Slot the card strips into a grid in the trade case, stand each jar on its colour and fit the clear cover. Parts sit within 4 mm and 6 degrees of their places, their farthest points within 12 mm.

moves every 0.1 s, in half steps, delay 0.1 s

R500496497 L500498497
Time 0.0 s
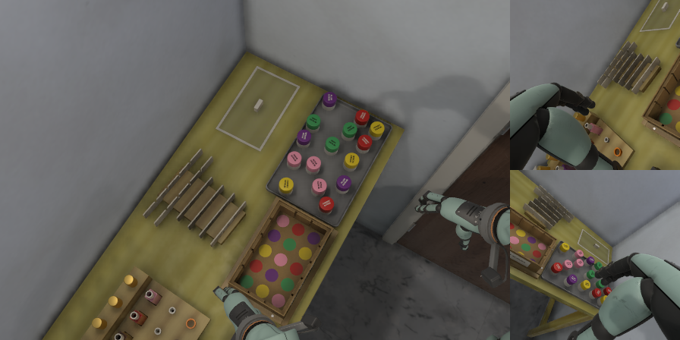C568 R582725312500600500432500573081t513490603i518589604m503590605e654727280 L493740276500600500568500427081t513510603i518411604m503410605e468720201

B502497504
B508491516
L500498500 B515482532
B522474546
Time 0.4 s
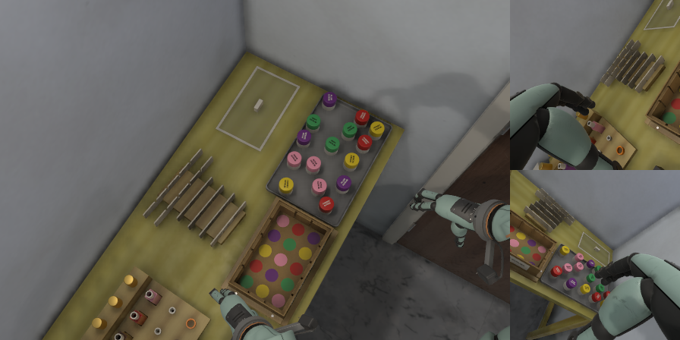C568 R578725314500600500430500571081t513490603i518589604m503590605e652726284 L491739275500600500570500429081t513510603i518411604m503410605e468720200

B529468557
B533464565
B535462569
B535462570
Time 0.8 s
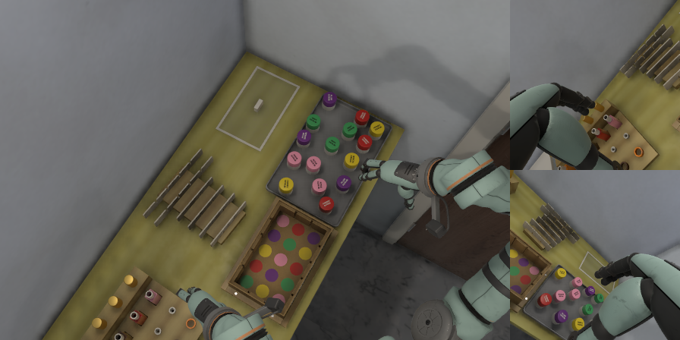C568 R555726331500600499418500557081t513490603i518589604m503590605e636726311 L476740277500600500582500443081t513510603i518411604m503410605e468721198

B533464566
R502496493 B529468558
B523474547
B517481534
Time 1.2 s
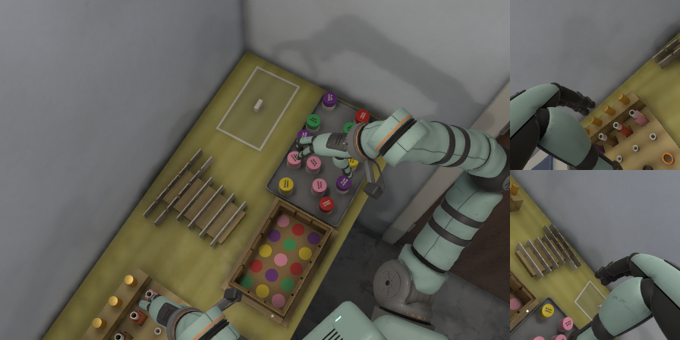C568 R528726343500600499409500541081t513490603i518589604m503590605e610726339 L461740275500600500591500459081t513510603i518411604m503410605e468720195

B509489519
hold
hold
hold
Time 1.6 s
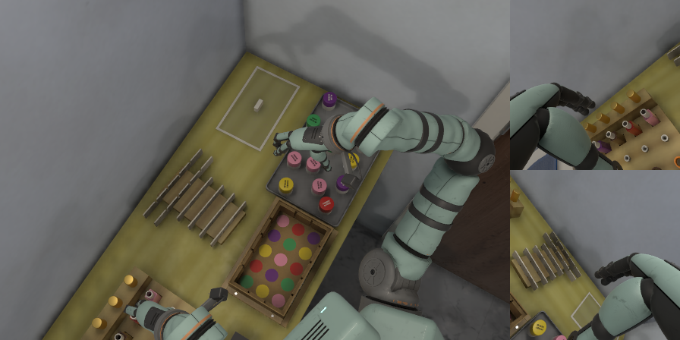C568 R521725344500600499407500536081t513490603i518589604m503590605e600726347 L457740273500600500593500464081t513510603i518411604m503410605e468720194

hold
hold
hold
hold
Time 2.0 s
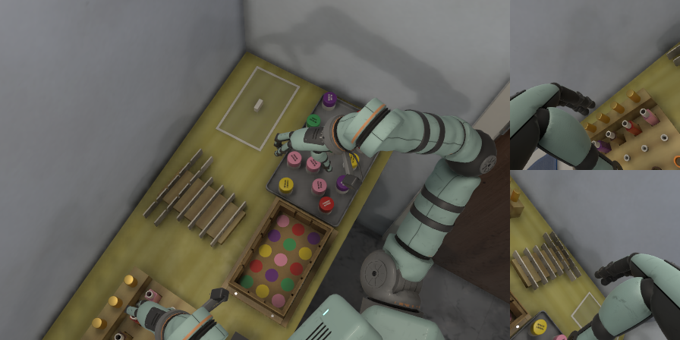C568 R521726345500600499407500536081t513490603i518589604m503590605e600727348 L457740274500600500593500464081t513510603i518411604m503410605e468720195

hold
hold
hold
R501496499
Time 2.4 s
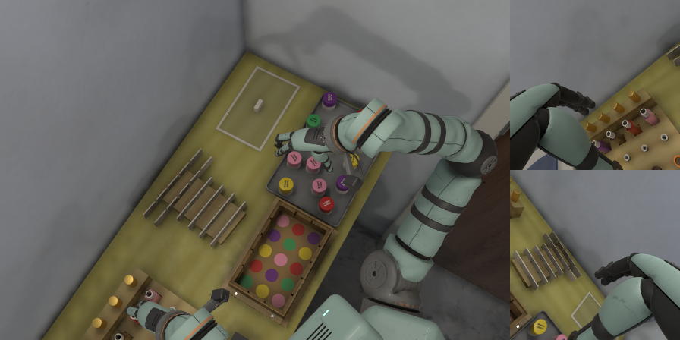C568 R521725344500600500407500536081t513490603i518589604m503590605e601727348 L457740273500600500593500464081t513510603i518411604m503410605e468720195

R503492497 L500498497
R504488496e501488499 Le496500501
R504484496e506480497 L502498496
R504480496e507474496 L503498497e496492498
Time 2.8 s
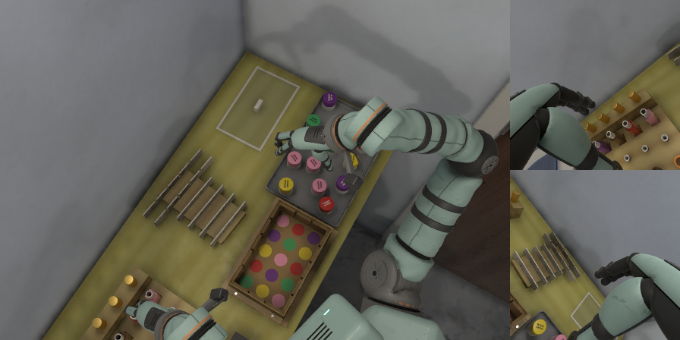C568 R521724344500600499407500536081t513490603i518589604m503590605e601725347 L457740273500600500593500464081t513510603i518411604m503410605e468720194

R504480496e507472493 Le496494498
R502476496e509468492 Le497490497
R502472496501500501500e509462492 L500502497e497490497
R503468497e510458493 Le497488497
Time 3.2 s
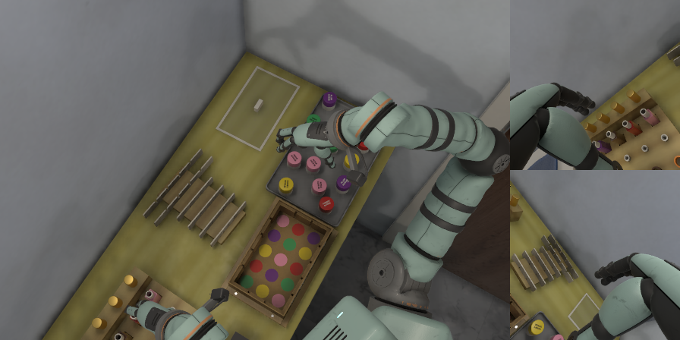C568 R522719344500600499407500536081t513490603i518589604m503590605e603719345 L457740273500600500593500464081t513510603i518411604m503410605e468717194

R503466497e509454495 Le499486496
R503464497e507452493 Le500484497
R503464497e509448492 Le500482497
R500460497e509446492 Le500482497
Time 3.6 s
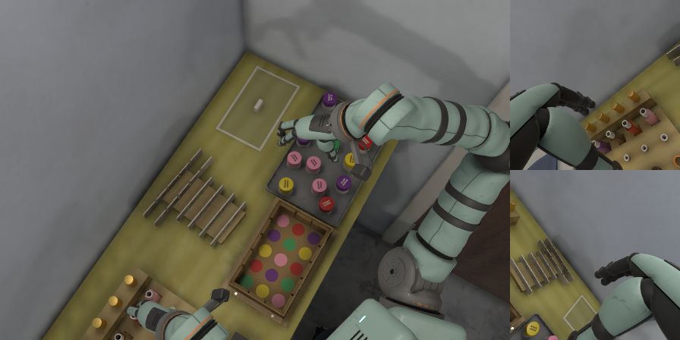C568 R522712344499600500407500536081t513490603i518589604m503590605e606709343 L458740273500600500593500464081t513510603i518411604m503410605e469713192

R500458497e507444493 Le502482496
R502458496e507444493 Le502482496
R502456496e507442490 Le503480497
R501454499e506442489 Le503482497
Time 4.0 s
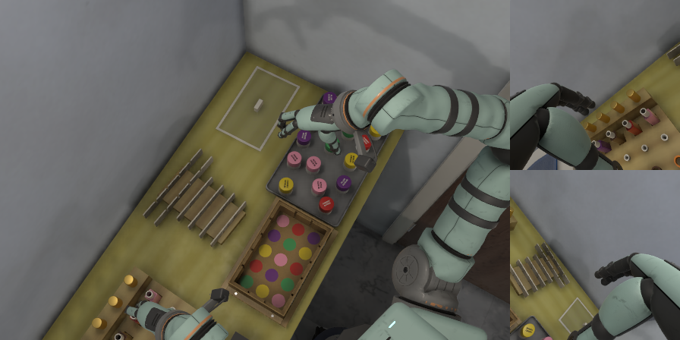C568 R522703344500600500407500536081t513490603i518589604m503590605e609697341 L457740273500600500593500464081t513510603i518411604m503410605e469708191

R501452499e504442490 Le503484497
R500452497e504442490 Le504482499
R500452497e503442489 Le506480497
R500454497e503444489 Le504482499
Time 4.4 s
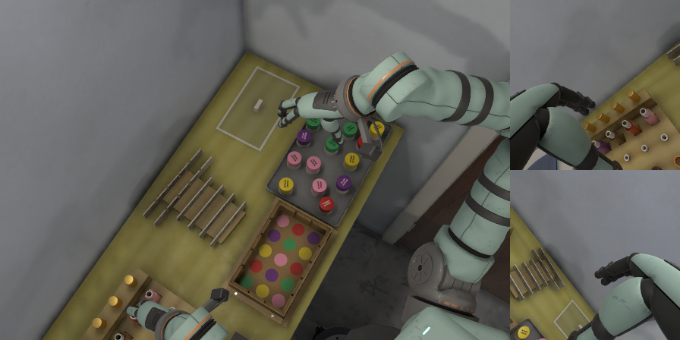C568 R522693344500600500407500536081t513490603i518589604m503590605e610684338 L457740273500600500593500464081t513510603i518411604m503410605e470703190

R502456496e503446492 Le504484499
R503458497e503448492 Le506484500
R501458499e502450493 Le506484500
R500458497e500450492 Le506484500
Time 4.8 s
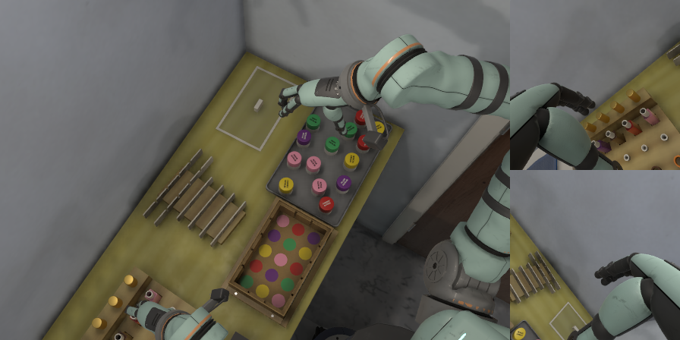C568 R522684344500600500407500536081t513490603i518589604m503590605e611672336 L457740273500600500593500464081t513510603i518411604m503410605e472699190

R500460497e500450492 Le506484500
R500462497e500452494 L502496496e506484500
R500462497500500500500e500452494 Le506484500
R500462497e500452494 Le507484502
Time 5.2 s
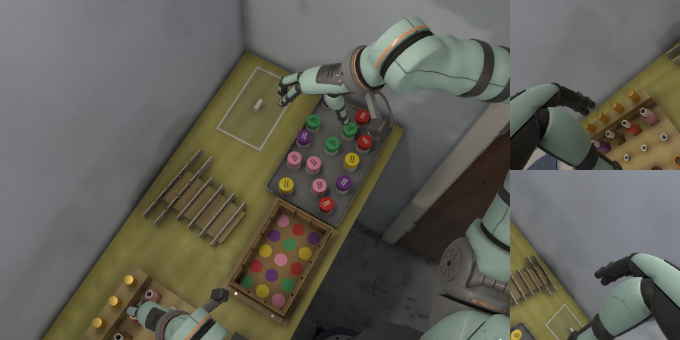C568 R522676344500600500407500536081t513490603i518589604m503590605e612661334 L457740273500600500593500464081t513510603i518411604m503410605e473695190

R500466497e502454496 L501496499e507484502
R502468496e503458497 Le507486502
R503472497e500466497 Le506490500
R500474497e497472497 L502496496e503492500
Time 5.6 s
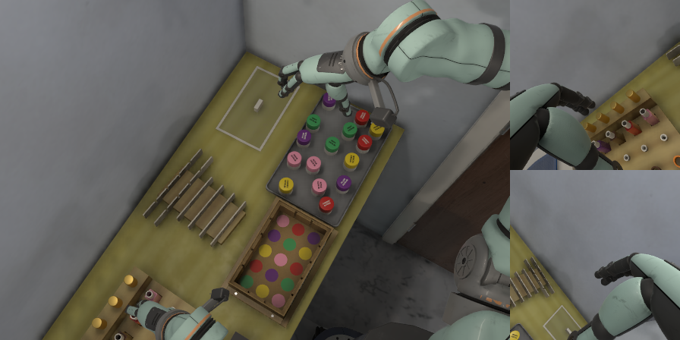C568 R522669344500600500407500536081t513490603i518589604m503590605e613651333 L457740273500600500593500464081t513510603i518411604m503410605e475691190

R500478497e497478497 Le503492500
R500480497e497480497 Le503492500
R500484497500500500500e496486498
R503486497e497490500
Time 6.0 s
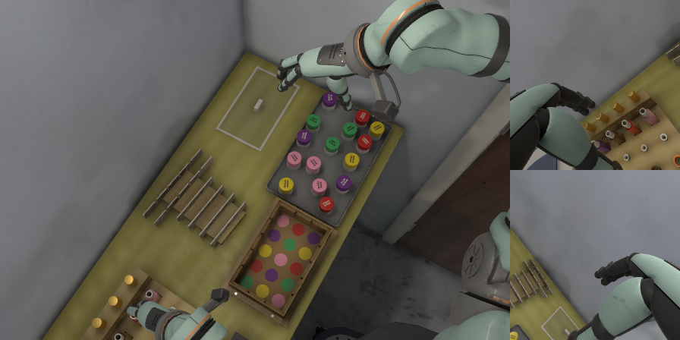C568 R521665344500600500407500536081t513490603i518589604m503590605e613646332 L457740273500600500593500464081t513510603i518411604m503410605e476689190

R503490497e497494500
hold
R502496496
hold
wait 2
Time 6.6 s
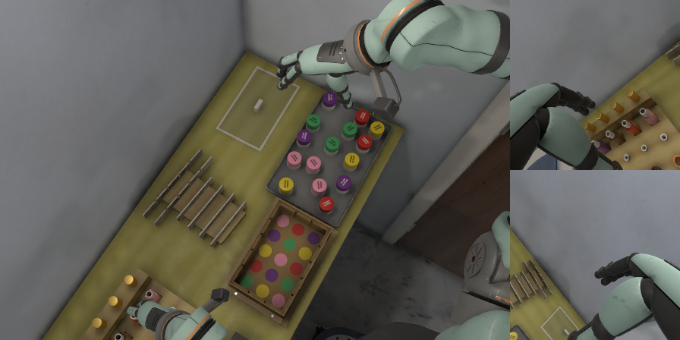C568 R521664345500600500407500536081t513490603i518589604m503590605e613645332 L457740273500600500593500464081t513510603i518411604m503410605e476688190

R504494502
R507492516498502504500
R511490531497504511500
R513490548494506517500
R516494565492508521500
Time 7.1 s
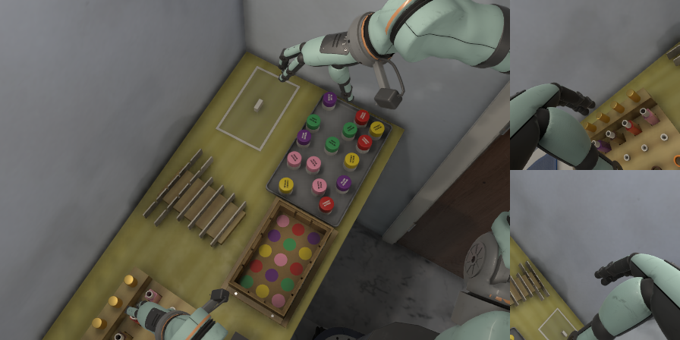C568 R522664348496600498407497538081t513490603i518589604m503590605e614647335 L457740273500600500593500464081t513510603i518411604m503410605e476688190

R515502580492510524500e517562556
R511512587490510524500e510576562
R502526592487510527500e500586564
R487544590485510525500e489598563
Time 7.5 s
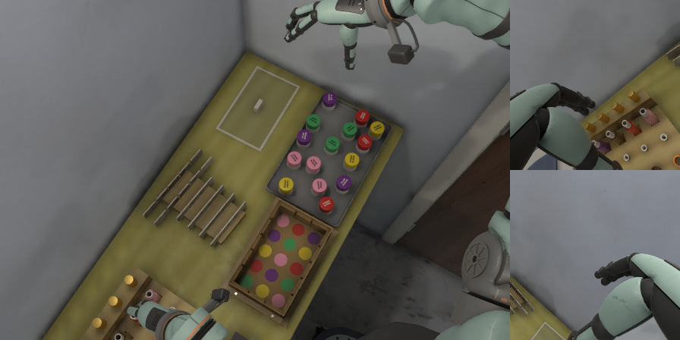C568 R524665365479597492412484544081t513490603i518589604m503590605e618660346 L458740273500600500593500464081t513510603i518411604m503410605e476688190

R467560581484508524500e469608563
R443576568483506522500e448616558
R414588543484500521500e423620549
R385594513485496517500e399618533
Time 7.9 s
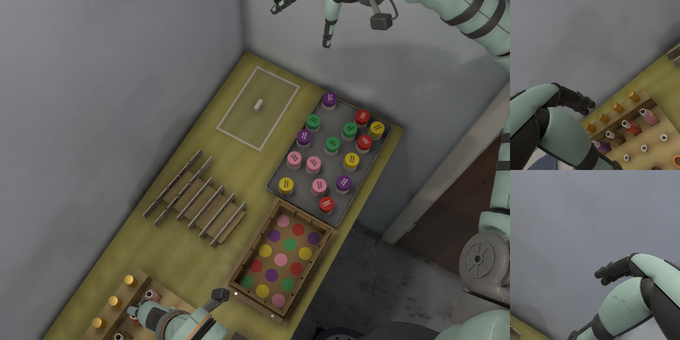C568 R516678384461590481418475552081t513490603i518589604m503590605e611683360 L458740273500600500593500464081t513510603i518411604m503410605e476688190

R359590477488492514500e378606517
R336582436491486511500e360590498
R325568399497482508500e351574477
R333560372500484500500e344562456
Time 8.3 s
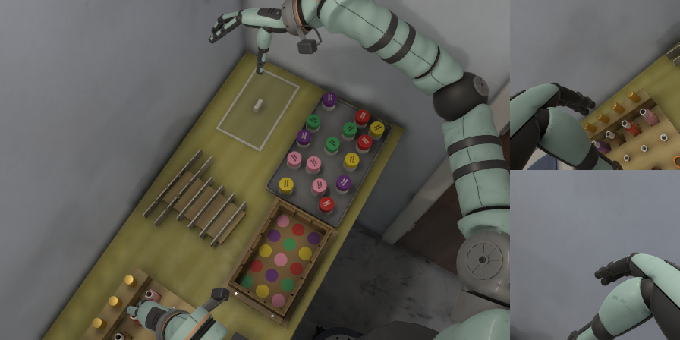C568 R486698380454583469417472549081t513490603i518589604m503590605e586706364 L457740274500600500593500464081t513510603i518411604m503410605e476688189

R356558370503492486500e347548436
R387562382508502470500e357532423
R413562389511512462500e372520412
R432552394515516461500e386510404
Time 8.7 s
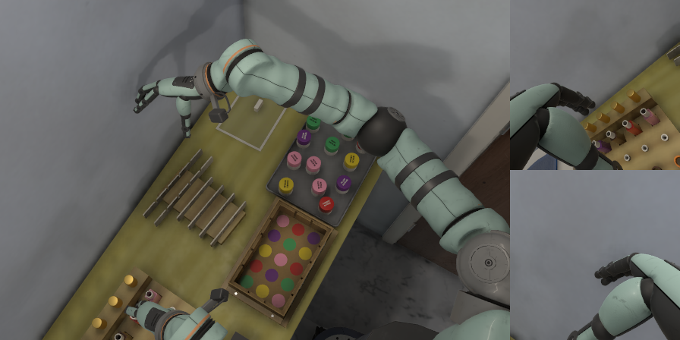C568 R454713354465588467412481543081t513490603i518589604m503590605e554716351 L457740273500600500593500464081t513510603i518411604m503410605e476688189

R448536397519516465500e403500402
R465524400522516468500e419494403
R477510409525516474500e434488408
R485502420524514479500e449488418
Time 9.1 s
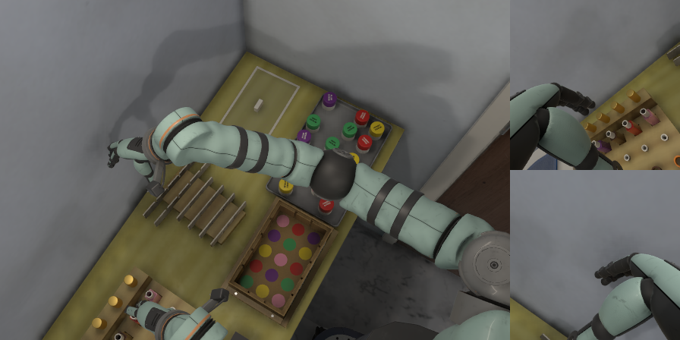C568 R442723333488597481414499552081t513490603i518589604m503590605e533717331 L457740273500600500593500464081t513510603i518411604m503410605e476688190

R492496433520512486500e463488433
R498494449516508490500e474490450
R502492468510506493500e484490466
R503496483506502497500
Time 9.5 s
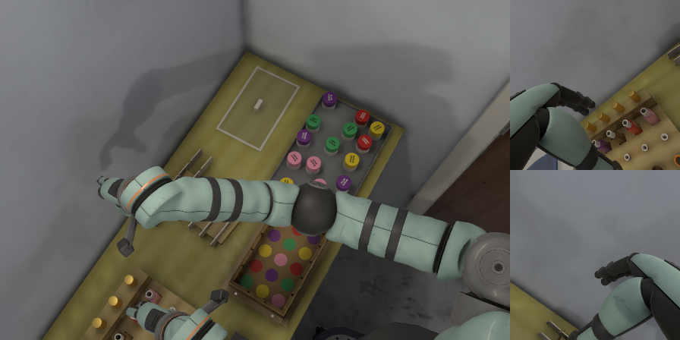C568 R440723319498600497419500559081t513490603i518589604m503590605e524716316 L457740273500600500593500464081t513510603i518411604m503410605e476688190

R503496494503500500500
hold
hold
hold
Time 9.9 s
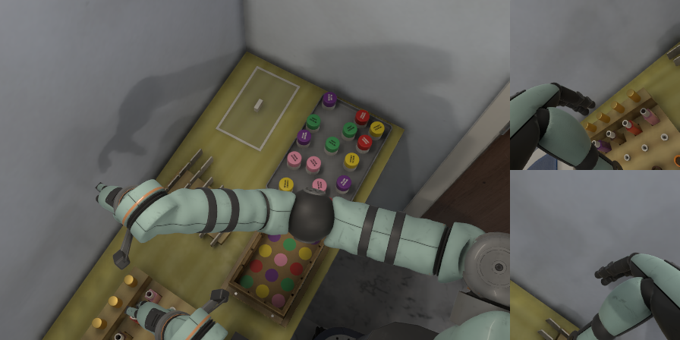C568 R440723317500600500420500560081t513490603i518589604m503590605e523715314 L457740273500600500593500464081t513510603i518411604m503410605e476688190

hold
hold
R507494499
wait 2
R504496499
hold
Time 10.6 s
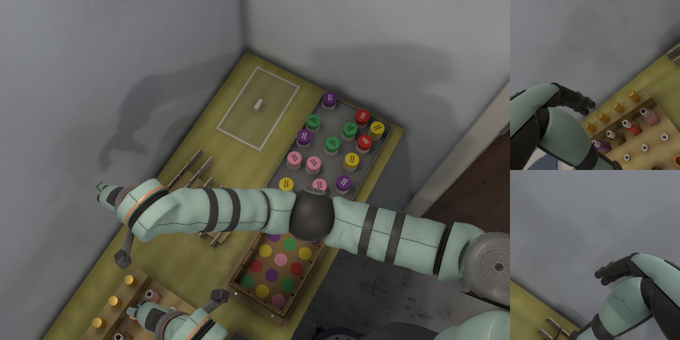C568 R440722317500600500420500560081t513490603i518589604m503590605e523716314 L457740273500600500593500464081t513510603i518411604m503410605e476688190

hold
R505514514t500505501i500495501m500494500
R509532533t500511501i500489501m500489500
R512546547t500511501i500487501m500488500
R513554551t500512500i500489500m500488500
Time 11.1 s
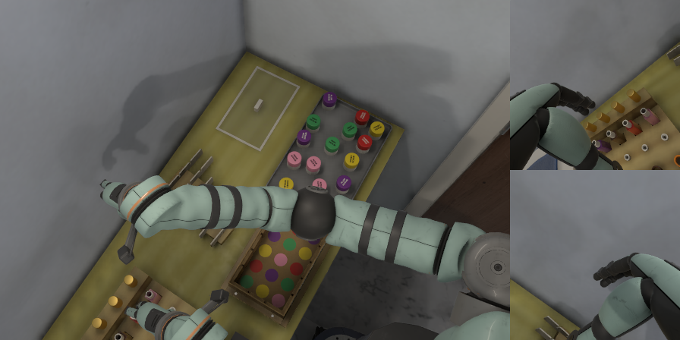C568 R441726320500600500420500560076t513495604i518583606m503584605e525718316 L457740273500600500593500464081t513510603i518411604m503410605e476688190

R513558554t500511500i500489500m500488500
R513558554t500512500i500490500m500488500
R513556554t500512500i500489500m500488500
R514556555t500511500i500488500m500488500
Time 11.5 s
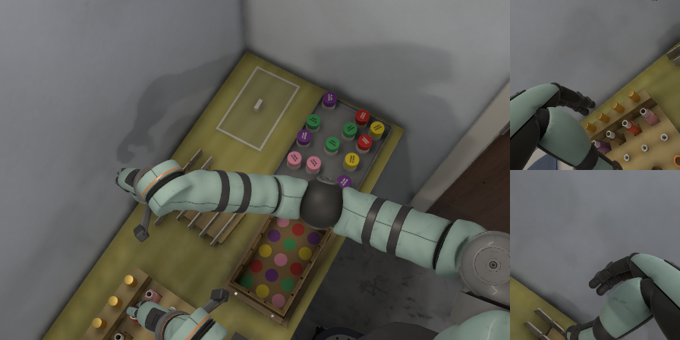C568 R443739332500600500420500560047t513509605i518568606m504569605e530725323 L457740273500600500593500464081t513510603i518411604m503410605e476688190

R513556554t500510500i500487500m500488500
R513558554t500510500i500494500
R512558553t500509500i500493500m500494500
R512560550t500504500m500496500
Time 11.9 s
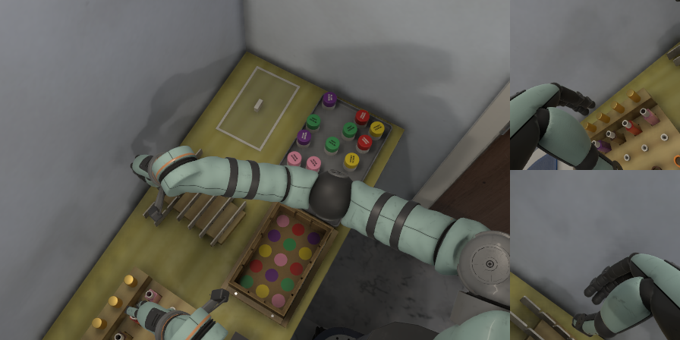C568 R445753345500600500420500560020t513522605i518555606m504554605e536730328 L457740273500600500593500464081t513510603i518411604m503410605e476688190

R512562547t500501499i500497499m500499499
R510566540t500502500m500499500
R509570530t500502500
R507570521
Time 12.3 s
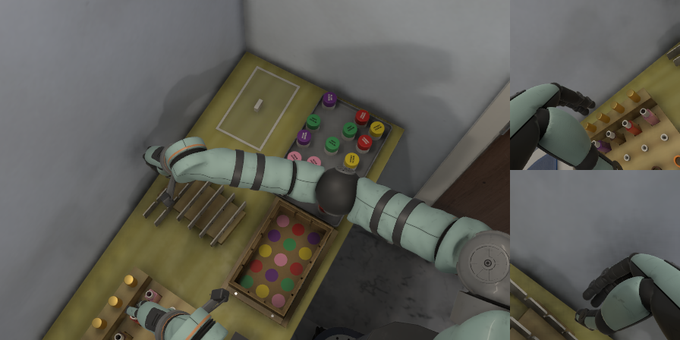C568 R447767355500600500420500560012t513526604i518550605m504551605e539733331 L457740273500600500593500464081t513510603i518411604m503410605e476688190

R505562511
R504548502
R503526497
hold
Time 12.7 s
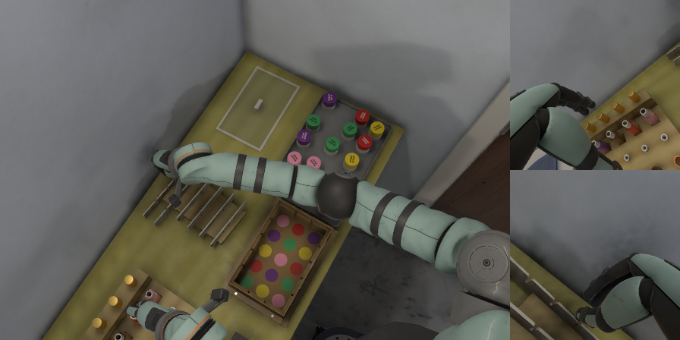C568 R447782359500600500420500560010t513528605i518551605m504551606e540736330 L457740273500600500593500464081t513510603i518411604m503410605e476688190

hold
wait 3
R502494496
hold
hold
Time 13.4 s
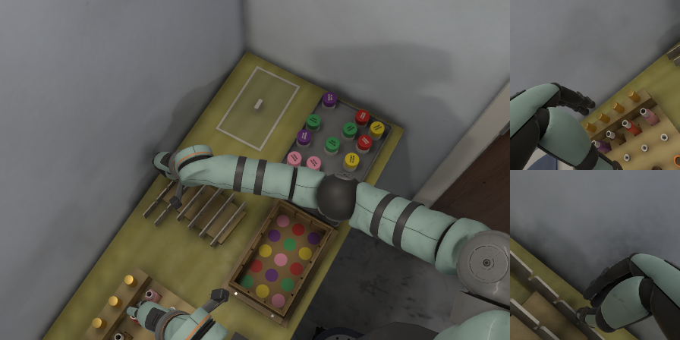C568 R447783359500600500420500560010t513528605i518551605m504551606e539736329 L457740273500600500593500464081t513510603i518411604m503410605e476688190

hold
R506516494
R506536492
R504536493
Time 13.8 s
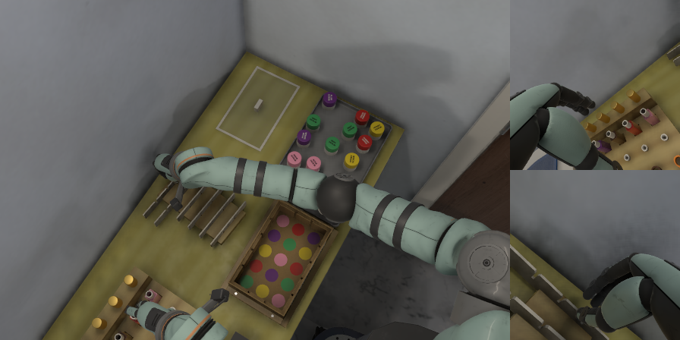C568 R448786358500600500420500560010t513528605i518551605m504551606e540737329 L457740273500600500593500464081t513510603i518411604m503410605e476688190

R504526496
R504514499
hold
hold
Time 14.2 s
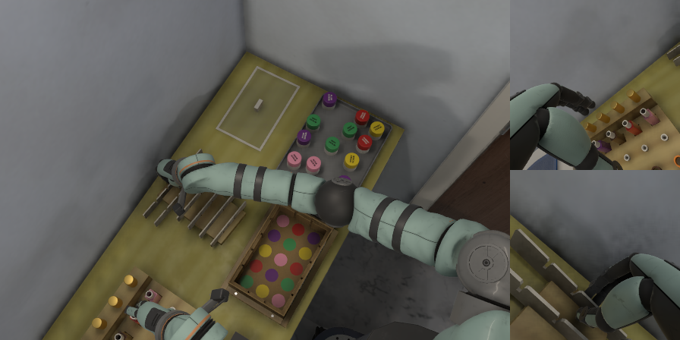C568 R448791358500600500420500560010t513528605i518551605m504551606e539738327 L457740273500600500593500464081t513510603i518411604m503410605e476688190

hold
Rt500505500i500496501m500494500
hold
Rt500505500i500495500m500494500
Rt500505500i500493500m500495500
R503482497t500503499i500497499m500498499
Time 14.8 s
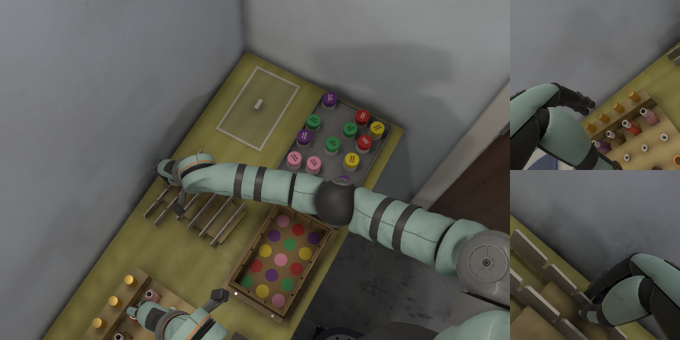C568 R448791358500600500420500560002t513532605i518547606m504546606e539738327 L457740273500600500593500464081t513510603i518411604m503410605e476688190

R503460497t501508497i499495498m500497498
R510442493t501513494i499493496m500496496
R523436484t501514494i499492496e525506526
R545446468500498500500i500491497m500495498e545526529
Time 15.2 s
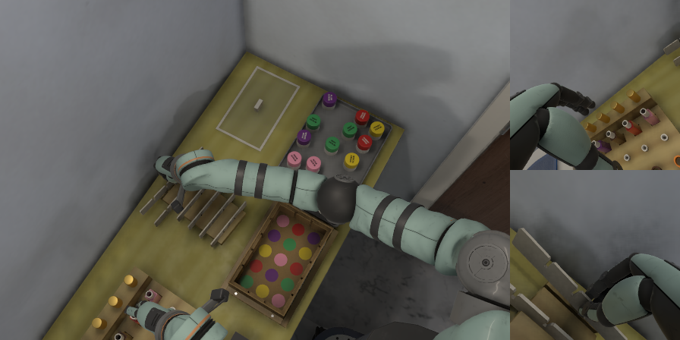C568 R448784357500600500420500560000t513534604i517545605m503545605e541738329 L457740273500600500593500464081t513510603i518411604m503410605e476688190

R572464451500496500500i500491497
R589480437501494501500
R596490430501494501500
R599496427500494500500
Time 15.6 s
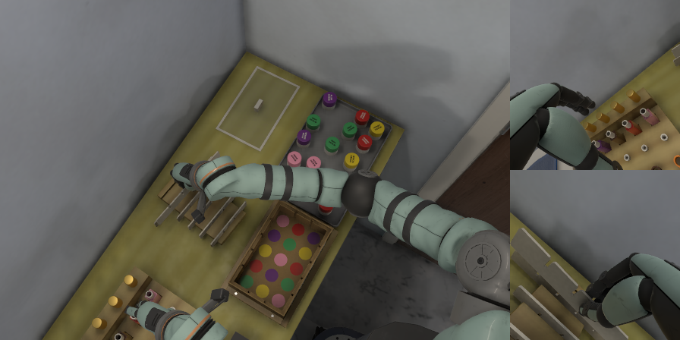C568 R462776348498600501419498558000t513534604i518545605m503545605e555748335 L457740273500600500593500464081t513510603i518411604m503410605e476688190

R599498427500496500500
R598500429500496500500e572542492
R598500429500494500500
R598498429500494500500
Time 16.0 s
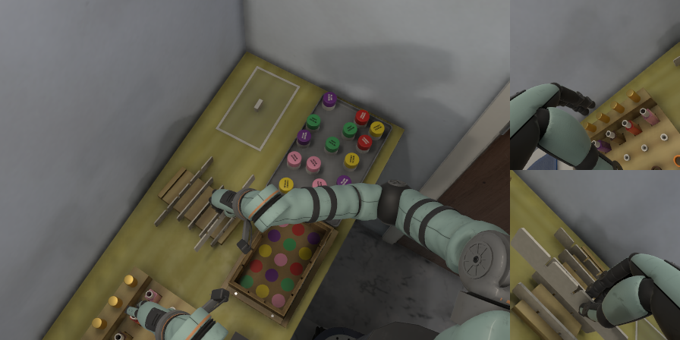C568 R483776333496600502417496555000t513534604i518545605m503544605e573760334 L457740273500600500593500464081t513510603i518411604m503410605e476688190

R595498428500494500500
R583500437501496499500
R563502453501498499500
R537502470
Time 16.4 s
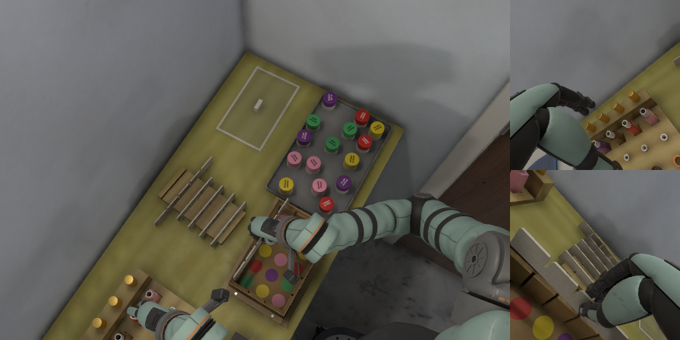C568 R503776318495600503414494551000t513534604i518545605m503544605e588767329 L458740273500600500593500464081t513510603i518411604m503410605e476688190

R516500488499498499500
hold
hold
hold
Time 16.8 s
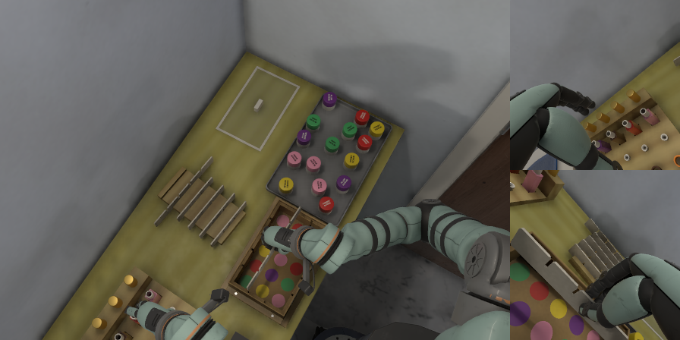C568 R508777315495600503414495550000t513534604i518545605m503544605e591769327 L457740273500600500593500464081t513510603i518411604m503410605e476688190

hold
hold
R500500497
Rt501512496i499490496m501494497
hold
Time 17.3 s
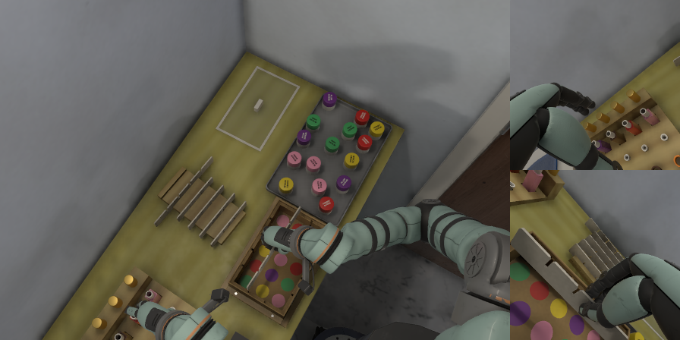C568 R508777315496600503414495550000t513534604i518545605m503544605e591769327 L457740273500600500593500464081t513510603i518411604m503410605e476688190

hold
R501496499503496509500
R500496497505492514500
R502498496503492509500
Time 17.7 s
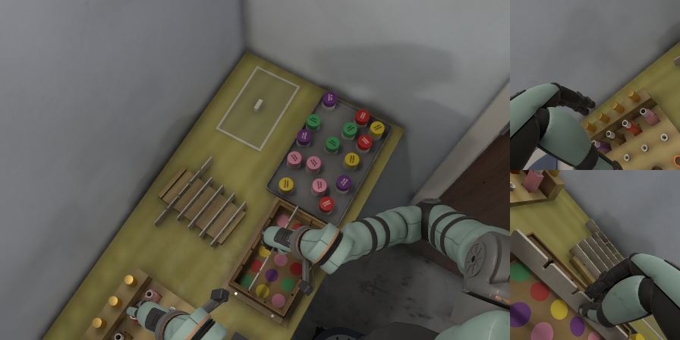C568 R508777315493600503413492549000t513533604i519544605m503544605e593768328 L457740273500600500593500464081t513510603i518411604m503410605e476688190

Re504492513
hold
hold
R500500500499506499500
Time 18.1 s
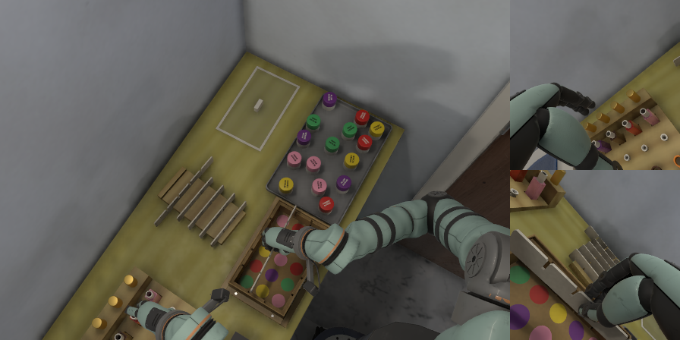C568 R507777315489599504412489546000t513533604i519544605m503544605e595767331 L457740273500600500593500464081t513510603i518411604m503410605e476688190

R499504501499510496500
R500512500500508497500
R501520499
R501518499
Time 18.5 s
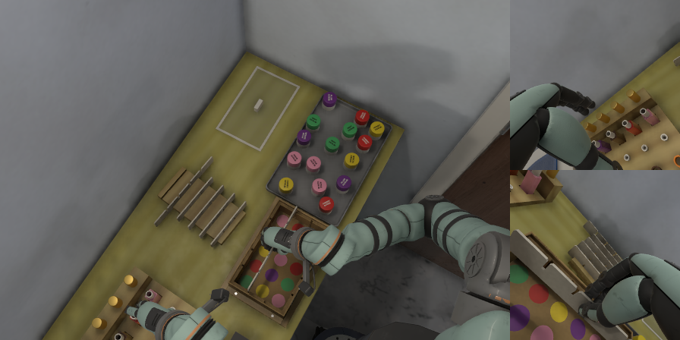C568 R507779315492600504414491551000t513533604i519544605m503544605e594768329 L457740273500600500593500464081t513510603i518411604m503410605e476688190

R501510499
R501508499
R500510497
hold
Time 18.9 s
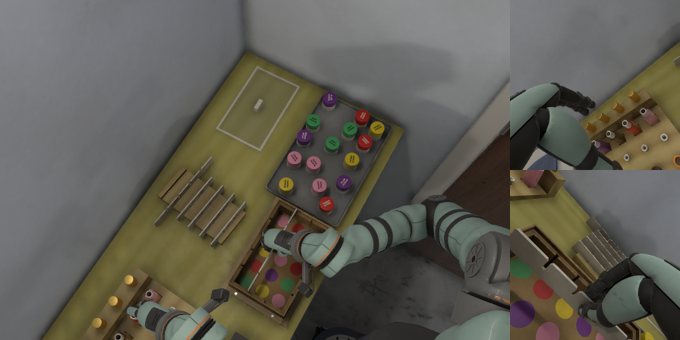C568 R507783315491600504414490551000t513533604i519543605m503544605e595768329 L457740273500600500593500464081t513510603i518411604m503410605e476688190

hold
hold
R503512497
R503526497
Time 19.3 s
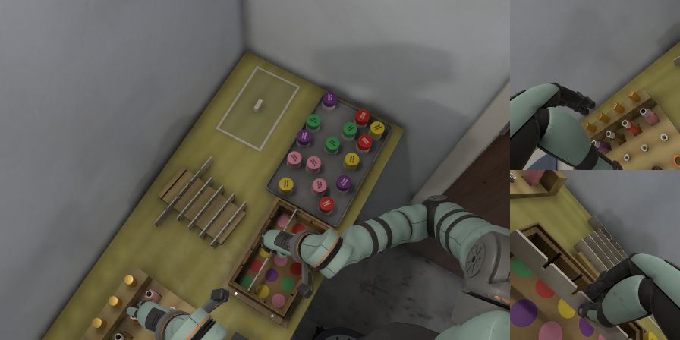C568 R507784315491600504414491551000t513533605i519543605m503544605e596768329 L457740273500600500593500464081t513510603i518411604m503410605e476688190

R501530499t502514494
R501526499
R501522499501500501500
R501516499
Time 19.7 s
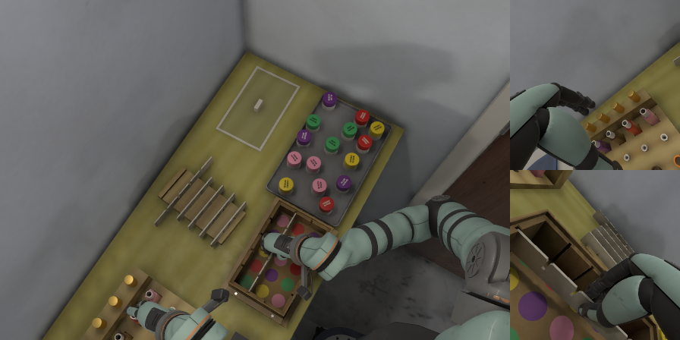C568 R507790315491600504414491551000t513533604i519544605m503544605e598768329 L457740273500600500593500464081t513510603i518411604m503410605e476688190

hold
R501500499
hold
hold
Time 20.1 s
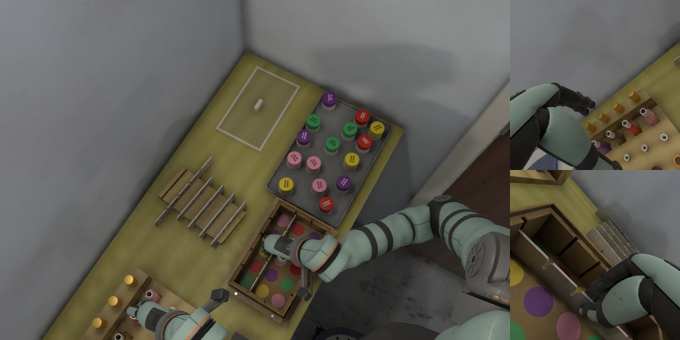C568 R507793315491599505415490551000t513533604i519544605m503544605e599768329 L457740273500600500593500464081t513510603i518411604m503410605e476688190

R501496499t501510497i498493497m501496498
Rt500503499i499498499m500499499
R501494499t500499500i500501500m500501500
Ri501501500
R501494499t500499500i501502500m500502500
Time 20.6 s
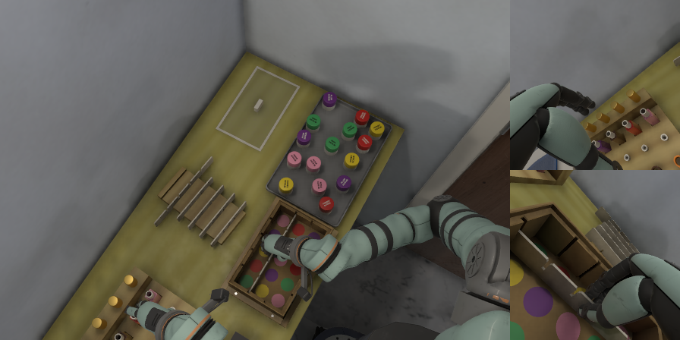C568 R507792315491599505415490551000t513532604i518545605m503545605e599768329 L457740273500600500593500464081t513510603i518411604m503410605e476688190

R501490499t500498500i501502500m500503500
R501472499t500497500i500503500m500503500e490498504
R501454499i500504500m500504500e484498504
R500448497t500499500i499503500e480500500
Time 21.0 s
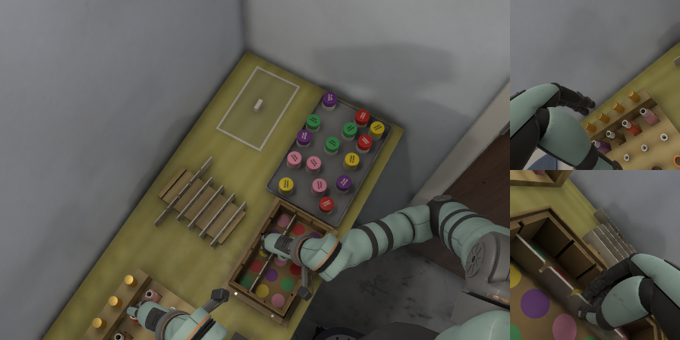C568 R507790315491599505415490551005t513530604i519547605m503548606e598768329 L457740273500600500593500464081t513510603i518411604m503410605e476688190

R500452497e480502497
R501468499i499501500e487502498
hold
hold
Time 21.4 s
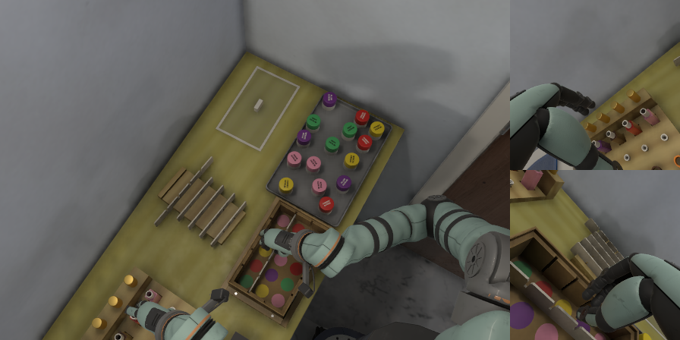C568 R507781315491599504414490551009t513529604i518550605m503551605e595768329 L457740273500600500593500464081t513510603i518411604m503410605e476688190

hold
R501500499 L501498499
Re504488502 Le501498501
Re507476502 Le504494502
Re510466502 L503498497e504490502
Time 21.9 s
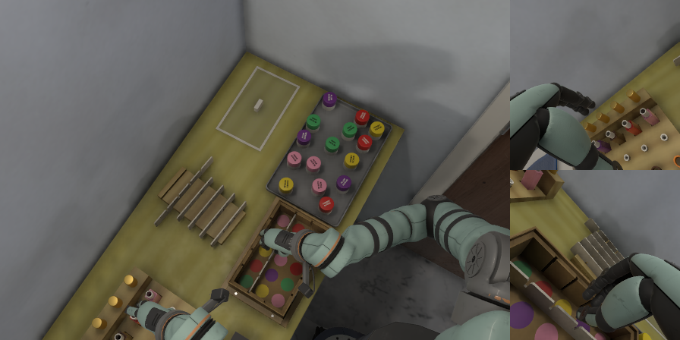C568 R507781315491599505415490551009t513529604i518550605m503551605e595767329 L457740273500600500593500464081t513510603i518411604m503410605e476688190

R503498497e513464502 Le506490503
Re510466502 L503498497e506490503
R501496499e506474500 Le504492502
Re503486500 L500498497
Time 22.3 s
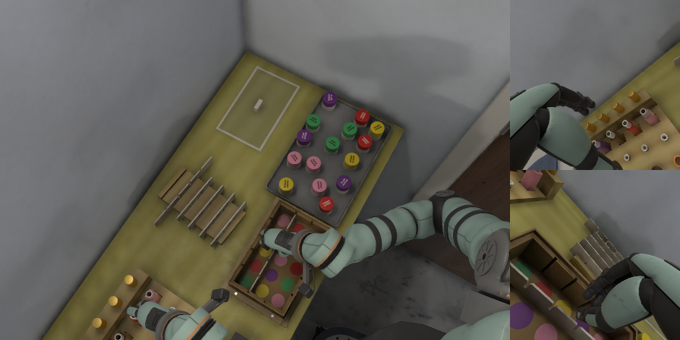C568 R507781315491599505415490551009t513529604i518550605m503551605e598760329 L458740273500600500593500464081t513510603i518411604m503410605e477685190

hold
hold
hold
hold
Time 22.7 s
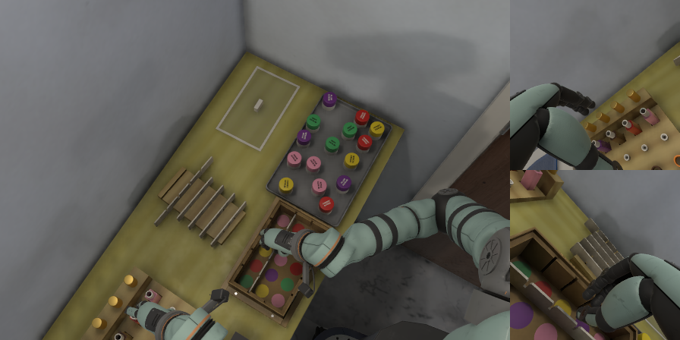C568 R507781315491599505415490551009t513529604i518550605m503551605e598758329 L457740273500600500593500464081t513510603i518411604m503410605e477684190

R483492511499502499500
R458488529
R430488548499504499500
R409492565497506497500e417472524
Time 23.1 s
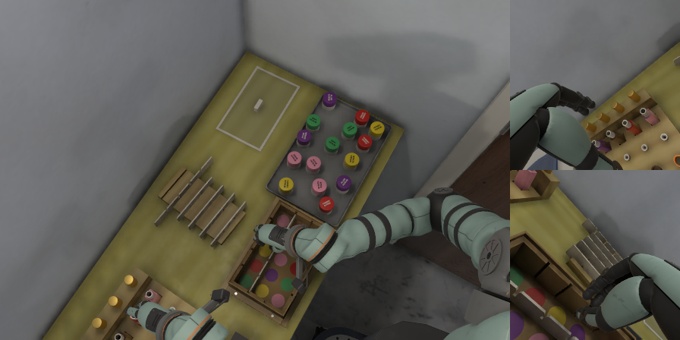C568 R503780318492600504415491552009t513529604i518550605m503551605e594758330 L458740273500600500593500464081t513510603i518411604m503410605e477684190

R399494571497506494500e409462523
R397496574499506496500e406458515
R398494573497506497500e405454508
R399496571497506497500e402448502
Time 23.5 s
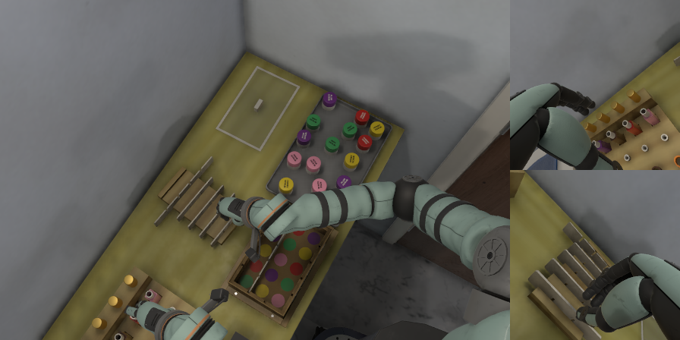C568 R481780333496600502417496556009t513529604i518550605m503551605e575750334 L457740273500600500593500464081t513510603i518411604m503410605e477684190

R401500570497506497500
R407508567500506497500
R434522547501504499500
R464528526
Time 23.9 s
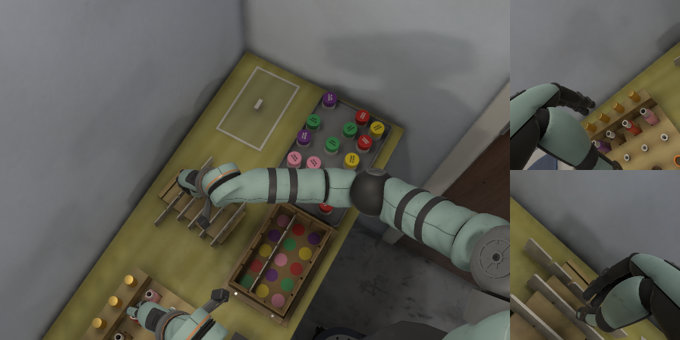C568 R460781349500600499420500560009t513529604i518550605m503551605e553738332 L457740273500600500593500464081t513510603i518411604m503410605e477684190

R486516511
R499502501
hold
hold
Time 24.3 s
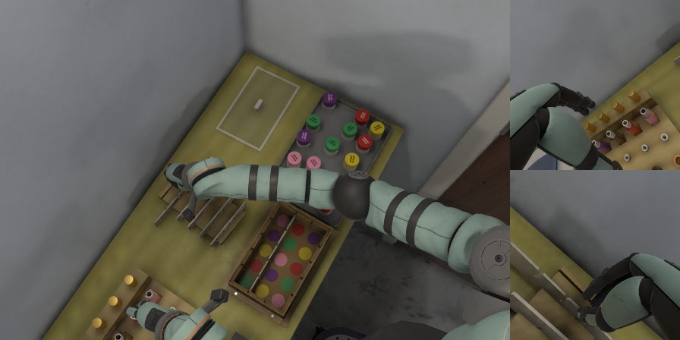C568 R454785353500600500420500560009t513529604i518550605m503551605e547734329 L457740273500600500593500464081t513510603i518411604m503410605e477684190

R503506497
R504516499
R504522499
R503522497
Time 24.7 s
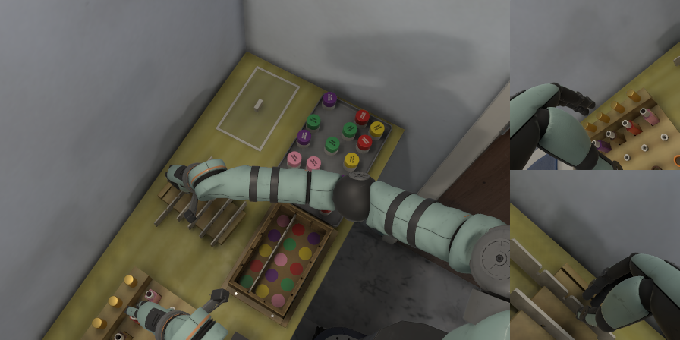C568 R454788353500600500420500560009t513529604i518550605m503551605e547735329 L457740273500600500593500464081t513510603i518411604m503410605e477684190

R502512496
hold
hold
hold
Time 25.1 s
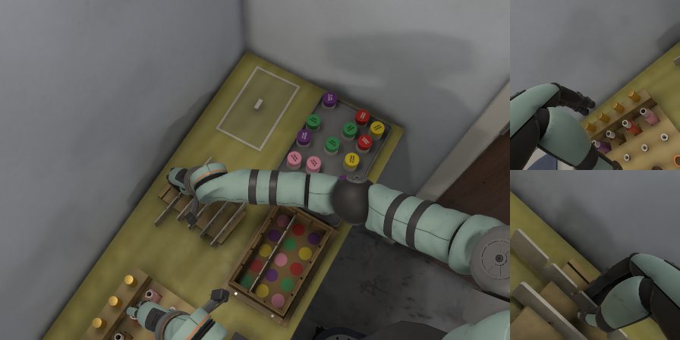C568 R454791353500600500420500560009t513529604i518550605m503551605e546735327 L457740273500600500593500464081t513510603i518411604m503410605e477684190

hold
hold
R504494499
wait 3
Rt500505500i500495500m500494500
hold
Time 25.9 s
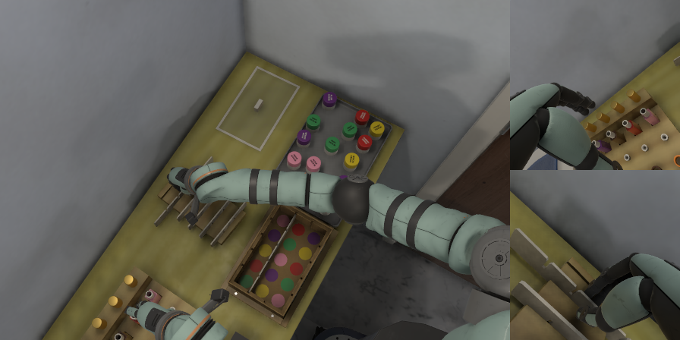C568 R455791353500600500420500560009t513529604i518550605m503550606e547735328 L457740273500600500593500464081t513510603i518411604m503410605e477684190

Rt500505500i500495500m500494500
Rt500505500i500494500m500495500
R501482499t500504499i500498499m500498499
R501460499t501509496i499495497m500497497
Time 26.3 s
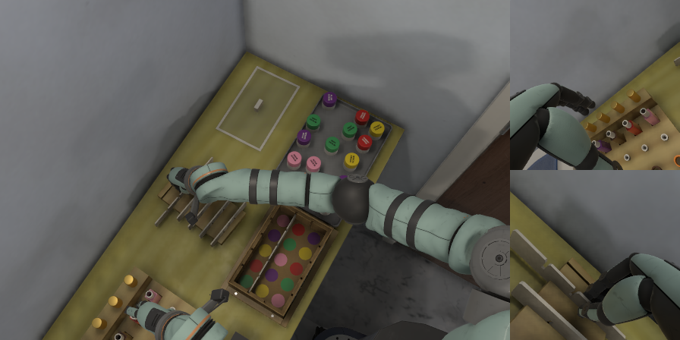C568 R455791353500600500420500560000t513532605i518545606m503545607e547735328 L457740273500600500593500464081t513510603i518411604m503410605e477684190

R511444492t501514494i499493496m501496497
R526438484
R547446468500498500500i499491497m500495498
R575466448500496500500e570540524
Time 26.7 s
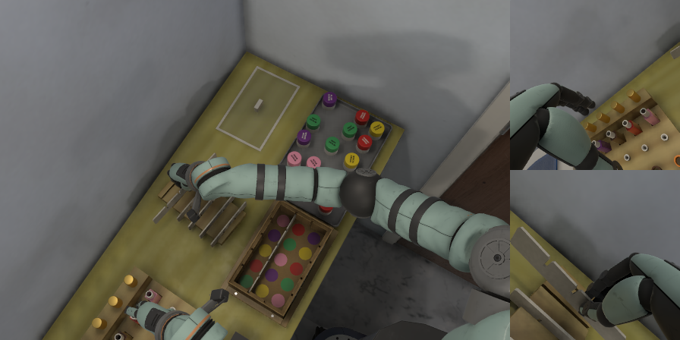C568 R460778349499600500420499560000t513534604i518545605m504545605e554738332 L457740273500600500593500464081t513510603i518411604m503410605e477684190

R592482434500496503500e583548517
R601492429501496501500
R602496427500494500500
R602498427500494500500
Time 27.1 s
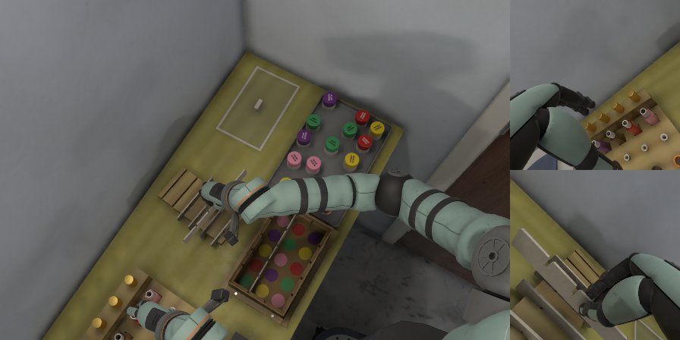C568 R481776335497600501417497556000t513534604i517545605m503545605e573749334 L458740273500600500593500464081t513510603i518411604m503410605e477684190

R602498427500494500500
R601500426500494500500e578530486
R599500427500496500500e575526483
R599500430501496501500
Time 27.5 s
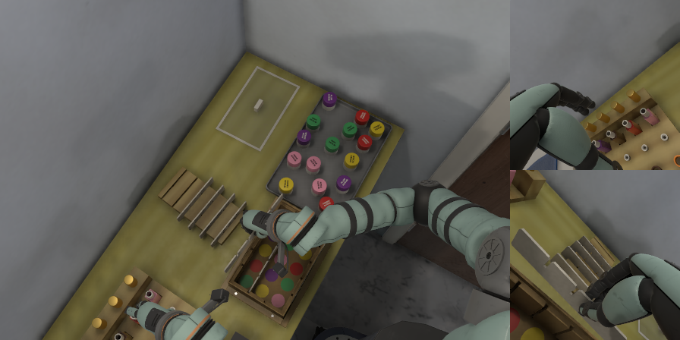C568 R500776321496600502415495553000t513534604i517545605m503545605e587755332 L457740273500600500593500464081t513510603i518411604m503410605e477684190

R585502438500496500500
R562504455500496500500
R536506474
R514504489
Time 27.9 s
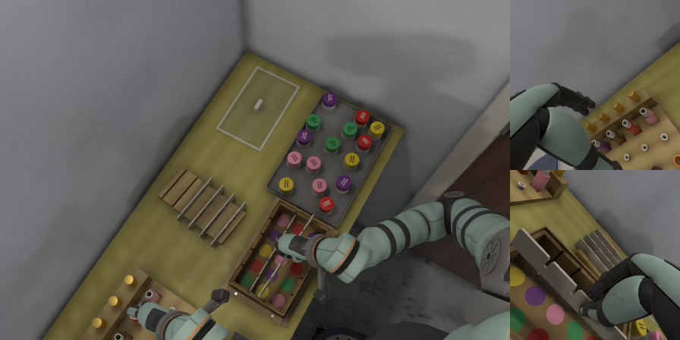C568 R516777310494600503414494551000t513534604i517545605m503545605e601759328 L458740273500600500593500464081t513510603i518411604m503410605e477684190

hold
hold
hold
R503496497
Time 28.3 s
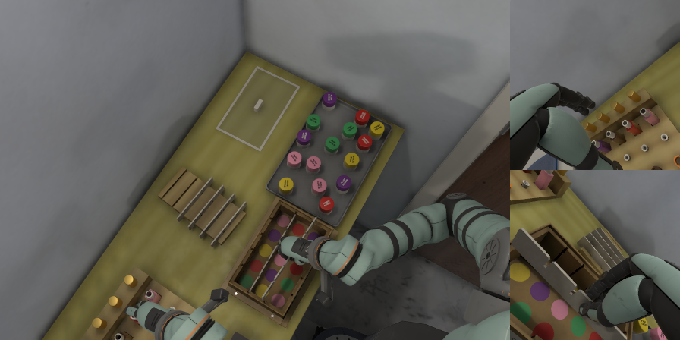C568 R516778310495600502414494551000t513534604i517545605m503545605e603759327 L457740273500600500593500464081t513510603i518411604m503410605e477684190

hold
R501496499500494503500
R501498499498488507500
R501498499500490506500
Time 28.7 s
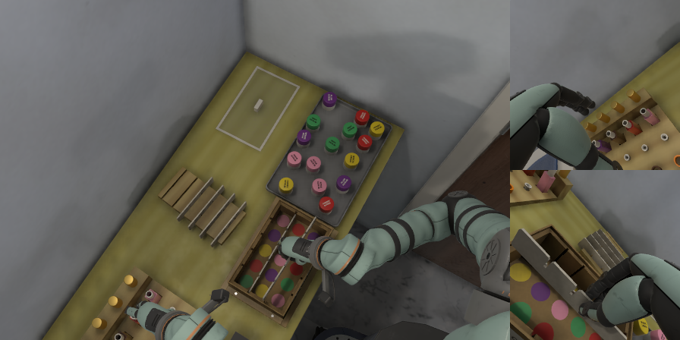C568 R516778310493600502413493548000t513534604i517545605m503545605e604759328 L457740273500600500593500464081t513510603i518411604m503410605e477684190

hold
R501496499
hold
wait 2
R501498499
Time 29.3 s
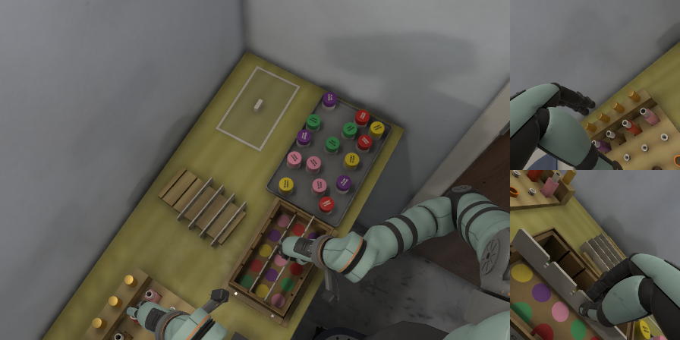C568 R516778310492600502411492545000t513534604i517545605m503545605e605757330 L457740273500600500593500464081t513510603i518411604m503410605e477684190

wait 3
R499500499
R499504499
R501510499
R503516497
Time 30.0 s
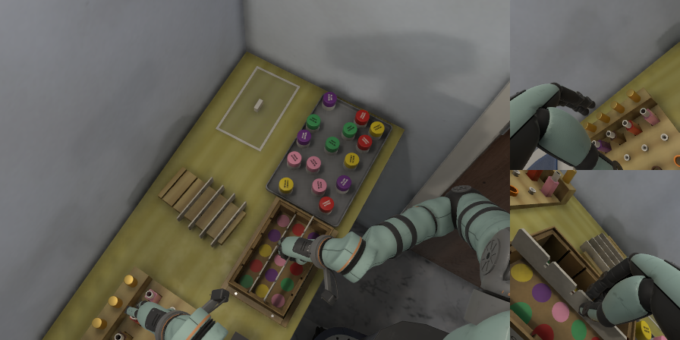C568 R516779310492600502411492546000t513534604i517545605m503545605e605757330 L457740273500600500593500464081t513510603i518411604m503410605e477684190

R501514499
R501508499t500512496i499491496
R501508499e501494507
R501508499
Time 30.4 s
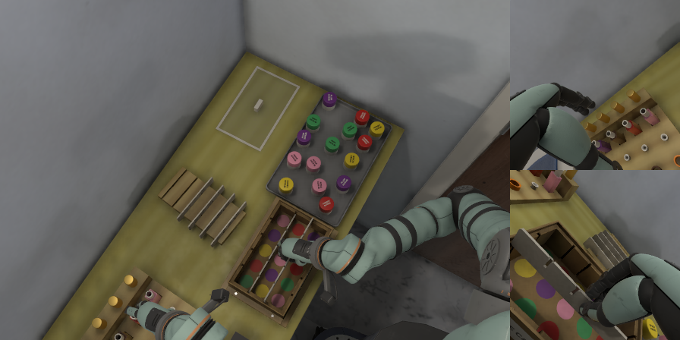C568 R516782310492600502411492546000t513534604i517545605m503545605e607757330 L457740273500600500593500464081t513510603i518411604m503410605e477684190

R501504499
hold
hold
hold
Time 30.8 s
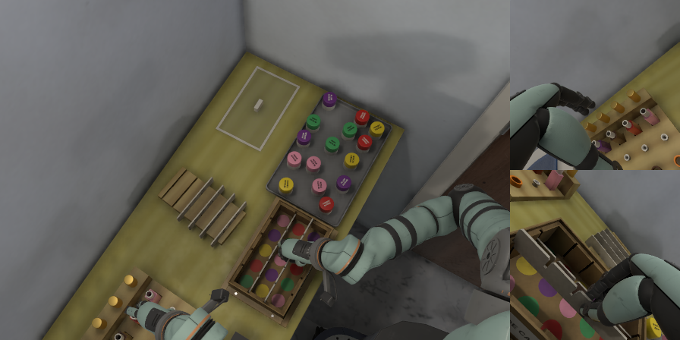C568 R516784310492600502411492545000t512534604i517545605m503544605e607756331 L457740273500600500593500464081t513510603i518411604m503410605e477684190

R500512497499500499500
R500526497
R501530499
R501526499
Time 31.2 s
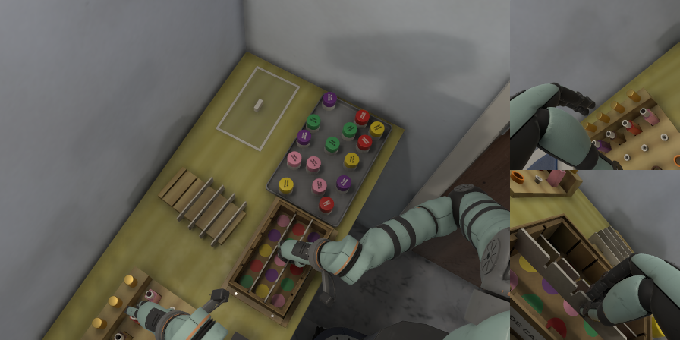C568 R516787310492600501411493546000t512534604i517545605m503544605e607756330 L457740273500600500593500464081t513510603i518411604m503410605e477684190

R501520499
R501516499
R502508496
hold
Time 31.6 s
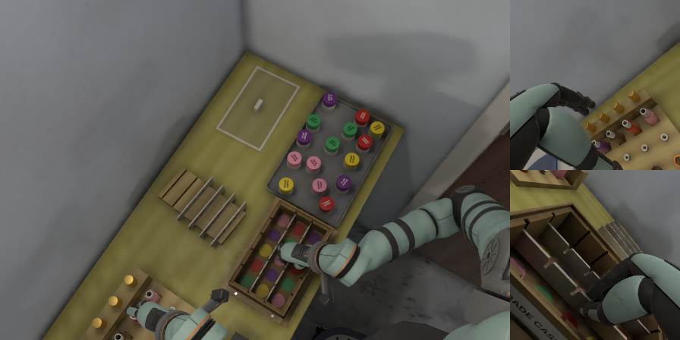C568 R516792310492600501411493546000t512534604i517545605m503544605e608757330 L457740273500600500593500464081t513510603i518411604m503410605e477684190

R501498499
hold
Rt500509496i500493497m501497498
Rt500503499i500498499m500499499
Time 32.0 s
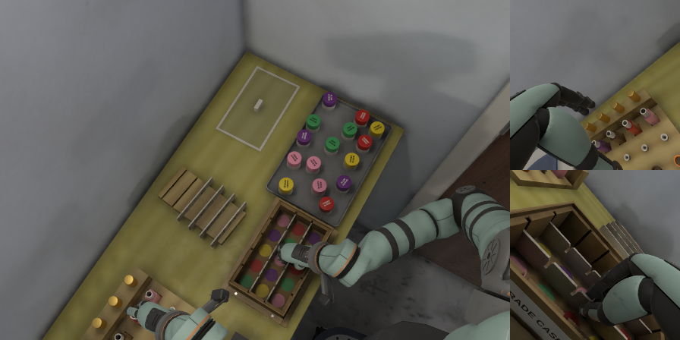C568 R516792310492600501411493546000t512534604i517545605m503544605e608757330 L457740273500600500593500464081t513510603i518411604m503410605e477684190

R501496499t500499500i500501500m500501500
Rt500499500i500501500m500501500
R501494499t500498500i500502500m500502500
Rt500498500i500502500m500502500
R500490497t500496500i500504500m500504500
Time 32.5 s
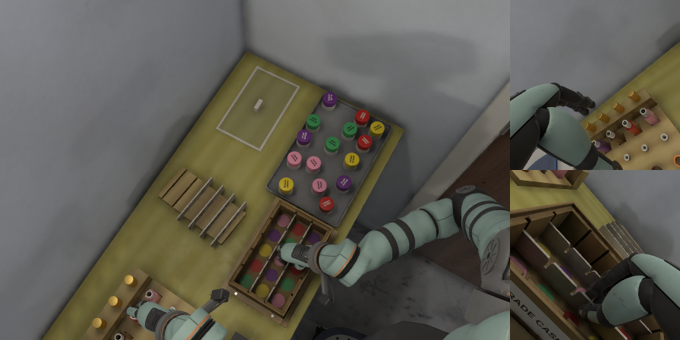C568 R516792310492600501411493546002t512532605i517547605m503546605e608757330 L457740273500600500593500464081t513510603i518411604m503410605e477684190

R500472497i500502500m500504500
R501452499i501502500e486498505
R497448503e480498508
R487454507500502497500t501500500e472500505
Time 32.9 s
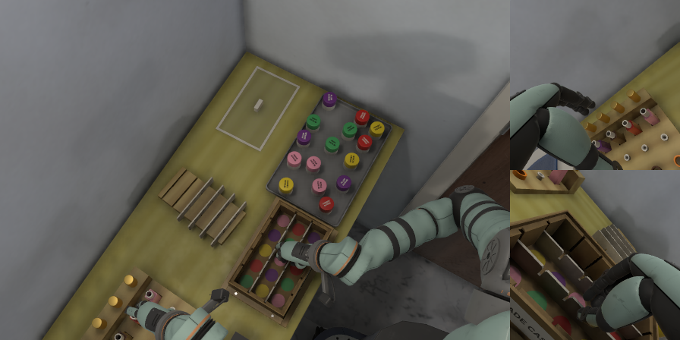C568 R516787310492600501411493546009t512528605i517550605m503550605e607757330 L457740273500600500593500464081t513510603i518411604m503410605e477684190

R463466525500504497500m501500500
R435480542500506497500
R414490558500508497500
R405494566500508497500
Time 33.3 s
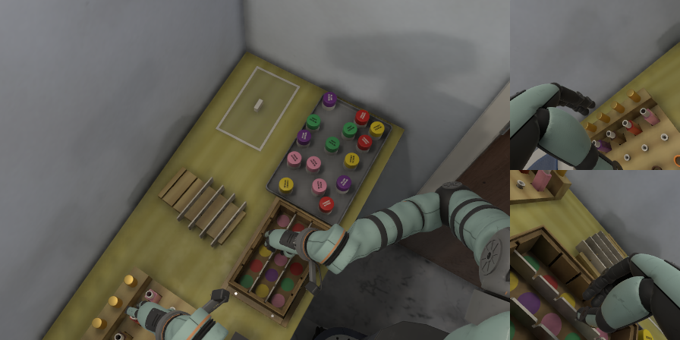C568 R508780315494600501412494548010t513528605i518550605m504551605e598756332 L458740273500600500593500464081t513510603i518411604m503410605e477684190

R404496567499508499500e415472518
R402496569499510499500
R402496569500510497500
R402496566500508497500
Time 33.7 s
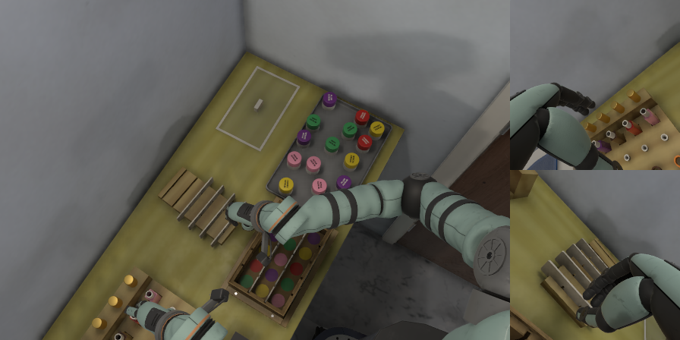C568 R486780330497600500416498554010t513528605i518550605m504551605e579751335 L457740273500600500593500464081t513510603i518411604m503410605e477684190

R405502563501508499500
R414512560501508499500
R441524543500506500500
R468528522
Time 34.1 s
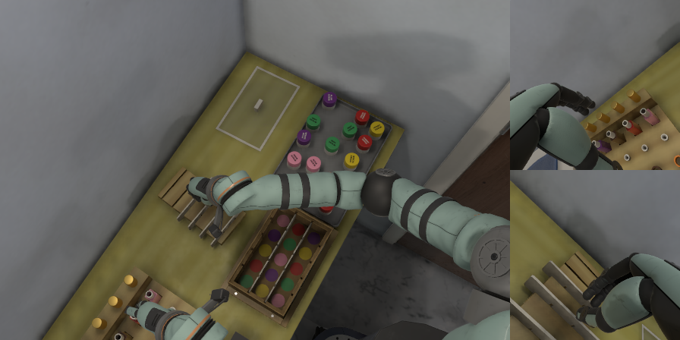C568 R466781344501600499419501559010t513528605i518550605m504551605e559742333 L457740273500600500593500464081t513510603i518411604m503410605e477684190

R489518508
hold
hold
hold
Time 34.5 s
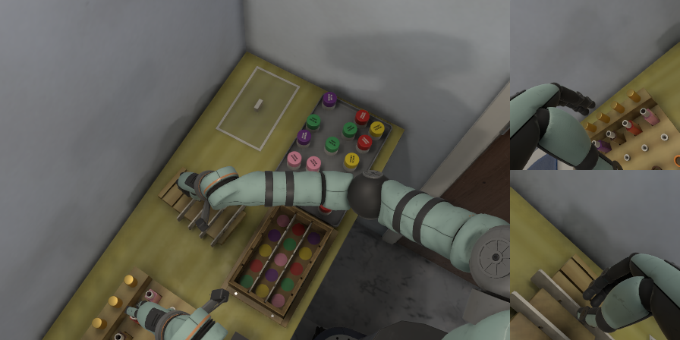C568 R461786347500600499420501560010t513528605i518550605m504551605e555740332 L457740273500600500593500464081t513510603i518411604m503410605e477684190

R501506499
R501516499
R503520500501500499500
R503522500
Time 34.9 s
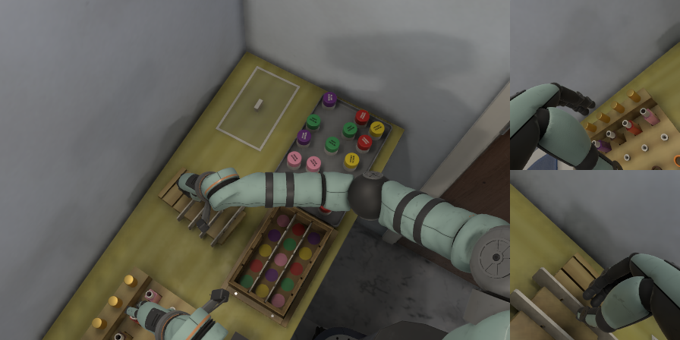C568 R461788347500600499420500560010t513528605i518550605m504551605e555740331 L457740273500600500593500464081t513510603i518411604m503410605e477684190

R503512497
R503502497
hold
hold
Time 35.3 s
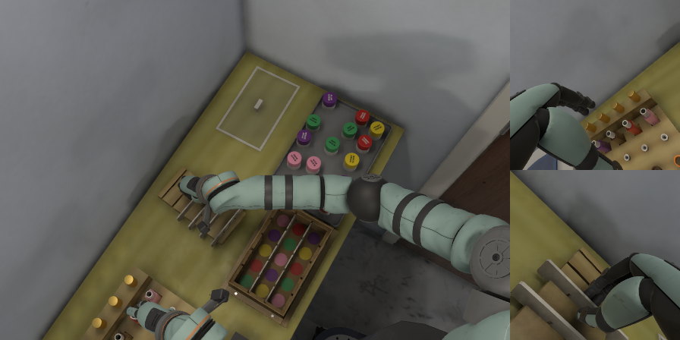C568 R461791348500600500420500560010t513528605i518550605m504551605e555741330 L457740273500600500593500464081t513510603i518411604m503410605e477684190

Rt500503500i500497500m500497500
Rt500505500i500495500m500495500
Rt500505500i500495500m500495500
Rt500505500i500495500m500495500
R501492499t500504500i500496500
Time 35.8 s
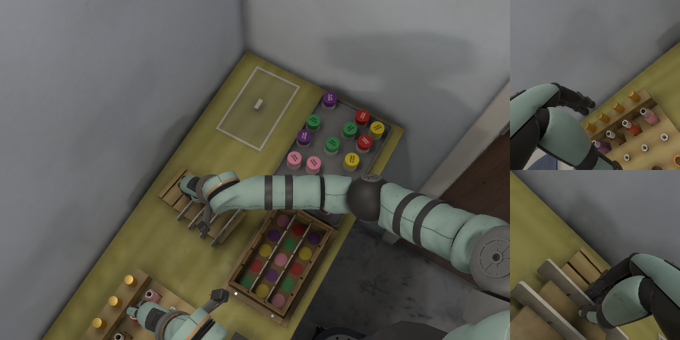C568 R461791348501600500420500560002t513532605i518547605m504547605e555741330 L457740273500600500593500464081t513510603i518411604m503410605e477684190

R501470499t500505498i500497499m500499499
R504446496t501511496i499494497m500498498
R514436486500490500500t501514494i499492496m500496497e515490524
R523440472500474503500
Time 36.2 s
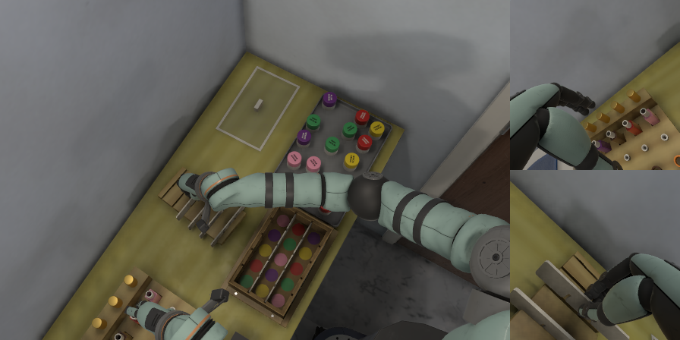C568 R461786347500600500420500560000t513534605i518545606m504546605e555740331 L457740273500600500593500464081t513510603i518411604m503410605e477684190

R538458456500458503500i500491496m500494498
R551476443499444501500
R558490436499436501500
R559496432499434501500
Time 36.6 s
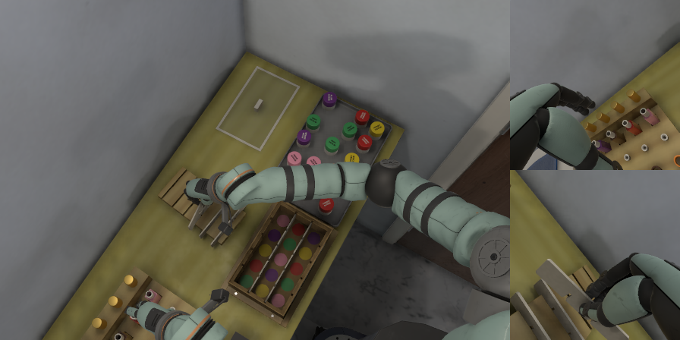C568 R469777339499600500406499534000t513534604i518544605m503545605e565741339 L457740273500600500593500464081t513510603i518411604m503410605e477684190

R559498432499434501500
R559498432499432501500
R559498432499432501500
R558498431496434501500
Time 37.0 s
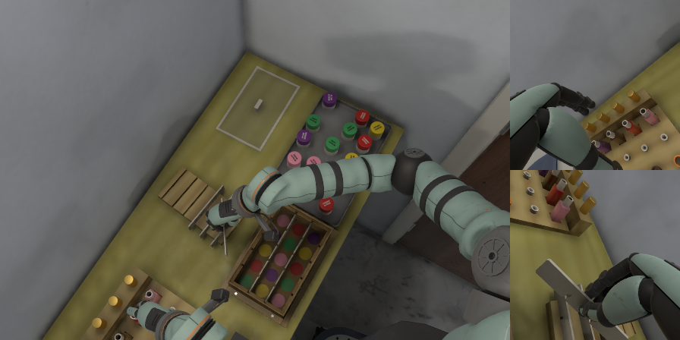C568 R482777325497600500401497485000t513534604i519544605m503545606e577741344 L457740273500600500593500464081t513510603i518411604m503410605e477684190

R558498431496434501500
R559498432499434501500
R558498433499434501500e507500502
R554500438499438501500t502514495i498492497e500504497
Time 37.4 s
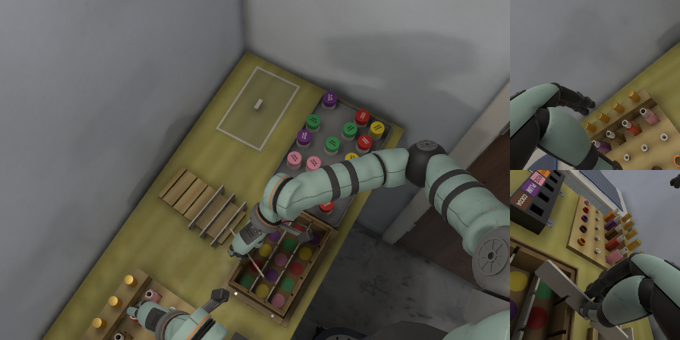C568 R494777310496600497420496440000t512534604i519544605m503545606e583739347 L457740273500600500593500464081t513510603i518411604m503410605e477684190

R542504449497452500500
R528508465497468500500
R513506482500482500500
hold
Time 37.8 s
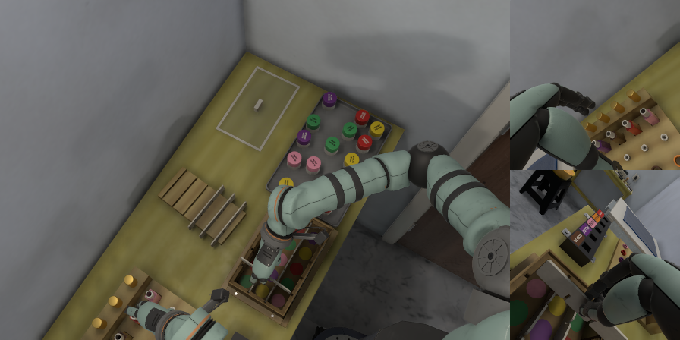C568 R503778300497600495446494416000t512534604i517545605m503545606e584740347 L457740273500600500593500464081t513510603i518411604m503410605e477684190

R503496497
hold
R501498499
R500500500496498501500
R500502500493496504500
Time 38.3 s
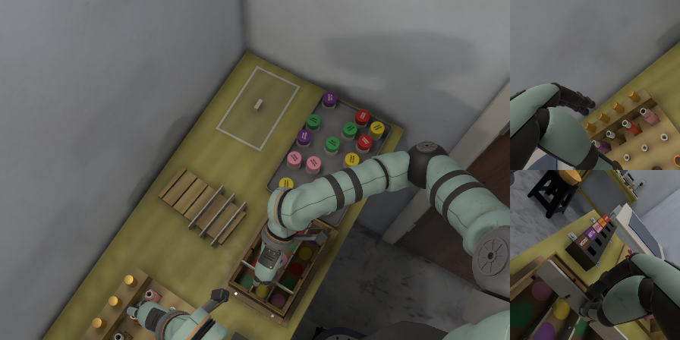C568 R504778299497600495449495414000t512534604i517545605m503545606e583740347 L457740273500600500593500464081t513510603i518411604m503410605e477684190

R501506499
R503510497
R503508497
R500506497
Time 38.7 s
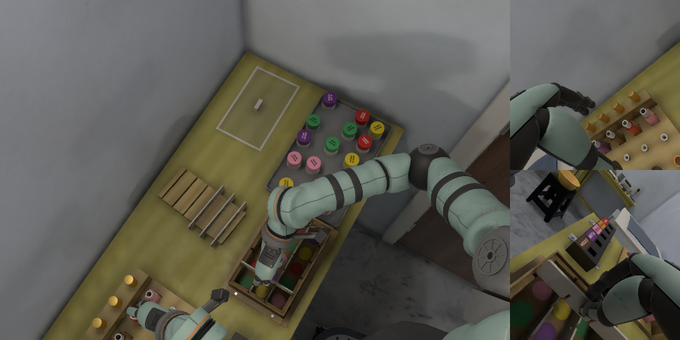C568 R504780299495600492451491414000t512534604i517545605m503545606e584741346 L457740273500600500593500464081t513510603i518411604m503410605e477684190

R500508497
R501510499
hold
hold
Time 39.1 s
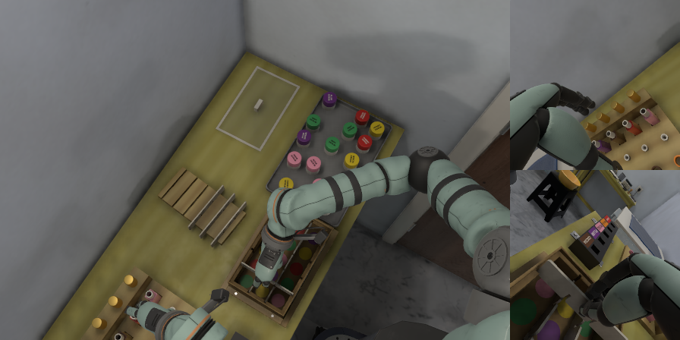C568 R504783299496600492451491414000t512534604i517545605m503545606e585742345 L457740273500600500593500464081t513510603i518411604m503410605e477684190

hold
R501512499499500499500
R501528499
R500530497
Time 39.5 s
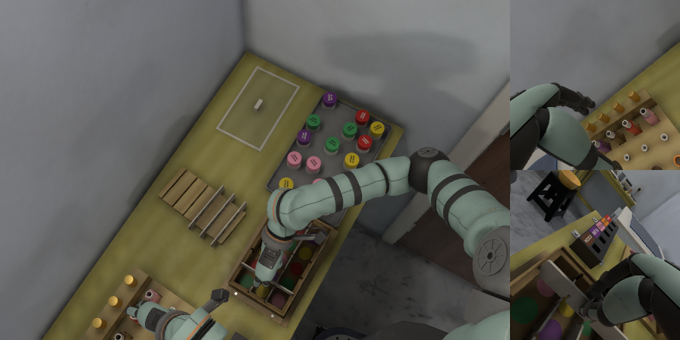C568 R504784299496600492451491414000t512534604i517545605m503545606e585743345 L457740273500600500593500464081t513510603i518411604m503410605e477684190

R502526496
R501522499
R501516499
R501508499
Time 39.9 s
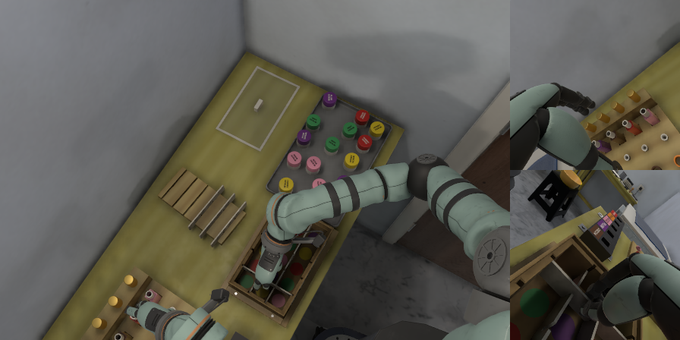C568 R504791299496600491451491414000t512534604i517545605m503545606e585746342 L457740273500600500593500464081t513510603i518411604m503410605e477684190

hold
hold
Rt502510496i500493497m501496497
R501496499t501503499i500498499m500498499
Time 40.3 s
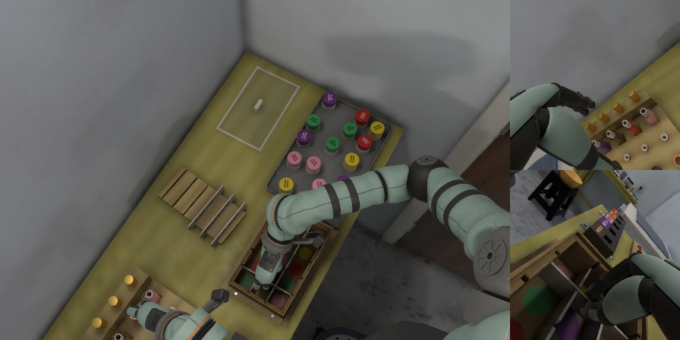C568 R504792299496600491451491414000t512534604i517545605m503545606e585746342 L457740273500600500593500464081t513510603i518411604m503410605e477684190

R501494499t500499500i500501500m500501500
Rt500499500i499501500m500501500
R500494497t500498500i500502500m500502500
R502490496t500498500i500502500m500503500
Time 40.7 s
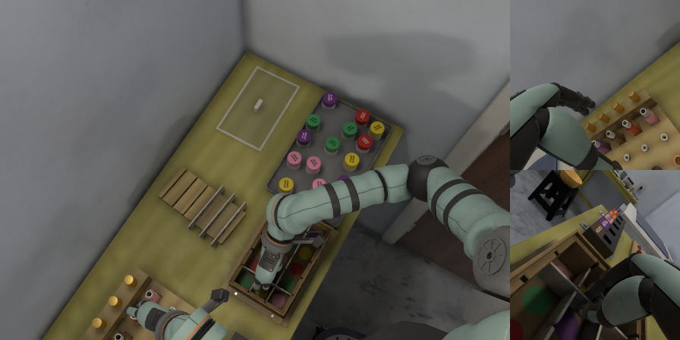C568 R504792299496600491451491414002t512532605i517546605m503546606e585746342 L457740273500600500593500464081t513510603i518411604m503410605e477684190

R503470497t500496500i500504500m500504500
R501452499t500497500i500503500
R497448503500504500500
R491456508500510500500
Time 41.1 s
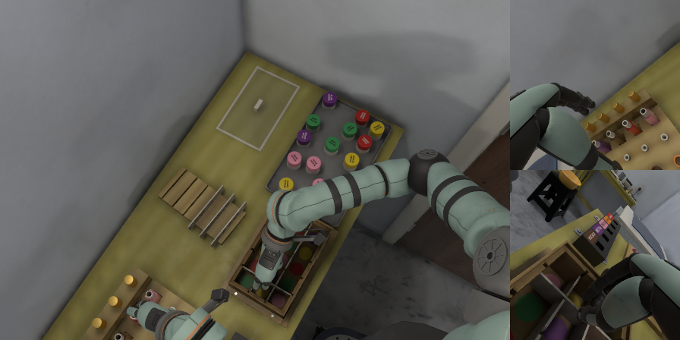C568 R504785299496600491450491414009t512529605i517550605m503550606e585743344 L457740273500600500593500464081t513510603i518411604m503410605e477684190

R481468524501528499500e500492506
R471482536500544497500
R461492546500554497500
R458496551502560496500
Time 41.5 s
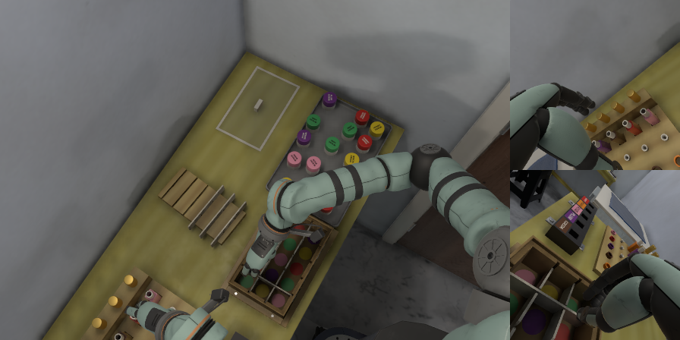C568 R499780306496600493430492429009t512528605i517550605m503551606e585741346 L457740273500600500593500464081t513510603i518411604m503410605e477684190

R456496553503564497500
R455496554503564497500
R456496553503564497500e481514483
R456498553503564497500e474518478
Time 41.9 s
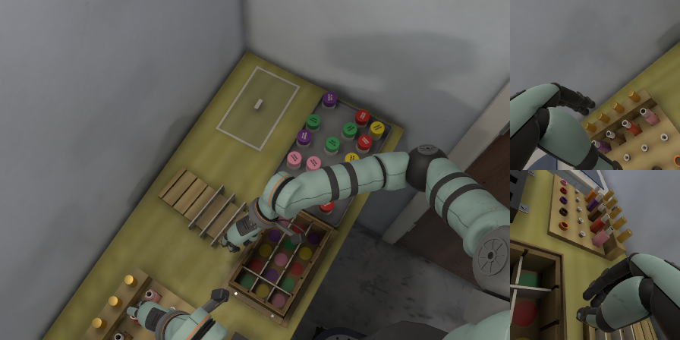C568 R489779318496600495405495468009t512528605i517550605m503551606e583741346 L457740273500600500593500464081t513510603i518411604m503410605e477684190

R455498551503564497500e467516477
R455498551503564497500
R455496554503564497500
R456498553503562497500
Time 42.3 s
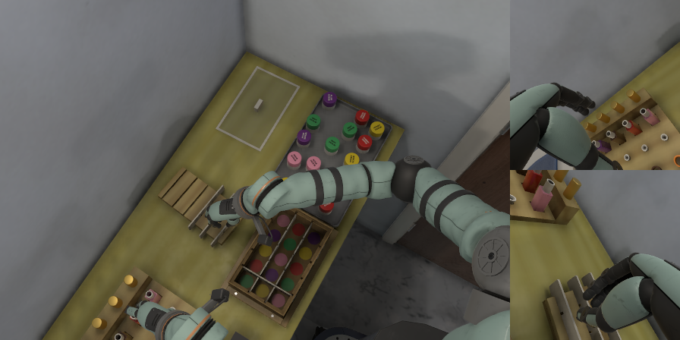C568 R479779330498600497401498516009t512528605i517550605m503551606e576744341 L457740273500600500593500464081t513510603i518411604m503410605e477684190

R459504550503560497500
R462512544503556497500
R474524531503540497500
R487530515504522499500
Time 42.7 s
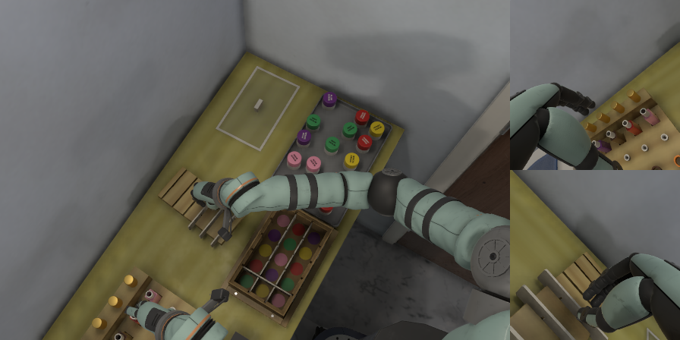C568 R470782341499600498416500555009t512528605i517550605m503551606e565745335 L457740273500600500593500464081t513510603i518411604m503410605e477684190

R494520506503510500500
hold
hold
R503496497
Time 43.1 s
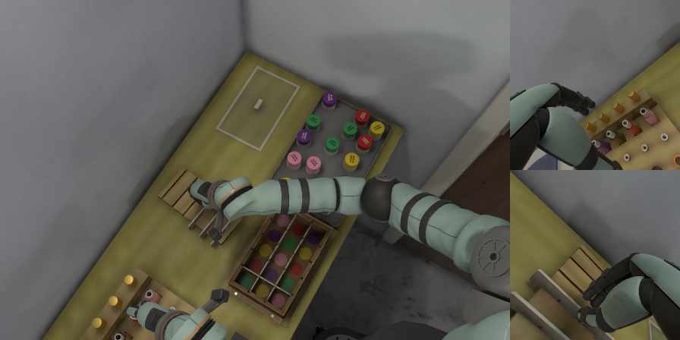C568 R468786342500600500421500561009t512528605i517550605m503551606e562745332 L457740273500600500593500464081t513510603i518411604m503410605e477684190

R503498497
R501506499
R501514499
R501520499500498500500
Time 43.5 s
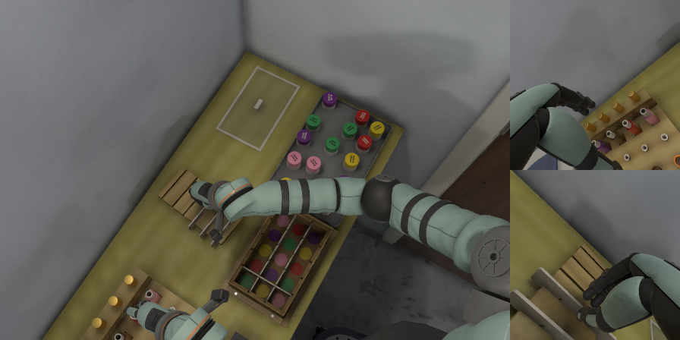C568 R468787342500600500420500561009t512528605i517550605m503551606e562745332 L457740273500600500593500464081t513510603i518411604m503410605e477684190

R503522497
R503514497
hold
hold
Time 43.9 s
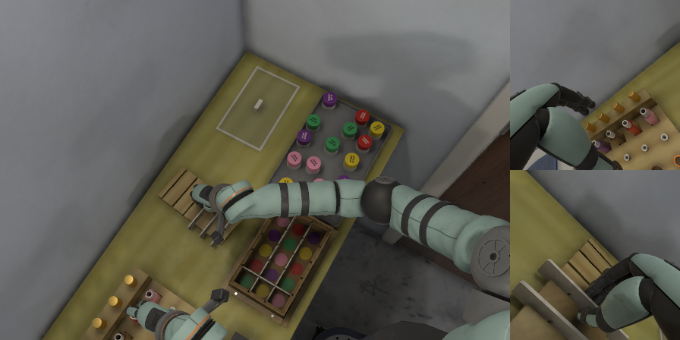C568 R468791342500600500420500560009t512528605i517550605m503551606e562746331 L457740273500600500593500464081t513510603i518411604m503410605e477684190

hold
Rt501506500i500495500m500494500
hold
Rt500506500i500494500m500494500
Ri500496500m500499500
R501482499t500506498i500496498m500498498
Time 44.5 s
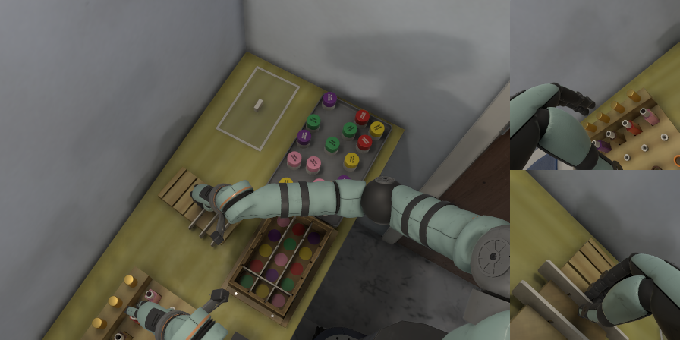C568 R468791342500600500420500560001t513533605i517546606m503546606e562746331 L457740273500600500593500464081t513510603i518411604m503410605e477684190

R501458499t501511495i500494496m500496497
R507440493500494500500t502514494i499492496m500495497
R516436485501482501500t502512495
R530448474501466501500t501512495i499491497m501495498
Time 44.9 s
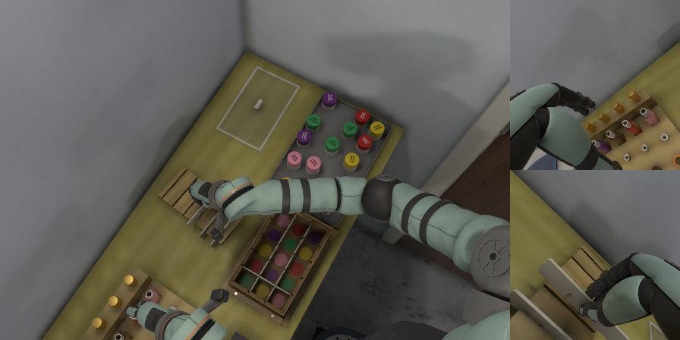C568 R469784342500600500419500558000t513535604i518545605m503545605e563745332 L457740273500600500593500464081t513510603i518411604m503410605e477684190

R545468463499450501500
R553484457499440501500
R556494455499436501500
R556498452499434501500
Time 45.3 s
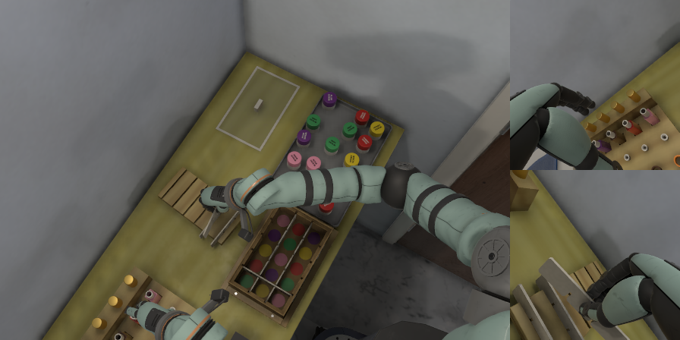C568 R477777335498600500404498528000t513535604i517545605m504545605e573745339 L457740273500600500593500464081t513510603i518411604m503410605e477684190

R558498450499434501500
R558498450499434501500
R556498452499432501500
R556498452497432503500
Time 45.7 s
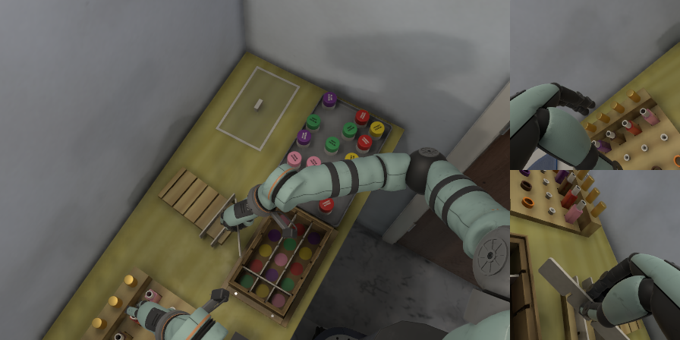C568 R489777325497600499402497479000t513534604i517545605m504545605e585742345 L457740273500600500593500464081t513510603i518411604m503410605e477684190

R555498450496434501500
R555498450497434500500
R555500453499436501500
R548504460499444501500
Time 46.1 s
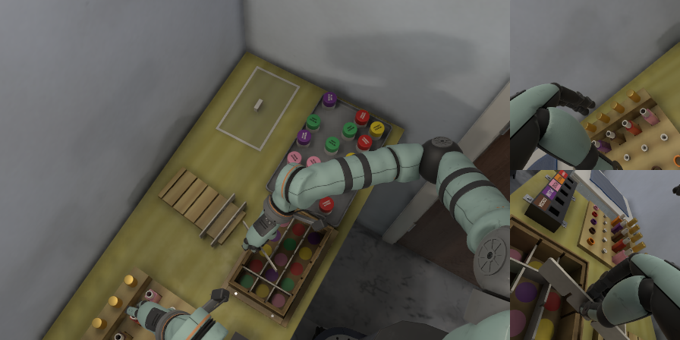C568 R501776314496600497425495435000t513534604i517545605m504545605e590738349 L457740273500600500593500464081t513510603i518411604m503410605e477684190

R535508470500460500500
R520506481500476500500
hold
R502500496499498499500
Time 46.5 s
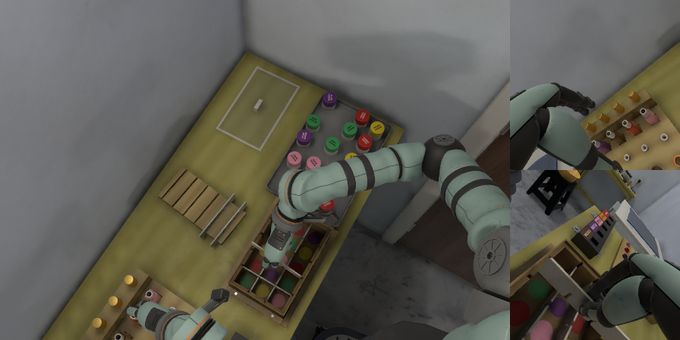C568 R509778308496600496448494415000t513534604i517545605m504545605e591738350 L457740273500600500593500464081t513510603i518411604m503410605e477684190

hold
hold
R503500500496494498500
R503502500493490498500
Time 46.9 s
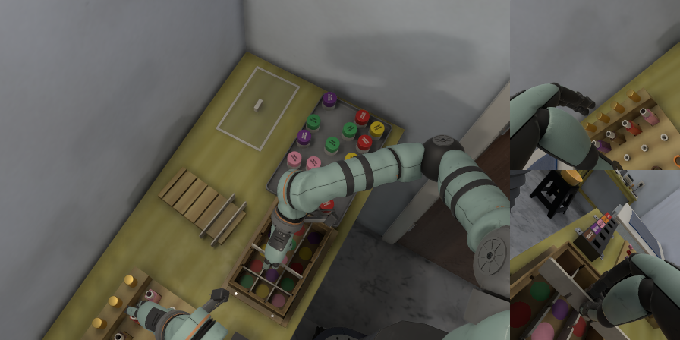C568 R509778308497600495449494414000t513534604i517545605m504545605e590738350 L457740273500600500593500464081t513510603i518411604m503410605e477684190

R501508499494492500500
R501514499
R501512499
R500508497
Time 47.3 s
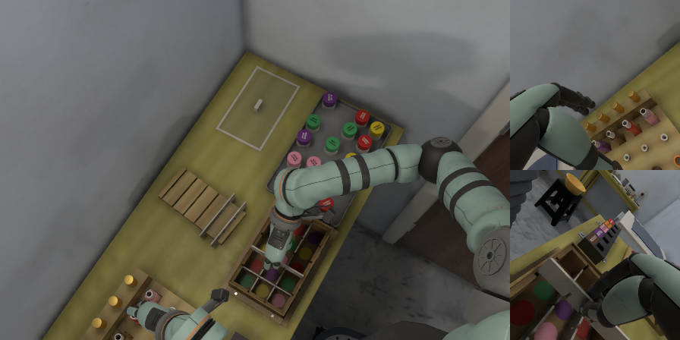C568 R509781308498600491454491412000t513534604i517545605m504545605e590739349 L457740273500600500593500464081t513510603i518411604m503410605e477684190

R500508497
R501508499
R501504499
hold
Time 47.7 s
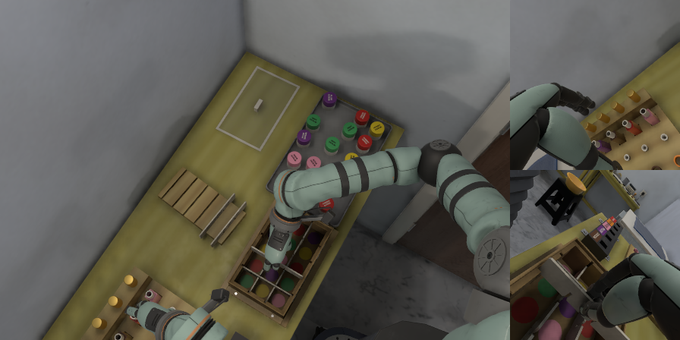C568 R509783308498600491454491412000t513534604i517545605m504545605e590740348 L457740273500600500593500464081t513510603i518411604m503410605e477684190

hold
R503512497
R503526497e500520483
R500530497
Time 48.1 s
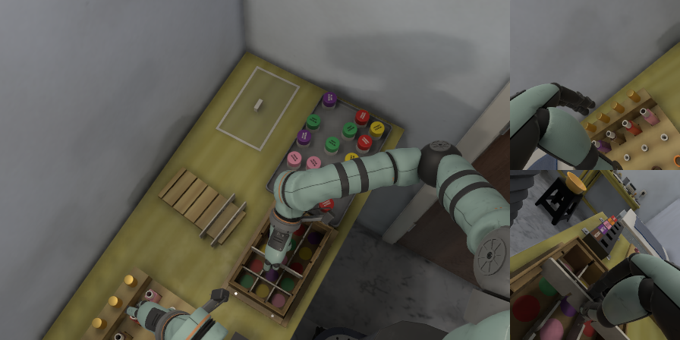C568 R509785308498600491454491412000t513534604i517545605m504545605e590741347 L457740273500600500593500464081t513510603i518411604m503410605e477684190

R500526497
R501522499
R501516499
R501508499
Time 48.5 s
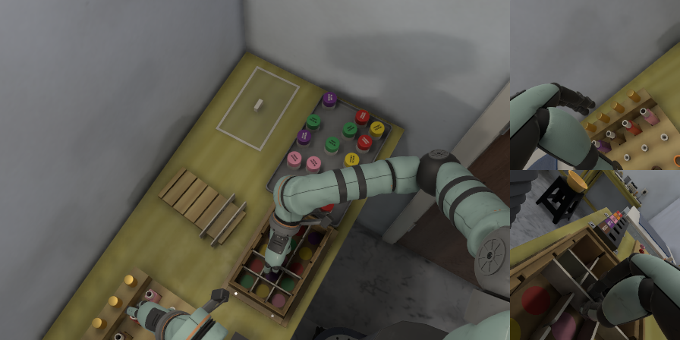C568 R509791308498600491454491412000t513535604i517545605m504545605e590744344 L457740273500600500593500464081t513510603i518411604m503410605e477684190

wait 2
Rt501506498i500495498m500498499
R500496497t501500500i500499500m500499500
Rt500499500i500501500m500501500
R501494499t500499500i500502500m500502500
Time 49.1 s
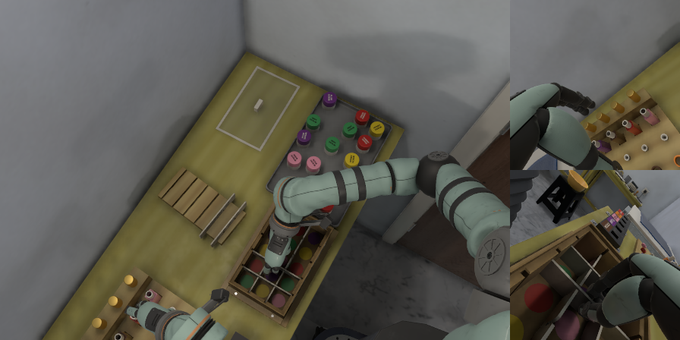C568 R509792308498600491454491412000t513533604i517546606m504545606e590745344 L457740273500600500593500464081t513510603i518411604m503410605e477684190

R502494496t500498500i500502500m500503500
R502494496t500498500i500503500m500503500
R500494497t500498500
R500490497t500498500i500502500m500502500
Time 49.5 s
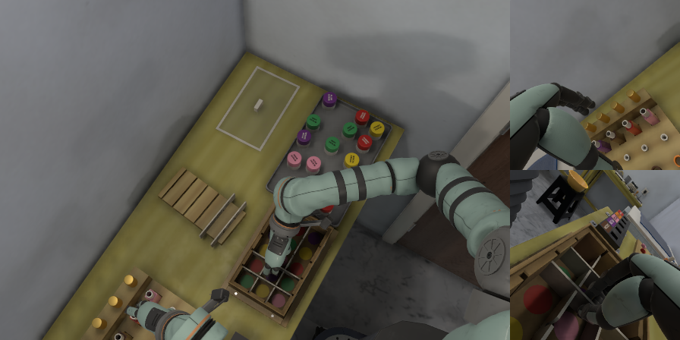C568 R509792308498600491454491412005t513531604i517549606m504549605e590745344 L457740273500600500593500464081t513510603i518411604m503410605e477684190

R501470499
R501450499t500498500
R499446499500504500500
R493454504500512500500
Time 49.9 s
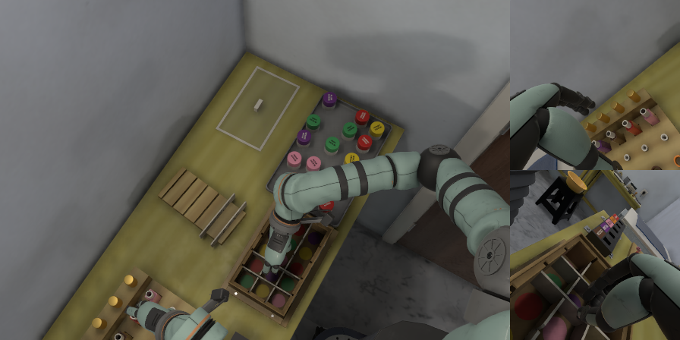C568 R509785308498600491453491412008t513529604i517550606m504550605e590742346 L457740273500600500593500464081t513510603i518411604m503410605e477684190

R481468515499528499500
R471482525500544497500
R463490530503556497500
R460494533503562497500e499510493
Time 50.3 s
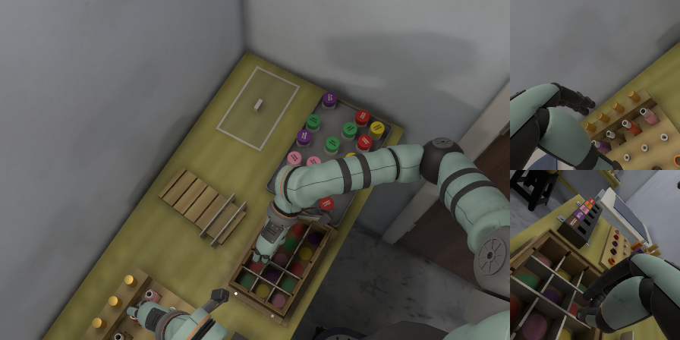C568 R504780312498600492433492427009t513528604i517550606m504550605e590739349 L457740273500600500593500464081t513510603i518411604m503410605e477684190

R458496534503564497500
R458498534503564497500
R458496534503564497500
R458498534503566497500
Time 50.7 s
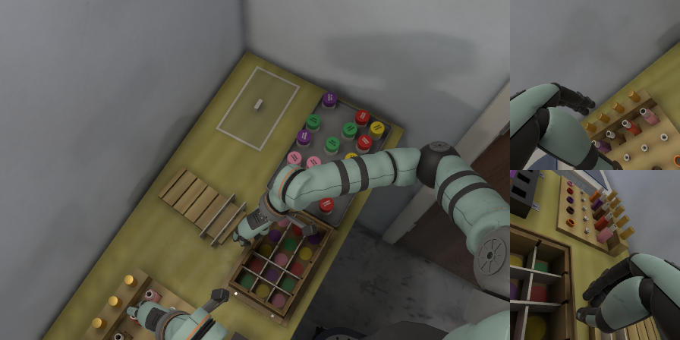C568 R494779321498600495406496466009t513528604i517550606m504550605e589741347 L457740273500600500593500464081t513510603i518411604m503410605e477684190

R458498534504566499500e468526472
R458496534504564499500e460526467
R458496534503564497500
R458498534503564497500
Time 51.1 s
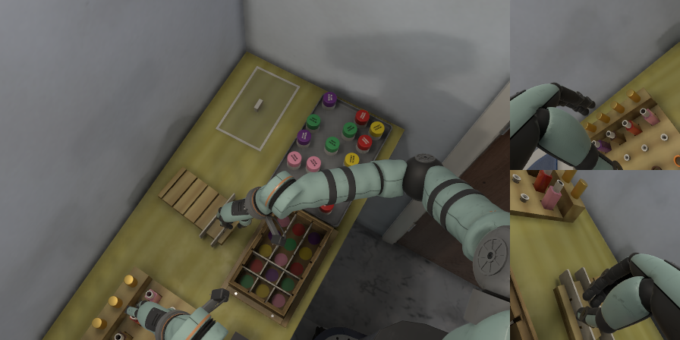C568 R485779329498600497401498514009t513528604i517550606m504550605e582745342 L457740273500600500593500464081t513510603i518411604m503410605e477684190

R460506533503562497500
R464514529504556496500
R476524518504540499500
R487530510503524500500
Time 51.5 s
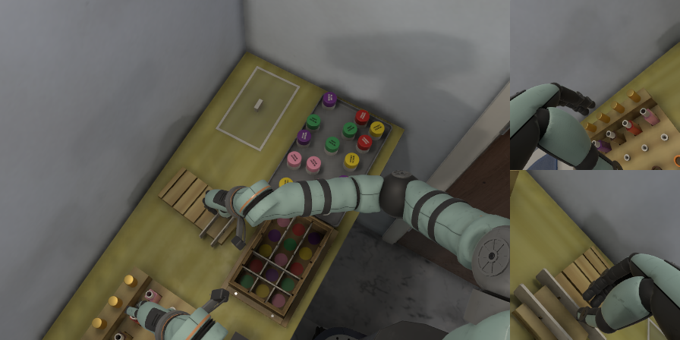C568 R476782336500600499416500554009t513528604i517550606m504550605e571748335 L457740273500600500593500464081t513510603i518411604m503410605e477684190

R496518504
R501504499501502499500
hold
hold
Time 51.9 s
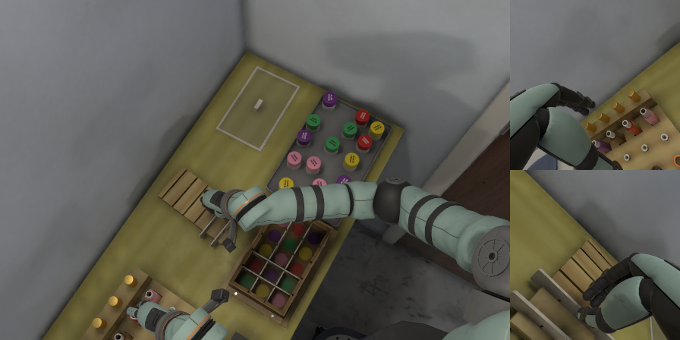C568 R475785337500600500420500560009t513528604i517550606m504550605e568749331 L457740273500600500593500464081t513510603i518411604m503410605e477684190

R501506499
R500516500
R500522500
R501522499
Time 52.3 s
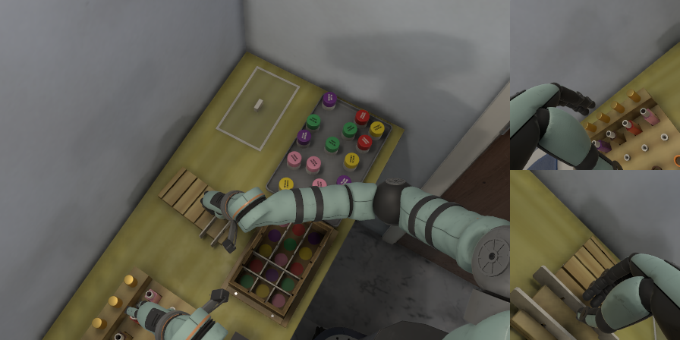C568 R475788337500600500420500560009t513528604i517550606m504550605e568749331 L457740273500600500593500464081t513510603i518411604m503410605e477684190

R503512497
R503502497
hold
hold
Rt500505500i501494500m500495500
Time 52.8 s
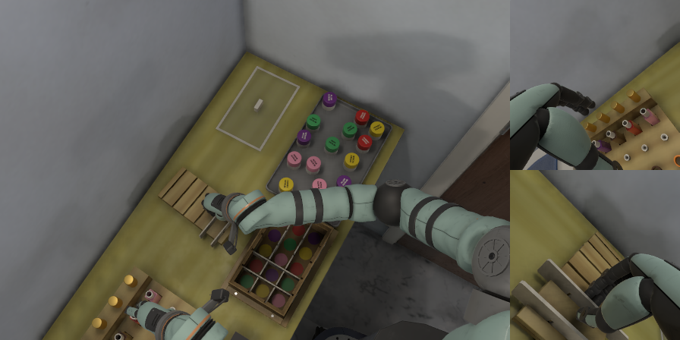C568 R475791337500600500420500560009t513528604i517550606m504550605e569750331 L457740273500600500593500464081t513510603i518411604m503410605e477684190

hold
Ri500493499m500494499
Rt500504500m500495499
R501482499t500503499m500499499
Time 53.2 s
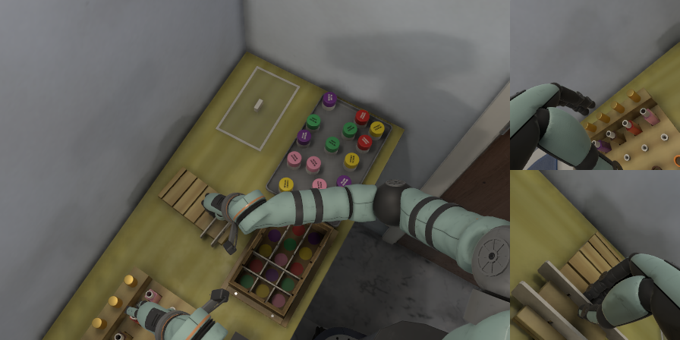C568 R475791337500600500420500560001t513532605i518545606m504545605e569750331 L457740273500600500593500464081t513510603i518411604m503410605e477684190

R501458499t501509497i499494498m500499499
R507442496501494501500t502514494i499491496m500497498
R516436490501482501500m500496498
R530448485500466500500i499490496m500495498
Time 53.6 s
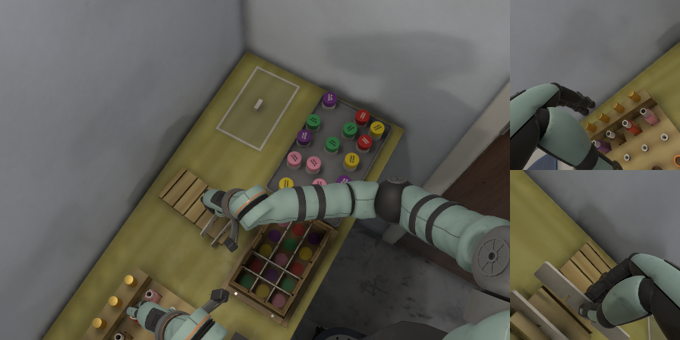C568 R476782337499600500418499557000t513534604i518544605m503545605e569749332 L457740273500600500593500464081t513510603i518411604m503410605e477684190

R544468477499450501500
R552486473499440501500t501512496
R554494473499434501500
R556498472499434501500
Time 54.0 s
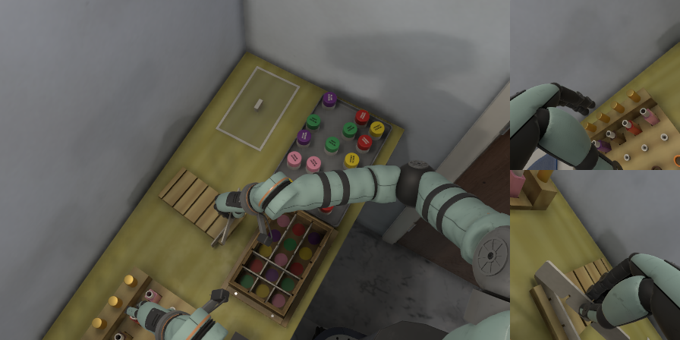C568 R485777332498600500402498522000t512533604i517544606m503544605e579747339 L457740273500600500593500464081t513510603i518411604m503410605e477684190

R554498470499434501500
R554498470499434501500
R556498472497432503500
R554498470497432503500
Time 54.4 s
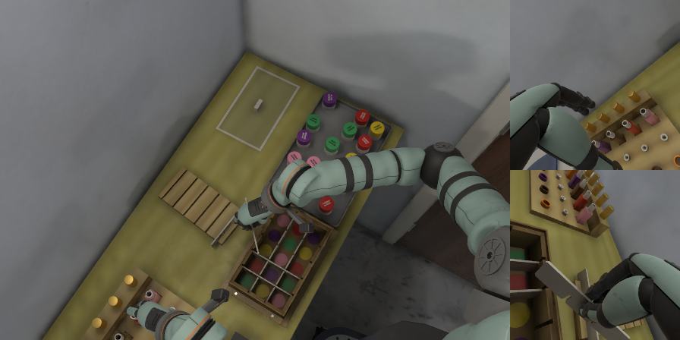C568 R497777326497600499404497472000t512533604i517544606m503544605e591741347 L457740273500600500593500464081t513510603i518411604m503410605e477684190

R554498470499434501500
R554498470499436501500
R553500471499436501500
R546504476499444501500
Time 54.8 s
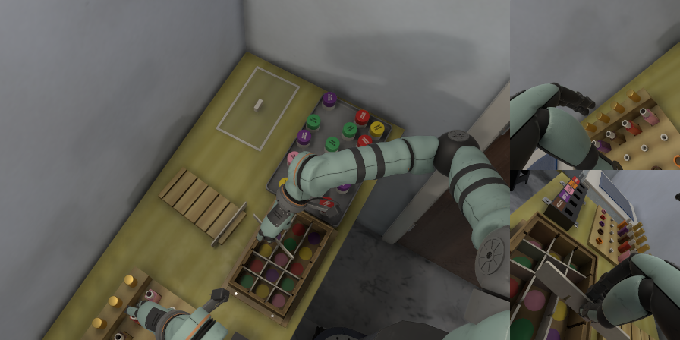C568 R509777320496600497429495430000t512533604i517544606m503545605e597736351 L457740273500600500593500464081t513510603i518411604m503410605e477684190

R532508481497460500500
R519506488499478499500
R509502495500490500500
hold
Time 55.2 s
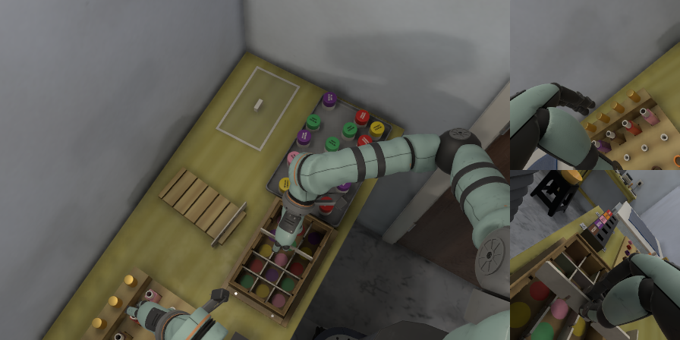C568 R514778317497600495449494414000t512533604i517544606m503545605e597735352 L457740273500600500593500464081t513510603i518411604m503410605e477684190

hold
hold
R500500497494504500500
R500502497490504498500
R501506499493502498500
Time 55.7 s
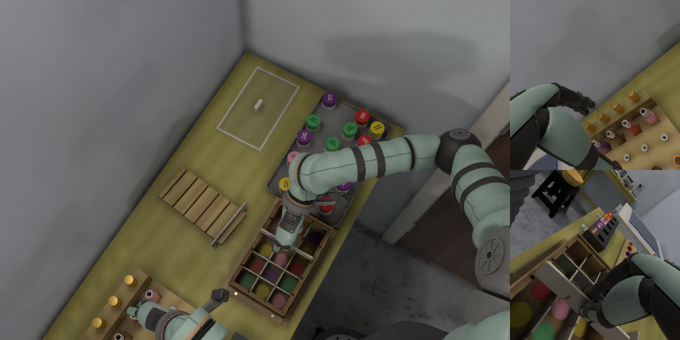C568 R514779317496600493449492415000t512533604i517544606m503545605e598735352 L457740273500600500593500464081t513510603i518411604m503410605e477684190

R501510499e500516489
R501510499e499516490
R502508496e499508496
R502508496
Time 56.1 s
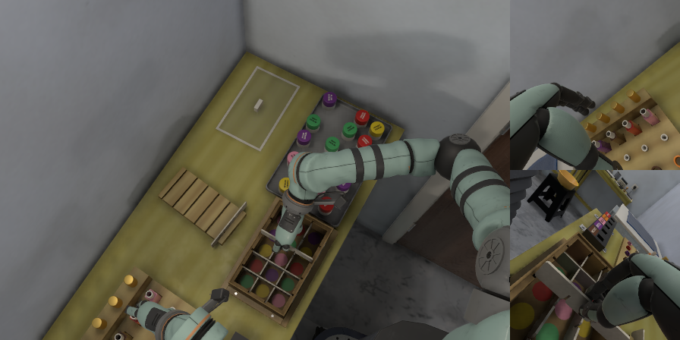C568 R515781317497599490448490415000t512533604i517544606m503545605e598738350 L457740273500600500593500464081t513510603i518411604m503410605e477684190

R500508497
R501506499
hold
hold
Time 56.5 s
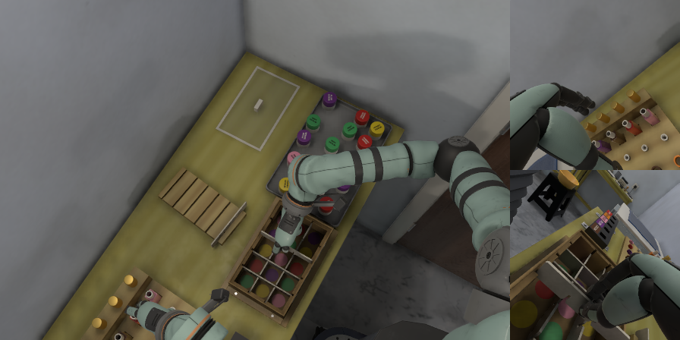C568 R514784317497599490448490415000t512533604i517544606m503545605e598739349 L457740273500600500593500464081t513510603i518411604m503410605e477684190

hold
R502510496t500513495
R500526497
R500530497
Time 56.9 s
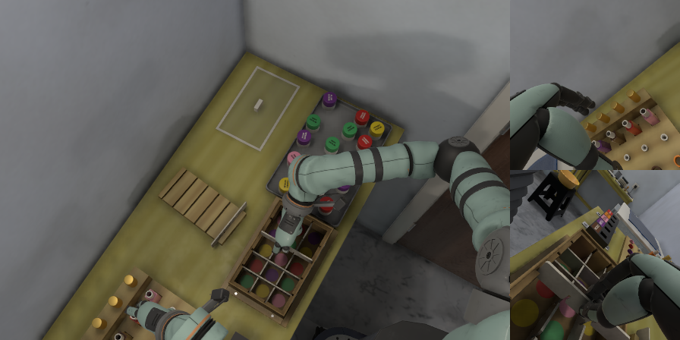C568 R515785317497599490448490415000t512533604i517544606m503545605e598739349 L457740273500600500593500464081t513510603i518411604m503410605e477684190

R501526499
R501522499
R503516497
R502508496
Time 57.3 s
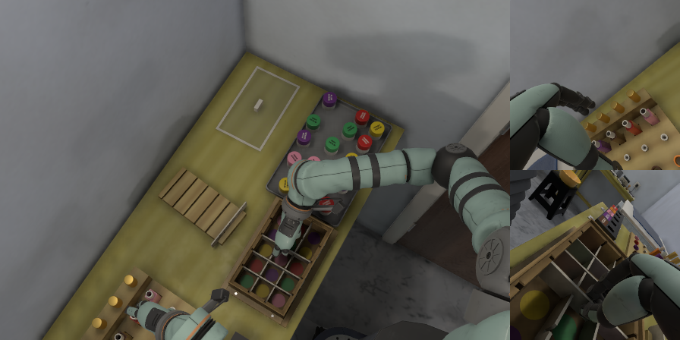C568 R514791317497599490448490415000t512533604i517544606m503545605e598742347 L457740273500600500593500464081t513510603i518411604m503410605e477684190

hold
hold
R501496499t501510496i500493497m500497498
Rt500503499i500498499m500499499
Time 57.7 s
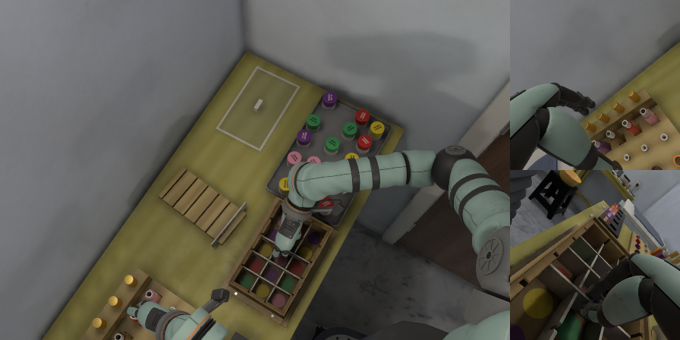C568 R515792317497599490448490415000t512533604i517544606m503545605e598743346 L458740273500600500593500464081t513510603i518411604m503410605e477684190

Rt500499500i500501500m500501500
R500494497t500499500m500501500
R500492497t500498500i500502500m500502500
R501490499t500498500i500502500m500502500
R501472499t500496500i499504500m500504500
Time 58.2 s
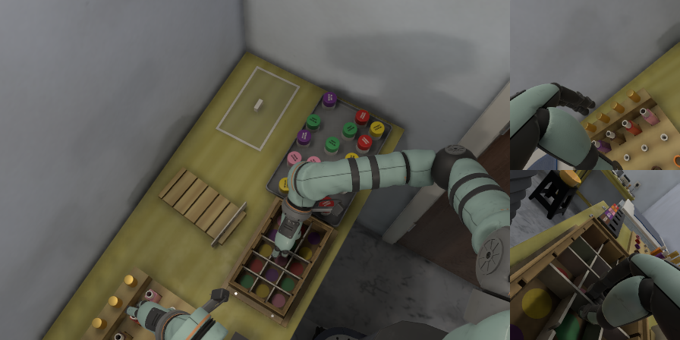C568 R514792317497599490448490415002t512531604i517546606m503546605e598743346 L457740273500600500593500464081t513510603i518411604m503410605e477684190

R500452497500502500500t500498500i500504500
R499446499501506499500t501499500
R494452500501510499500
R483466505500526500500
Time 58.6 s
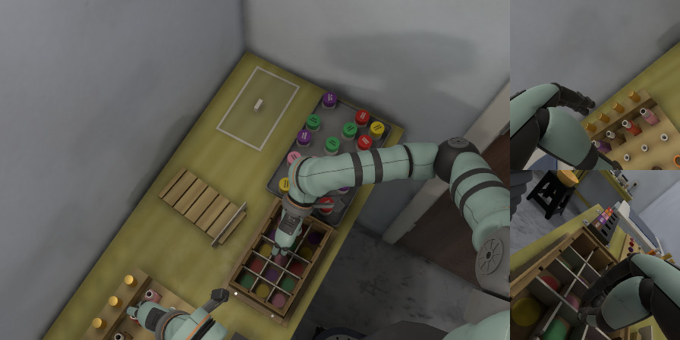C568 R514784317497600491446491416009t512529604i517550606m503550605e598739349 L457740273500600500593500464081t513510603i518411604m503410605e477684190

R471480511501542499500
R466490516502554496500e497508494
R461494518502560496500
R459496517503562497500
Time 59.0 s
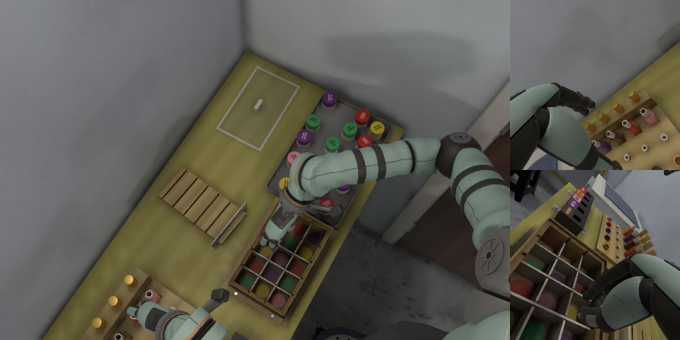C568 R509779320497600492424493435009t512529604i517550606m503550605e598737350 L457740273500600500593500464081t513510603i518411604m503410605e477684190

R457496516503562497500
R460498516503564497500e476528478
R460498516503564497500e471534472
R459496517503562497500e462532469
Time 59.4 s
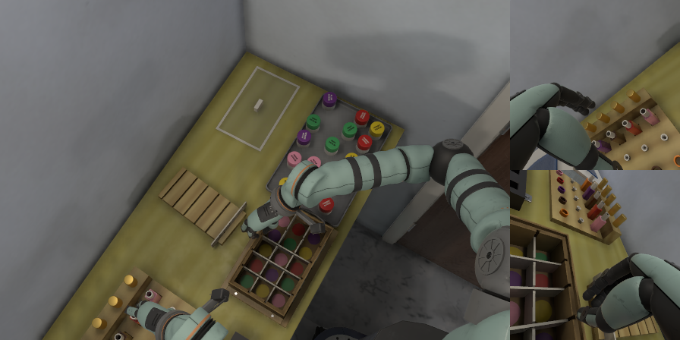C568 R499779324497600495403496476009t512529604i517550606m503550605e594741347 L457740273500600500593500464081t513510603i518411604m503410605e477684190

R459496517503562497500
R457498516503564497500
R459500517504562496500
R461504515504558496500
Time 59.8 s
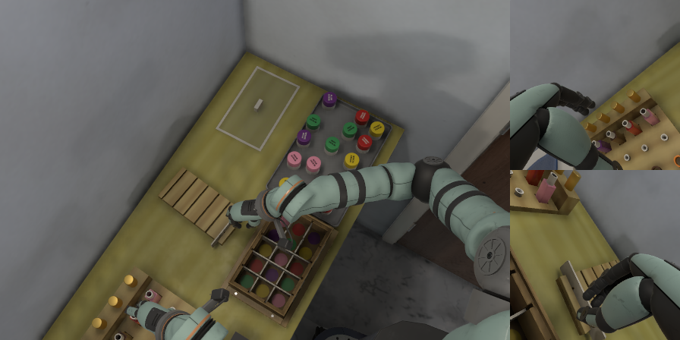C568 R490779328498600497403499523009t512529604i517550606m503550605e585747341 L457740273500600500593500464081t513510603i518411604m503410605e477684190

R466512513504552496500
R477524508504538499500
R489530503503522500500
R499520501
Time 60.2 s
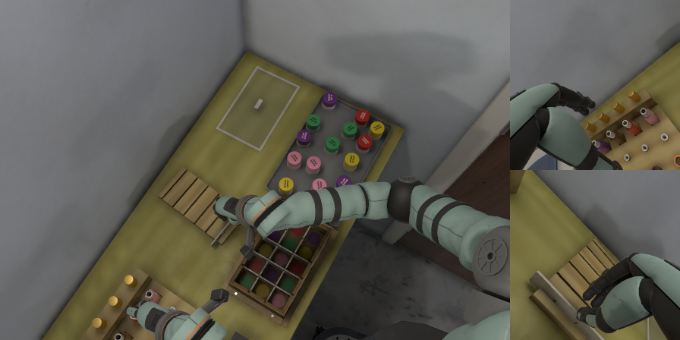C568 R482783332500600499418500557009t512529604i517550606m503550605e575751332 L457740273500600500593500464081t513510603i518411604m503410605e477684190

hold
hold
hold
R500506497
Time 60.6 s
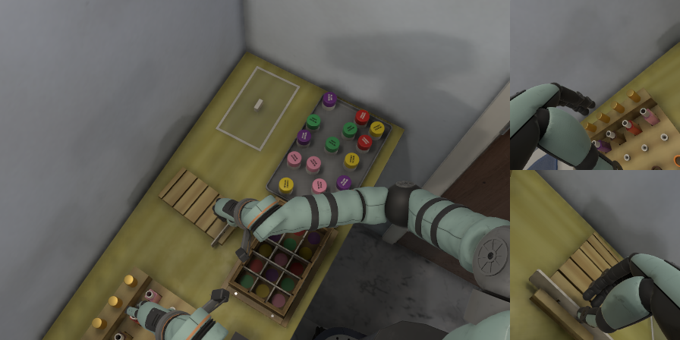C568 R482785332500600500420500560009t512529604i517550606m503550605e574752331 L457740273500600500593500464081t513510603i518411604m503410605e477684190

R502516496501500499500
R503522497
R503524497
R501514499
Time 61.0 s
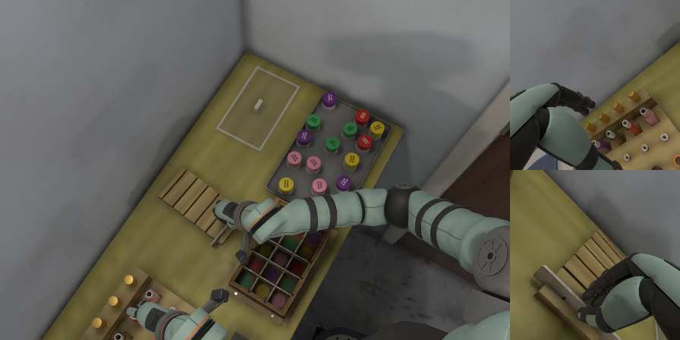C568 R482789332500600500420500560009t512529604i517550606m503550605e574753330 L457740273500600500593500464081t513510603i518411604m503410605e477684190

hold
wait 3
Rt500505500i501494500m501495500
hold
Ri500493499m500495500
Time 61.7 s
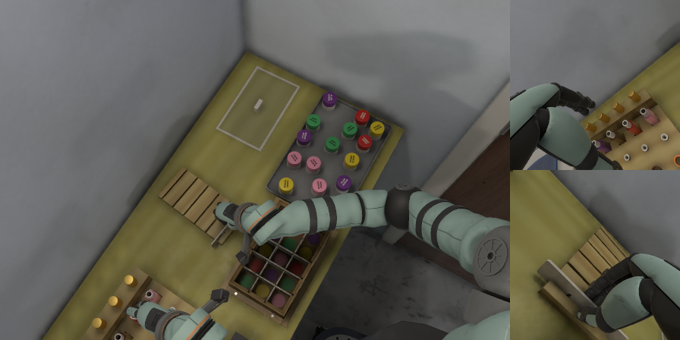C568 R482791332500600500420500560007t512530604i518549606m503549605e575753330 L457740273500600500593500464081t513510603i518411604m503410605e477684190

Rt500504500i500495499m500495500
R501482499t501503499m500499499
R501458499t501509496i499494497m500498498
R507440496500494500500t502514494i499491496m500497497
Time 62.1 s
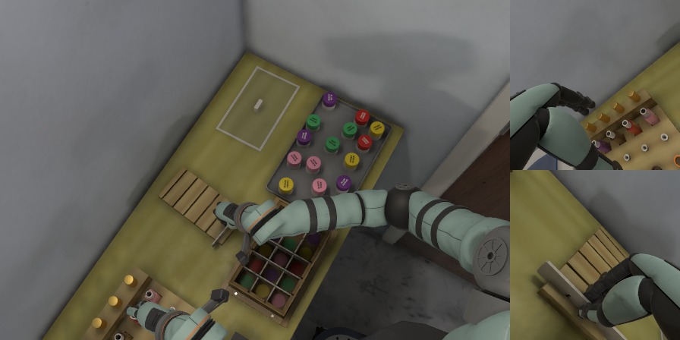C568 R482790332500600500420500560000t512532605i518544606m504545606e574753330 L457740273500600500593500464081t513510603i518411604m503410605e477684190

R517436495500482500500
R528448495499466501500m500496498
R540468492499450501500
R550484491500440503500
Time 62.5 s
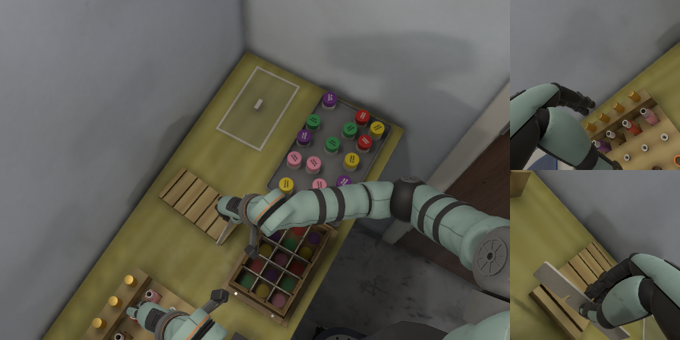C568 R485778331500600500413500549000t513534604i519544605m503545605e578751334 L457740273500600500593500464081t513510603i518411604m503410605e477684190

R553494491500434503500
R553498491499432501500
R553498491499434501500
R553498488497434503500
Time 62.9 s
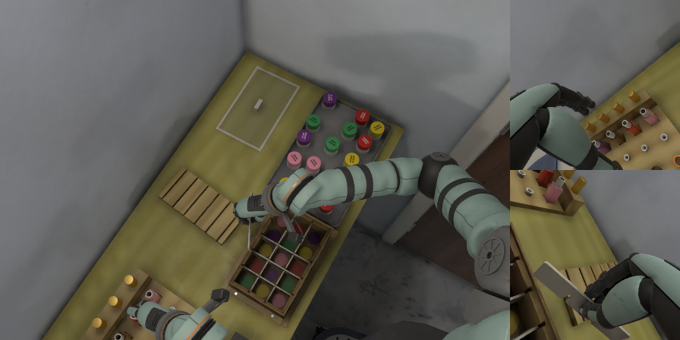C568 R496777330498600500400498503000t513534604i519544605m503545605e591744345 L458740273500600500593500464081t513510603i518411604m503410605e477684190

R553498488497434503500
R553498491499434501500
R553498491499434501500e518474516
R551498490499434501500e513484510
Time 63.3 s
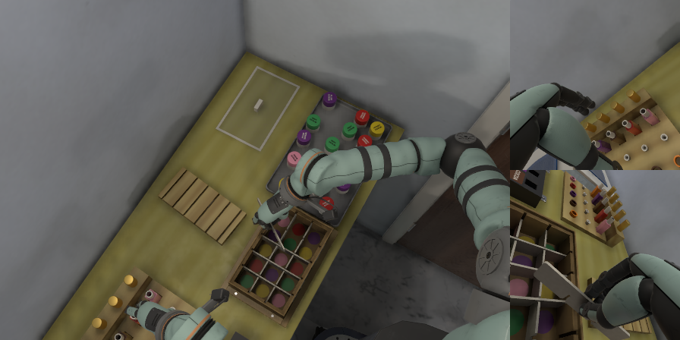C568 R507777328497600498411496455000t513534604i519544605m503545605e601736351 L457740273500600500593500464081t513510603i518411604m503410605e477684190

R550500491499434501500e506488506
R543504492499444501500
R531506492499460501500
R520506495499478499500
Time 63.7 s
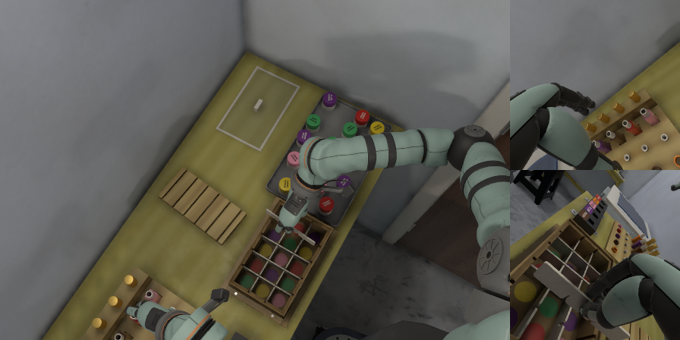C568 R517777326496600496441494420000t513534604i519544605m503545605e603733353 L457740273500600500593500464081t513510603i518411604m503410605e477684190

R509502497
R501500499500498500500
R500498497
hold
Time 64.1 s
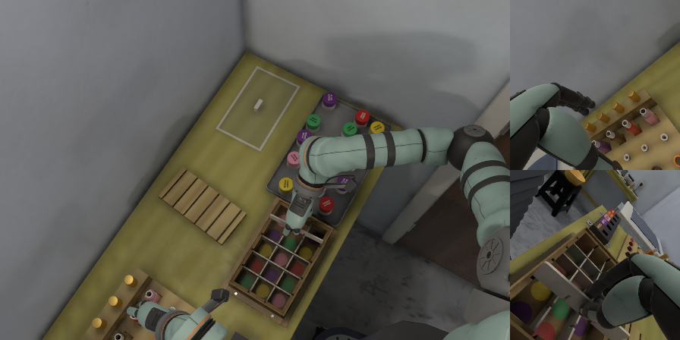C568 R520778326497600495449494414000t513534604i519544605m503545605e603733353 L457740273500600500593500464081t513510603i518411604m503410605e477684190

R500498497499504499500
R501500499494510500500
R501506499494510500500
R501510499
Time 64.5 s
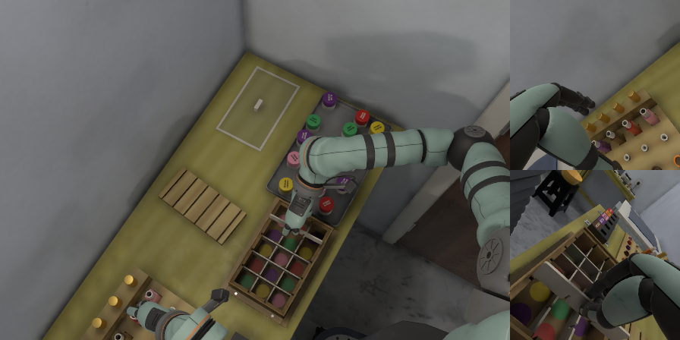C568 R520779326497600493446492416000t513534604i519544605m503545605e604734352 L457740273500600500593500464081t513510603i518411604m503410605e477684190

R500510497
R500508497
R500508497
R501510499
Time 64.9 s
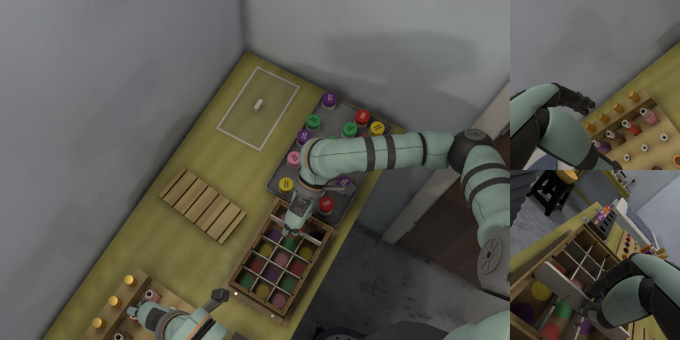C568 R520782326497600492445492417000t513534604i519544605m503545605e604735351 L457740273500600500593500464081t513510603i518411604m503410605e477684190

R501506499
hold
hold
R502512496t501512495i498491496
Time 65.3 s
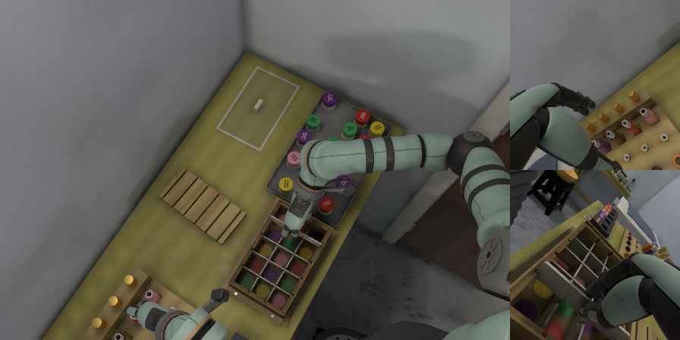C568 R520783326497600492445492417000t513534604i519544605m503545605e604736351 L457740273500600500593500464081t513510603i518411604m503410605e477684190

R502528496
R503530497500502500500
R503526497
R501522499
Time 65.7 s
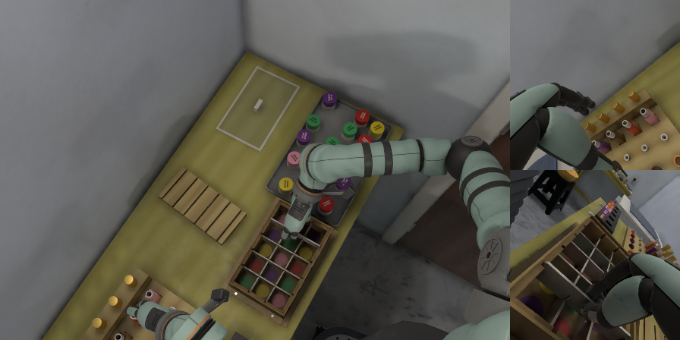C568 R520788326497600492444491417000t512534604i517544605m503545605e604739349 L457740273500600500593500464081t513510603i518411604m503410605e477684190

R500516497
hold
R501500499
hold
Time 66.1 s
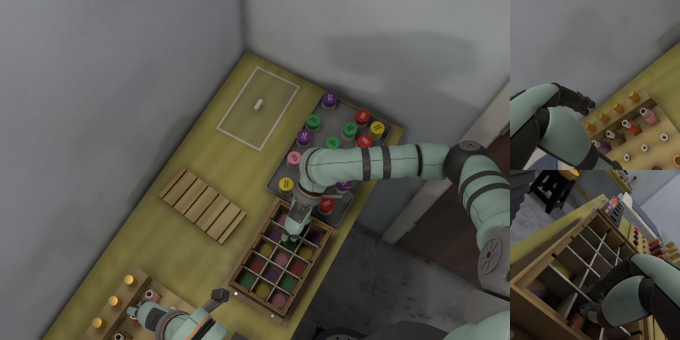C568 R520792326497600492444491418000t512534604i517544605m503545605e604741348 L457740273500600500593500464081t513510603i518411604m503410605e477684190

hold
R500496497t501509497i500493498m501497499
Rt500503499i500498499m500499499
R501494499t500499500i500501500m500501500
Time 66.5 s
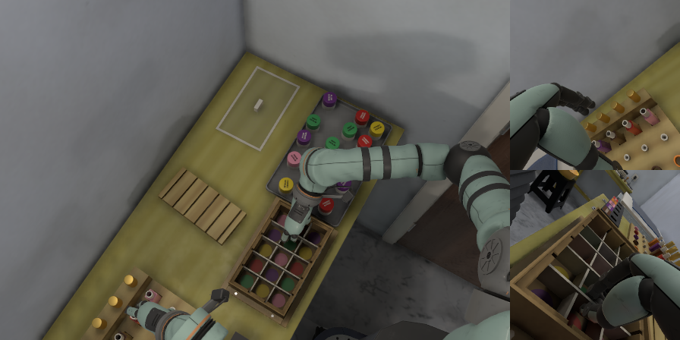C568 R520792326497600492444492418000t512534604i517544605m503545605e604741348 L457740273500600500593500464081t513510603i518411604m503410605e477684190

R501494499t500499500
R500494497t500498500i500502500m500502500
R500488497t500498500i500502500m500503500
R501464499
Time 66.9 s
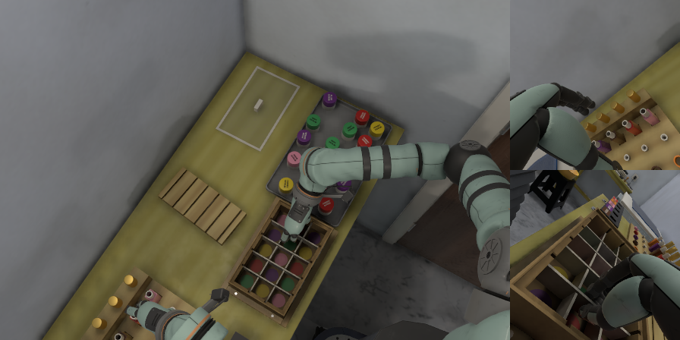C568 R520792326497600492444492418002t512531604i518546606m503547605e604740348 L457740273500600500593500464081t513510603i518411604m503410605e477684190

R501438499i500504500m500502500
R502428496t501499500
R502434496t501499500m500501500
R500458497
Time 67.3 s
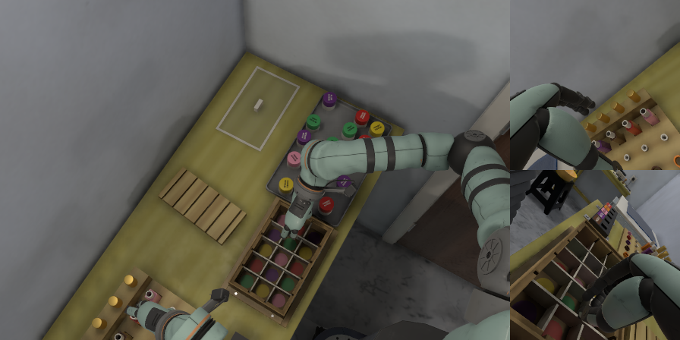C568 R520781326497600492444492418007t512530604i518549605m503550605e604735352 L457740273500600500593500464081t513510603i518411604m503410605e477684190

Rt500499501
hold
hold
R503496497
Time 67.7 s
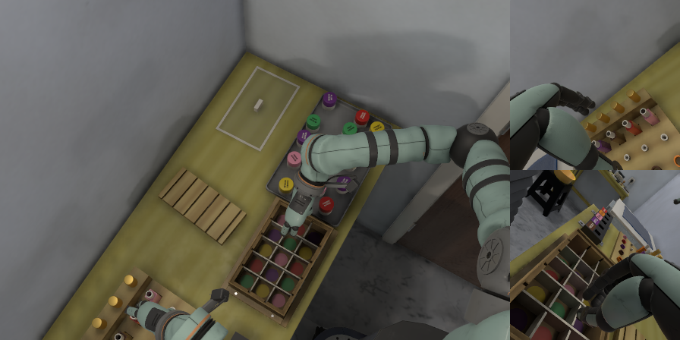C568 R519776326497600492444492418009t512529605i518550605m503550605e604732353 L457740273500600500593500464081t513510603i518411604m503410605e477684190

Rt500496500i500506501m500498498
Rt500484502i499518503m501489488
Rt500471501i497530501m502486473
Rt501468498i496531497m502491466
Rt501476496i496520495m501498473
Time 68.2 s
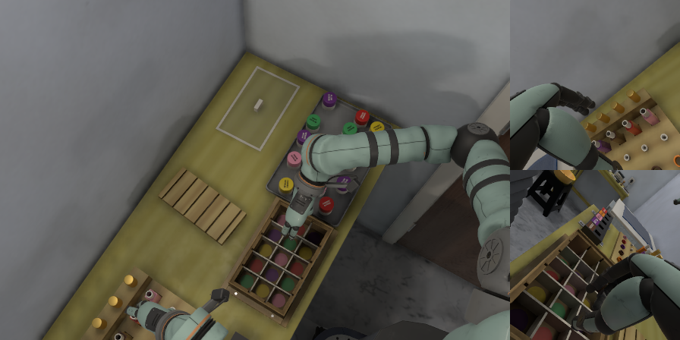C568 R520776326497600492444492418028t512514607i517569608m504539591e604732353 L457740273500600500593500464081t513510603i518411604m503410605e477684190

Rm500501485
hold
hold
Rt500499500
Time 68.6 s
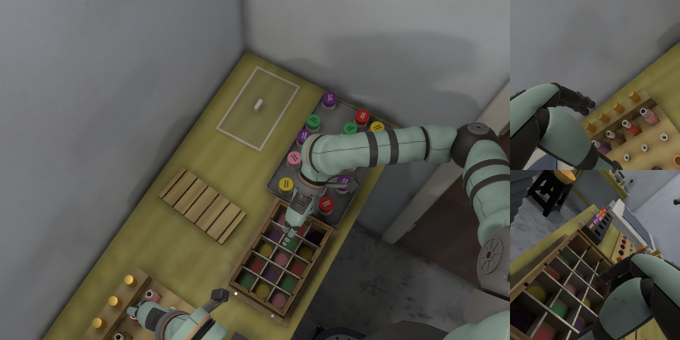C568 R520776326497600492444492418058t513491603i513585605m505537563e604732353 L457740273500600500593500464081t513510603i518411604m503410605e477684190

R501496499
R501496510503506500500e503510494
R502492537503522500500e516516490
R507486571503544497500e533520485
R520484605504562496500e546522478
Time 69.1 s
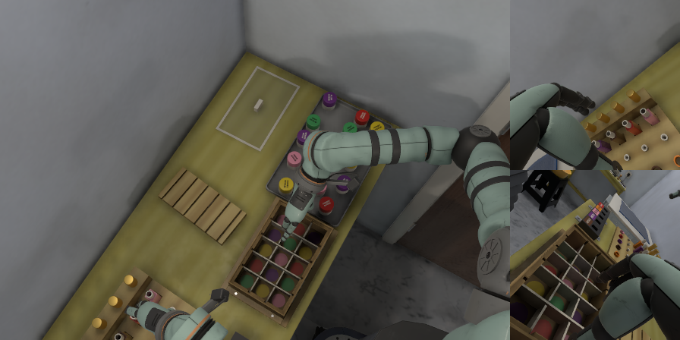C568 R520776330496600493438492422059t513489603i513585605m505537563e606733352 L457740273500600500593500464081t513510603i518411604m503410605e477684190

R541482632506576494500e557522473
R566482644506582494500e564518469
R583482639506580494500e563514470
R584482616506568494500e552510473
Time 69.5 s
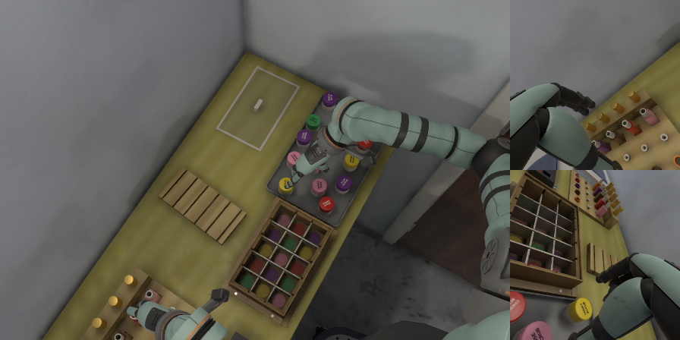C568 R528773357498600497407497464059t513490603i513585605m505537563e618738347 L457740273500600500593500464081t513510603i518411604m503410605e477684190

R566486581504548496500e534506481
R537490539503526497500
R513496510
hold
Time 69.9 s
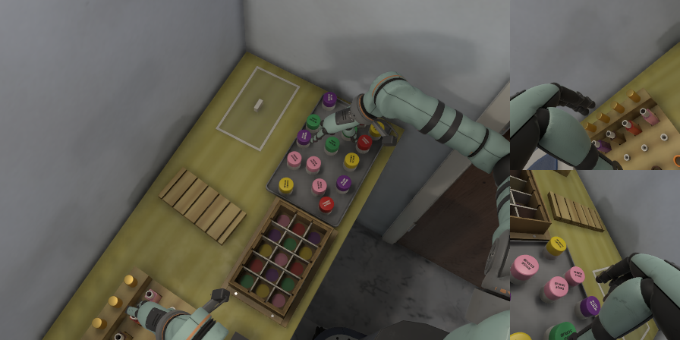C568 R541770376500600499400500500059t513490603i513585605m505537563e627739343 L458740273500600500593500464081t513510603i518411604m503410605e477684190

hold
hold
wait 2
R502496496
hold
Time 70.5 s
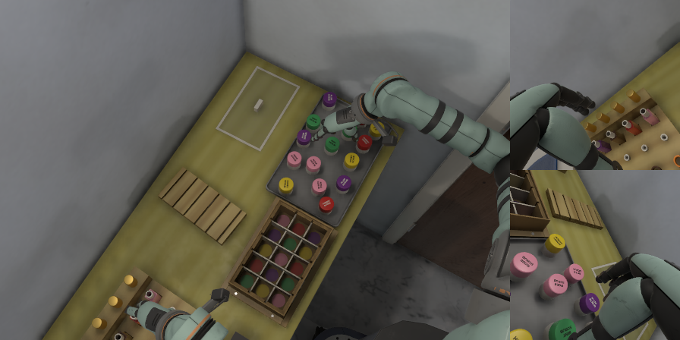C568 R542770376500600500400500501059t513490603i513585605m505537563e627739343 L458740273500600500593500464081t513510603i518411604m503410605e477684190

hold
hold
R506516506t500507501i500498500
R510536516t500512501i500493500
R511542520t500515501i500490500
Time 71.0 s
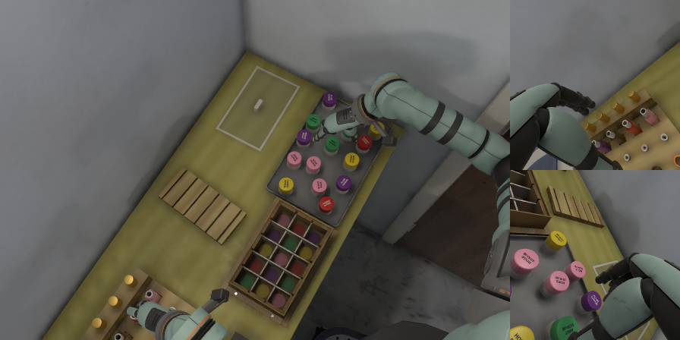C568 R542773377500600500400500501054t513493604i513583606m505537563e627739342 L457740273500600500593500464081t513510603i518411604m503410605e477684190

R511538517t500513500i500492499
R505522509t500512500i500491499
R503504500t500506500i500496500
Rt500504500i500495500
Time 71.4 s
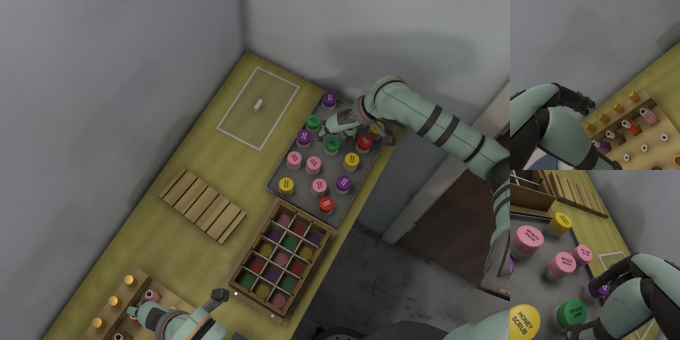C568 R544780381500600500400500501031t513510604i513571605m505537563e626742340 L457740273500600500593500464081t513510603i518411604m503410605e477684190

Rm500500499
R501496499t500506500i500493500m500500498
R501500499t499500500i500498500m500499500
R499514499t500506499i500493499m500500499
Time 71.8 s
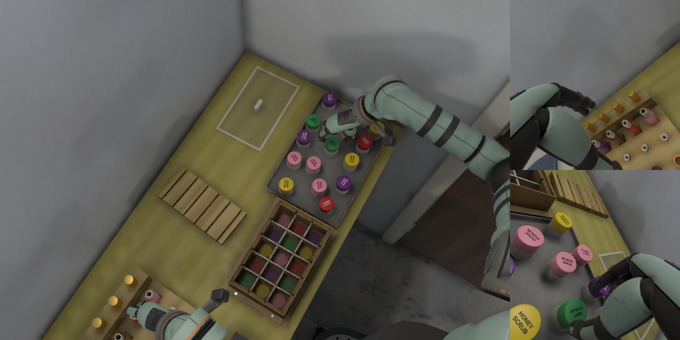C568 R544780381500600500400500501025t513514605i513565605m505537562e626742340 L457740273500600500593500464081t513510603i518411604m503410605e477684190

R497528497t500499500i500501500m500500501
R499530496t500498500e486522486
R502524496
R503512497
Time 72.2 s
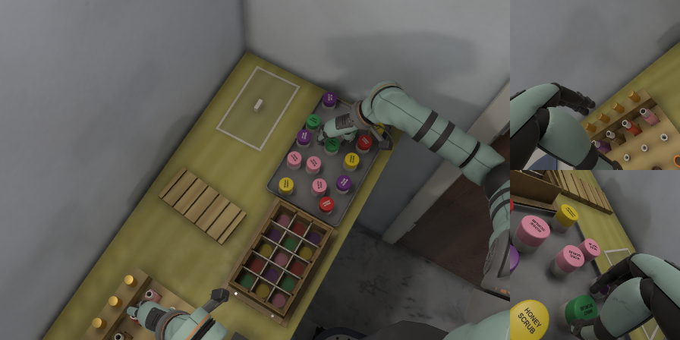C568 R543786380500600500400500501025t513514604i513565605m505537562e624745338 L457740273500600500593500464081t513510603i518411604m503410605e477684190

hold
hold
R500496497t500504500i500497500
Rt500505500i500495500
Rt500505500i500495500
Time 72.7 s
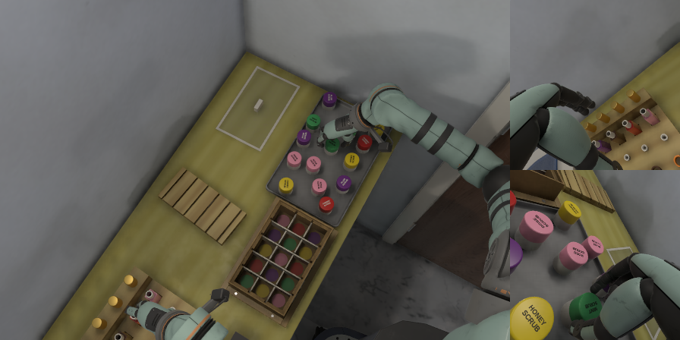C568 R543788380500600500400500501024t513514604i513564605m505537563e624746337 L457740273500600500593500464081t513510603i518411604m503410605e477684190

Rt500504500i500495500
Rt500504500i500495500
Rt500499500i500499500
Rt500504499i500495499m500500499
Rt501508498i501491498m500500497
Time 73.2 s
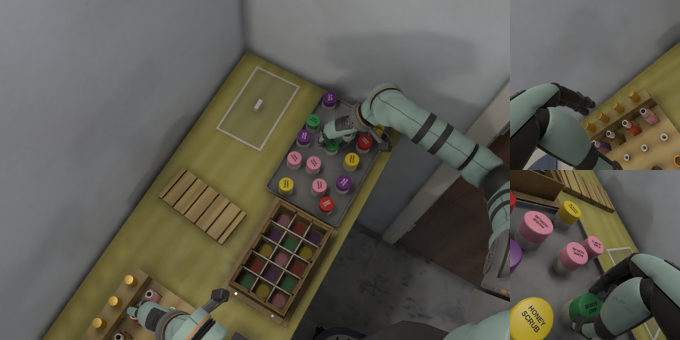C568 R543788380500600500400500501019t513517605i513560606m505537562e624746337 L457740273500600500593500464081t513510603i518411604m503410605e477684190

R501492499t501510498i501491498
R500468497t501510498i501490498m500500497
R500444494m500500497
R497436491500496500500t501510498
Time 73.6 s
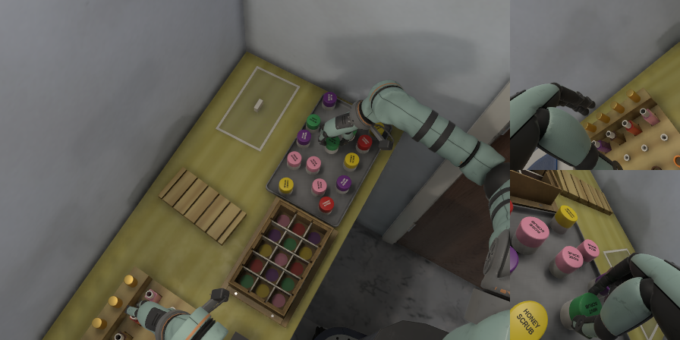C568 R543784380500600500400500501017t513519604i513559605m505537559e624745338 L457740273500600500593500464081t513510603i518411604m503410605e477684190

R489438480500488500500m500500497
R471454450500468500500t500511498i501489497
R454472423499450501500m500500498e469496516
R444486407499440501500m500500498e453504515
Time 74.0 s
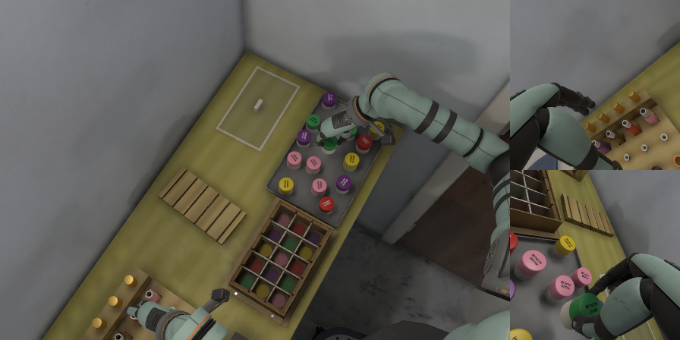C568 R539773373500600500401500484016t513519604i513559605m505537556e625739343 L458740273500600500593500464081t513510603i518411604m503410605e477684190

R439492398500436500500e442506517
R437496397500434500500e432506515
R437496397499434501500t501511498i502490498m500501498e421506512
R439496395499434501500e412506507
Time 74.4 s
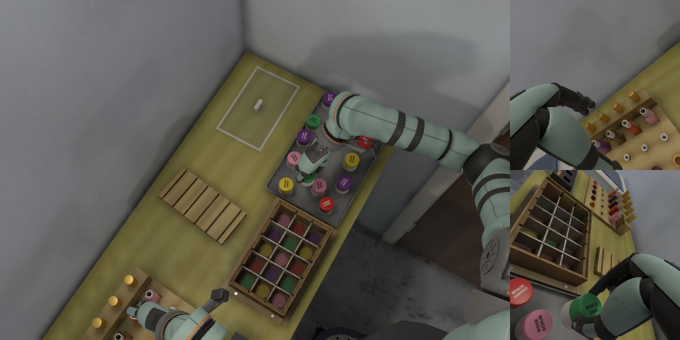C568 R526772352500600501420501440017t512518604i512558605m505537554e613740346 L457740273500600500593500464081t513510603i518411604m503410605e477684190

R439498395499432501500e402506502
R437496397497432500500e394504496
R437496397497434500500e389502488
R439496395499434501500e386498479
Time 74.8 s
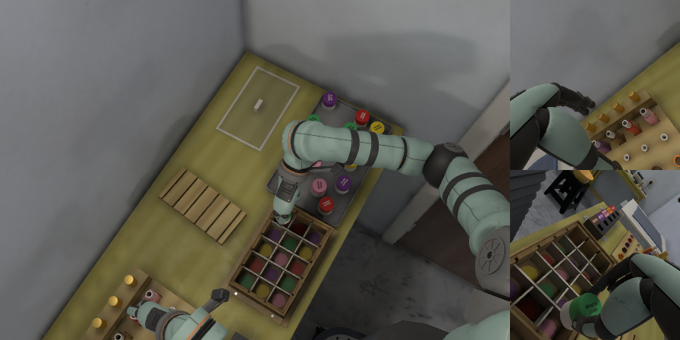C568 R512772330500600500459500409017t512519604i513559605m505538552e593741347 L457740273500600500593500464081t513510603i518411604m503410605e477684190

R439496395501434501500e385494469
R441496398500436500500e383490459
R445498405499442501500e392488451
R459504428499456501500e420492454
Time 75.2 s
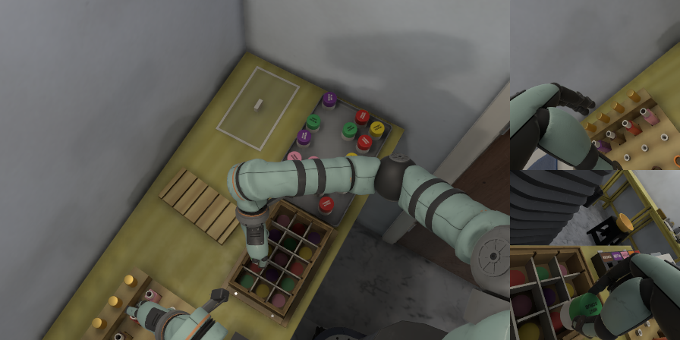C568 R499772308500600500507500400017t512519604i513559605m505538552e568740341 L457740273500600500593500464081t513510603i518411604m503410605e477684190

R477508456501472501500
R491506479501488501500
hold
R503496500
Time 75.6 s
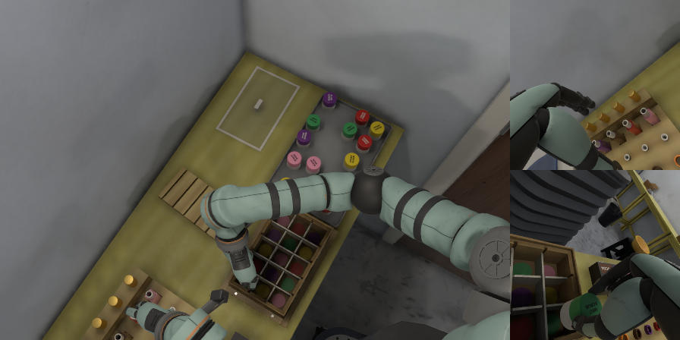C568 R494774299500600500525500403017t512519604i513559605m505538552e556739333 L457740273500600500593500464081t513510603i518411604m503410605e477684190

hold
hold
hold
R500498500
hold
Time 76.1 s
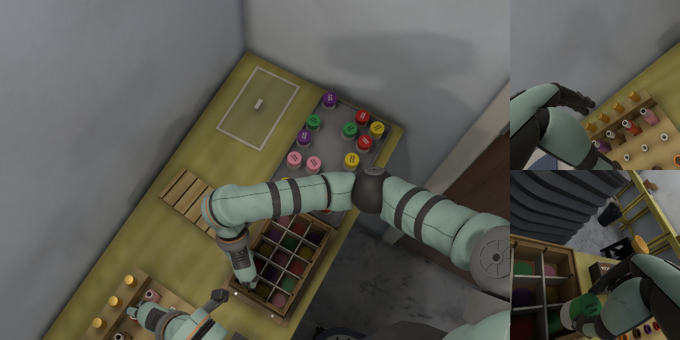C568 R494774300500600500525500403017t512519604i513559605m505538552e556739333 L457740273500600500593500464081t513510603i518411604m503410605e477684190

hold
R501498499
R503504500
R504512502
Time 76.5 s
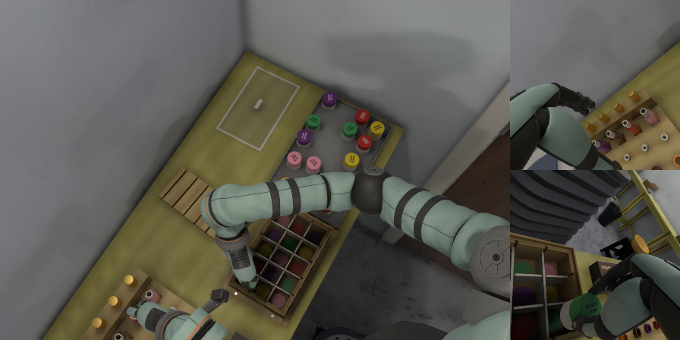C568 R493775300500600500525500403017t512519604i513559605m505538552e556739333 L457740273500600500593500464081t513510603i518411604m503410605e477684190

R504526502
R504538499
R503542497t502511498
R503538497
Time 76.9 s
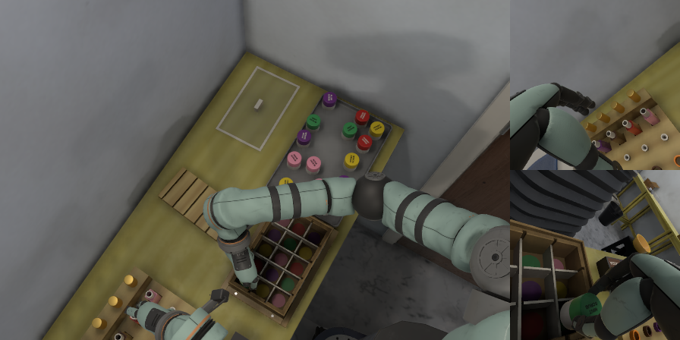C568 R494782300500600500525500403017t512519604i513559605m505538552e557742331 L457740273500600500593500464081t513510603i518411604m503410605e477684190

R503528500
R501516499
hold
hold
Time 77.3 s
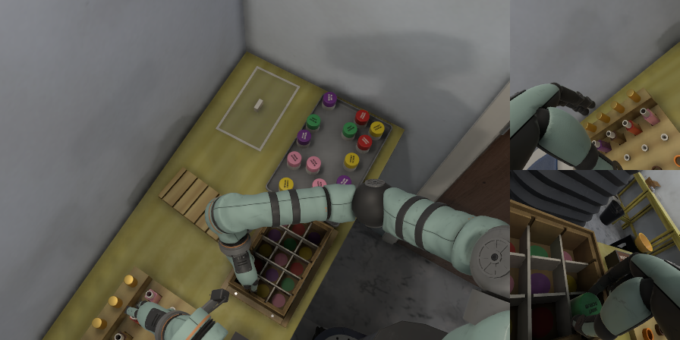C568 R494788300500600500525500403017t513519604i513559605m505538552e557744329 L457740273500600500593500464081t513510603i518411604m503410605e477684190

hold
Rt501508498i501492498
Rt500503500i500497500
R501494499t500499500i500501500
Rt500499500i500501500
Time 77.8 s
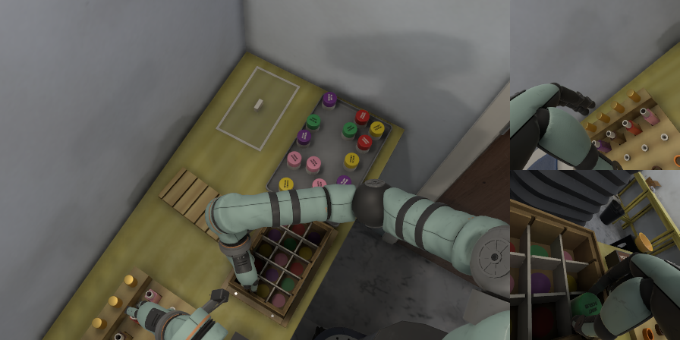C568 R494788300500600500525500403018t513518604i513560606m505538552e557744329 L457740273500600500593500464081t513510603i518411604m503410605e477684190

R501494499t500498500i500502500
R501490499t500498500i500502500
R501474499t500498500
R506462500
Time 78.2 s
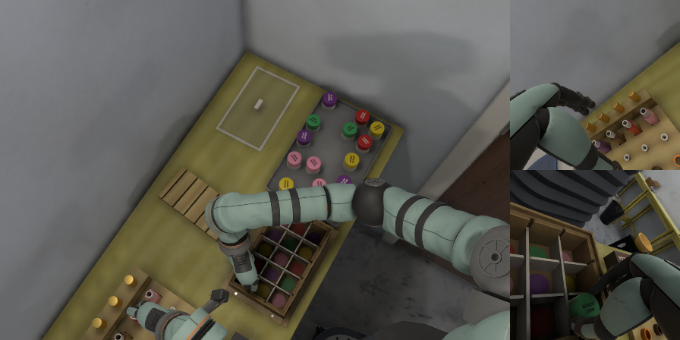C568 R494786300500600500525500403021t513516604i513562606m505538552e557744329 L457740273500600500593500464081t513510603i518411604m503410605e477684190

R521464516500506500500m500499503
R539474538500512500500m500499506
R561484561499518499500i500501500m500498506e570504541
R578490578499524499500m500500505e592506544
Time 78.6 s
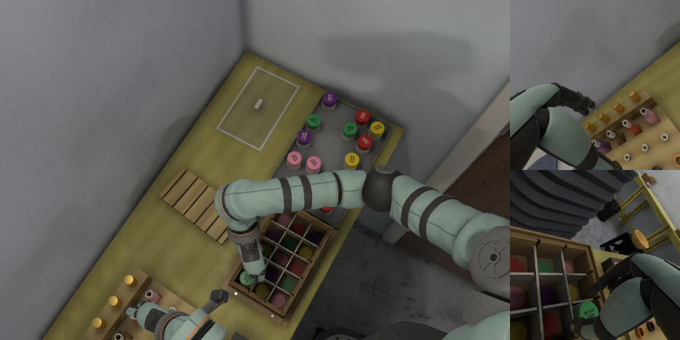C568 R500780306499600500519500402022t513515604i513563606m505537557e562742335 L457740273500600500593500464081t513510603i518411604m503410605e477684190

R586494587500528500500m500500504e602500546
R587498588500528500500m500501503e605494540
R586498587499526499500e601490530
R586498587500526497500m500500501e597484523
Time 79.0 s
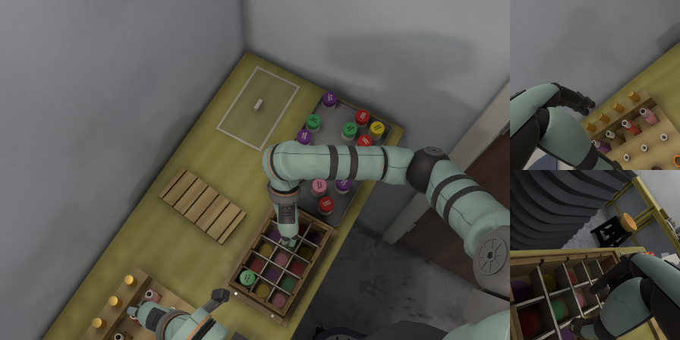C568 R518779325499600500498500400022t513515604i513563606m505537561e585742345 L458740273500600500593500464081t513510603i518411604m503410605e477684190

R584498585501528499500e593480516
R586498584501528499500e590478510
R586500584501526499500e579480505
R579504580500524500500
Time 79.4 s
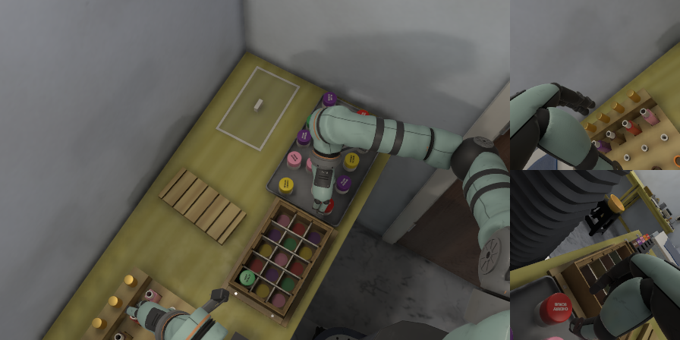C568 R537779345499600500477500403022t513515604i513563606m505536562e607738349 L457740273500600500593500464081t513510603i518411604m503410605e477684190

R560510559500518500500
R537514536501512499500
R517508515
hold
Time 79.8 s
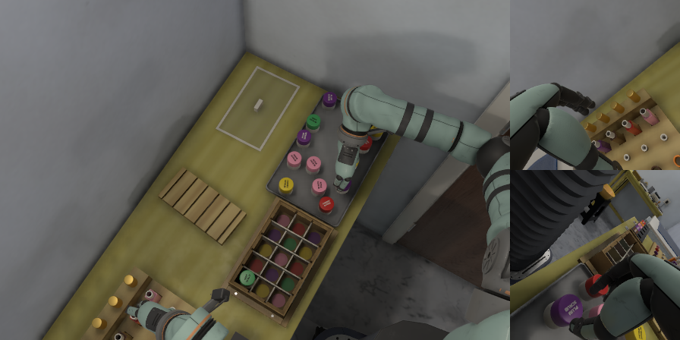C568 R548782357499600500465499406022t513515604i513563606m505536562e618736348 L458740273500600500593500464081t513510603i518411604m503410605e477684190

hold
hold
hold
hold
R500506497t500497500i500503500
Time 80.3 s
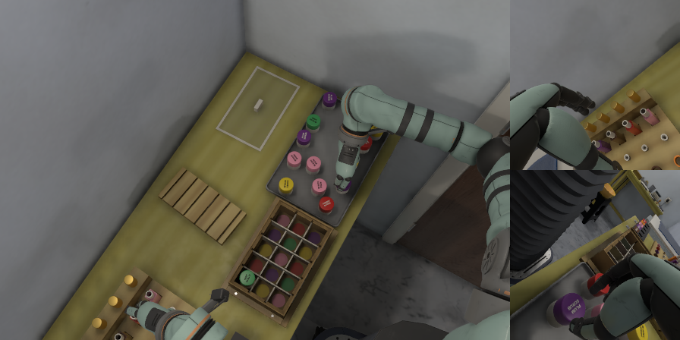C568 R548782357500600500465500406022t513515604i513563606m505536562e618736348 L457740273500600500593500464081t513510603i518411604m503410605e477684190

R500514497
R500520497
R500522497
R500514497
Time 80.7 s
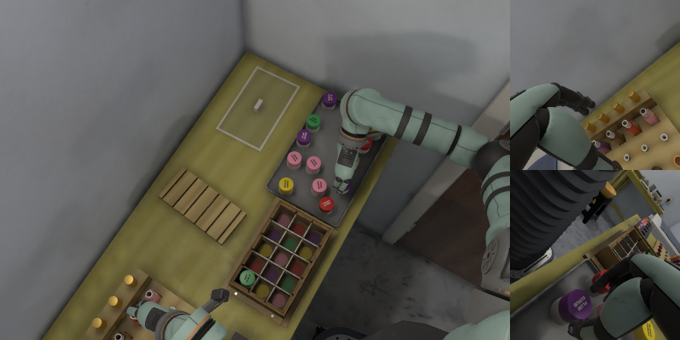C568 R548786357500600500465500406026t513513604i513566606m505536562e618738347 L457740273500600500593500464081t513510603i518411604m503410605e477684190

R503502497
hold
hold
hold
hold
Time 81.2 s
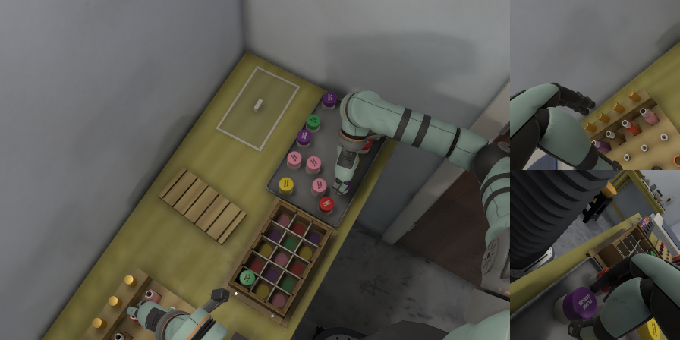C568 R548788357500600500465500406026t513512604i513566606m505536562e617739346 L457740273500600500593500464081t513510603i518411604m503410605e477684190

Rt500506500i500495500
hold
Ri500495500
Rt500504500i500494500
Rt500504500i500494500
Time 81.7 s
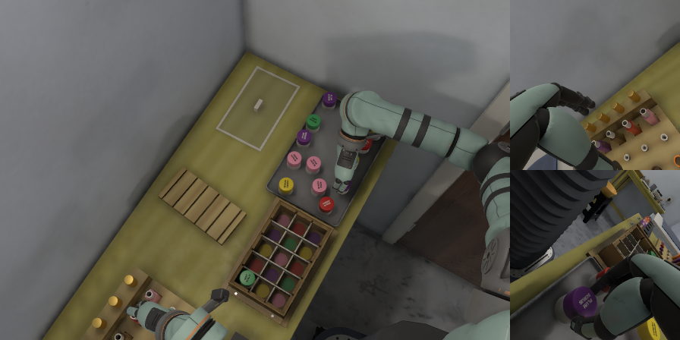C568 R548788357500600500465500406019t513518605i513561606m505536562e617739346 L457740273500600500593500464081t513510603i518411604m503410605e477684190

Rt500501499i500497499
Rt500505499i500494499m500500499
Rt500510498i501491498m500500497
R500482497t500511498i501490498
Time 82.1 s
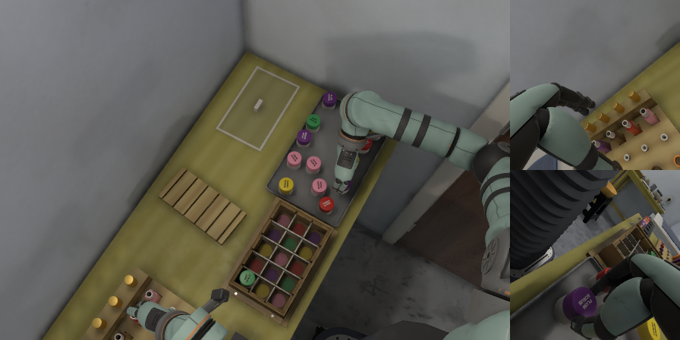C568 R548788357500600500465500406017t513518604i513559606m505536561e617739346 L457740273500600500593500464081t513510603i518411604m503410605e477684190

R500454497t501512497i501489497m500500497
R497434491500498500500t501512498m500500497
R493432481499492499500e495470521
R477446456499476499500m500500497
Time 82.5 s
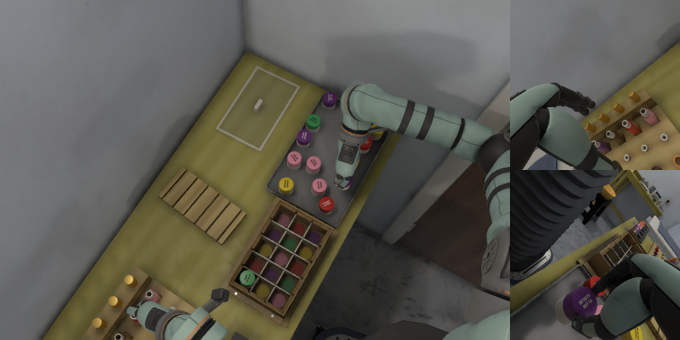C568 R547778356500600500466500406016t513519604i512559605m505537557e619734349 L457740273500600500593500464081t513510603i518411604m503410605e477684190

R456466420500458500500
R443482397500444500500
R437494385499438501500m500500498e402518502
R446502397499446501500e407524492
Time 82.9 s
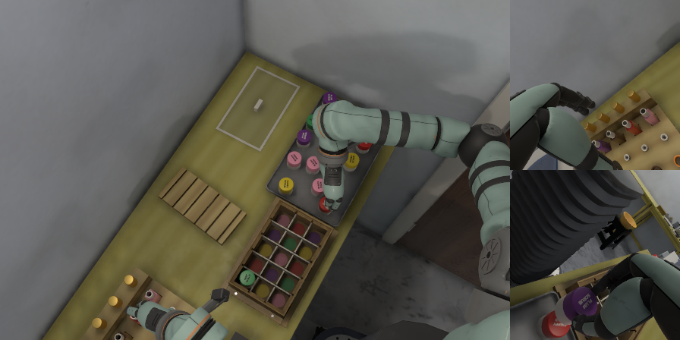C568 R537772338501600500500500400016t513519605i512559605m505537555e608732353 L457740273500600500593500464081t513510603i518411604m503410605e477684190

R461508424500462500500e428520489
R480508456500478500500m500501499
R493502481499490501500
hold
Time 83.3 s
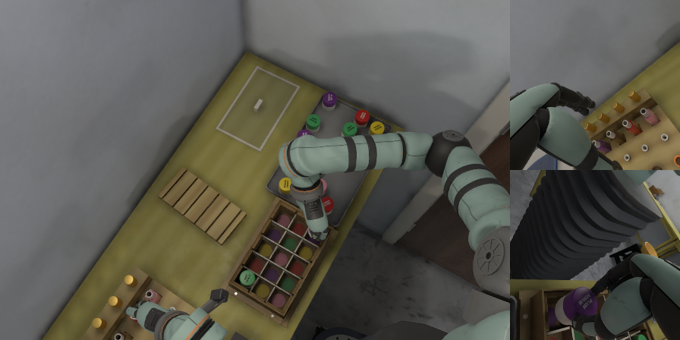C568 R530774324501600501525500403016t513519605i512559605m505537553e593736351 L457740273500600500593500464081t513510603i518411604m503410605e477684190

hold
hold
R501504499504500496500
R501514499507500493500
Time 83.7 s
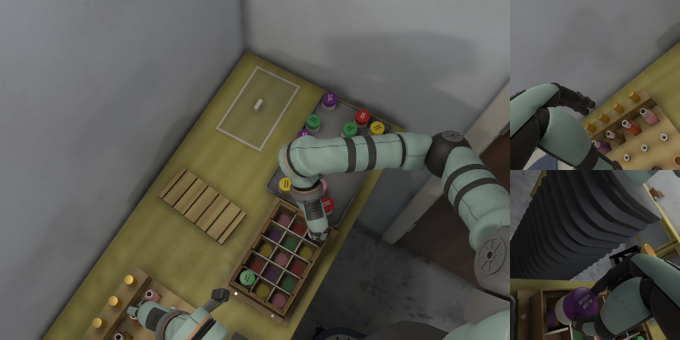C568 R530775324501600500525500403017t513519605i512559605m505538553e593736351 L458740273500600500593500464081t513510603i518411604m503410605e477684190

R500528497506500494500
R500538497
R500542497
R500538497
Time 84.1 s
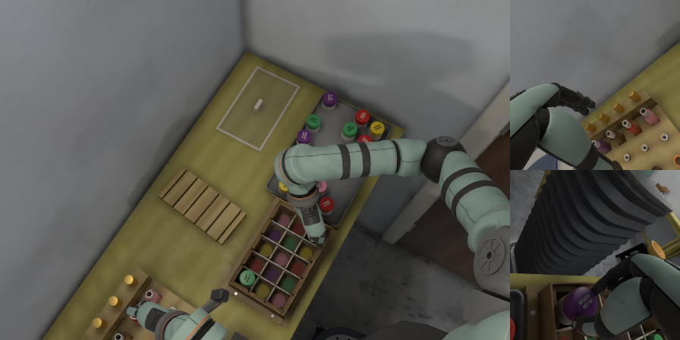C568 R530782325504600503526502403017t513519605i512559605m505538553e591738349 L457740273500600500593500464081t513510603i518411604m503410605e477684190

R502526496
R501514499
R501506499
hold
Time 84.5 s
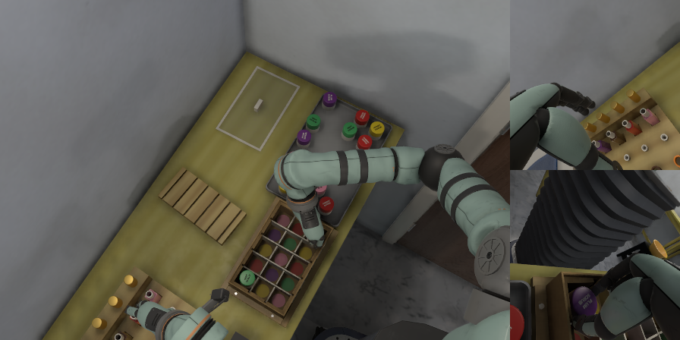C568 R530788325504600503526502403017t513519605i512559605m505538553e591742346 L457740273500600500593500464081t513510603i518411604m503410605e477684190

hold
hold
R500496497t500508498i501492498
R500494497t500502500i500498500
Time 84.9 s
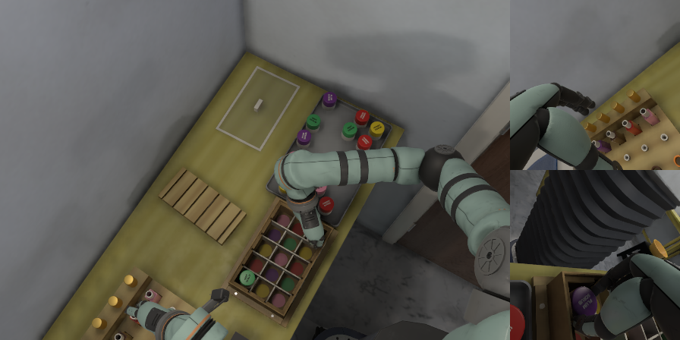C568 R530788325504600504526502403017t513519605i512559605m505538553e591742346 L457740273500600500593500464081t513510603i518411604m503410605e477684190

Rt500499500i500501500
R501494499t500499500i500501500
R501494499t500498500i500502500
R500490497t500498500i500502500e497502497
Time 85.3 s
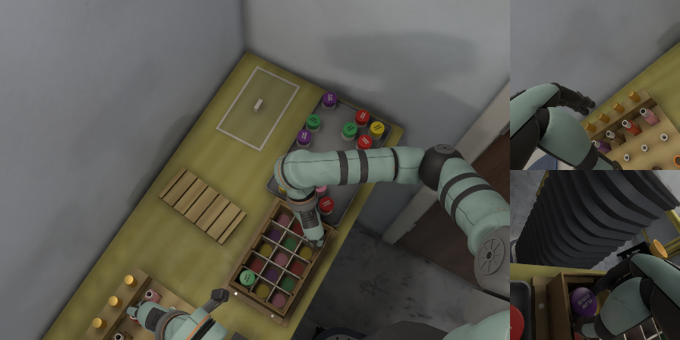C568 R530787325504600504526502403020t513517605i512561605m505538553e591742346 L457740273500600500593500464081t513510603i518411604m503410605e477684190

R502474496t500497500i500502500e498494504
R503460500500504500500t500498500m500499503
R505462514500516500500t500499500m500499506
R508472531500530503500m500499506
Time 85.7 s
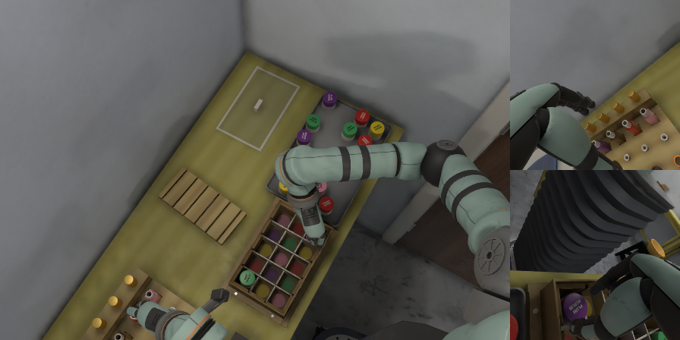C568 R530782325504600504523503403023t512515605i512563605m505537555e592740348 L457740273500600500593500464081t513510603i518411604m503410605e477684190

R512484547500546503500t500501500m500500505
R514492561500560503500m500500504
R516496565498566504500m500500502e558508491
R516498565498566504500m500500502e555512486
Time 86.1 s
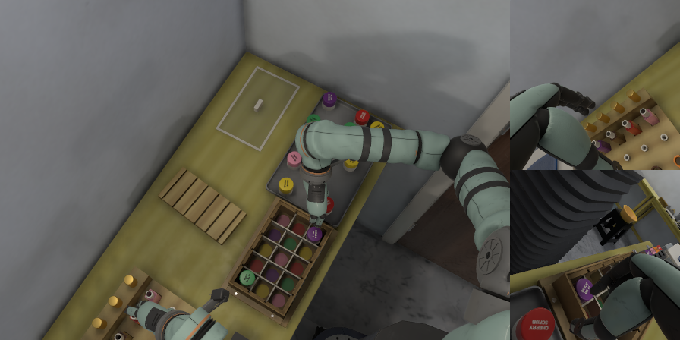C568 R532779337503600502485502401022t512515605i512563605m505536561e601738350 L457740273500600500593500464081t513510603i518411604m503410605e477684190

R514500564500564503500e548510484
R514502558500560503500
R512510544500546503500
R508514528501528501500
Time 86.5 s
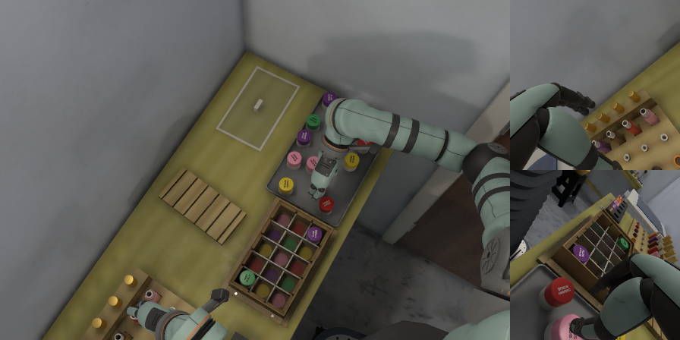C568 R535780351501600499442500418022t512515605i512563605m505536562e613740347 L457740273500600500593500464081t513510603i518411604m503410605e477684190

R503508511501514501500
R501502501
hold
hold
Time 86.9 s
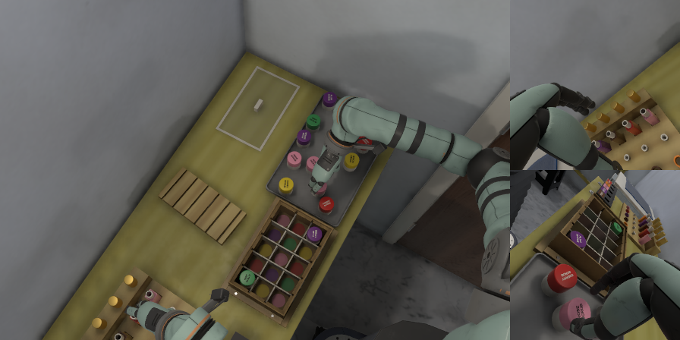C568 R535782353500600499435499424022t512515605i512563605m505536562e615742345 L457740273500600500593500464081t513510603i518411604m503410605e477684190

hold
hold
R502496496
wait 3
R500504497t500497500i500503500
R500512497501498499500
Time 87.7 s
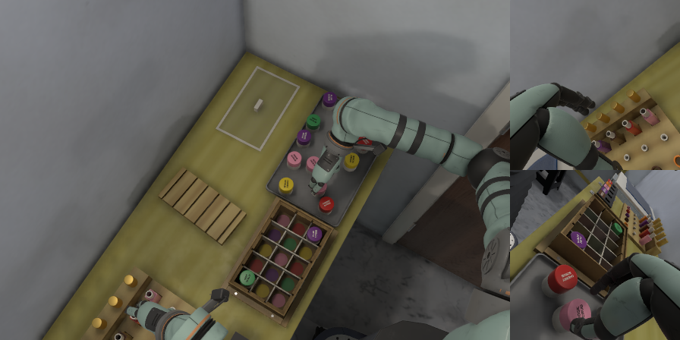C568 R535783353500600500435500424022t512515605i512563605m505536562e615742345 L457740273500600500593500464081t513510603i518411604m503410605e477684190

R500520497
R500522497
R501514499
hold
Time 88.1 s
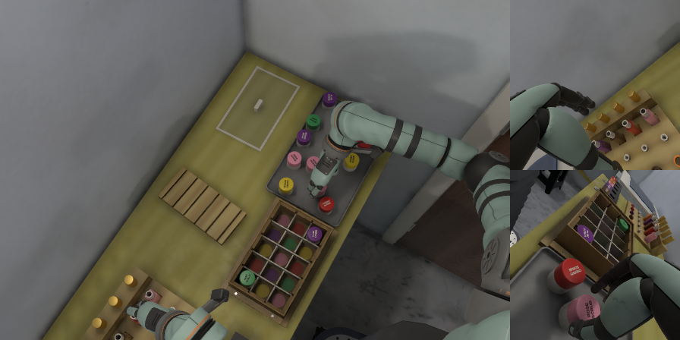C568 R535787353500600500435500424026t512513605i512566605m505536562e614744343 L457740273500600500593500464081t513510603i518411604m503410605e477684190

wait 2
Rt500506500i500495500
hold
Rt500506500i500494500
Rt500505500i500494500
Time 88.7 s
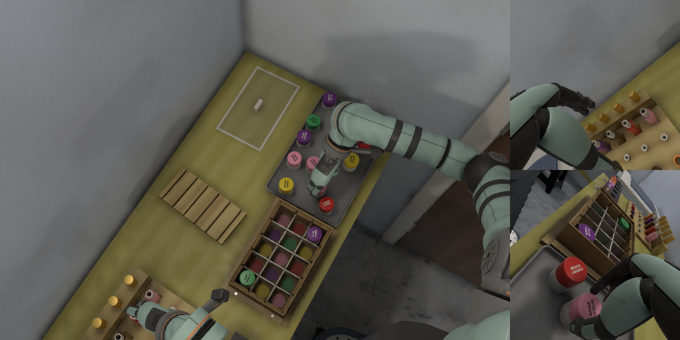C568 R535788353500600500435500424020t512516605i512563605m505536562e614744343 L457740273500600500593500464081t513510603i518411604m503410605e477684190

Rt500500499i500499500
Rt500504499i501495499m500500499
Rt501509498i502491498m500500498
Rt501510498i502490498m500500497
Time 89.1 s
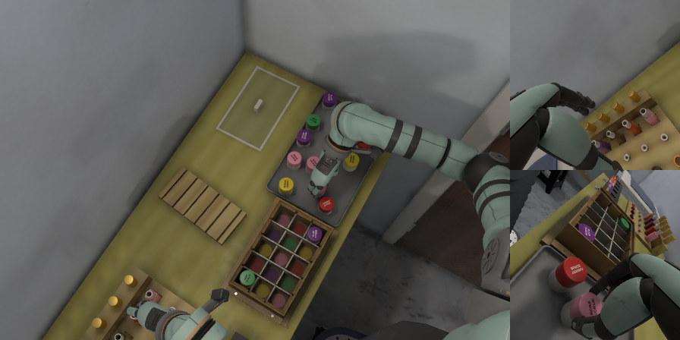C568 R535788353500600500435500424018t512518604i512561606m505536562e614744343 L457740273500600500593500464081t513510603i518411604m503410605e477684190

R502482496t501511498m500500497
R502456496i501490498m500500497
R497438494500504500500m500500497
R490434490500508500500e502480517
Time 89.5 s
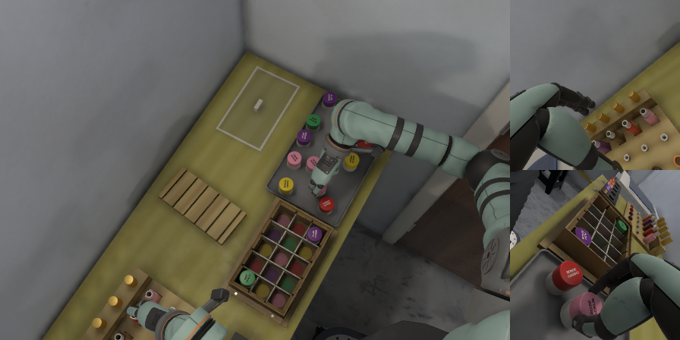C568 R535784353500600500435501424016t513519604i513560605m505536559e615742345 L457740273500600500593500464081t513510603i518411604m503410605e477684190

R474444475499522501500m500500497
R449462452499542501500
R431482436500556500500m500500498
R424494429500562500500e464538477
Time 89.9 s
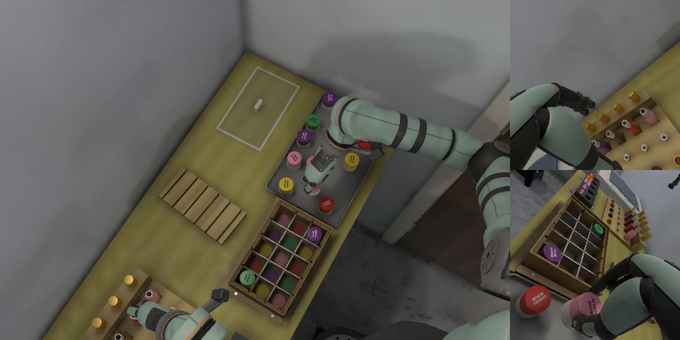C568 R529773348501600500423500437016t513519604i513559605m505536555e614740347 L458740273500600500593500464081t513510603i518411604m503410605e477684190

R432500435500554503500m500501498e460542472
R450506454500540503500e467536474
R472508471500524503500e478524480
R490502487500510503500
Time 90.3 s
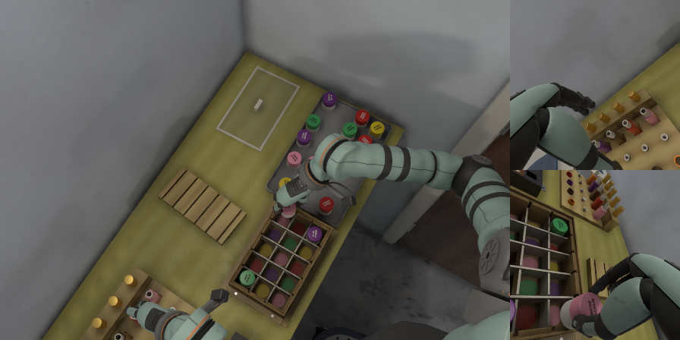C568 R515773335501600500404501471016t513519604i513559605m505537553e607747342 L457740273500600500593500464081t513510603i518411604m503410605e477684190

hold
hold
hold
hold
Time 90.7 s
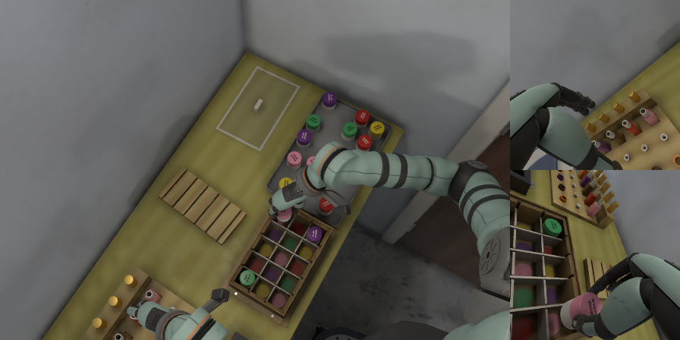C568 R514774334500600500403500475016t513519604i513559605m505537553e606748341 L458740273500600500593500464081t513510603i518411604m503410605e477684190

R501506499t502511498m500501500
R504516499
R504530499
R503540497
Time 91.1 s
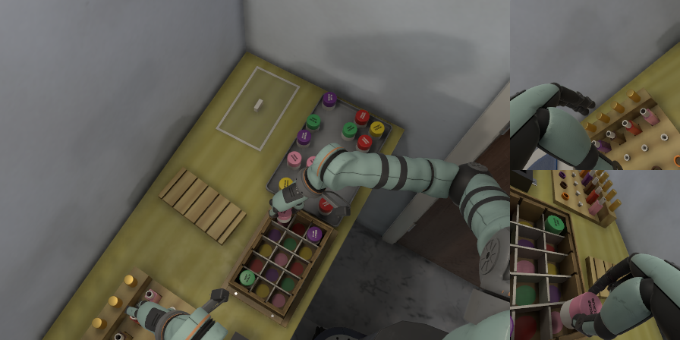C568 R514777334500600500403500475016t514520604i513560605m505538553e607749340 L457740273500600500593500464081t513510603i518411604m503410605e477684190

R503540497
R502536496
R502526496
R503516497
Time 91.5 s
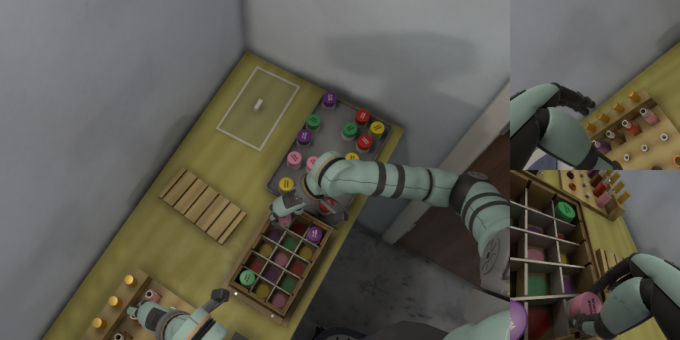C568 R514786334500600499403500475016t514520604i513560605m505538553e608752336 L457740273500600500593500464081t513510603i518411604m503410605e477684190

R501506499
hold
hold
Rt500508498i500492498
R500496497t500503500i500497500
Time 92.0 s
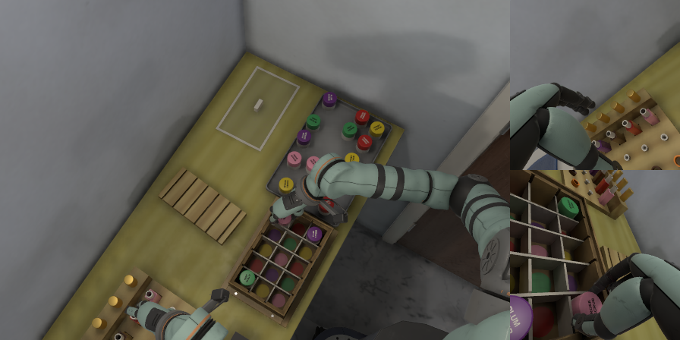C568 R514788334500600500403499475016t514520604i513560605m505538553e608753335 L457740273500600500593500464081t513510603i518411604m503410605e477684190

R500494497t500499500i500501500
Rt500499500i501501500
R503494497t500498500i500502500
R503490497t500498500i500502500
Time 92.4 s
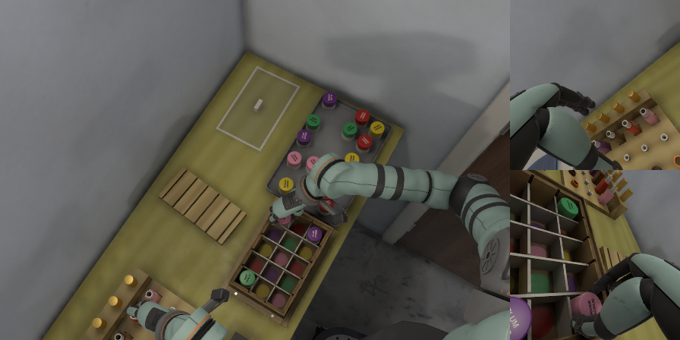C568 R514788334500600500403500475019t514518605i513561606m505538553e608753335 L457740273500600500593500464081t513510603i518411604m503410605e477684190

R501472499t500498500i500502500e494496506
R503458503500504500500t500498500i500501500m500499502
R512462519500518500500m500499505
R522472537500536500500
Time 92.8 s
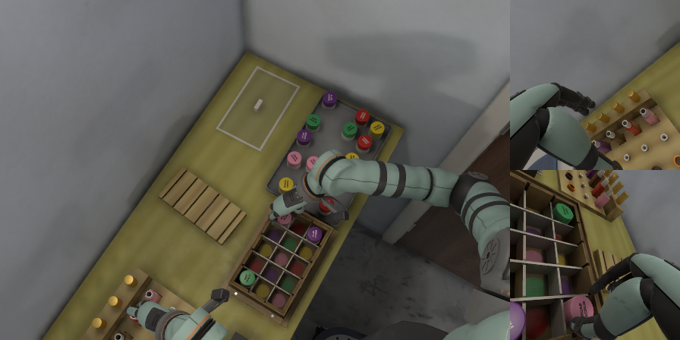C568 R514783334500600500403500476022t513516605i513563606m505538553e608752336 L457740273500600500593500464081t513510603i518411604m503410605e477684190

R534484559501552499500m500500505
R541492574501564499500m500500505e531506484
R542496579500568500500t499500500e526512478
R544498580500570500500e517512478
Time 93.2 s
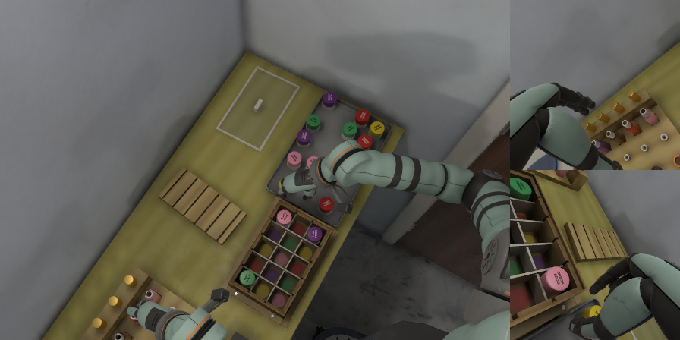C568 R521779347500600500401500512022t513515605i513563606m505537560e615751335 L458740273500600500593500464081t513510603i518411604m503410605e477684190

R542500579501568499500e509514480
R541502574503564497500
R533510557501552499500
R522514537503536500500
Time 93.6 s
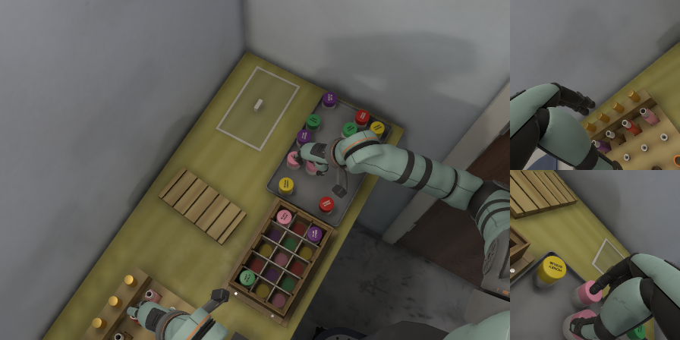C568 R529780364500600499419501559022t513515605i513563606m505537562e617754331 L457740273500600500593500464081t513510603i518411604m503410605e477684190

R511510517503518500500
hold
hold
hold
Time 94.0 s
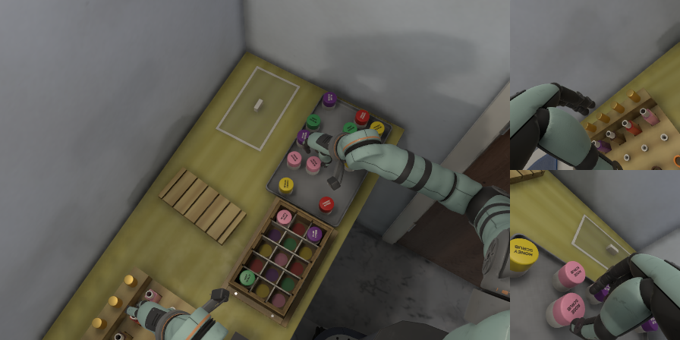C568 R532782370500600500430500571022t513515605i513563606m505537562e617755329 L457740273500600500593500464081t513510603i518411604m503410605e477684190

R502506496t500497500i499503500
R502514496
R503520497i500502500
R503522497
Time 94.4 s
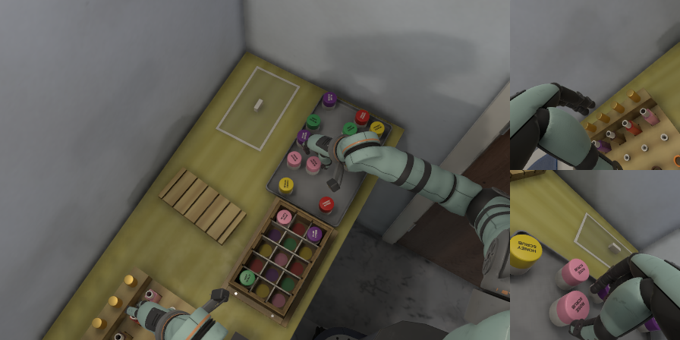C568 R532785370500600500430500571026t512513605i512566606m505537562e617756329 L457740273500600500593500464081t513510603i518411604m503410605e477684190

R502514496
hold
hold
R501496499
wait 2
Rt500506500i500494500
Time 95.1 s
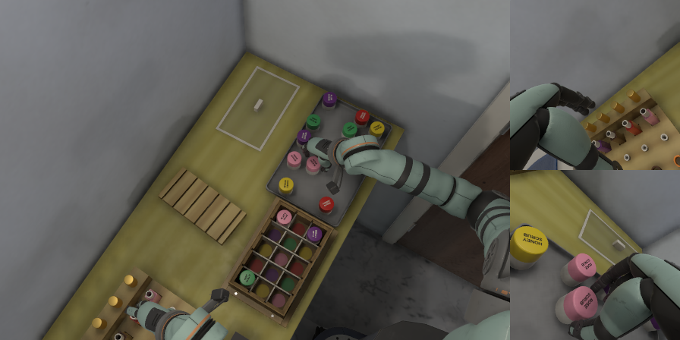C568 R532788369500600500430500571026t512513605i513566606m505537562e618756328 L457740273500600500593500464081t513510603i518411604m503410605e477684190

hold
Ri500494500
Rt500505500i500494500
Rt500501499i500497499
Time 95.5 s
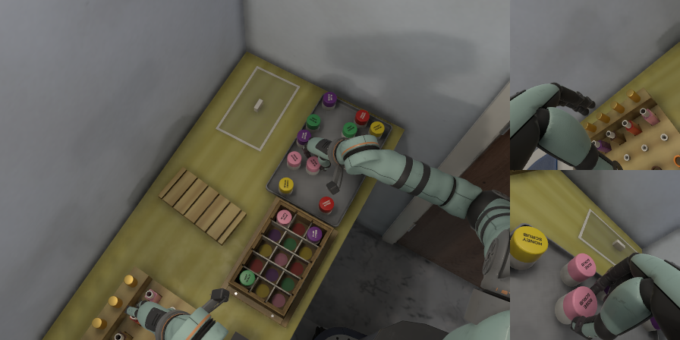C568 R532788369500600500430500571019t512517605i513561606m505537562e618756328 L457740273500600500593500464081t513510603i518411604m503410605e477684190

Rt501505499i501494499m500500499
R500484497t501506499m500500497
R500460497t501508499i501494499
R500442494500498500500i500493499m500500497
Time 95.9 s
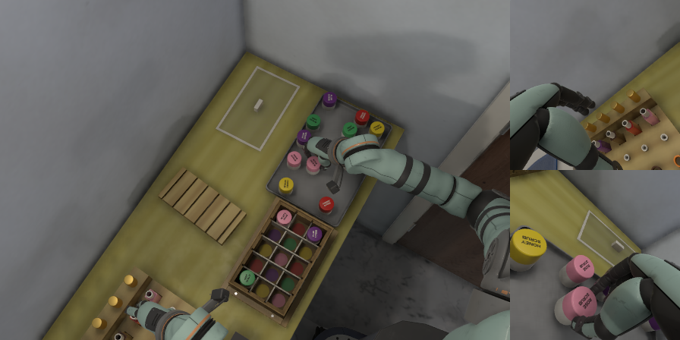C568 R532786369500600500430500571017t513518604i513559606m505537560e618756328 L457740273500600500593500464081t513510603i518411604m503410605e477684190

R499434490500496500500i500492498m500500497
R492442469500488500500
R482458435500476500500t500509498i501491498m500500497
R474476406500466500500t500510498i501491498
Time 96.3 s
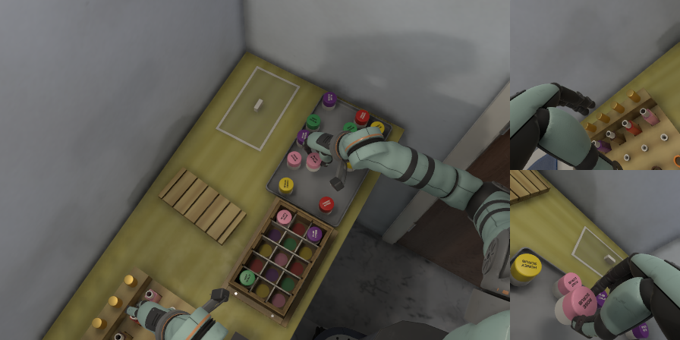C568 R531774365500600500425500566017t513518605i512558605m505537557e617754331 L457740273500600500593500464081t513510603i518411604m503410605e477684190

R470488390500460500500t501511498i502489498m500500498
R467494382500456500500t501512497i502489497m500500498
R466498380497454500500e475514488
R466498380497454500500
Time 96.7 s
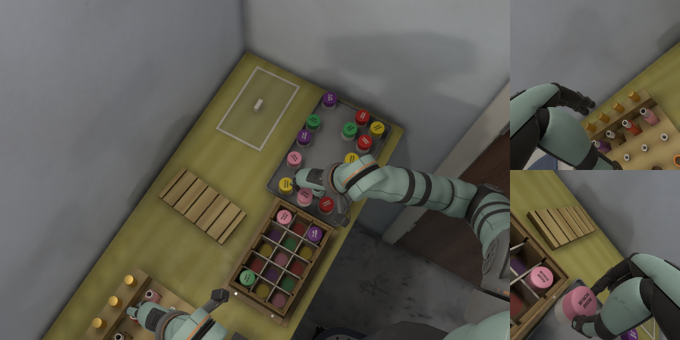C568 R524772341500600501409500541016t513519604i513558605m505537554e615755331 L457740273500600500593500464081t513510603i518411604m503410605e477684190

R466498380499456501500t501511498m500501499
R466496380499456501500
R466496380499454499500
R467498382499454499500e441514482
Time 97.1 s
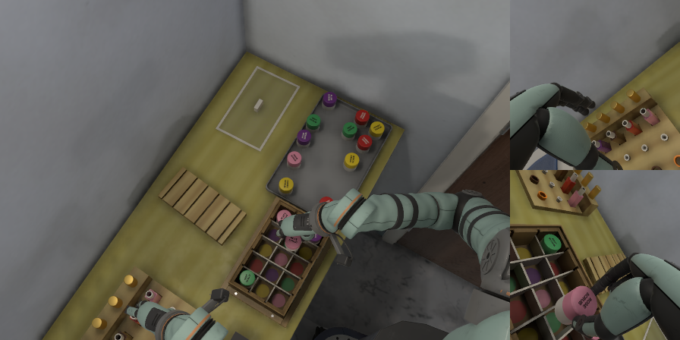C568 R517772316500600501400500508017t513519604i513558605m505538553e607758328 L457740273500600500593500464081t513510603i518411604m503410605e477684190

R467500385499456501500
R472504402499464501500
R482510429499474501500
R490508457497484500500
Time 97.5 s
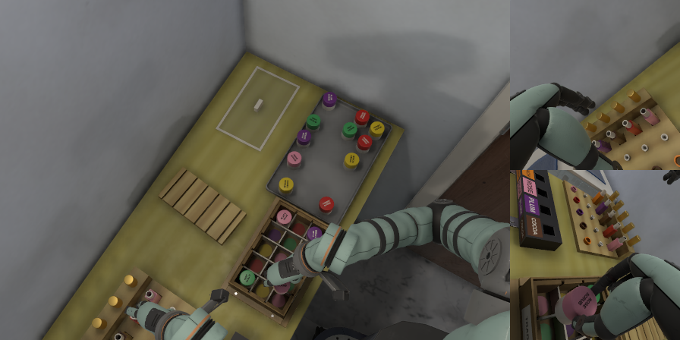C568 R511773294500600501402500479017t513519604i513558605m505538553e595761324 L457740273500600500593500464081t513510603i518411604m503410605e477684190

hold
hold
R501498499
hold
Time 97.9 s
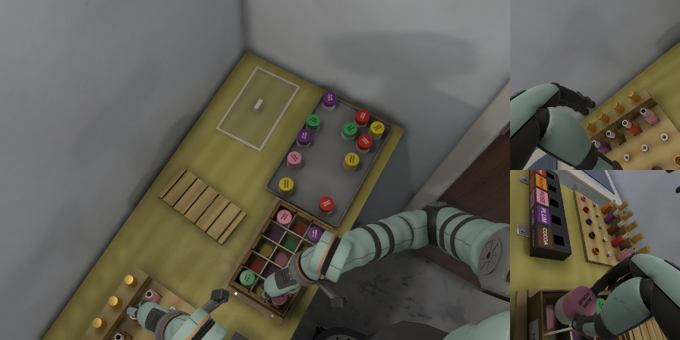C568 R510774290500600500403500475017t513519604i513558605m505538553e593761323 L457740273500600500593500464081t513510603i518411604m503410605e477684190

R501506499499500499500
R500518503493500496500
R501528504492500494500
R501534501
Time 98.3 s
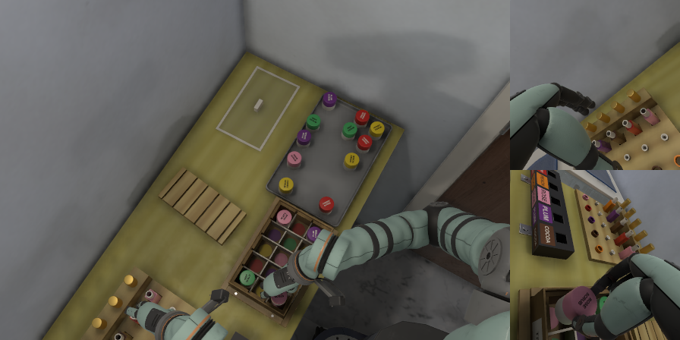C568 R510777291503600497403502475017t513519604i513558605m505538553e593761323 L457740273500600500593500464081t513510603i518411604m503410605e477684190

R503536500499500499500
R503536500
R501532499
R501522499e506508489
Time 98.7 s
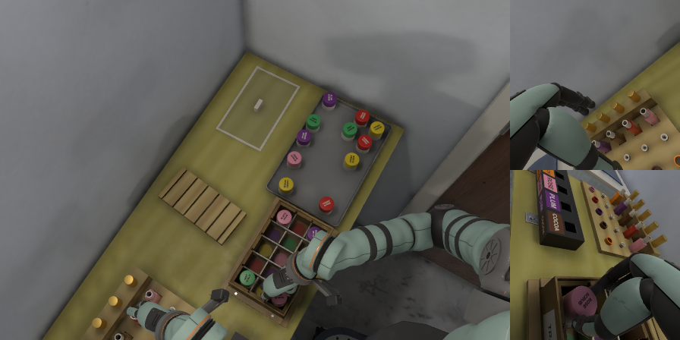C568 R510786291504600495403503475017t513519604i513558605m505538553e597762322 L457740273500600500593500464081t513510603i518411604m503410605e477684190

R501510499e503506492
hold
R501498499
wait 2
Rt500506499i500495499
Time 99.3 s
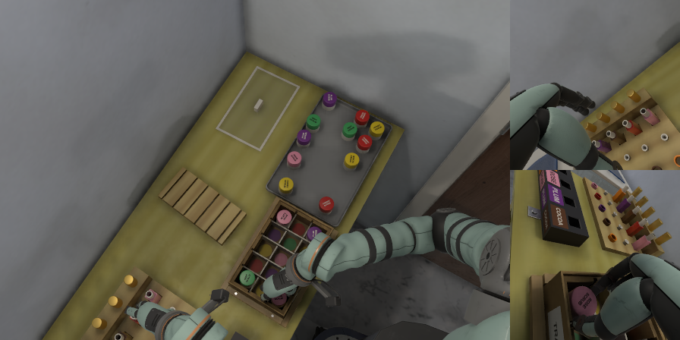C568 R510788291504600495403503475017t513519604i513558605m505538553e598763320 L457740273500600500593500464081t513510603i518411604m503410605e477684190

R501496499t500501500i500499500
Rt500499500i500501500
R501494499t500498500i500501500
Rt500498500i500502500
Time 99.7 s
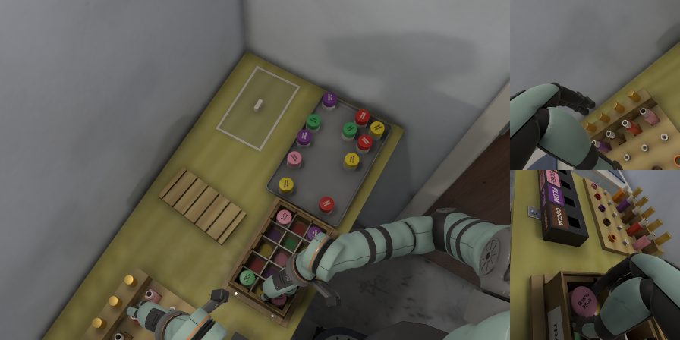C568 R510788291504600495403503475019t512517605i513560605m505538553e598763320 L457740273500600500593500464081t513510603i518411604m503410605e477684190

R501492499t500498500
R501474499
R501458504i500501500m500499504
R505462526500504500500i500501500m500500505
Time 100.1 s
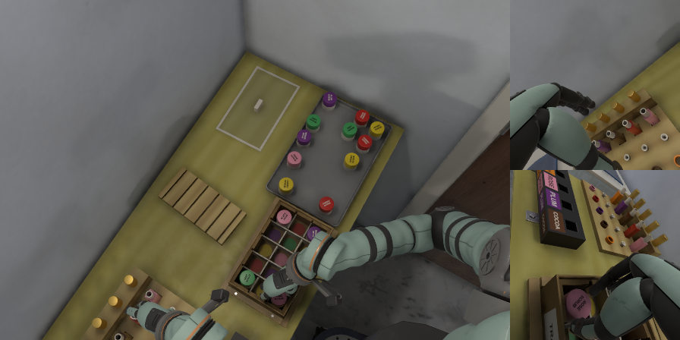C568 R510784291504600495403503475022t512515605i513561605m505538553e597763321 L457740273500600500593500464081t513510603i518411604m503410605e477684190

R510472551501512501500i500501500m500500505
R518484585503520500500i500501500m500500505e532484528
R523492614503524500500t500501500m500499504e543480531
R524496624503526500500m500499503e546476531
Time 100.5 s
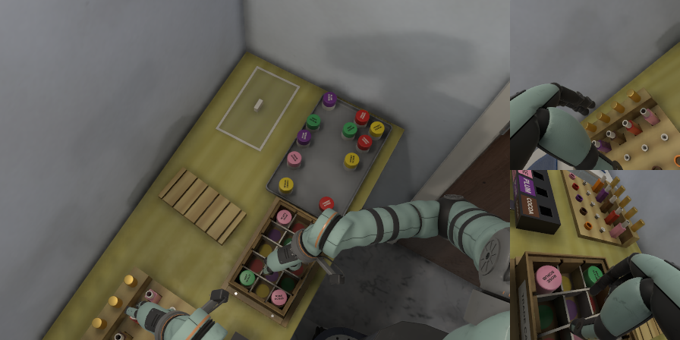C568 R512780306503600496401502485022t512515605i513563605m505537560e600760326 L457740273500600500593500464081t513510603i518411604m503410605e477684190

R524496624503526500500m500499502e542476529
R523496625504526502500e536476526
R524498624504528502500e531478523
R524498624504528502500e524480519
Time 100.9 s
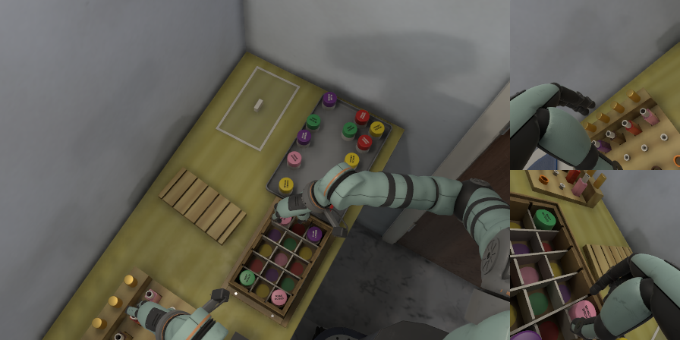C568 R517779334502600497400502505021t512516605i513563605m505536562e609754333 L457740273500600500593500464081t513510603i518411604m503410605e477684190

R526498625504528502500e515482519
R526498625504528502500e507482519
R524498624503528500500e500482520
R523498622503526500500e491482520
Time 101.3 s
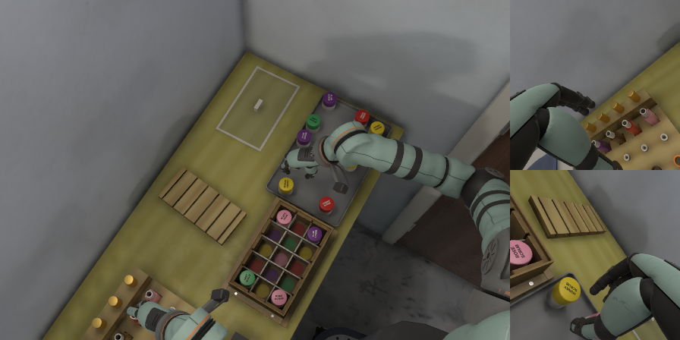C568 R522779362500600498403501526021t512516605i513563605m505536562e614750337 L457740273500600500593500464081t513510603i518411604m503410605e477684190

R522502615506524500500e485486517
R517510587506520500500
R512516553503514500500
R505510523
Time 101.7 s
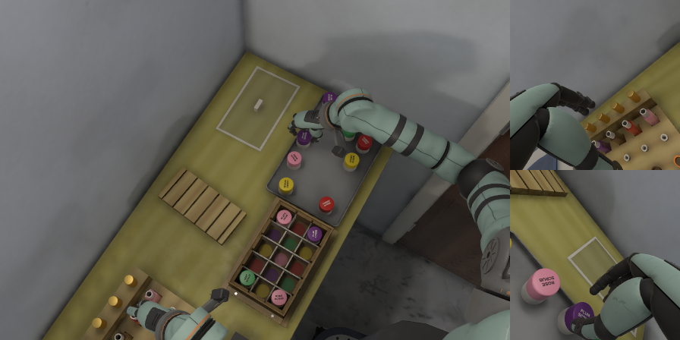C568 R526781384500600499409500541021t512516605i513563605m505536562e612747341 L457740273500600500593500464081t513510603i518411604m503410605e477684190

hold
R500496497
hold
R500498497t500497500i500503500
R500506497
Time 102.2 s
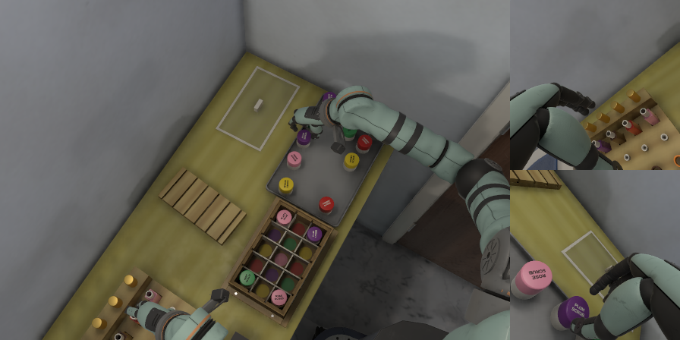C568 R526782386500600500410500543021t512516605i513563605m505536562e611747341 L457740273500600500593500464081t513510603i518411604m503410605e477684190

R499514496
R500520494
R502520496
R501512499
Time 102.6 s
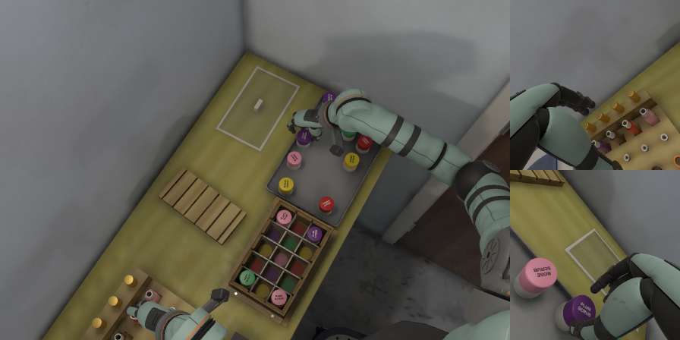C568 R526786386500600500410500543025t512513605i513566605m505536562e610748340 L457740273500600500593500464081t513510603i518411604m503410605e477684190

hold
hold
hold
Rt500506500i500495500
hold
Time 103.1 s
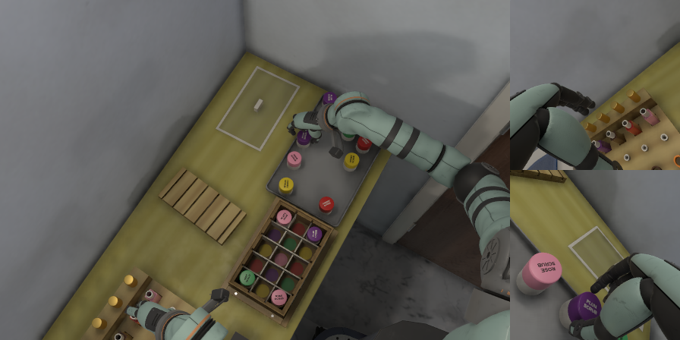C568 R526788386500600500410500543025t512513605i513565605m505536562e610749340 L457740273500600500593500464081t513510603i518411604m503410605e477684190

Rt500506500i500495500
Rt500502500i500495500
Rt500502500i500498500
Rt501507499i501494499m500500499
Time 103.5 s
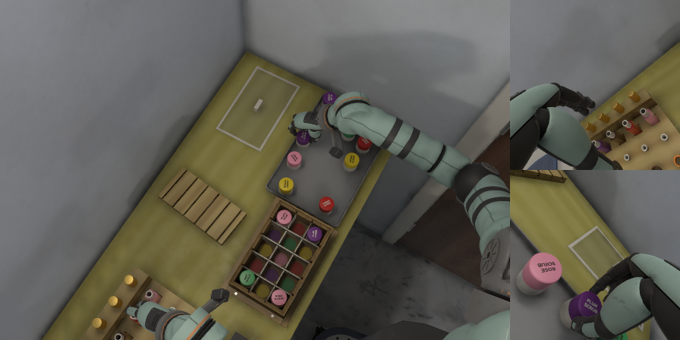C568 R526788386500600500410500543018t512517605i513561606m505536562e610749340 L457740273500600500593500464081t513510603i518411604m503410605e477684190

Rt501511498i501490498m500500497
Rt501512497
R503482497t501513497i501488497m500500497
R503454497m500500497
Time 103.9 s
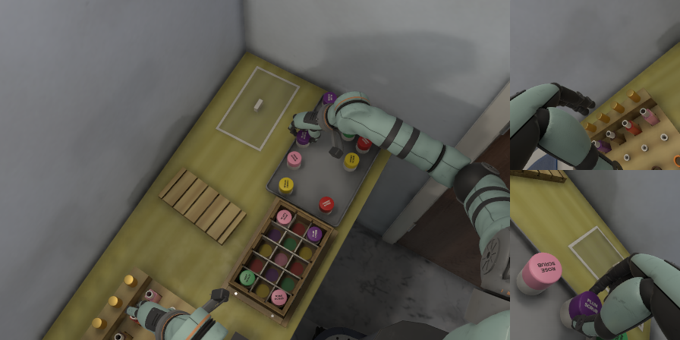C568 R526788386500600500410500543016t513519605i513560605m506536559e610749340 L457740273500600500593500464081t513510603i518411604m503410605e477684190

R499436493500498500500
R496434484500494500500m500500497
R488444459500480500500
R478462419500462500500e498498504
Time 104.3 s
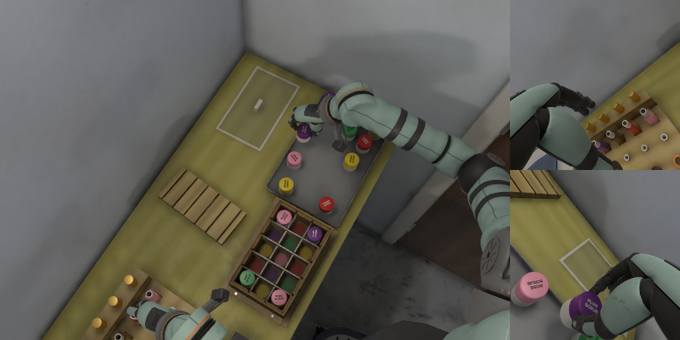C568 R525775383500600500408500539016t513519605i512560605m506536556e612745343 L457740273500600500593500464081t513510603i518411604m503410605e477684190

R470478390500450500500m500500498e494506497
R466490378500442500500e486508497
R465494373500438500500e477506497
R463498372499438501500m500501499e468508498
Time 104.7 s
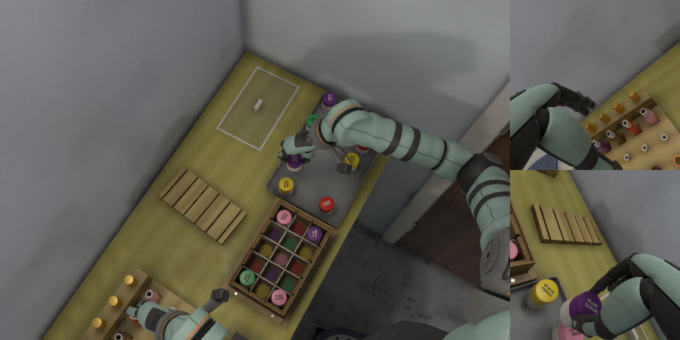C568 R518772360500600501400500502016t513519605i512560605m506536554e611745343 L457740273500600500593500464081t513510603i518411604m503410605e477684190

R462498373497440500500e458510499
R465500373497440500500e449512496
R470502390499448501500e451512492
R479508423499462501500
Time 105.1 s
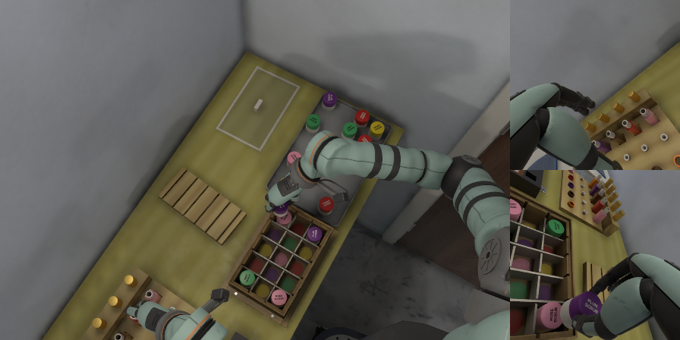C568 R511772334500600501409500459017t513519605i512560605m506537553e603747343 L457740273500600500593500464081t513510603i518411604m503410605e477684190

R488510453497478500500
hold
R500498494500498500500
hold
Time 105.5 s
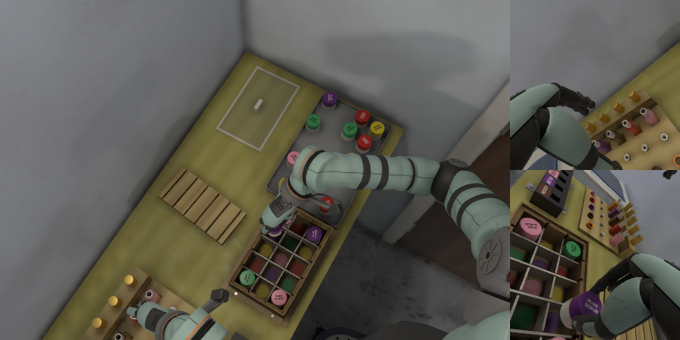C568 R508774326500600500416500446017t513519605i512560605m506537553e598748341 L457740273500600500593500464081t513510603i518411604m503410605e477684190

hold
R503510497
R504522499
R504530499
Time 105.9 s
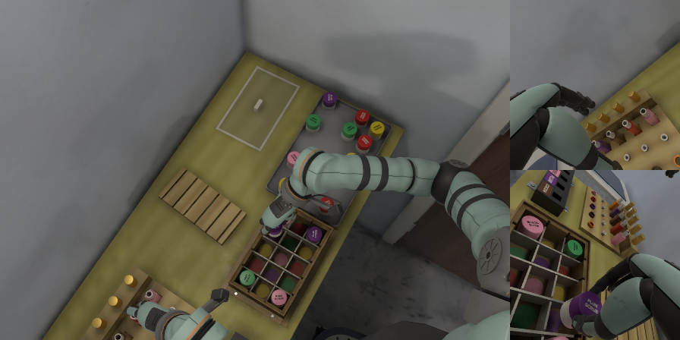C568 R509776326500600500416500446017t513519605i512560605m506537553e598749341 L457740273500600500593500464081t513510603i518411604m503410605e477684190

R503534497
R503536497t500512497
R501534499e500518477
R501526499
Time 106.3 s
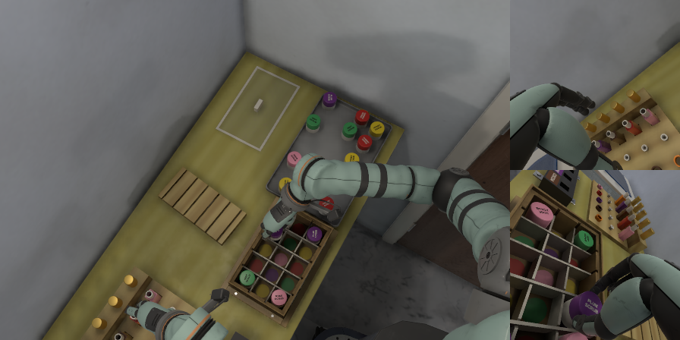C568 R509784326500600500416500446017t512519604i512560605m506537553e599752338 L457740273500600500593500464081t513510603i518411604m503410605e477684190

R502516496
R502506496
hold
hold
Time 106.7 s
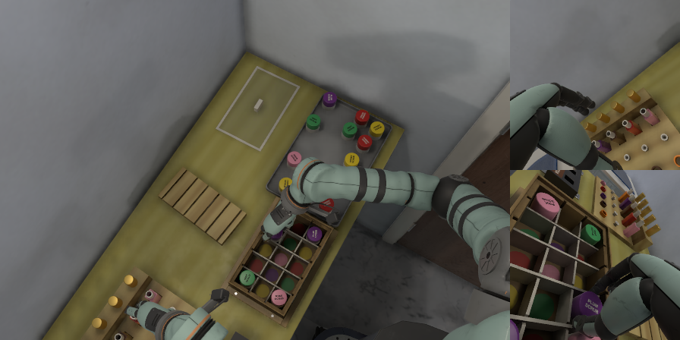C568 R509788326500600500416500446017t512519604i512560605m506537553e599754335 L457740273500600500593500464081t513510603i518411604m503410605e477684190

Rt500506499i501494499
R501494499t501500500i500499500
Rt500499500i500501500
R500494497t500499500i500502500
R500494497t500498500i500502500
R501490499i500502500
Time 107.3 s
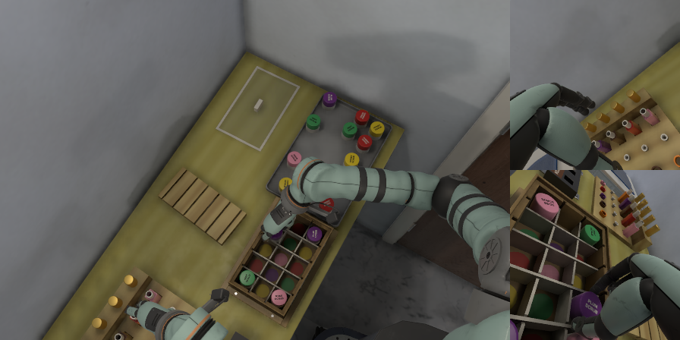C568 R509788326500600500416500446020t512517605i512562605m506537553e599754335 L457740273500600500593500464081t513510603i518411604m503410605e477684190

R501476499
R503462500500502500500t500499500
R505464514500508500500t500499500m500499504
R508472531500520500500m500500505
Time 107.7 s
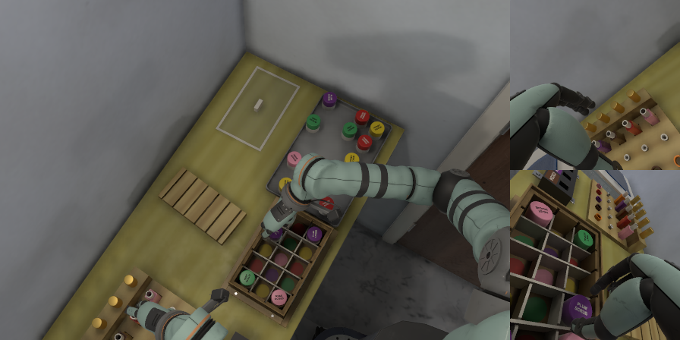C568 R509782326500600500415500447022t512516605i512564605m506537553e599752337 L457740273500600500593500464081t513510603i518411604m503410605e477684190

R514482558500536500500t501499500m500500505
R519488581500548500500m500500505e528498501
R521496591500554500500m500500504e527502496
R519502587500552500500e521502496
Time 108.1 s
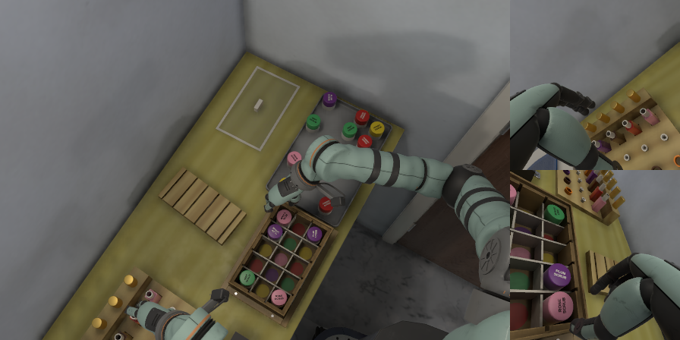C568 R512779341500600500403500474023t513515605i512564605m506537560e604750339 L457740273500600500593500464081t513510603i518411604m503410605e477684190

R516510565503540500500m500500502e513506493
R510514540503526500500
R505510517
R503500503500504500500
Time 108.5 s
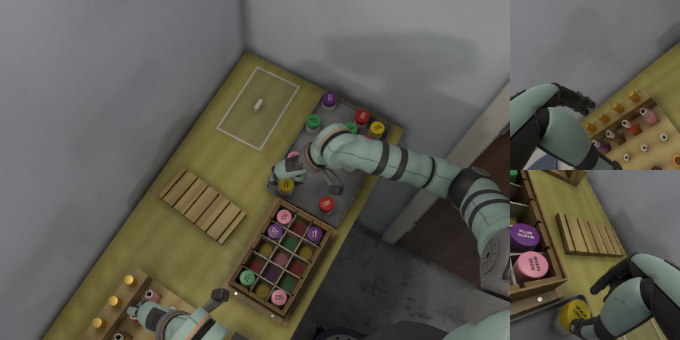C568 R515782354500600500400500500023t513515605i512564605m506537562e608751338 L457740273500600500593500464081t513510603i518411604m503410605e477684190

hold
hold
R500506497t500498500i500502500
R500514497503500500500
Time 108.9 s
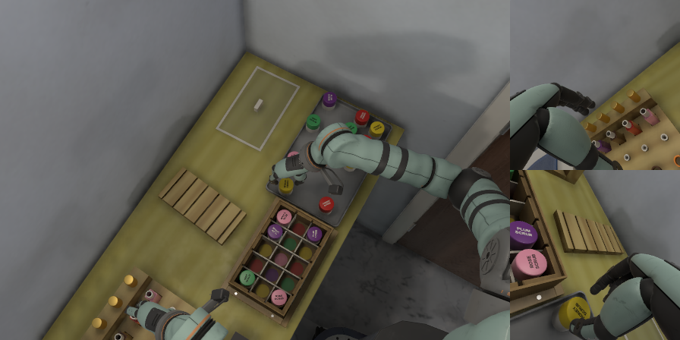C568 R515783354500600500400500501023t513515605i512564605m506537562e608751338 L457740273500600500593500464081t513510603i518411604m503410605e477684190

R500520497
R500522497
R501514499
hold
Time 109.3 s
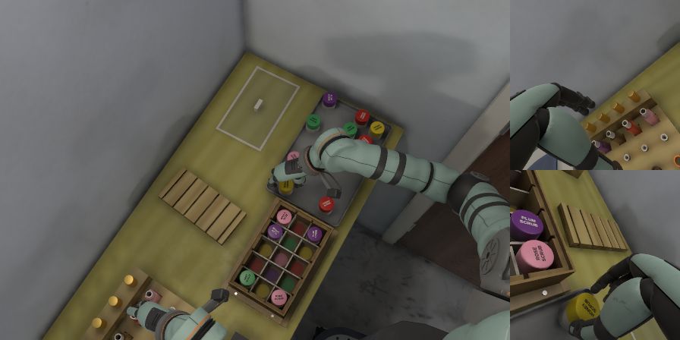C568 R515788354500600501400500501025t513513605i512566605m506537563e608753336 L457740273500600500593500464081t513510603i518411604m503410605e477684190

hold
R502496496
Rt500503500i500497500
Rt500506500i500495500
Ri500495500
Rt500505500i500495500
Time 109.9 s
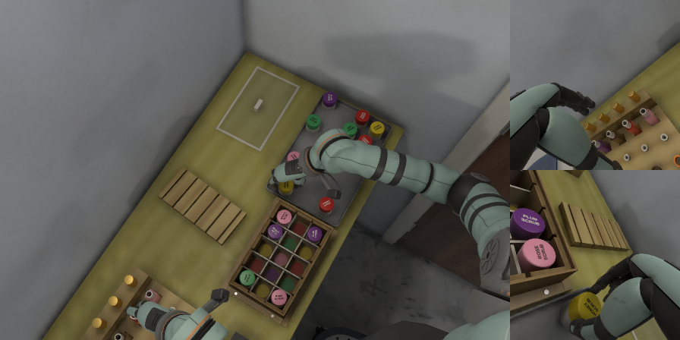C568 R515788354500600501400500501022t513515605i512563605m506537563e608753336 L457740273500600500593500464081t513510603i518411604m503410605e477684190

Rt500499500
Rt500503499i501496499m500500499
Rt501508498i502492498m500500497
Rt501511498i501491498
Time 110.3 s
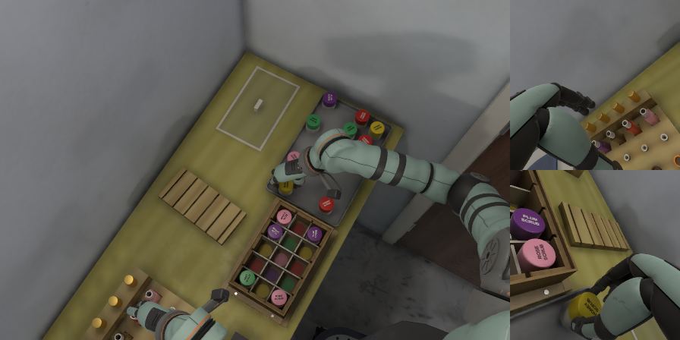C568 R515788354500600501400500501018t513517604i513560605m506537562e608753336 L457740273500600500593500464081t513510603i518411604m503410605e477684190

R501492499m500500497
R501474499i501491498m500500497
R500452497
R500440494500498500500t500510498i501490498m500500497
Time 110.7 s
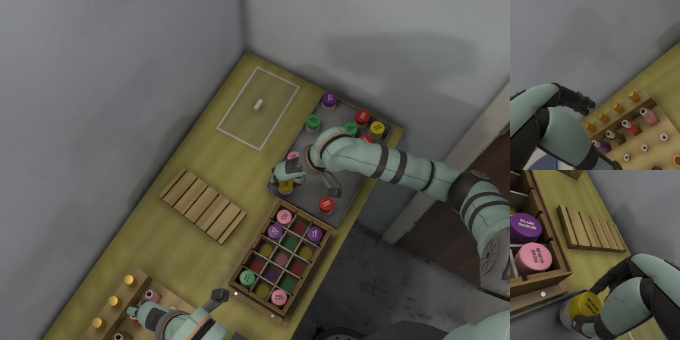C568 R515784354500600501400500501017t513519604i513560605m506537558e608752336 L457740273500600500593500464081t513510603i518411604m503410605e477684190

R496438484500494500500t501510498e491482520
R487448457500482500500t501511498m500500497e483488514
R478466427500468500500e473494509
R472482405499458499500e465500503
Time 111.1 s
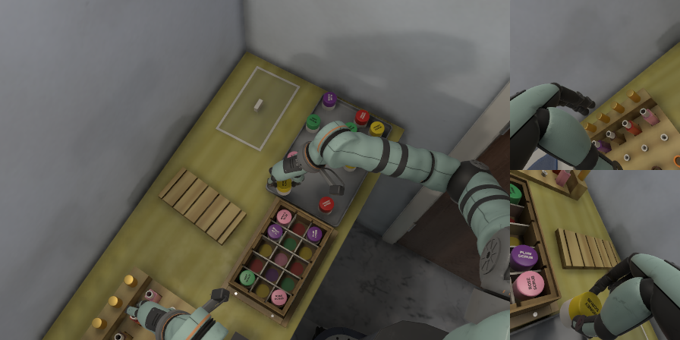C568 R513773348500600501400500491017t513519604i512559605m506537555e606748341 L458740273500600500593500464081t513510603i518411604m503410605e477684190

R468490395497454500500m500501498e453506498
R467496390499452501500e449508493
R470502396499454501500e447510488
R478506422500466500500e456510486
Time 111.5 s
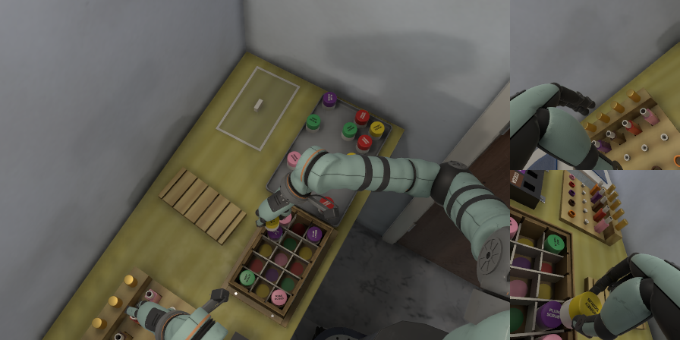C568 R506772325500600501409500458017t513519604i512560605m506538553e597749340 L457740273500600500593500464081t513510603i518411604m503410605e477684190

R487510449499480499500
R495506474497490500500
R500500492499496501500
R501496499
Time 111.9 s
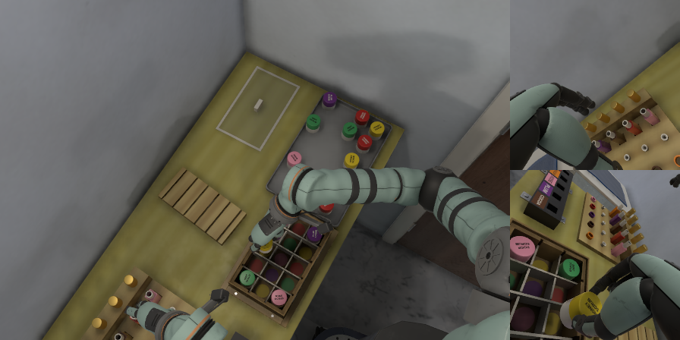C568 R503774316500600500416500446017t513519604i512560605m506538552e591751338 L457740273500600500593500464081t513510603i518411604m503410605e477684190

hold
hold
hold
R503506500
R504516502
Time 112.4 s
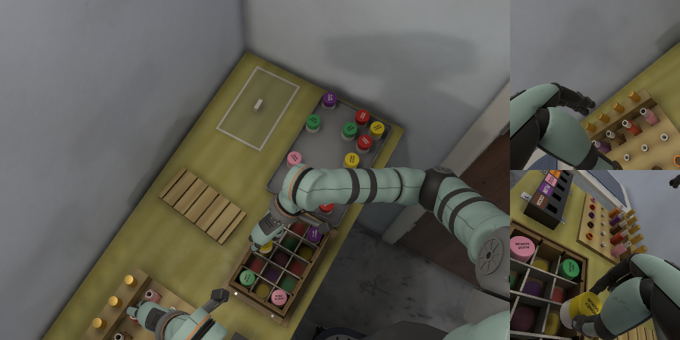C568 R503774316500600500416500446017t513519604i512560605m506538552e591751338 L457740273500600500593500464081t513510603i518411604m503410605e477684190

R504528502
R504540499
R503542497
R502536496
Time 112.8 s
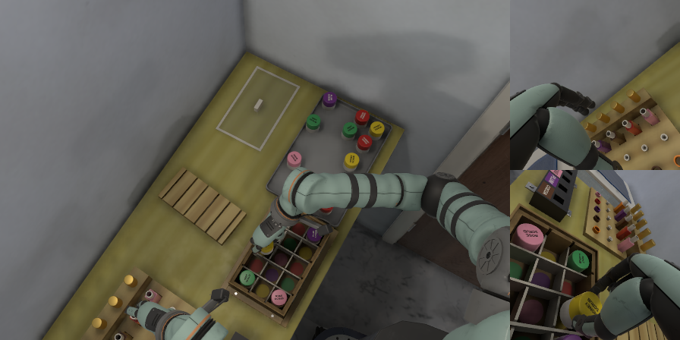C568 R504782317500600500416500446017t513519604i512560605m506538552e593753336 L457740273500600500593500464081t513510603i518411604m503410605e477684190

R502526496e502514482
R501516499
R501506499
hold
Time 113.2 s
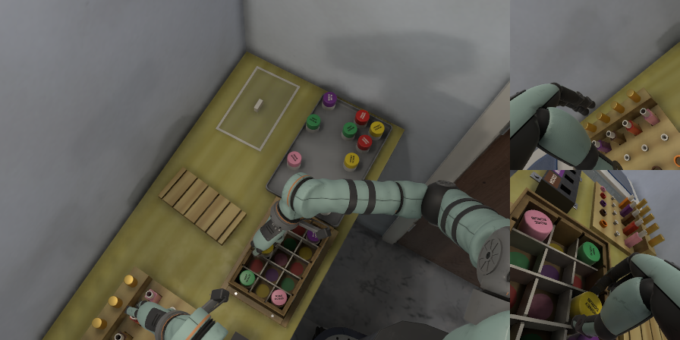C568 R504788317500600500416500446017t513519604i512560605m506538552e594756332 L457740273500600500593500464081t513510603i518411604m503410605e477684190

hold
hold
Rt501505499i501495499
R501494499t499500500i500499500
Rt500499500i500501500
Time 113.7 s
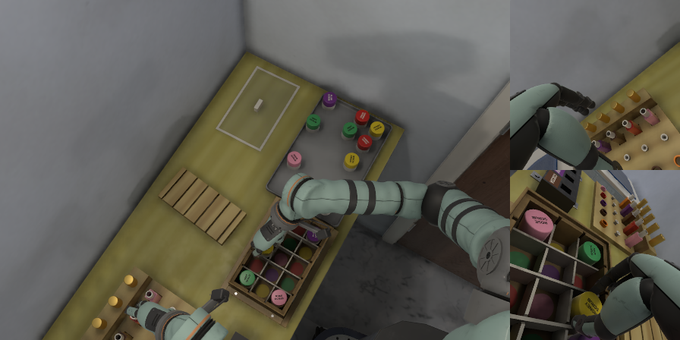C568 R504788317500600500416500446017t513519604i512560605m506538552e594756332 L457740273500600500593500464081t513510603i518411604m503410605e477684190

R501494499t500499500i500502500
Rt500498500i500502500
R500492497i500502500
R500476497i500501500
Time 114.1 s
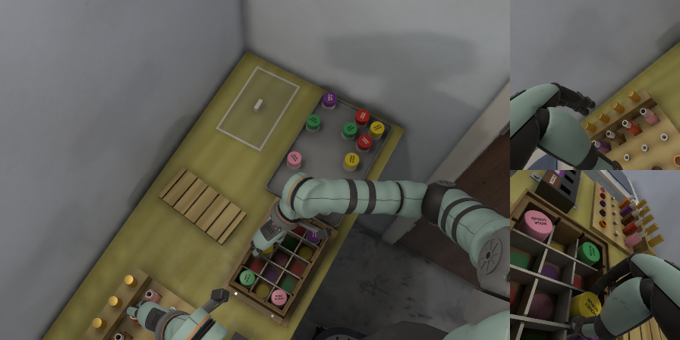C568 R504787317500600500416500446020t513517604i512562605m506538552e594756332 L457740273500600500593500464081t513510603i518411604m503410605e477684190

R503462500500502500500m500499504
R517462509500510500500m500500505
R535472522500522500500m500500506
R557482539500538500500m500500505e566500500
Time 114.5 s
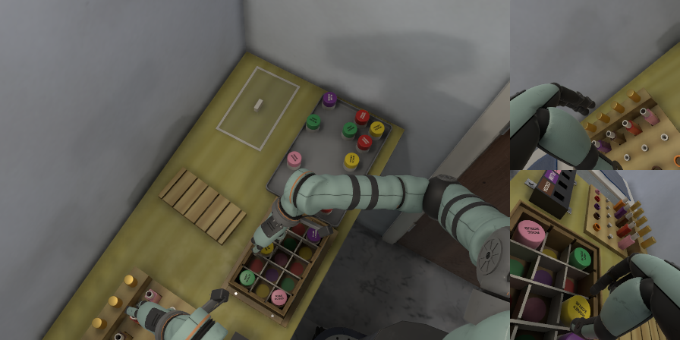C568 R505782318500600500414500449022t512516604i512563605m506537556e595754335 L457740273500600500593500464081t513510603i518411604m503410605e477684190

R575488553500552500500m500500504e588502488
R585494560501558499500m500499503e597500479
R586498561501560499500e593500472
R585502560501560499500e586500465
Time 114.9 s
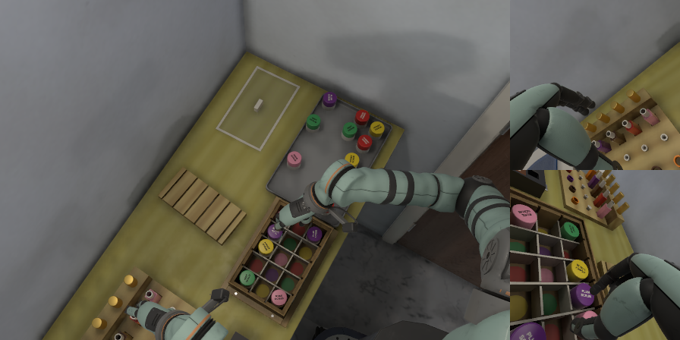C568 R520779329500600500402500482022t512516604i512563605m506537561e613753333 L458740273500600500593500464081t513510603i518411604m503410605e477684190

R578504555501556499500e573500461
R560510542501542499500e550502463
R539516526501526499500
R518510510500514500500
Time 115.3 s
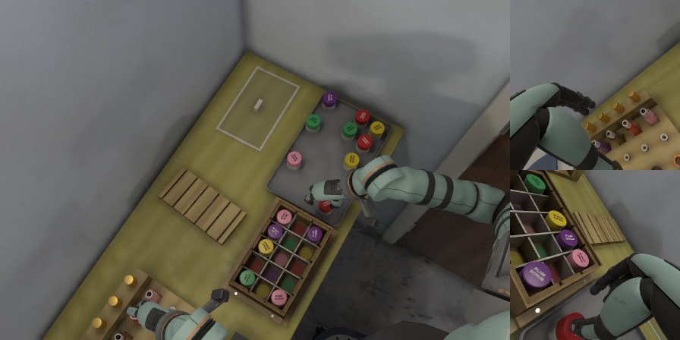C568 R536781341500600500402500521021t512516604i512563605m506536562e629753325 L457740273500600500593500464081t513510603i518411604m503410605e477684190

R506502503
hold
hold
R502506496501498499500t500497500i500503500
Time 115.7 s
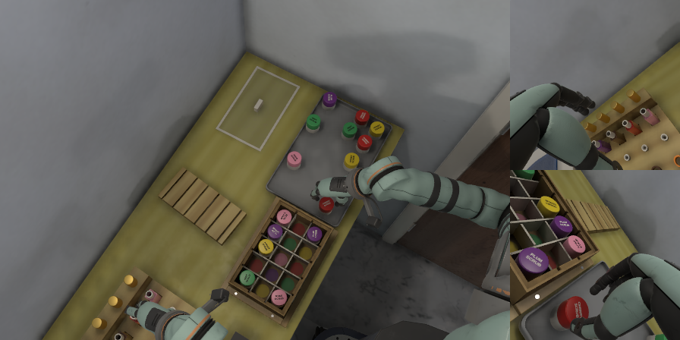C568 R538782343500600499404500527021t512516604i512563605m506536562e631754323 L457740273500600500593500464081t513510603i518411604m503410605e477684190

R502514496
R500520497
R501522499
R503514497
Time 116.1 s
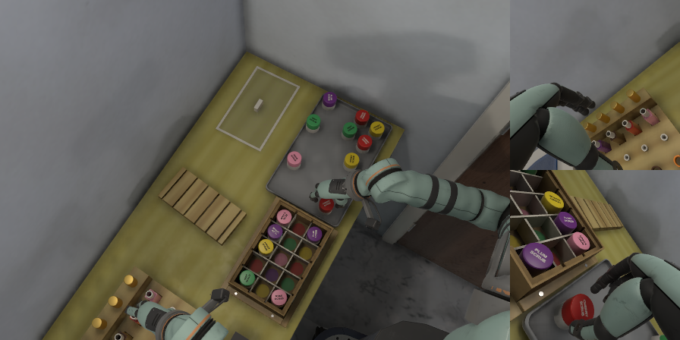C568 R538786343501600500404501526025t512513604i512566605m506536562e631754322 L458740273500600500593500464081t513510603i518411604m503410605e477684190

hold
R500498497501500501500
R500496497
hold
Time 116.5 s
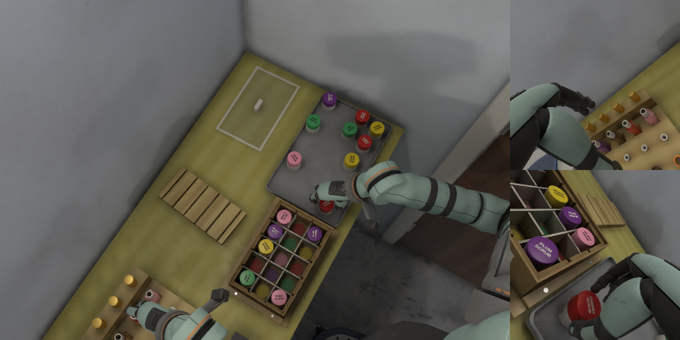C568 R538788343500600500404500526025t512513604i512566605m506536562e631755321 L457740273500600500593500464081t513510603i518411604m503410605e477684190

Rt500504500i500497500
Rt500506500i500495500
Ri500495500
Rt500505500i500495500
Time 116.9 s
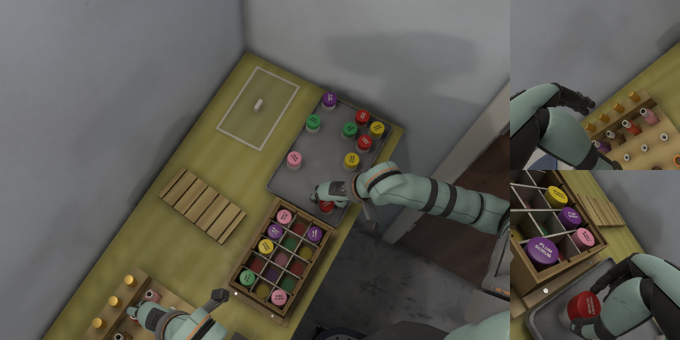C568 R538788343500600500404500526020t512517605i512562605m506536562e631755321 L457740273500600500593500464081t513510603i518411604m503410605e477684190

Rt501500500i500499500
Rt501504499i501496499
Rt501508498i502492498m500500498
Rt500511498i501489498m500500497
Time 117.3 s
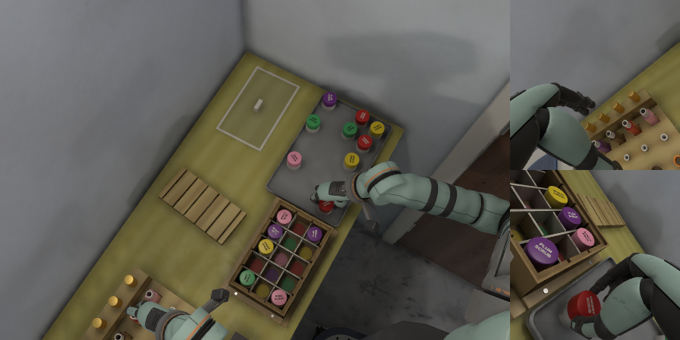C568 R538788343500600500404500526018t513518604i513561605m506536562e631755321 L457740273500600500593500464081t513510603i518411604m503410605e477684190

R501492499i501490498
R501474499i501490498m500500497
R500452497
R497440494500498500500m500500497
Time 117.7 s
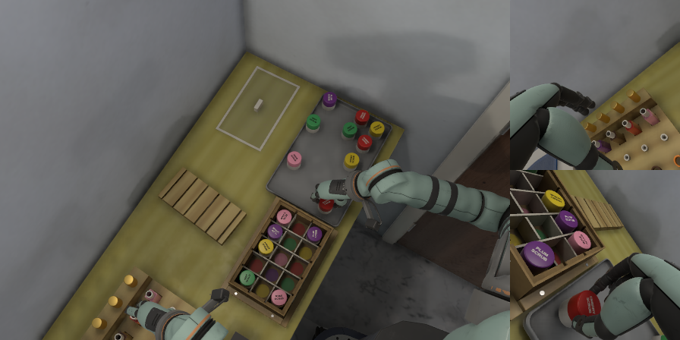C568 R538784343500600500404500526017t512519604i513560605m506536558e631754322 L457740273500600500593500464081t513510603i518411604m503410605e477684190

R489438488500494500500
R465450470500482500500e460494536
R442466448500470500500t501510498m500500497e437504535
R425480433500462500500e420508532
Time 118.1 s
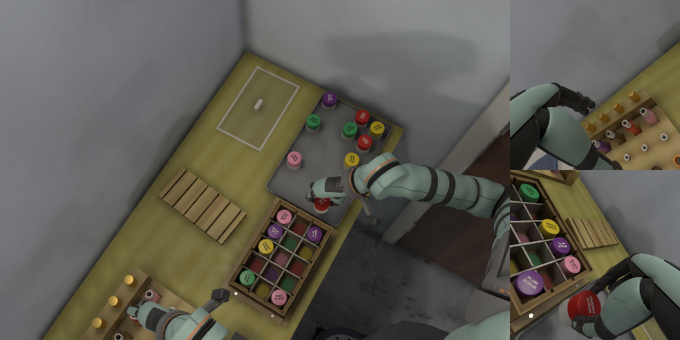C568 R533773338500600500401500517017t512519604i513560605m506536556e627752329 L458740273500600500593500464081t513510603i518411604m503410605e477684190

R415492426500456500500e408508525
R411496422500454500500e399508516
R413496420499452501500m500501499e395506509
R414498422499454501500e395504501
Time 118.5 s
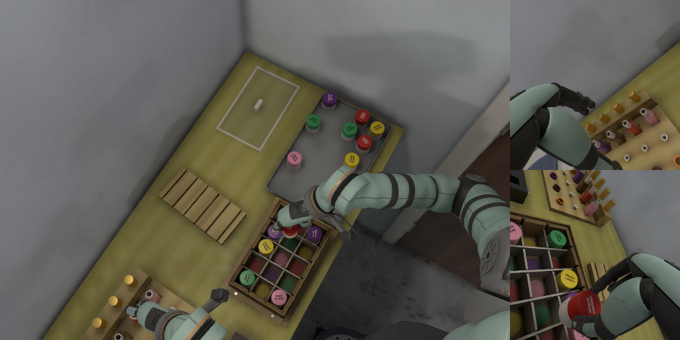C568 R514772322501600501401501484017t512519604i513560605m506536553e607753335 L457740273500600500593500464081t513510603i518411604m503410605e477684190

R420500428499458501500e401502492
R440504444499468501500e427502487
R463510464499478501500e454504486
R482506481
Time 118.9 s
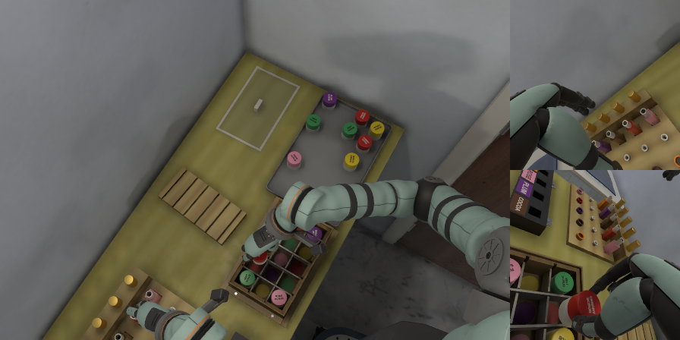C568 R499773309500600501409501458017t512519604i513560605m506537553e588754334 L457740273500600500593500464081t513510603i518411604m503410605e477684190

hold
hold
hold
hold
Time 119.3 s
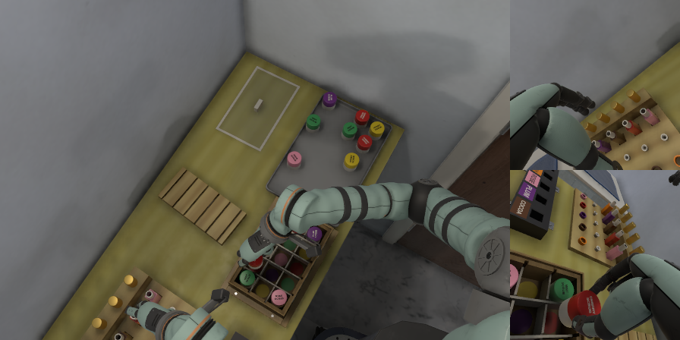C568 R498774308500600500410500455017t512519604i513560605m506537553e585754333 L458740273500600500593500464081t513510603i518411604m503410605e477684190

Rt502511498m500501500
R501498499
hold
hold
hold
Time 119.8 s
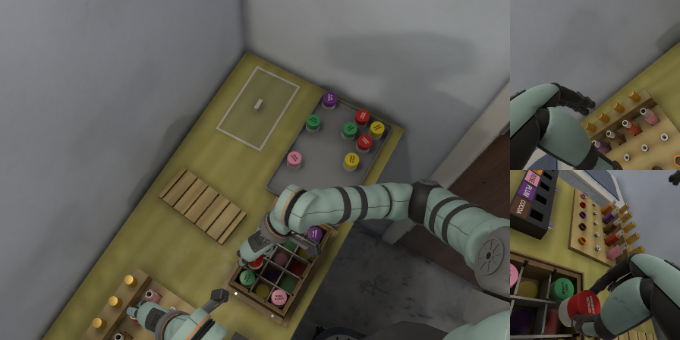C568 R497774308500600500410500456018t513519604i513560605m506538552e585754333 L457740273500600500593500464081t513510603i518411604m503410605e477684190

R504504502
R506514503
R506528500
R503540497
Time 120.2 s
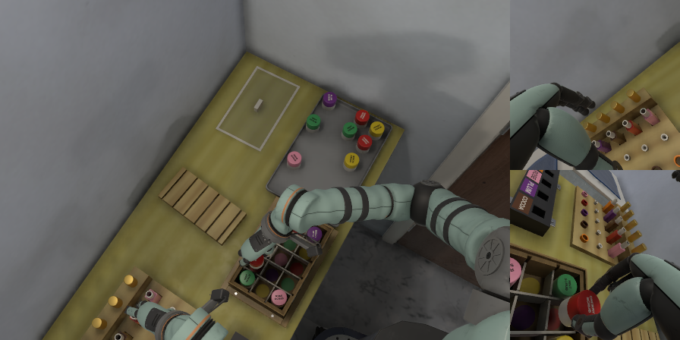C568 R498777309500600500410500456018t513519604i513560605m506538552e586755332 L457740273500600500593500464081t513510603i518411604m503410605e477684190

R501542499
R501536499
R503528497
R502516496
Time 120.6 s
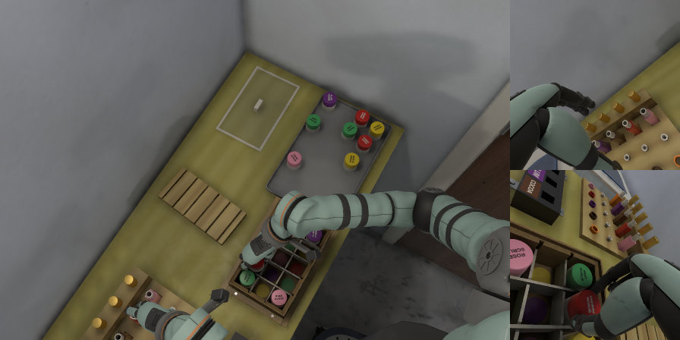C568 R498786309500600500410500456018t513519604i513560605m506538553e589757329 L457740273500600500593500464081t513510603i518411604m503410605e477684190

R500506497
R501498499
hold
hold
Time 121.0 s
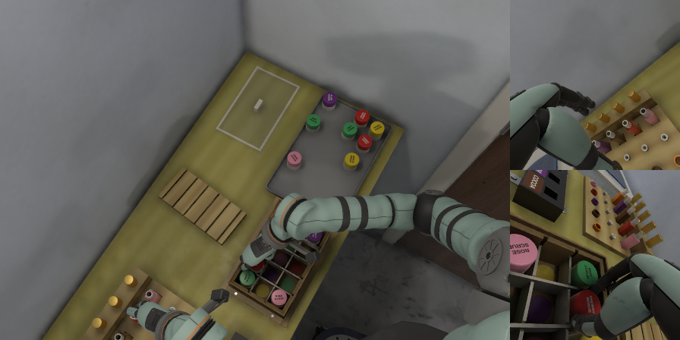C568 R498788309500600500410500456018t513519604i513560605m506538553e589758328 L457740273500600500593500464081t513510603i518411604m503410605e477684190

Rt501508499i501492499
Rt500503500i500497500
R501494499t500499500i500501500
Rt500499500i500501500
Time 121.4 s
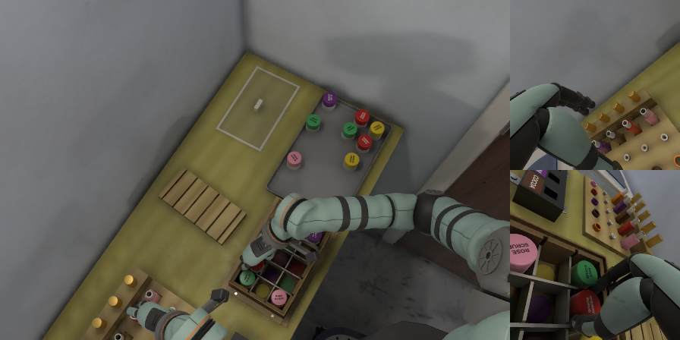C568 R498788309500600500410500456019t513518605i513561605m506538553e589758328 L457740273500600500593500464081t513510603i518411604m503410605e477684190

R501494499t500498500i500502500
R501490499
R501474499e491496503
R503460503t500498500m500499503e491492508
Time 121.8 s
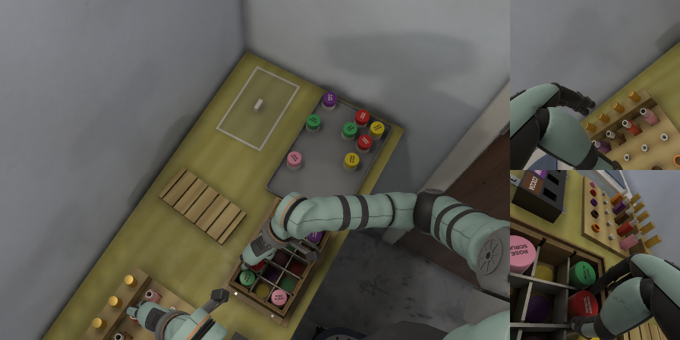C568 R498786309500600500410500456021t513516605i513563605m506538553e589758329 L457740273500600500593500464081t513510603i518411604m503410605e477684190

R511462523500508500500m500500505
R522474551500518500500m500500505
R535484583500526500500m500500505
R544492607500534500500i500501500m500499504e555486522
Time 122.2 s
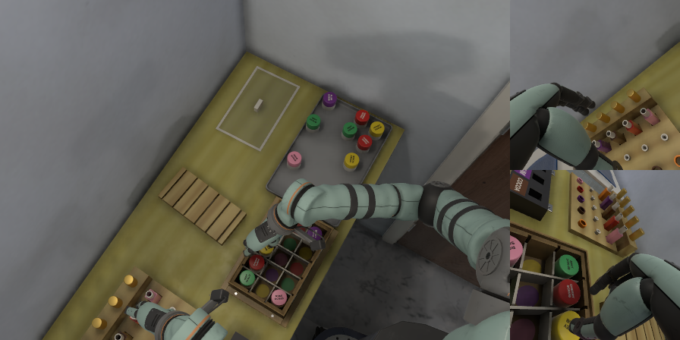C568 R501780317500600500407500464023t513515605i513563605m506538558e591756332 L457740273500600500593500464081t513510603i518411604m503410605e477684190

R548496617500538500500m500499504e556488515
R548496617501538499500e551486515
R548498617501538499500e544486514
R547498616501538499500e538486511
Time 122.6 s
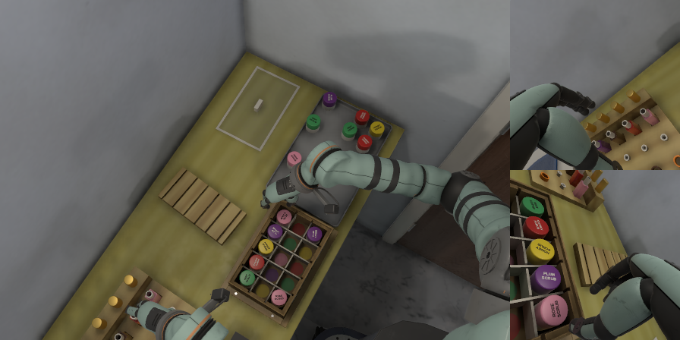C568 R511779343500600500400500491023t513515605i513564605m506537562e603752336 L458740273500600500593500464081t513510603i518411604m503410605e477684190

R548496617503538500500e531484512
R548496617503538500500e525484512
R548498617501540499500e517486512
R548498617501540499500e508486511
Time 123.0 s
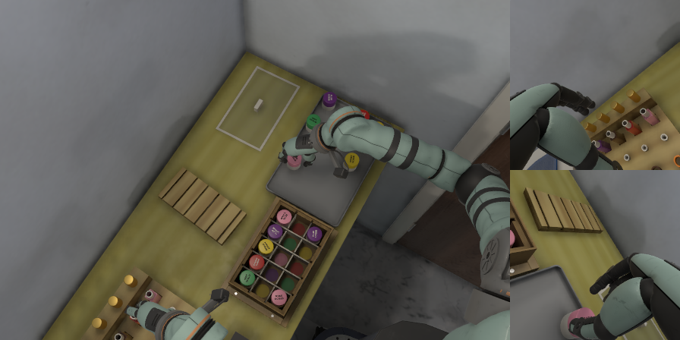C568 R521779369500600500402500520023t513515605i513564605m506537562e611749339 L457740273500600500593500464081t513510603i518411604m503410605e477684190

R547500616501538499500e501486513
R544504607503536500500
R534510581503528500500
R522514551501518499500
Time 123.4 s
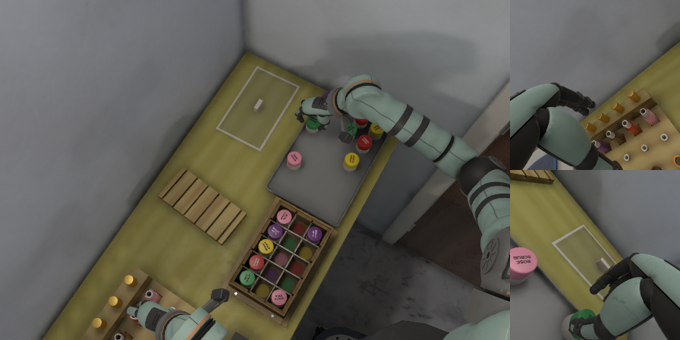C568 R531780393500600499411500546023t513515605i513564605m506537562e612746342 L457740273500600500593500464081t513510603i518411604m503410605e477684190

R511508523
hold
hold
R502498496
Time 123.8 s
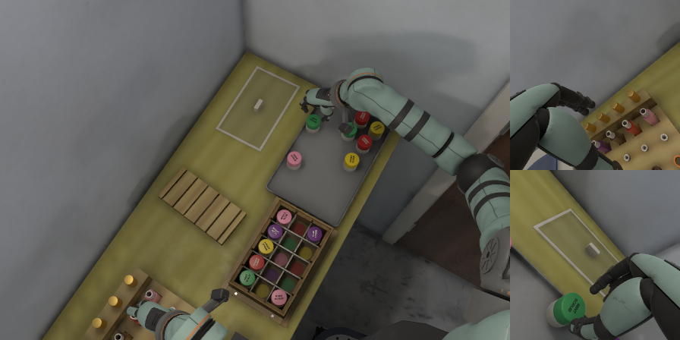C568 R533782398501600500413501550023t513515605i513564605m506537562e611745343 L457740273500600500593500464081t513510603i518411604m503410605e477684190

Rt500498500i500502500
R500506497501502501500
R500514497
R502520496
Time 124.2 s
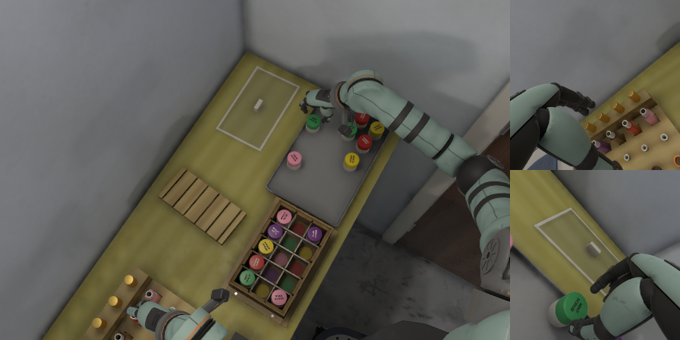C568 R533784398500600500414500551025t513513605i513566605m506537562e611746342 L457740273500600500593500464081t513510603i518411604m503410605e477684190

R503522497
R500514497
R500502497
hold
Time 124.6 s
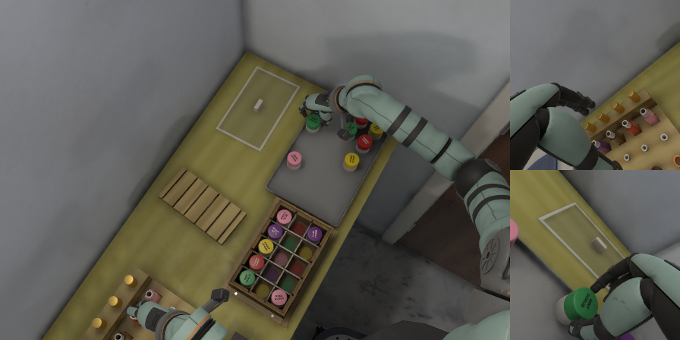C568 R533788398500600500414500551025t513513605i513566605m506537562e610747341 L457740273500600500593500464081t513510603i518411604m503410605e477684190

hold
hold
hold
R502494496
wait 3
Rt500506500i500495500
hold
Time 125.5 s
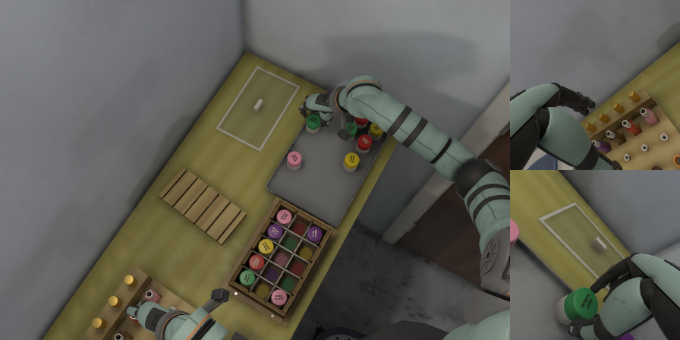C568 R533788398500600500414500551025t513513605i513566605m506537562e611747341 L457740273500600500593500464081t513510603i518411604m503410605e477684190

Rt500506500i500495500
Rt500505500i500495500
Rt500502499i500497499
Rt500506499i501494499m500500499
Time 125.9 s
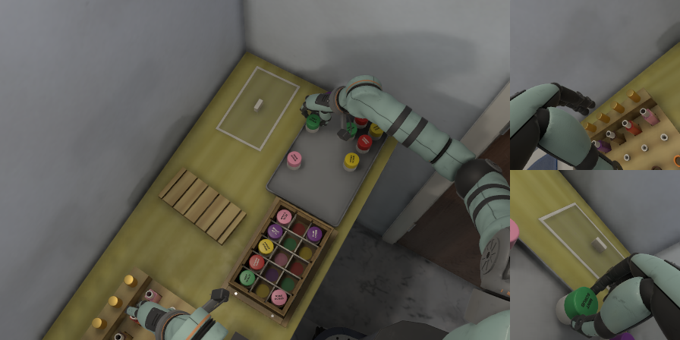C568 R533788398500600500414500551018t513518605i513561606m506537562e611747341 L457740273500600500593500464081t513510603i518411604m503410605e477684190

Rt500510498i501490498m500500497
hold
R501482499t501511498i501489498m500500497
R501456499m500500497
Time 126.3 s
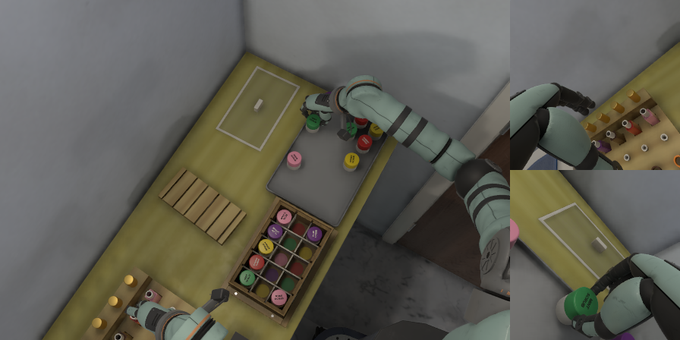C568 R533788398500600500414500551017t513519605i513560605m506537559e611747341 L457740273500600500593500464081t513510603i518411604m503410605e477684190

R502438493500498500500
R500434486500496500500t501512497m500500497
R494444462500490500500e508492506
R486460425500478500500m500500498
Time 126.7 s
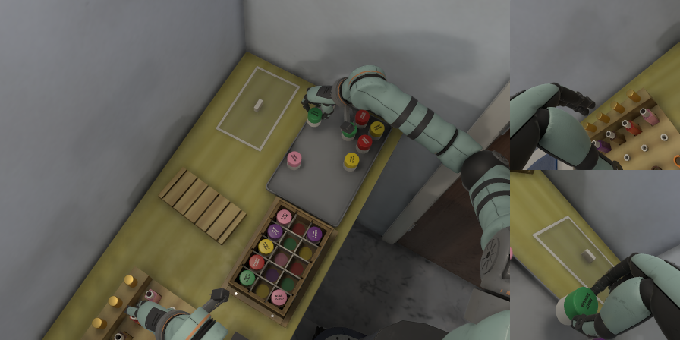C568 R533776396500600501413500549016t513519605i513560605m506537556e613743344 L457740273500600500593500464081t513510603i518411604m503410605e477684190

R481478396500468500500i502489497m500500498
R479490382499464501500
R477494375499462501500e509514483
R477496372497462500500m500501499e502516484
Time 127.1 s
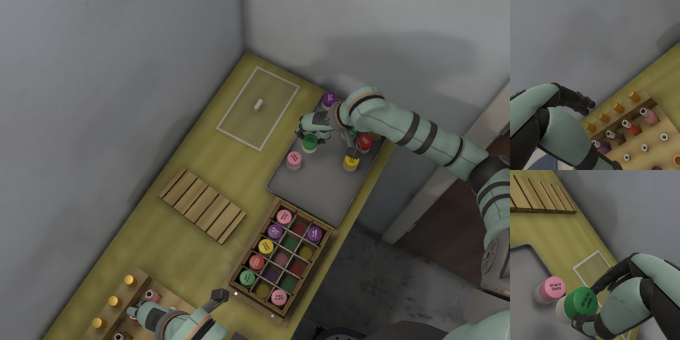C568 R528772374500600501404499527016t513519604i513560605m506537554e617744342 L457740273500600500593500464081t513510603i518411604m503410605e477684190

R477498372497462500500e496514487
R477500372497460500500e490514490
R477498372500460500500e482512493
R477496372499462501500e473514492
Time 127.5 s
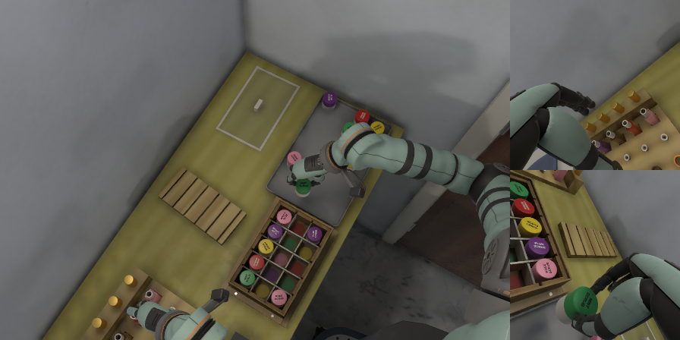C568 R524772346500600501400500499017t513519604i513560605m506538553e617748339 L457740273500600500593500464081t513510603i518411604m503410605e477684190

R476496374497462500500e465516492
R476498374497460500500e455518491
R476498374497462500500e449520488
R477500375499462501500e444522485
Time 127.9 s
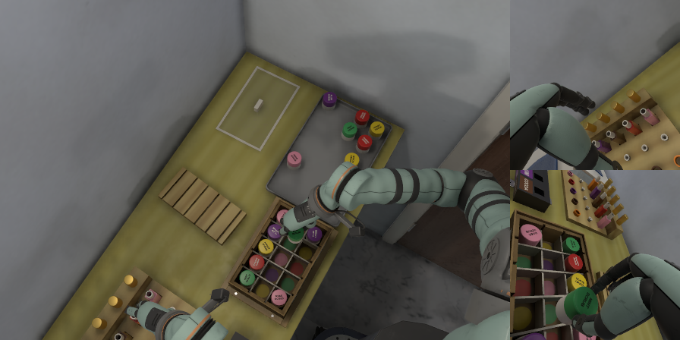C568 R519772319500600501404500470017t513519604i513560605m506538553e610751337 L457740273500600500593500464081t513510603i518411604m503410605e477684190

R481502394499468501500e449520482
R488508423500478500500e462516481
R492508455499486499500e478510485
R499504482e490506493
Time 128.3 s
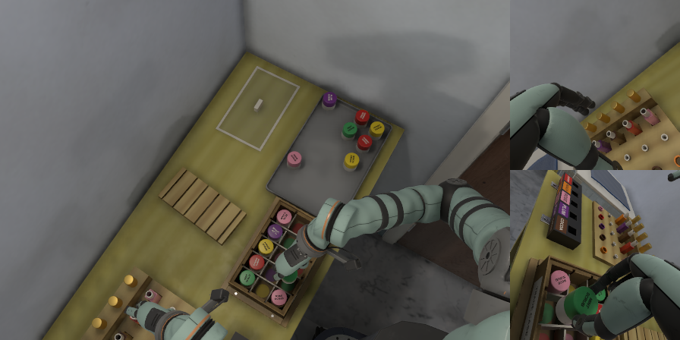C568 R515774300500600501412500452017t513520604i513560605m506538553e600755333 L457740273500600500593500464081t513510603i518411604m503410605e477684190

R502498496499498501500e499502499
R501496499
L501496499
R503504497
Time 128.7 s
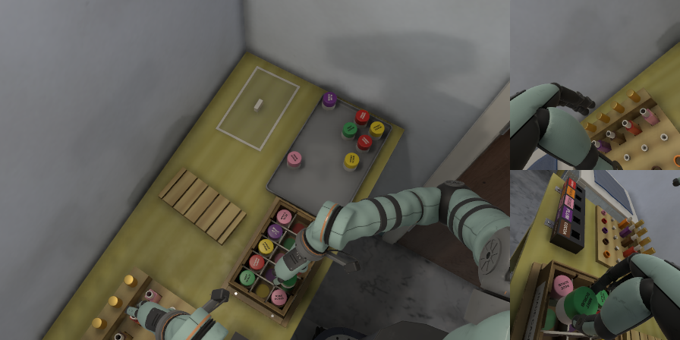C568 R515774299500600500413500450017t513520604i513560605m506538553e599756332 L457740273500600500593500464081t513510603i518411604m503410605e477684190

R504516499
R504528499
R503534497
R501536499
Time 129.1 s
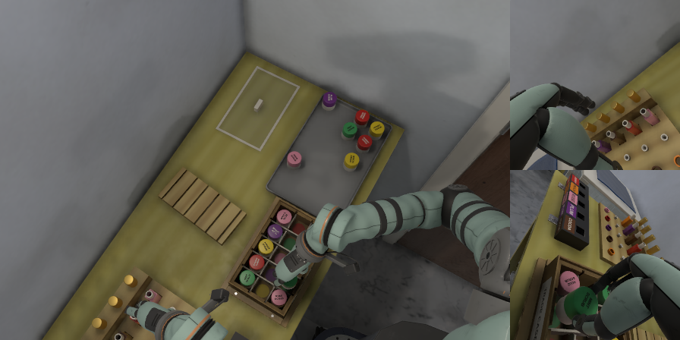C568 R515779299500600500413500450017t513520604i513560605m506538553e601757331 L457740273500600500593500464081t513510603i518411604m503410605e477684190

R501536499
R501530499t502511498i500489498
R501522499
R501512499
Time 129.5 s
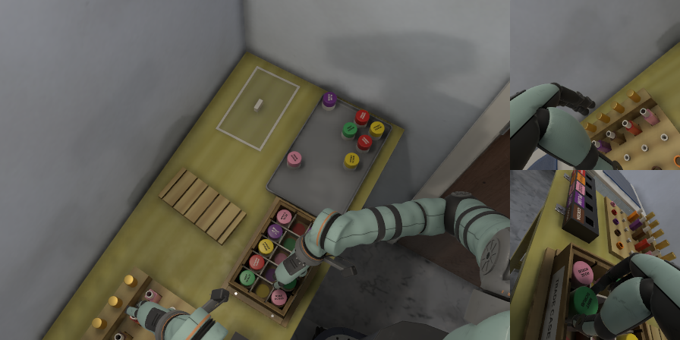C568 R515787299500600500413500450017t514520605i513560605m506538553e604759328 L457740273500600500593500464081t513510603i518411604m503410605e477684190

hold
hold
Rt500509498i501491498
R500494497t500503500i500497500e497504494
Rt500499500i500501500
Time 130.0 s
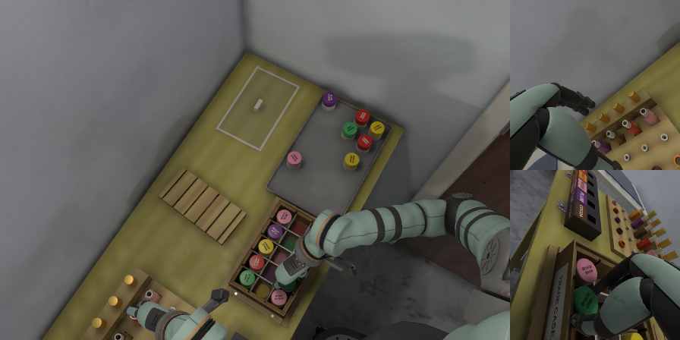C568 R515788299500600500413500450017t514519605i512560605m506538553e604759327 L457740273500600500593500464081t513510603i518411604m503410605e477684190

R501494499t500499500i500501500
R501494499t500498500i500502500
R501490499t500498500i500502500
R503474497t500497500i500503500
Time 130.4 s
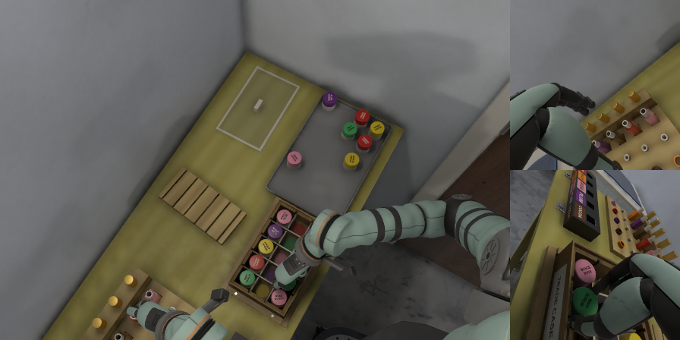C568 R515787299500600500413500450020t514517605i512562606m506538553e604760326 L457740273500600500593500464081t513510603i518411604m503410605e477684190

R504460502500502500500i500501500m500500501
R515462524500514500500i501500500m500499504
R531474550500528500500t499500500m500498506e539490509
R549484577500544500500m500499506e569490497
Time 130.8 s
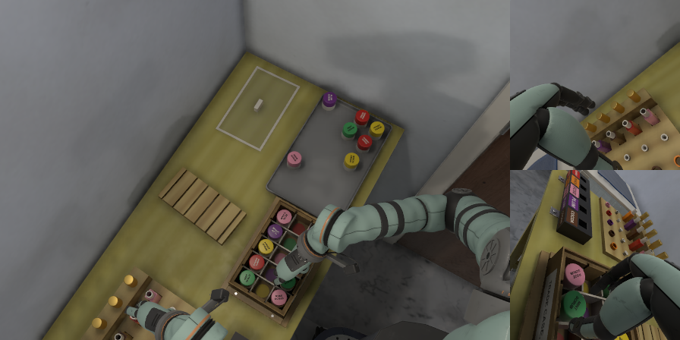C568 R516781301500600500411500454023t514515605i512564606m506537554e605758330 L457740273500600500593500464081t513510603i518411604m503410605e477684190

R562492599500558500500m499500505e585488491
R568496609501564499500e587486483
R568498612501564499500e577486476
R565498612501564499500m500500501e564488475
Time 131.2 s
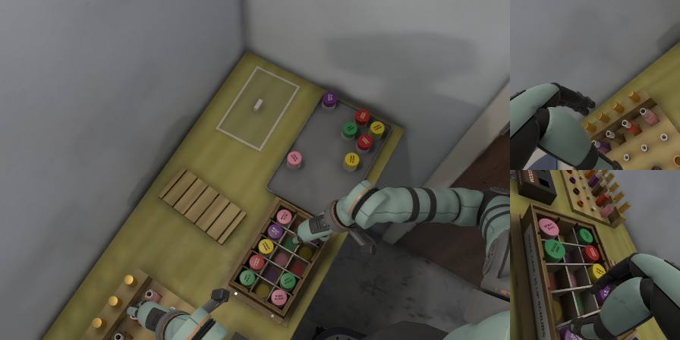C568 R529779322500600499400500492022t513515605i513564606m505536561e622755328 L458740273500600500593500464081t513510603i518411604m503410605e477684190

R567498610503564500500e552492473
R567498610503564500500e540496473
R568498612501566499500e526498478
R568498612501566499500e515502483
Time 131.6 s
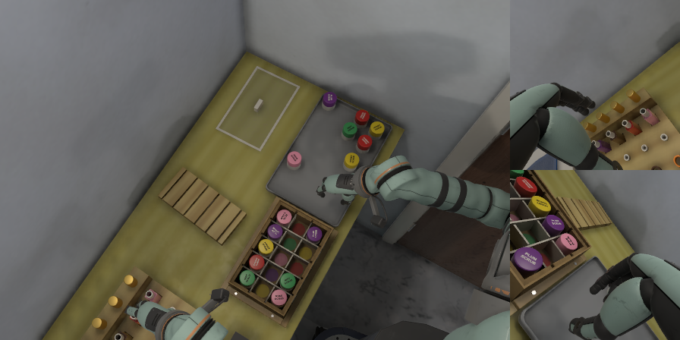C568 R543779346499600499408500539022t513515605i513564606m505536562e634753322 L457740273500600500593500464081t513510603i518411604m503410605e477684190

R567500610501566499500
R567502608501564499500
R563504603503560500500
R549510577503546497500
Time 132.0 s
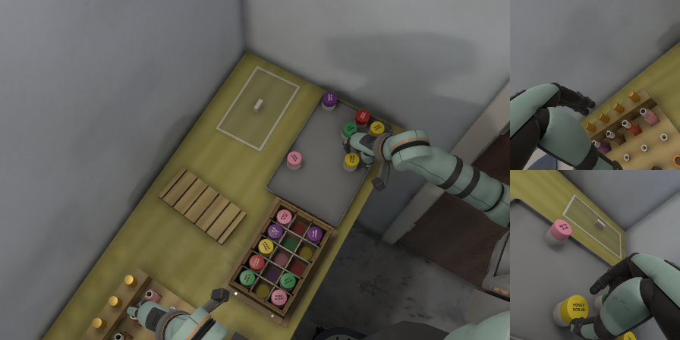C568 R557779371499600499437500578022t513515605i513564606m505536562e636753320 L458740273500600500593500464081t513510603i518411604m503410605e477684190

R533514549503530497500
R515510522503516500500
R504502504
hold
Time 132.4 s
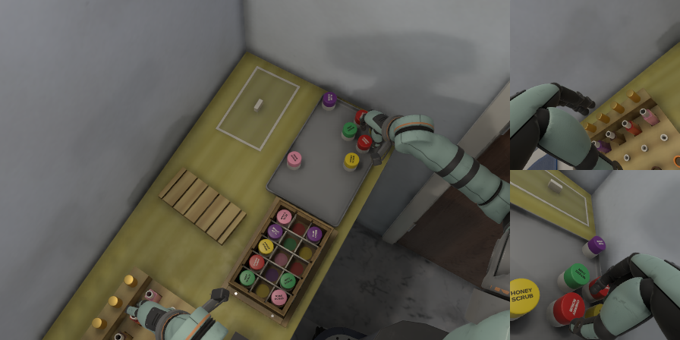C568 R564782384500600500458500591022t513515605i513564606m505536562e634754320 L457740273500600500593500464081t513510603i518411604m503410605e477684190

hold
R500506497t500497500i500502500
R499514496499500499500
R499520496
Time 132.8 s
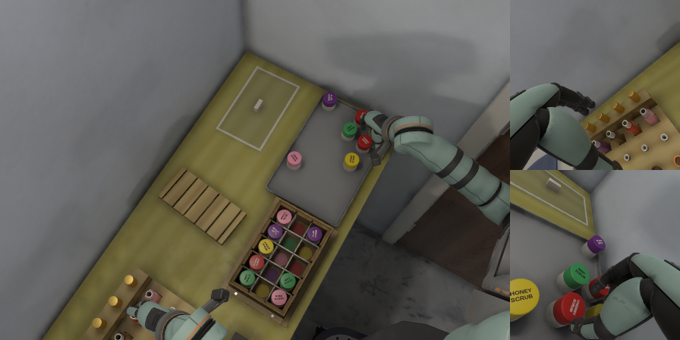C568 R564783384500600500458499591023t513515605i513564606m505536562e634754320 L457740273500600500593500464081t513510603i518411604m503410605e477684190

R500522497
R500514497
hold
hold
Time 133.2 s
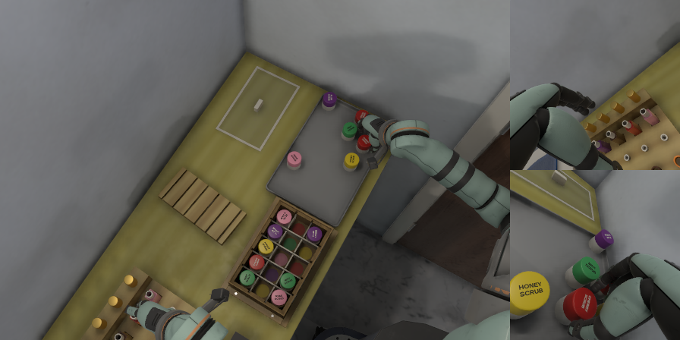C568 R564788383500600500458501591026t513512605i513566606m505536562e633755319 L457740273500600500593500464081t513510603i518411604m503410605e477684190

hold
Rt500506500i500494500
hold
Rt500506500i500494500
Rt500505500i500494500
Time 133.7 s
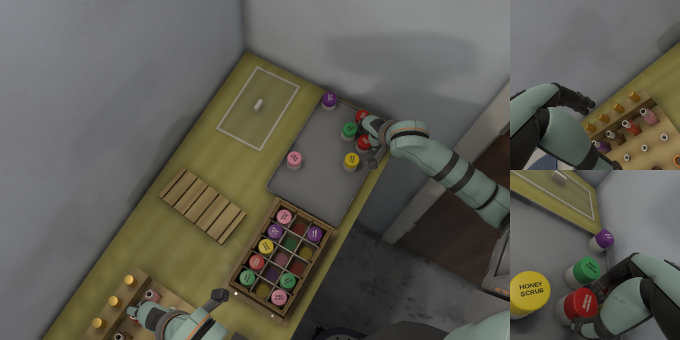C568 R564788383500600500458500591019t513517605i513561606m505536562e633755319 L457740273500600500593500464081t513510603i518411604m503410605e477684190

Rt500503499i500497499
Rt500507498i501493498m500500499
Rt500510497i501490497m500500497
hold
R503482497t501510498i501490498m500500497
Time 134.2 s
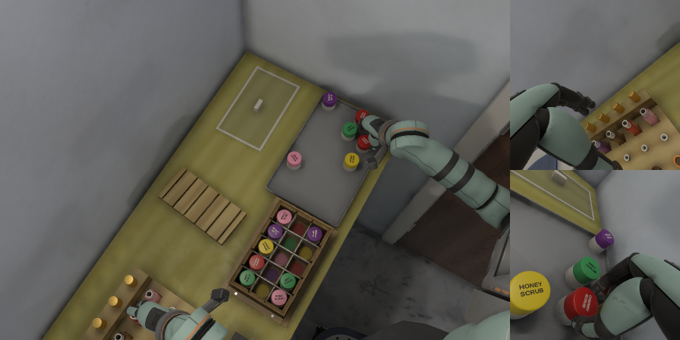C568 R564788383500600500458500591017t513518604i513559605m505536561e633755319 L457740273500600500593500464081t513510603i518411604m503410605e477684190

R503454497m500500497
R499436493501498501500t501511498
R492434486500492500500m500500497
R480444464500478500500i501490498
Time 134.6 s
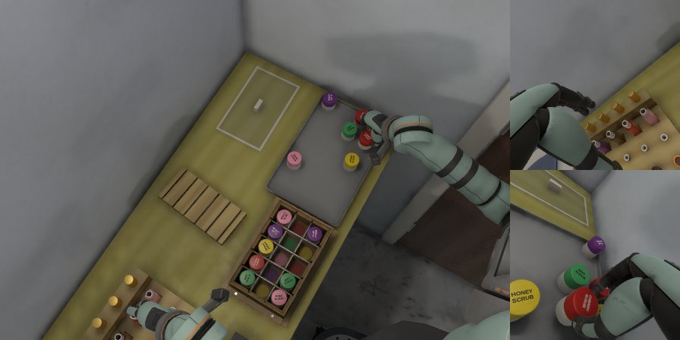C568 R564780383500600500458500591017t513518604i513559605m505536557e634754321 L457740273500600500593500464081t513510603i518411604m503410605e477684190

R460464430500458500500m500500498
R448480406500442500500m500500498
R441490395500434500500
R437496391499432501500e496498507
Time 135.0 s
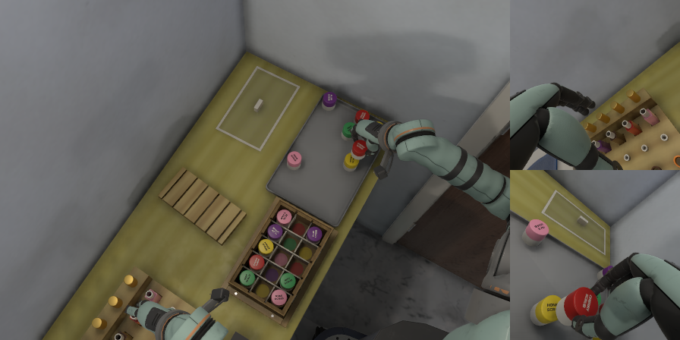C568 R556772370500600501434500575017t513519604i512559605m505536554e636751323 L457740273500600500593500464081t513510603i518411604m503410605e477684190

R437498388497430500500i502489498m500501499e484502512
R437498388497430500500
R436496390499432501500
R436496390499432501500e451504530
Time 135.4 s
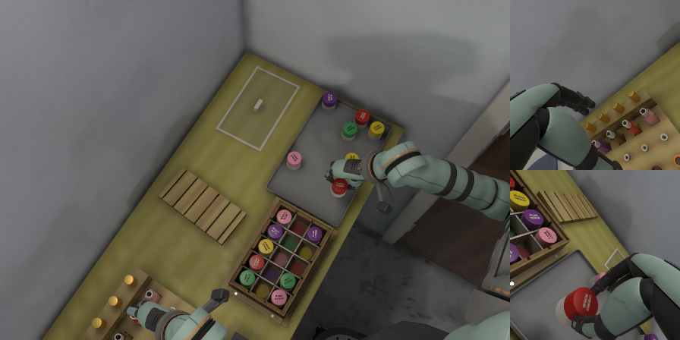C568 R543772347501600501406500533017t513519604i513559605m505537553e633751326 L457740273500600500593500464081t513510603i518411604m503410605e477684190

R437498388499430501500e439508528
R437498388496430501500e427508528
R437498391496432501500e415510524
R447502407499442501500e419510514
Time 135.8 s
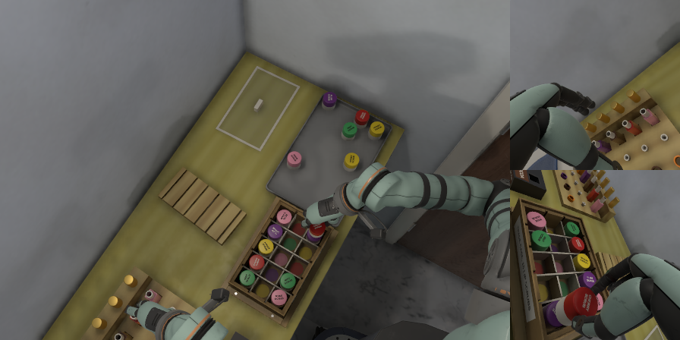C568 R529772323500600501402500482017t513519604i513559605m505537553e620752332 L457740273500600500593500464081t513510603i518411604m503410605e477684190

R463508433499458501500e440510504
R480508459499476501500e465508498
R492504480499490501500
hold
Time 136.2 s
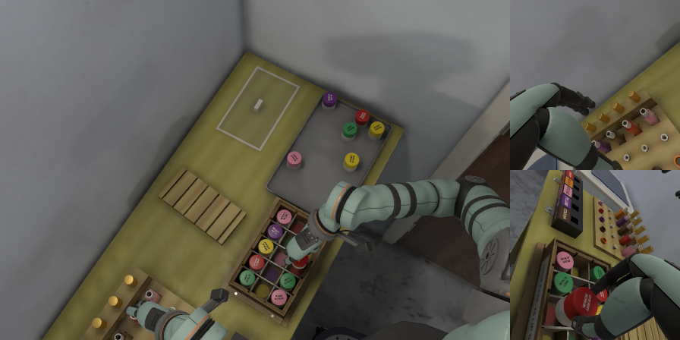C568 R520774308500600500412500452017t513519604i513559605m505537553e608754334 L457740273500600500593500464081t513510603i518411604m503410605e477684190

hold
hold
hold
hold
R500498497
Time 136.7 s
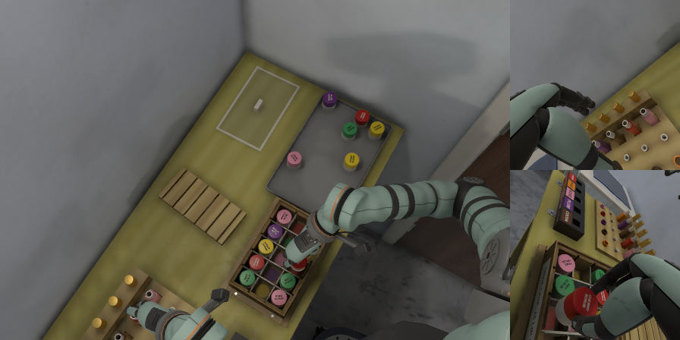C568 R520774308500600500413499451017t513519604i513559605m505537553e607754334 L457740273500600500593500464081t513510603i518411604m503410605e477684190

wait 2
R501496499
hold
R501500499
R503510497
R503520497
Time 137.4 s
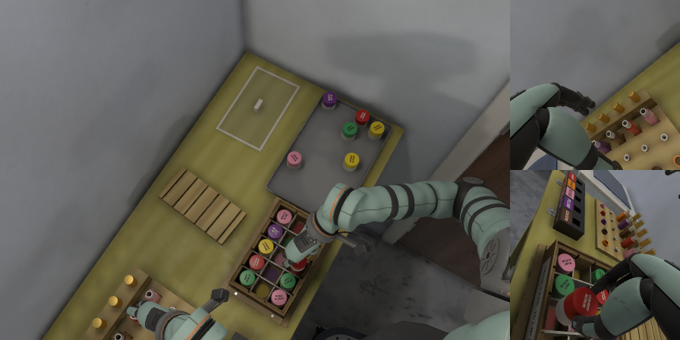C568 R520775308499600500413499451017t513519604i513559605m505537553e607754334 L457740273500600500593500464081t513510603i518411604m503410605e477684190

R503528497
R503534497
R503536497
R501536499e506514475
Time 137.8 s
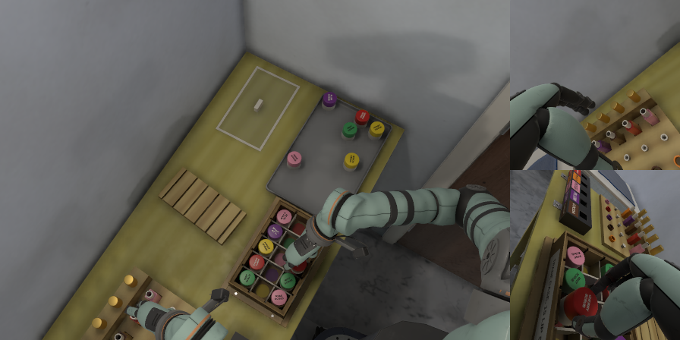C568 R520782308500600500413499451017t513519604i513559605m505537553e609756330 L457740273500600500593500464081t513510603i518411604m503410605e477684190

R500526497t502511498i501489497
R501516499
R501506499
hold
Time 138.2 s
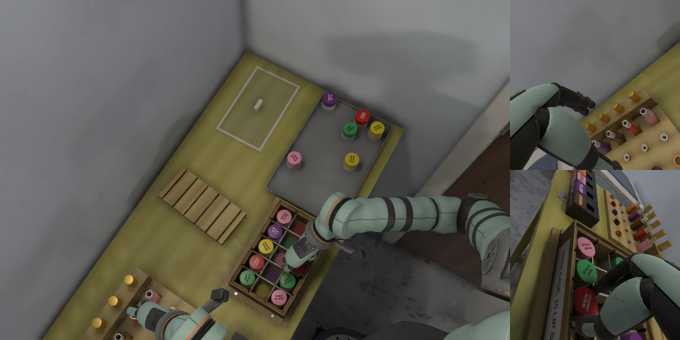C568 R520788308499600500413499451017t514518604i513559605m505537553e611759326 L457740273500600500593500464081t513510603i518411604m503410605e477684190

hold
Rt501506499i501495499
Rt499500500i500500501
R501494499t500499500i500501500
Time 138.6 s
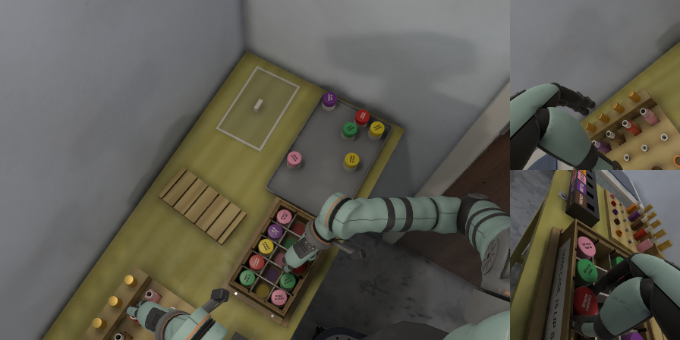C568 R520788308499600500413499451018t514518604i513559605m505537553e611759326 L457740273500600500593500464081t513510603i518411604m503410605e477684190

Rt500498500i500501500
R500494497t500498500i500501499
R500490497t500498500i500502500
R503476497
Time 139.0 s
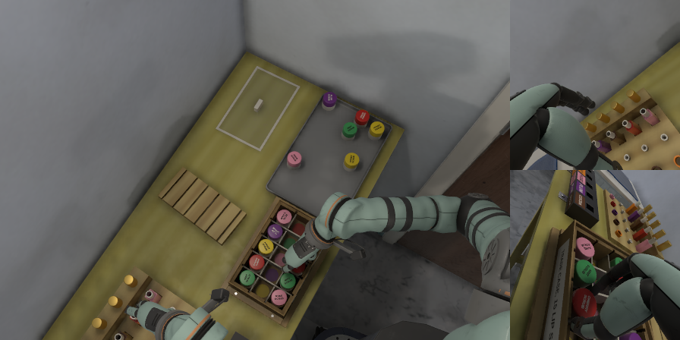C568 R520787308499600500413499451021t513516604i513561605m505537553e611759327 L457740273500600500593500464081t513510603i518411604m503410605e477684190

R504462502m500499503
R510464516500508500500i500501500m500500505
R520472536500516500500m500500505
R537482562500528500500t499500500m500500505e548486504
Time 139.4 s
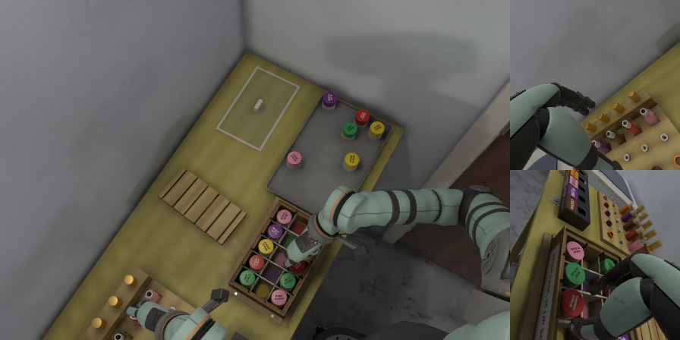C568 R522781311499600500411499455023t513515604i513563605m505537557e611756330 L457740273500600500593500464081t513510603i518411604m503410605e477684190

R551490585500538500500m500500504e564486494
R557494597500542500500m500500503e567484492
R559496602500544500500m500500502e562482490
R557498603501546499500e554484487
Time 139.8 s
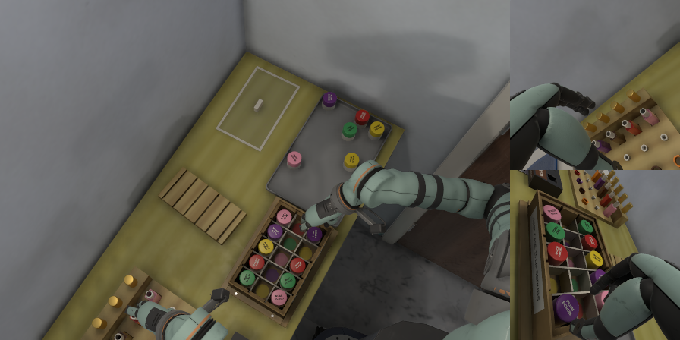C568 R532779330499600499402499481023t513515604i513563605m505537561e624753330 L458740273500600500593500464081t513510603i518411604m503410605e477684190

R556498602501546499500e546486487
R556498602501546499500e537488487
R559498602501546499500e530490488
R556500599503544500500e521492491
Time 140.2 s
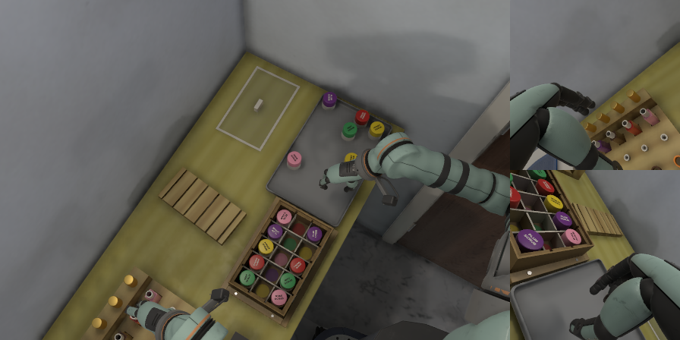C568 R544779352500600499401500515023t513515604i513563605m505537562e634749327 L457740273500600500593500464081t513510603i518411604m503410605e477684190

R552504592503540500500e513496493
R540510567501530499500e504502493
R526516542501520499500
R512510519501510499500
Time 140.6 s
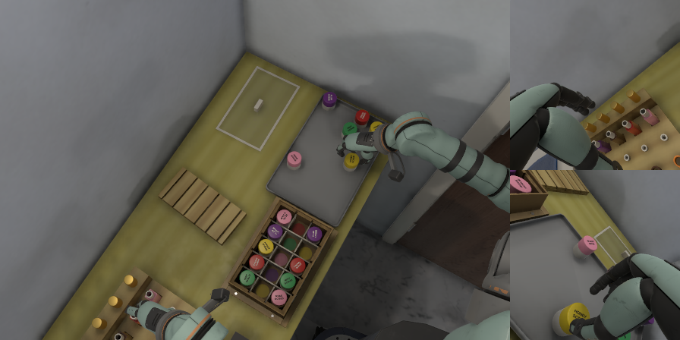C568 R554781370499600499408500540023t512515604i513563605m505537562e638748326 L458740273500600500593500464081t513510603i518411604m503410605e477684190

hold
hold
hold
R500506497t500498500i500503500
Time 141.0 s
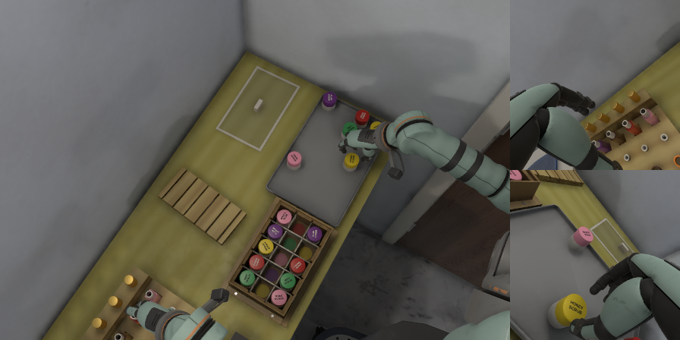C568 R555782371500600499410500543023t512515604i513563605m505537562e638749325 L457740273500600500593500464081t513510603i518411604m503410605e477684190

R500516497503502500500
R500520497i500502500
R501520499500500500500
R501512499
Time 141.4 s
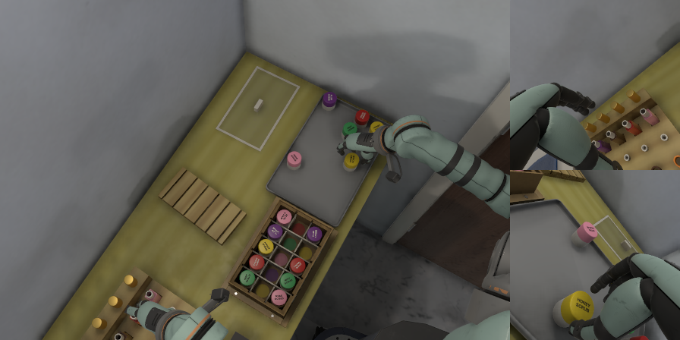C568 R554786371500600500410500543026t512513604i513566605m505537562e637750323 L457740273500600500593500464081t513510603i518411604m503410605e477684190

hold
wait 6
Rt500506500i500495500
hold
Ri500495500
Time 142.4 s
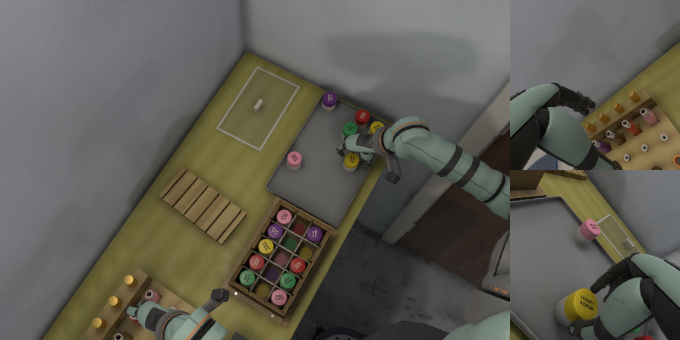C568 R555788372500600500410500543024t512514604i513565605m505537562e637751323 L457740273500600500593500464081t513510603i518411604m503410605e477684190

Rt500504500i500495500
Rt500501500i500498500
Rt501505499i501495499
Rt501509498i501491498m500500497
Rt501510498i501490498
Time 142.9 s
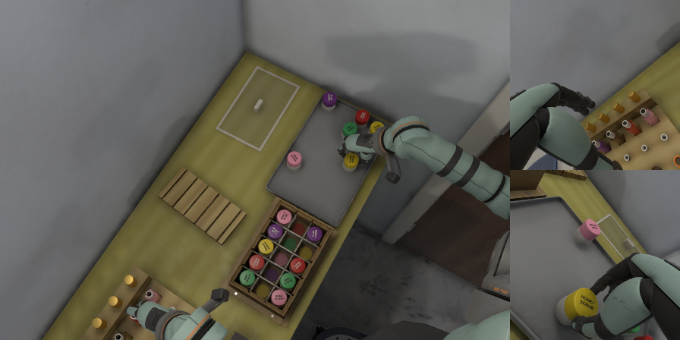C568 R555788372500600500410500543018t513518605i513561606m505537562e637751323 L457740273500600500593500464081t513510603i518411604m503410605e477684190

R502482496t501510498i501489498
R502454496m500500497
R500438494500498500500t500510498
R495434486500494500500t500511498m500500497e505478526
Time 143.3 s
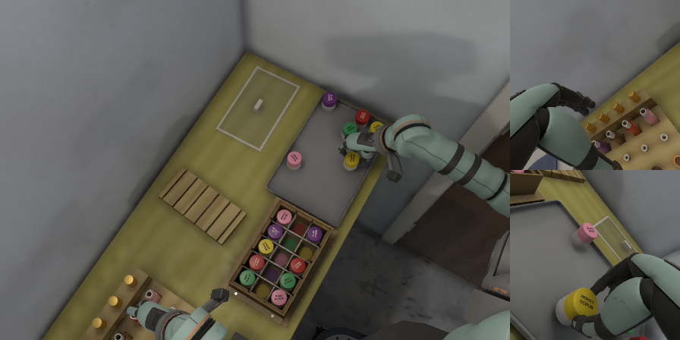C568 R555784371500600500410500543017t513519604i513560605m505537559e638749324 L457740273500600500593500464081t513510603i518411604m503410605e477684190

R480444461500482500500e498484521
R462462428500466500500t501511498m500500498
R450480401500454500500i501489497m500500498
R442492387499448501500e473506518
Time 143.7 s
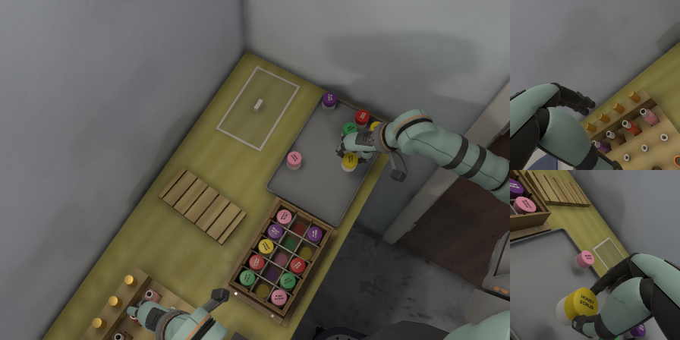C568 R550773363500600501405500530017t512519604i513560605m505537555e638745329 L457740273500600500593500464081t513510603i518411604m503410605e477684190

R439496384499446501500e460512519
R439496384499446501500m500501498e447512523
R440498383499444501500e437512524
R442500384500446500500e426518521
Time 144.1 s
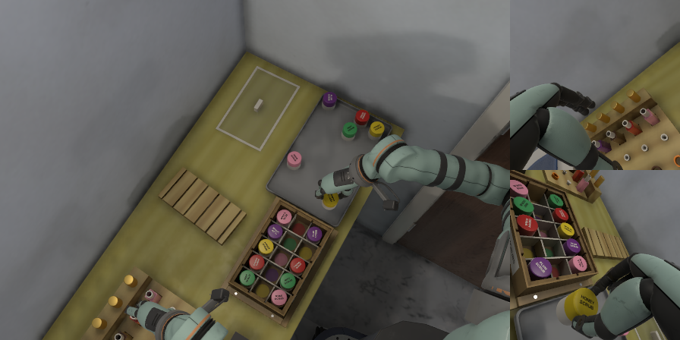C568 R537772339500600501400500491017t512519604i512559605m505537554e630747334 L457740273500600500593500464081t513510603i518411604m503410605e477684190

R448502400497454500500e429518513
R463508427497466500500e446516502
R480508456499480501500
hold
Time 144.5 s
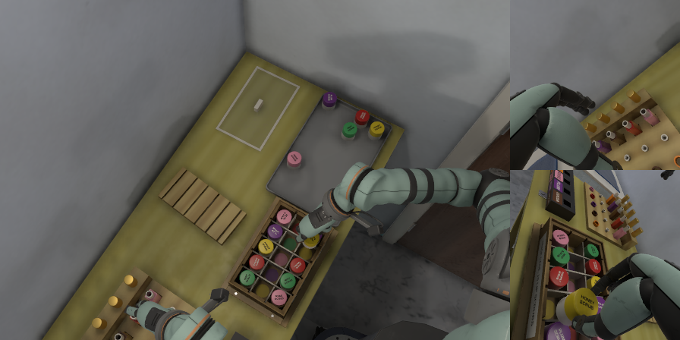C568 R527773318500600501409501459017t512519604i512559605m505538552e616750336 L457740273500600500593500464081t513510603i518411604m503410605e477684190

R500498494
hold
hold
hold
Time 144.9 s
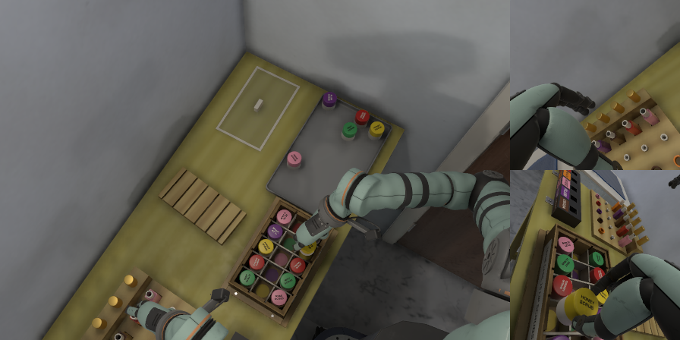C568 R526774316500600500410500456017t512519604i512559605m505538552e615751336 L458740273500600500593500464081t513510603i518411604m503410605e477684190

R500510500499500496500
R501524501496500493500
R500530500
R501532499499500499500
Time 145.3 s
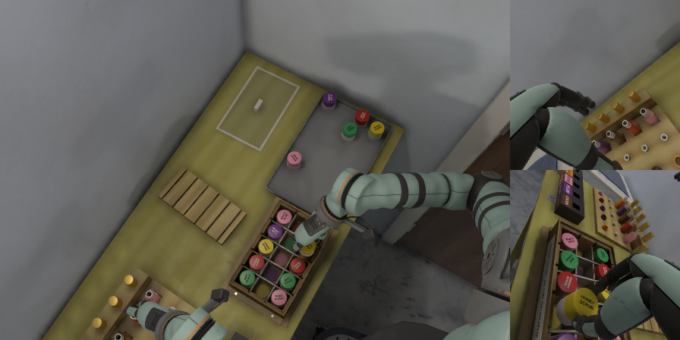C568 R526778317503600498410502456017t512519604i512559605m505538552e615751336 L457740273500600500593500464081t513510603i518411604m503410605e477684190

R503536497
R503536497e502518476
R501526499
R500516497
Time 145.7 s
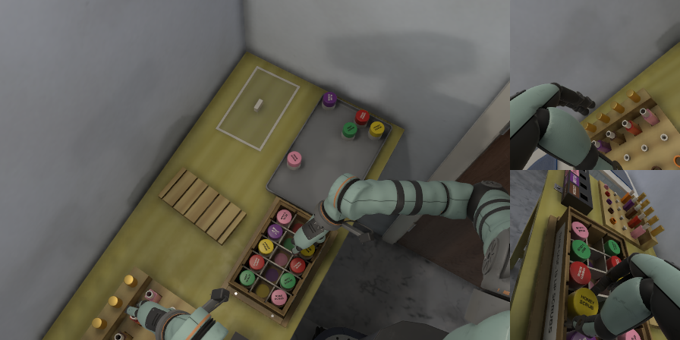C568 R526786317503600498410502456017t512519604i512559605m505538552e616754332 L458740273500600500593500464081t513510603i518411604m503410605e477684190

R500506497
hold
hold
R501496499t500506499i501495499
Rt500499500i500499500
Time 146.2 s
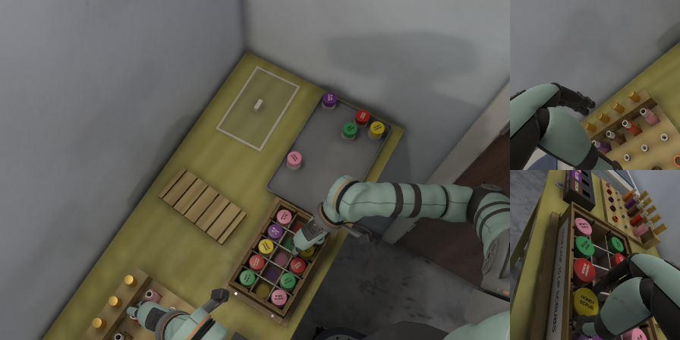C568 R526788317503600498410502456017t512519605i512559605m505538552e616755330 L457740273500600500593500464081t513510603i518411604m503410605e477684190

R501494499i500501500
Rt500498500i500501500
R500494497t500498500i500502500
R500490497t500498500i500502500
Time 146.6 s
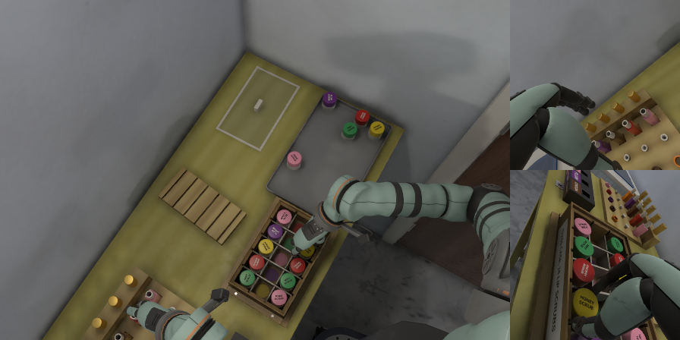C568 R526788317503600498410502456020t512517605i512561605m505538552e616755330 L457740273500600500593500464081t513510603i518411604m503410605e477684190

R501476499
R504462502m500499504
R512462516500512500500m500498506
R523472533500526500500m500499507e528490501
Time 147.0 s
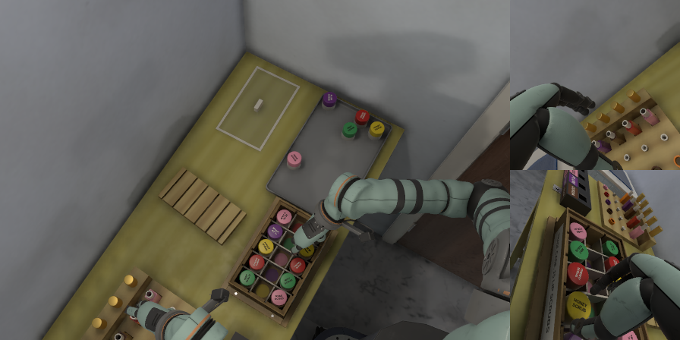C568 R526783317503600498410502456022t512515605i512563605m505537553e616753333 L457740273500600500593500464081t513510603i518411604m503410605e477684190

R538482557501542499500m500500505e548494487
R551490576503556500500m500501504
R555496583503562500500
R558498586503564500500e553498469
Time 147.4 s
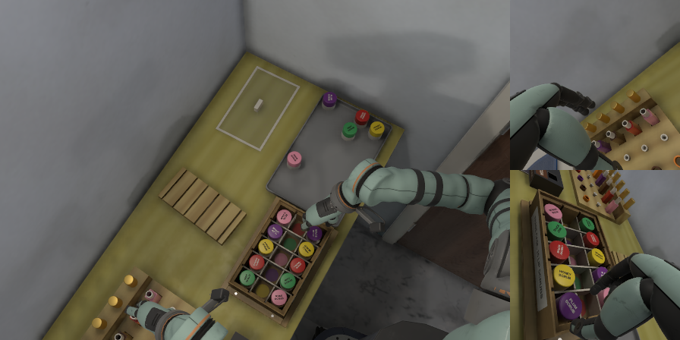C568 R533779329503600497401502484022t512515605i512563605m505536561e626751331 L457740273500600500593500464081t513510603i518411604m503410605e477684190

R556498588503564500500m500500501e543502464
R556498588503564500500e532504467
R556498588504564499500e522506471
R558498586504564499500e512508475
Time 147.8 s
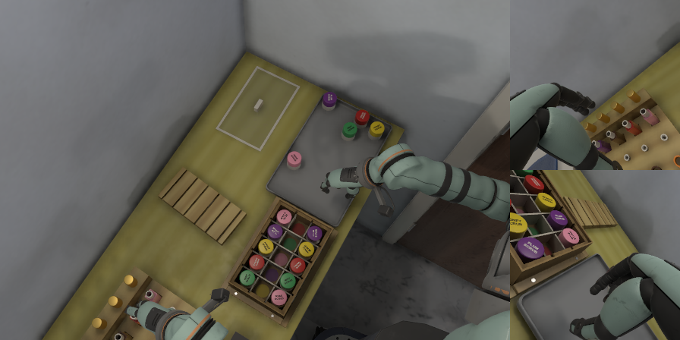C568 R545779349501600497405502532022t512515605i512563605m505537562e636750324 L457740273500600500593500464081t513510603i518411604m503410605e477684190

R558498586503564500500e505510479
R558498586503564500500e495512486
R556498585504564499500e486514491
R555498586504564499500
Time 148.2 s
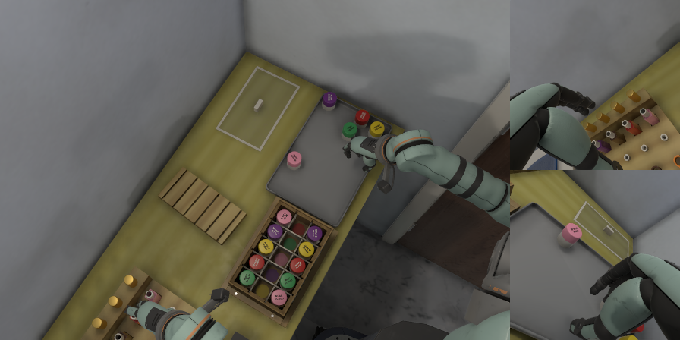C568 R557779368500600498430502572022t512515605i512563605m505537562e638752320 L458740273500600500593500464081t513510603i518411604m503410605e477684190

R553500585504562499500
R551504579503560497500
R540510559501546499500
R526514536503530500500
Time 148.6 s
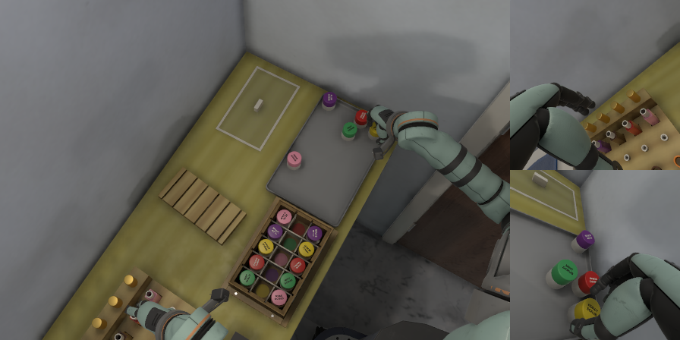C568 R568780387500600499470501595022t512515605i512563605m505537562e632755321 L457740273500600500593500464081t513510603i518411604m503410605e477684190

R512508516
R503500503501504499500
hold
hold
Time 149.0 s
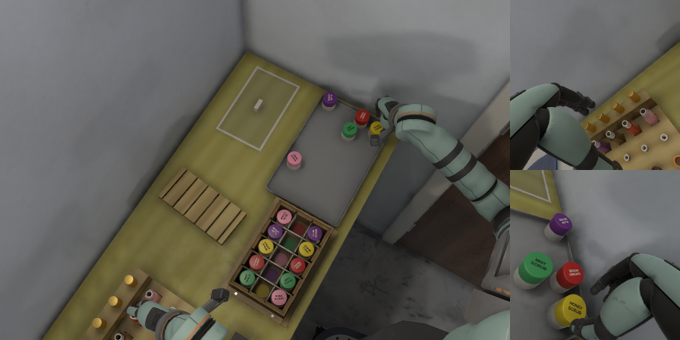C568 R572782392500600500483500599022t512515605i512563605m505537562e630756321 L457740273500600500593500464081t513510603i518411604m503410605e477684190

R502506496t500498500i500503500
R502516496
R503522497
R503522497
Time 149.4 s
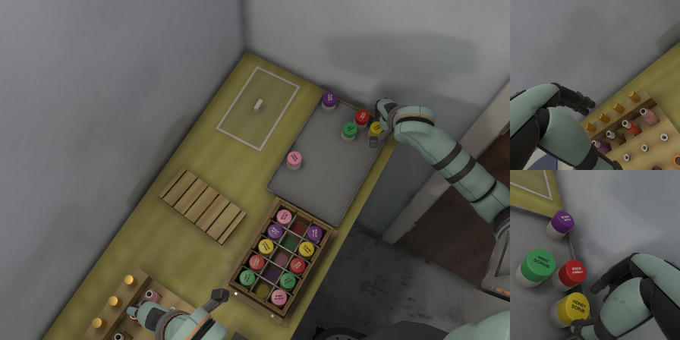C568 R572784392500600500483500599025t512514605i512565605m505537562e630756320 L457740273500600500593500464081t513510603i518411604m503410605e477684190

R500512497
R500502497
hold
hold
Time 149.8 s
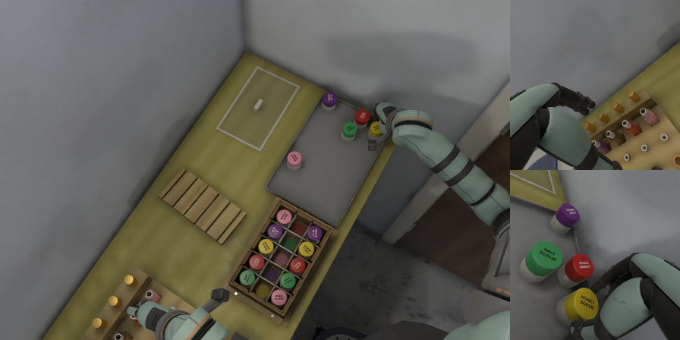C568 R572788392500600500483500599026t512513605i512566605m505537562e630757319 L457740273500600500593500464081t513510603i518411604m503410605e477684190

Rt501504500i501497500
Rt501506500i501495500
Ri500495500
Rt500505500i500495500
Rt500500499i500498500
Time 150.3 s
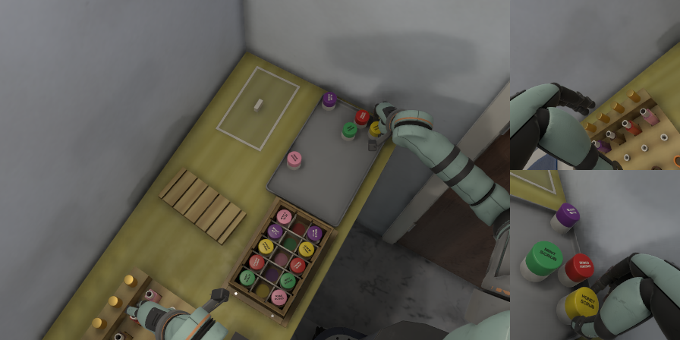C568 R572788392500600500483500599019t513518605i513562605m505537562e630757319 L457740273500600500593500464081t513510603i518411604m503410605e477684190

Rt500503499i500497499
Rt501508498i501493498m500500497
Rt501510498i501491498
R501492499
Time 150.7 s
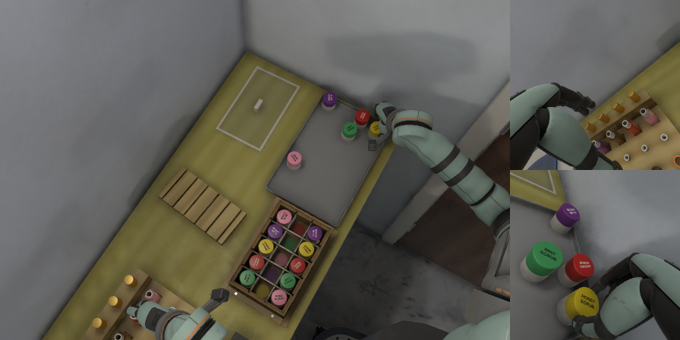C568 R572788392500600500483500599017t513519604i513560605m505537561e630757319 L457740273500600500593500464081t513510603i518411604m503410605e477684190

R501468499m500500497
R499442496t500510499i501491499
R495434489500496500500t500510498m500500497
R486438477500492500500i501490498m500500497
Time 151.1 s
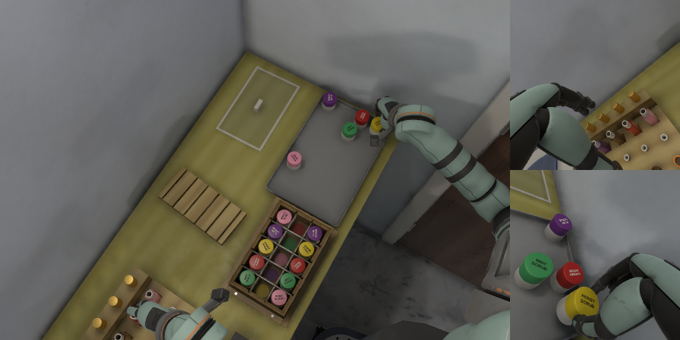C568 R571780392500600500483500598017t513519604i513561605m505537557e630756320 L457740273500600500593500464081t513510603i518411604m503410605e477684190

R464454448500480500500
R442472420500466500500m500500498
R431484402500458500500
R424492395499456501500t501510498m500501498e496506490
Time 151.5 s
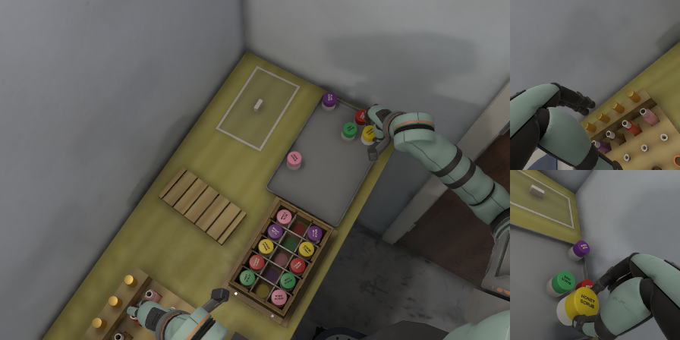C568 R562772379500600501465500594017t512519604i513560605m505537555e629756321 L457740273500600500593500464081t513510603i518411604m503410605e477684190

R422498392499454501500
R423500391499454501500
R423498391499454501500
R422496392499454501500
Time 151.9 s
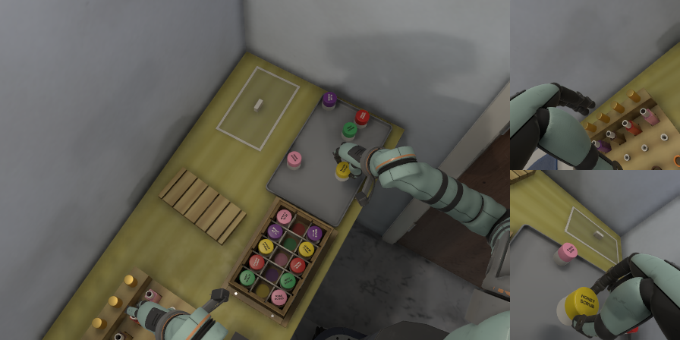C568 R545772356500600501436499576017t513519604i513560605m505538553e626758319 L457740273500600500593500464081t513510603i518411604m503410605e477684190

R422498392497454500500
R422498392497454500500
R422498389499452501500
R422498389499452501500
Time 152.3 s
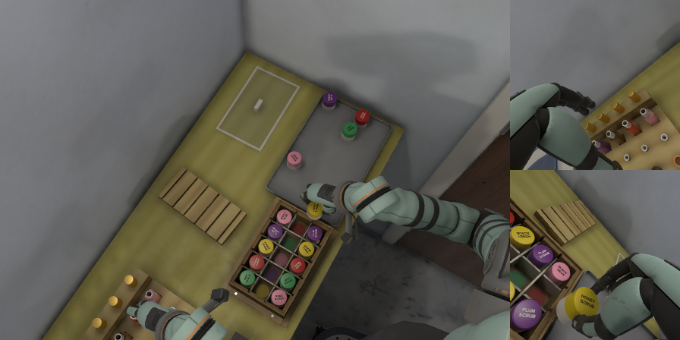C568 R529772333500600501414500550017t513519604i513560605m505538553e616761319 L457740273500600500593500464081t513510603i518411604m503410605e477684190

R422496392499454501500
R422496392499454501500
R422498392499454501500
R427502398499456501500
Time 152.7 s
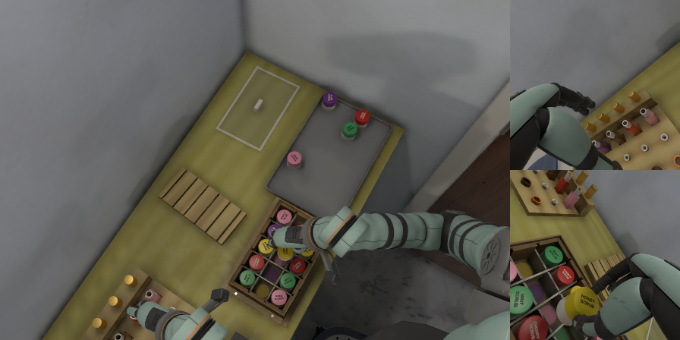C568 R512772310500600501402500518017t513519604i513560605m505538553e600763319 L457740273500600500593500464081t513510603i518411604m503410605e477684190

R445506420499466501500
R464510445499478501500
R484506471
R497500491499496501500
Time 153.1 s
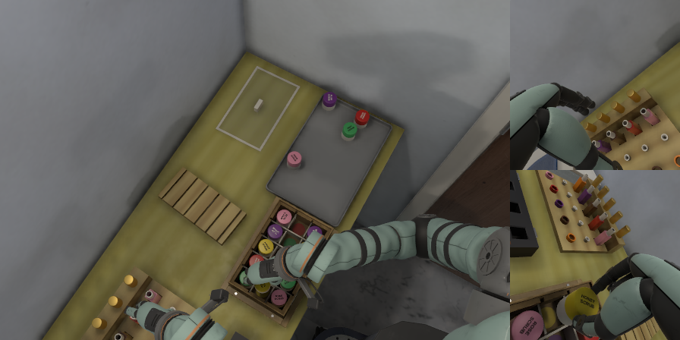C568 R501774295500600501400500496017t513519604i513560605m505538553e587763317 L457740273500600500593500464081t513510603i518411604m503410605e477684190

hold
hold
hold
hold
R500498500
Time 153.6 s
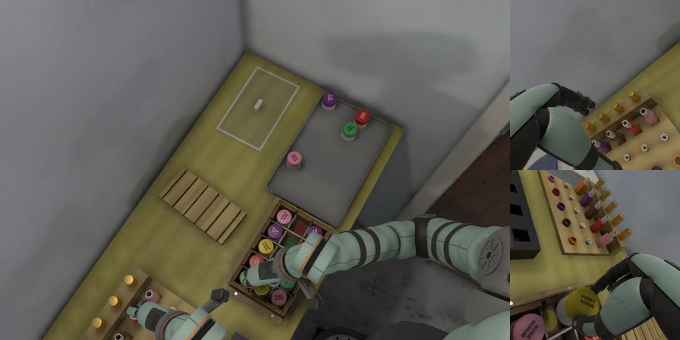C568 R501774295500600500400500495017t513519604i513560605m505538553e587763317 L457740273500600500593500464081t513510603i518411604m503410605e477684190

hold
hold
hold
R504506499
R507516499
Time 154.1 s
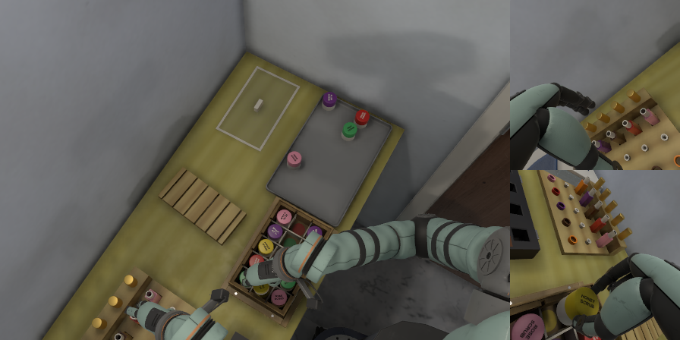C568 R501774295500600500400500495017t513519604i513560605m505538553e587763317 L457740273500600500593500464081t513510603i518411604m503410605e477684190

R506530497
R503540497
R503540497
R503536500
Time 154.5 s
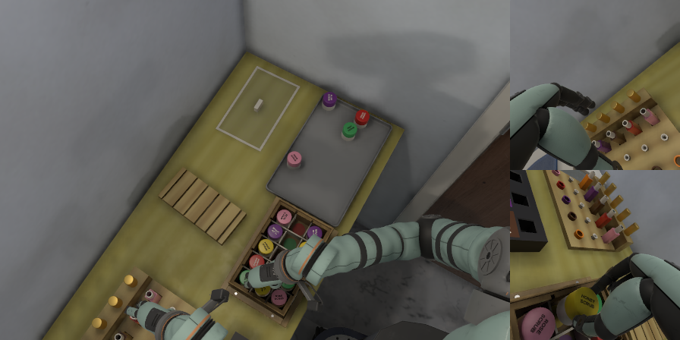C568 R501781295500600500400500495017t513519604i513560605m505538553e590764317 L457740273500600500593500464081t513510603i518411604m503410605e477684190

R503528500
R501516499
R501506499
hold
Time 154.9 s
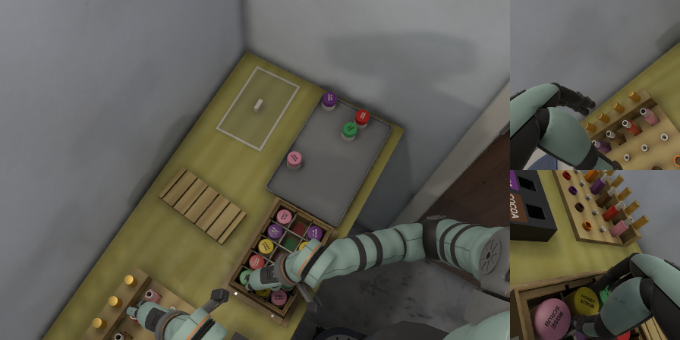C568 R502788295500600500400500495017t513519604i513560605m505538553e593764317 L457740273500600500593500464081t513510603i518411604m503410605e477684190

hold
Rt501505499i501495499
R501496499t500499500i500499500
R501494499i500501500
Rt500499500i500502500
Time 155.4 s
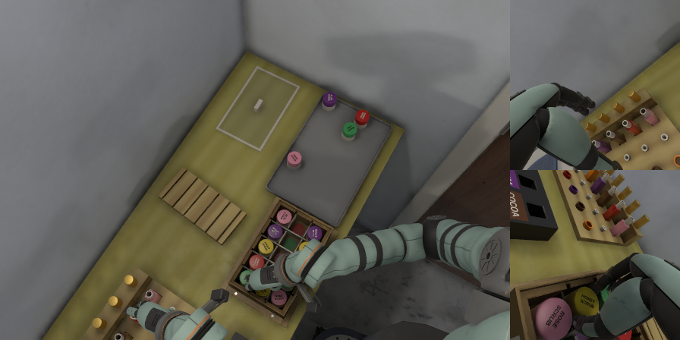C568 R502788295500600500400500495018t513518604i513561605m505538553e593764317 L457740273500600500593500464081t513510603i518411604m503410605e477684190

R501494499t500499500i500502500
R501490499
R501474499t500499500
R504460502500502500500t500498500m500499504
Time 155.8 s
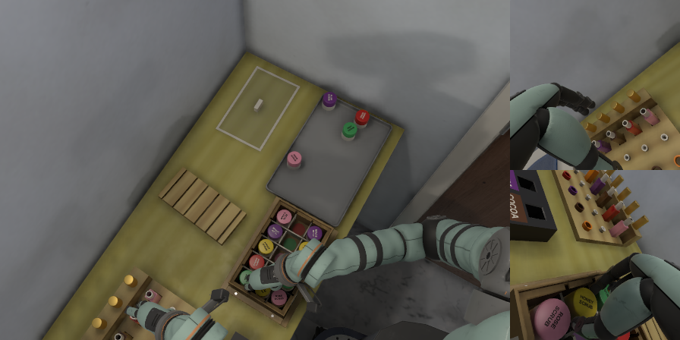C568 R502787295500600500400500495021t513517604i513563605m505538553e593764317 L457740273500600500593500464081t513510603i518411604m503410605e477684190

R514462520500508500500m500499506
R527474543500516500500m500499506
R545484573500526500500m500500505
R559490596500534500500i500501500m500500504
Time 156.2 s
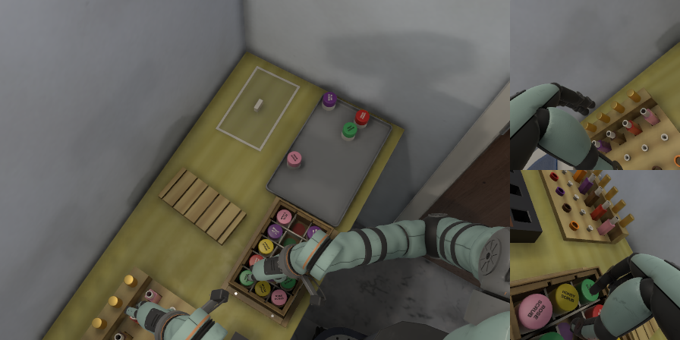C568 R504780300499600500400499502022t512515604i513563605m505537558e594764318 L457740273500600500593500464081t513510603i518411604m503410605e477684190

R566496606501536499500e568492513
R566498609501538499500
R564498607501538499500
R564498607501538499500
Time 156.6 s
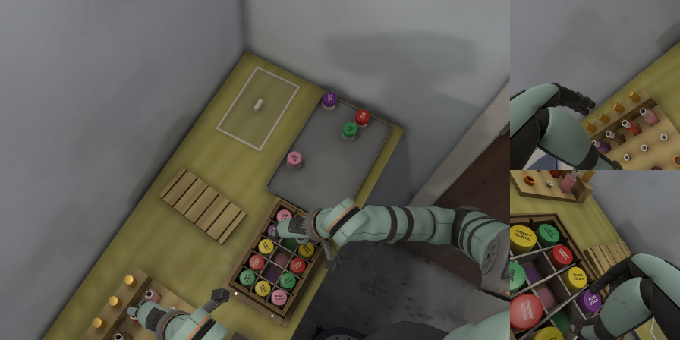C568 R517779323500600499404500528022t512515604i513564605m505536562e609762321 L458740273500600500593500464081t513510603i518411604m503410605e477684190

R564498607501540499500
R567498608503540500500
R567498608503538500500
R564498607501538499500
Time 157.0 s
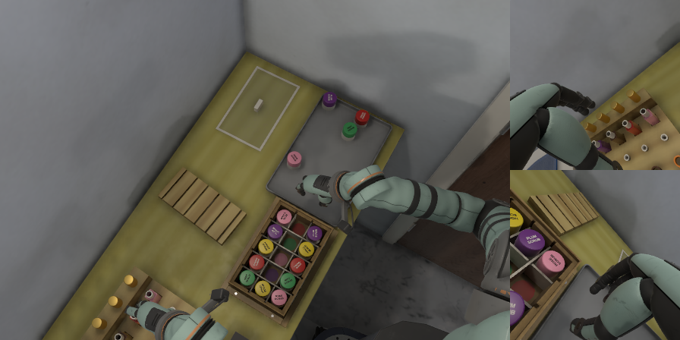C568 R531779346500600500416500554022t512515604i513564605m505536562e621758324 L457740273500600500593500464081t513510603i518411604m503410605e477684190

R564498607500540500500
R564498607501540499500
R564496607503538500500
R567498608503538500500
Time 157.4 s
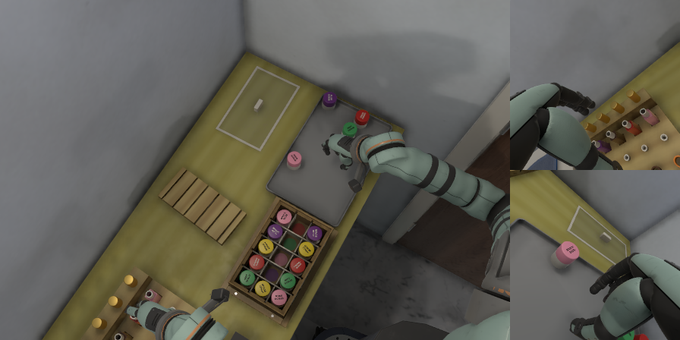C568 R545779370500600499435501576022t512515604i513564605m505537562e627754326 L457740273500600500593500464081t513510603i518411604m503410605e477684190

R566500606501538499500
R562502599501536499500
R546510575501528499500
R529514547501518499500
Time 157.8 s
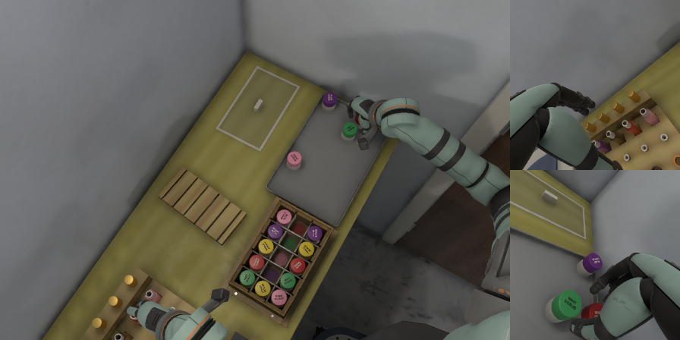C568 R558780393499600499458501591022t512515604i513564605m505537562e628751330 L458740273500600500593500464081t513510603i518411604m503410605e477684190

R514508520503510500500
R506502503
hold
hold
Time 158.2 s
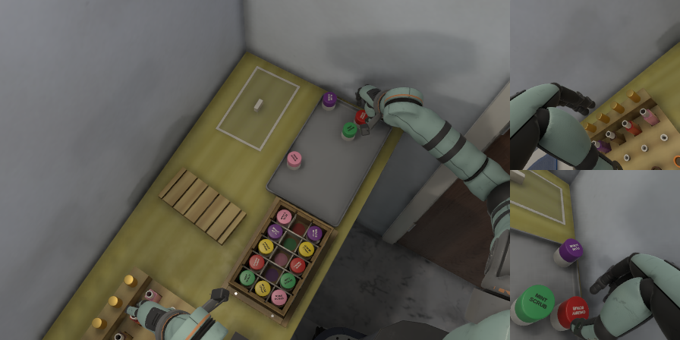C568 R562782400500600500466500594022t512515604i513564605m505537562e627751331 L457740273500600500593500464081t513510603i518411604m503410605e477684190

R501504499t500497500i500502500
R501514499
R500520497
R502522496
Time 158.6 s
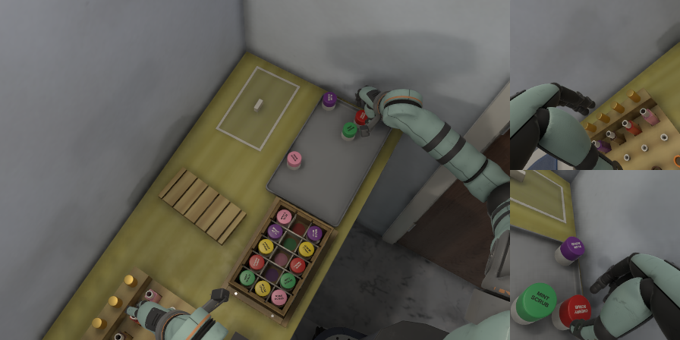C568 R562784400500600500466500594025t512513604i513565605m505537562e626751330 L457740273500600500593500464081t513510603i518411604m503410605e477684190

R502512496
hold
hold
R501496499
hold
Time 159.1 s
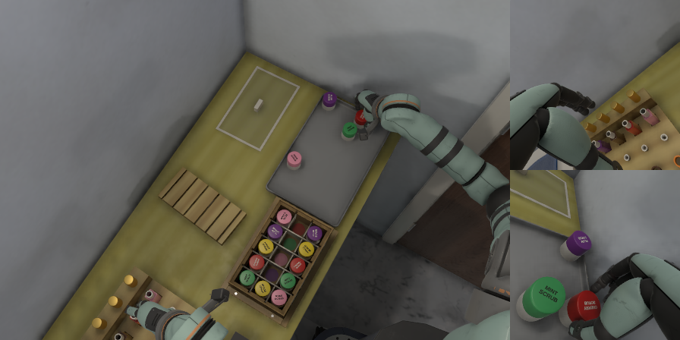C568 R562788400500600500466500594026t512513604i513566605m505537562e626752329 L457740273500600500593500464081t513510603i518411604m503410605e477684190

Rt501506500i500495500
hold
Rt500505500i500495500
Rt500504500i500495500
Rt500501500i500498500
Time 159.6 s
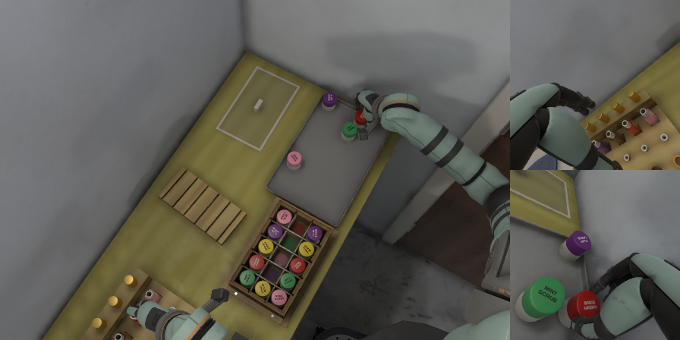C568 R562788400500600500466500594019t513517604i513561605m505537562e626752329 L457740273500600500593500464081t513510603i518411604m503410605e477684190

Rt500505499i500495499m500500499
Rt501509498i501491498m500500497
Rt501511498i501490498
R500484497t501511498i501489498m500500497
R500460497m500500497
R499442496500498500500
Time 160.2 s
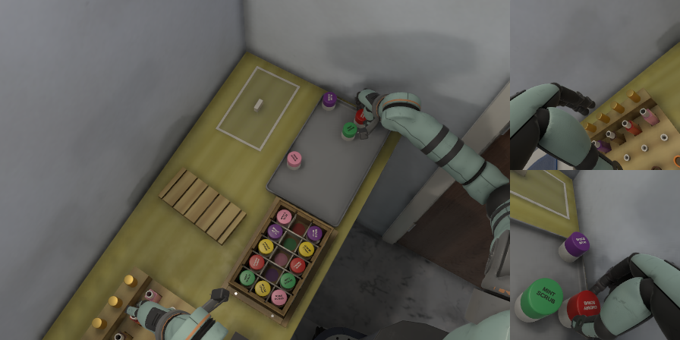C568 R562786400500600500466500594017t513518604i513560605m505537559e626752329 L457740273500600500593500464081t513510603i518411604m503410605e477684190

R499436493500496500500m500500497
R486444471500486500500
R469458441500472500500
R455474418500458500500m500500498
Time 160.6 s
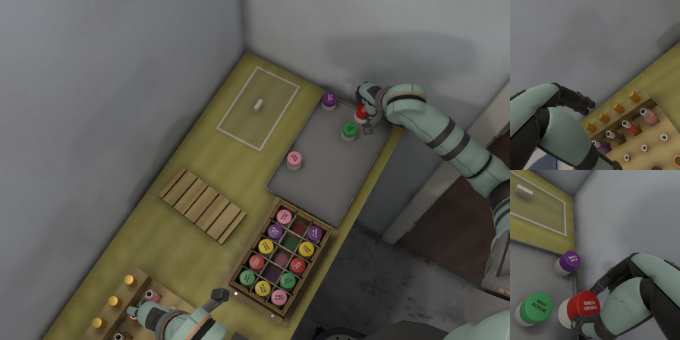C568 R560774396500600500459500591017t513518604i512560605m505537555e627749332 L457740273500600500593500464081t513510603i518411604m503410605e477684190

R446486403500450500500
R441494395500446500500e503506492
R440498394499446499500t500511498m500501499e494508494
R439498393497444500500
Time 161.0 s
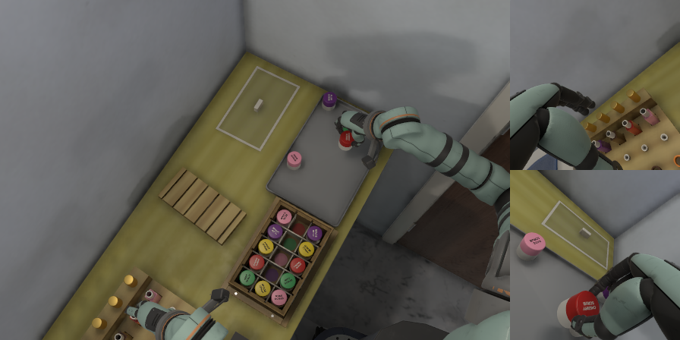C568 R548772375501600501429500570017t513518604i512559605m505537554e630750330 L457740273500600500593500464081t513510603i518411604m503410605e477684190

R439498393499444501500
R440498394499444501500
R440496394497444500500e467506512
R440498394497446500500e456510512
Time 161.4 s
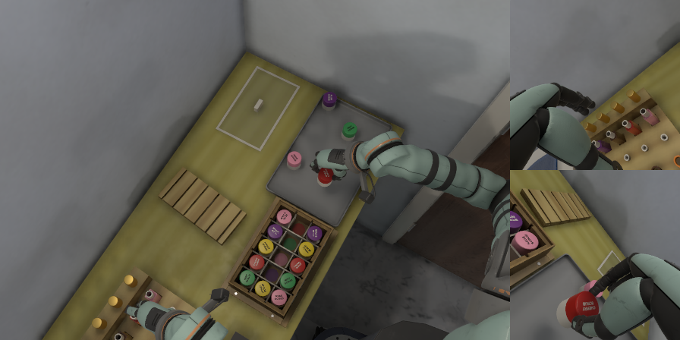C568 R535772353501600501406500535017t513518604i512560605m505538553e627750331 L457740273500600500593500464081t513510603i518411604m503410605e477684190

R441500395499446501500e450512512
R451504411499454501500e455510508
R466508438499468501500e467510501
R482508464499482501500
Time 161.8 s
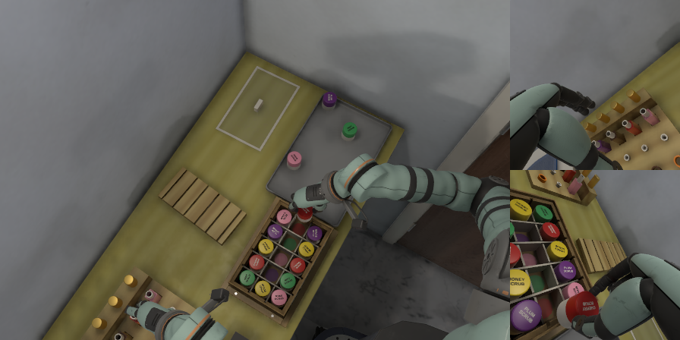C568 R524773333500600501400500501017t513518604i512560605m505538553e617752333 L457740273500600500593500464081t513510603i518411604m503410605e477684190

R495502483
hold
hold
hold
R500508497
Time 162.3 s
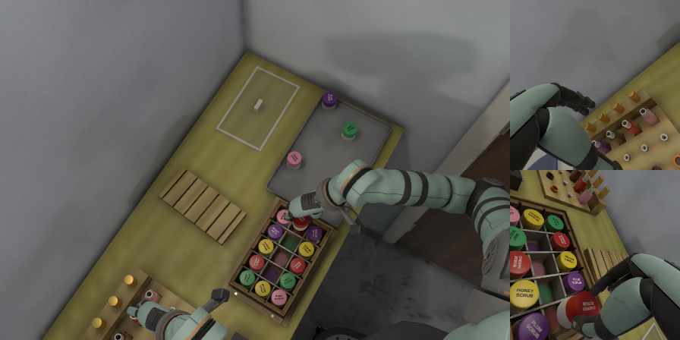C568 R522774330500600500400500495017t513518604i512560605m505538553e615753333 L458740273500600500593500464081t513510603i518411604m503410605e477684190

R500520497
R501528499
R501532499
R500534497
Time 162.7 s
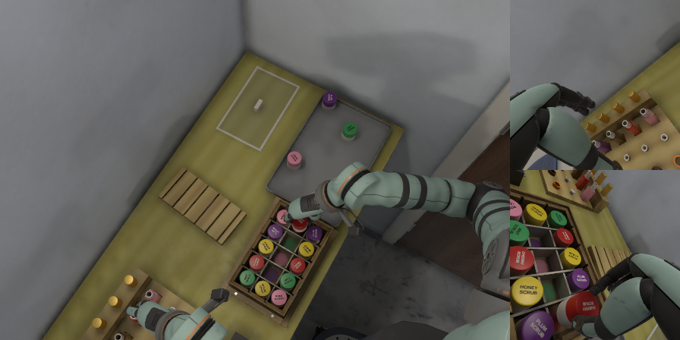C568 R522779330500600500400500495017t513518604i512560605m505538553e616755331 L457740273500600500593500464081t513510603i518411604m503410605e477684190

R502536496
R503526497
R501516499
R500506497
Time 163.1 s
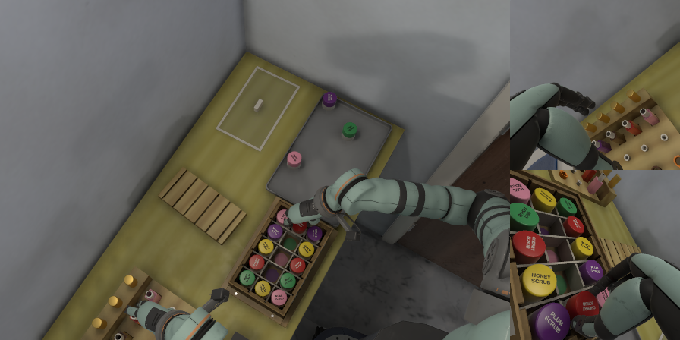C568 R522786330500600500400500495017t513518604i512560605m505538553e617757328 L457740273500600500593500464081t513510603i518411604m503410605e477684190

hold
hold
Rt500506499i501495499
R501496499t501500500i500499500
R501494499t500499500i500501500
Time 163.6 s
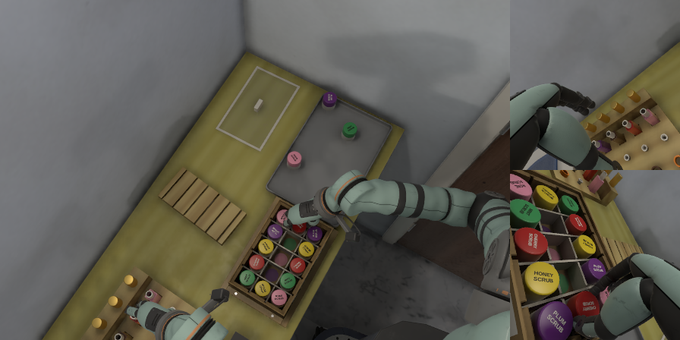C568 R522787330500600500400500495018t512518604i512560605m505538553e617757327 L457740273500600500593500464081t513510603i518411604m503410605e477684190

Rt500498500i500501500
R500494497t500498500i500502500
R500490497t500497500i500503500e494502497
R501476499t500498500e493498504
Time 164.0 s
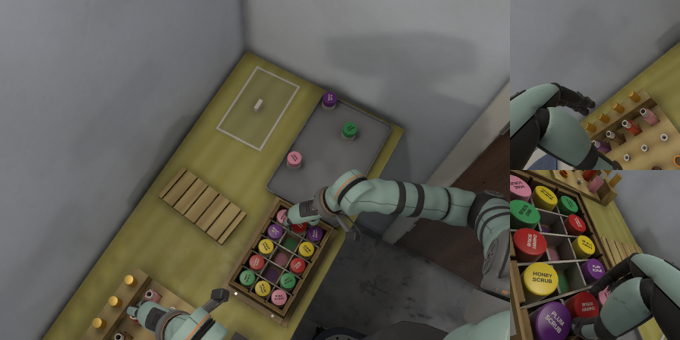C568 R522787330500600500400500495022t512516605i512562605m505538553e617757327 L457740273500600500593500464081t513510603i518411604m503410605e477684190

R504462504500502500500t500499500m500499504e495492515
R511462531500512500500m500500505e502488517
R518474563500524500500m500500505
R526486594500536500500m500500505
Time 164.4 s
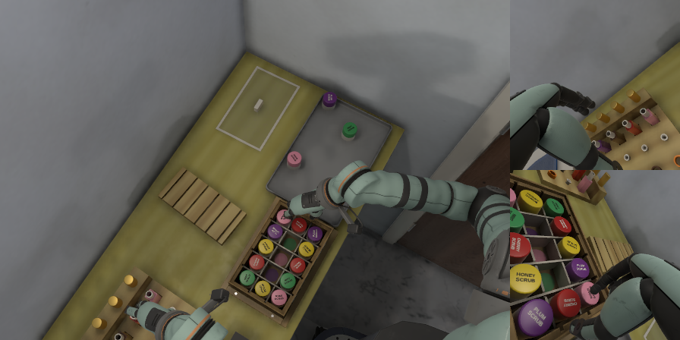C568 R523780335500600500400500502024t512514605i512564606m505537557e617755329 L457740273500600500593500464081t513510603i518411604m503410605e477684190

R531492617500546500500m500499504
R534494625501550499500e507492507
R534496625503550500500m500500502e498496507
R534498625503548500500e491494511
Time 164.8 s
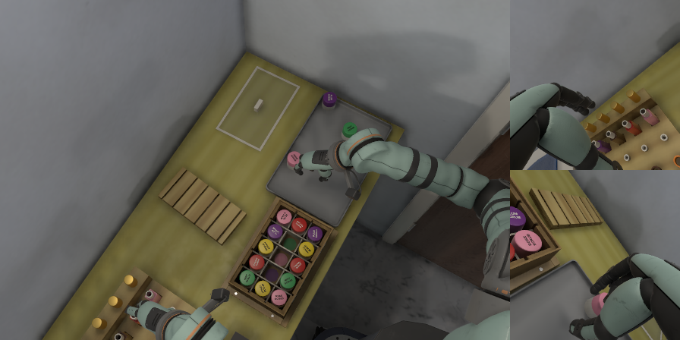C568 R530779360500600499406500535023t512514604i512564606m505536562e620752332 L458740273500600500593500464081t513510603i518411604m503410605e477684190

R534498625503548500500
R534496625501550499500
R534498625501550499500
R534500625503550500500
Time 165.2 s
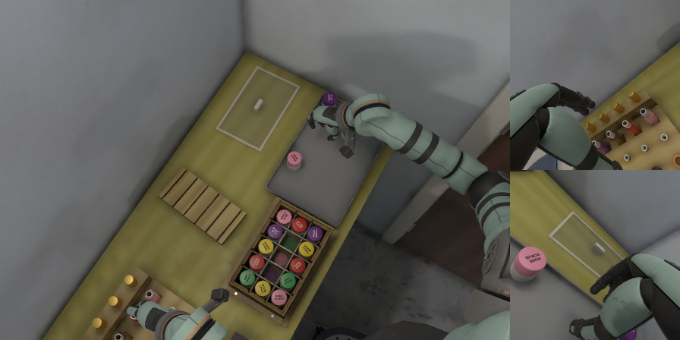C568 R537779388500600499425501566024t512514604i512564606m505537563e617750336 L457740273500600500593500464081t513510603i518411604m503410605e477684190

R533502618503546500500
R526508588503536500500
R516512554503524500500
R508508526
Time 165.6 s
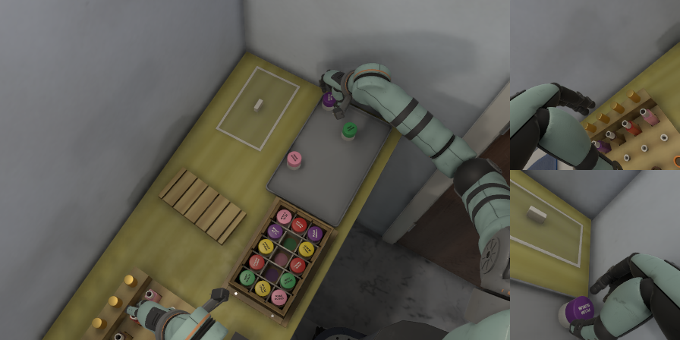C568 R543782411500600499448501585024t512514605i512564606m505537563e610747341 L457740273500600500593500464081t513510603i518411604m503410605e477684190

hold
hold
hold
R501504499501502499500t500498500i500502500
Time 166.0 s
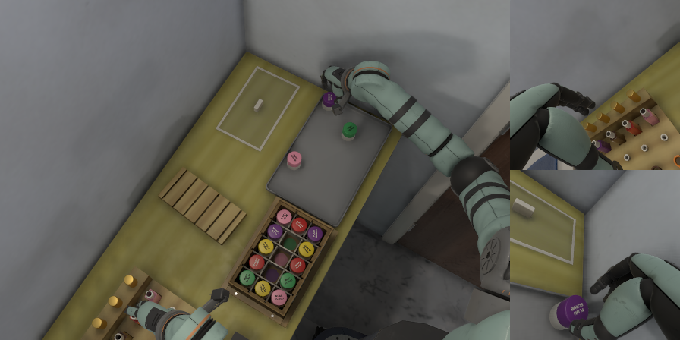C568 R543782413500600500450500587024t512514605i512564606m505537563e608746342 L457740273500600500593500464081t513510603i518411604m503410605e477684190

R501514499
R501520499
R502522496
R502512496
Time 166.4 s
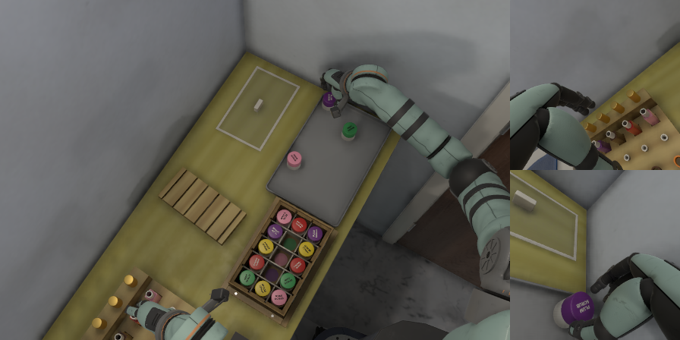C568 R543786413500600500451500587026t512513604i512566605m505537563e608747341 L457740273500600500593500464081t513510603i518411604m503410605e477684190

hold
R500496497
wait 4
R502494496
hold
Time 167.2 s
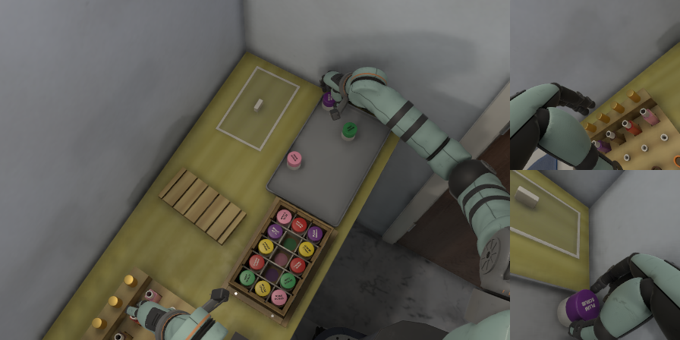C568 R543788413500600500451500587026t512512604i512566605m505537563e608748341 L457740273500600500593500464081t513510603i518411604m503410605e477684190

hold
R501496499
hold
Rt500506500i500495500
hold
Ri500494500
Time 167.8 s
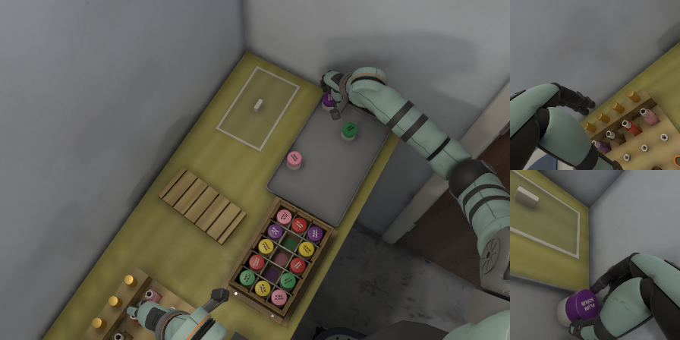C568 R543788413500600500451500587023t512515605i512564606m505537563e608748341 L457740273500600500593500464081t513510603i518411604m503410605e477684190

Rt500505500i500494500
Rt500501500i500498500
Rt501505499i501495499m500500499
Rt501509498i502491498m500500497
Rt501511497i502489497
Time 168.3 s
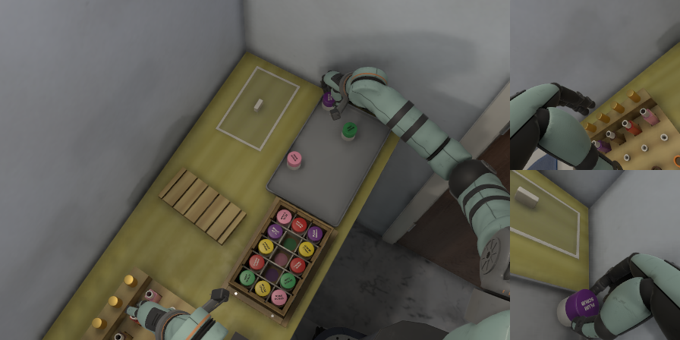C568 R543788413500600500451500587018t513518605i513560606m505537562e608748341 L457740273500600500593500464081t513510603i518411604m503410605e477684190

R500482497m500500497
R500456497t501512498i501488498m500500497
R502438493500498500500i501489498
R497434486500496500500m500500497
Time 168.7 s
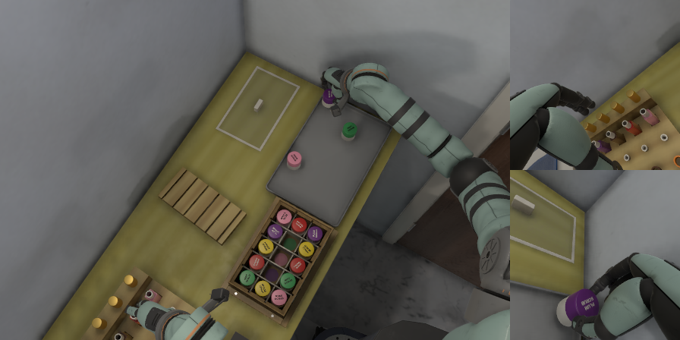C568 R543782413500600500451500587017t513518604i513560606m505537558e608747342 L457740273500600500593500464081t513510603i518411604m503410605e477684190

R489444463500488500500
R476462426500476500500
R467478399500468500500m500500498
R463490383500462500500e515524475
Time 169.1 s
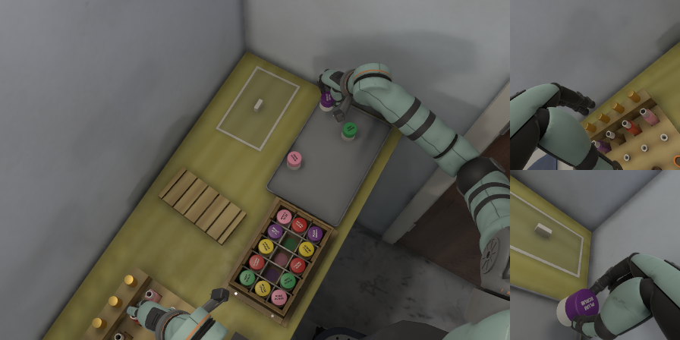C568 R539772402500600501440499580017t513519605i513560606m506537556e611746342 L457740273500600500593500464081t513510603i518411604m503410605e477684190

R460494377499460501500e510524473
R459498376497460500500m500501498
R459498376497460500500
R459498376497458500500
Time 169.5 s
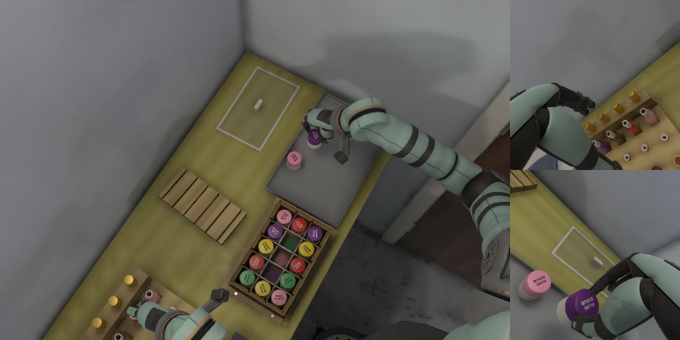C568 R531772376500600501420500560017t513519605i513560606m506537553e614751336 L457740273500600500593500464081t513510603i518411604m503410605e477684190

R459498376497458500500
R459498376499460501500e479516484
R457498375499460501500e472518482
R459496376499458501500e466516488
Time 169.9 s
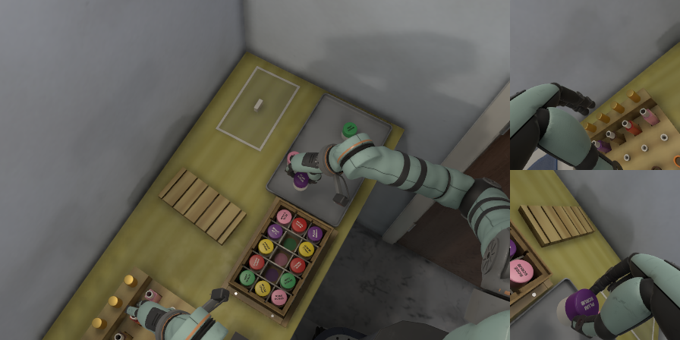C568 R522772350500600501406500533018t513519605i513560606m506538553e613754333 L457740273500600500593500464081t513510603i518411604m503410605e477684190

R459496376497458500500e459516489
R459498376499460499500e449516488
R459498376500460500500e444514485
R460500377499460501500e441514482
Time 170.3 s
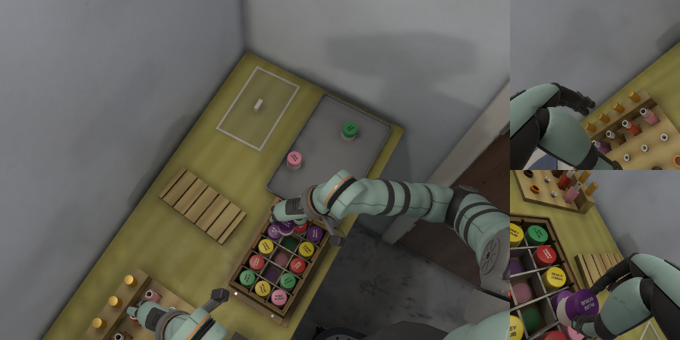C568 R513772323500600501400500503018t513519605i513560606m506538553e604757330 L457740273500600500593500464081t513510603i518411604m503410605e477684190

R466502395497466500500e448512480
R475508424497476500500
R485508456499484501500
R496504482
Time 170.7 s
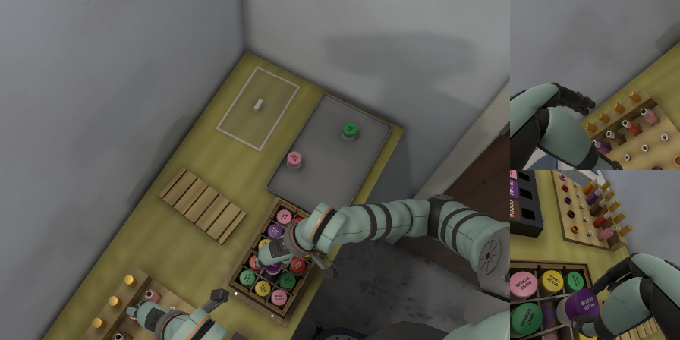C568 R506774304500600500402501482018t513519605i513560606m506538553e594760326 L457740273500600500593500464081t513510603i518411604m503410605e477684190

hold
hold
hold
hold
R501498499
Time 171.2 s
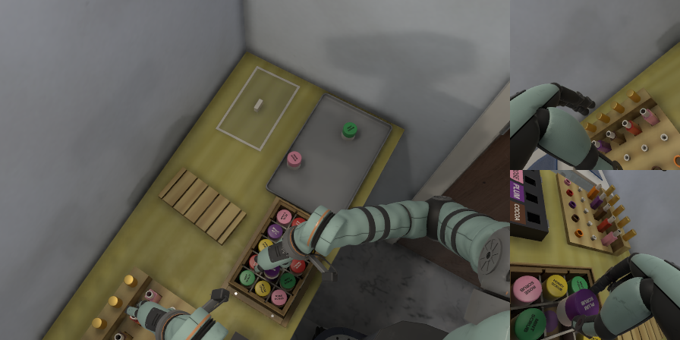C568 R506774303500600500402500480018t513519605i513560606m506538553e593760326 L457740273500600500593500464081t513510603i518411604m503410605e477684190

hold
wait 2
R503504500t502511497
R504514502
R504528499
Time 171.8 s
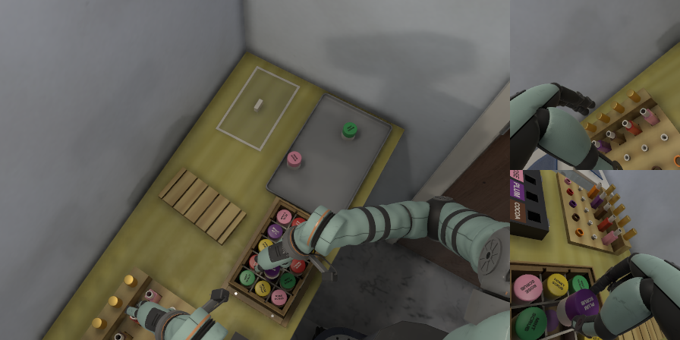C568 R506776304500600500402500480018t513519604i513560606m506538553e595760325 L457740273500600500593500464081t513510603i518411604m503410605e477684190

R503540497
R501542499
R501538499
R501526499
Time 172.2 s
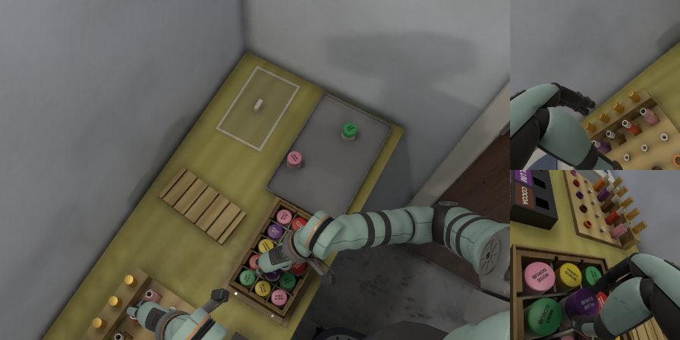C568 R507784304500600500402500480018t514519604i513560606m506538553e597762323 L457740273500600500593500464081t513510603i518411604m503410605e477684190

R501516499
R501506499
hold
hold
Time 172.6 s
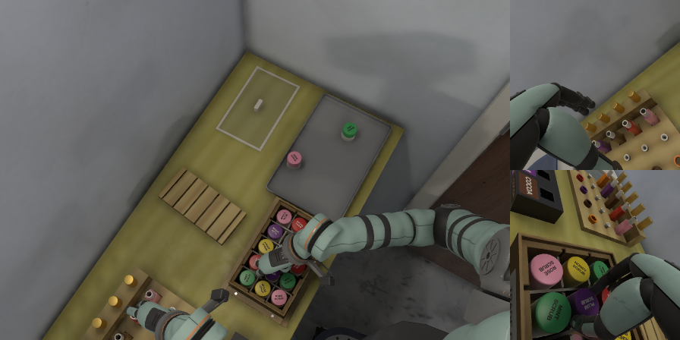C568 R507788304500600500402500480018t514519604i513560606m506538553e599762322 L457740273500600500593500464081t513510603i518411604m503410605e477684190

Rt500506499i500494499
R501496499t500499500i500499500
R501494499i500501500
Rt500499500i500502500
R501494499t500499500i500502500
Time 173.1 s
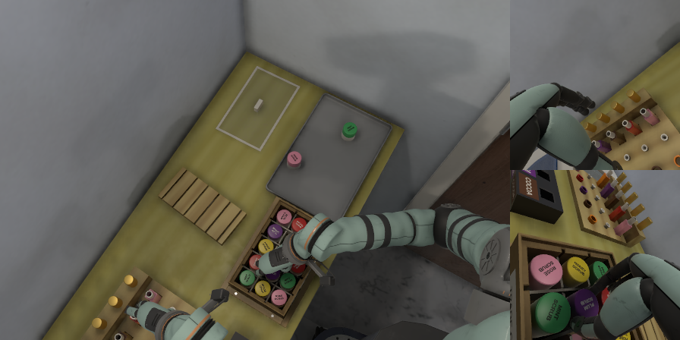C568 R507788304500600500402500480020t513517604i513561606m506538553e599762322 L457740273500600500593500464081t513510603i518411604m503410605e477684190

R501490499t500498500i500502500
R501474499
R503460503500502500500t500499500i500502500m500499504e489498505
R506462527500512500500i500501500m500498506
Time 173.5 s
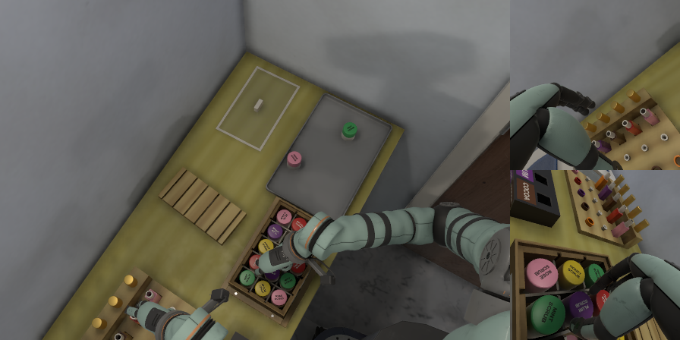C568 R507784304500600500402500480023t513515604i513563606m506538553e598762323 L457740273500600500593500464081t513510603i518411604m503410605e477684190

R513474557500522500500m500499507
R521484591500534500500m500500505
R526492614500544500500m500501504
R528496625500550500500e529492511
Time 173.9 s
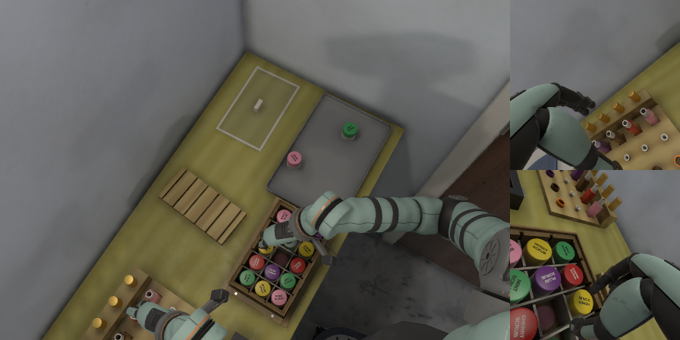C568 R510779319500600499400500500023t513515604i513564606m506536560e601760326 L457740273500600500593500464081t513510603i518411604m503410605e477684190

R528498628503550500500e521494508
R526496625503550500500e513492510
R526498625501550499500e505490511
R527500624501548499500
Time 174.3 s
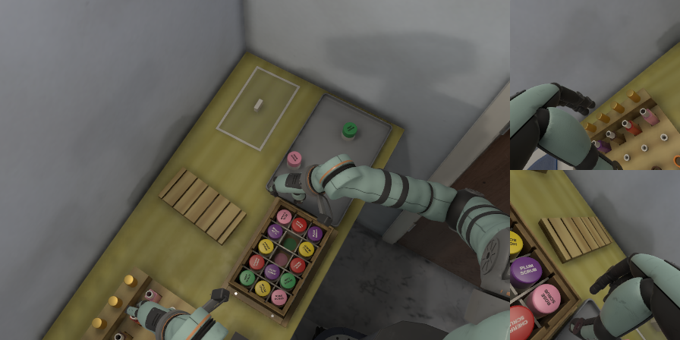C568 R515779347500600499407500537023t513515604i513564606m506537562e606758329 L457740273500600500593500464081t513510603i518411604m503410605e477684190

R526502619503546500500
R519510590503536500500
R513514557503524500500
R507508524503512500500
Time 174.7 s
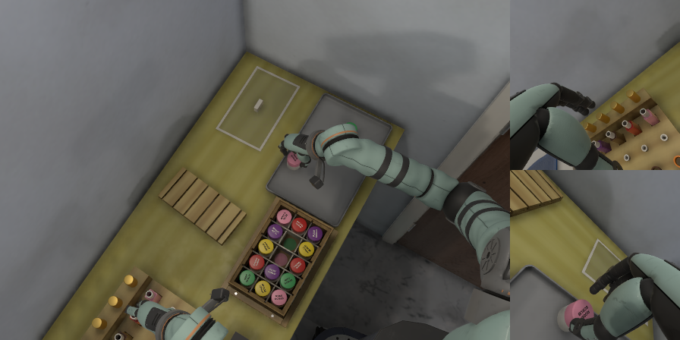C568 R520781370500600499422501562023t513515604i513564606m506537562e606756332 L457740273500600500593500464081t513510603i518411604m503410605e477684190

hold
hold
hold
hold
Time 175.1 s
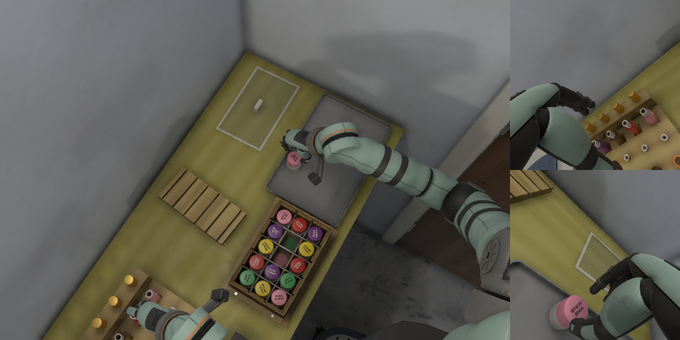C568 R520782372500600500424500565023t513515604i513564606m506537562e605756332 L457740273500600500593500464081t513510603i518411604m503410605e477684190

R501498499
R501502499t500498500i500502499
R501508499
R501516499i500502500
R501524499
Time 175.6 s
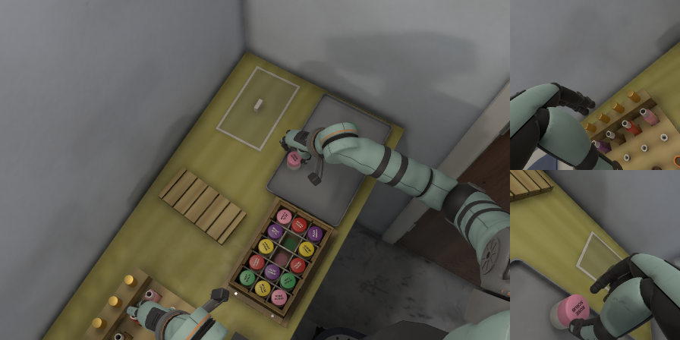C568 R520784372500600500424500565025t513514604i513565605m506537562e606756331 L457740273500600500593500464081t513510603i518411604m503410605e477684190

R502520496
hold
hold
hold
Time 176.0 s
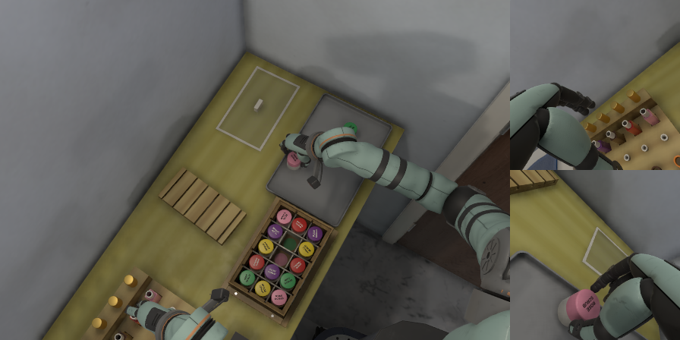C568 R520788372500600500424500565026t513513604i513567605m506537562e606757330 L457740273500600500593500464081t513510603i518411604m503410605e477684190

hold
Rt500503500i500497500
Rt500505500i500495500
Ri500495500
Rt500504500i500494500
Rt500504500i500494500
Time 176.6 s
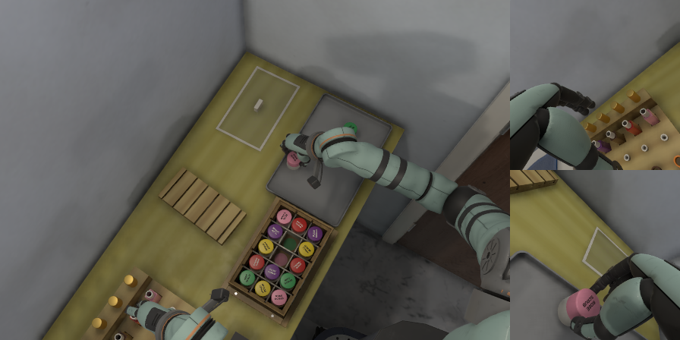C568 R520788372500600500424500565020t513517604i513562606m506537562e606757330 L457740273500600500593500464081t513510603i518411604m503410605e477684190

Rt499501500i500497499
Rt500506499i501494498m500500499
Rt500510498i501490498m500500497
R501492499t501511498
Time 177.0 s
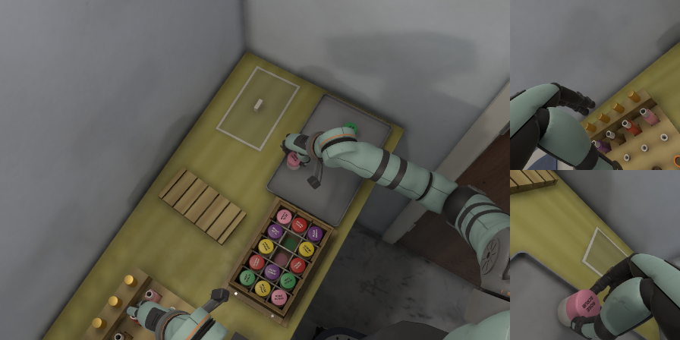C568 R520788372500600500424500565018t513517604i513560605m506537562e606757330 L457740273500600500593500464081t513510603i518411604m503410605e477684190

R501470499t501511498i501490498m500500497
R500446497t501511498i501489498m500500497
R497434489500496500500
R496436476500490500500m500500497
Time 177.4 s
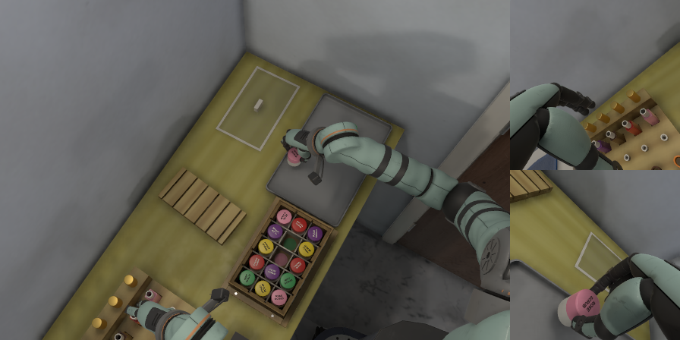C568 R520781372500600500424500564018t513518604i513560605m506537557e606756332 L457740273500600500593500464081t513510603i518411604m503410605e477684190

R493452440500476500500
R488470406499460501500
R484484385499452501500m500500498
R483494375499446499500e497510489
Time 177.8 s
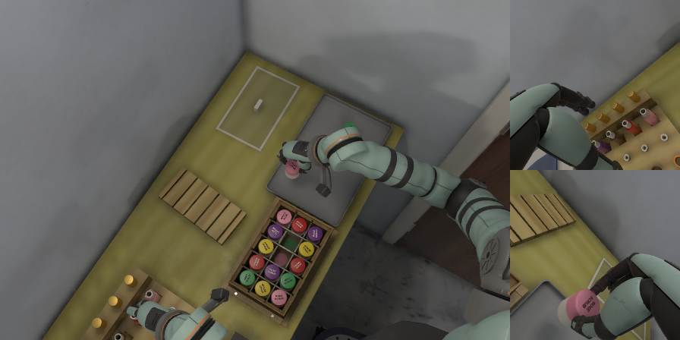C568 R518772357499600500411499546018t513518604i512559606m506537555e606755333 L457740273500600500593500464081t513510603i518411604m503410605e477684190

R482498371499444499500
R480498369497444500500
R482500374497444500500
R483502381499448501500e473510490
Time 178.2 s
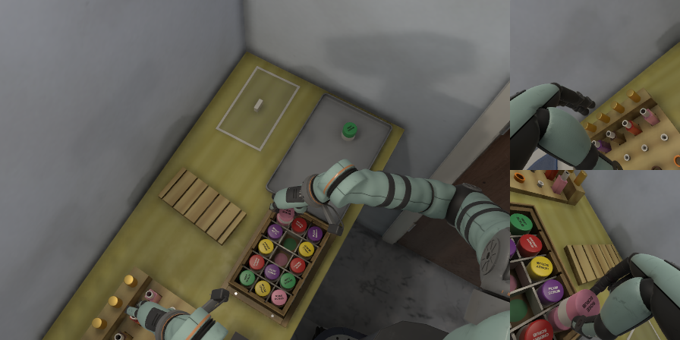C568 R514772330500600500400500507018t513518604i512559606m506537554e605756331 L457740273500600500593500464081t513510603i518411604m503410605e477684190

R488506406499460501500e475512485
R493510438497474500500e483508488
R498506469497486500500e490504493
R500500489e496502496
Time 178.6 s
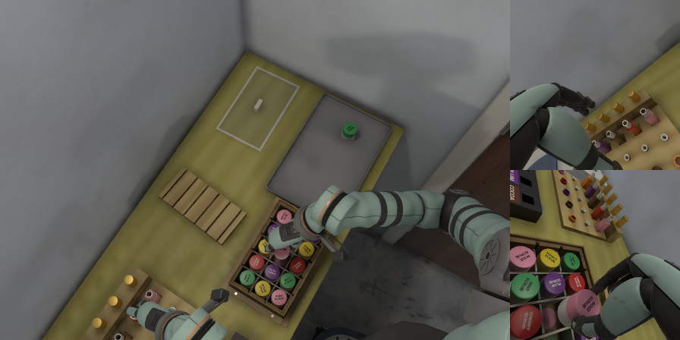C568 R512774313500600500402500481018t513518604i512559606m506537554e601758329 L457740273500600500593500464081t513510603i518411604m503410605e477684190

hold
hold
R501510499
R504524499
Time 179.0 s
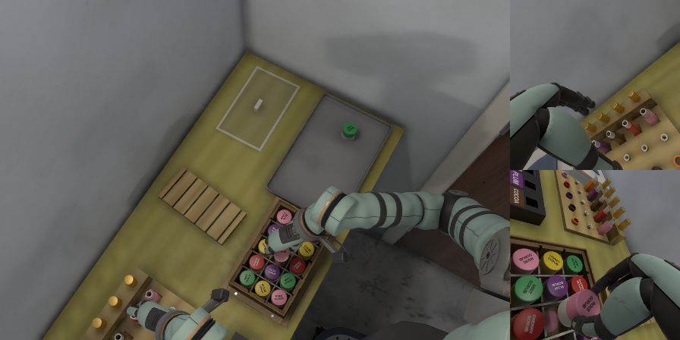C568 R512775312500600499402500480018t513518604i512559606m506537554e601759328 L457740273500600500593500464081t513510603i518411604m503410605e477684190

R504530499
R503534497
R501536499
R501534499
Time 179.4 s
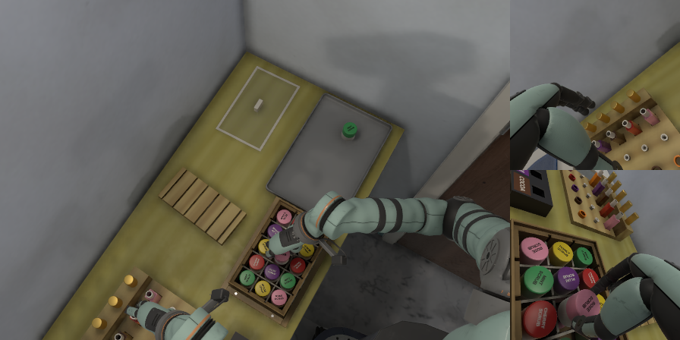C568 R512782312500600499402500480018t513518604i512559606m506537554e603760325 L457740273500600500593500464081t513510603i518411604m503410605e477684190

R501528499
R501516499
R501506499
hold
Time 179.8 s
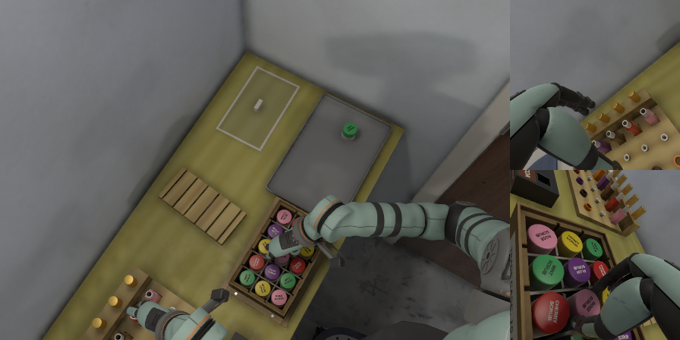C568 R512788313500600499402500480018t513518604i512559606m506537554e605761323 L457740273500600500593500464081t513510603i518411604m503410605e477684190

hold
R500496497t501508498i501492498m500501499
Rt500503500i500497500m500500499
R501494499t500499500i500501500m500499500
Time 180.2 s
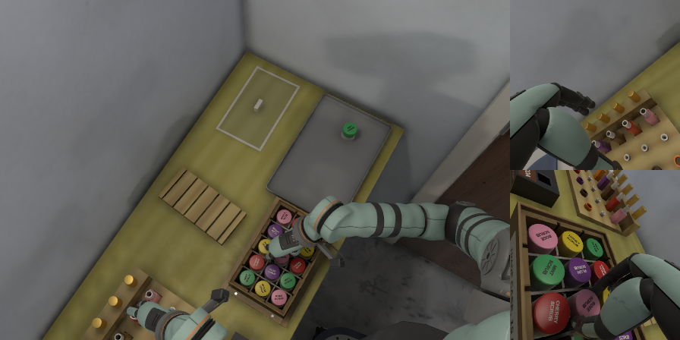C568 R512788312500600499402500480018t513518604i512560605m506538553e605761323 L457740273500600500593500464081t513510603i518411604m503410605e477684190

Rt500499500i500501500m500499501
R501494499t500498500i500502500
R501490499t500498500i500502500
R500474497t500497500i500502500
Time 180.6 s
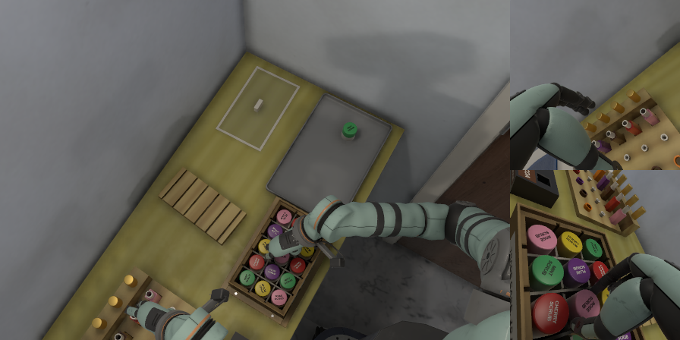C568 R512787312500600499402500480021t513516605i512562606m506537554e605761323 L457740273500600500593500464081t513510603i518411604m503410605e477684190

R503460500t500499500i500502500m500500503e491496508
R512464519500508500500m500500505
R525474540500516500500m500500505
R541482569501526499500m500500505
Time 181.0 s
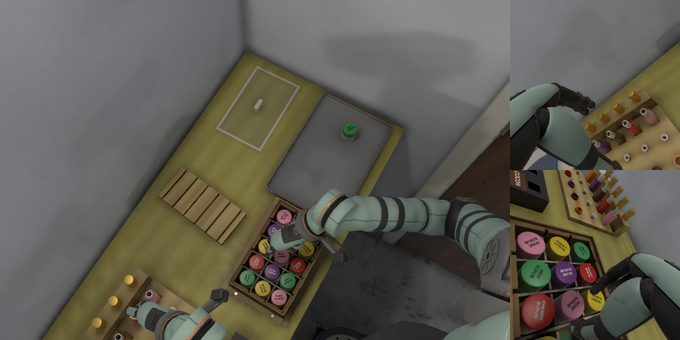C568 R513781315500600499401500484023t513514605i512564606m506536557e605760325 L457740273500600500593500464081t513510603i518411604m503410605e477684190

R553490593501534499500e555484511
R560494603500538500500m500500503e558486503
R560496606501538501500e554486501
R560498606503538500500e548484501
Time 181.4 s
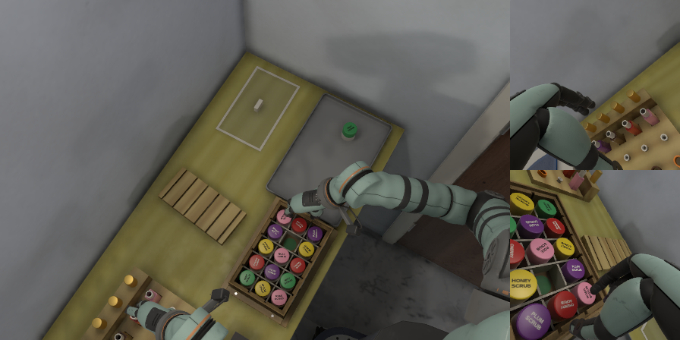C568 R525779336500600499400500509023t513514605i512564606m506536562e616757327 L458740273500600500593500464081t513510603i518411604m503410605e477684190

R559498605501540499500e540484501
R560498606501540499500e532486502
R560498606501540499500e527488502
R560498606501540499500e520488503
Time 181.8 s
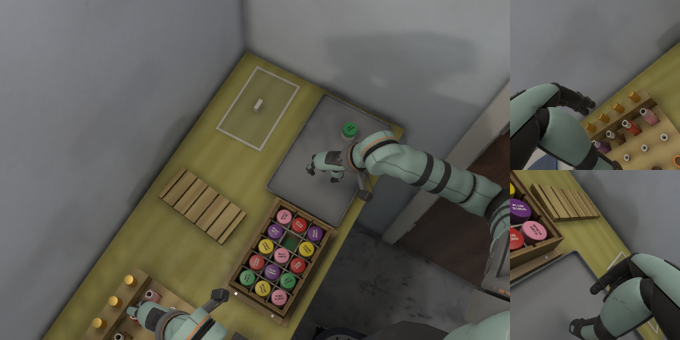C568 R537779360500600499407500538023t513514605i512564606m506536562e626753328 L457740273500600500593500464081t513510603i518411604m503410605e477684190

R560498606501540499500e511490506
R560500603503538500500
R556504596503536500500
R541510572501528499500
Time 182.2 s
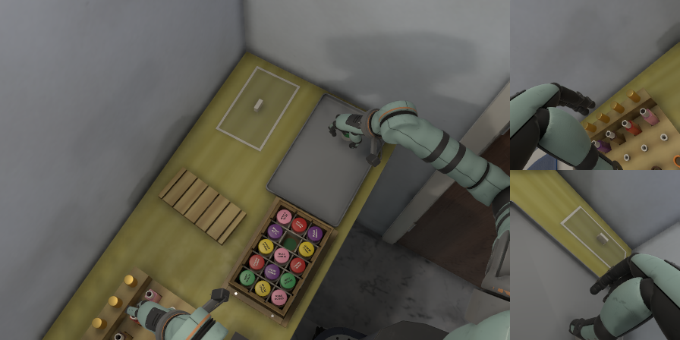C568 R550780383499600499422500562023t513514605i512564606m506536562e629751329 L457740273500600500593500464081t513510603i518411604m503410605e477684190

R527514543501518499500
R514510520
R504502504501504499500
hold
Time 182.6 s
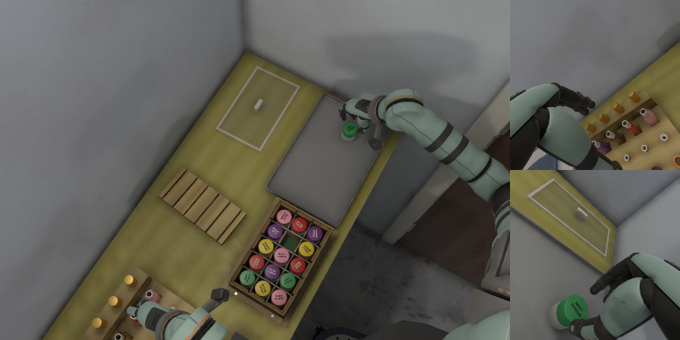C568 R555782392500600499429500571023t513514605i512564606m506536562e628750330 L457740273500600500593500464081t513510603i518411604m503410605e477684190

hold
R500506497t500498500i500502500
R500514497503498500500
R500520497
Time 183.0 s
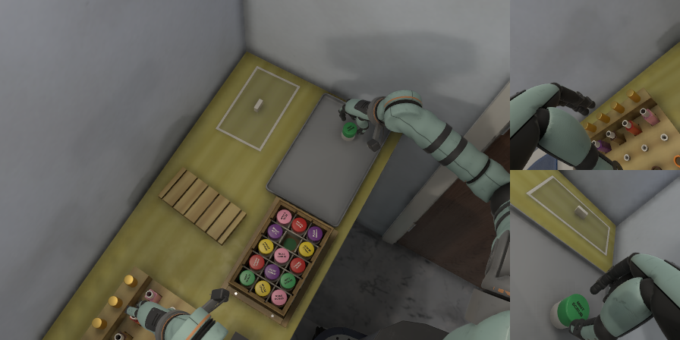C568 R554784392500600500430500571024t513514605i512565606m506536562e628751330 L457740273500600500593500464081t513510603i518411604m503410605e477684190

R503522497500500500500
R503512497
hold
hold
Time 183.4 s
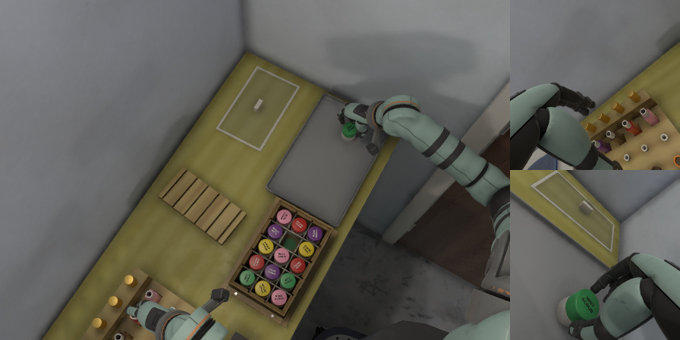C568 R555788392500600500430500571026t512513605i512566606m506536562e628752329 L457740273500600500593500464081t513510603i518411604m503410605e477684190

R500496497
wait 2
Rt500506500i500494500
hold
Ri500493500
Rt500505500i500493500
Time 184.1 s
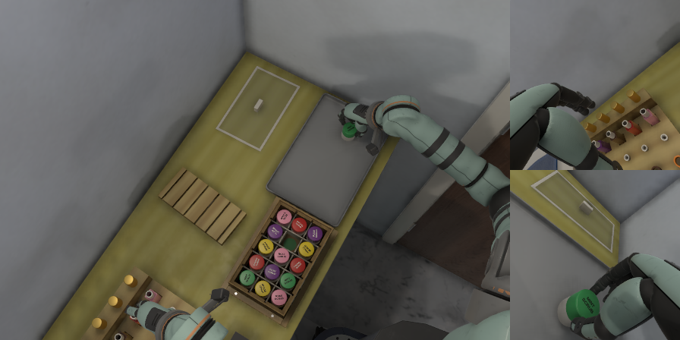C568 R555788392500600500430500571019t513517605i512561606m506536562e628752329 L457740273500600500593500464081t513510603i518411604m503410605e477684190

Rt500502499i501495499
Rt501507499i502492498m500500498
Rt501511498i502489497m500500497
Rt501512497
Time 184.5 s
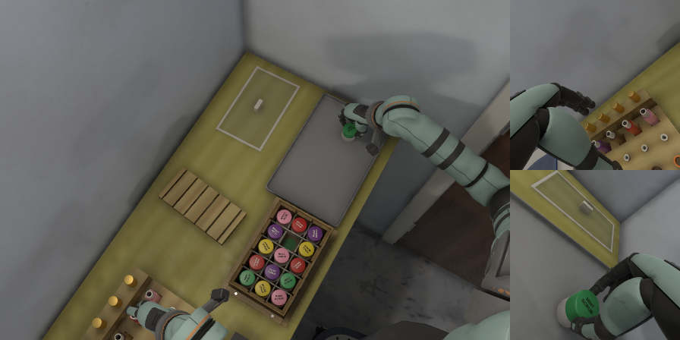C568 R555788392500600500430500571018t513517605i513559605m506536561e628752329 L457740273500600500593500464081t513510603i518411604m503410605e477684190

R501484499t501513497i501489497m500500497
R501460499m500500497
R499442496t501511498
R497436491500498500500m500500497e502486517
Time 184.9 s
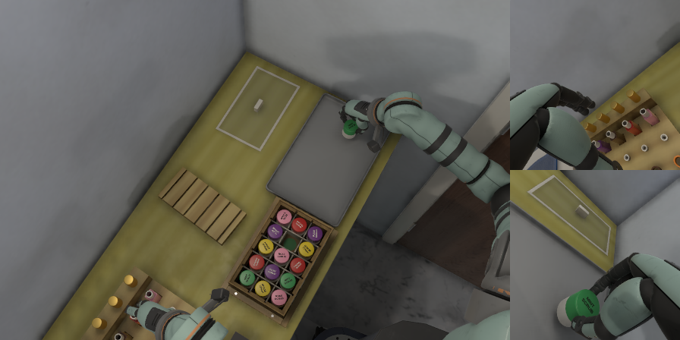C568 R555783392500600500430500571017t513518604i513559605m506537558e628751330 L457740273500600500593500464081t513510603i518411604m503410605e477684190

R488444473500490500500
R470458443500478500500
R457474417500466500500m500500498
R451486403500460500500
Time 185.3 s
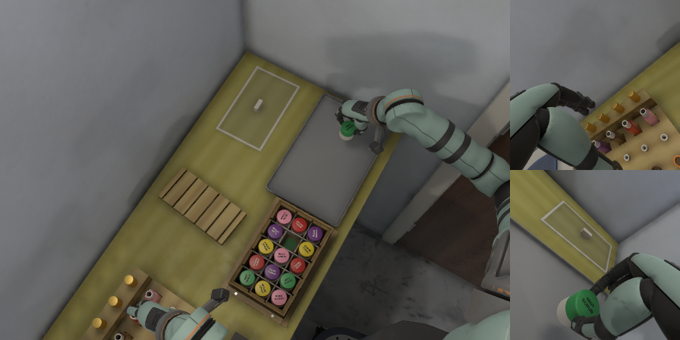C568 R550773383500600501422500563017t513518604i513559605m506537555e629748333 L457740273500600500593500464081t513510603i518411604m503410605e477684190

R447494396499458501500e489510494
R444498393499458501500m500501499e479514495
R441498393499458501500e474510502
R443498394499456501500e469510505
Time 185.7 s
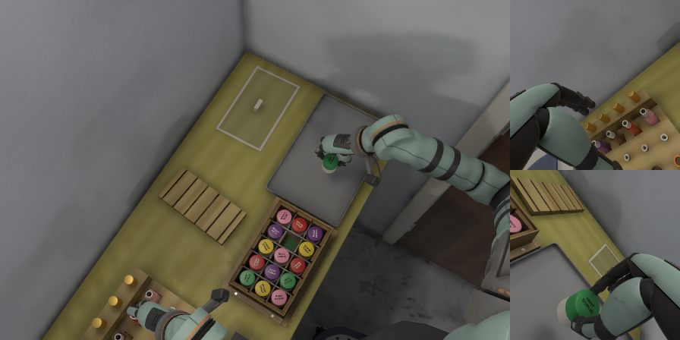C568 R538772361500600501407500536018t513518604i513559605m506537553e628750332 L457740273500600500593500464081t513510603i518411604m503410605e477684190

R444498393497456500500e462512506
R443498391497456500500e452512507
R444498393499456501500e446514504
R447500396499458501500e442514503
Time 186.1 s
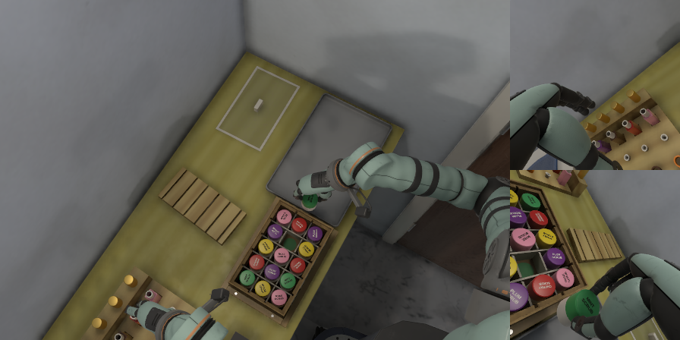C568 R526772338500600501400500504018t513518604i513559605m506538553e619752333 L457740273500600500593500464081t513510603i518411604m503410605e477684190

R455504413499466501500e446514499
R469508439499476501500e461512493
R481508463499486501500e476508492
Re489504497
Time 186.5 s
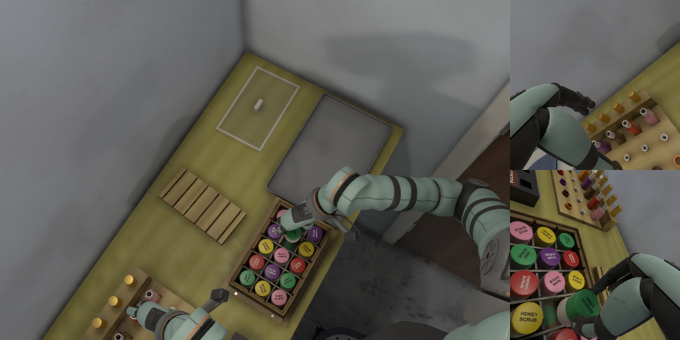C568 R517774322500600500402500482018t513518604i513559605m506538553e609755333 L457740273500600500593500464081t513510603i518411604m503410605e477684190

R500498494500498500500
hold
hold
R501510499
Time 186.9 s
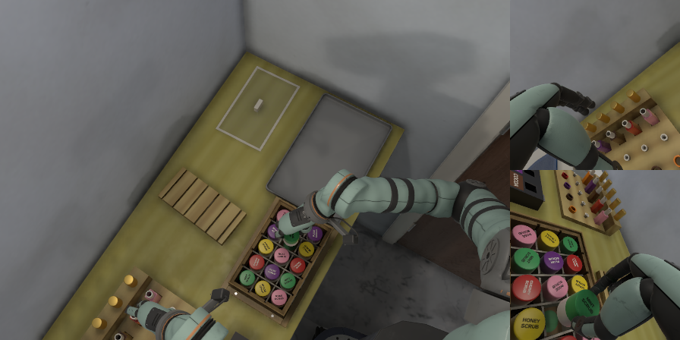C568 R517774321500600500402500480018t513518604i513559605m506538553e608755333 L458740273500600500593500464081t513510603i518411604m503410605e477684190

R504522499
R504530499
R501534499
R501536499e506514475
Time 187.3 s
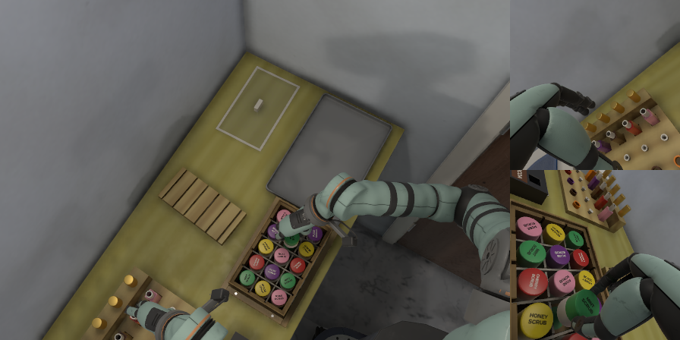C568 R517780321500600500402500480018t513518604i513559605m506538553e609756330 L457740273500600500593500464081t513510603i518411604m503410605e477684190

R503534497
R503526497
R501516499
R500506497
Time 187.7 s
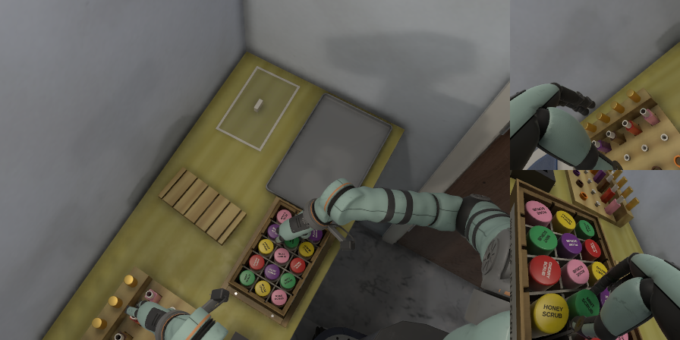C568 R517787321500600500402500480018t513518604i513559605m506538553e611759326 L457740273500600500593500464081t513510603i518411604m503410605e477684190

hold
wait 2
Rt501506499i501494499
R501494499t499500500i500499500
Rt500499500i500501500
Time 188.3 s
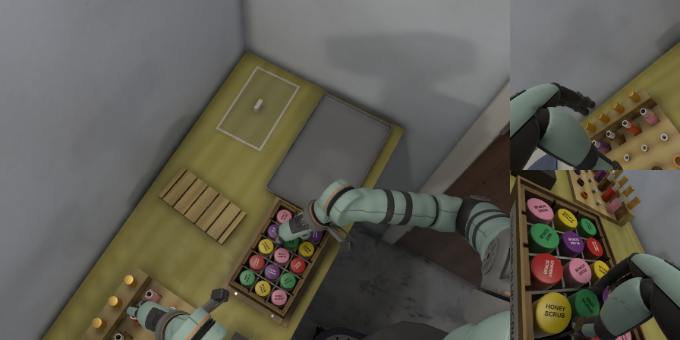C568 R517788321500600500402500480018t513517604i513559605m506538553e611759326 L457740273500600500593500464081t513510603i518411604m503410605e477684190

R501494499t500499500i500502500
R500494497t500498500i500502500
R500490497t500498500i500502500
R501474499
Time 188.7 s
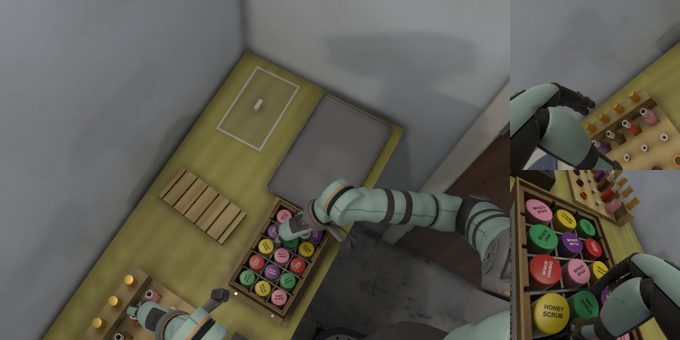C568 R517787321500600500402500480022t513515604i513561605m506538553e611759326 L457740273500600500593500464081t513510603i518411604m503410605e477684190

R501454499t501500500i500502500m500499504
R501448499t500501500m500500505
R500452497m500500505
R500470497m500500505
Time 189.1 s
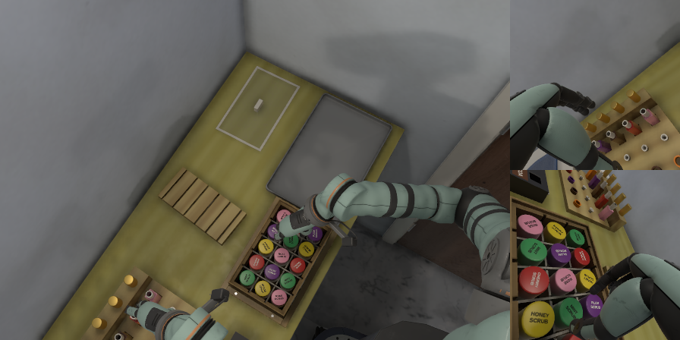C568 R517779321500600500402500480023t513515604i513564605m506537557e610757330 L457740273500600500593500464081t513510603i518411604m503410605e477684190

Rm499499504
hold
hold
R501494499m500500501e497506497
Re494510503 L501494499e497506500
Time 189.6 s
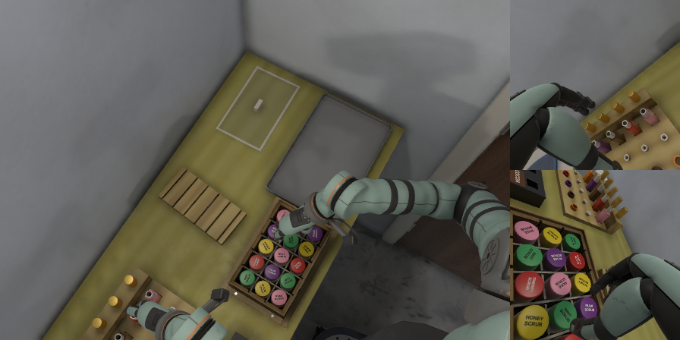C568 R517776321500600500402500480022t513515604i513564606m505536562e609755332 L457740273500600500593500464081t513510603i518411604m503410605e477684190

Re493516513 Le497510500
Re490520518 Le496512498
Re490520521 L500496497e494514497
Re491518520 Le496514498
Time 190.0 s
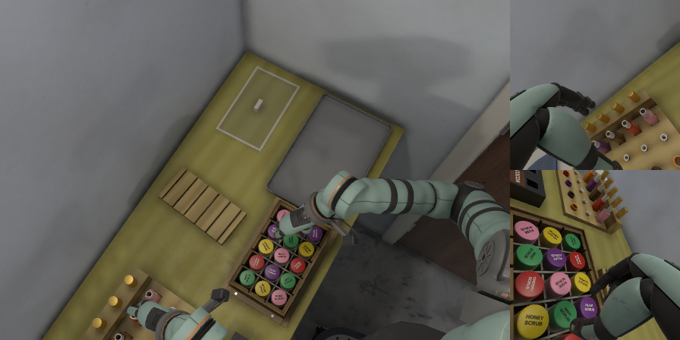C568 R517776321500600500402500480022t513515604i513564606m505536562e607759333 L457740273500600500593500464081t513510603i518411604m503410605e477686190

R501496499e493514515 L503496497e497510500
R502498496e494508508 Le497506500
R502496496
hold
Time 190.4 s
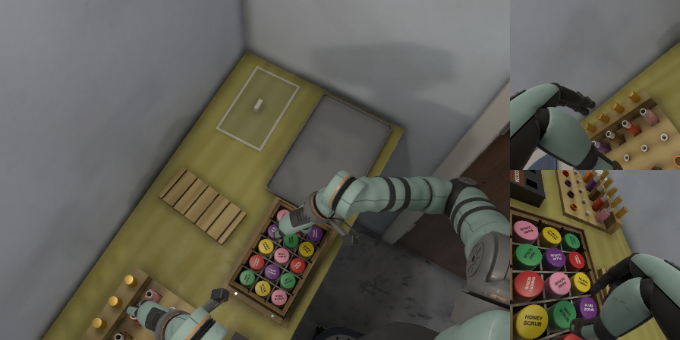C568 R517776321500600500402500480022t513515604i513564606m505536562e606762337 L457740273500600500593500464081t513510603i518411604m503410605e476688190

hold
hold
hold
R501498499t500499500i500501500m500500501
Rt500494501i501508501m500501508
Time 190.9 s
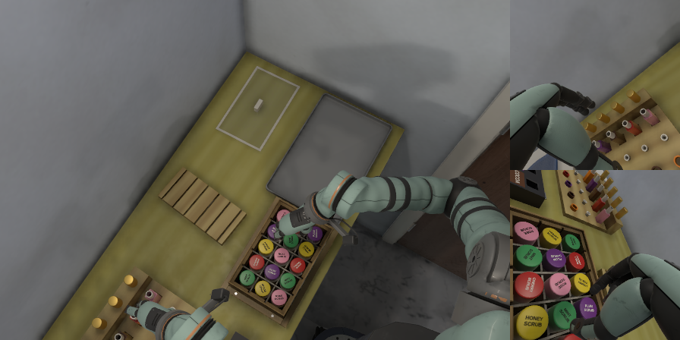C568 R517776321500600500402500480022t513515604i513564606m505536562e606761337 L457740273500600500593500464081t513510603i518411604m503410605e476688190

Rt500485501i502514501m499512528
Rt500479500i504518500m498537540
Rt500481498i504517498m499549532
Rm500536514
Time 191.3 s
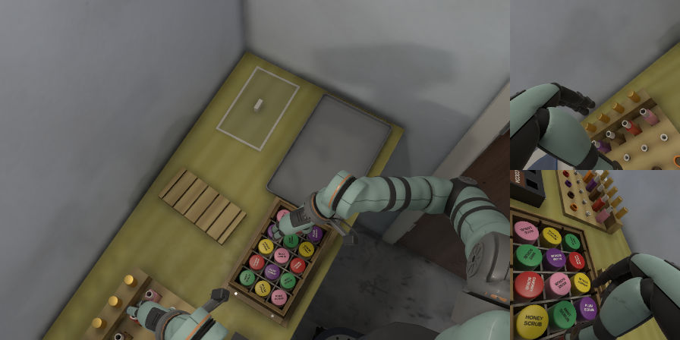C568 R517776321500600500402500480049t513502606i515578607m504548592e606761337 L457740273500600500593500464081t513510603i518411604m503410605e476688190

Rm500522501
hold
hold
hold
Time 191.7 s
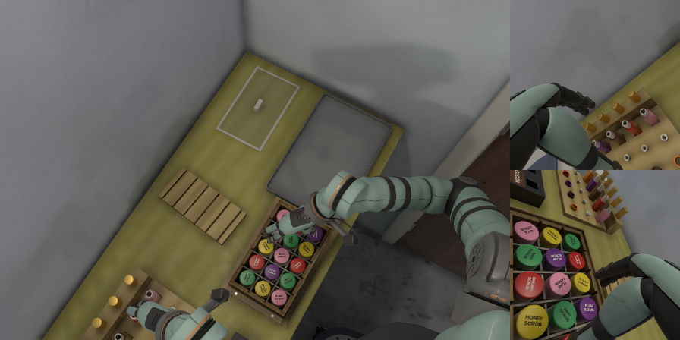C568 R517776321500600500402500480081t512490603i517588605m503588605e606761337 L457740273500600500593500464081t513510603i518411604m503410605e476688190

R497498525500506500500t500509501i500494501m500494500
R489498558500514500500t500511501i500489501m500488500
R482498592500520500500t500514500i500489500m500488500e490490513
R478496616500526500500t500511500m500488500e483490514
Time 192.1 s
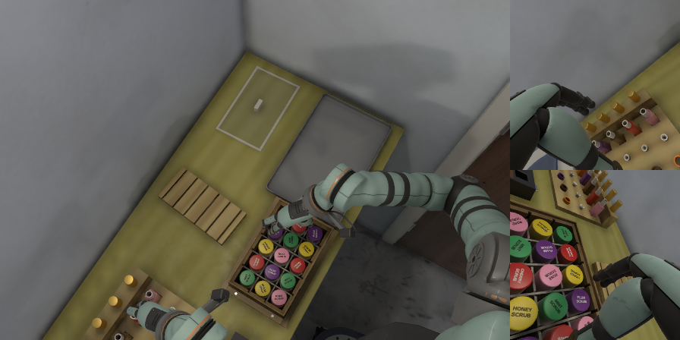C568 R516776328500600500401500485072t513497605i517582607m503583605e606760338 L458740273500600500593500464081t513510603i518411604m503410605e476688190

R476496625501530501500t500512500i500493499m500488500
R475496627501530501500t500514500i500489500m500488500
R475496627503530500500t500513500i500488500m500488500
R475496627503530500500t500511500i500488500m500488500e453482520
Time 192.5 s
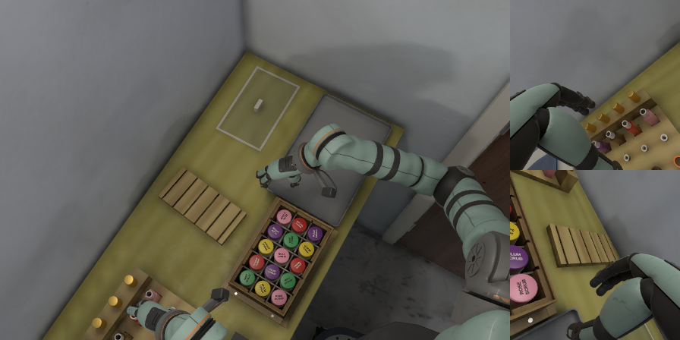C568 R510776354500600499400500505044t513512605i517570605m503568605e601757342 L457740273500600500593500464081t513510603i518411604m503410605e476688190

R476496628503530500500t500503500m500495500e446480519
R475496627503530500500t500503500i500495500m500495500e440474519
R475496627503530500500m500499500
R476500625503530500500t501506498i500496499m500497499
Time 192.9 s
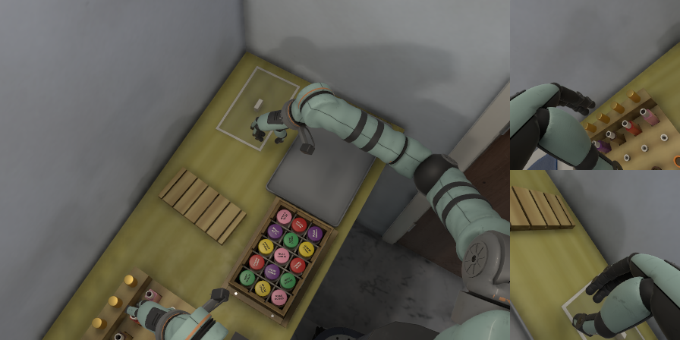C568 R504776383500600499404500527025t513521605i517558605m503558605e590752347 L457740273500600500593500464081t513510603i518411604m503410605e476688190

R478518616503526500500t500501500i500499500m500499500
R481536599503524500500t500504499i500497499m500498499
R489548561504516502500t500498500i501500500m500500501
R497548525t500499500
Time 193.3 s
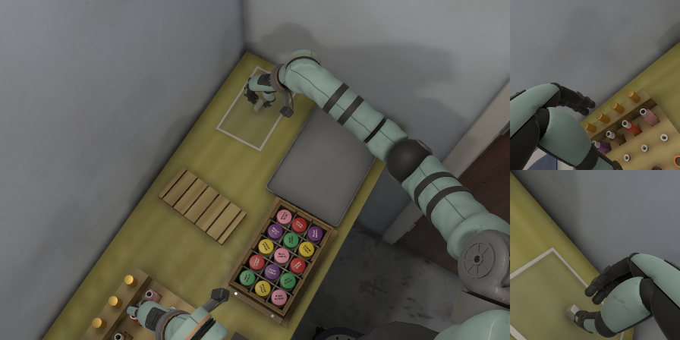C568 R499781408500600498411501546019t513524604i517556605m503555605e574742350 L457740273500600500593500464081t513510603i518411604m503410605e476688190

R500530506503502500500t500498501i500501501
hold
hold
hold
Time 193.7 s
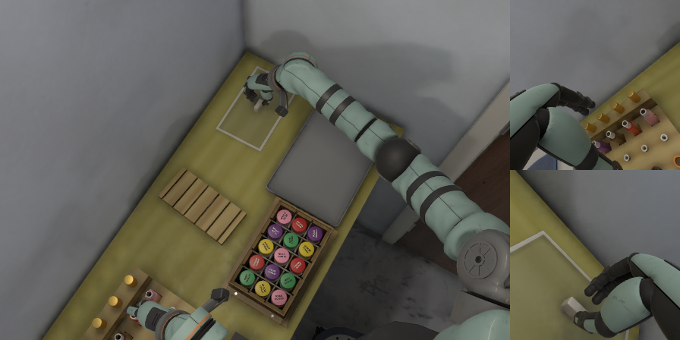C568 R498789412500600499412500548020t513523604i518556606m503556606e570741350 L457740273500600500593500464081t513510603i518411604m503410605e476688189

hold
hold
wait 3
R503506497
R503516497
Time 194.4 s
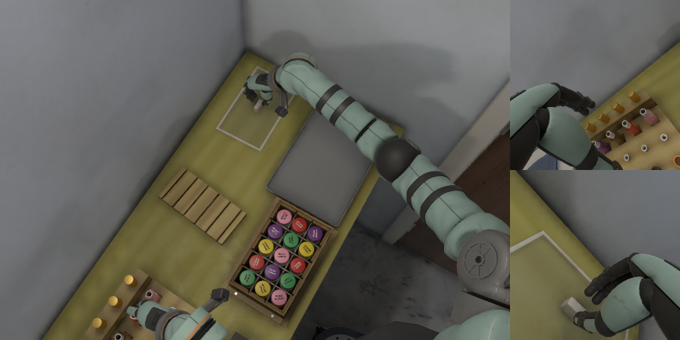C568 R498789412500600500412500548020t513523605i518556606m503556606e570741350 L457740273500600500593500464081t513510603i518411604m503410605e476688190

R502522496501500499500
R502522496
R502512496
hold
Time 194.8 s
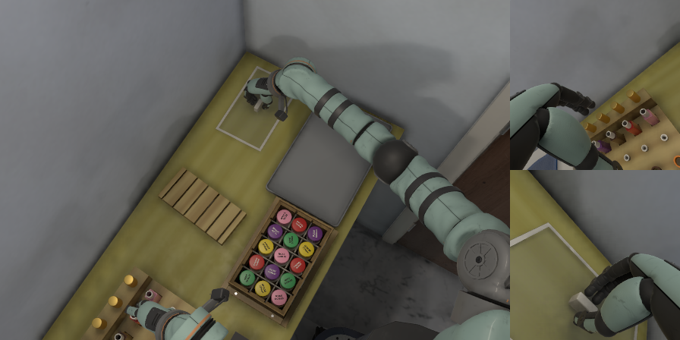C568 R498794412500600500413500548020t513523605i518556606m503556606e569741349 L457740273500600500593500464081t513510603i518411604m503410605e476688190

hold
hold
Rt500506500i500494500m500494500
hold
Rt500506500i500493500m500494500
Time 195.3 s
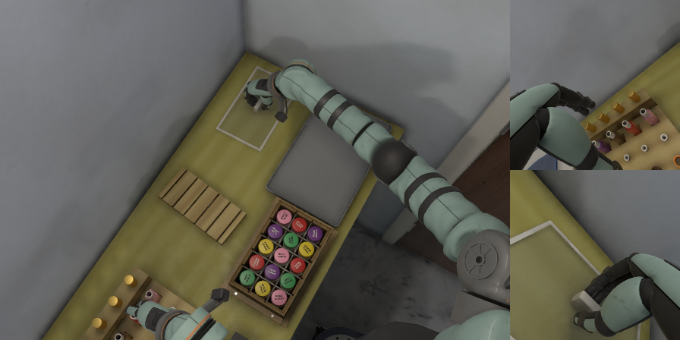C568 R498795412500600500413500548018t513524605i518555606m503554606e568741349 L457740273500600500593500464081t513510603i518411604m503410605e476688190

Rt500505499i500493499m500493499
Rt500500499i500493499m500498499
Rt500506498i500496498m500498498
Rt501512496i500495497m500498498
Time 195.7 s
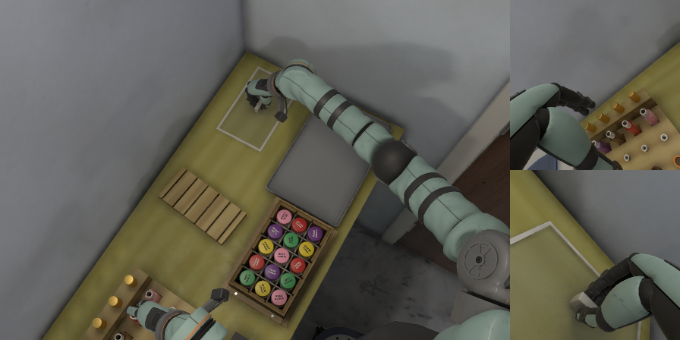C568 R498795412500600500413500548008t513527605i518548606m503548606e568741349 L457740273500600500593500464081t513510603i518411604m503410605e476688190

Rt502517495i499493497m500496499
R503480497m500496498
R503452497t501514495i499491497m500495498
R502432496
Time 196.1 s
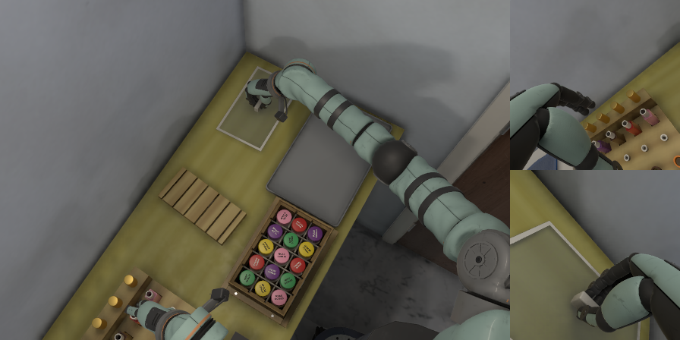C568 R498793412500600500413500548006t513530604i517549606m503549606e569741349 L457740273500600500593500464081t513510603i518411604m503410605e476688190

R503422494
R505430476501500501500
R508450442
R513470410
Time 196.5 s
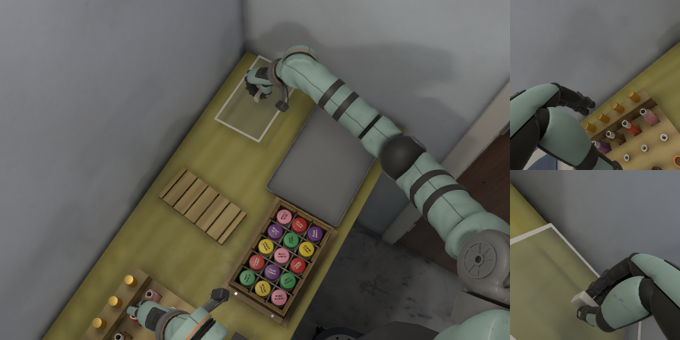C568 R499779410500600501413500548006t513530604i517549606m503549605e574741351 L457740273500600500593500464081t513510603i518411604m503410605e476688189

R517486384499502501500
R518494372499502501500
R518496366499500501500
R518498366499500501500e536548460
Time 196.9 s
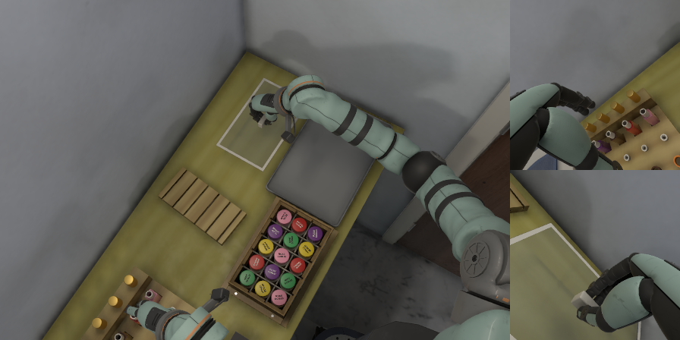C568 R502776387499600501413499549006t513530604i517549606m503549605e587752346 L458740273500600500593500464081t513510603i518411604m503410605e476688189

R517500367499500501500
R517498367
R517498365499500501500
R517498365499502501500
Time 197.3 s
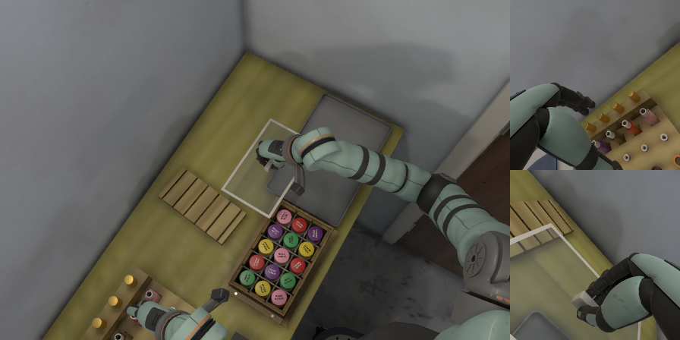C568 R506775359498600502413497550006t513530604i517549606m503549605e594762337 L457740273500600500593500464081t513510603i518411604m503410605e476688190

R518498366
R517500367500500500500
R516502369
R514504387499500501500
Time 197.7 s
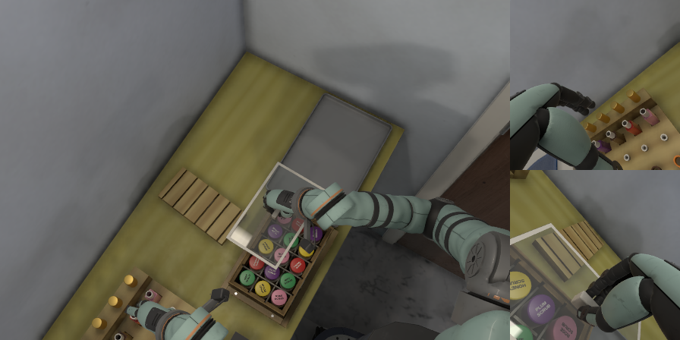C568 R510776331497600503414496551006t513530604i517549606m503549605e595770326 L458740273500600500593500464081t513510603i518411604m503410605e476688190

R510510418
R507510452
R503504480
hold
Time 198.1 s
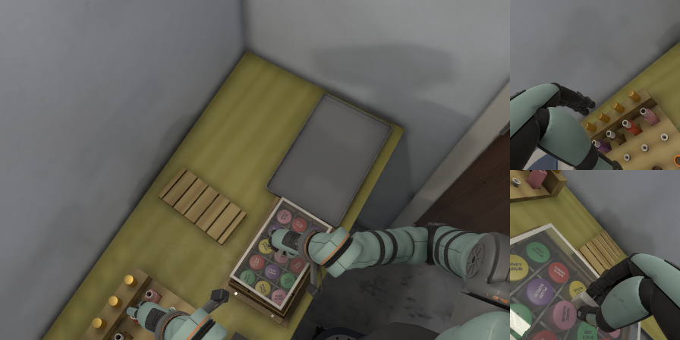C568 R512778313496600503414495551006t513530604i517549606m503549605e595775315 L457740273500600500593500464081t513510603i518411604m503410605e476688190

hold
hold
hold
Rt500512496i500490496m501495498
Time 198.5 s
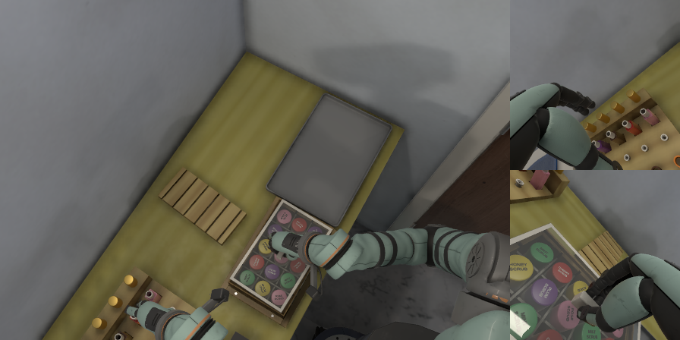C568 R512778312496600502414496551006t513530604i517549606m503549605e595775315 L457740273500600500593500464081t513510603i518411604m503410605e476688190

R503498500
hold
R501498499
hold
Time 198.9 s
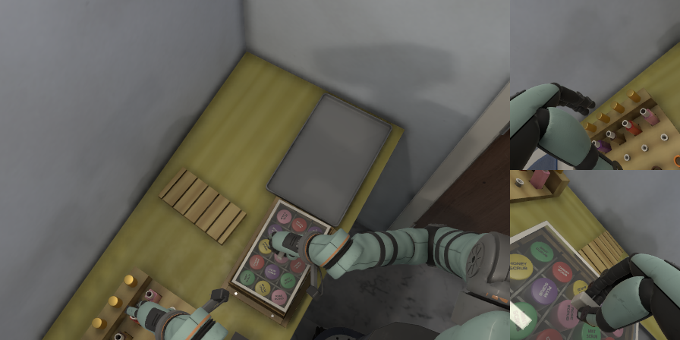C568 R512778312496600502414496551007t512529604i518548605m504549605e595775315 L457740273500600500593500464081t513510603i518411604m503410605e476688190

hold
R501500499501504499500
R500504500503506497500
R499508499503504497500
R500512497
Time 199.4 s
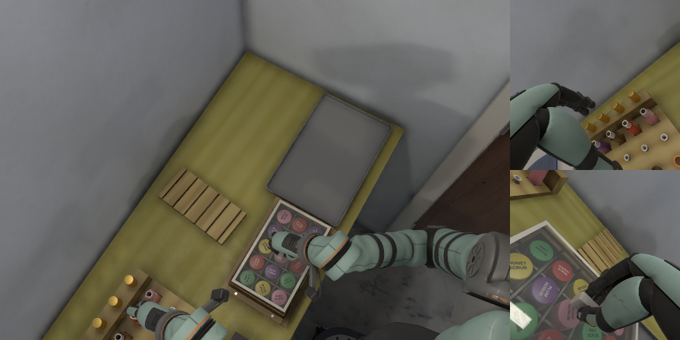C568 R512779313497600503415496553007t512529604i518548605m504549605e595775314 L457740273500600500593500464081t513510603i518411604m503410605e476688190

R501510499
R503506500
R501506499
R501508499
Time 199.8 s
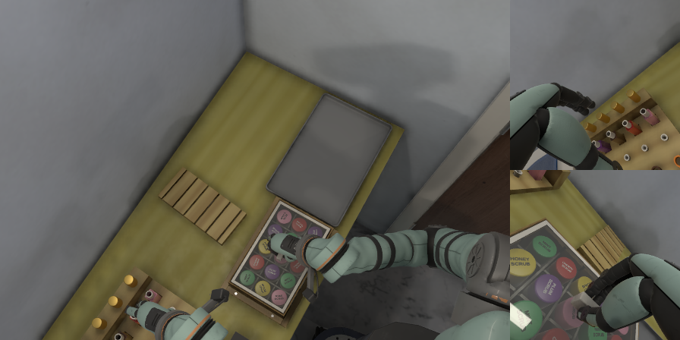C568 R512782312498600504415496553007t512529604i518548605m504549605e596775315 L457740273500600500593500464081t513510603i518411604m503410605e476688190

R501510499
R501508499t502513496
R501506499
R501504499
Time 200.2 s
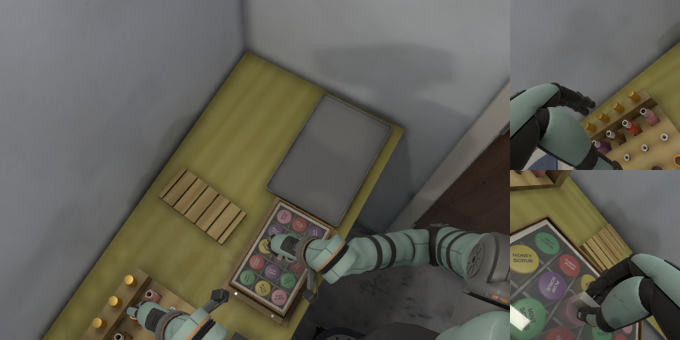C568 R512783312498600504415496553006t512529604i518548605m504549605e597775315 L457740273500600500593500464081t513510603i518411604m503410605e476688190

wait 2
R501502499t501507498i500496499m500498499
R501498499t500501500i500501500m500500501
Rt500499500m500501500
R501498499t500498500i500501500m500501500
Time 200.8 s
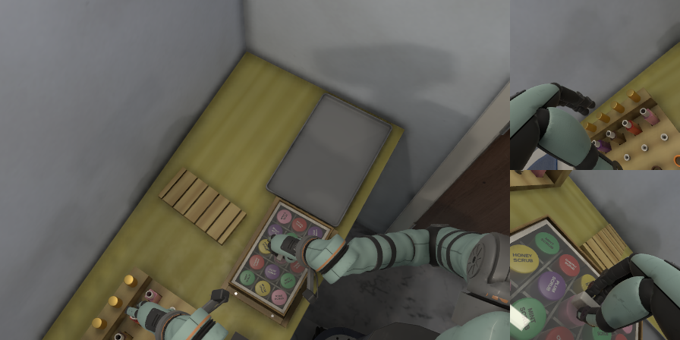C568 R512783312498600504415496553008t512529604i518549605m504550606e597775315 L457740273500600500593500464081t513510603i518411604m503410605e476688190

R501496499t500498500i500502500m500502500
R501490499t500498500i500503500m500503500
R501476499t500492500i500509500m500508500
R501458499t500487500i500514500m500513499
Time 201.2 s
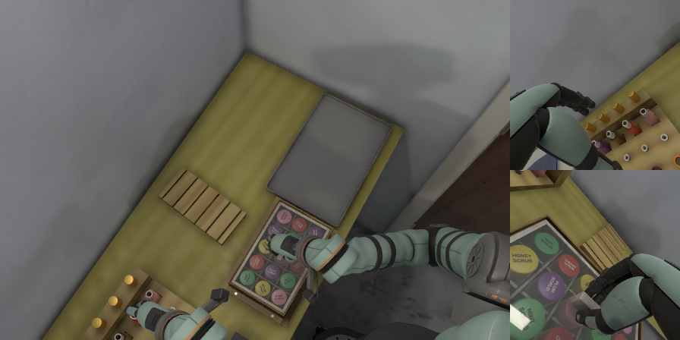C568 R512783313498600504415496553013t512526605i518551605m504552606e596775315 L457740273500600500593500464081t513510603i518411604m503410605e476688190

R501436499t501483500i500517500m500516500
R502422496t501488500m500512500e437506458
R502430496m500507500e440500469
R501450499e452496485
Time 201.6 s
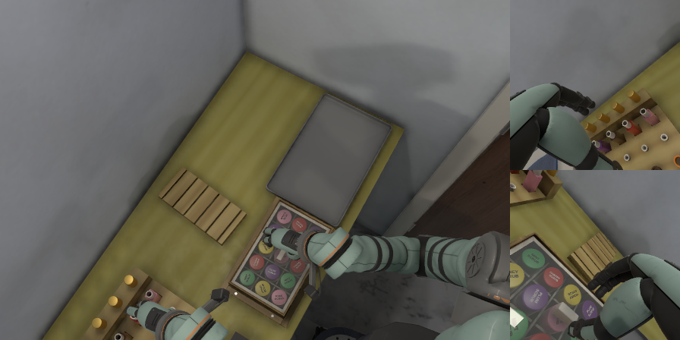C568 R512771312498600503415496553045t513510605i518568605m504568606e587776308 L457740273500600500593500464081t513510603i518411604m503410605e476688190

R501472499t500499500e473496495
Re489498500
R503496500
hold
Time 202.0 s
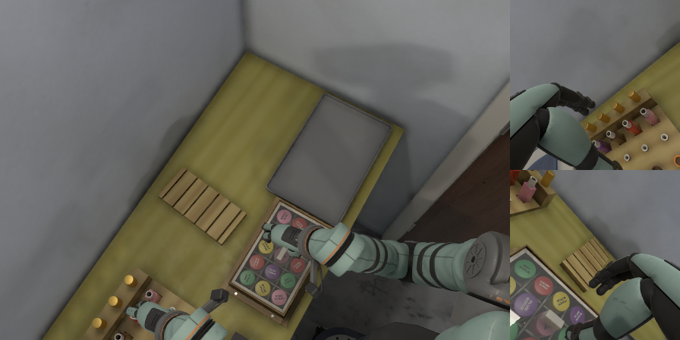C568 R512764312498600504415496553050t513508605i518570605m503571605e581776306 L457740273500600500593500464081t513510603i518411604m503410605e476688190

hold
hold
hold
hold
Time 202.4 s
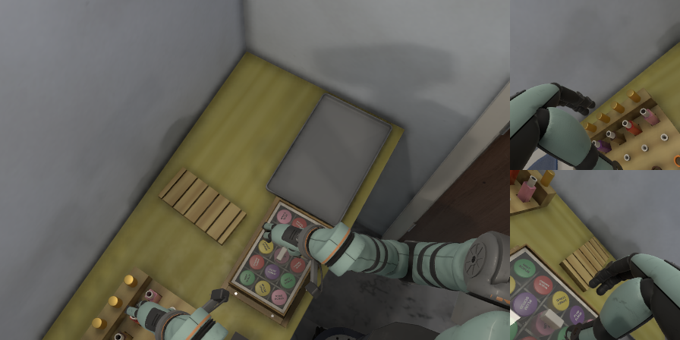C568 R512764312498600504415496553050t513508605i518570605m503571605e581776306 L457740273500600500593500464081t513510603i518411604m503410605e476688190

hold
hold
hold
hold
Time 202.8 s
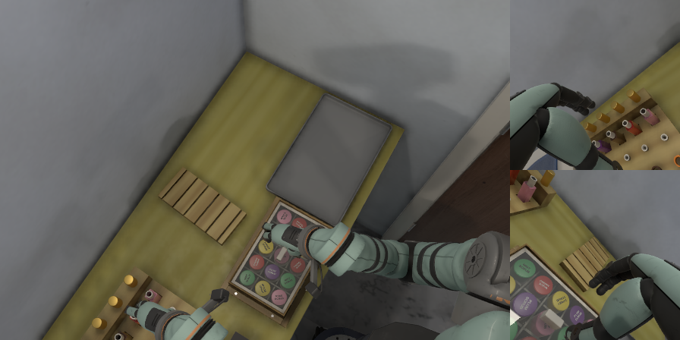C568 R512764312498600504415496553050t513508605i518570605m503571605e581776306 L457740273500600500593500464081t513510603i518411604m503410605e476688190

done
